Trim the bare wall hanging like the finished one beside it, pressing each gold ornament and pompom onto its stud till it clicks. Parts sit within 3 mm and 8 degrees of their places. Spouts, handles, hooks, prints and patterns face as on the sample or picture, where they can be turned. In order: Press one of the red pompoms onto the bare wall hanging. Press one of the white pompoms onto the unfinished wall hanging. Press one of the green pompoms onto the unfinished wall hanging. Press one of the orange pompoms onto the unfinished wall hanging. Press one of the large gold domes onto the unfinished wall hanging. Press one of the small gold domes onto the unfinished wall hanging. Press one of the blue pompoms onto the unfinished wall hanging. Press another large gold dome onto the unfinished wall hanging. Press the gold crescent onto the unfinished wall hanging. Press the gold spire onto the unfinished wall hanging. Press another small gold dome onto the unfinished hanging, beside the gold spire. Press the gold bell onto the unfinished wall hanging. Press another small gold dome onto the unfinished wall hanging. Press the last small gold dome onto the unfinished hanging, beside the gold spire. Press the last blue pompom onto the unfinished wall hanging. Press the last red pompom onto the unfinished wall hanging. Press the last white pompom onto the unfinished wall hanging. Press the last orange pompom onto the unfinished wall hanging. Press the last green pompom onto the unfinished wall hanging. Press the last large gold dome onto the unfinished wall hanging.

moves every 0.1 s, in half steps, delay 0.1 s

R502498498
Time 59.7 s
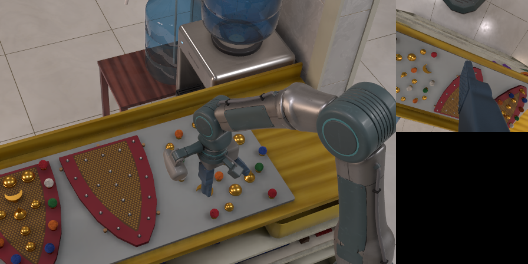C548 R521820484501600500414501449090e575697431

B504502500
B513508500
B526517500
B538524500
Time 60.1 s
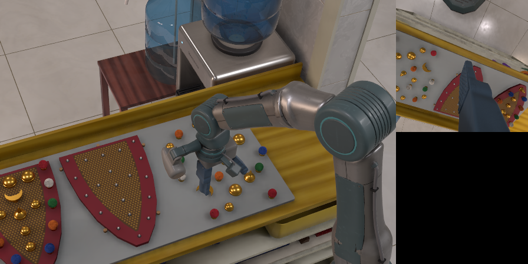C548 R517820486500600500414500449090e569697435

B546529500
B550531500
B550531500
B546529500
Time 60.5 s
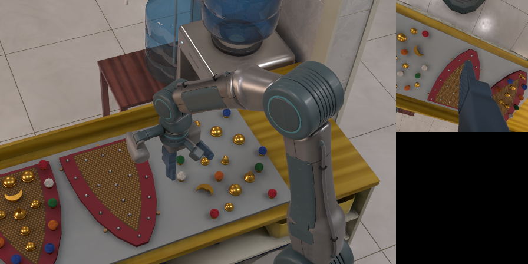C548 R494820498501600500414501449090e548697446

B538524500
B527517500
B515509500
hold
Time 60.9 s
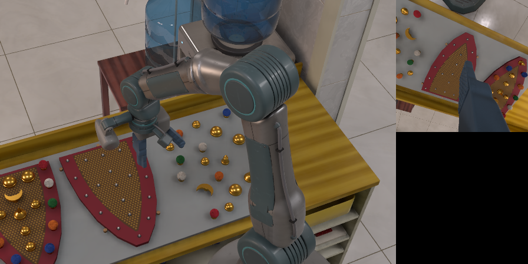C548 R481820504501600500414501449090e536697452

hold
hold
hold
hold
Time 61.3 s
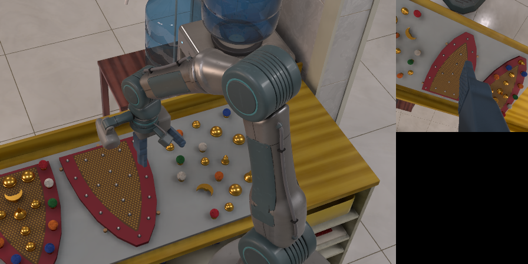C548 R482820504501600500414501449090e535697452

hold
hold
hold
R502502498
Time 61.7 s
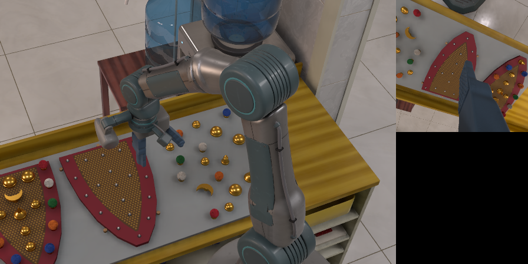C548 R482820504501600500414501449090e535697452

R502514500e498516504
R502528500e498532502
R502540498e498544502
R502548498e494546506
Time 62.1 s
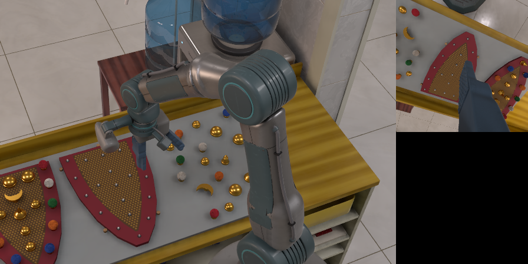C548 R481826505501600500414501449090e535702453

R502550498e494546506
R502544498e498544504
R502540498e498544502
R502538498e498542502
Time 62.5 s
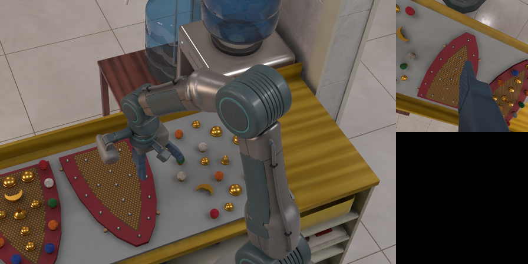C548 R481836504501600500414501449090e534712453

R502538498e498542502
R502538498e498542502
R502538498e498542502
R502538500e498542502
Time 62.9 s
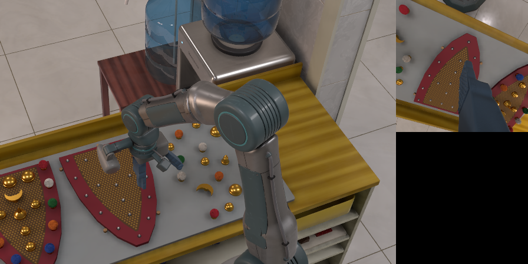C548 R481845504501600500414501449090e534721453

R502534500e500542500
R502524498e504538496
hold
hold
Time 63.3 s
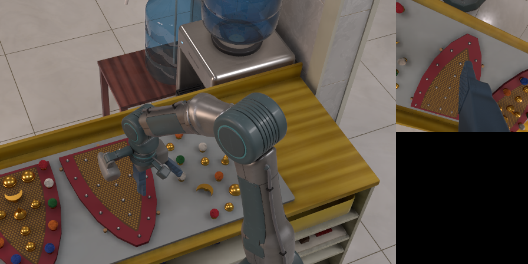C548 R481851504501600500414501449090e535727452

hold
hold
hold
R516504503500500500460
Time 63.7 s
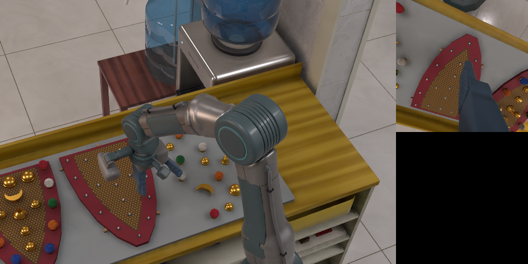C548 R481851504501600500414501449090e535727452

R529510510500498500460
R549516517500498500460
R565522522500498500465
R582528527502496500500
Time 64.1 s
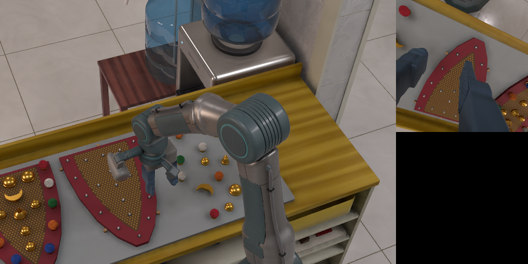C548 R491854508501600499415500448044e537727454

R590532532502494500500
R596536534
R596536534500496498500
R596536532502496498500
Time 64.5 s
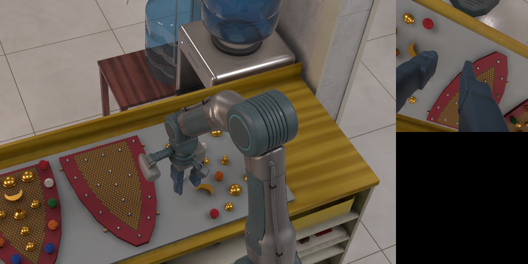C548 R510862515500600499416500445036e541728458

R596534532502494498500
R598536532
R596536534502496498500
R596536534502494498500
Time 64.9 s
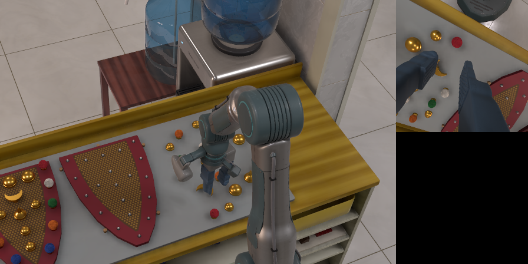C548 R528869521500600499418499443036e545729464

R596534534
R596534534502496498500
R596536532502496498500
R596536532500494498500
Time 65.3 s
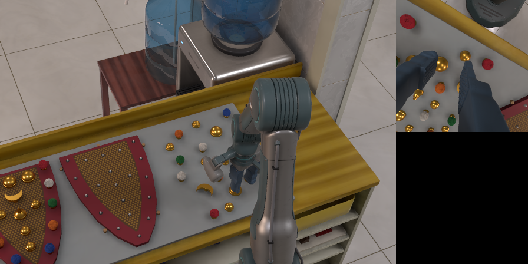C548 R550878529499600500420499439036e553734477

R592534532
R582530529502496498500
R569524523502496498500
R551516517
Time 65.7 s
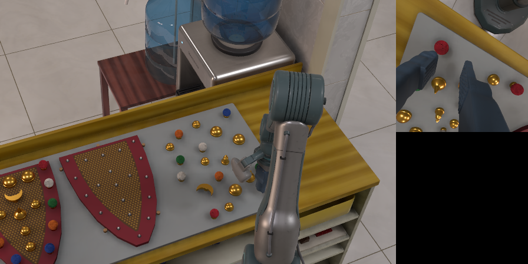C548 R568885536499600499423499437036e562739486

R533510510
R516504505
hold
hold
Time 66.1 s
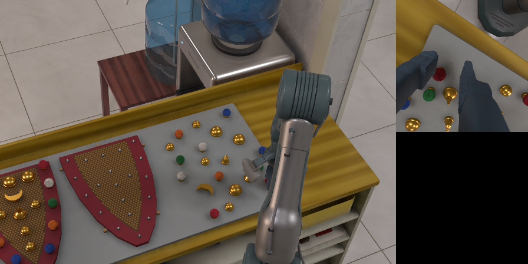C548 R572886538499600500423499437036e565740488

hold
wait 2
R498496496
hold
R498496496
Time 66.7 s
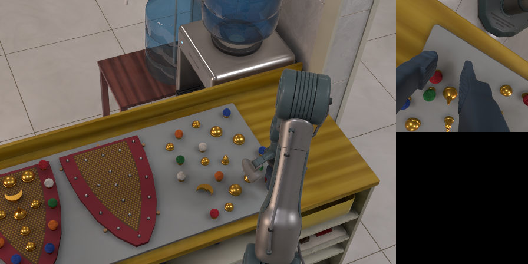C548 R572886538500600500423500437036e564740488

hold
hold
R497492512
R496488528
R493490548
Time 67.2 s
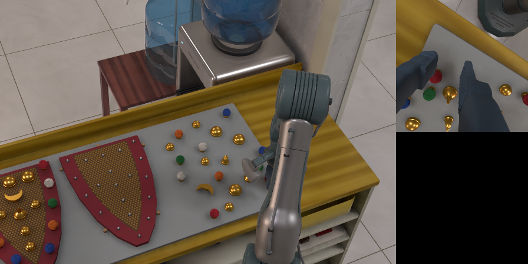C548 R572885539500600500423500437036e564741489

R490496557500498500500
R491502550
R494506534
R497504514
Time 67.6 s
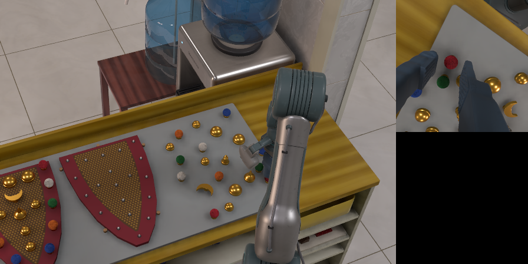C548 R570886550500600499423499436036e563745494

hold
hold
R498510496
R496524496
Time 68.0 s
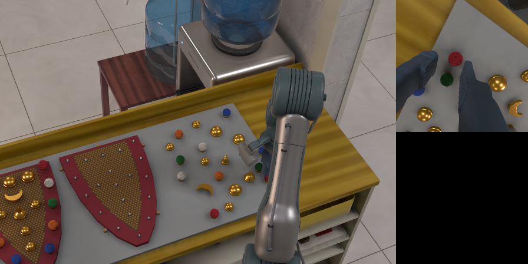C548 R570886552500600500423500436036e563745495

R496534496
R496536496
R498530496
R500524496
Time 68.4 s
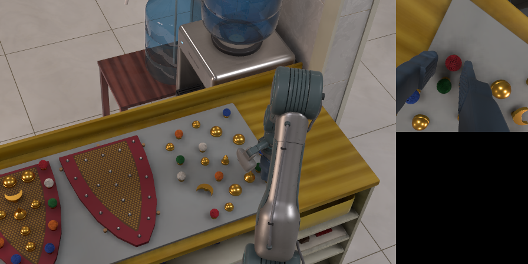C548 R569894551500600499423499436036e564750500

R500516496
R500510496
hold
hold
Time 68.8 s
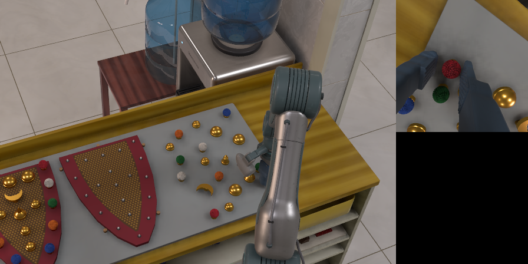C548 R569897551500600500423499436036e564751502

hold
R498498498
R498502498
R498504498
R500504498
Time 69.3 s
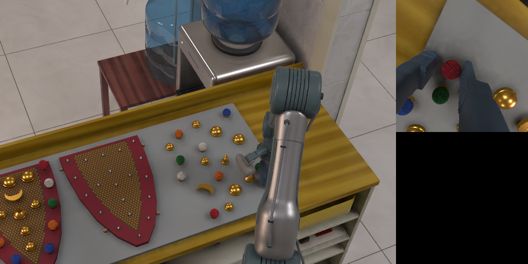C548 R569898551500600500423500436036e564752502

R500504498
R500506498
R500506498
R500498498
hold
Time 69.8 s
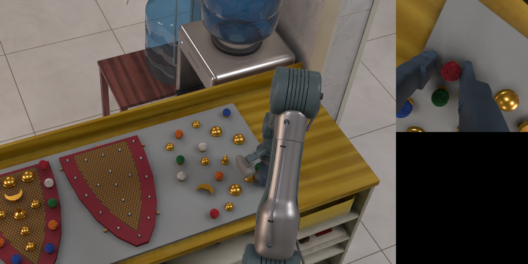C548 R569899551500600500423500436036e564752503

hold
R498498496
hold
hold
R502494498502502498500
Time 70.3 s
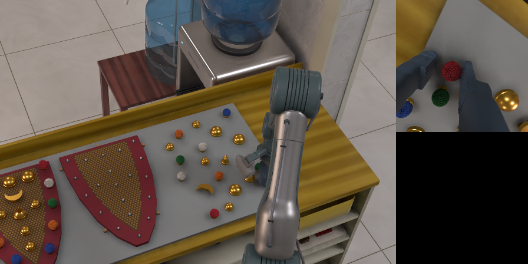C548 R569899551500600500423500436036e564752503

R504490498
hold
hold
hold
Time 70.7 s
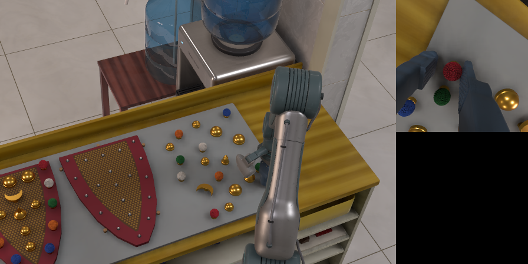C548 R570898551500600501423501437036e564751502

R500498498500500500475
hold
hold
hold
hold
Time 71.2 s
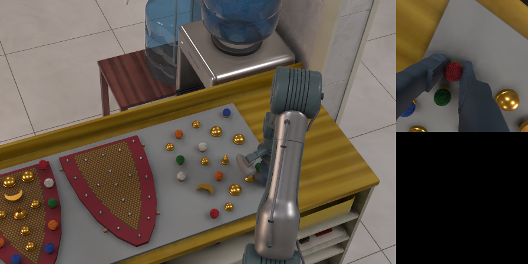C548 R570898551500600500423501437020e564752502

hold
R498488498
R498474498
R496454498500500500492
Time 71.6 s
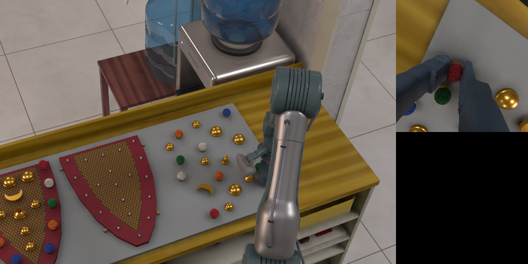C548 R570896551500600500423501437018e564750501

R490434497
R466430498
R430444501500500502500
R403466506
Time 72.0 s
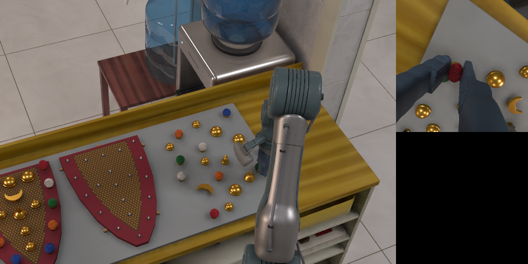C548 R563883552500600501423501437018e559743493

R391484507498500502500
R389494507
R389498505
R389500505500500504500
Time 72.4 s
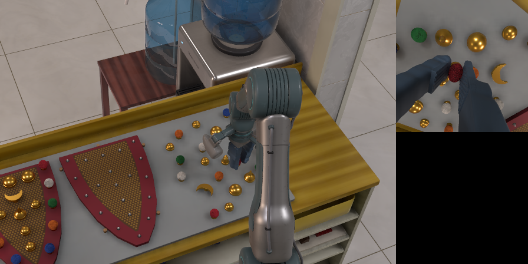C548 R540882554501600500422500437018e548744493

R389498505
R389498505500500504500
R389498505
R389498505498498504500
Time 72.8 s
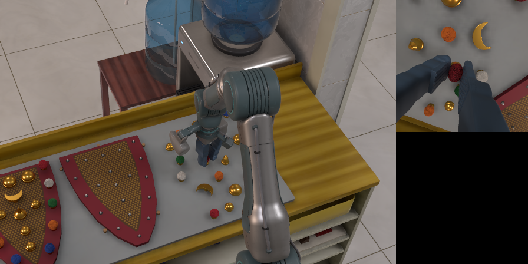C548 R516882555499600499422499437018e536746494

R389498507
R389498507
R389498505
R391498505500500504500
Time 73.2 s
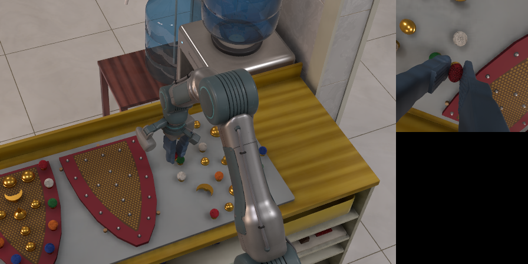C548 R492882557499600498423498436018e524752496

R391498505
R391498507
R391498507500500502500
R391498507500500504500
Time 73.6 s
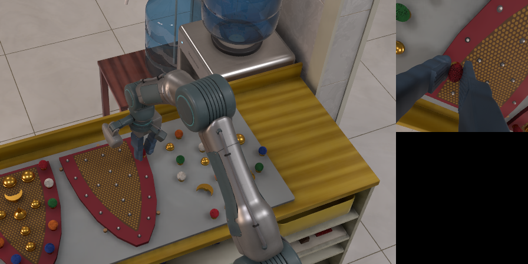C548 R469882559498600497423497437018e513759497

R393498507
R393496505500500504500
R391496505
R391496507498500502500
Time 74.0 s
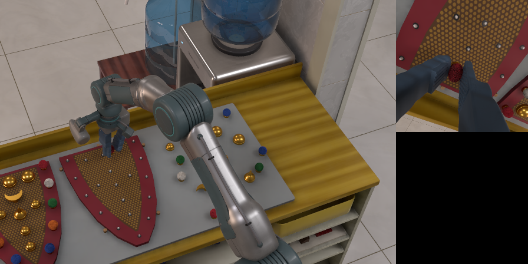C548 R446882560496600497423495437018e501770498

R393498507
R401498506500500504500
R414498504
R434496504
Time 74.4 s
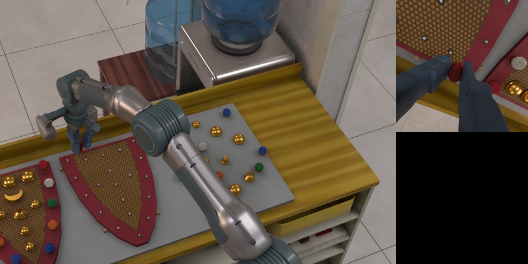C548 R424882562496600496423494437018e490786500

R456498503500500502500
R476498500
R492496499
R502496498
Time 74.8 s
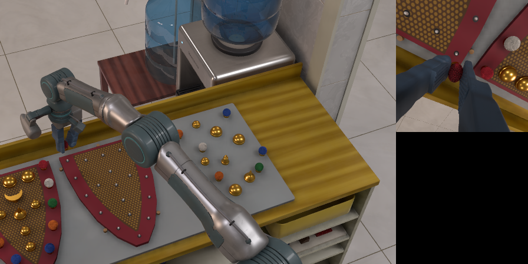C548 R417882563495600496423494437018e486794500

hold
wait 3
R506496500
R508496501
hold
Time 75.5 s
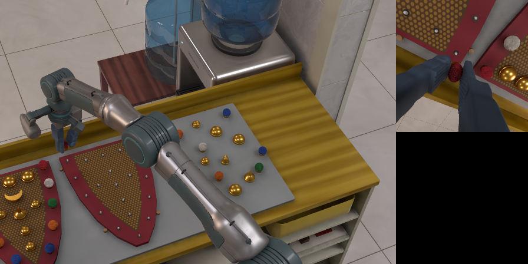C548 R417882563495600496423494437018e487793500

hold
hold
R505512492
R507526490502500498500
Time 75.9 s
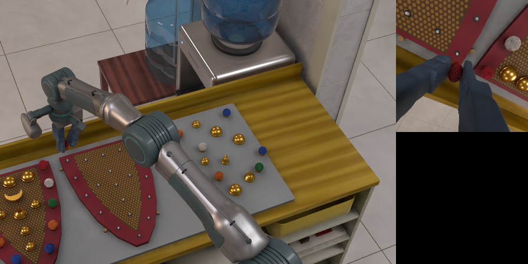C548 R417882563495600496423494437018e487793500

R507534490
R506534494502500498500
R506532496
R504526498
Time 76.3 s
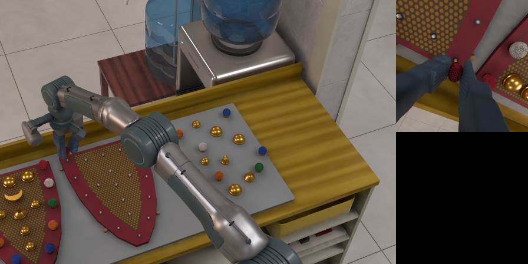C548 R418890561497600497423496437018e486795500

R504520498
R504514498
R504510498
R502508498
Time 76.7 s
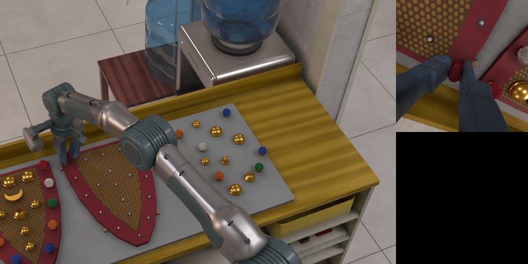C548 R418895561497600497423496437018e485797501

R504510498
R506512498
R506512498
R506516496
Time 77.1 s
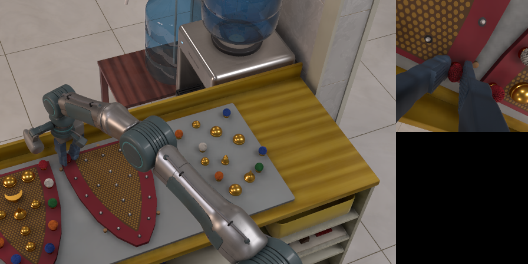C548 R418896561496600497423495437018e485798501

R506522496
R506526496
hold
hold
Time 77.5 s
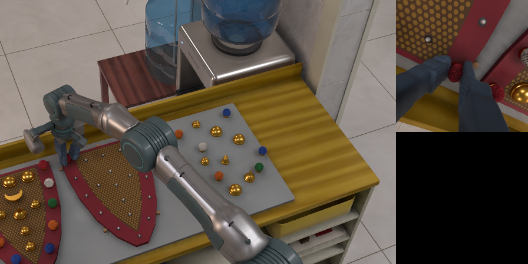C548 R418896561496600498423495437018e485799501

R504512496
R502502494498500498520
R500498494
hold
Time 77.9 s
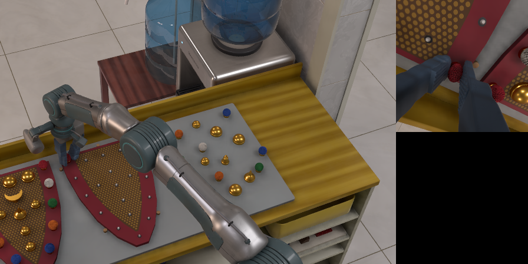C548 R418896561497600497423496437034e485799501

hold
hold
R498490494
R493484491
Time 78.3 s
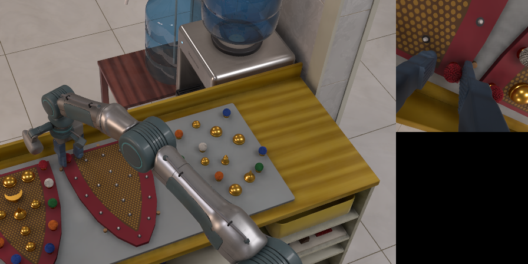C548 R417896561497600497423496437038e485798500

R495474492
R504462494
R518446495
R534436496502502500497
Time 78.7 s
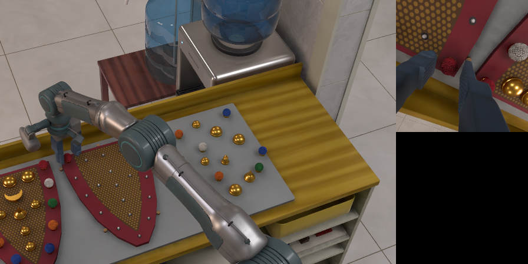C548 R417889560497600497423496437038e486793499

R569450492502506500500
R599472488500508498500
R615490489500510498500
R615496489500510498500
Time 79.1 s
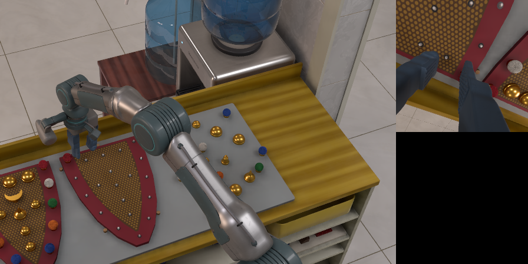C548 R435882558497600499419497441035e496773497

R615500487500510498500
R613500487500510498500
R613502487500510498500
R613502489500508496500
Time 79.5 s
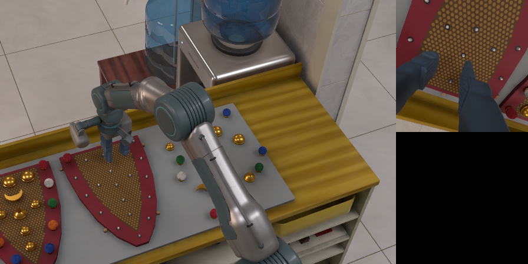C548 R459883555497600499415497447035e508760495

R615502489500508496500
R613502487500510498500
R613504487500510498500
R611506489500510496500
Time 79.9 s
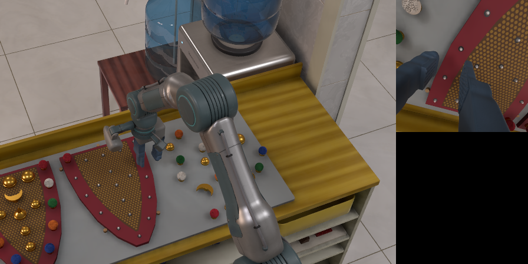C548 R483884553498600500412498453035e519752494

R599506490500510496500
R583506489502508498500
R563504492502506498500
R543502493
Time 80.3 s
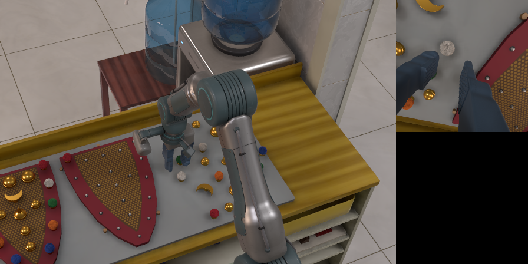C548 R501885551499600501409499458035e528749494

R520500497
hold
hold
R498498496
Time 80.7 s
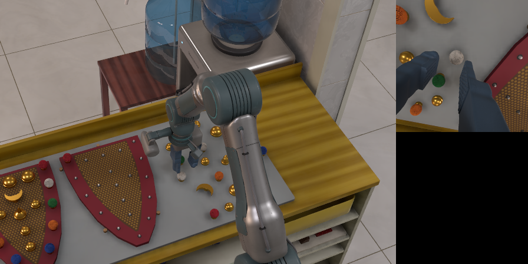C548 R504886551500600501409500458035e529748494

hold
hold
R498498498
R496498498
hold
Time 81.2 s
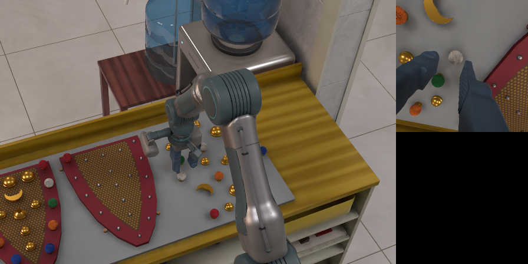C548 R503886551500600501409500458035e529748494

hold
hold
R502512496
R502526494
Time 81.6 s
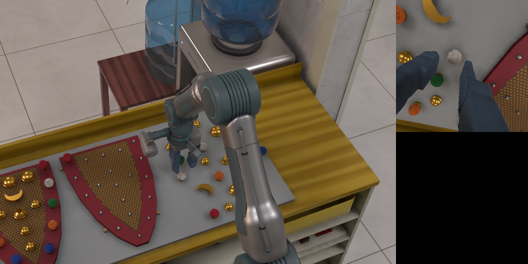C548 R503887551500600501409500458035e528749494

R503536492
R500536494
R500534496
R502526498500500500500
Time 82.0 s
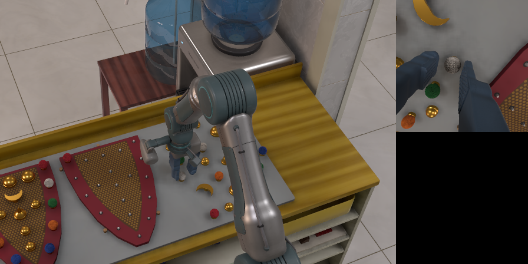C548 R503895550500600500409500458035e527753498

R504518498
R504510500
R504504498
R502500498
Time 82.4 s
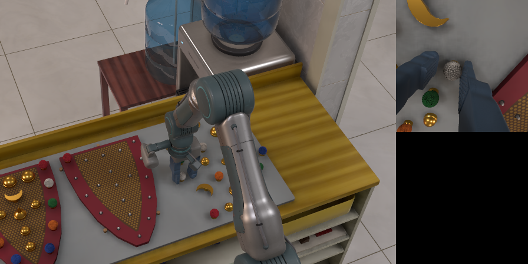C548 R504898550500600500409500458035e526755500

R502500498
R500498498500500500476
R500498498
hold
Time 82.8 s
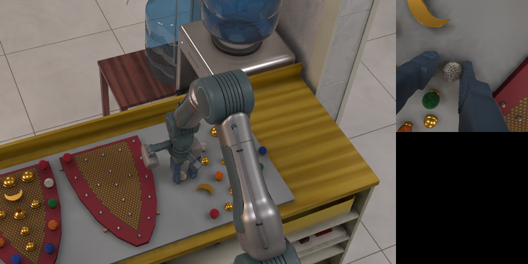C548 R504898550500600500409500458025e526755500

hold
R500496498
R500484498
R500466498
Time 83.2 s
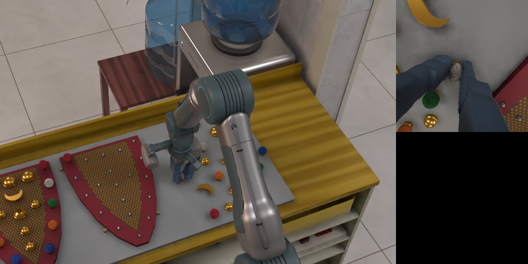C548 R504897550500600500409500458018e526754499

R496446498
R486432497500500500492
R454436495
R424450493498500502500
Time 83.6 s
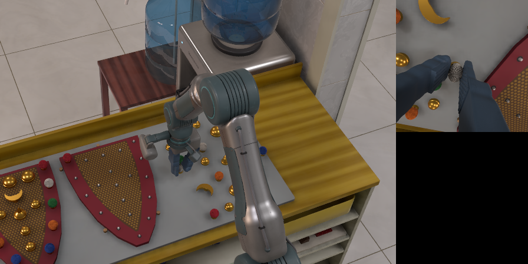C548 R500885550500600500409500458018e527748493

R402472494
R396490493498500504500
R394498491
R394498491500500504500
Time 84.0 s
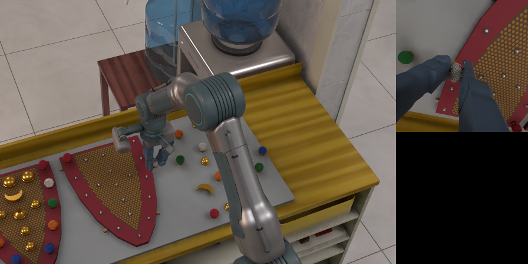C548 R478882549499600499409499458018e517751491

R394496491500500504500
R394498491498500504500
R394498493498500506500
R396498493
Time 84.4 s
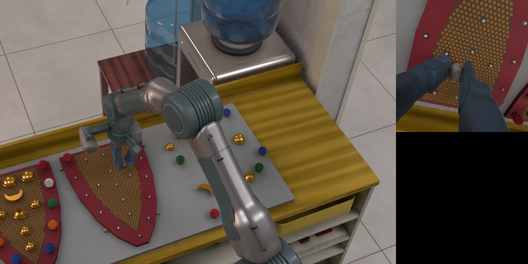C548 R455882548497600498409496459018e506758491

R398496493500500504500
R400498491500500504500
R410498492500500504500
R426498495500500504500
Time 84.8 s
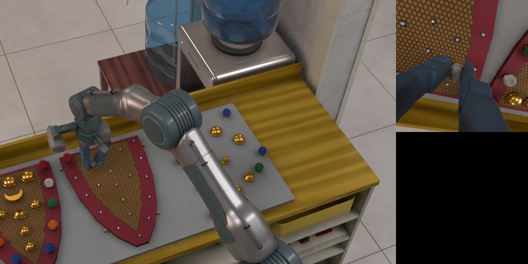C548 R434882546496600497409495459018e496767491

R448496497
R466496498500500504500
R484496497
hold
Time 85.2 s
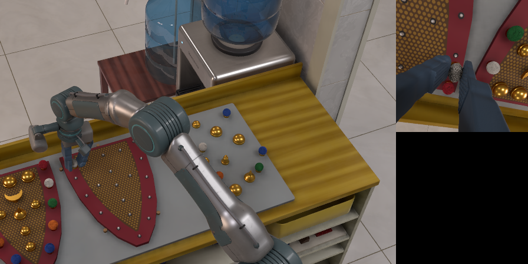C548 R425882546494600497409493459018e492772491

hold
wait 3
R506496500
R508496503
hold
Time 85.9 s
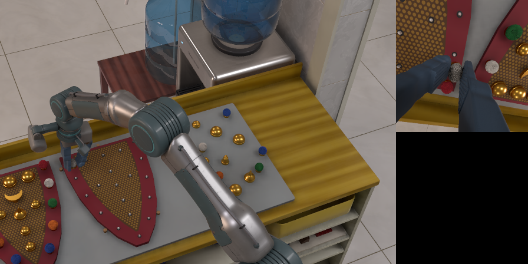C548 R425882546494600497409493459018e492771491

hold
R502498498
hold
R504504496
R504516496500500502500
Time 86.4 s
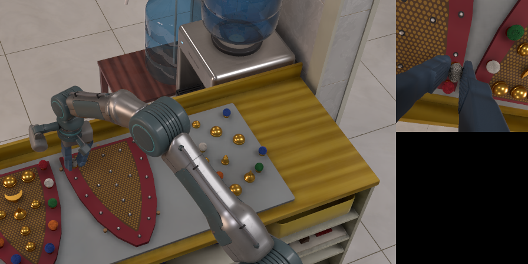C548 R426882546494600497409493459018e492771491

R504528494498500504500
R504536496498500506500
R504536496
R504530498
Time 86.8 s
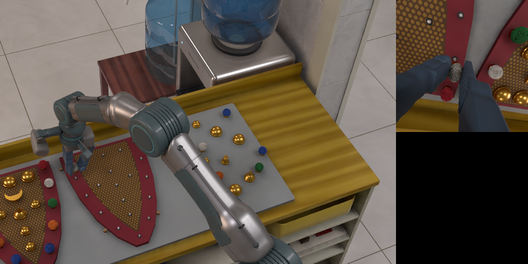C548 R426889546491600496410490459018e491774493

R502522498500500502500
R502516498
R504512500
R504512500
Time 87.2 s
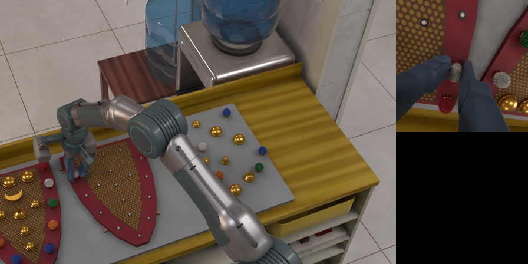C548 R426894545490599496410489459018e491776494

R504512498
R504516498
R504516498
R506522498
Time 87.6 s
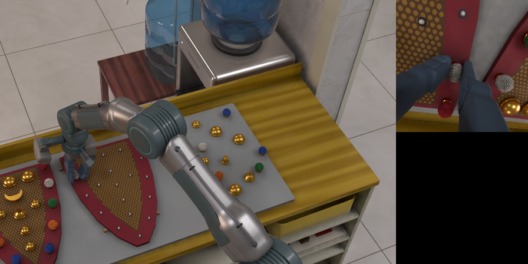C548 R426896545490599496410489459018e490777494

R506526498
hold
hold
R502512496
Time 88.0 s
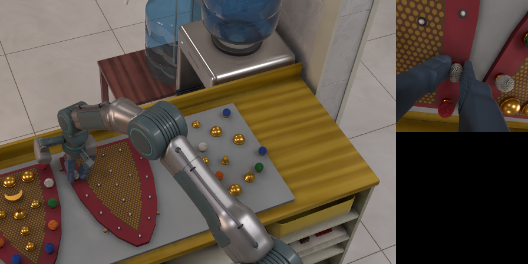C548 R426896545490599496410489459018e490778494

R500500496500500498520
R500498496
R500498496
hold
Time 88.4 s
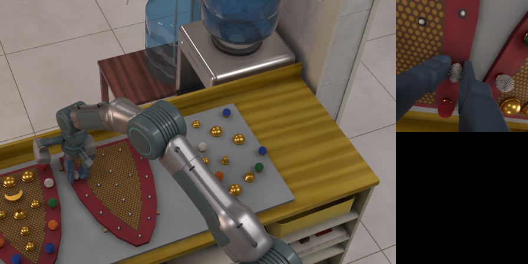C548 R426896545491600496410490459018e490777494

hold
hold
hold
hold
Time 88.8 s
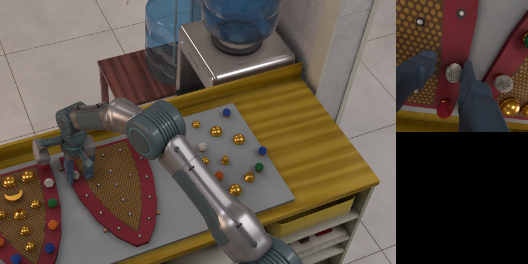C548 R425896545491600496410490459038e490777494

R502496498
R496492496
R492486493
R494474496
R500464498
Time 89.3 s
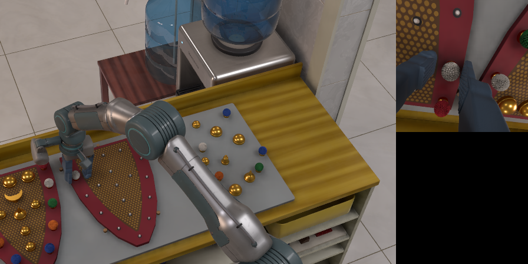C548 R424895544491600496410490459038e489777493

R512448503
R528440506500500500497
R559452516
R587474524500500498500
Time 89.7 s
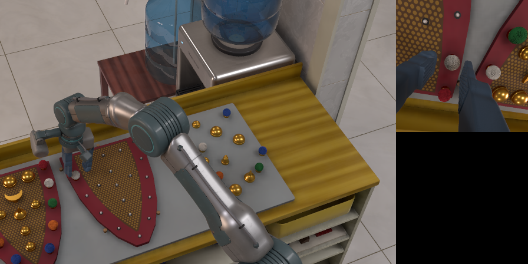C548 R427884545491600496410490459035e495769491

R602490529500500496500
R604496529502500494500
R604498529
R604498527502500496500
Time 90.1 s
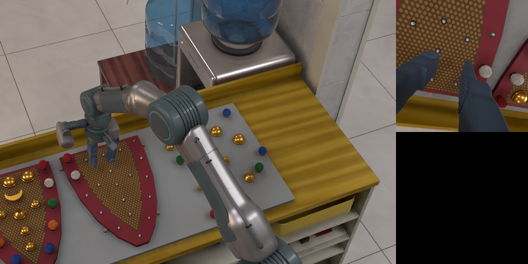C548 R448882551493600497409493458035e505761494

R606500529502500494500
R604502529
R604504529500500494500
R604504529502500494500
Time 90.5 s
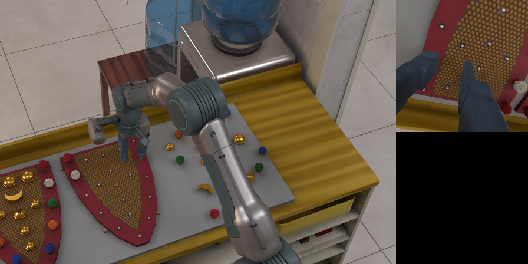C548 R470883558495600498409495458035e515757497

R602504529502500494500
R598506526
R589506522502500496500
R575504519502500496500
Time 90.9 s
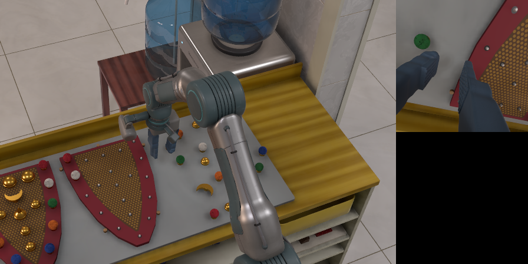C548 R492884564498600499409498458035e525756500

R553502514502500496500
R536502508
R518500503
hold
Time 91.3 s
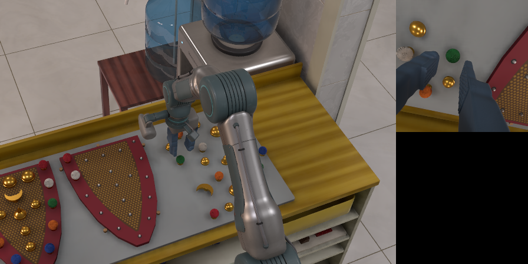C548 R502885567499600500409500458035e528756502

hold
hold
hold
hold
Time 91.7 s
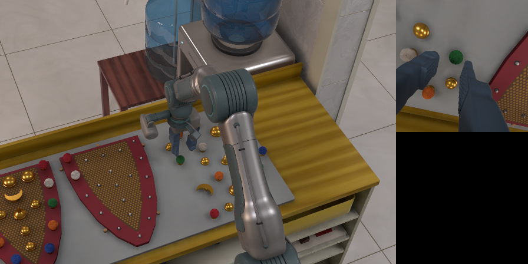C548 R502885567500600500409500458035e528756502

R496498496
hold
hold
hold
R500512496
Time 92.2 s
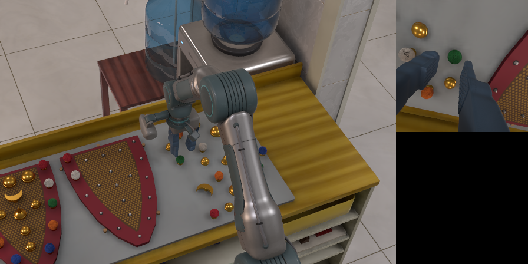C548 R502886567500600500409500458035e528756501

R500526494
R500538494
R502538494
R502534494
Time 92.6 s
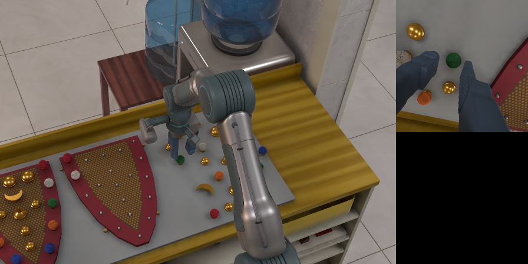C548 R502892566500600500409500458035e527759504

R502526496
R502518498
R502510500
R504504500
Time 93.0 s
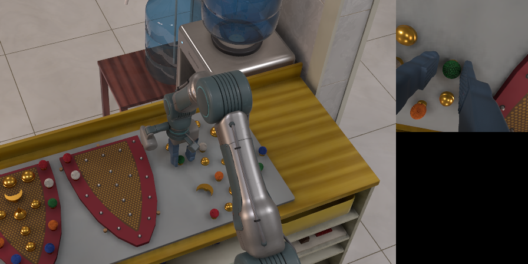C548 R502897566500600500409500458035e526762506

hold
R502498498
R500498498500500500477
hold
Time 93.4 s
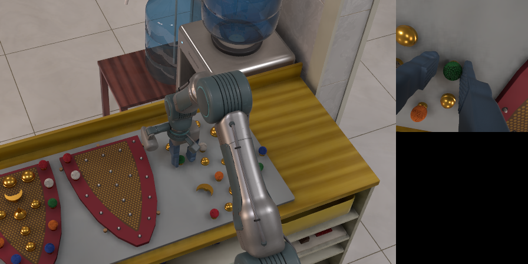C548 R503898566500600500409500458035e526762507

hold
hold
R500494496
R500482496
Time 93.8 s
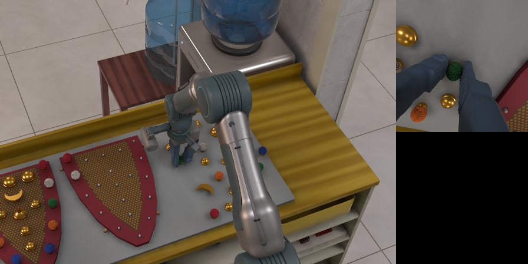C548 R503898566500600500409500458019e526762507

R498464496
R492440493
R479424487500502500492
R450436471500506500500
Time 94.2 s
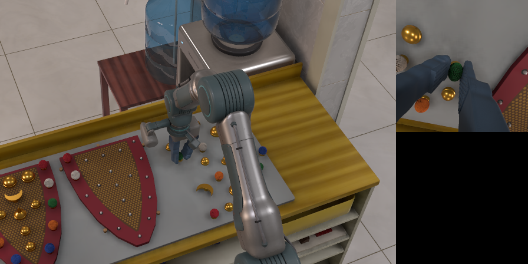C548 R502891566500600500409500458018e527758503

R419458457498510502500
R401480447498512504500
R397492445498512504500
R399498443498510504500
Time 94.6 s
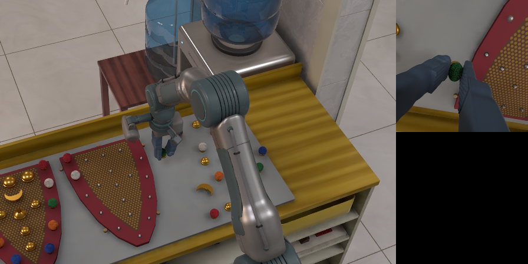C548 R484882557499600500406499465018e519753494

R397498445498510504500
R397498445500512506500
R399498443500512506500
R401496445500510504500
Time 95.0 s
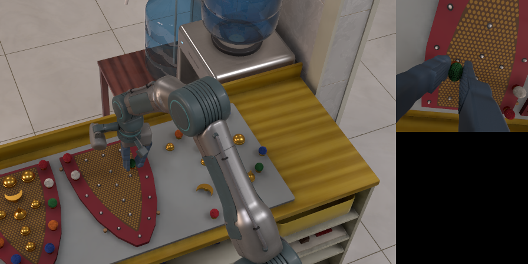C548 R462882545497600499404497473018e509754489

R401498445498510504500
R411498450498510504500
R425498459500510504500
R446496470500506504500
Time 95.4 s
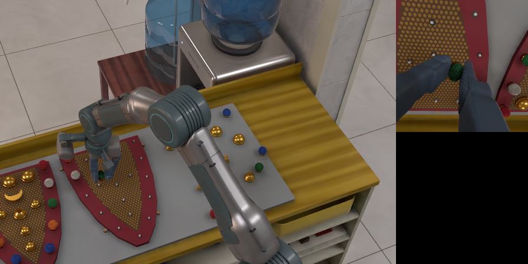C548 R442882535495600499402495481018e499757484

R465498480500504504500
R485496489
hold
hold
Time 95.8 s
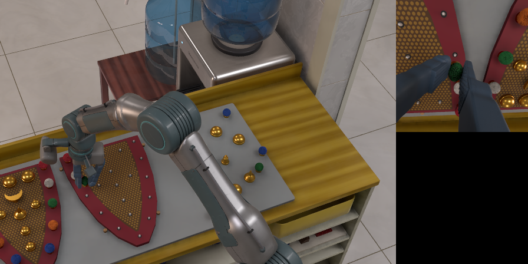C548 R435882531493600499402493484018e497758482

hold
hold
hold
R506496502
hold
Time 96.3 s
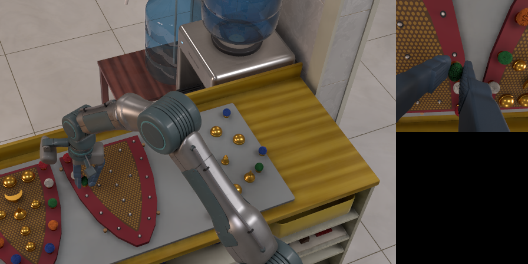C548 R435882531493600499402493483018e497758482

hold
R504498498
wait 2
R502508498
R504522496500500502500
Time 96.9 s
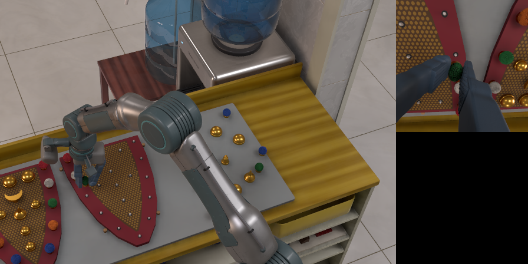C548 R436882531493600499402493483018e497758483

R504534496
R504538498500500504500
R502534498
R502526498
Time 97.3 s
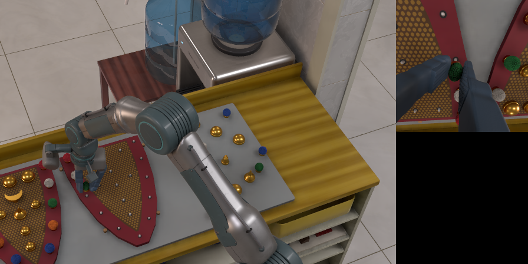C548 R436890531492600499402492483018e495762485

R504520498500500500500
R504516500
R502512500
R502510498
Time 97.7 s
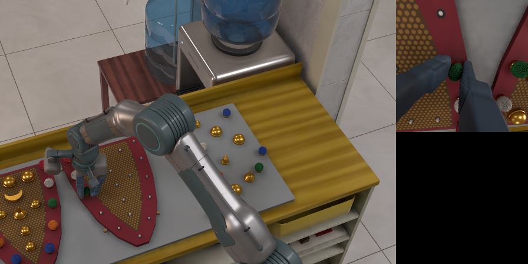C548 R436894531492600499402491483018e494764486

R504514498
R504514498
R506518498
R506524498
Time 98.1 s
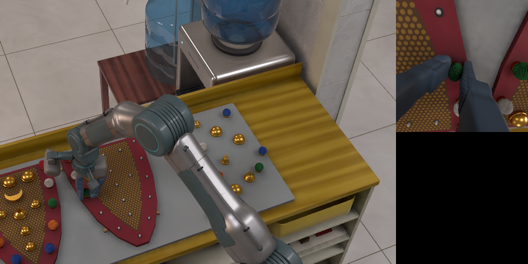C548 R436895531491600499402491483018e494765486

hold
hold
R502512498
R500500498498500498520
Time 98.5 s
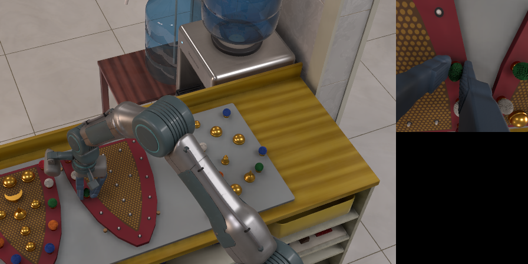C548 R436895531491600499402491483018e493765486

R498498498
hold
R504494496
R504492496
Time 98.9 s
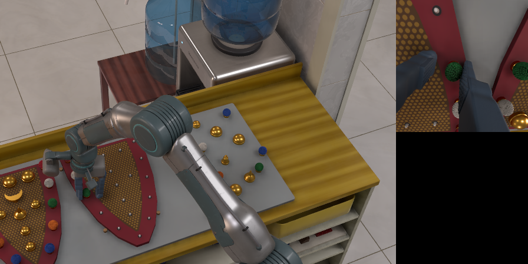C548 R435896531492600498402492484038e493765486

R498490498
R492484497
R492472497
R500462498
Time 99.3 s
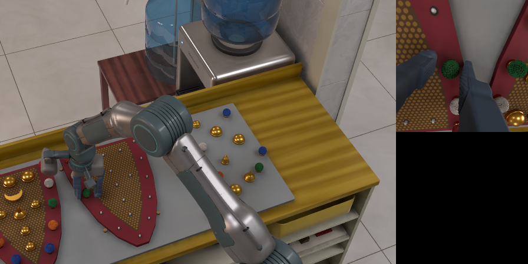C548 R433893530492600498402492483038e493764485

R518448501
R538440506500498500497
R571454515500494500500
R599478523500492498500
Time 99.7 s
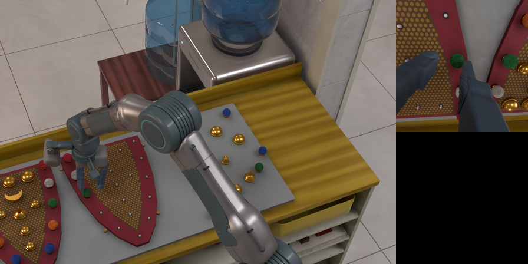C548 R441883532492600499402492482035e500756483

R613494525500492496500
R613498525502492496500
R613498523502492496500
R613498523500492496500
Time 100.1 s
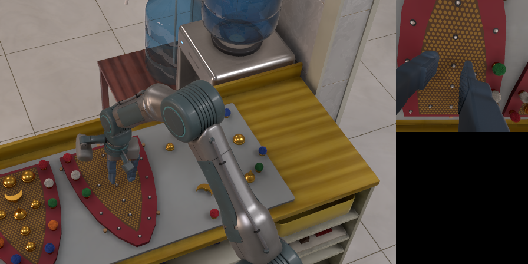C548 R464882537494600499403494476035e512750486

R613500525500492496500
R613502525500492496500
R613502523502492496500
R613502523502492494500
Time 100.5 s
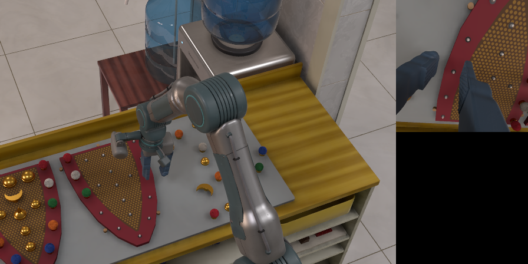C548 R488883543495600499405495470035e523747488

R611502523502490494500
R611504525500490496500
R611506523500492496500
R609504523502494496500
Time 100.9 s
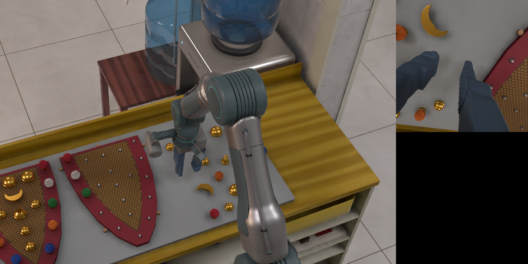C548 R512884548497600499407497463035e534745492

R599504521502494496500
R585504518502494496500
R561504514502494496500
R538502508
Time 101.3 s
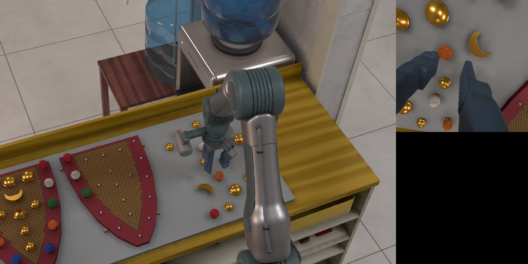C548 R530885552499600500409499459035e543745494

R518500503
R506498498500500498500
hold
hold
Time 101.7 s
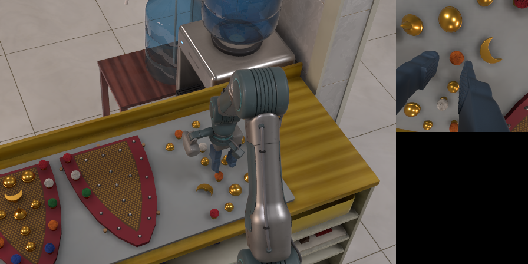C548 R532886553500600500409500458035e544746495

hold
hold
R496498496
R494498496
hold
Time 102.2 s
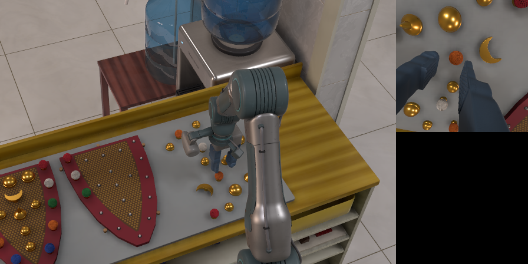C548 R531886553500600500409500458035e543746495

hold
hold
R500512496
R500526494
R499536492
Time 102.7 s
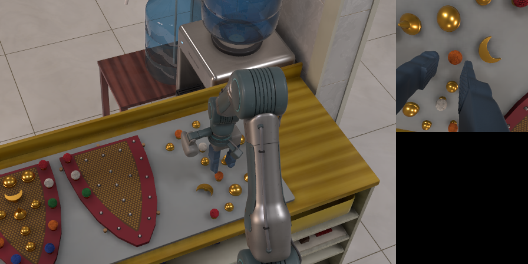C548 R531888552500600500409500458035e543747496

R498538494
R500534496
R502526496
R502516498
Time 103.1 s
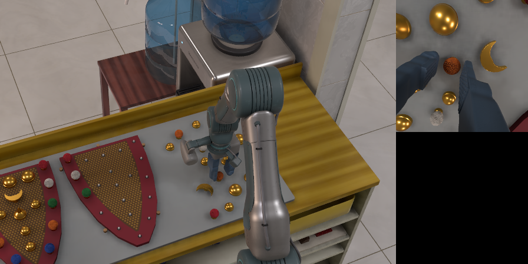C548 R531895552500600500409500458035e542751501

R502510498
R502504500
R502502498
hold
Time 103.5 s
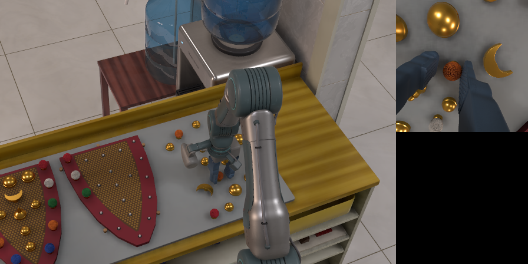C548 R532898552500600500409500458035e542752502

R500498498
R500496498500500500477
hold
hold
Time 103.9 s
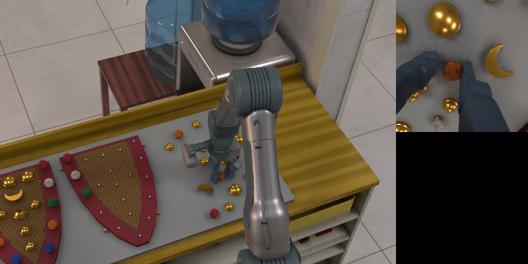C548 R532898552500600500409500458035e542752502

hold
R498496498
R498484498
R498466496
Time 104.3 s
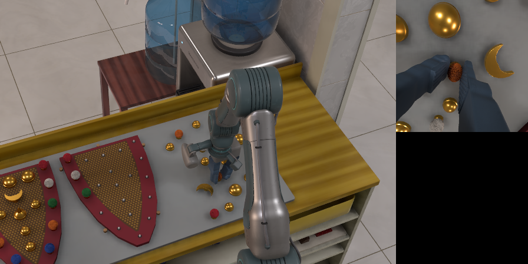C548 R532898552500600500409500458019e542752502

R494444494
R485430489500500500492
R457436479
R428452467
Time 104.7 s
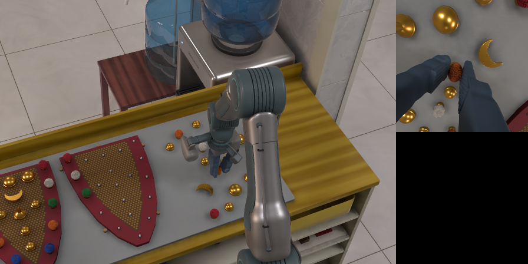C548 R530886551500600500409500459018e542744493

R406474460498500502500
R401490455498500504500
R399498455
R399498455500500504500
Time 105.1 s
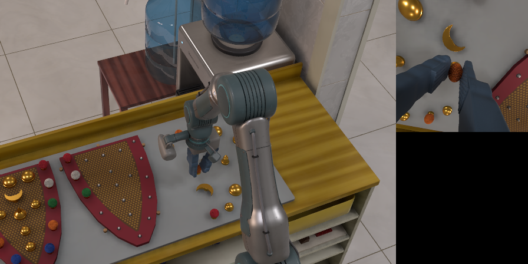C548 R513882544500600499409499459018e535742488

R401498453498500504500
R401498453498500506500
R401500455
R401498457
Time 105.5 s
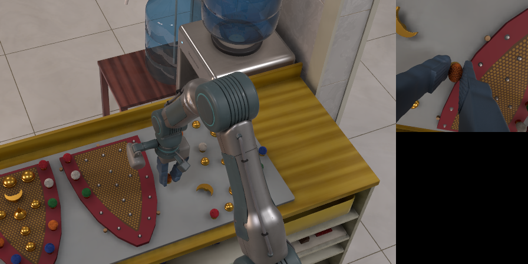C548 R489882533498600499409497459018e522743483

R401498455498500504500
R401498455
R403498456498500506500
R405498458
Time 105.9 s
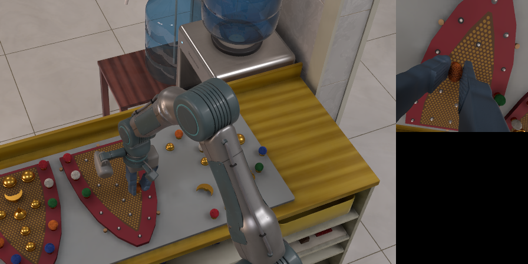C548 R468882524497600498409496459018e512745478

R414498462
R428498467
R449498477498500504500
R469498484
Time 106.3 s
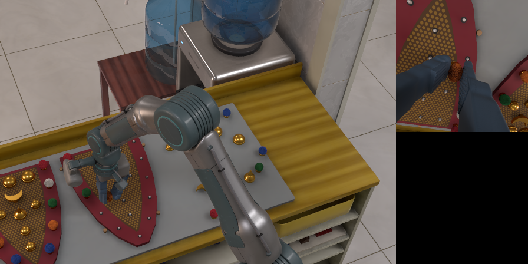C548 R450882517495600498409495459018e504748475

R486498493
hold
hold
hold
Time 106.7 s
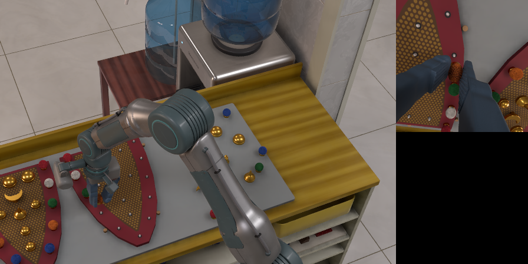C548 R447882515494600497409493459018e503749475

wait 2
R506496500
hold
R506496500
hold
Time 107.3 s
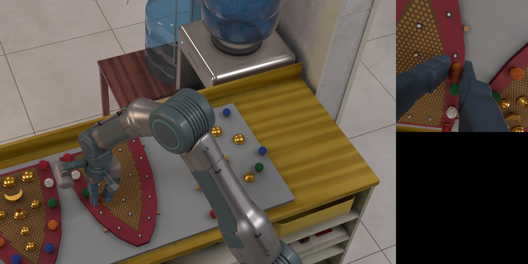C548 R448882516494600497409493459018e504749475

hold
R502512498500500502500
R504526496500500504500
R504534496498500506500
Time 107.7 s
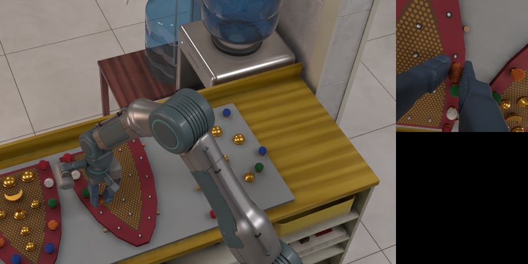C548 R448885515493600497409492459018e503750476

R504536498498500506500
R504534498
R502526498
R502518498
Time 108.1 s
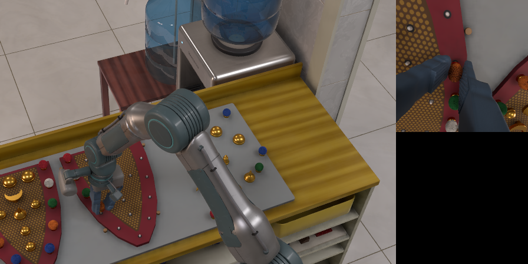C548 R448892515490599495409489459018e501753479

R502514500
R504512500
R504510500
R504512498
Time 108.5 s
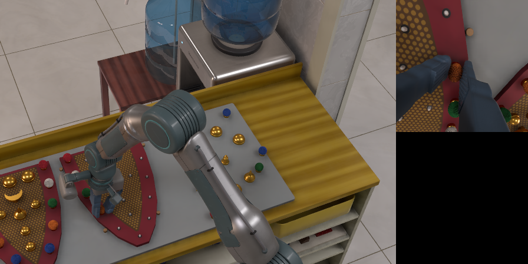C548 R448895515490599496409489459018e499755480

R504512498
R506516498
R506520498
R506522498
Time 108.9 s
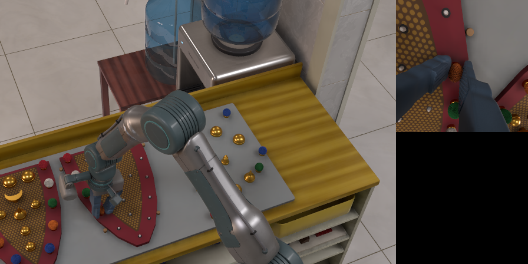C548 R448895515490599496409489459018e499756481

hold
hold
R502510496
R500500496500500500520
R498498496
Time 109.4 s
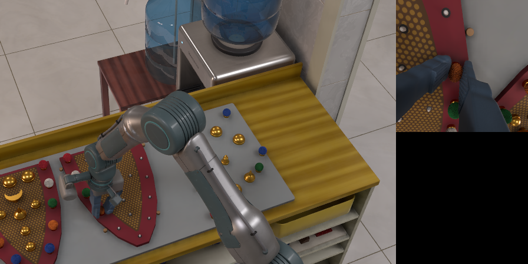C548 R448895515491599496409490459018e499755480

hold
hold
hold
hold
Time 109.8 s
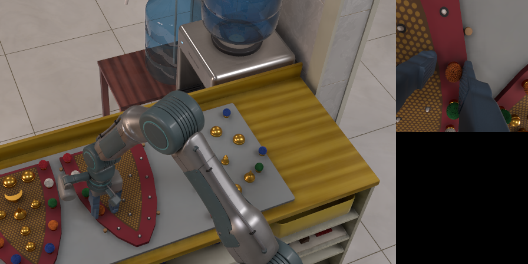C548 R447896515490599496409490459038e499755480

hold
R498490496
R492484493
R492474495
R500466498
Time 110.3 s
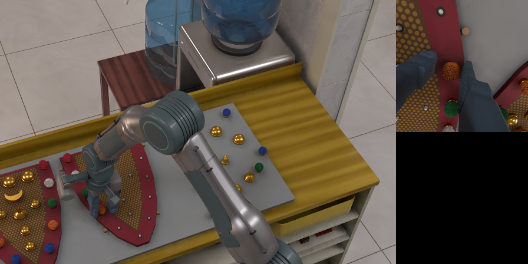C548 R446894514490599496409490459038e499754479

R511450509
R525440522500500500511
R547454543
R568476565500500498500
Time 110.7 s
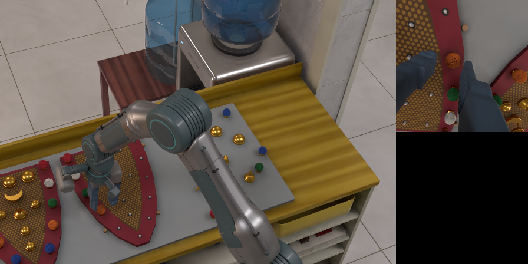C548 R449883517490599496409490459045e506749478

R577492577
R577496579500500498500
R579498575502500496500
R579498575
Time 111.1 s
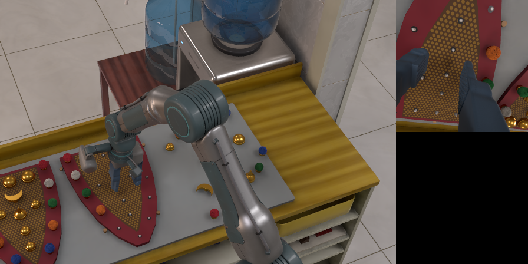C548 R464882533491600496409490459049e514749486

R577498575
R577500577502500496500
R577502577
R577502575
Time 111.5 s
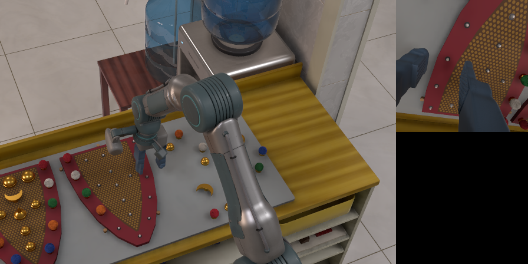C548 R481882550493600497409492459049e521752494

R577500575502500498500
R577500577502500496500
R577500577502500496500
R577502575502500496500
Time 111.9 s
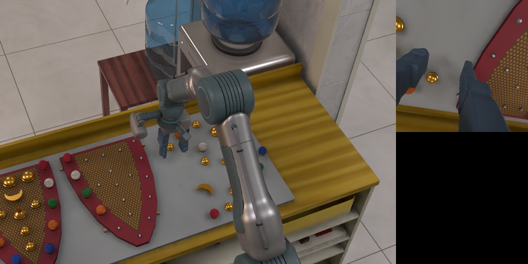C548 R497883567494600497409494458049e529756503

R577502575
R575504573502500496500
R575504575
R573504573
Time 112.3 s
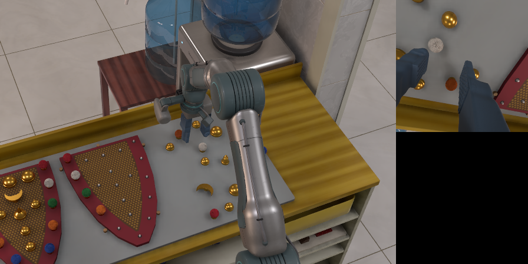C548 R513884583496600498409496458049e537764511

R566504564502500498500
R555504554
R538502539
R527500524502500498500
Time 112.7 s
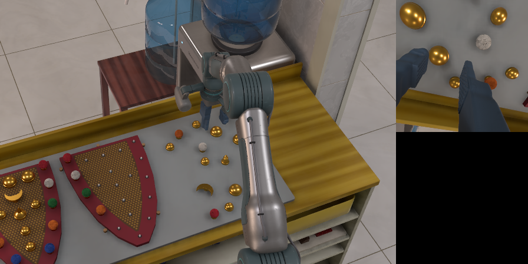C548 R527886597497600498409496458049e542772518

R511498509
R504498500502500498500
hold
hold
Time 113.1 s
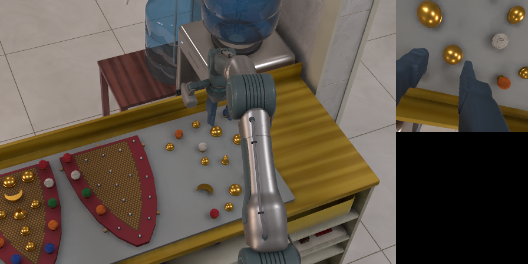C548 R529886599498600499409497458049e543772518

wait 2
R496496496
R494496496
hold
R498498496
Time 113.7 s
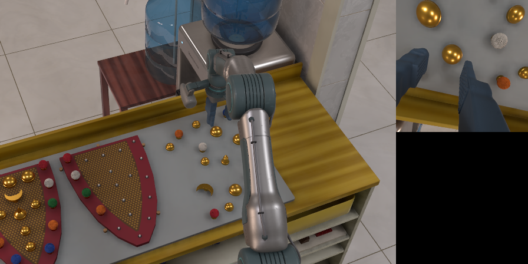C548 R529886599498600499409497458049e543772518

hold
hold
R498510494
R499526492
R499536492
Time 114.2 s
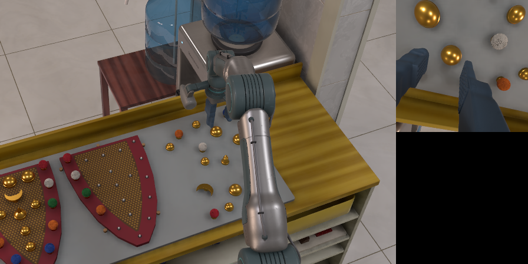C548 R528889598498600499409497458049e543773519

R500536494
R500532496
R500526496
R498518496
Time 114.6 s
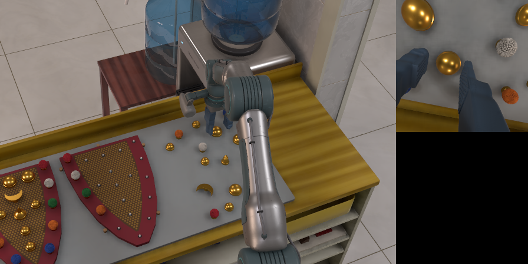C548 R529896598498600499409497458049e542776521

R498510496
R498504498
hold
hold
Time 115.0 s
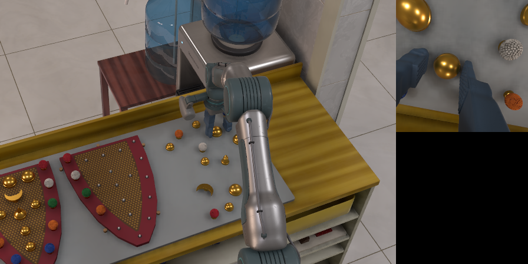C548 R528898598498600499409497458049e542778522

R500498496500500500483
hold
hold
hold
hold
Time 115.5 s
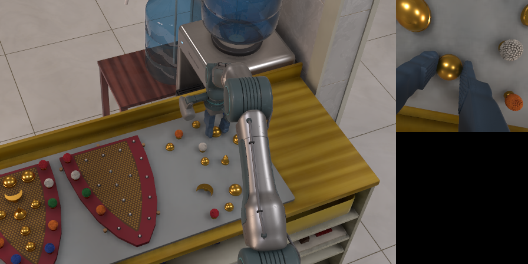C548 R528899598498600498409497458036e542778522

hold
R498494498502500500496
R498482498
R498464496
R494442494
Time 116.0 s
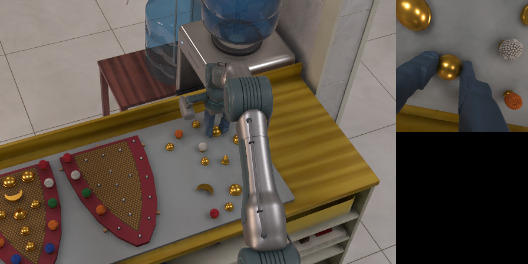C548 R528896598498600499409497458035e542776520

R483428491500498500500
R451434479498490500500
R422452469498480500500
R402474462500476498500
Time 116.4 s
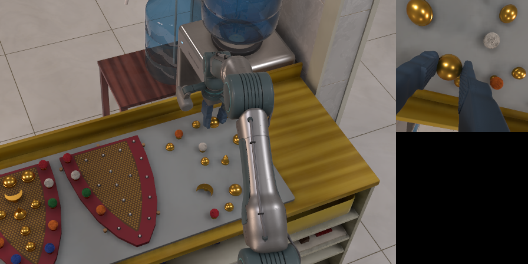C548 R524885596497600499410497456035e540770516

R399490457500476500500
R397498457500478500500
R398498459500478502500
R396498459500476502500
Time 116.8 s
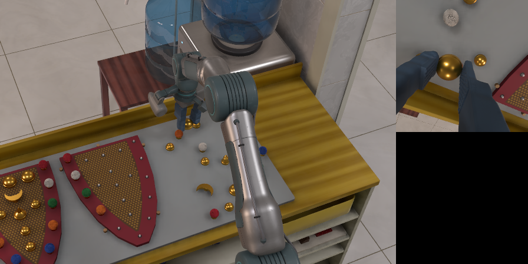C548 R500882587499600499421498439035e527767511

R397498457500476502500
R397498457500478500500
R396496459500478500500
R396496459500476500500
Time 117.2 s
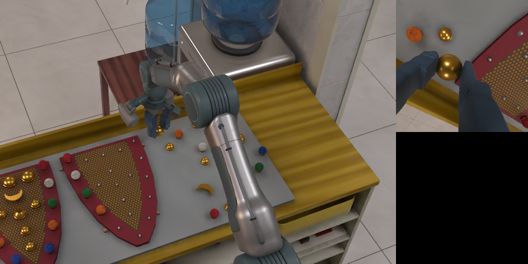C548 R478882579499600498432498426035e515768507

R399498457500476502500
R398498459500478502500
R400498459500478502500
R398496459500476500500
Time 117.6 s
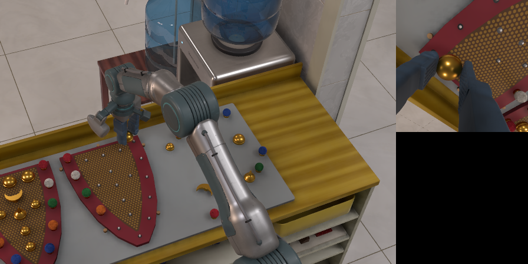C548 R456882571499600498446498416035e504772503

R402498460500476500500
R412498464500480502500
R426498469500484502500
R447496479500488502500
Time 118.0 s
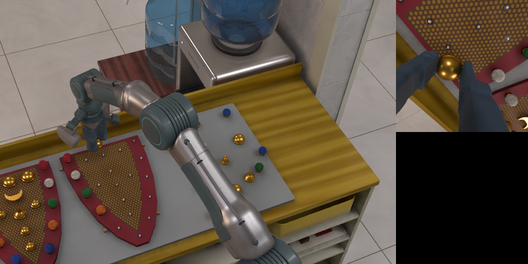C548 R436882563500600498460498408035e494779499

R467498486500492502500
R486496493500496502500
R498496496
hold
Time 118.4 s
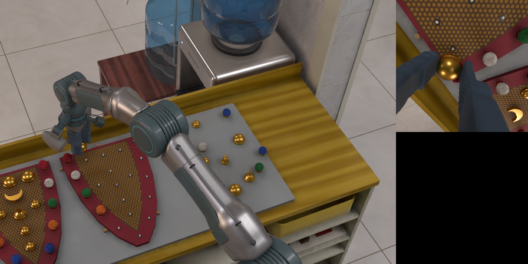C548 R429882560499600498465498406035e492781498

hold
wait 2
R506498500
R508498501
hold
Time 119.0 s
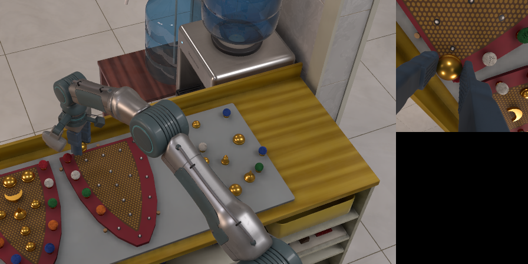C548 R429882560499600498465498406035e492781498

R504496500
hold
hold
R512510495
R518524493
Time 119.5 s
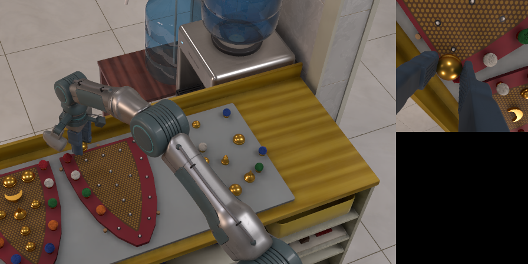C548 R430883560499600498465498406035e492781498

R518534493
R514536495
R508534497
R504528498
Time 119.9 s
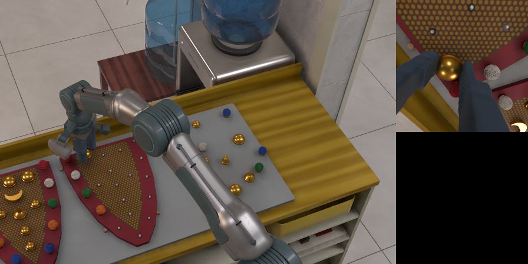C548 R433891560499600498465498406035e492782499

R502522498
R502516498
hold
R502500500
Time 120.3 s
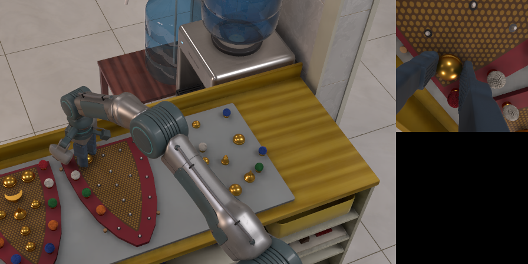C548 R432895559499600498465498406035e491784500

R504496500500500500490
hold
R502496498
hold
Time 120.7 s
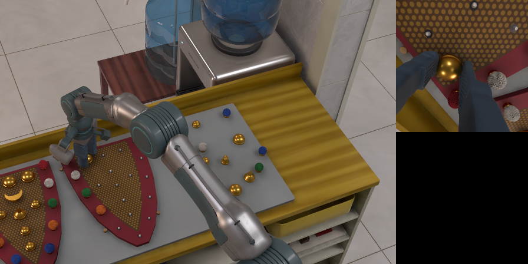C548 R433895560499600498465498406035e491784500

R502498498
R504502498
R504508498
R502512498
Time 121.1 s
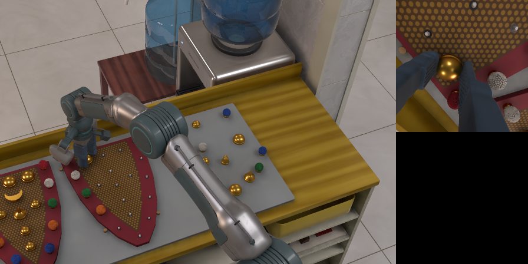C548 R433896560499600498465498406035e491785500

R502516498
R504522498
R504528498
R504532496
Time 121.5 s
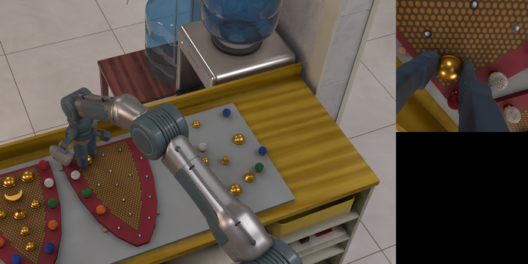C548 R432896560499600499465499406035e491785500

R504538496
R504544496
R506548496
hold
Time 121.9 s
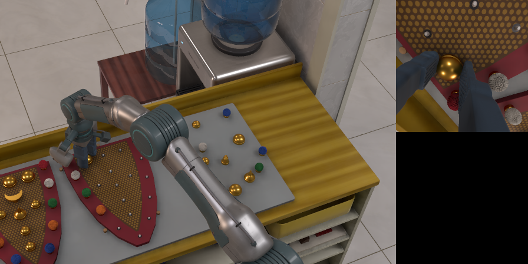C548 R432896560499600500465500406035e490786500

hold
R504522496
R502502496494498500513
R502498496
hold
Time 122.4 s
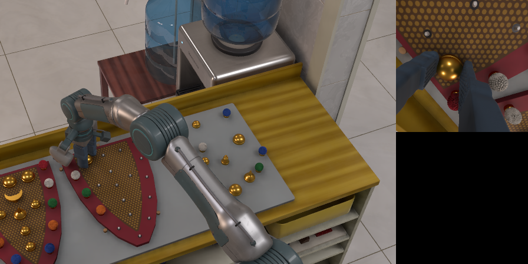C548 R432896560499600499465499406040e491785500

R504494494
R504492494
R503490492
R501486490
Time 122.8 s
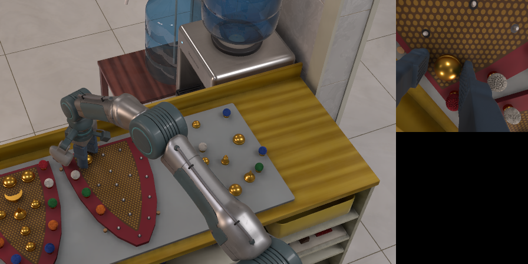C548 R432896559499600498465498406048e491784500

R501474492
R502462496
R512448505500502500500
R527438514500506500488
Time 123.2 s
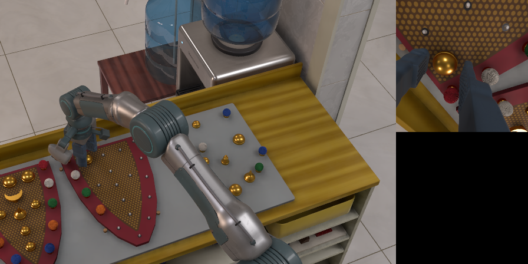C548 R432890558499600498465498406048e492780498

R556450530498514500500
R581472545498522502500
R595490554498526502500
R597496554500526500500
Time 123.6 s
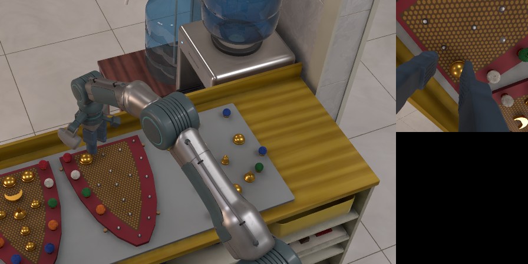C548 R445882566498600497454497411036e502774502

R595498554500526500500
R597498554500526500500
R597500554500526500500
R595502554500526500500
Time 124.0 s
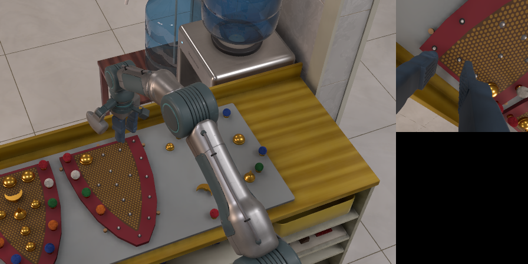C548 R465882578497600497438496422036e512772508

R595502554500526500500
R595502552500524500500
R595502552500524500500
R593504552500526498500
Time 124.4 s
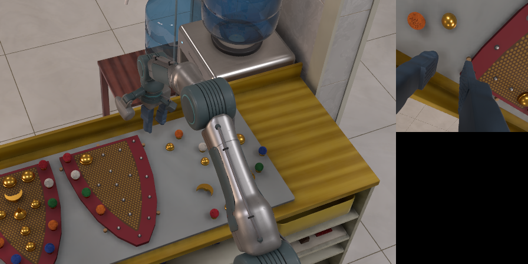C548 R485883589496600497425495435036e523774514

R593506552500526498500
R591506552500526500500
R581504547500522500500
R570504539500518500500
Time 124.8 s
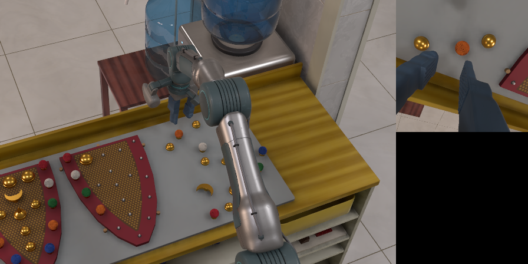C548 R504885601495600497413495450036e532780520

R548504527502514500500
R531502514502510500500
R516498505
hold
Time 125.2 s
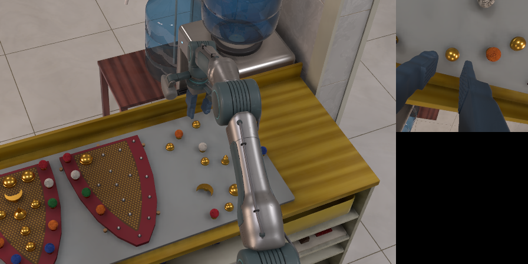C548 R514886607495600498409494459036e536782523

hold
hold
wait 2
R496496496
R494496494
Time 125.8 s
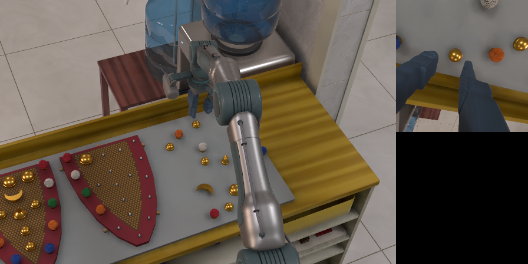C548 R514886607495600498409495458036e536782523

hold
hold
hold
R500512496
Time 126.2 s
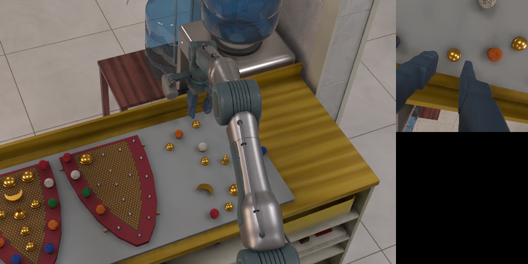C548 R514886607495600498409495458036e536782522

R498528494
R498538494
R498536494
R500532494
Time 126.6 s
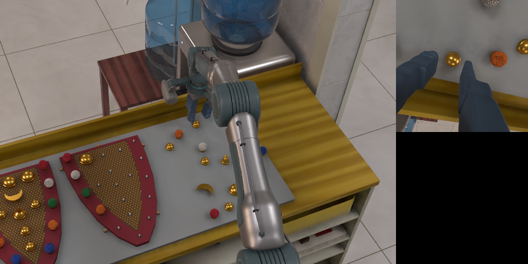C548 R514893606495600498409495458036e536785524

R500526496
R500518496
R500510496
R498502498
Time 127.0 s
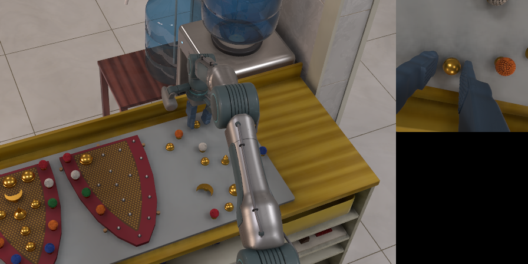C548 R514898606495600498409495458036e535787525

R498500498
hold
hold
R500496496500500500482
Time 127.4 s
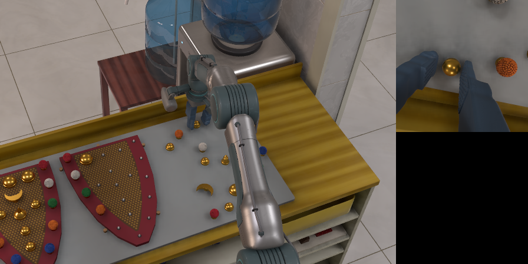C548 R513898606495600498409495458036e535788525

hold
hold
hold
R500488498
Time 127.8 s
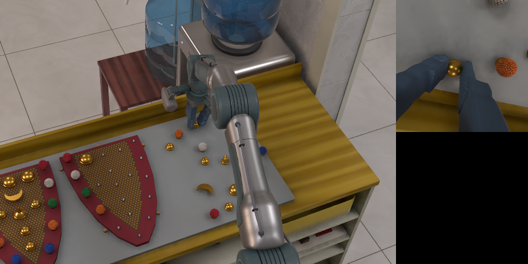C548 R514898606495600498409494458021e535788525

R500474498
R496452494
R491434487
R474430472500506500500
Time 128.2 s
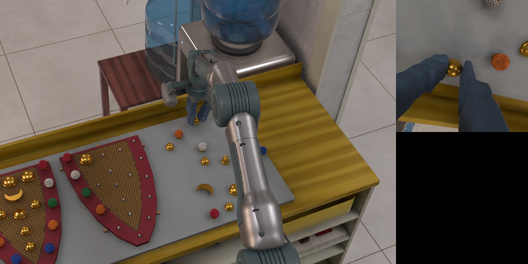C548 R513890605495600498409495458021e535782522

R449444451498512500500
R428464433498516500500
R419484427498516500500
R417494424500518500500
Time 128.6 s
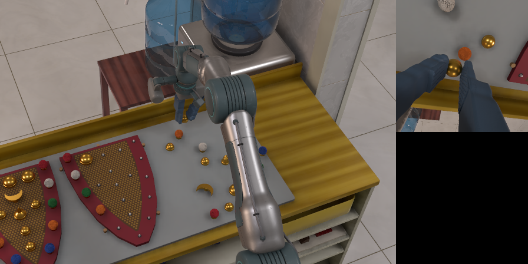C548 R499882593495600498405495468021e529771514

R417498424500518502500
R417496422500516502500
R419498423498516502500
R419498425498518502500
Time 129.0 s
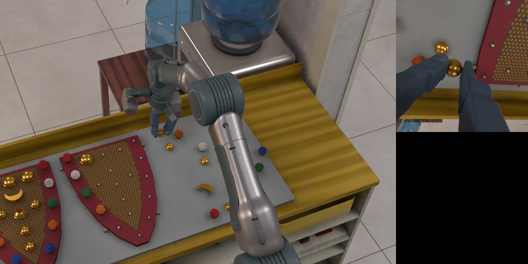C548 R482882577494600499402494481021e520764506

R419498425498518502500
R417496424500516502500
R417496424500516502500
R419498425500518502500
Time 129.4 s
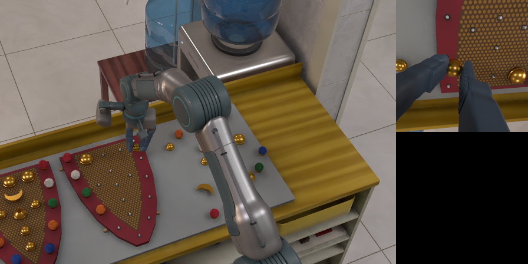C548 R464882562494600500400494494021e512760498

R421498425500518502500
R424496429498516502500
R434496438498514502500
R449498453500510502500
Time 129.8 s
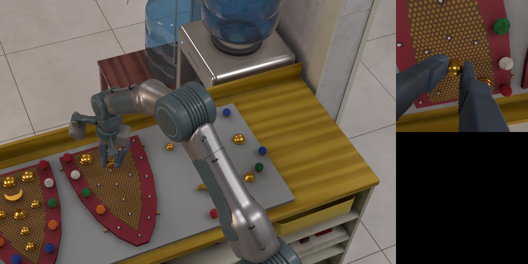C548 R448882547493600501400493506021e504759490

R466498466500506502500
R481498479500504502500
hold
hold
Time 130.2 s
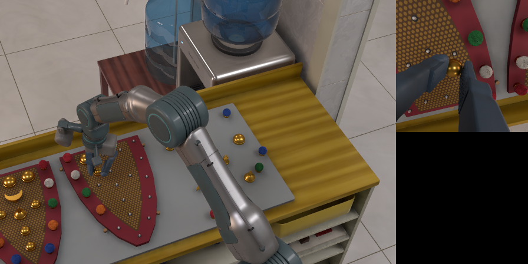C548 R442882542493600501401493509021e501759488

hold
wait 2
R504496500
R506496500
hold
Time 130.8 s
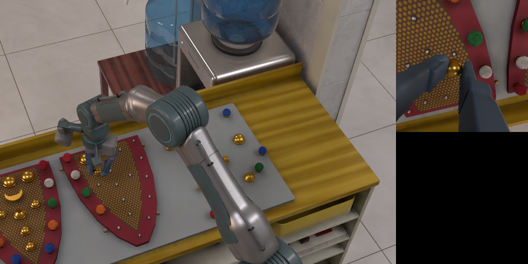C548 R443882542493600501401493509021e501759488

R504498500
R502498500
hold
R502508496
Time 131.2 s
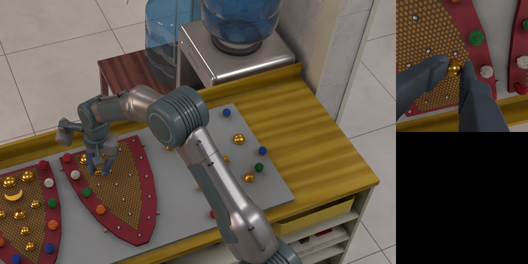C548 R443882543493600501401493509021e501759488

R501522492500500502500
R501534492
R500536494500500502500
R502534496
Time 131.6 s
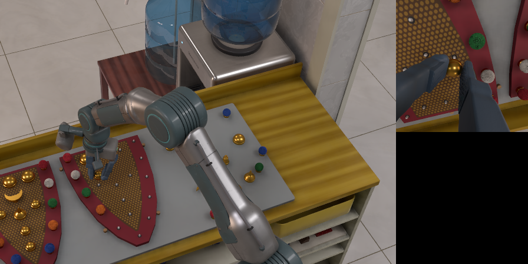C548 R443888542492600501401492509021e500762489

R502528498
R504522498
R502516500
R502510498
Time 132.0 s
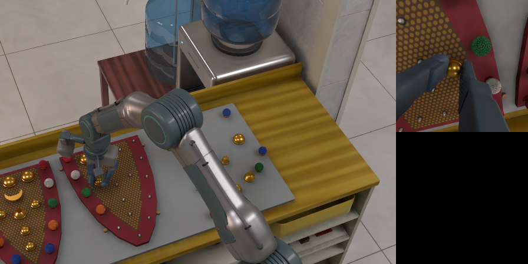C548 R443894541492600501401492509021e498765491

hold
hold
R504498500500500500490
hold
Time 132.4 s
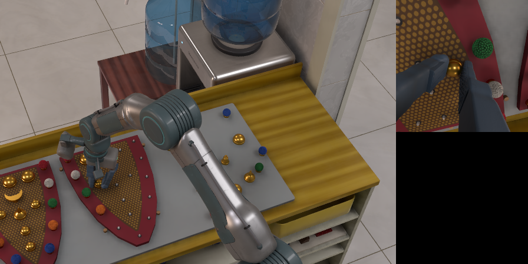C548 R443895541491600501401491509021e498765491

hold
hold
hold
R504500498
R504506498
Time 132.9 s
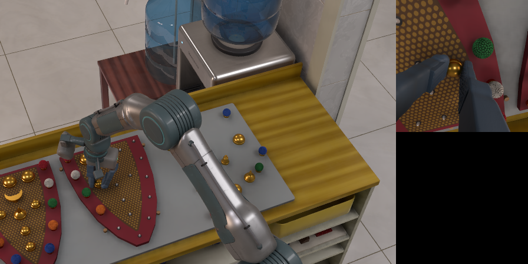C548 R443895541491600501401491509021e498765491

R504510498
R504516498
R504520498
R504526498
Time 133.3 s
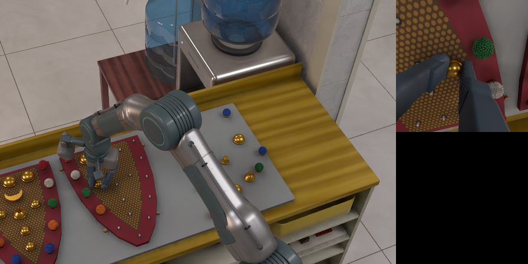C548 R443895541491600501401491509020e497766491

R506532498
R506536496
R506542496
R506546496
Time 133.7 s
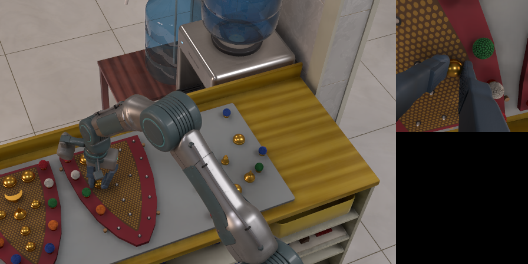C548 R442896541491600502401491509020e497766491

R506546496
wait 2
R504522498
R502502498498500500515
R500498498
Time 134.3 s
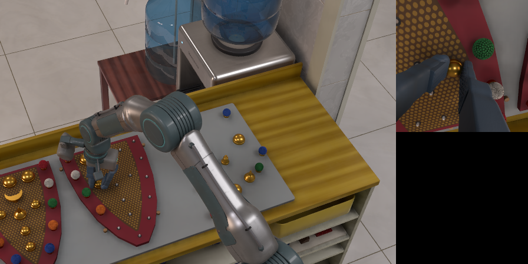C548 R442896541492600501401492509020e497766491

hold
hold
R502492496
R498490500
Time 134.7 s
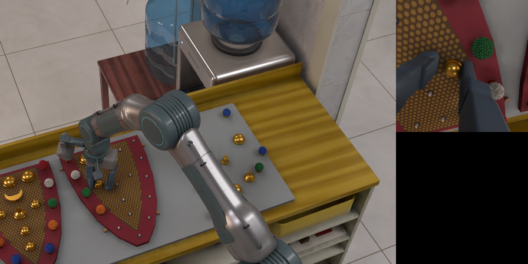C548 R442896541492600501401491509035e497766491

R494486502
R496476500
R502464498
R514446503
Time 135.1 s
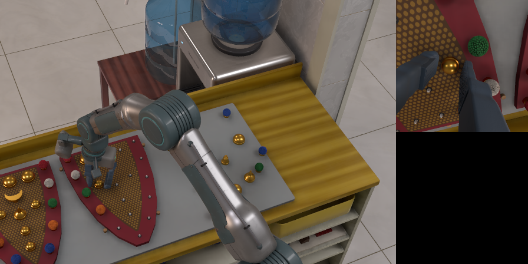C548 R441892541491600501401491509035e498763490

R530438508
R563452518
R592476528498500498500
R606492535
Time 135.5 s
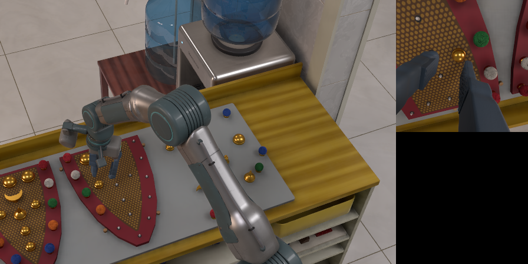C548 R450882544491600501401491509035e507756489

R606498533500500498500
R606498533500500496500
R606498531
R606498533500500496500
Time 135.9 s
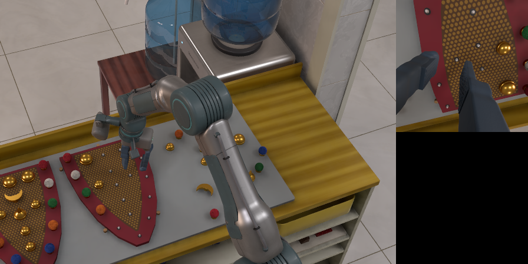C548 R472882551493600500401493509035e518752493

R606500531
R606500533500500496500
R606500533
R604500533500500496500
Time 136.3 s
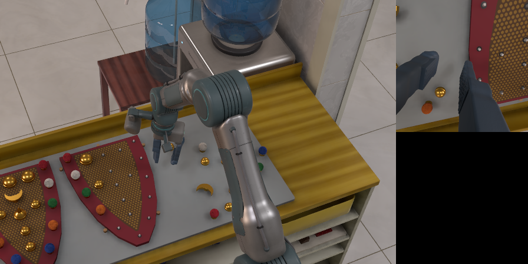C548 R495882559494600500401494509035e528751497

R604500531
R604500531500500496500
R606500531
R604502531500500496500
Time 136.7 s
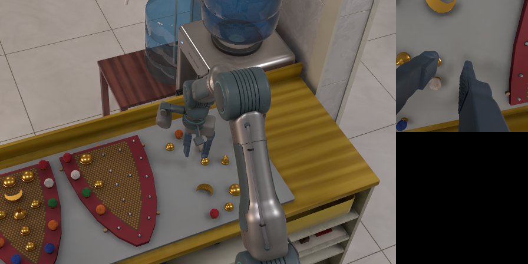C548 R517883566496600500401496509035e539751500

R604502531
R602502531500502496500
R604504531500502496500
R602504531502500494500
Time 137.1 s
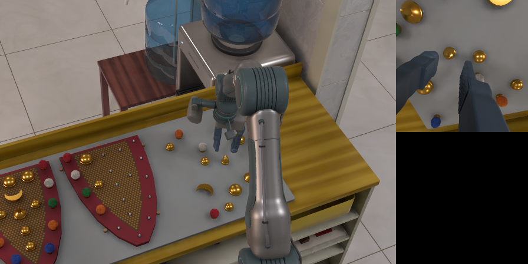C548 R539884573497600499401497510035e550754505

R600502529
R588502526
R577502523500500498500
R555502516
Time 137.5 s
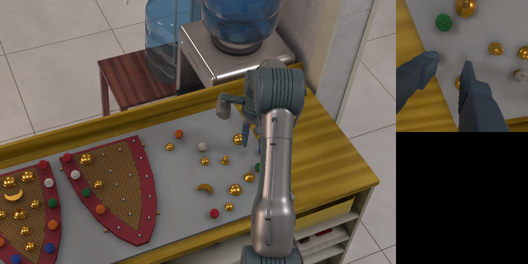C548 R560885580499600500400499509035e559757508

R536500508500500496500
R516498503
hold
hold
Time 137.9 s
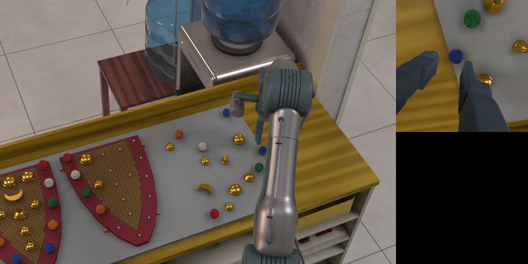C548 R566886582500600500400500509035e561759509

hold
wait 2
R496496496
hold
hold
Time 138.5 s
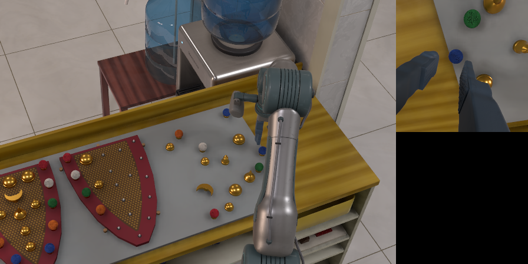C548 R566886582500600500400500509035e561759509

hold
R498512494
R499526492
R499536490
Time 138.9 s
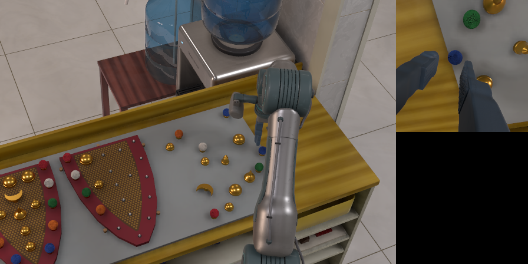C548 R566889581500600500400500509035e561760510

R499538492
R498534494
R500526496
R502516498
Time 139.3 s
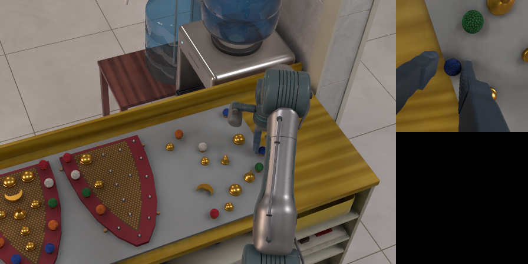C548 R566896580500600500400500509035e561763512

R502510498
R502504496
R502500496
hold
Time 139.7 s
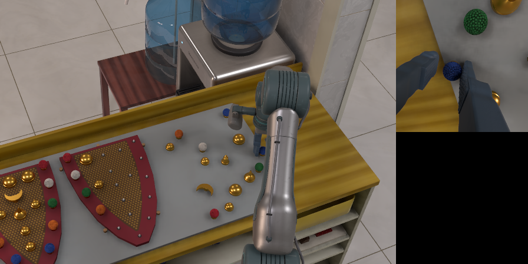C548 R566898580500600500400500509035e562764514

R500498498500500500476
hold
hold
hold
hold
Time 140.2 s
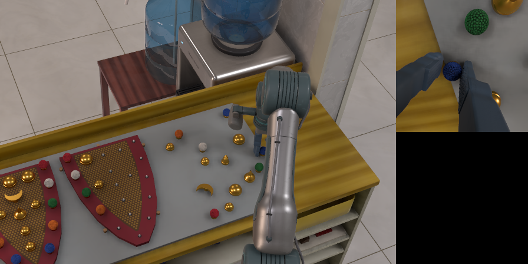C548 R566898580500600500400500509024e562765514

hold
R500494498
R500482496
R498464496
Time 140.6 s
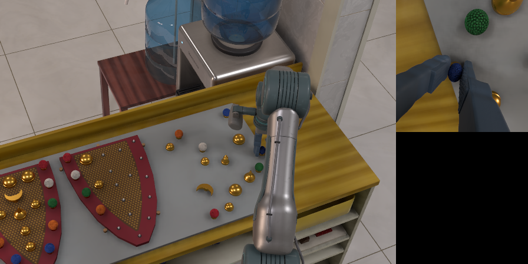C548 R566898580500600500400500509018e562765514

R494442494502500500492
R485428487
R458436467500500502500
R431454449
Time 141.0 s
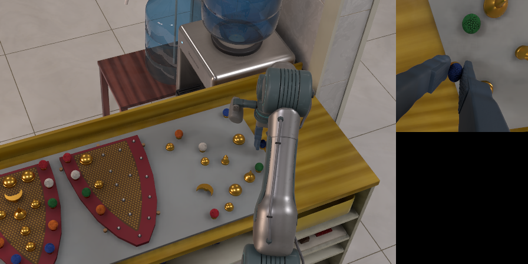C548 R564886579500600501400500509018e559755506

R416476438
R410490434498500502500
R410498434
R410498434500500504500
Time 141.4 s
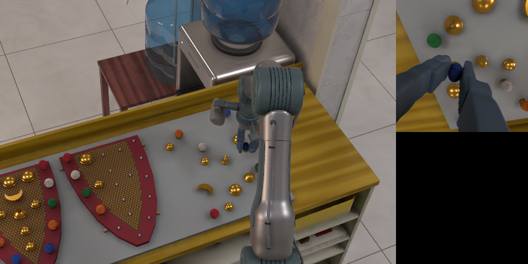C548 R546882566499600500400499510018e550748498

R410498432
R410498432500500504500
R410498434
R410496434
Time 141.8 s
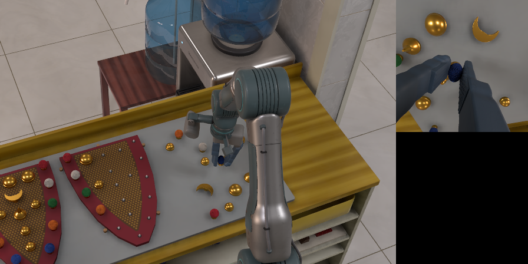C548 R528882552498600501400498510018e541743491

R410498434500500504500
R410498434
R410498434
R410498434
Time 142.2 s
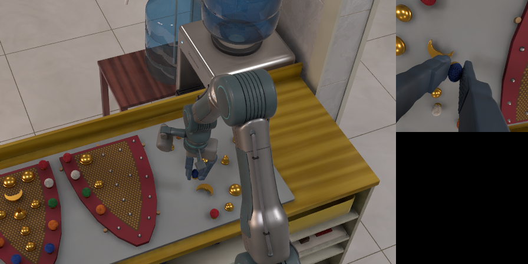C548 R509882539497600501401497510018e532741484

R410498434500500504500
R410498434
R410496434498500504500
R410498434498500504500
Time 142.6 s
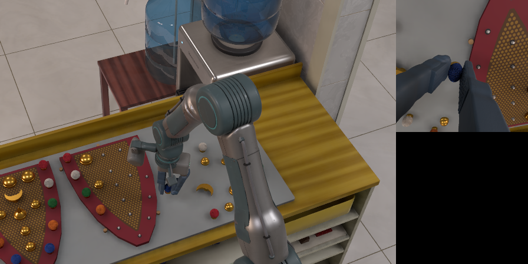C548 R490882525496600501401496510018e523740477

R410498436
R412498438500500504500
R422498443
R433498452500500504500
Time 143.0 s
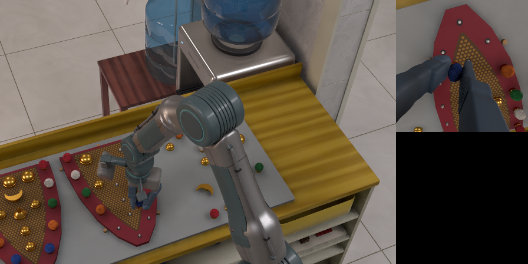C548 R471882511495600501401495510018e514740471

R452498465
R469498478
R487496489
hold
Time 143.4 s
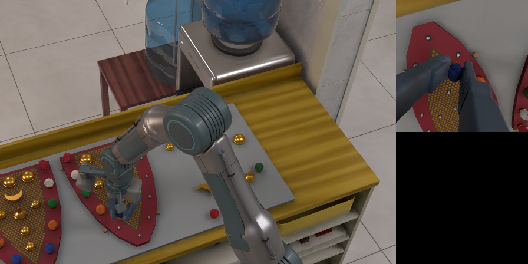C548 R461882505494600501401494510018e511741468

hold
hold
R502498500
hold
R504498500
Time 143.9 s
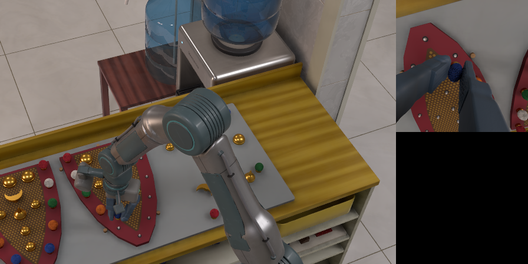C548 R461882505493600501401493510018e511741468

R506498502
hold
hold
hold
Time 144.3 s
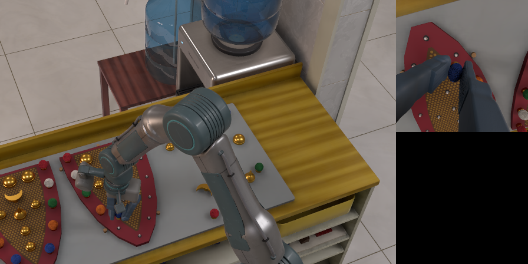C548 R462882505493600501401493510018e511741468

R502512498500500502500
R502526496
R502534496500500504500
R500536496
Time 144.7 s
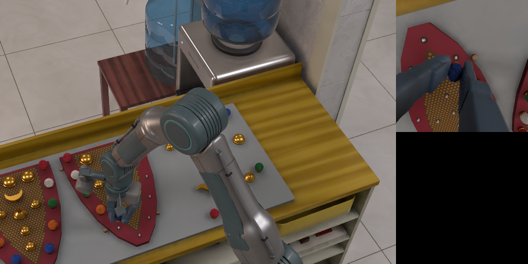C548 R461887505492600501401492510018e508743471

R502532498
R502528498
R502520498
R504514498
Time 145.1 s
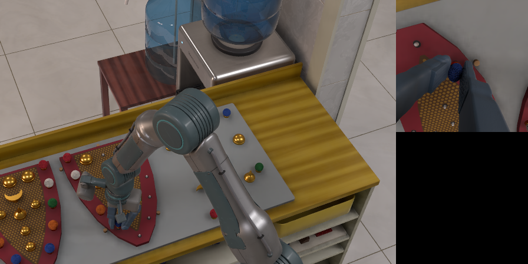C548 R461893504491600501401491510018e505747473

R504510498
R502510500
R504512498
R504512498
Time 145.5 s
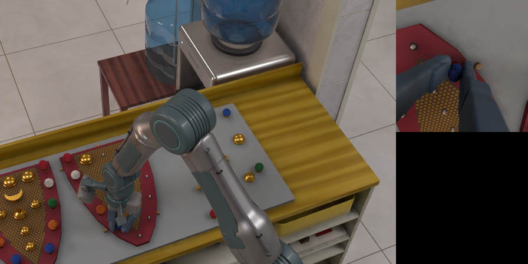C548 R461895504491600501401491510018e504748474

R504516498
R504520498500500500500
hold
hold
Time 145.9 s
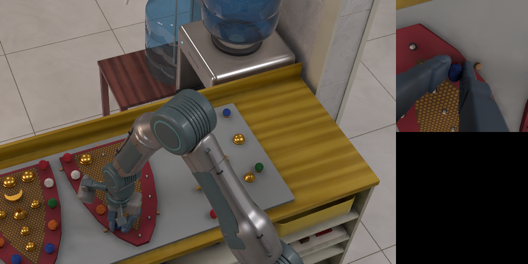C548 R461895504491600501401491510018e504748475

R502510500
R498500500500500500520
R498498500
hold
hold
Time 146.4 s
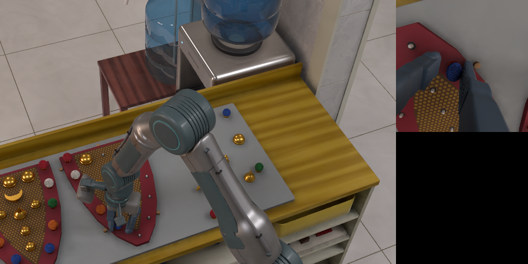C548 R461896505491600501401491510038e504748474

hold
R496492498
R490484499
R492474501
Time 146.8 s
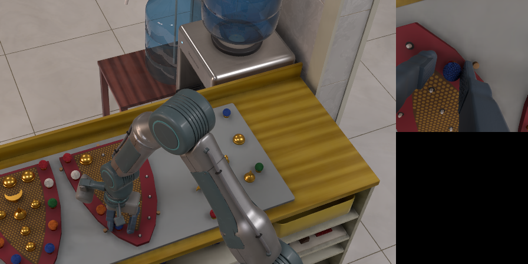C548 R459894505491600501401491510038e504748474

R500466502
R512450505
R525442510500500500511
R555454524
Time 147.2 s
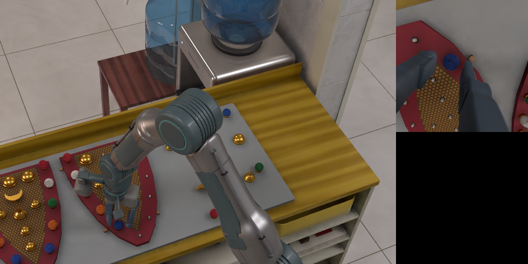C548 R461885506491600501401491510038e510742470

R582474537498500498500
R595490546498500496500
R597498546
R599500545
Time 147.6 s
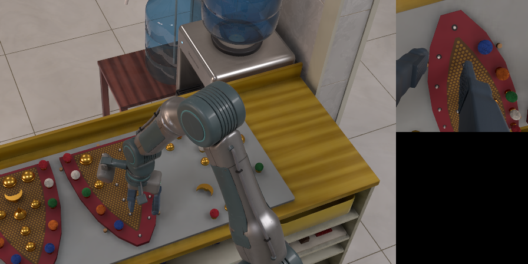C548 R479882515492600500401492510049e520739474

R599500545502500496500
R599500545
R597502544500500496500
R599504545500500496500
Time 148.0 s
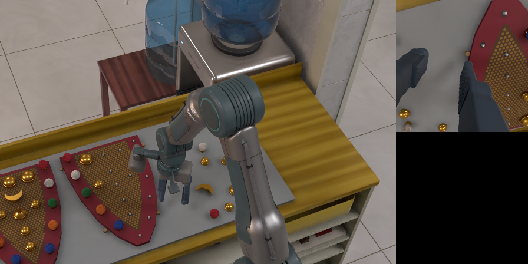C548 R500882524493600500401493510049e530738478

R597504546500500496500
R597504546500500496500
R597506544500500494500
R597508544
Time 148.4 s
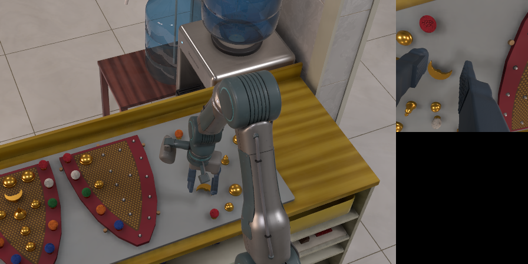C548 R520884534495600500401495510049e539739484

R593506544502500496500
R584506538502500496500
R570506531
R551506523500500496500
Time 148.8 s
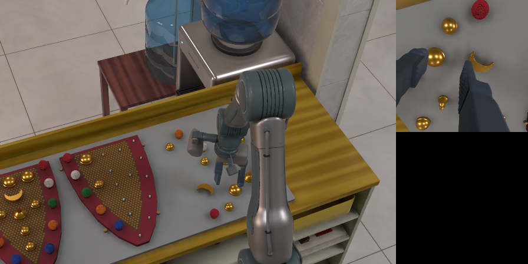C548 R536885542496600500401496510049e546741489

R533502514
R516500505
R504498500
hold
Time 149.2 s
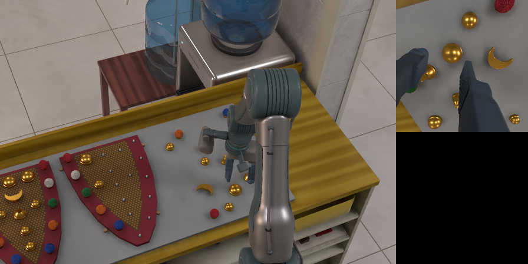C548 R542886545497600500401497510049e550742491

hold
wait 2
R498498496
R496498494
hold
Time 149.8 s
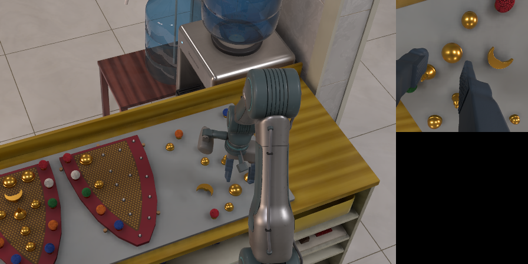C548 R542886545497600500400497510049e549742491

hold
R500496498
hold
R500504496
R498520494
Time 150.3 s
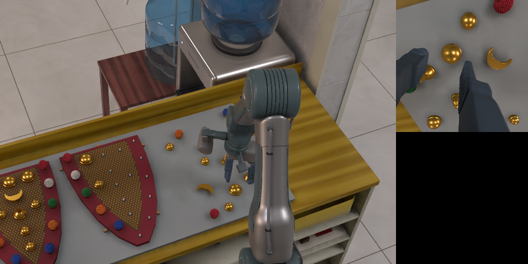C548 R542886544497600500400497510049e549742491

R499532492
R499538492
R500536494
R500530496
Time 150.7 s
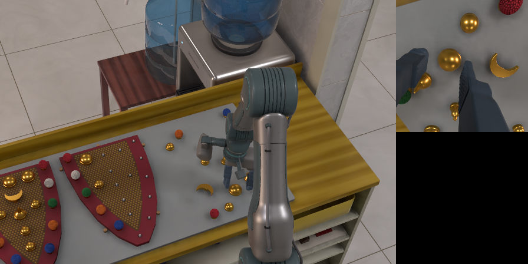C548 R542894543497600500401497510049e549747497

R500522496
R498512496
R498506496
R498502498
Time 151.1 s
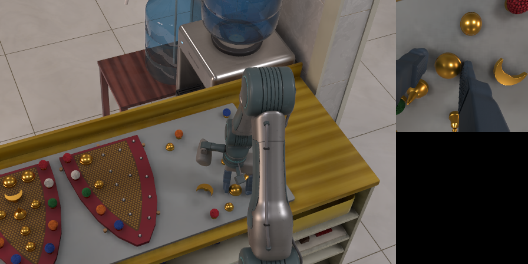C548 R542898543497600500401497510049e548749499

hold
hold
R500498498500500500483
hold
hold
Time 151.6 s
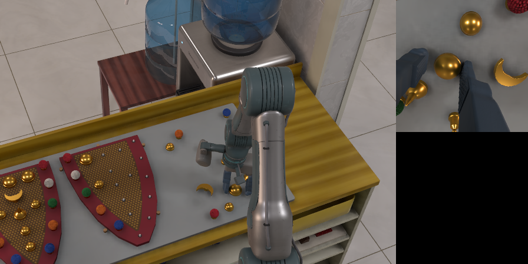C548 R542898543497600500401497510049e548749500

hold
hold
hold
R498494496502500500495
R498482496
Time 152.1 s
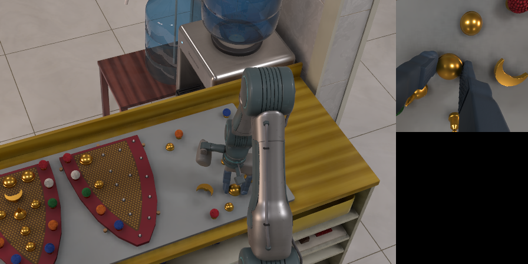C548 R542898543497600500401497510036e548749499

R498466498
R494444498500498500500
R486432499498496500500
R462436504498484500500
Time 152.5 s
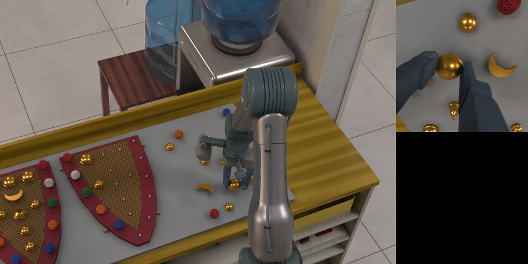C548 R540888544497600500400497508036e548743492

R439454510500470500500
R423474515500462500500
R419488517500462500500
R417496517500464500500
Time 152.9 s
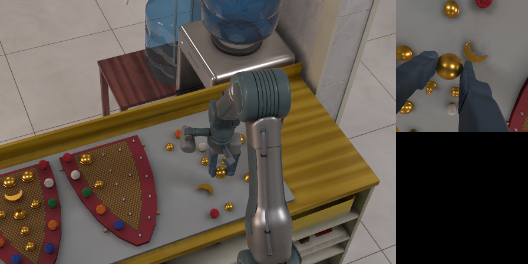C548 R526882547498600499401498484036e541742490

R417498515500464502500
R417498515502462502500
R419498515502462502500
R419496517500464500500
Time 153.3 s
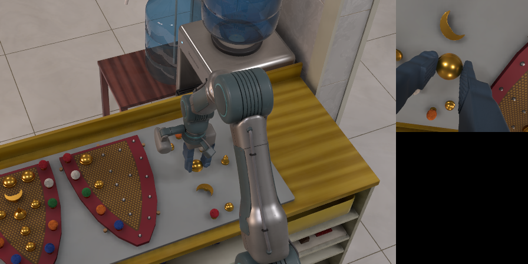C548 R508882551498600499410498457036e532746492

R419496517500464500500
R417498517500462502500
R419498515500462502500
R419498515502464502500
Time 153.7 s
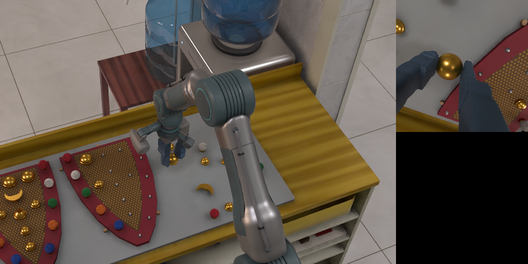C548 R490882555499600498425498434036e523751495

R419498517502464502500
R419496517500464500500
R419496517500464500500
R419498515502462502500
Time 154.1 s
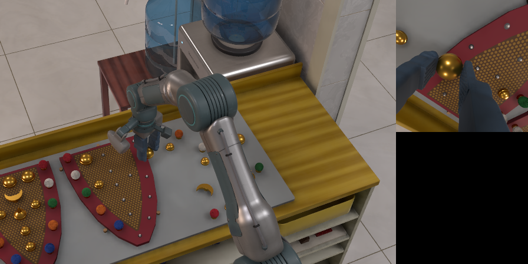C548 R473882559500600498445498416036e514758497

R419498515502462502500
R419496515500464500500
R421498517500464500500
R423498517502464502500
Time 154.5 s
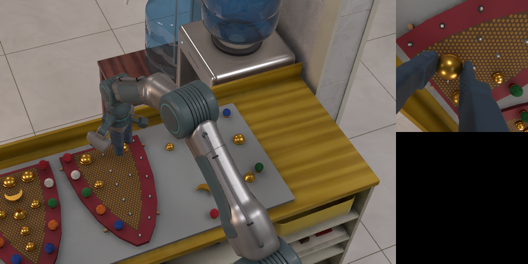C548 R455882562500600497470498404036e505767499

R431498516502468502500
R447496511500476502500
R466498506500482502500
R484496503
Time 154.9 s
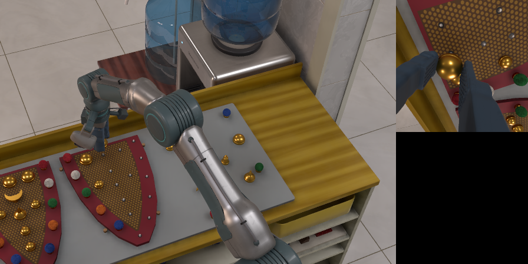C548 R443882565500600497489497401036e499775501

hold
hold
hold
hold
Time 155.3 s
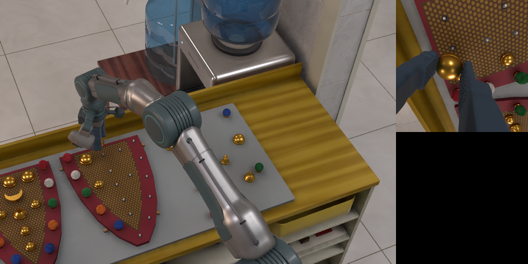C548 R442882565500600498490498400036e498776501

hold
R504498500
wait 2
R504496498
hold
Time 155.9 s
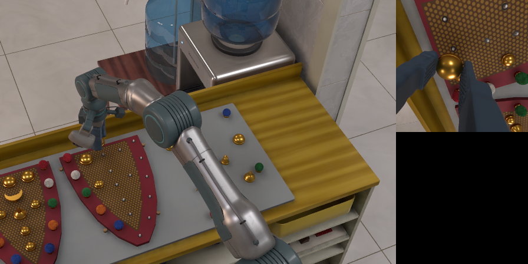C548 R443882566500600498490497401036e499776501

R504498498
R510512499
R516524497
R516534497
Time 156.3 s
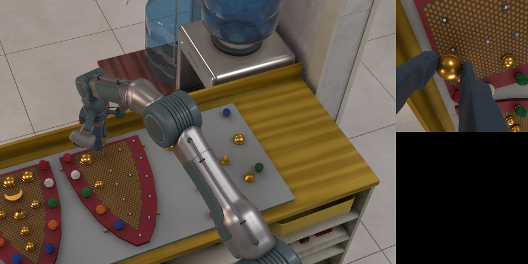C548 R444884565500600497490497401036e499776501

R512536499
R506534498
R504526498
R502520498
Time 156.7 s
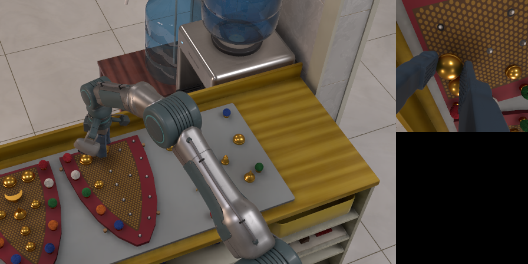C548 R446892565500600497490497401036e498779503

R502516500
R502508498
hold
R502496498
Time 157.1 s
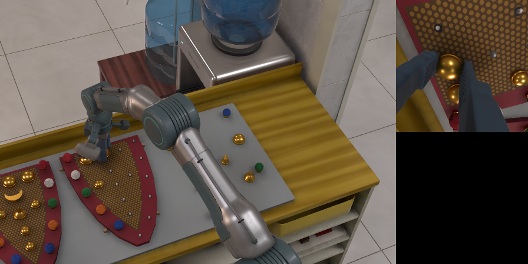C548 R446895565500600498490498400036e498780503

R502498498500500500490
hold
hold
hold
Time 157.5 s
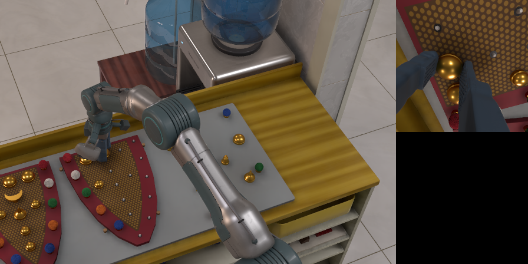C548 R446895565500600498490497400036e498780503

hold
R502502498
R502508498
R502512498
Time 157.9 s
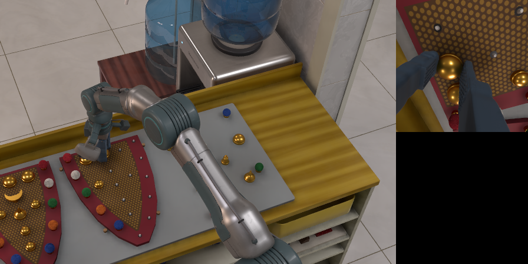C548 R446896565500600498490498400035e498781504

R502514498
R504520496
R504526496
R504532496
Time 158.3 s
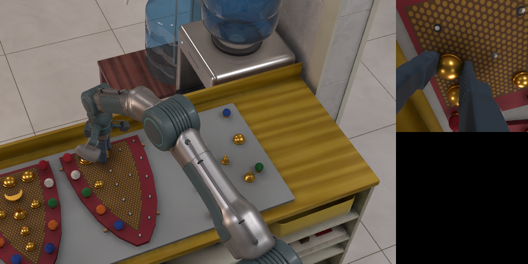C548 R446896565499600499490499400035e497781504

R504538496
R504544494
R504548494
hold
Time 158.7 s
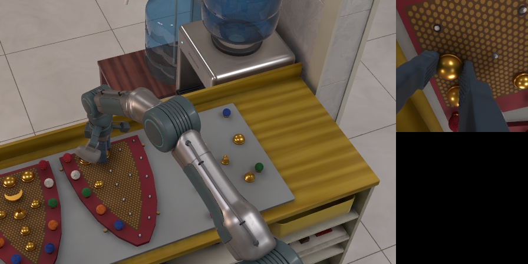C548 R446896565499600501490500400035e497782504

hold
R504522494
R502502494492500497513
R502498496
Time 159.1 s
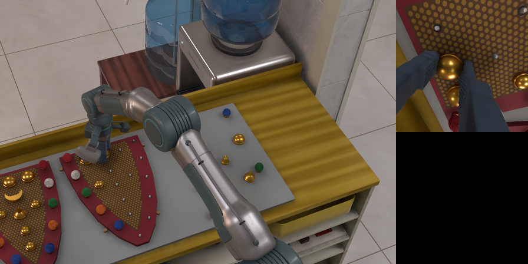C548 R446896565500600499490499400035e497781503

R502498496
R504498494
hold
R503490492
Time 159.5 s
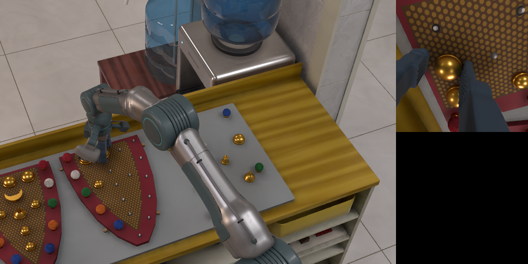C548 R446896565500600498490498401048e498781504

R501484488
R501474490
R504464494
R512448497
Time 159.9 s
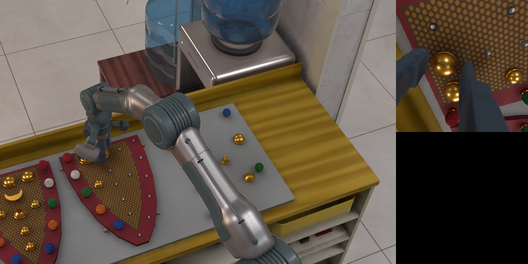C548 R446892564500600498490498401048e498777502

R527438492500502500481
R557448484498504500500
R588470474498508500500
R604488471498510500500
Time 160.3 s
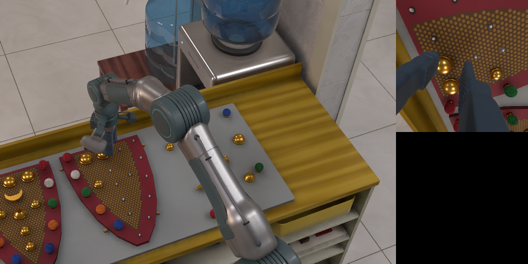C548 R456882561500600497487497401029e506765498

R606496469498508500500
R604500471498508500500
R604502471498510500500
R604502469498510500500
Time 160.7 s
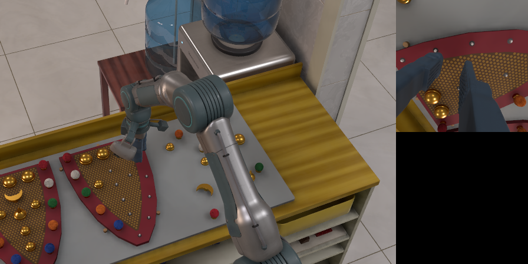C548 R478882554498600496480496402029e517755495

R606502467498510498500
R604502469498510498500
R604504469498508500500
R604506469498508500500
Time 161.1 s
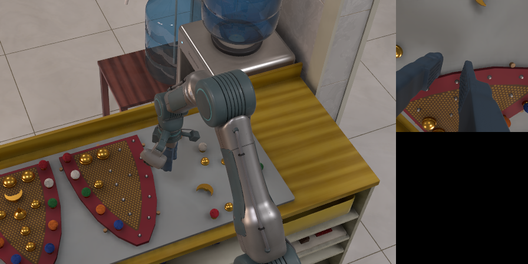C548 R501883548498600495474495404029e529748493

R600508470498508498500
R588508474498508498500
R576506477498508498500
R555504482
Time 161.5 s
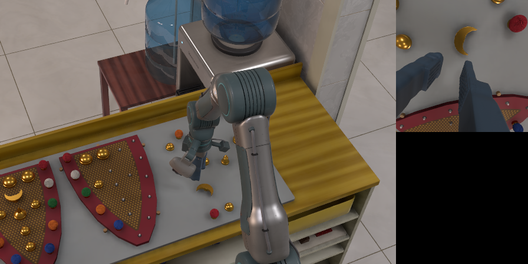C548 R520885542497600494468493405029e538744491

R537502486
R516502493500502498500
hold
R500498498
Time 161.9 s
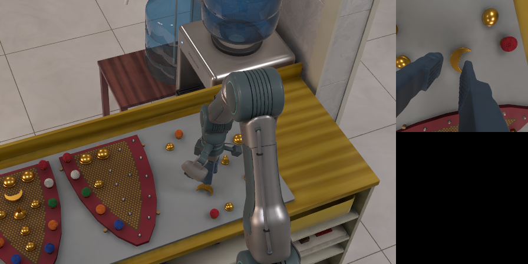C548 R525886541498600494466493406029e540744491

hold
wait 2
R498498496
R496498496
hold
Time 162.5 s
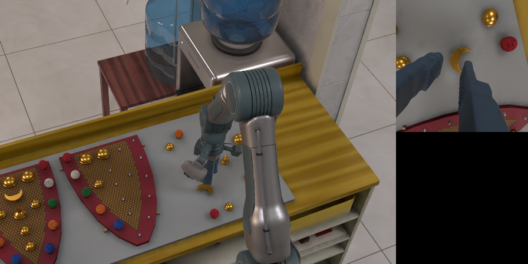C548 R524886541498600494467493406029e540744491

hold
hold
R500512496
R500528494
R498538494500498500500
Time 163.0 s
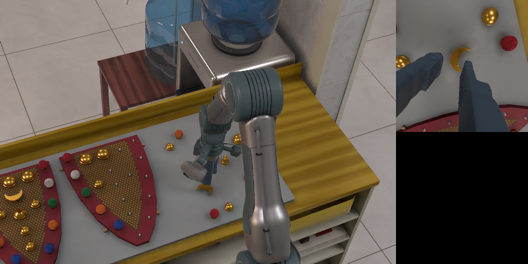C548 R524888540498600494467493406029e539745493

R498536496
R500532496
R500526498
R500518498
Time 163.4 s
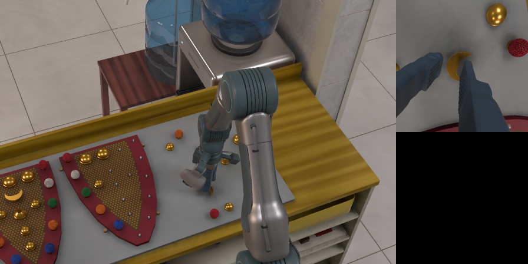C548 R524896540498600493467493406029e538749498

R500510498
R500504496
R500502498500500500486
hold
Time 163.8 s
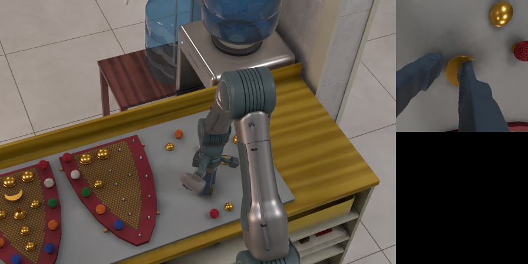C548 R524898540498600494467493406029e538750499

hold
hold
R500494496
R500480496500500500494
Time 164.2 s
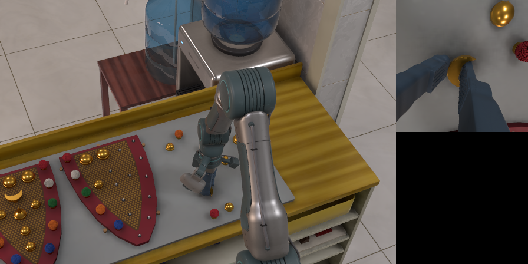C548 R524898540498600494467493406020e538750499

R498464498
R492444499500504500500
R482430501500512502500
R464436506500536502500
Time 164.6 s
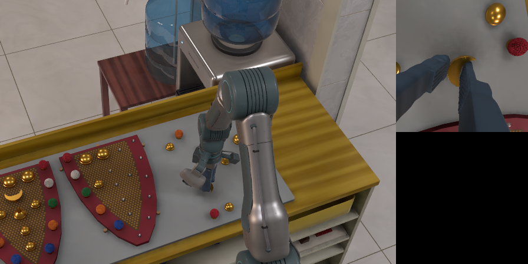C548 R523890540498600494465493406020e539744492

R443456512500560500500
R429478517498572500500
R425490519500574502500
R425496519500576502500
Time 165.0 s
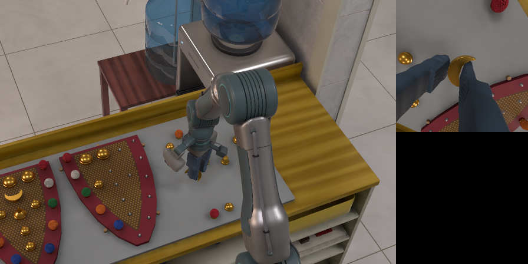C548 R511882544496600495429493430020e534744490

R425496519500576502500
R425496519500576502500
R425498519502574502500
R425498519502574502500
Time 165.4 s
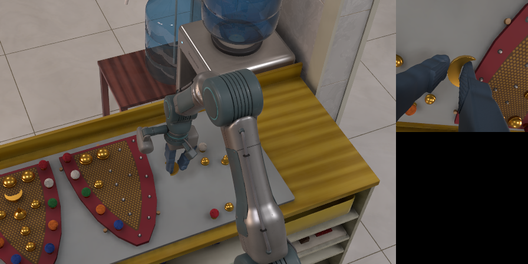C548 R495882548494600498403494479020e526747491

R427496519500576502500
R427498517500576502500
R427498519500574502500
R427498519500574502500
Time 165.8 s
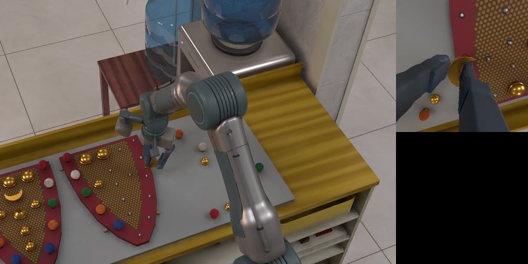C548 R479882553494600502406494533020e518752493

R427496519502576502500
R427496517502574500500
R433496516500570500500
R447498515500556502500
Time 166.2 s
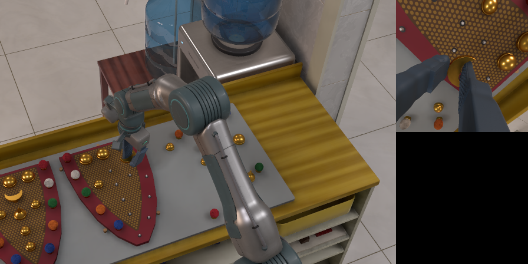C548 R463882557496600505436494577020e509758494

R463498510500540502500
R482498503500522502500
R496496502
hold
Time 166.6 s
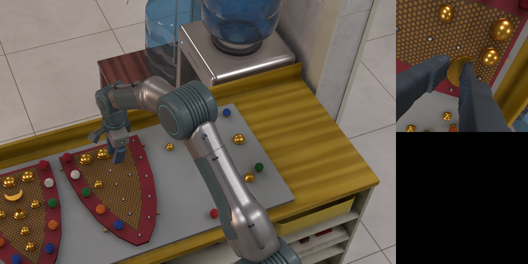C548 R456882559497600506458493591020e506761494

hold
hold
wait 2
R504498498
hold
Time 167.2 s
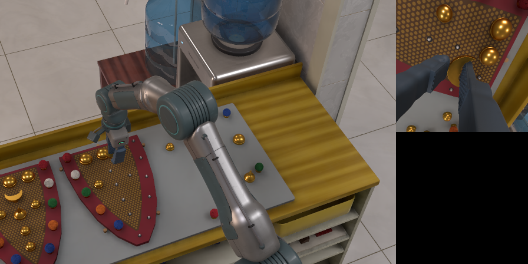C548 R456882559497600506458493590020e506761495

hold
hold
R490510493502502500500
R481524487504504500500
R479534487506504502500
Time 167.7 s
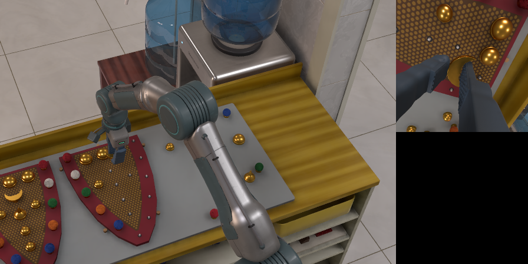C548 R455884559497600507459493591020e505762494

R487536491506504502500
R496532494
R500528498
R502522500
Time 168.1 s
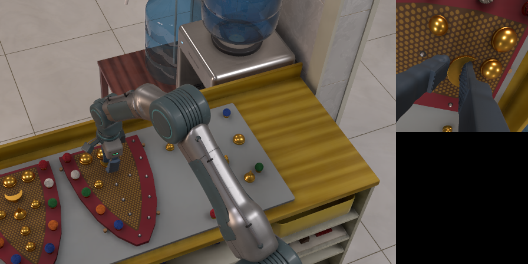C548 R452892557496599510461490591020e502766495

R502516500
R502508498
hold
R502500496500502500490
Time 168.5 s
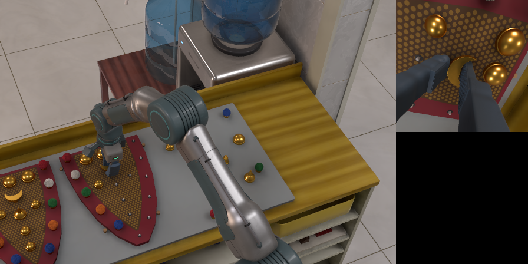C548 R452895557496599510461489591020e501767496

hold
hold
R502506498
R502512498
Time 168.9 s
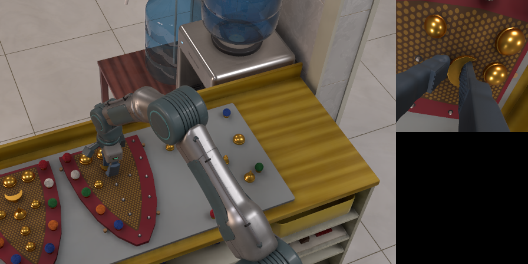C548 R452895557496599510462489592019e501767496

R504516496
R504516496
R504518494
R504522494
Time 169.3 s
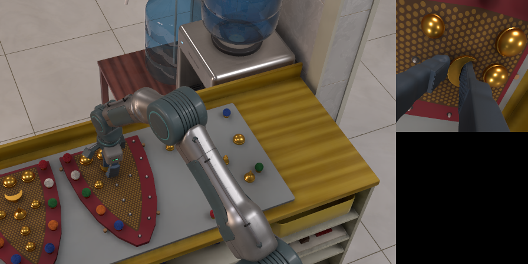C548 R452896557496599510462489592019e501768497

R504528494
R504534494
R504540494
R506546494
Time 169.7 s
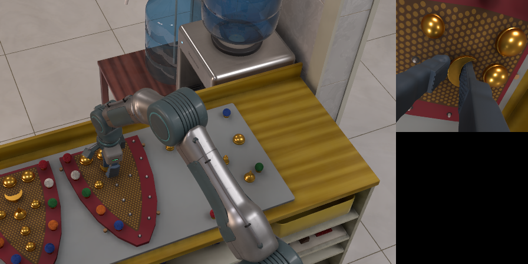C548 R452896557496599511462489592019e500769497

hold
hold
R502522496
R502502498498500500510
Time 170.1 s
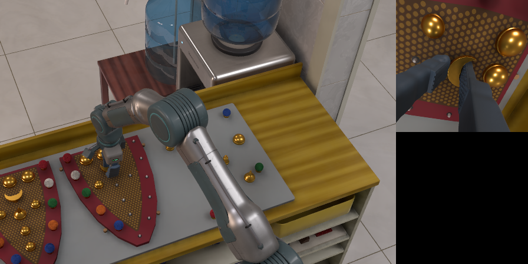C548 R452896557496599511461489592019e501769497

R500498500498500500509
R500496500
R502496496500500502500
hold
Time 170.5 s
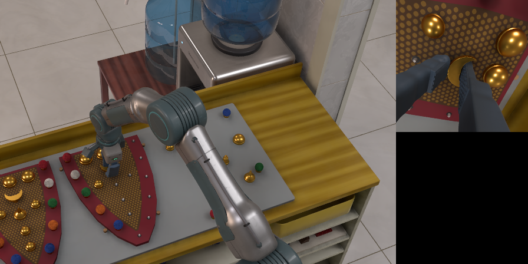C548 R452896558496599510461489592019e501768497

hold
hold
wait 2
R502492502
R500486506
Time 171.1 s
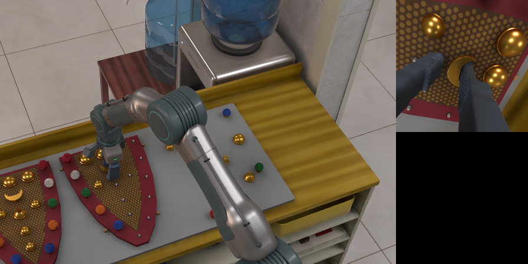C548 R452896557496599510461489592028e501768497

R499472508
R502458504
R512444501
R528440498500500500515
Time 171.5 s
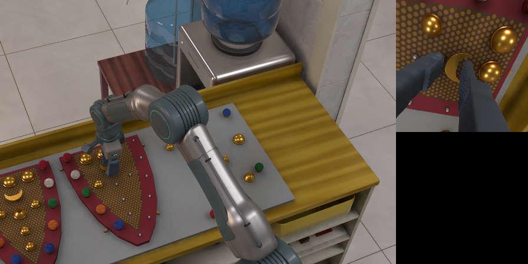C548 R452890558496599510461489592028e503764495

R560452500
R592472502498498500500
R608490503
R610496503498500498500
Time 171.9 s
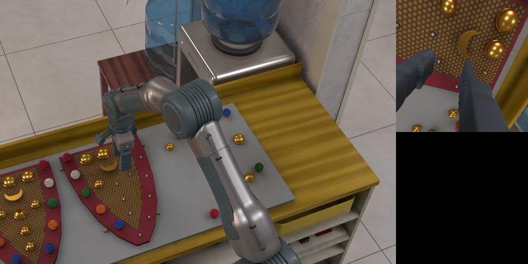C548 R466882559496599509461490591043e513755493

R610498501498500498500
R608498501
R608500501498500498500
R608502501
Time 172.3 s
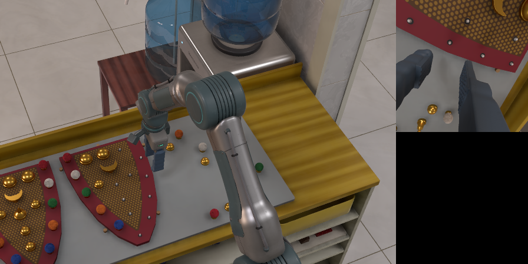C548 R489882560496600508461491591043e525750494

R610502501498498498500
R610500501
R608502499
R606504499498500498500
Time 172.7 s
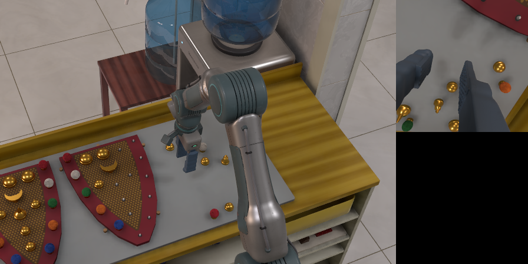C548 R512883560496600507460492591043e536747495

R606502501
R608504501498500496500
R608504501
R604506501
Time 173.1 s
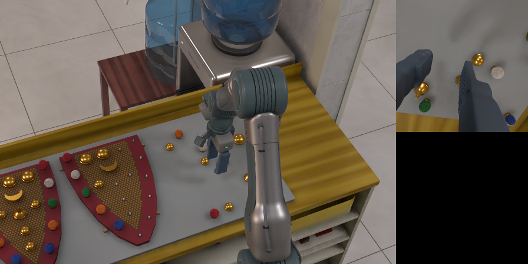C548 R535884561497600506459493591043e548746496

R592506500498498498500
R578504499
R556502498
R536500496
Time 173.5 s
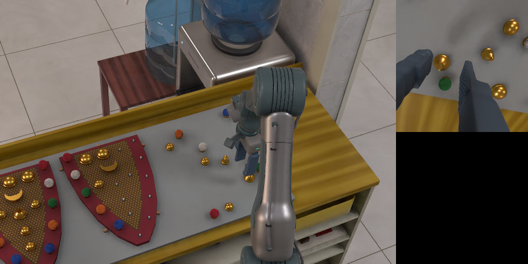C548 R554885561497600505458495591043e556747497

R516500497
hold
R500498498
hold
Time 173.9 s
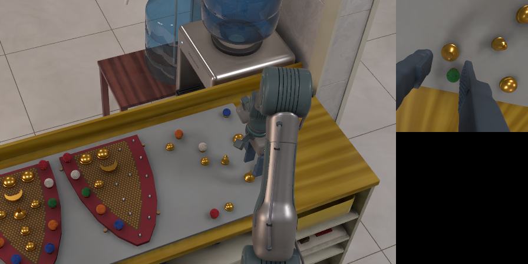C548 R557886561497600505458495591043e557747498

hold
hold
R498496496
R496496496
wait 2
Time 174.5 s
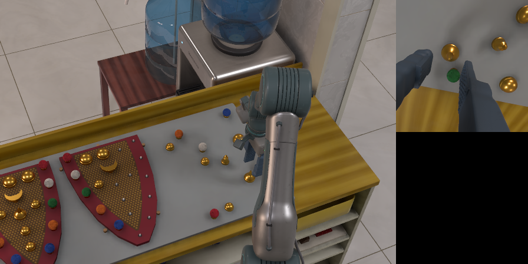C548 R557886561498600505458495591043e557747498

hold
R498512494
R497528490
R497538490
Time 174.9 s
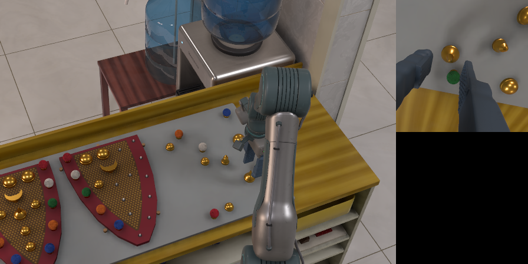C548 R556889560498600505458495591043e557748499

R499538492
R498532494
R500526496
R500516498
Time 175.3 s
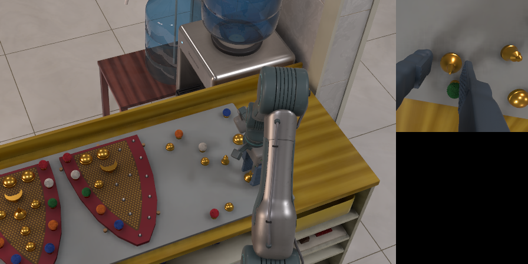C548 R556896560498600505458495591043e557752503

R500510498
R498504498
hold
R498498498
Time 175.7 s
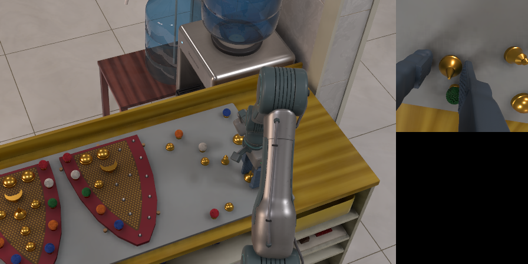C548 R556898560498600505458495591043e557753505

R500498498500500500483
hold
hold
hold
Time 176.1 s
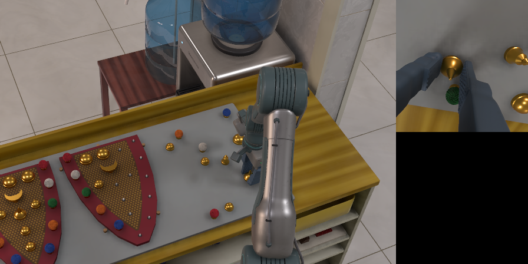C548 R556898560497600504458495591030e557754505

R498494496
R498482496502500500495
R498464498
R492440495
R478426493
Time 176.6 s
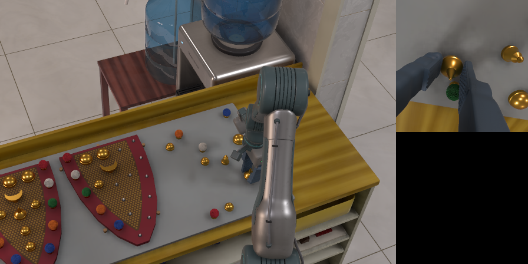C548 R556894560497600505458494591030e557749500

R445436488
R411456486498500500500
R393478485
R389490485
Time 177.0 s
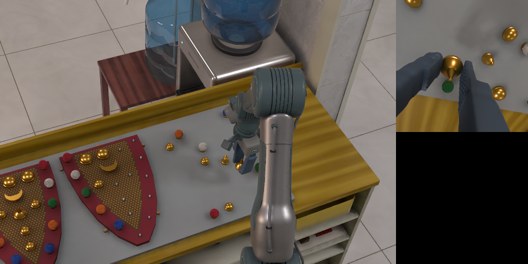C548 R542882558498600505459495591030e548744493

R387498483
R387498483
R387498483
R387498483
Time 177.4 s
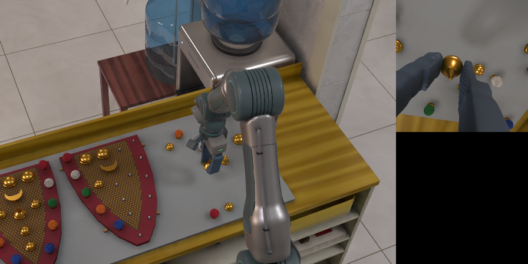C548 R519882555499600505459495591030e536745492

R387498483
R387498483
R389498483
R389498483
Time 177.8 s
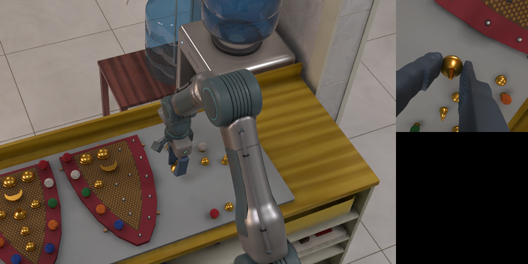C548 R495882552499600505459495591030e524748490

R389498483
R391498483
R401498485
R417498487
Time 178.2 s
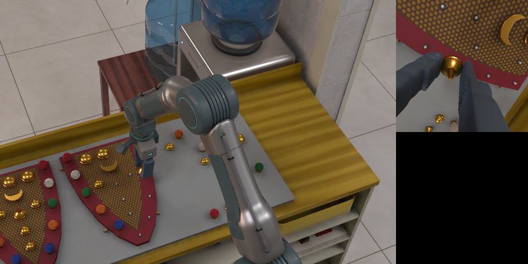C548 R471882548499600505459495591030e512752489

R441498490
R462496494
R482496497
hold
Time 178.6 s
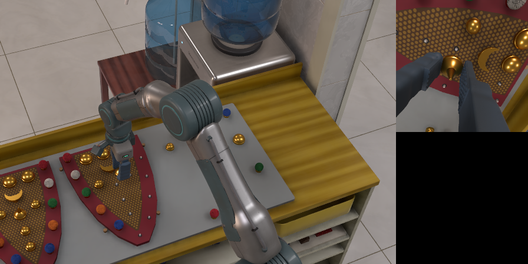C548 R459882547498600505458495591030e508755488

hold
hold
hold
hold
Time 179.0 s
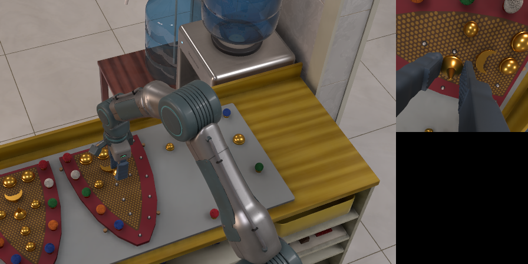C548 R459882547498600505459495591030e508755488

R506498500
hold
hold
hold
R496510496
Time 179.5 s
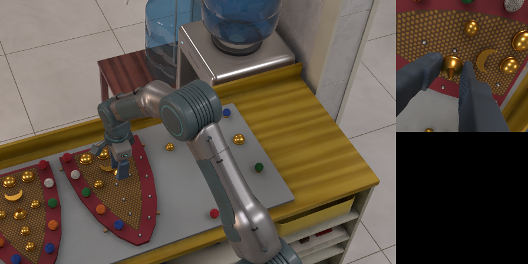C548 R459882547498600505459495591030e508755488

R492526493
R490536493502500502500
R494536494
R498532496
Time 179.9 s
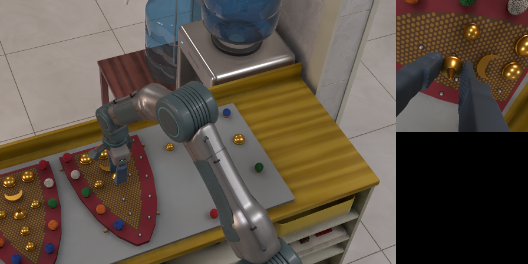C548 R458887546498600505458494591030e506757490

R500526498
R502522498
R502518498
hold
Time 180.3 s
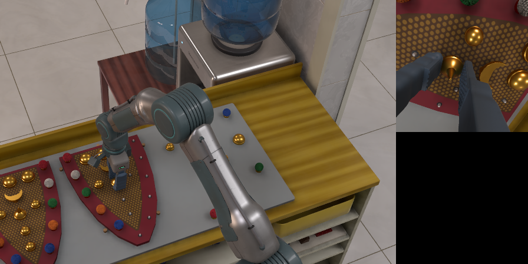C548 R457894546497600506459494591030e503761492

hold
R502500498500500500490
hold
hold
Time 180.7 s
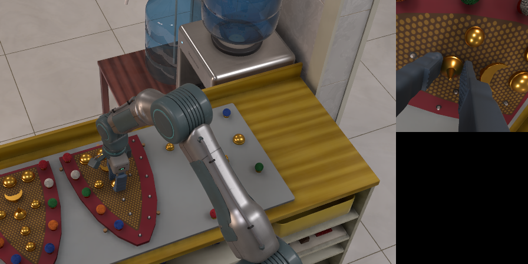C548 R457895546497600506459494591030e503761492

hold
R502500498
R504506498
R504510498
R504514496
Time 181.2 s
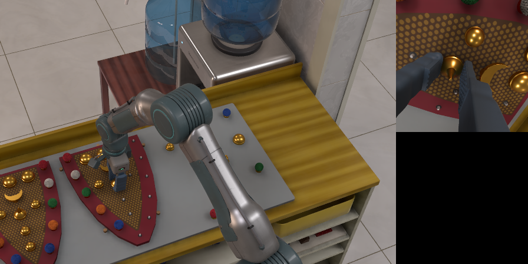C548 R457895546497600506459493591030e503762492

R504514496
R506516496
R506522494
R506528494
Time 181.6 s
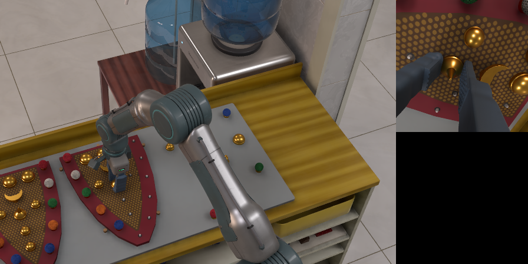C548 R457896546497600505459494591029e503762493

R506532494
R506538494
R506542494
R506544494
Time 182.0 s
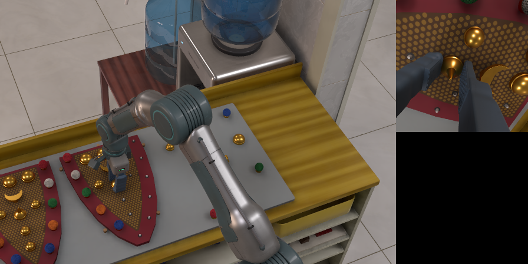C548 R457896546497600505459494591029e502763493

hold
hold
R504520498
R502502500502500500513
R502498500
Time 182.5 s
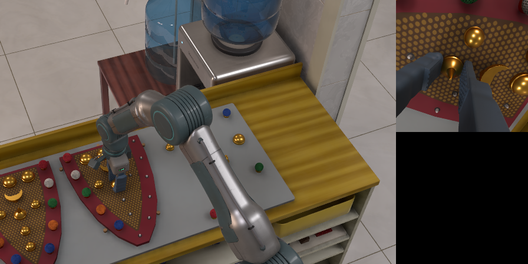C548 R457896546497600505459495591029e503763493

R502496500504500500500
R504494498
R502492498
R500492502
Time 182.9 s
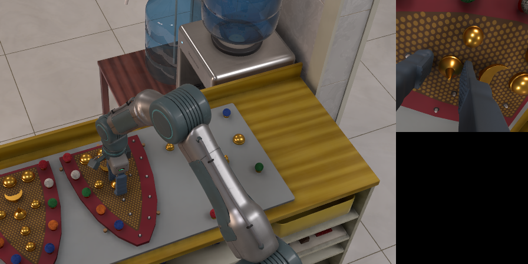C548 R457896547497600506459494591042e503762493

R500486506
R500474506
R502462504500498500500
R511446509500492500500
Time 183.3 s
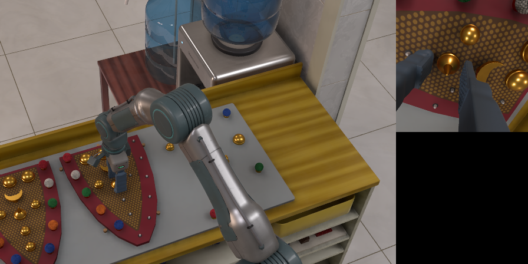C548 R457892548497600506458493591042e504760492

R527438522500484500494
R551452545500464500500
R570476569500446500500
R581494579500436500500
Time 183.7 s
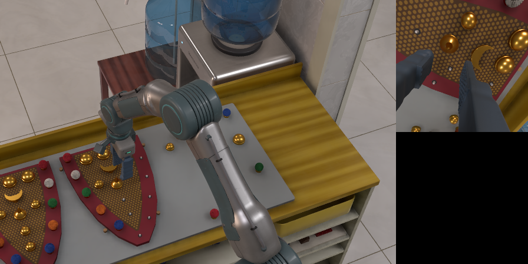C548 R464882555496600505442493581037e512756494

R581502579500434498500
R581506575500434498500
R579506573500434498500
R572510567502440498500
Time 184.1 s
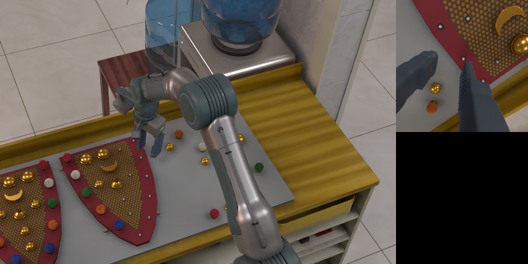C548 R481883572495600502411494545036e520761504

R560510558502450500500
R543510541502464500500
R528506526502476498500
R513502511502488498500
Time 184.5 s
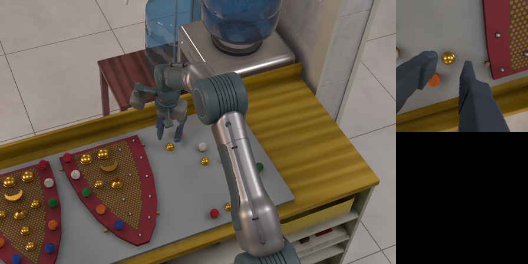C548 R492886583494600500401494513036e525766510

hold
hold
R500496496500500500500
hold
R500498498
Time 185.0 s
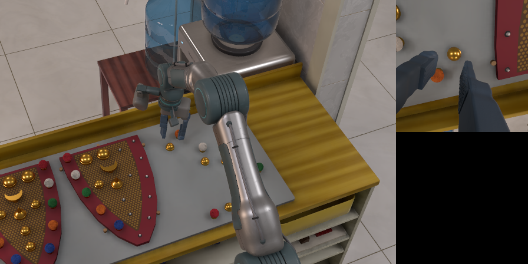C548 R493886584495600500401495510036e526767510

R498500498
R500512494
R501526492
R501536492
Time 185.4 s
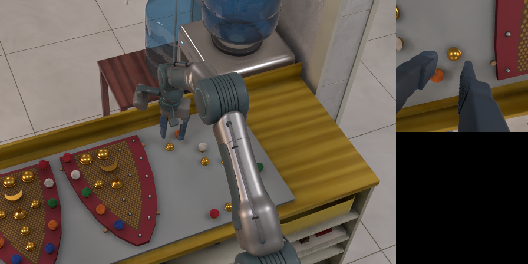C548 R493888584495600500401495510036e525768511

R500538494
R500534494
R500526496
R500516498
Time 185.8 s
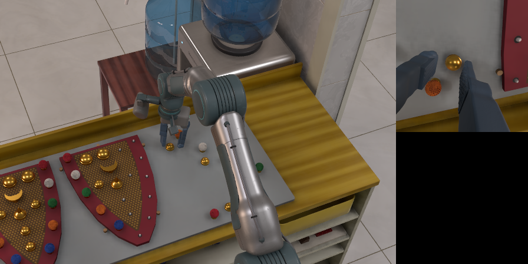C548 R493896583495600500401495510036e524772513

R500510498
hold
R500500498
R500498498500500500482
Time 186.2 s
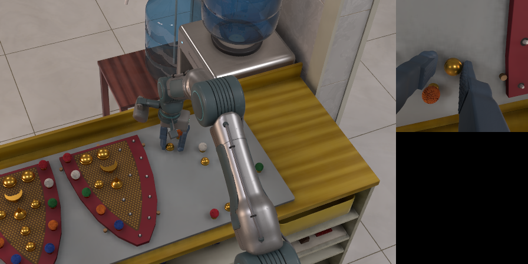C548 R493898583495600500401495510036e524773514

hold
hold
hold
R500496498
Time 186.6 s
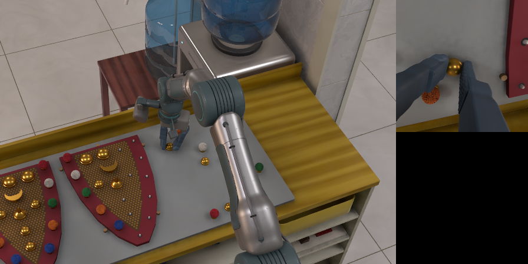C548 R493898583495600500401495510022e524773514

R500482498500500500496
R498462496
R495438488500498500500
R489426477500494500500
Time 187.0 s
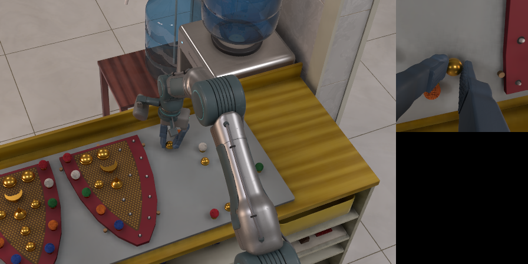C548 R493893583494600500401494510021e525768511

R471436448500486500500
R455458419500478500500
R446478402500474500500
R442490400500472500500
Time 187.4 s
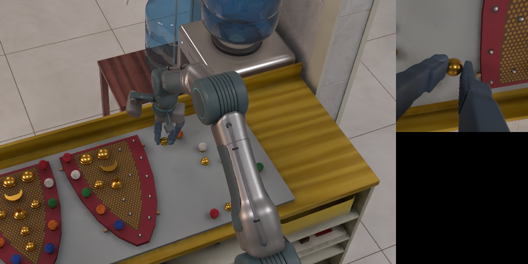C548 R486882570494600501400494497021e522757500

R442498400498472502500
R445500398498474502500
R445498398498474502500
R444496400500474502500
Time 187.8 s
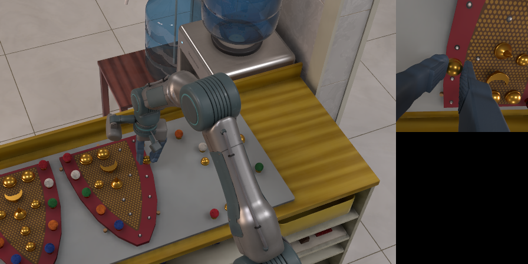C548 R474882549494600499403494478021e516751490

R450498409498476502500
R459498421498478502500
R470498444498484502500
R480498465498490502500
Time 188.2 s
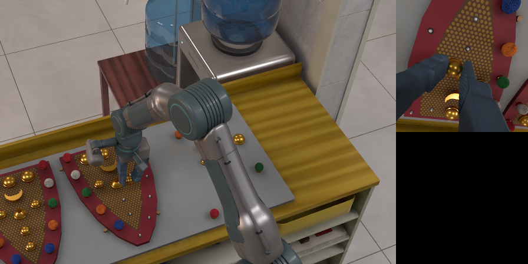C548 R464882531493600498408493461021e512748482

R493498482
R500498494
hold
hold
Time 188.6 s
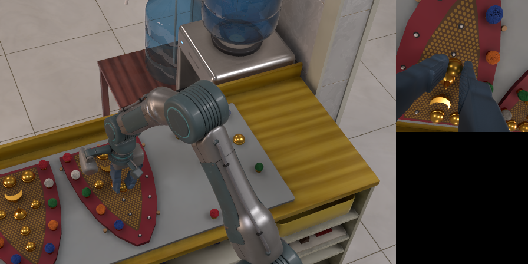C548 R462882528493600496409492459021e511748482

R502510498
R504524496
R504536496500500502500
R502536498
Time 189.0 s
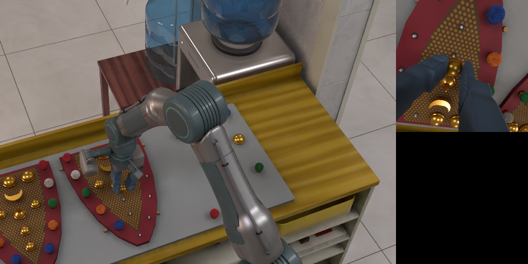C548 R462886528493600496409492459021e509750483

R502534498
R502528498
R504522498
R502516500
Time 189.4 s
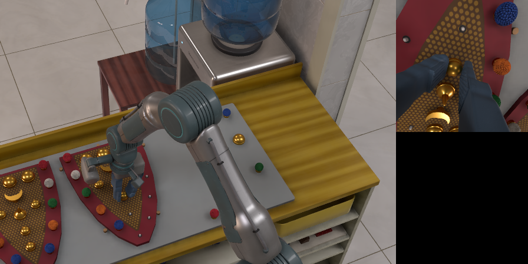C548 R462893527492600496409491459021e507754486

R502508500
hold
hold
R502496498500500500490
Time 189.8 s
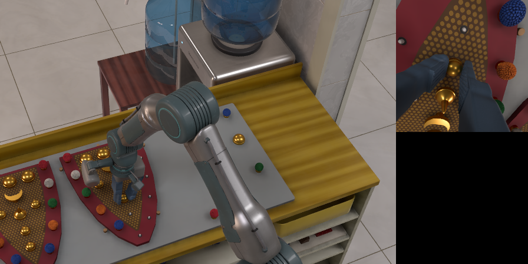C548 R462895528492600496409491459021e506754487

hold
hold
hold
R502498498
R502504498
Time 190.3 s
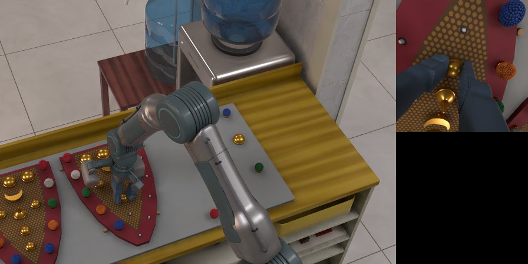C548 R462895527492600496409491459021e506754487

R502510498
R502514498
R502520498
R502526498
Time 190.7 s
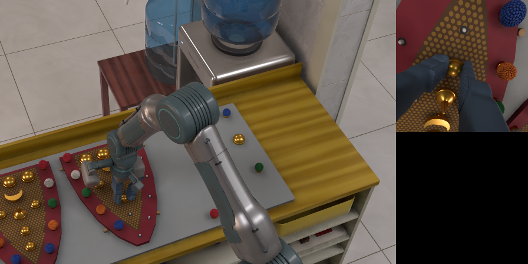C548 R462895527492600497409492459021e506755487

R504532498
R504538496
R504542496
R504542496
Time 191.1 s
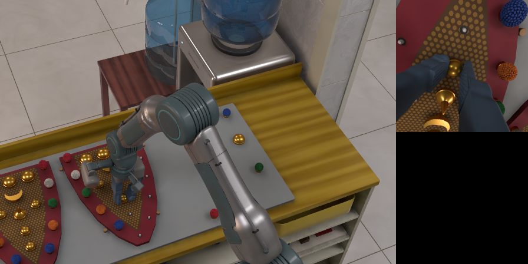C548 R462895528493600497409492459021e506755487

hold
hold
R502520496
R500502498498500502515
R500498498
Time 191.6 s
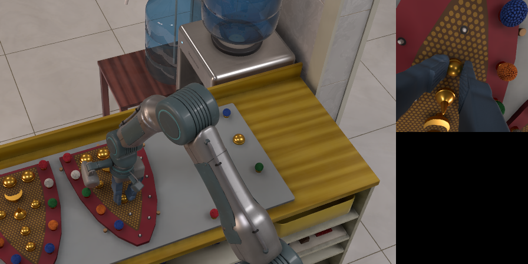C548 R462895528493600497409492459021e506755487

hold
hold
R502494496
R498490496
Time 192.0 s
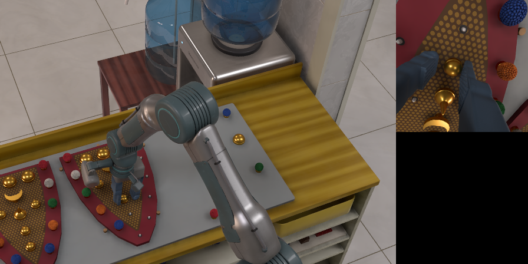C548 R462895527492600496409491459036e506755487

R494486496
R496476496
R502464498
R514448505
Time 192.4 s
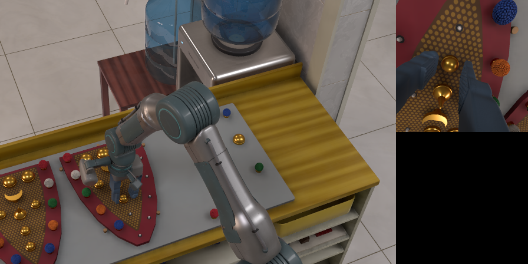C548 R461891527492600497409491459036e507752485

R531440516
R562454532
R587476546500500498500
R599494555
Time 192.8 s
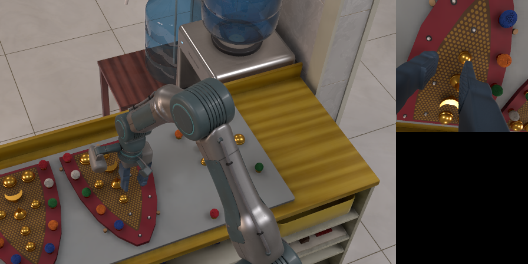C548 R472882533492600497409491459036e517747484

R599498555
R601500553500500498500
R601500553
R599502555502500496500
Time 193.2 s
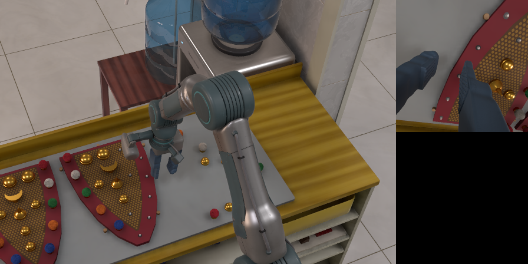C548 R493882545492600496409491459036e527746490

R599504555
R599504553
R599504553
R599506553502500496500
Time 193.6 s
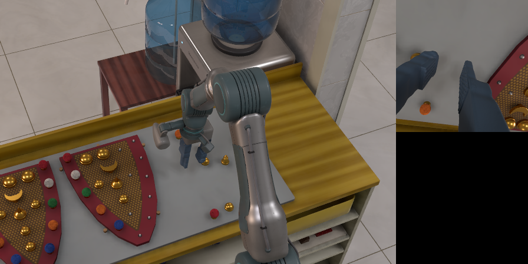C548 R514883557493600497409492459036e537748497

R595508552
R585506546
R572506539
R552504527
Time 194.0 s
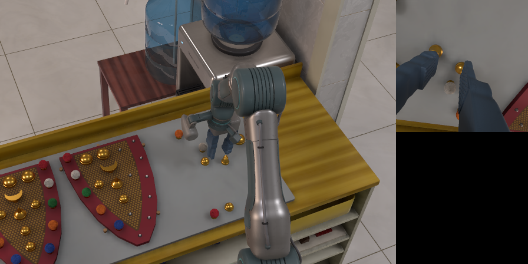C548 R532885567494600497409493458036e546752503

R535502516
R516500507502500498500
R504498500
hold
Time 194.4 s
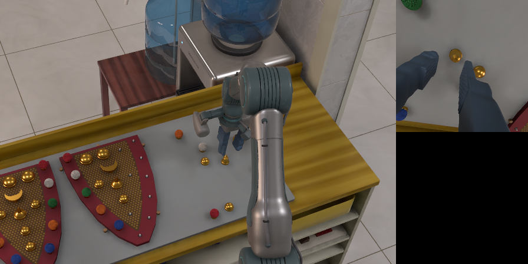C548 R537886570495600498409494458036e548753504

hold
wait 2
R498498496
R496498496
R496496496
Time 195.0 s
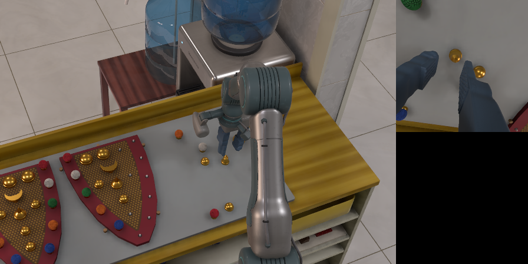C548 R537886570495600498409494458036e548753504

hold
hold
hold
R498512496
R498528494
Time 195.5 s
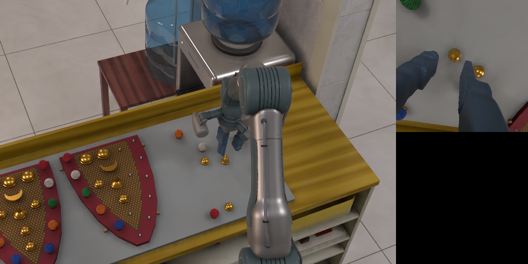C548 R537886570495600498409494458036e548753504

R499538492
R498538494
R498532494
R500526496
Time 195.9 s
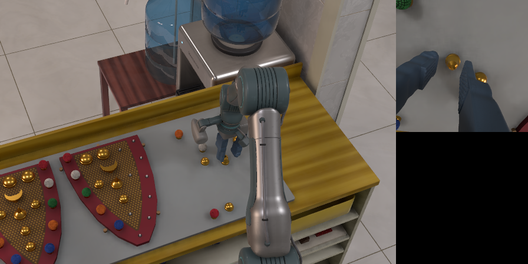C548 R536894569495600498409494458036e547758508

R500516498
R500510498
R498504498
hold
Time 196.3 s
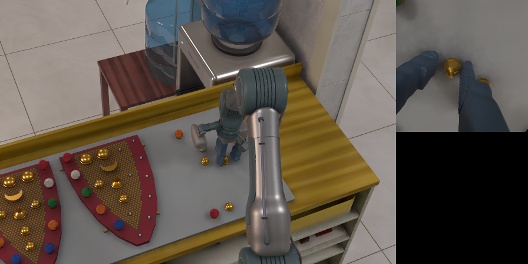C548 R536898569495600498409494458036e547760510

R500498498
R500498496500500498481
hold
R498498498500500500500
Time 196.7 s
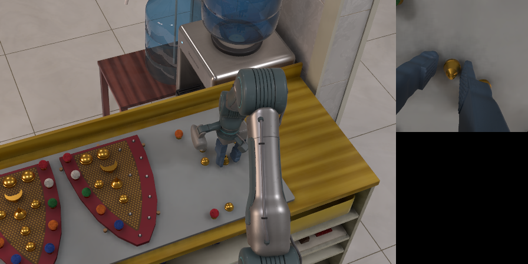C548 R537899569495600498409495458035e547760510

hold
R500494498
R500482496
R498466496500500500496
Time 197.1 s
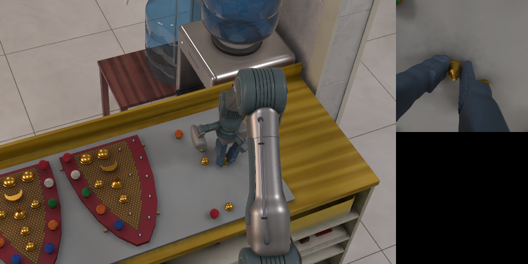C548 R536898569495600498409495458020e547759509

R495444492
R487430485
R469434460
R448452434
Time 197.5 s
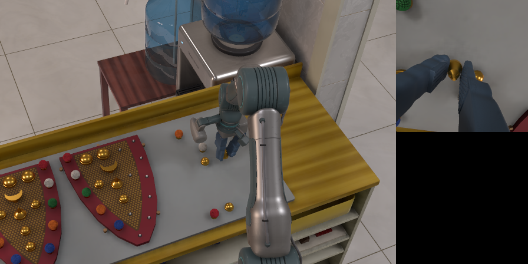C548 R535886567495600498409495459020e546751501

R433474421
R429490417498500502500
R429498417
R429498415
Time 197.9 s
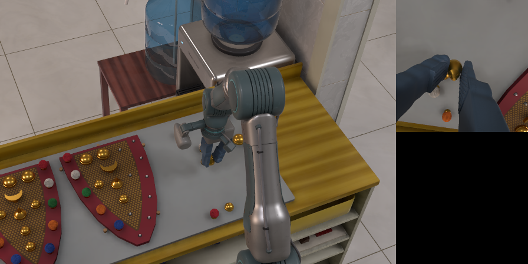C548 R521882550495600498409495459020e539744491

R428498413
R427498415
R429498415498500504500
R429498415
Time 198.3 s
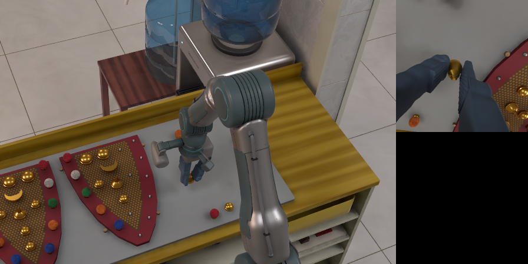C548 R506882533495600498409495459020e532740482

R429498415
R429498415
R429498415
R431498417
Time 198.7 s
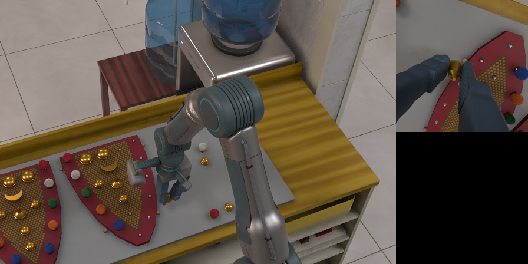C548 R491882515494600497409494459020e524737473

R437498426498500504500
R448498438
R463498455
R476498470
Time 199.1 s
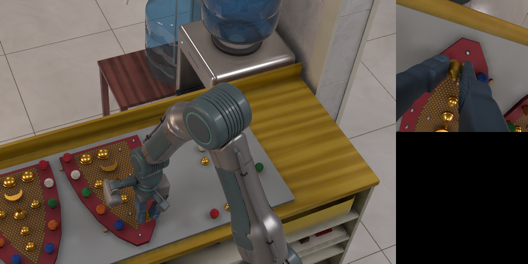C548 R478882501493600497409493459020e519737467

R489498485
hold
hold
hold
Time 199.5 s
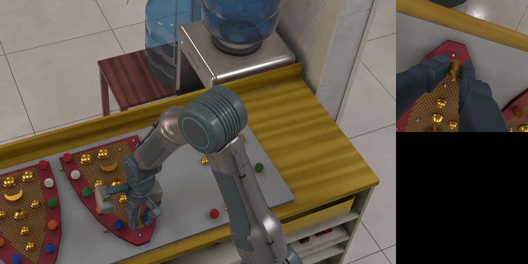C548 R476882498493600497409492459020e518737466

hold
hold
hold
R504498500
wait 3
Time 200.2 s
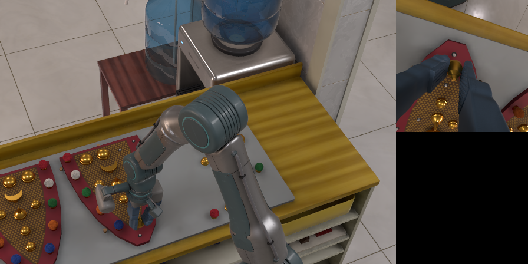C548 R476882498493600497409492459020e518737466

R504512498
R504526496500500502500
R504534496
R502536496
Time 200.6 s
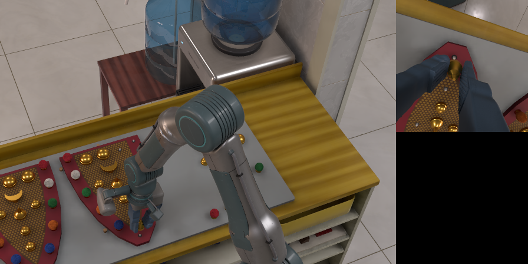C548 R476887498492600496409491459020e516739469

R502534498
R502528500
R502520500
R502516498
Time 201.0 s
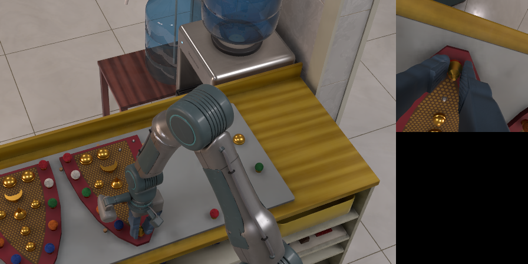C548 R477894498492600496409491459020e512743473

R502508498
hold
hold
R502498498500500502490
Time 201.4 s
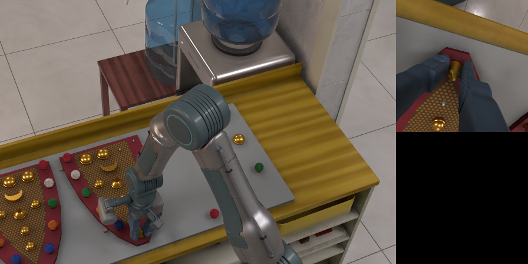C548 R476895498492600496409491459020e511743473

hold
R502498500500500500500
hold
hold
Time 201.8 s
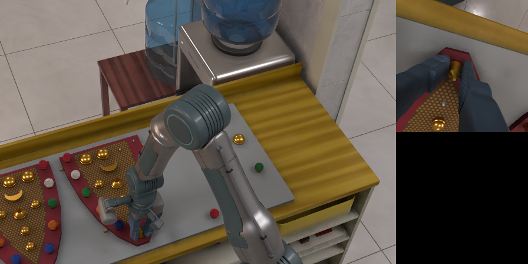C548 R476895498492600496409491459019e511743474

R502504498
R504510498
R504514498
R504520498
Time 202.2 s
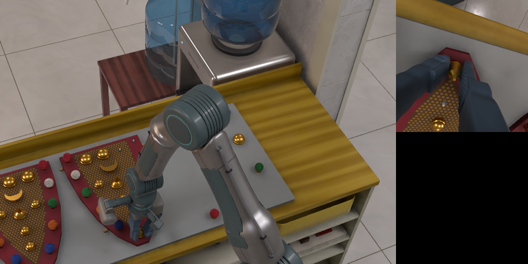C548 R476895498492600497409491459019e510744474

R504528498
R504532496
R504532496
hold
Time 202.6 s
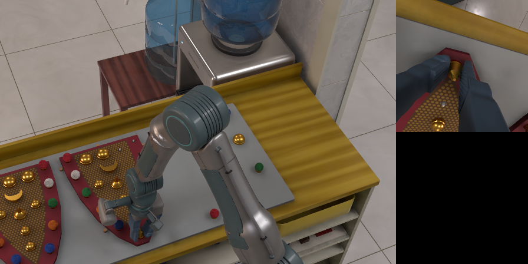C548 R476896498491600497409491459019e510744474

hold
R502516498
R500500498498500500514
R500498498
hold
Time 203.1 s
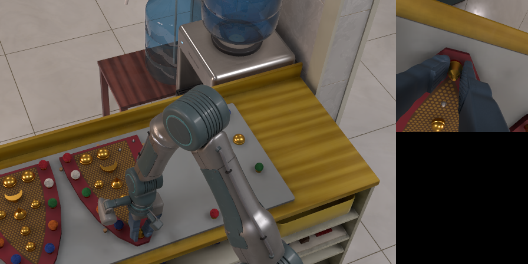C548 R476896498492600496409491459019e510744474

hold
hold
hold
R502496498
R498492496
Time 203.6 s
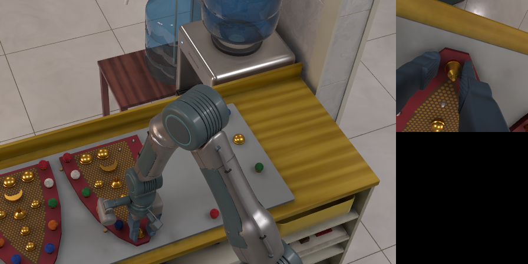C548 R476896497492600497409491459033e510744474

R494486496
R496476496
R500466498
R512450503
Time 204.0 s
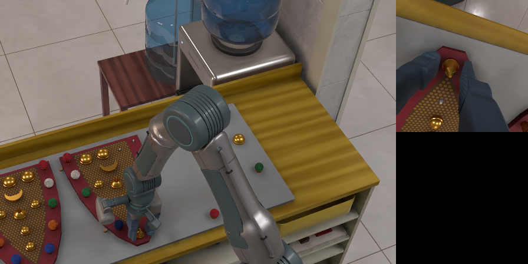C548 R475892497492600497409491459033e512741471

R527442510500498500503
R557452524
R584474538500500498500
R597492544
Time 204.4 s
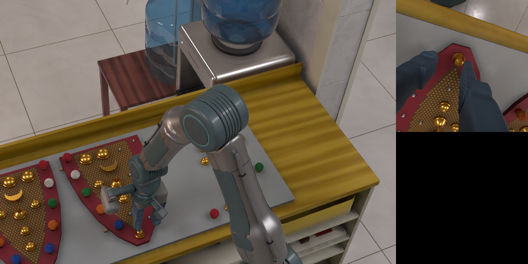C548 R483882500492600497410491458036e523735468

R599498547
R599502545500500496500
R599502545502500496500
R599504545502500496500
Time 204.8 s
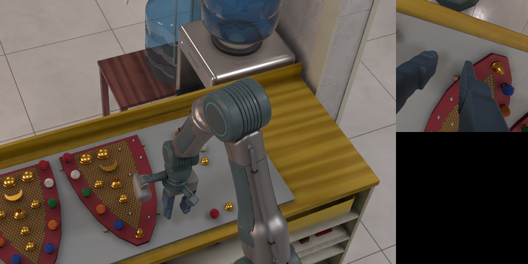C548 R503882510492600496410492458036e533734473

R601506543502500496500
R599510543
R597510542502500496500
R586510538
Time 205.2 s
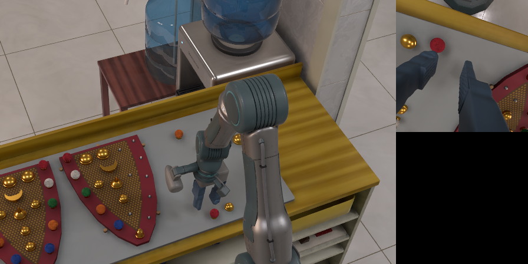C548 R524884520493600497409492458036e543736479

R572510531502500496500
R553508523
R535504514
R516502505
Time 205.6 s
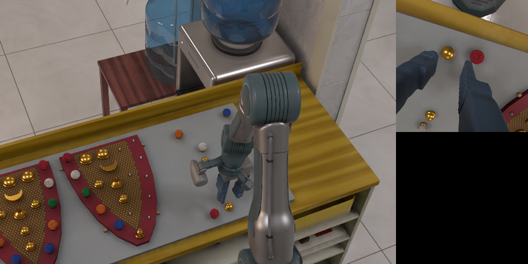C548 R538886526494600498409494458036e548737483

R504500500
hold
hold
hold
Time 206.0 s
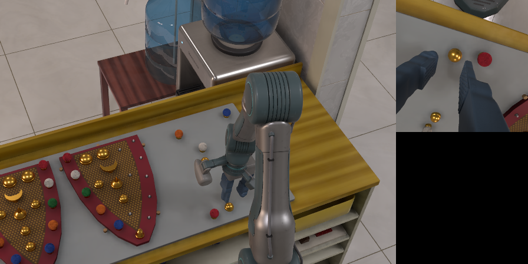C548 R539886527495600498409494458036e549737484

hold
hold
R498498496
hold
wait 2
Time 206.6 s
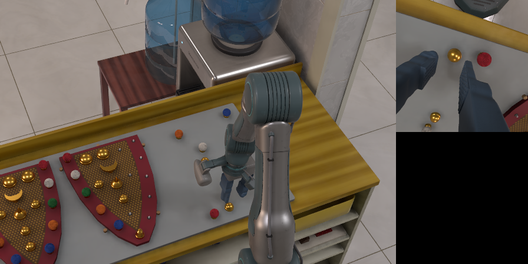C548 R539886527495600498409494458036e548737483

R498512496
R498526494
R498536494
R498538494
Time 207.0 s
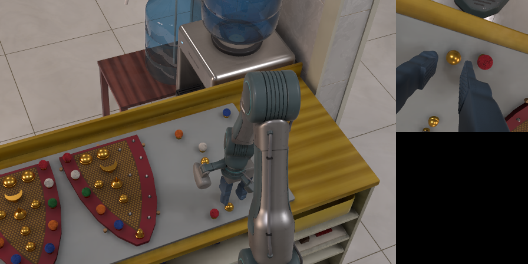C548 R538891526495600498409494458036e548740488

R500534494
R500526496
R500518496
R498510498
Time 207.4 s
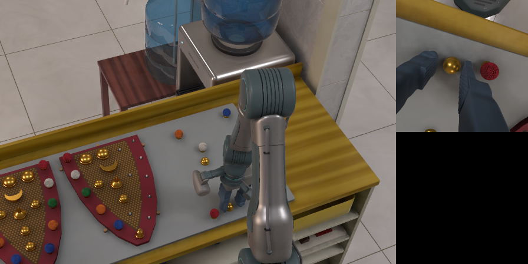C548 R538897526495600498409494458036e547744493

R498504498
hold
R500500498
R500498498500500498482
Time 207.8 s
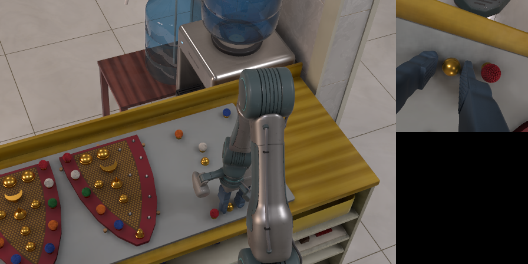C548 R538898526495600498409494458036e547745494

hold
hold
hold
R500496496
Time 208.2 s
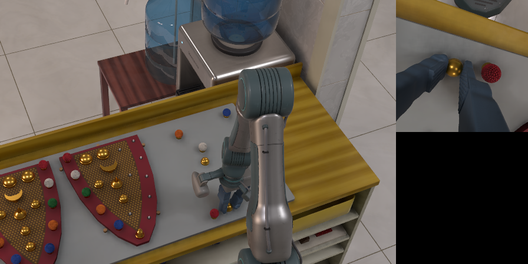C548 R538898526496600498409495458022e546745494

R500484496
R498466496
R492442495
R480428495500502502500
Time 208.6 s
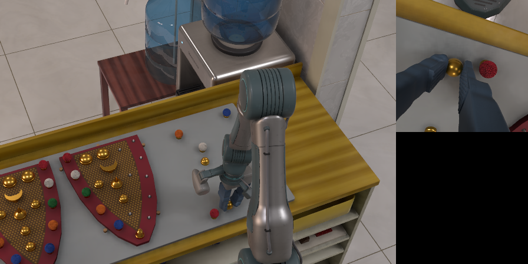C548 R538892526496600498409495458022e547740488

R449436491500506502500
R417454489500510502500
R397476485498510500500
R391490485498510502500
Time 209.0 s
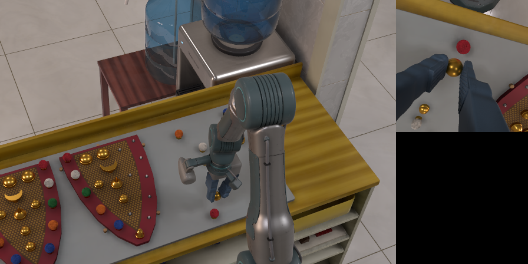C548 R523882524496600498407495464022e541735478

R389498485500512504500
R389500483500512504500
R389498483500512504500
R389498485500512504500
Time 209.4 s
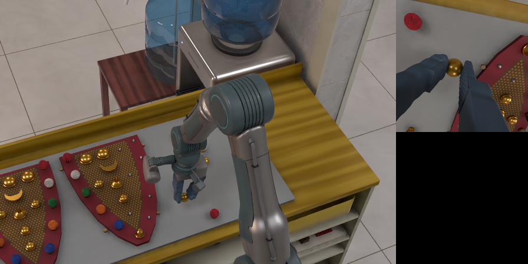C548 R499882521495600498404495472022e529737477

R389498485500512504500
R391500485498512504500
R403500486498510504500
R419498489500508504500
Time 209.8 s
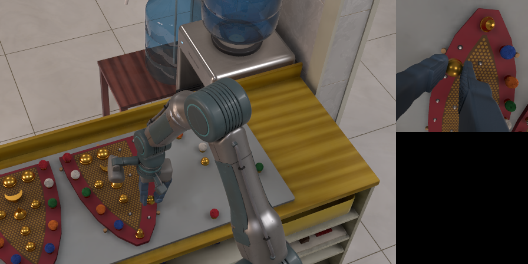C548 R477882518494600498402494480022e518741476

R443498490500506502500
R462498494500504502500
R482498497
R496498500
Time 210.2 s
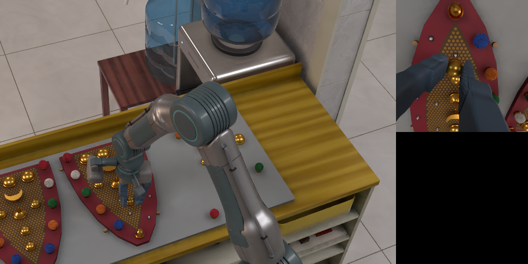C548 R467882516493600499402493483022e514742475

hold
hold
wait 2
R504498500
hold
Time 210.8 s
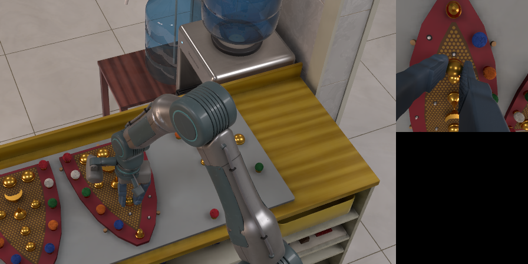C548 R468882517493600499402493483022e514743475

hold
R504498498
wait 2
R502510498
R502524496500500502500
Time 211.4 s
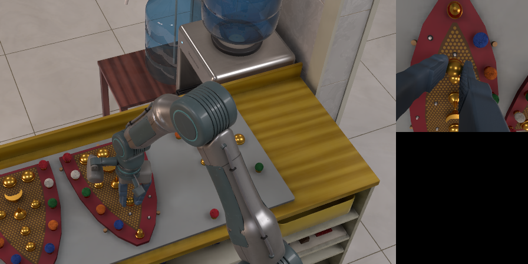C548 R468882517493600499402493483022e514743475

R502536494
R504538496500500502500
R502534498
R502526498
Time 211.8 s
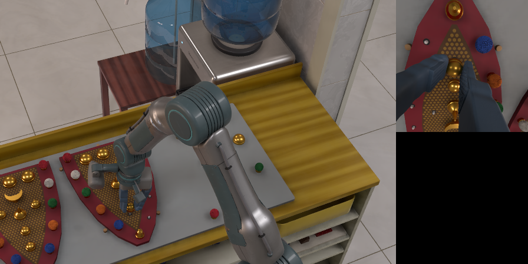C548 R468890516492600498402492483022e510747479

R502520498
R502516498
R502508500
hold
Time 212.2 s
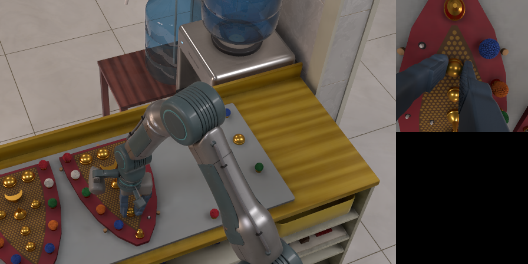C548 R468895516492600498402491483022e509749481

R502500498
R502500498500500500490
hold
hold
R504498498
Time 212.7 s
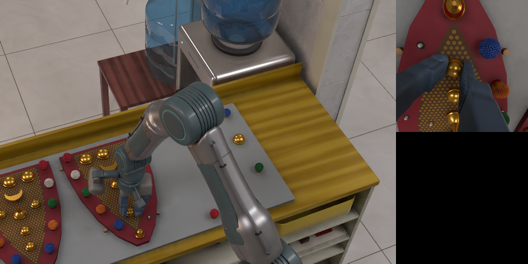C548 R468895516492600498402492483022e508749481

hold
R502504498
R502508498
R504512498
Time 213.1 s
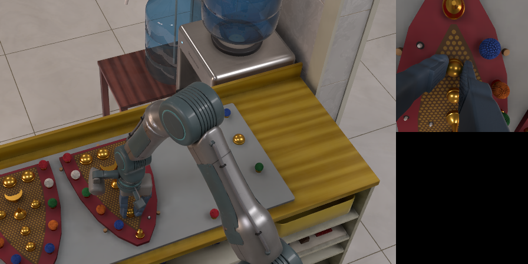C548 R468896516492600498402492483021e508749481

R504514498
R504520498
R504526496
R504532496
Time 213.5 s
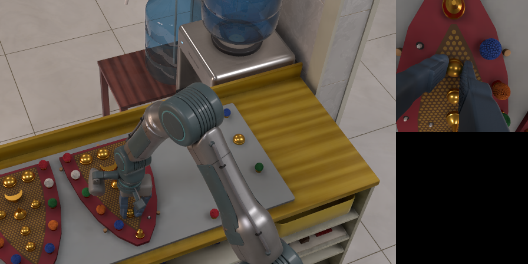C548 R468896516492600499402492483021e508750482

R504536496
R504536496
hold
R506536496498500502500
hold
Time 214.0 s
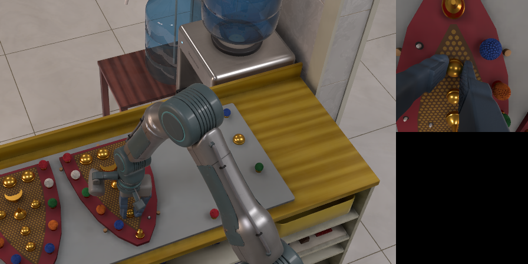C548 R468896516492600499402492483021e507750482

hold
R504516496
R500502498498500502514
R500498498
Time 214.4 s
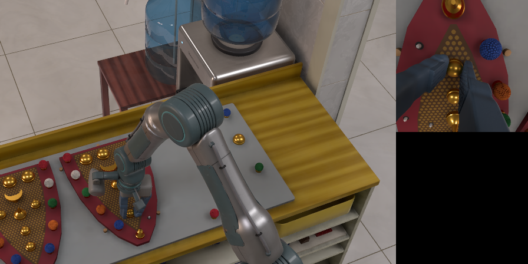C548 R468896516492600499402492483021e508750482

hold
hold
R502496498
R498490498
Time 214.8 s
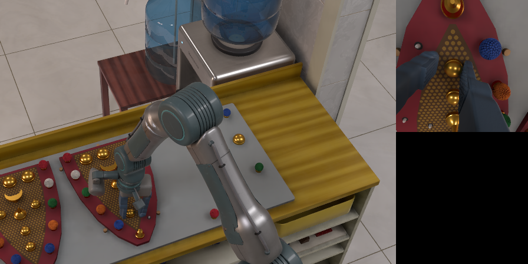C548 R468896516491600498402491484035e508750482

R494486498
R494474498
R500462500
R513446509
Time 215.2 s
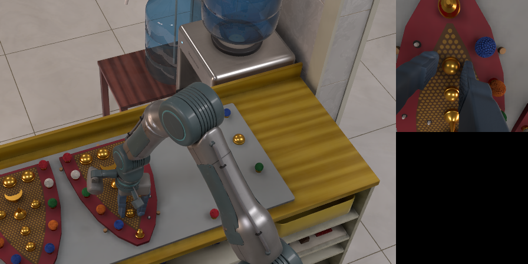C548 R466892516491600498402491483035e510747479

R529440522
R551454547500500498500
R570476569
R581492579500500498500
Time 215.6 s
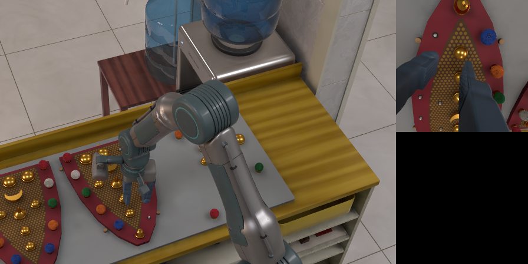C548 R474882523492600499402492483035e518743480

R583498580
R583500578502500498500
R583502578502500496500
R583504578
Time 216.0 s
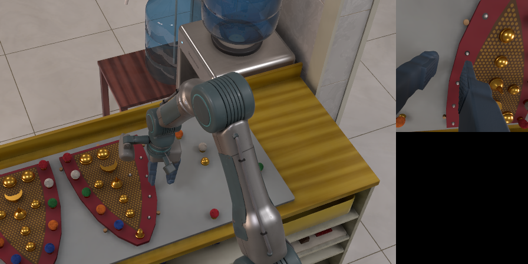C548 R491882540492600499402492483035e527745488

R583506580
R583508578500500496500
R579508575
R572508569
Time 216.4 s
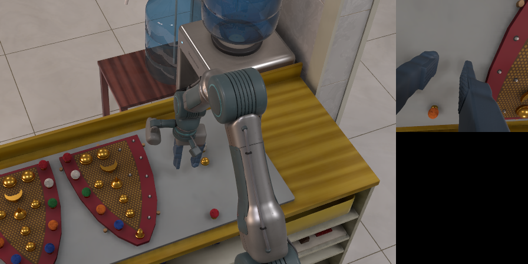C548 R508884557494600498402493483035e535750498

R560506558502500498500
R543506541
R528504526
R513500511502500498500
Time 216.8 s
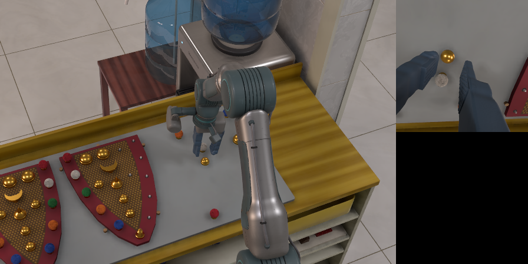C548 R520886569494600498402494483035e540754504

R504498502
hold
hold
hold
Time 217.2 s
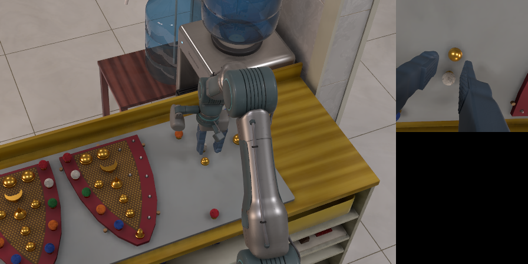C548 R521886570495600499402495483035e540754504

R498498496
R496498496
R496496496
R496496496
hold
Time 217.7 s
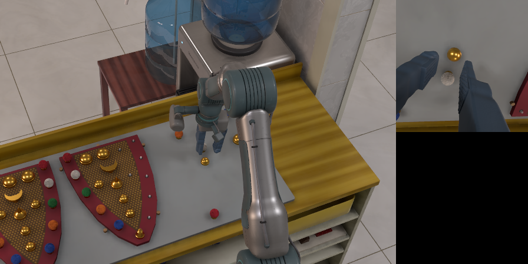C548 R521886570495600499402495483035e539754504

hold
R500512494
R501528492
R501538492
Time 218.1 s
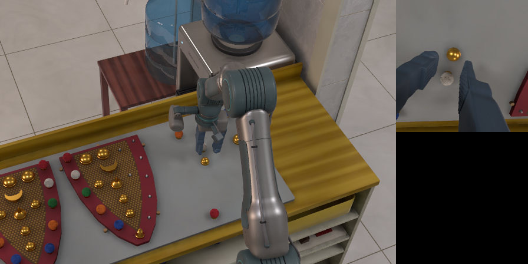C548 R520888569495600499402495483035e539756505

R500536494
R500532496
R500526496
R498518498
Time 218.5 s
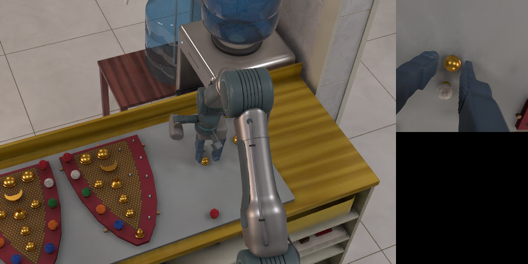C548 R521896568495600499402495483035e538759508

R498510498
R498504498
hold
hold
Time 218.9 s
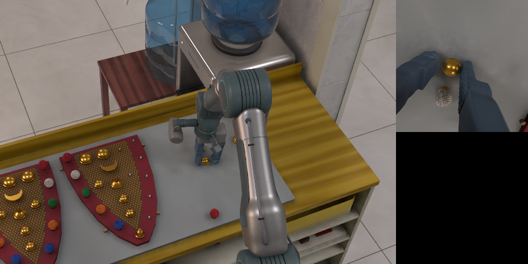C548 R520898569495600499402495483035e538760509

R500498498500500500483
hold
hold
hold
hold
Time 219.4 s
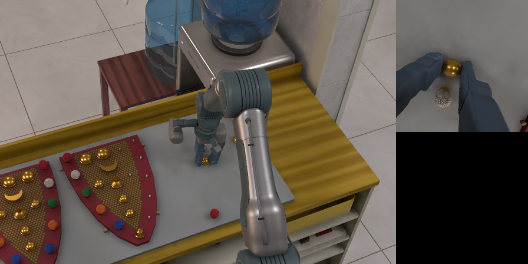C548 R520899569495600499402495483022e538761509

hold
R500494496
R500482496
R498466496
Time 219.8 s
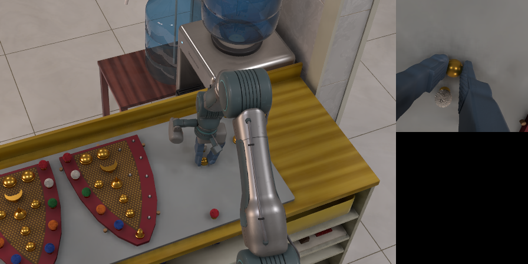C548 R520897568495600499402495483022e538760508

R492444495
R482430493500502500500
R455434485500506500500
R423452475500512500500
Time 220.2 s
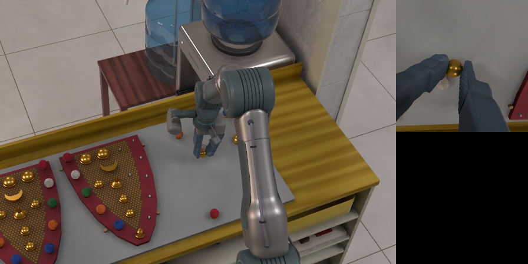C548 R516885567495600499401495485022e537753502

R402474470500514502500
R396490467500514502500
R396498469500514502500
R396498469500514502500
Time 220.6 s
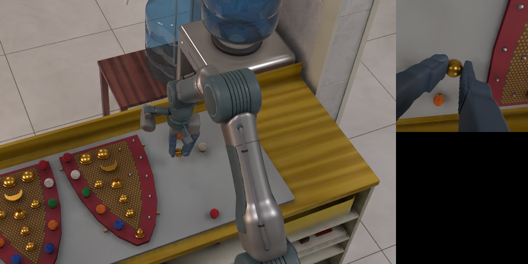C548 R495882561495600500400495496022e527752497

R396498467500512504500
R400498467500512504500
R410496472500512504500
R423496477500510502500
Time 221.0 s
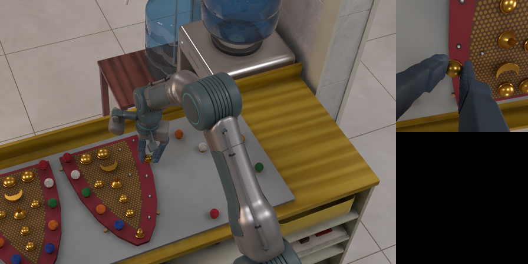C548 R474882555494600501400494505022e517754494

R445498482500508502500
R465498488
R484496495500502502500
hold
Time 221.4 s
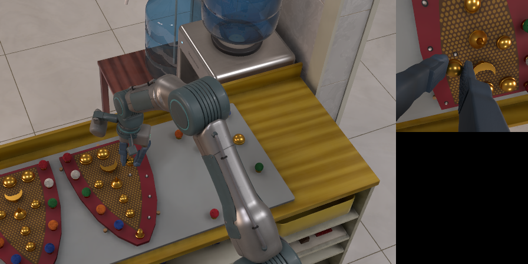C548 R465882553493600501401493509022e512755493

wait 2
R502498498
hold
R504498498
hold
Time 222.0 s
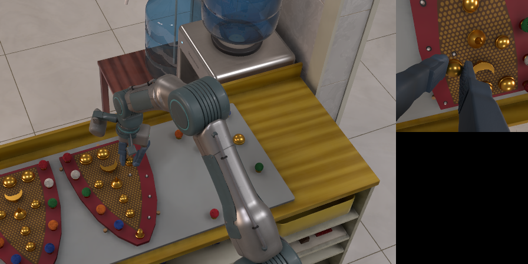C548 R465882553493600501401493509022e512755493

hold
hold
R502510496
R502524494500500502500
R503536492
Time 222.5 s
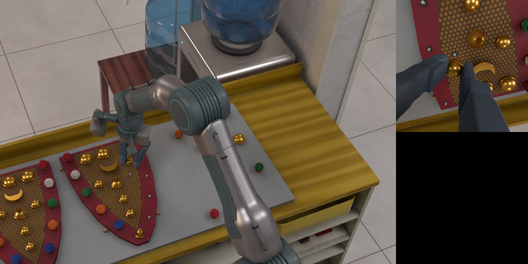C548 R465884552493600501401493509022e512756494

R502538494500500502500
R502534496502500502500
R502526498
R502522498
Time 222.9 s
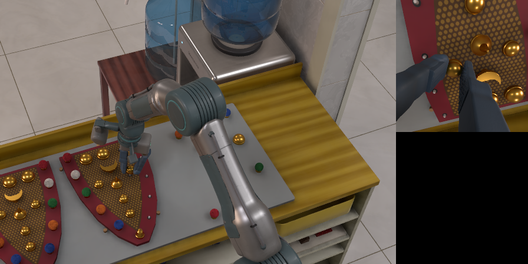C548 R465892552491600501401491509022e510760496

R502518498
hold
hold
R502500498500500500490
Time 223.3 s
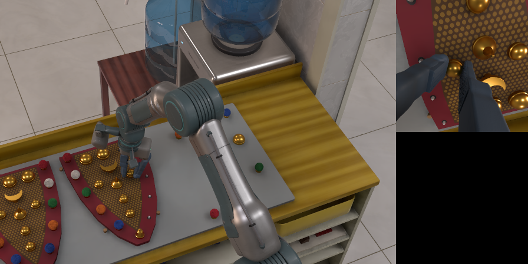C548 R465895552491600501401491509022e510761497

hold
hold
hold
R502502498
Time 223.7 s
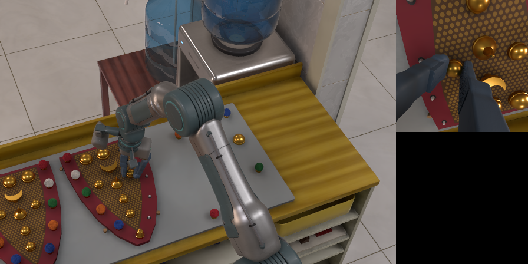C548 R465895552491600501401491509021e510761497

R502508498
R504512498
R504512496
R504516496
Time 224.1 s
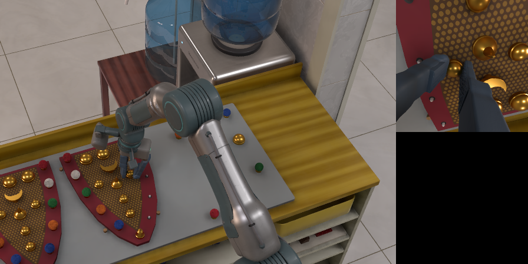C548 R465896552491600502401491509021e509762497

R504522496498500500500
R506526496
R506532496
R506538494
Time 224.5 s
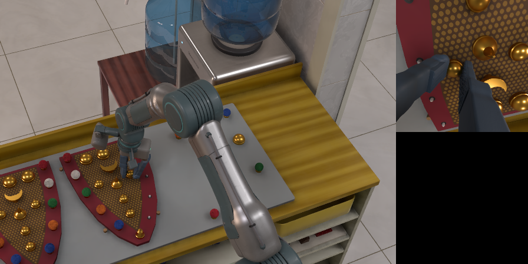C548 R465896552491600501401491509021e509763498

R506542494
R506544494
hold
R506544494
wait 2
R504522496
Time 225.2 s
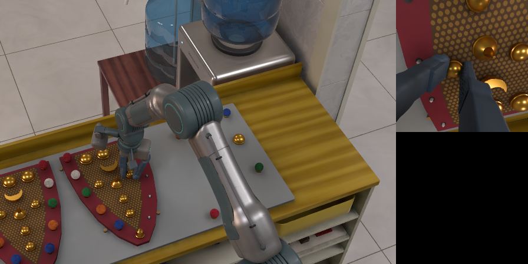C548 R465896552492600502401491509020e509763498

R502502498498500502515
R500498498
hold
hold
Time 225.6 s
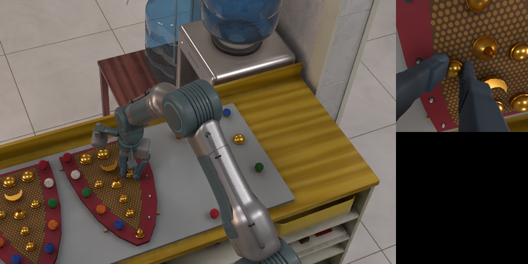C548 R465896552492600501401492509034e509763498

R502494496
R498490498
R494486500
R494474500
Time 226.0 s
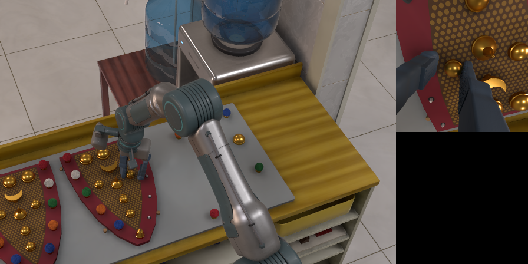C548 R464895552491600501401491509036e509762497

R500462500
R512446507500498500500
R527438520500496498500
R553452544500490498500
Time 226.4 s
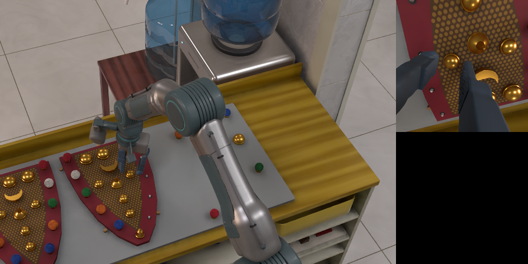C548 R464888553491600501401491509036e511758495

R576476565500486498500
R587494574500484496500
R587498576500482496500
R585498574500482496500
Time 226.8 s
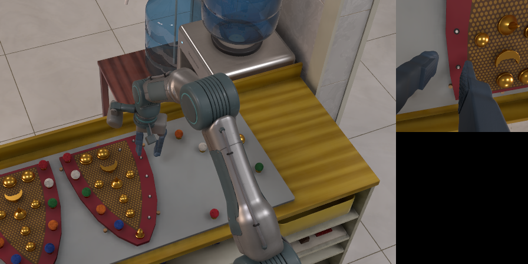C548 R480882567493600500400493498036e521759501

R585498572500484496500
R587500572502484496500
R587500574502484496500
R585502574502484496500
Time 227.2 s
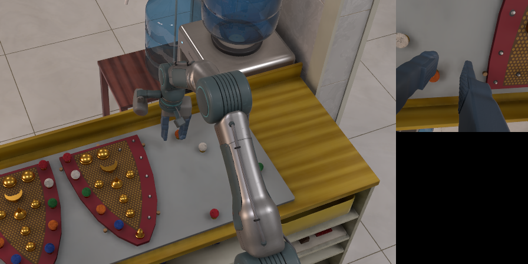C548 R499882583495600499401495485036e530765510

R583502572502482496500
R583502572502482496500
R585502572502484496500
R585504572502484496500
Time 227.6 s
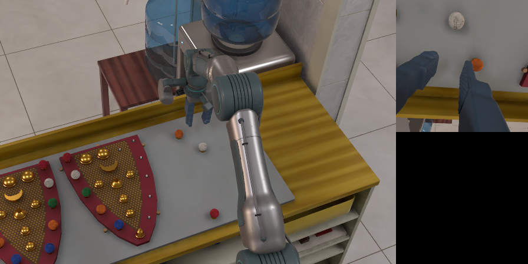C548 R517883599497600499404497473036e538774519

R581506571502484496500
R572506565502486496500
R563504554502488498500
R548502537502490498500
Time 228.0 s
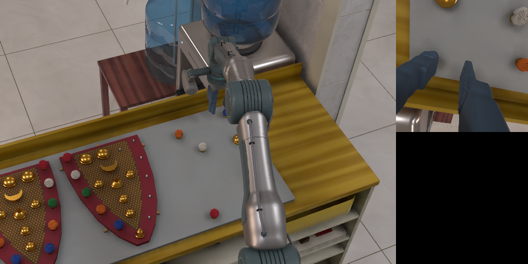C548 R533885614499600499407499462036e546788526

R531500522502494498500
R513498509502496498500
hold
hold
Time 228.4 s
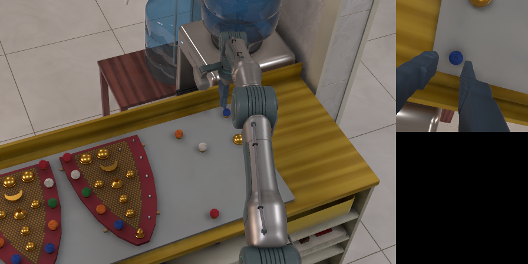C548 R539885619500600499409499458036e548792528

R498498496
hold
hold
R496496496
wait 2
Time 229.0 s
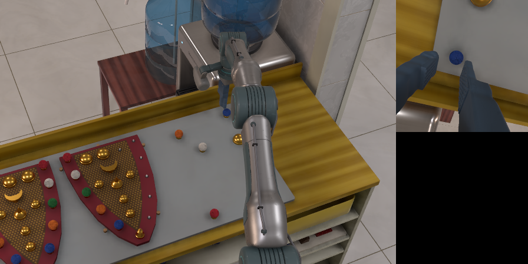C548 R539886619500600500409500458036e547792528

R498498496
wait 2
R498510494
R499526492
R499536490
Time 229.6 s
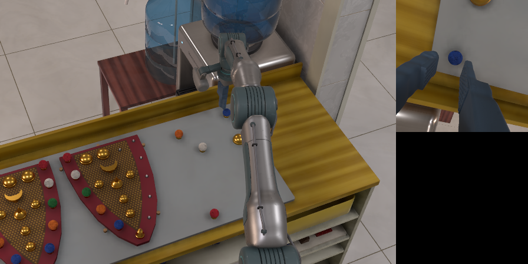C548 R539889619500600500409500458036e547793528

R499536492
R500532494
R500526496
R502516498
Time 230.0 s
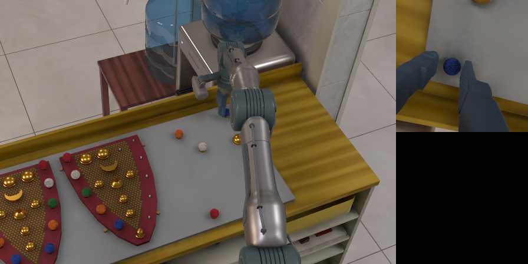C548 R539896618500600500409500458036e547796529

R502510498
R504504498
hold
hold
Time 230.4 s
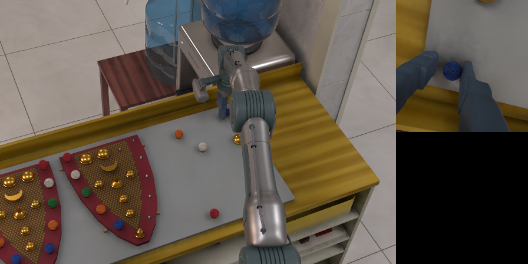C548 R539898618500600500409500458036e547797530

R500496498500500500476
hold
hold
hold
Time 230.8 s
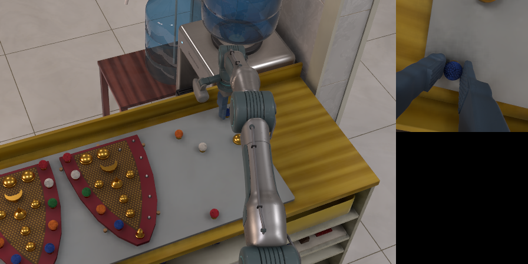C548 R539898619500600500409500458022e547798530

R498494496
R498482496
R498464494
R497440490502500500492
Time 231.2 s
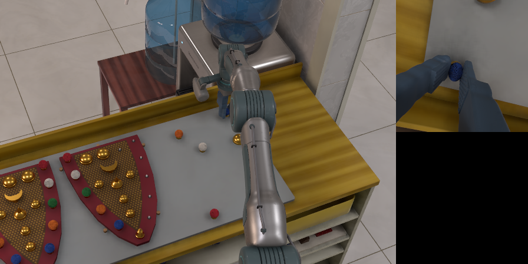C548 R539895618500600500409500458018e547795529

R491426477
R475434450500498500500
R457454421498494500500
R448476404498492502500
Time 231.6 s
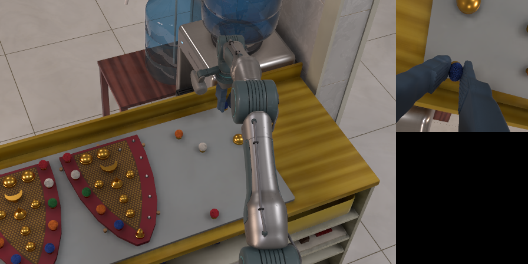C548 R534883609500600500410500456018e545778522

R448490400498494502500
R449498398498494502500
R446498400498492502500
R447498398498492502500
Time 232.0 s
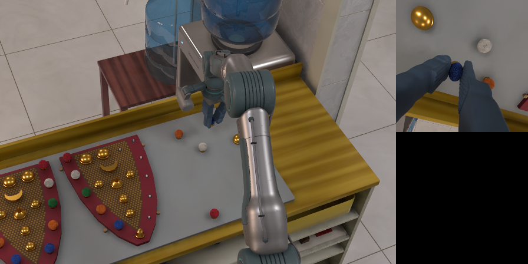C548 R523882588499600500413499452018e540762511

R447498398498494502500
R446498400496494502500
R446498400496494502500
R446498400498492502500
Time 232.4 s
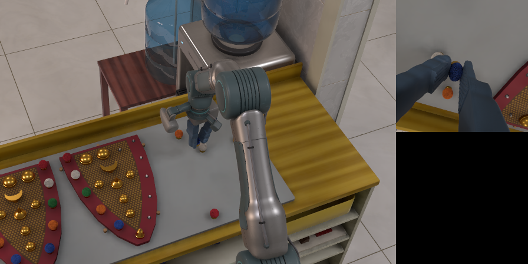C548 R512882567498600498415497447018e535753501

R447496398498492502500
R446496400498494504500
R446498400498494504500
R446498400498492502500
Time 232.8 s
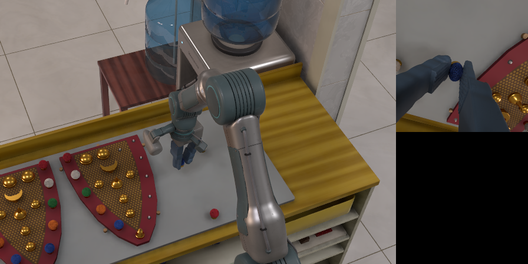C548 R501882546496600498418496443018e530745490

R446498400498492502500
R448498400498494502500
R450498403498494502500
R454498411498494502500
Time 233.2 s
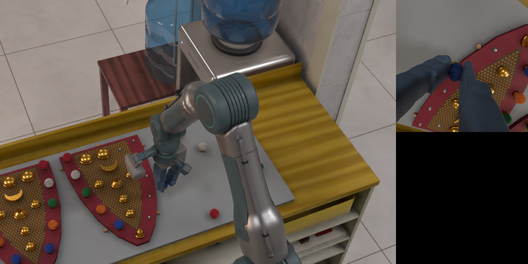C548 R490882525496600497421495439018e524741480

R461498425498494504500
R471498446
R480496465498498502500
R491498481
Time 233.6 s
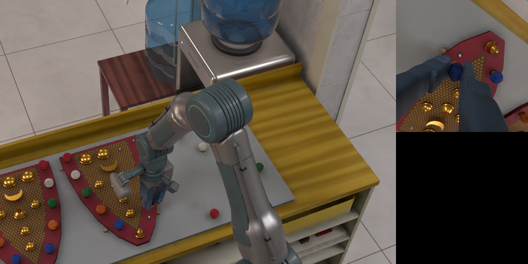C548 R483882514495600497423494437018e522739474

hold
hold
hold
hold
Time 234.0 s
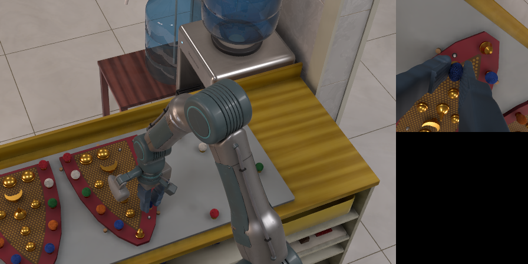C548 R482882512495600496423493437018e521739474

hold
R504498500
hold
R504498500
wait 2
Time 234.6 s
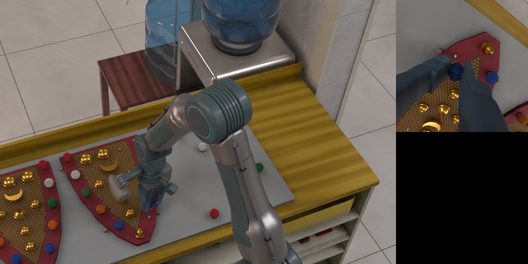C548 R483882513495600496423493437018e521739474

hold
R502510498498500502500
R502524498
R500534500498500502500
R500536500498500504500
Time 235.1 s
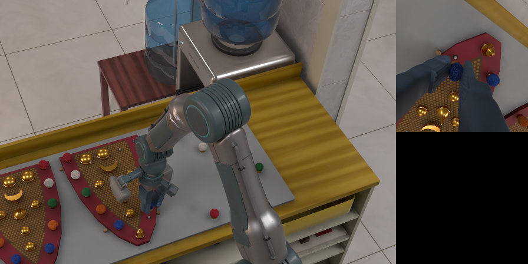C548 R483885513494600495423492437018e519741477

R502534498
R502528498
R502520498
R502514498
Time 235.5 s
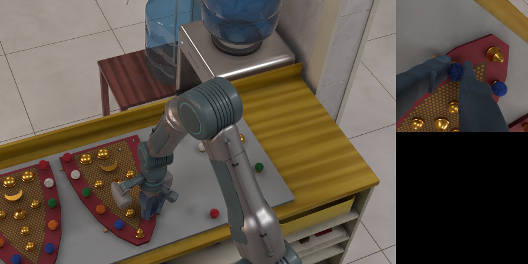C548 R483893513492599493423490437018e516745481

R502510500
R502510500
R502512500
R502512500
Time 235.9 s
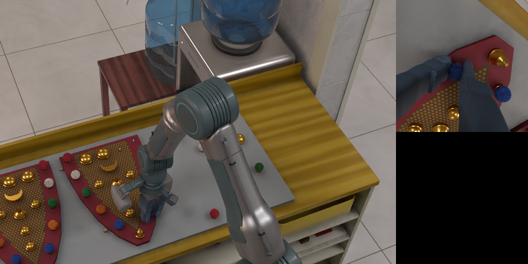C548 R483895512492599493423490437018e515746483

R502518500
R502522500
hold
hold
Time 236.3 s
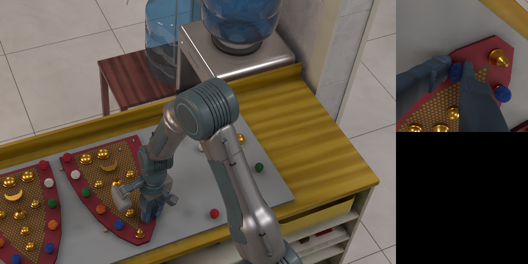C548 R483895512492599494423490437018e515746483

R500510498
R498500496500500498520
R498498496
hold
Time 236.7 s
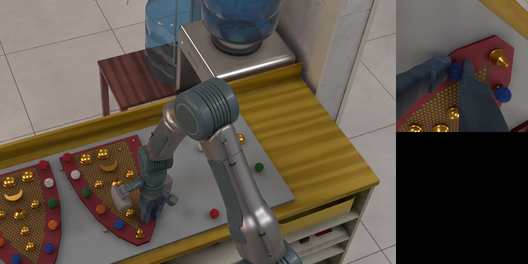C548 R482895512493600494423491437022e515746482

hold
hold
R498492494
R493486489
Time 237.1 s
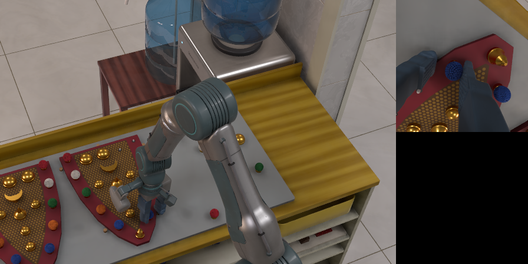C548 R482895512493600494423491437038e515746482

R495474492
R500466496
R512452501
R530444504500504500500
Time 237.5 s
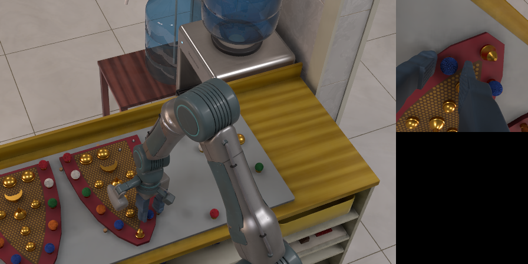C548 R481890511493600494423491437038e518742477

R562454508502510498500
R589476512502514496500
R605494515502516494500
R607502517504516494500
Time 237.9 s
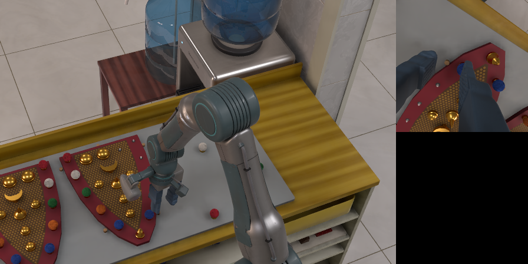C548 R495882513494600496418493443038e529736474

R607506517504516494500
R605508515505516492500
R593510512503516492500
R578512509502514494500
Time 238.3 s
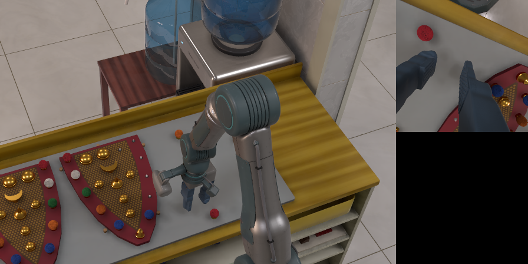C548 R517883517497600499412497453038e538735476

R556510508502510494500
R538508504
R518504501
R506500498
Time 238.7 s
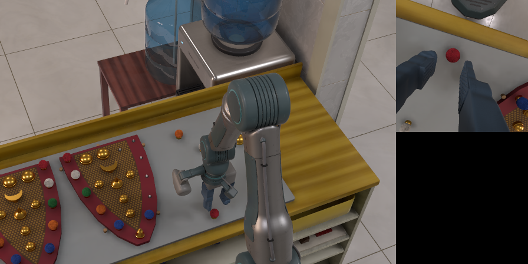C548 R528886518499600500409499458038e541735478

hold
hold
R500498498500502500500
R500500498
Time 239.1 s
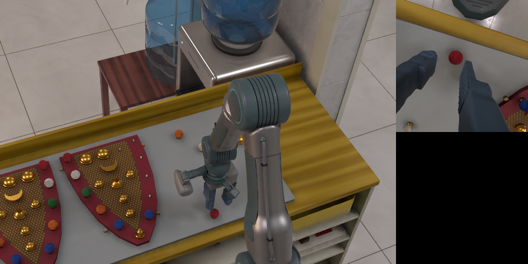C548 R528886518500600500409500458038e541735478

R500512496
R500526494
R500536494
R500538496
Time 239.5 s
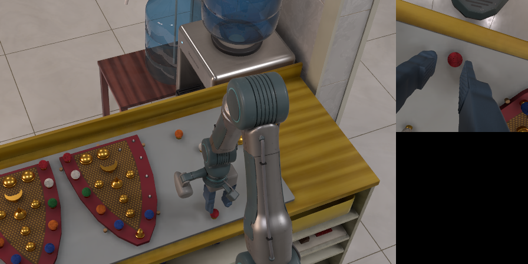C548 R528890518500600500409500459038e539738483

R500534496
R500526496
R502518498
R504510500
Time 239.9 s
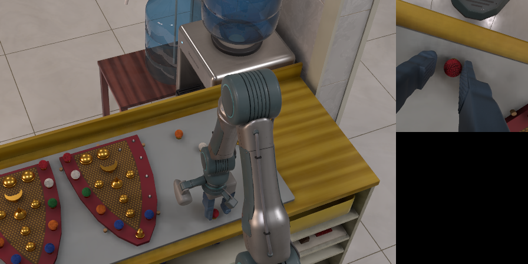C548 R528897517500600499409500459038e538742489

R504506500
hold
hold
R502498498502500500474
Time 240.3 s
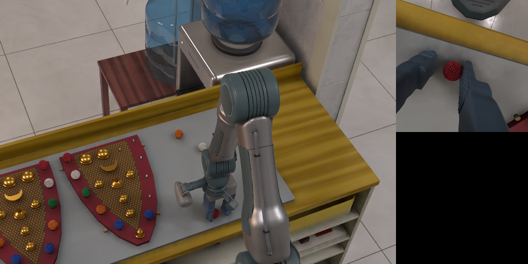C548 R528898518500600499409500459038e538743490

hold
R500498498
hold
R500494498
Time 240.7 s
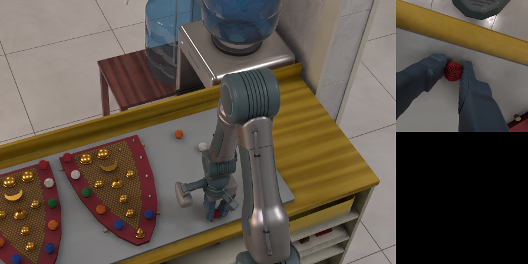C548 R529898518500600500409500459022e538743490

R500482498
R500466498
R496446502
R489432509500500500492
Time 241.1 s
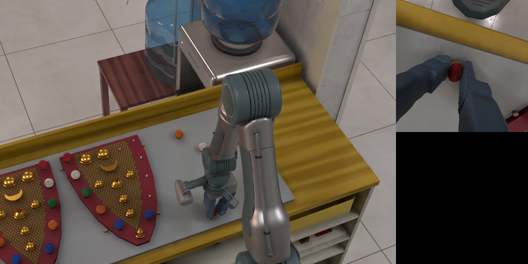C548 R529893518500600500409500459018e539739484

R468436532
R444452554498500502500
R429474572
R427492577498500504500
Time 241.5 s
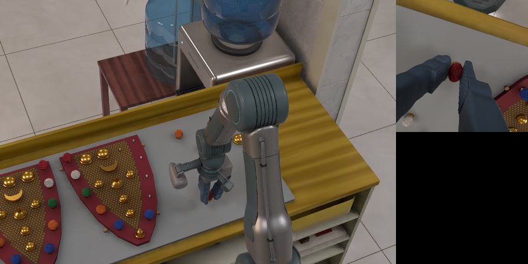C548 R520882527500600500409499459018e537737480

R429498576
R427498575
R427496575502500504500
R427498575
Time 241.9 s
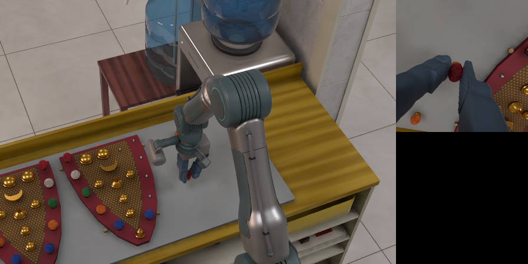C548 R504882544499600498409498459018e530745490

R429498576500500504500
R427498575
R427496575500498504500
R427496575
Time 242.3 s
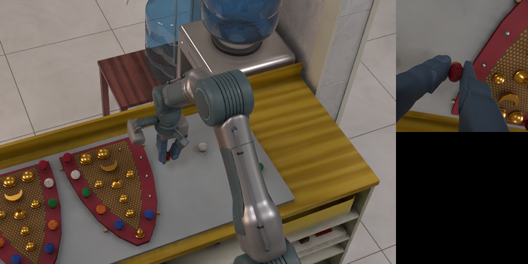C548 R489882560497600497409496459018e522755499

R429498576502500504500
R429498574
R438498566502500504500
R448496555500500504500
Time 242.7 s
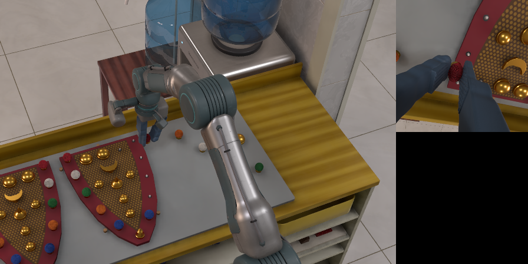C548 R475882575496600497409495459018e517766505

R463496540
R476496527
R487498511
hold
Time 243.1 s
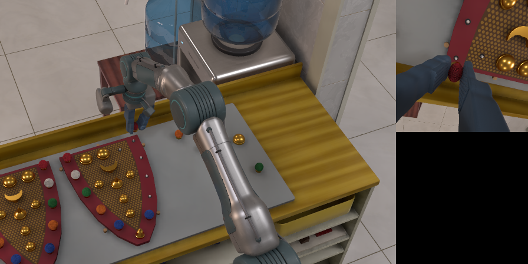C548 R466882585494600497409493459018e512777511

hold
hold
R502510498
R504524496
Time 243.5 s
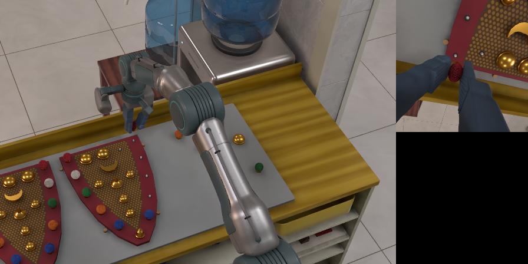C548 R466882585494600497409493459018e512777511

R504536496502500498500
R502538498
R502534496
R502526498
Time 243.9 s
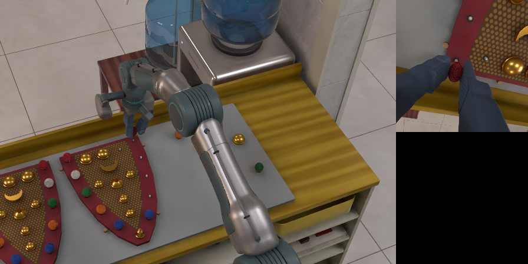C548 R466890585495600498409494459018e511781512

R502520498
R500516498
R500510498
R502508498
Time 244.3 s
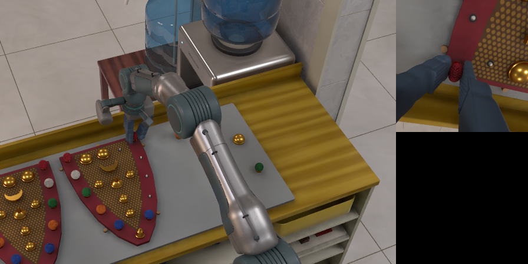C548 R466895585495600498409494458018e511783513

R502510496
R504514496
R504514496
R504516496
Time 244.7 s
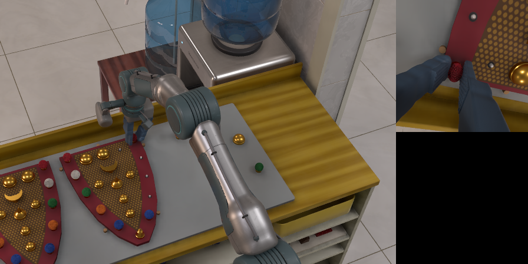C548 R466896585495600498409494458018e510783514

R504520496
R504526496
hold
hold
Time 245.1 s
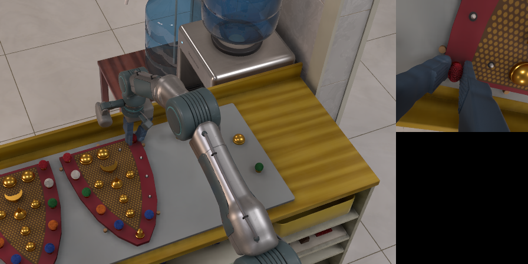C548 R466896585494600499409494458018e510784514

R502512496
R500500496498500500520
R498498496
hold
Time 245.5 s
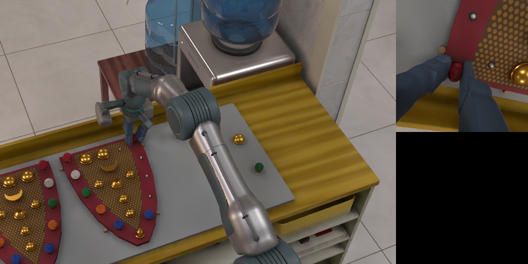C548 R466896585495600498409494459018e510784514

hold
hold
hold
R502494496
R496490494
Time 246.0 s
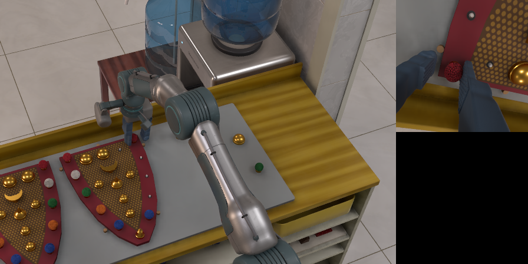C548 R465896584495600498409494458038e510784513

R493484491
R492476493
R498468498
R508450499
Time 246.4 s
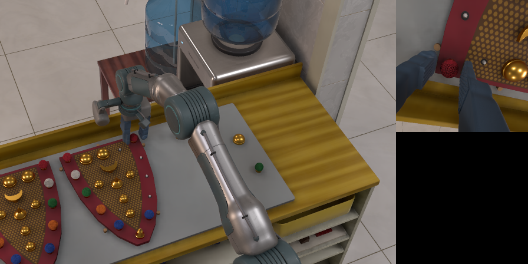C548 R464892584495600498409494458038e510781512

R522440497500500500497
R555450494500500498500
R585470494
R601486495500500498500
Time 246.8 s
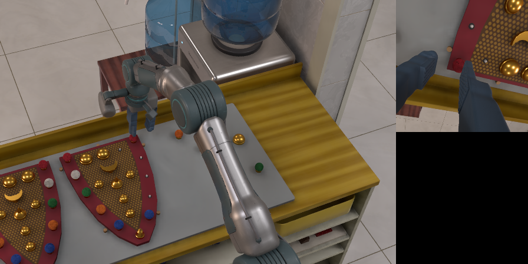C548 R474883583495600498409495458035e516772510

R605496495502500496500
R603502493
R603502493500500496500
R603504493500500496500
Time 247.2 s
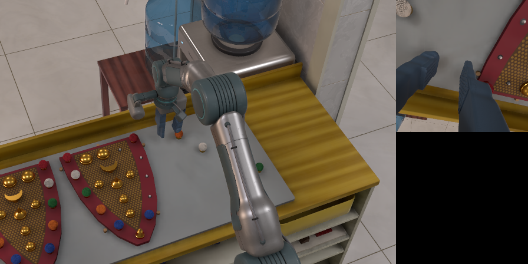C548 R496883582497600499409497458035e527764509

R599508492502500496500
R587508492502500496500
R573508493500500496500
R550506495
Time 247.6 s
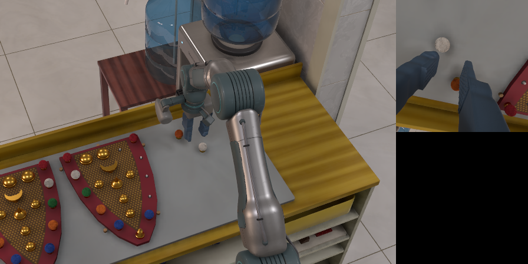C548 R515885581499600500409499458035e535761508

R532504496
R516500497
hold
hold
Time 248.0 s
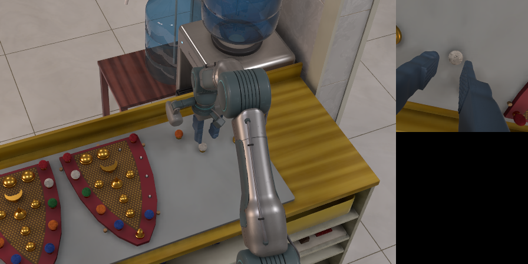C548 R519886581499600499409499458035e537760509

hold
hold
hold
R496496496
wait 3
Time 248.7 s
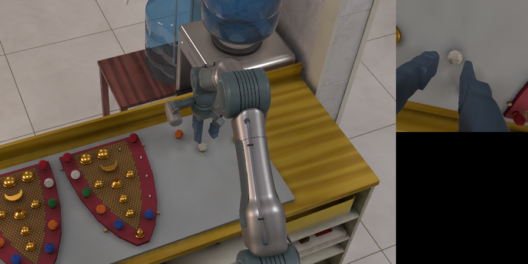C548 R519886581499600499409499458035e537760509

R500512496
R500526494
R501538492
R498538494502500498500
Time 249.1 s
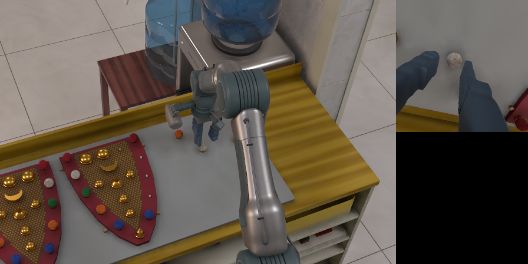C548 R519891580499600499409499458035e537763510

R498534494
R500524496
R502518498
R502510500
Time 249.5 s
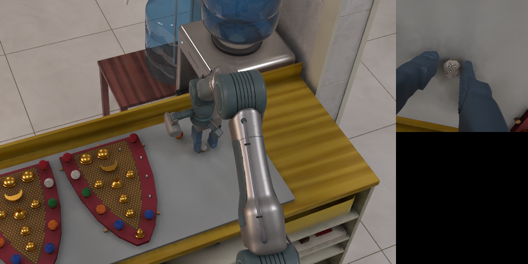C548 R519897580500600500409500458035e536766513

R502504500
R502500498
hold
R500498496500500500477
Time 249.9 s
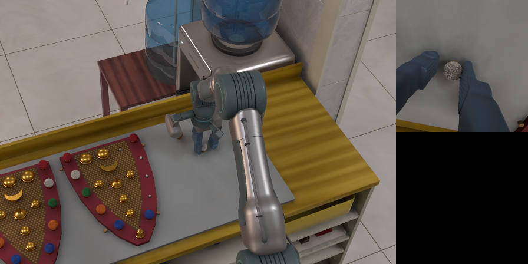C548 R520898580500600500409500458035e536766513

hold
hold
hold
R500494498
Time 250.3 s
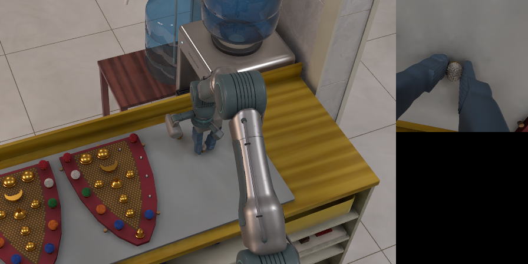C548 R520898580500600500409500458019e536766513

R500482498
R498464498
R492442495
R481428491500500502492
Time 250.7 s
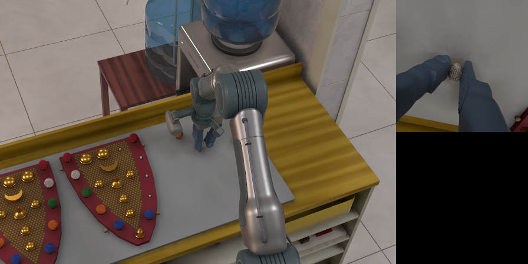C548 R520893580500600500409500458018e536765512

R449434483
R417454477498500504500
R396476473498500504500
R392492471498500504500
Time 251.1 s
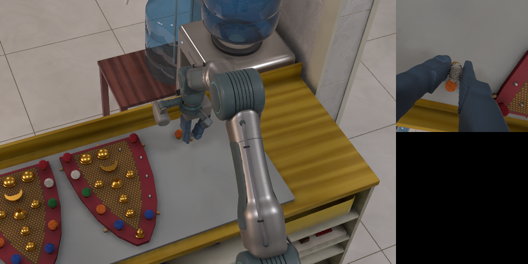C548 R507882577498600500409498458018e533758506

R392498469498500506500
R394498469498500506500
R406496472498500506500
R419496477
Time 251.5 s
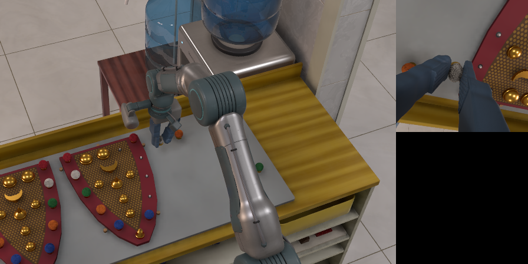C548 R482882570496600498409495459018e520761503

R443498482500500504500
R463498488
R482498493
hold
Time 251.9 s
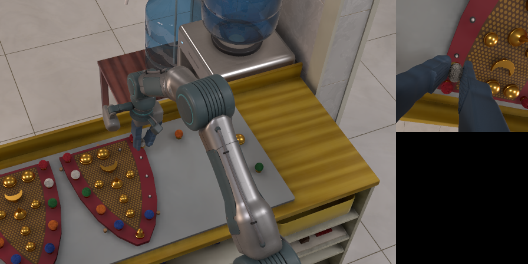C548 R473882568494600498409494459018e516762502

hold
hold
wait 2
R504498498
hold
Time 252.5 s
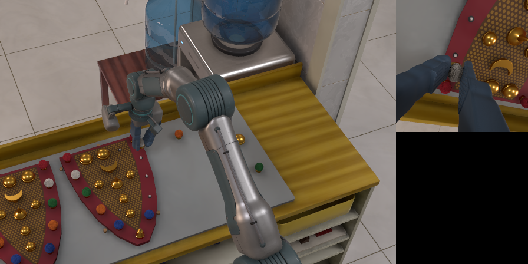C548 R473882568494600498409493459018e516762502

hold
hold
R502510498498500502500
R502524496
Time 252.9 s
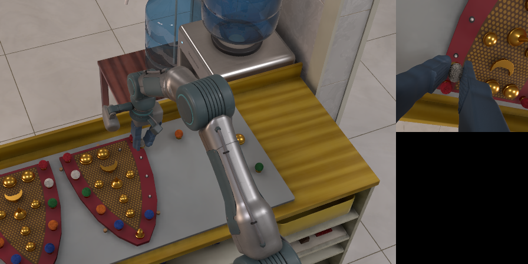C548 R473882568494600497409493459018e516762502

R502536496498500504500
R500536498500500504500
R502532498
R500526498
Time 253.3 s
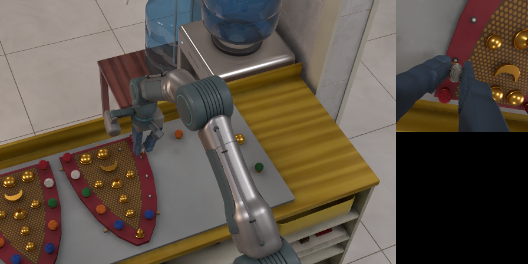C548 R473889568492600496409491459018e516765504

R500520498
R500516498
R500512498
R502510498
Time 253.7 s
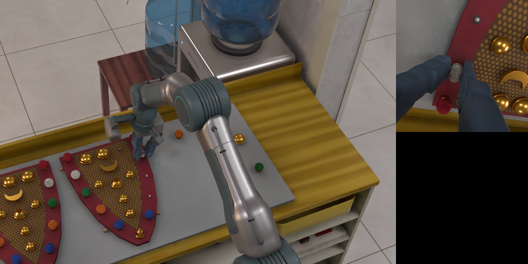C548 R473894568491600496409490459018e515768506

R504514498
R504514496
R504520496
R504524496
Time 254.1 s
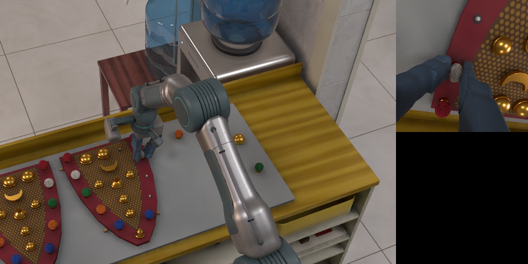C548 R473896567491600496409490459018e514769507

R504526496
hold
hold
R502512496
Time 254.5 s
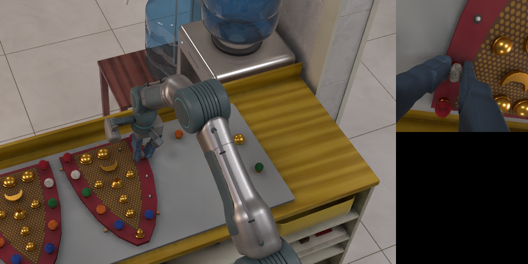C548 R473896568491600497409490459018e514769507

R498500496498500500520
R498498496
hold
hold
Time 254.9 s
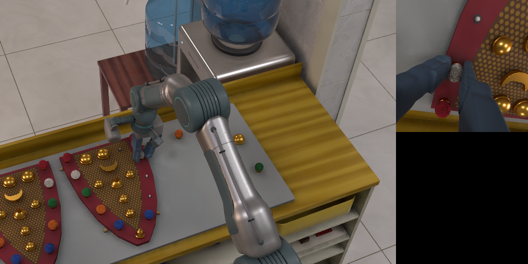C548 R472896567491600496409490459034e514769507

hold
hold
R502496496
R496492494
R491484491
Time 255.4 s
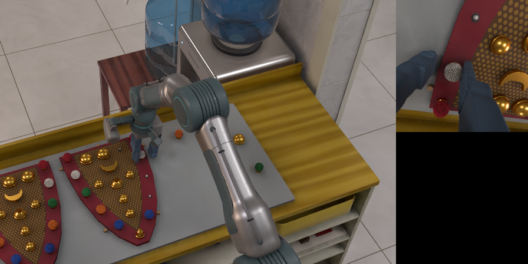C548 R472895567491600496409490459038e514769506

R492474493
R498462500
R511448509
R527440520500500498500
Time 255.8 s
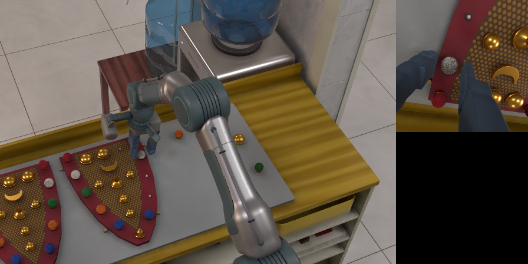C548 R472888567491600496409490459038e515765504

R551454543502500496500
R572478563502500494500
R583496574503500492500
R583504574505500492500
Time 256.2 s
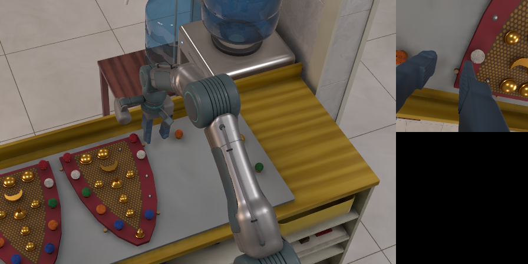C548 R485882579495600497409494459038e522766508

R576508565505500492500
R563512552504500494500
R546510539502500494500
R528508524502500496500
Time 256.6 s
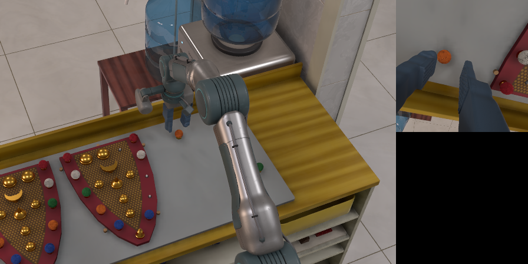C548 R499885592499600499409499459038e527772514

R513502511
R504500500
hold
hold
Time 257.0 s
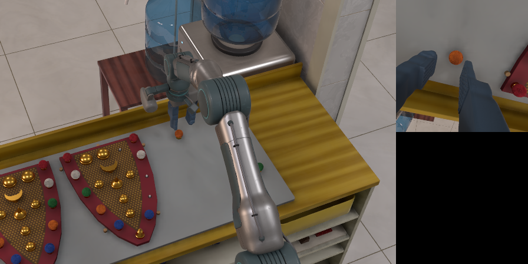C548 R500886593500600500409500458038e528773515

hold
hold
R498496496
hold
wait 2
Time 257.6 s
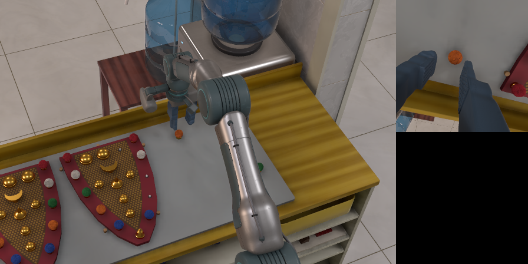C548 R500886593500600500409500459038e527773515

R500512494
R501528492
R499538492
R498536496
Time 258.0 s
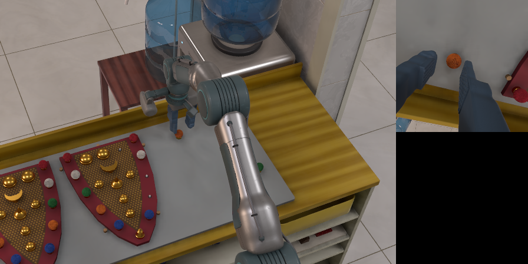C548 R500891592500600500409500458038e527775516

R500532496
R502526498
R502516498
R502510498
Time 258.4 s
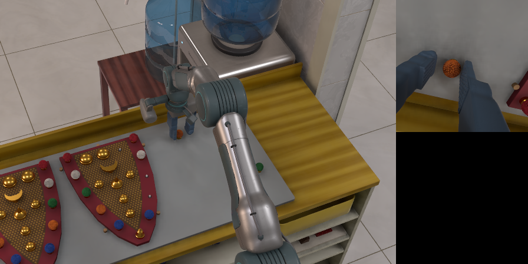C548 R500897592500600500409500458038e526778518

R504504498
R504500500
hold
R500498498
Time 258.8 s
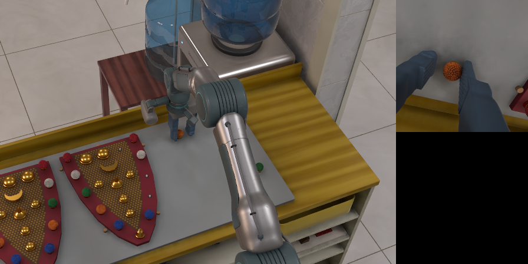C548 R501898593500600500409500458038e527779518

R500498496500500500474
hold
hold
hold
hold
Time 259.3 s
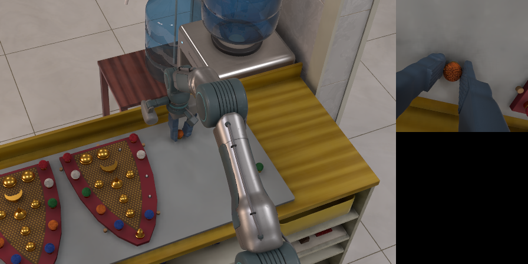C548 R501898593500600500409500458023e527779518

hold
R498494498
R498480498
R498462496500500500492
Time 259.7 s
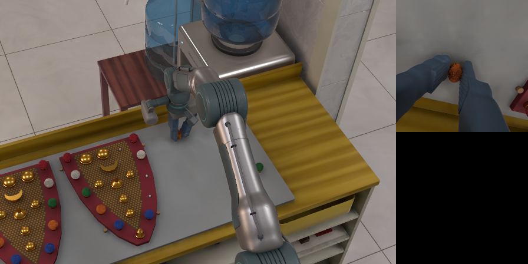C548 R501898593500600500409500458018e527779518

R499440488
R494426474
R482434441500500502500
R472458410
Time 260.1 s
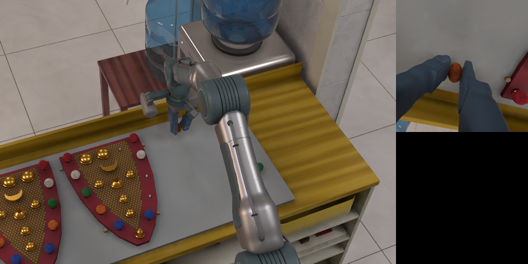C548 R500885589499600500409499459018e527767511

R465480391498500502500
R465492387496500504500
R465498387
R465498389498500504500
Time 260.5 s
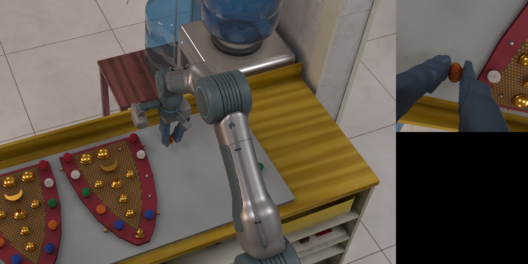C548 R493882567497600499409497459018e525754499

R465498387498500504500
R465498389496500504500
R468498400
R474498414498500504500
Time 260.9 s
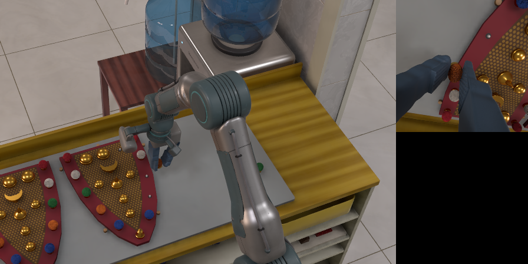C548 R485882544495600498409495459018e522746488

R482498437
R489498457498500502500
R495498480
hold
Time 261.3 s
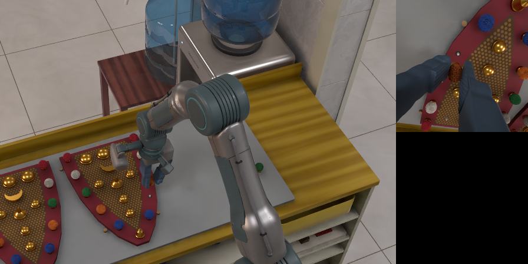C548 R482882532494600498409493459018e521744483

hold
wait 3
R502498500
hold
hold
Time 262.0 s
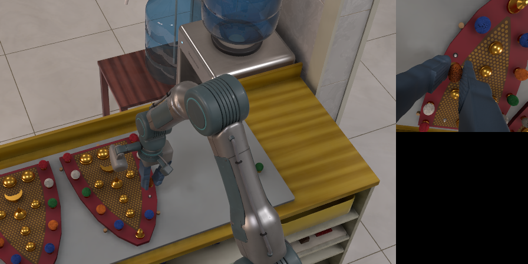C548 R482882532494600497409493459018e521744483

hold
R502510496500500502500
R502526494500500504500
R502536496498500504500
R502536498498500504500
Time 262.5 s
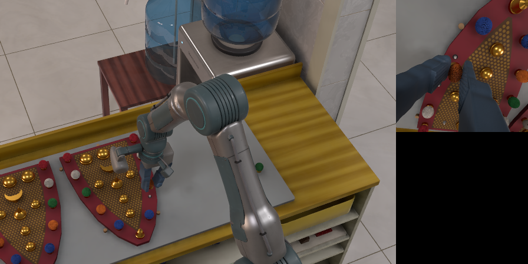C548 R482886531492600496409491459018e520746486

R502532498
R502526496
R502520496
R502514498
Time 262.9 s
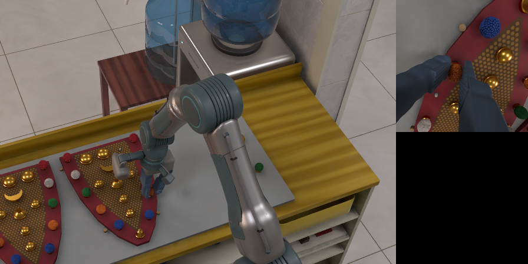C548 R482893531491599495409490459018e518750489

R500512500
R500512500
R502512498
R504512498
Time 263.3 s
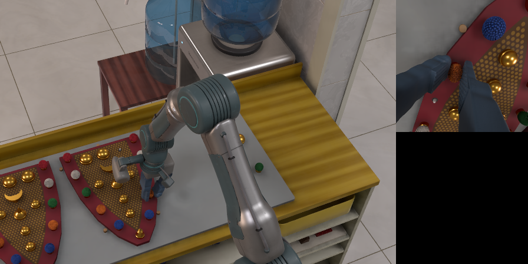C548 R482895531491599496409490459018e517751491

R504516498
R504522498
hold
hold
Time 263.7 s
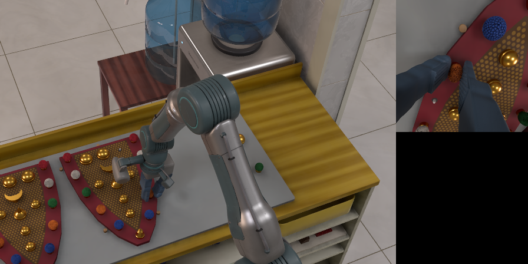C548 R482895531491599496409490459018e517751491

R500510496
R498500496500500500520
R498498496
hold
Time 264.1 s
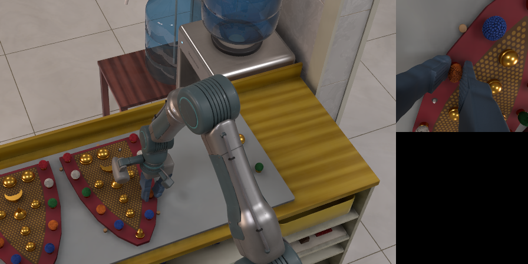C548 R482895531491600496409490459019e517751490

hold
R500496496
R496490494
R490484493
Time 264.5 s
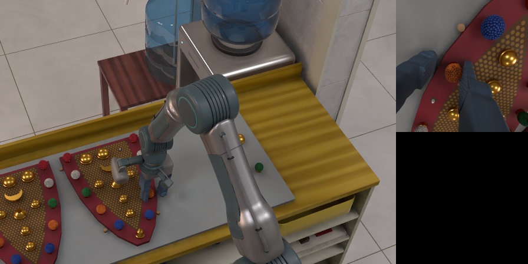C548 R481895531491599496409490459038e517750490

R492474495
R500464498
R518448505
R537442512500500500497
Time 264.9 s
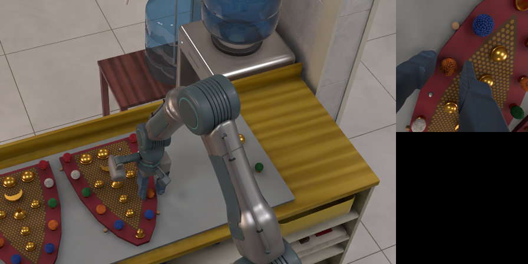C548 R480891530491600496409490459038e518748487

R567456524500500498500
R592480534500500496500
R606494539500500496500
R610498541502500496500
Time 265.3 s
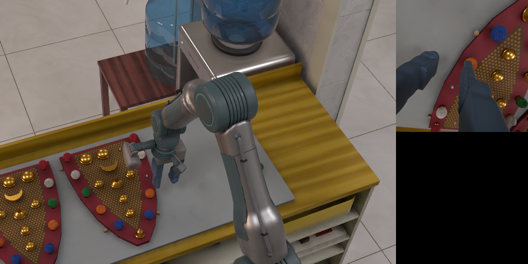C548 R495882536492600496409491459035e529743486

R610500541502500494500
R608500539502500494500
R608502539502500494500
R608502541
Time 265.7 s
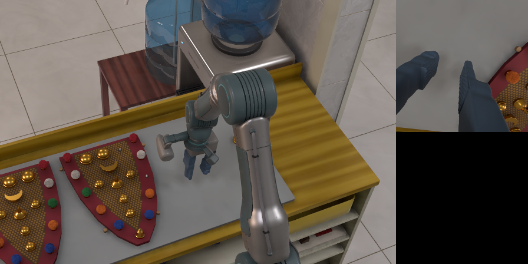C548 R518882545494600497409494459035e540743490

R608504541502500494500
R608504541
R606506539502500494500
R604506539502500494500
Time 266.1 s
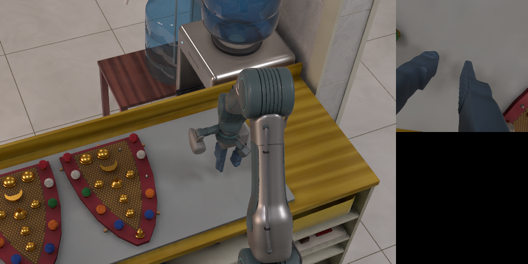C548 R541883554496600498409496459035e551745495

R592506534502500494500
R580506529
R559504522502500496500
R537504512
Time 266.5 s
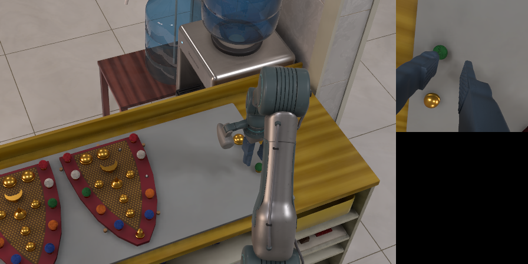C548 R559885561499600499409498459035e559749499

R516500505
hold
hold
hold
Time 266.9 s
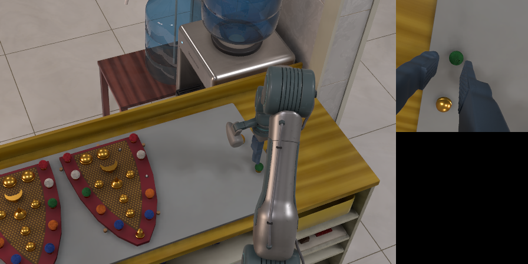C548 R563886563499600499409499459035e560749500

hold
hold
R498498496
hold
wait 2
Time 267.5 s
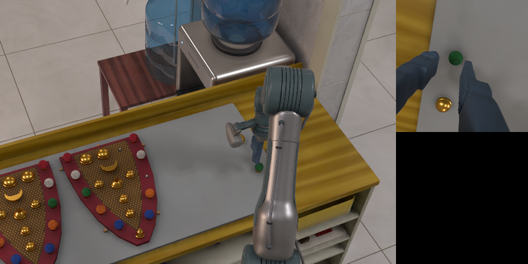C548 R563886563500600500409499459035e560749500

R498510496
R496526494
R497536492
R498538494
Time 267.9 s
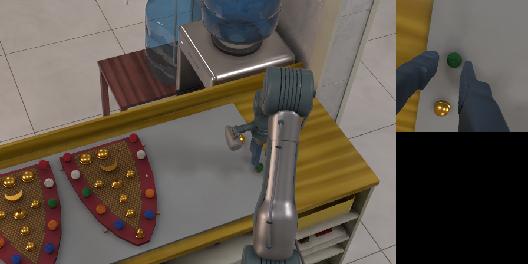C548 R562891562500600499409499459035e559752503

R500532496
R500526496
R502516498
R502510498
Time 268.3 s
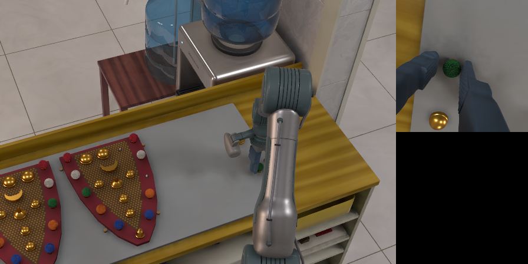C548 R562897562500600499409499459035e560755506

R502504500
R502502500
hold
hold
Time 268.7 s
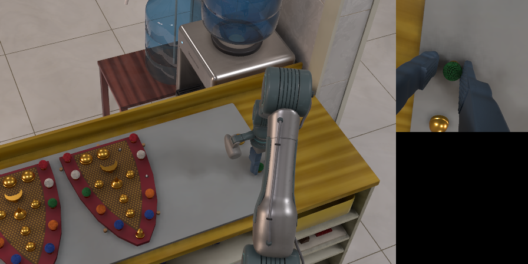C548 R563898562500600499409499459035e560756507

R500496496502500498477
hold
R498496498500500500500
hold
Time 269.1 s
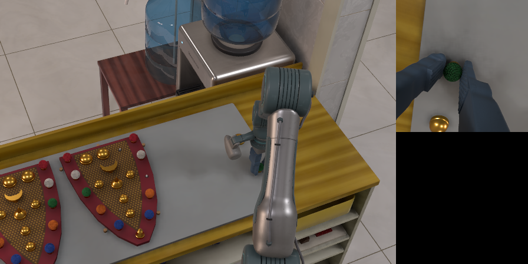C548 R563898562500600500409500458022e560756506

R500494498
R500482496
R498464496
R490442495500498500492
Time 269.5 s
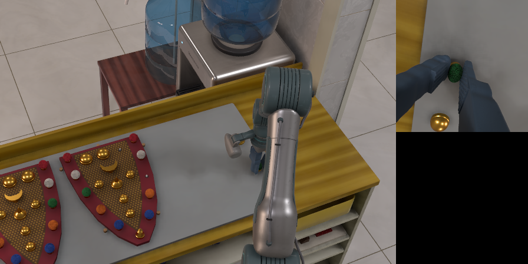C548 R563895562500600500409500459018e560754505

R478428495500496500500
R447436490500490502500
R415456484498484502500
R393478481498482502500
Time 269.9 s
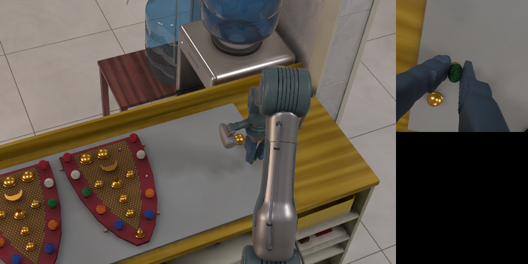C548 R553883561499600500412499452018e554747497

R387492481498480502500
R389498479498480504500
R389498479498480504500
R389498481500480504500
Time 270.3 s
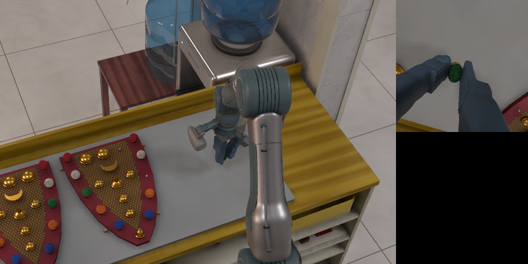C548 R529882557499600498420498440018e543746495

R387498481500480504500
R387498481498480504500
R389498481498480504500
R389498481498480504500
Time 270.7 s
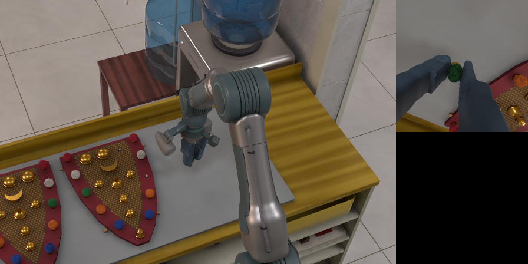C548 R505882553498600497430496429018e531748494

R391498481498482504500
R403498482498484504500
R417496485498486504500
R441496488498488504500
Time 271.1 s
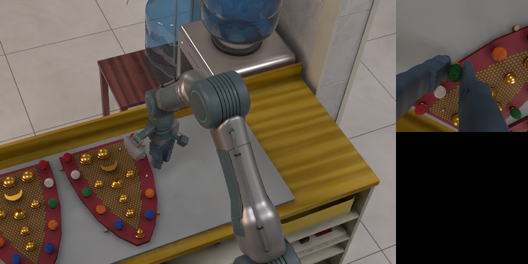C548 R484882550497600495439494421018e521751493

R460498493500492502500
R482498495
hold
hold
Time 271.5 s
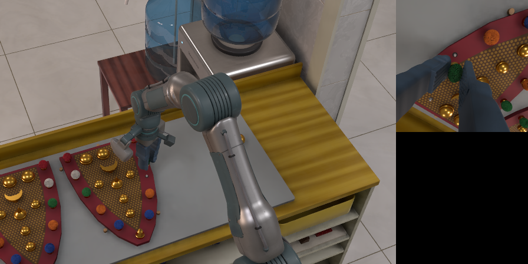C548 R479882549496600494442493419018e518752493

hold
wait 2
R502498500
R504498500
hold
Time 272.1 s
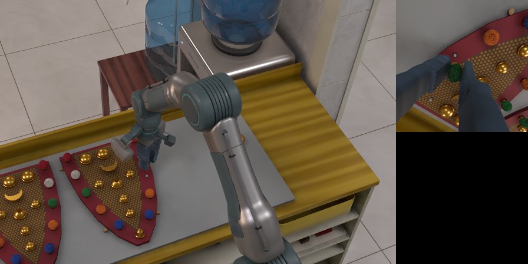C548 R479882549496600494442493419018e518752493

hold
hold
R502512496498500502500
R502526496496500504500
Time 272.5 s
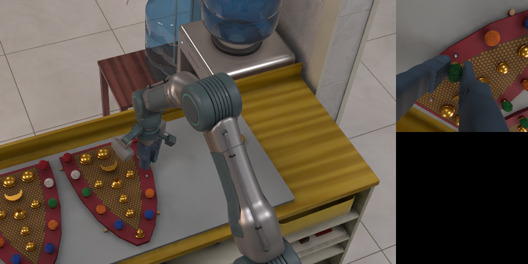C548 R479883549496600494442492419018e518753494

R502534498494500506500
R502534498
R502532496498500502500
R500526496
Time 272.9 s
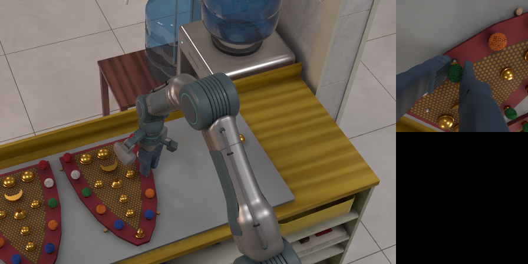C548 R480890549493599490442488419018e518756497

R500520498
R500516500
R502512498
R502512498
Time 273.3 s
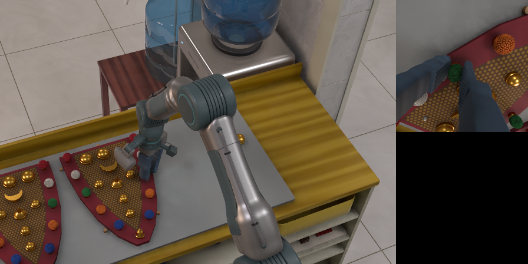C548 R479895549493599490442488419018e517759500

R502512498
R502512498
R502516496
R502522496
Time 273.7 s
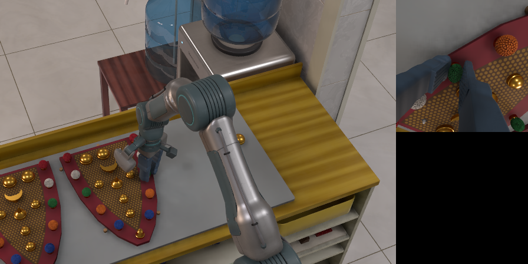C548 R479896549493599491442488419018e516760500

hold
hold
R500510496
R500500496500500500520
R500498496
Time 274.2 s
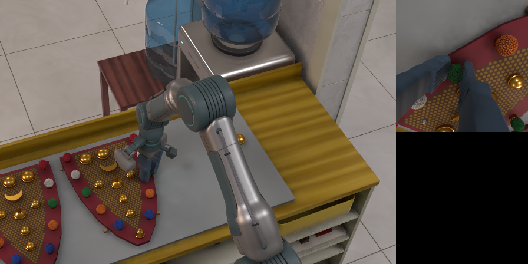C548 R479896549493599491442488419018e516760500

hold
hold
R500496496
R499492492
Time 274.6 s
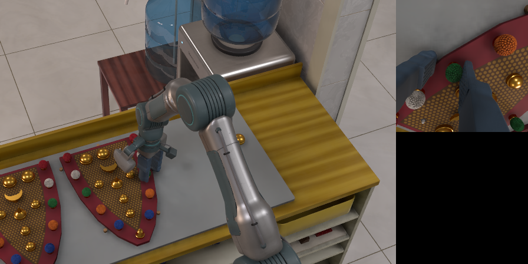C548 R479896548493599491442488419038e516760500

R495486488
R495476490
R500464496
R510448505
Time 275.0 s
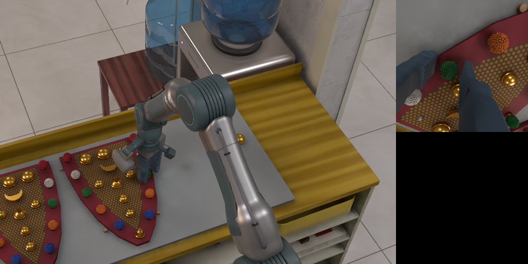C548 R478892547493599491442488419038e517757497

R525440512500500500511
R552454529
R579476545502500498500
R593492554502500496500
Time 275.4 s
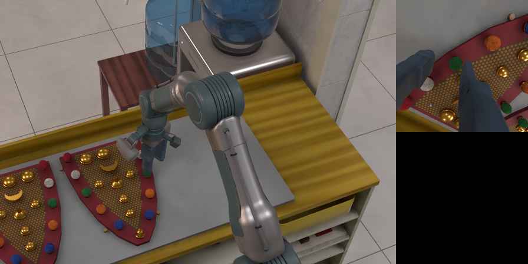C548 R486883551493599491442489419049e524752496

R595496554
R593500554502500496500
R593500554504500496500
R593502554
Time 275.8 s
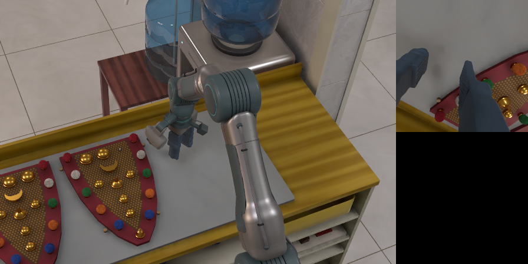C548 R505882564495600492442491419049e533754502

R593502552504500496500
R593504554504500496500
R591504552504500496500
R591506552504500496500
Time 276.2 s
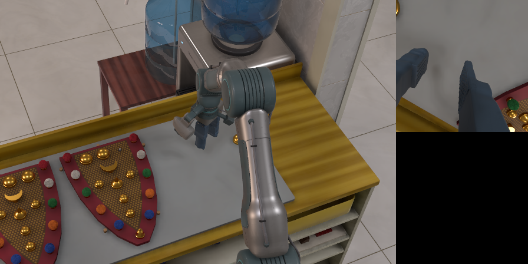C548 R525883576496600495442493419049e543758508

R589506550504500496500
R579506545
R566506538504500498500
R546504527
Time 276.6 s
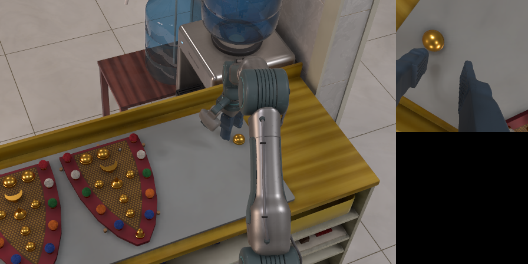C548 R543885586497600496442495419049e551763513

R531500516
R516498505502500498500
hold
hold
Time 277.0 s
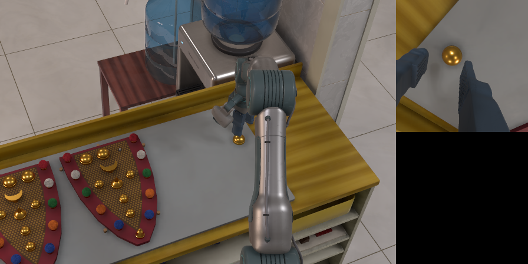C548 R549886590498600498442497419049e553764514

hold
hold
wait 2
R496496496
hold
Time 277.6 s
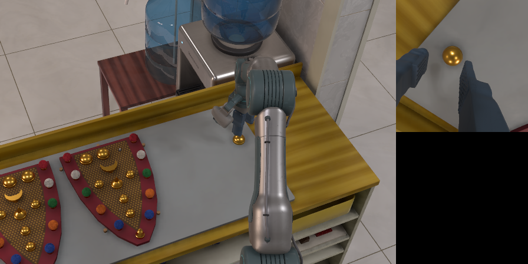C548 R549886590498600498442497419049e553764514

hold
hold
R498512496
R498528494
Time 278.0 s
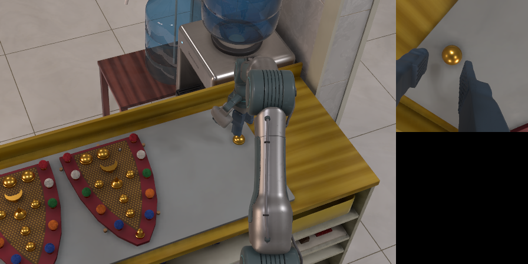C548 R548887590498600498442497419049e553765514

R496538494
R498536496
R498532494
R500526496
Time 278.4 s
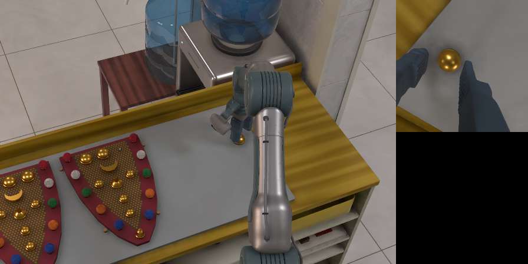C548 R548895589498600498442497419049e553769517

R498516496
R498510496
R498504496
hold
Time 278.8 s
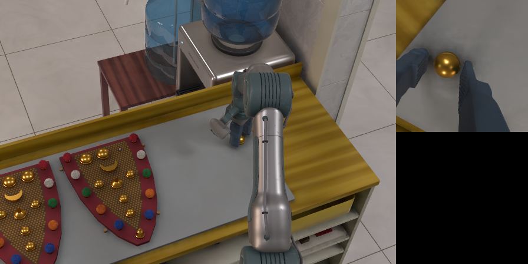C548 R548898589498600498442497419049e552770518

R500498498
R500498498500500500483
hold
hold
hold
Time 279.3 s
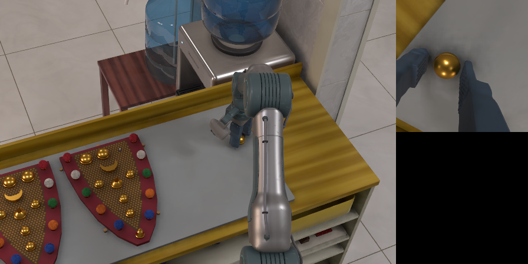C548 R548899589498600498442497419041e552771518

hold
hold
R500494498500500500495
R500482498
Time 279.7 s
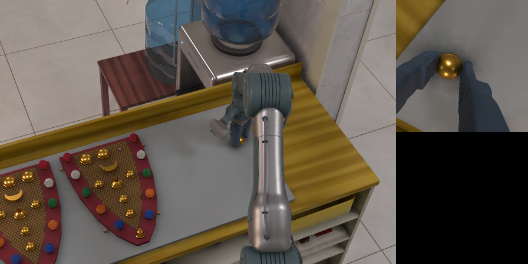C548 R548898589498600498442497419036e552771518

R498464496
R492442493
R480428493500496498500
R451434489500488498500
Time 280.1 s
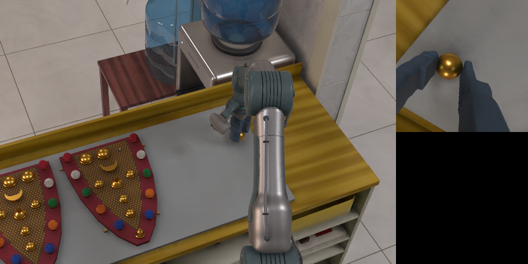C548 R546888588498600498443497418036e552764514

R419452483500478500500
R399476477500474500500
R393490477500474500500
R391498475500474500500
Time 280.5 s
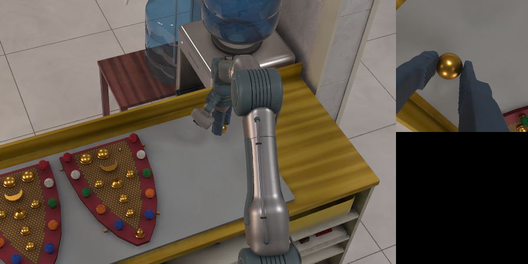C548 R527882585500600498458498409036e541761510

R391498475500474502500
R393498475500474502500
R393496477500474502500
R391496477500474502500
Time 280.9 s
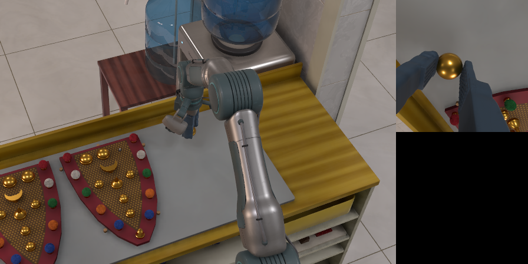C548 R504882580500600498476498403036e530762508

R391498475500474500500
R393498475502474500500
R393498477502474502500
R393496477500474502500
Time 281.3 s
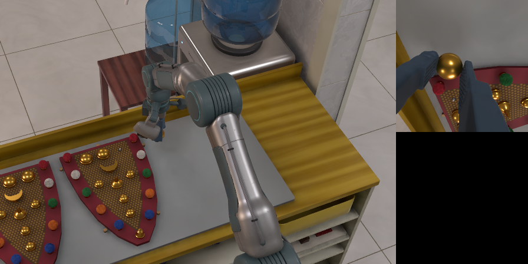C548 R481882576500600498495498400036e518765505

R395498477500474502500
R405498480500478502500
R421498481500482502500
R445496486500486500500
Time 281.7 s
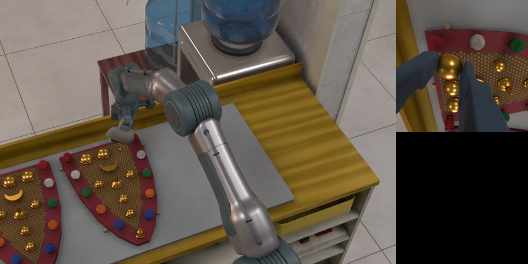C548 R461882572501600498512498401036e508771504

R464496492500490500500
R484496495
hold
R502498498
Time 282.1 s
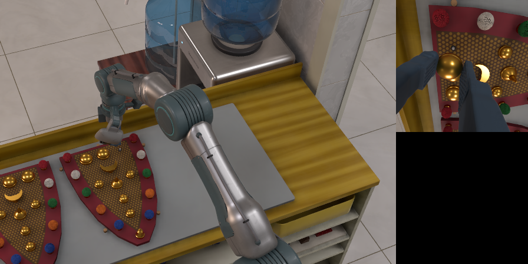C548 R456882570501600498516497401036e505772503

hold
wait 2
R504496498
R506498500
R504498500
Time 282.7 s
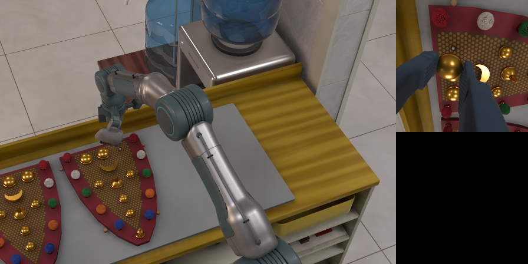C548 R456882571501600498516498401036e505772503

hold
hold
hold
R510510499
R516524501
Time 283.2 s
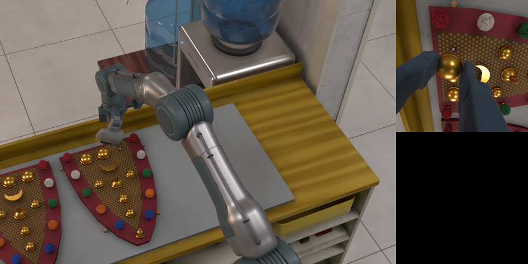C548 R456882571501600498516498401036e505773504

R518536503
R512536503
R506532500
R502526498
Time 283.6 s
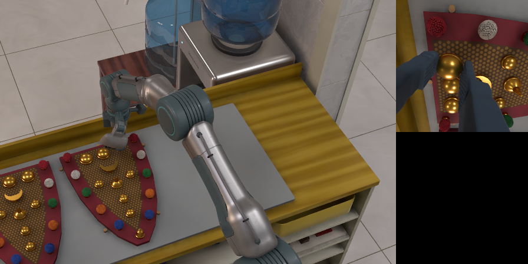C548 R459890571501600497516497401036e505776506

R502520498
R502516498
R502508498
hold
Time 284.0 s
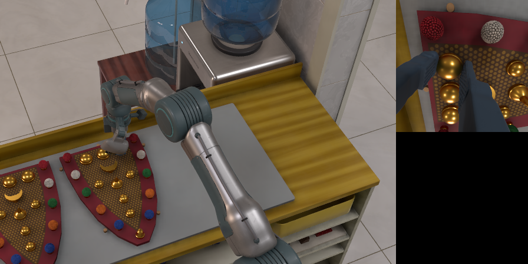C548 R459895571501600497516497401036e505778507

hold
R500498498500500500490
hold
hold
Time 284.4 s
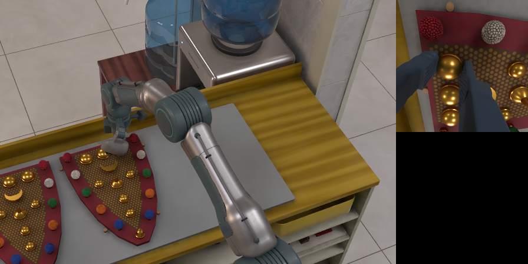C548 R459895571501600497516497401035e504778507

hold
R502498498
R502502498
R502508498
R502512498
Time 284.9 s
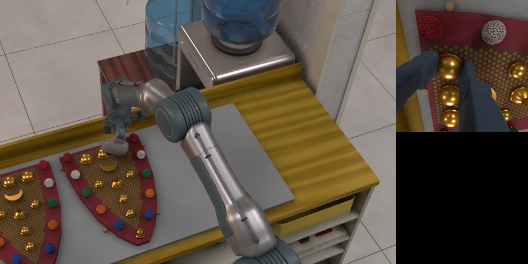C548 R459896571501600498516498401035e504778507

R502516496
R502522496
R502528496
R502534494
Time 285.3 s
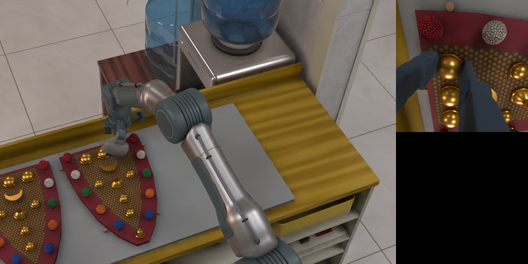C548 R459896571500600499516499401035e504779507

R502540494
R504544494
R504550494
hold
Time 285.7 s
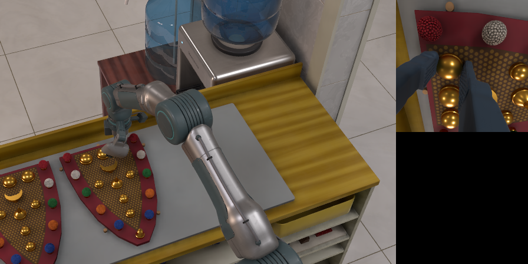C548 R459896571500600501516501401035e504779507

hold
R502524494
R502502494492498497513
R502498494
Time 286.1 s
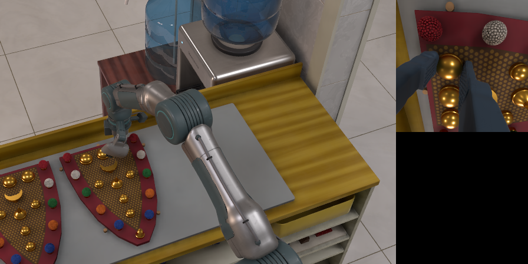C548 R459896571500600499516499401036e504778507

hold
hold
R504494496
R505490492
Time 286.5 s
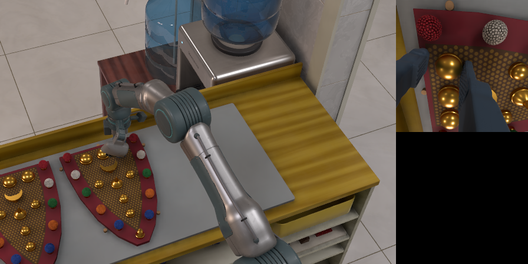C548 R459896571501600498517498401048e504778507

R505486488
R503476490
R502460496500500500540
R502436498500500500540
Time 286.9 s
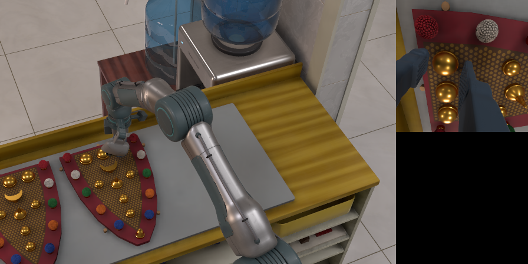C548 R459891570501600498517498401048e505775505

R502418496500500500540
R502398494500500500536
R507390492
R511386487
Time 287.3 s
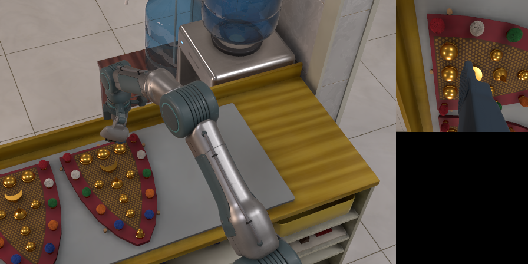C548 R460872569501600498517498401090e509765500

R518392477502500500500
R527422462
R535456448502500500500
R533482454
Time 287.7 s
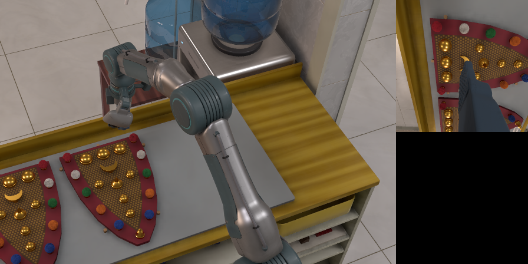C548 R465855562500600500517500401090e515752490

R524492466
R513500483500500500500
hold
R502498498
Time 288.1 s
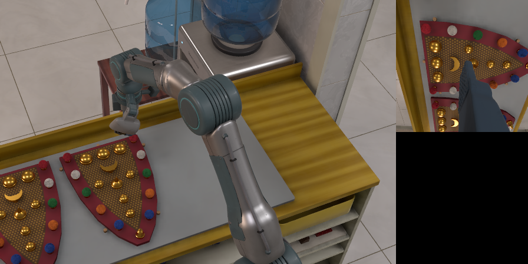C548 R468855558500600500517500401090e518748487

hold
hold
hold
hold
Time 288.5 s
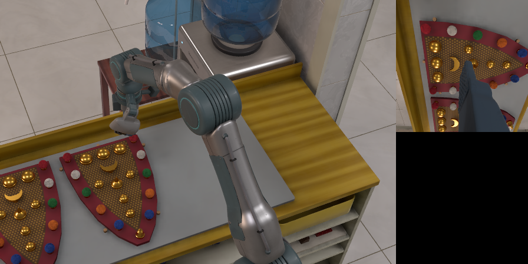C548 R468855558500600500517500401090e518748487

hold
hold
hold
hold
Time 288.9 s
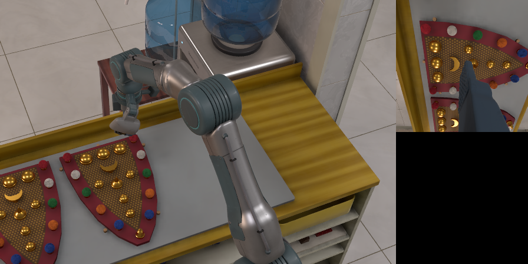C548 R468855558500600500517500401090e518748487

done
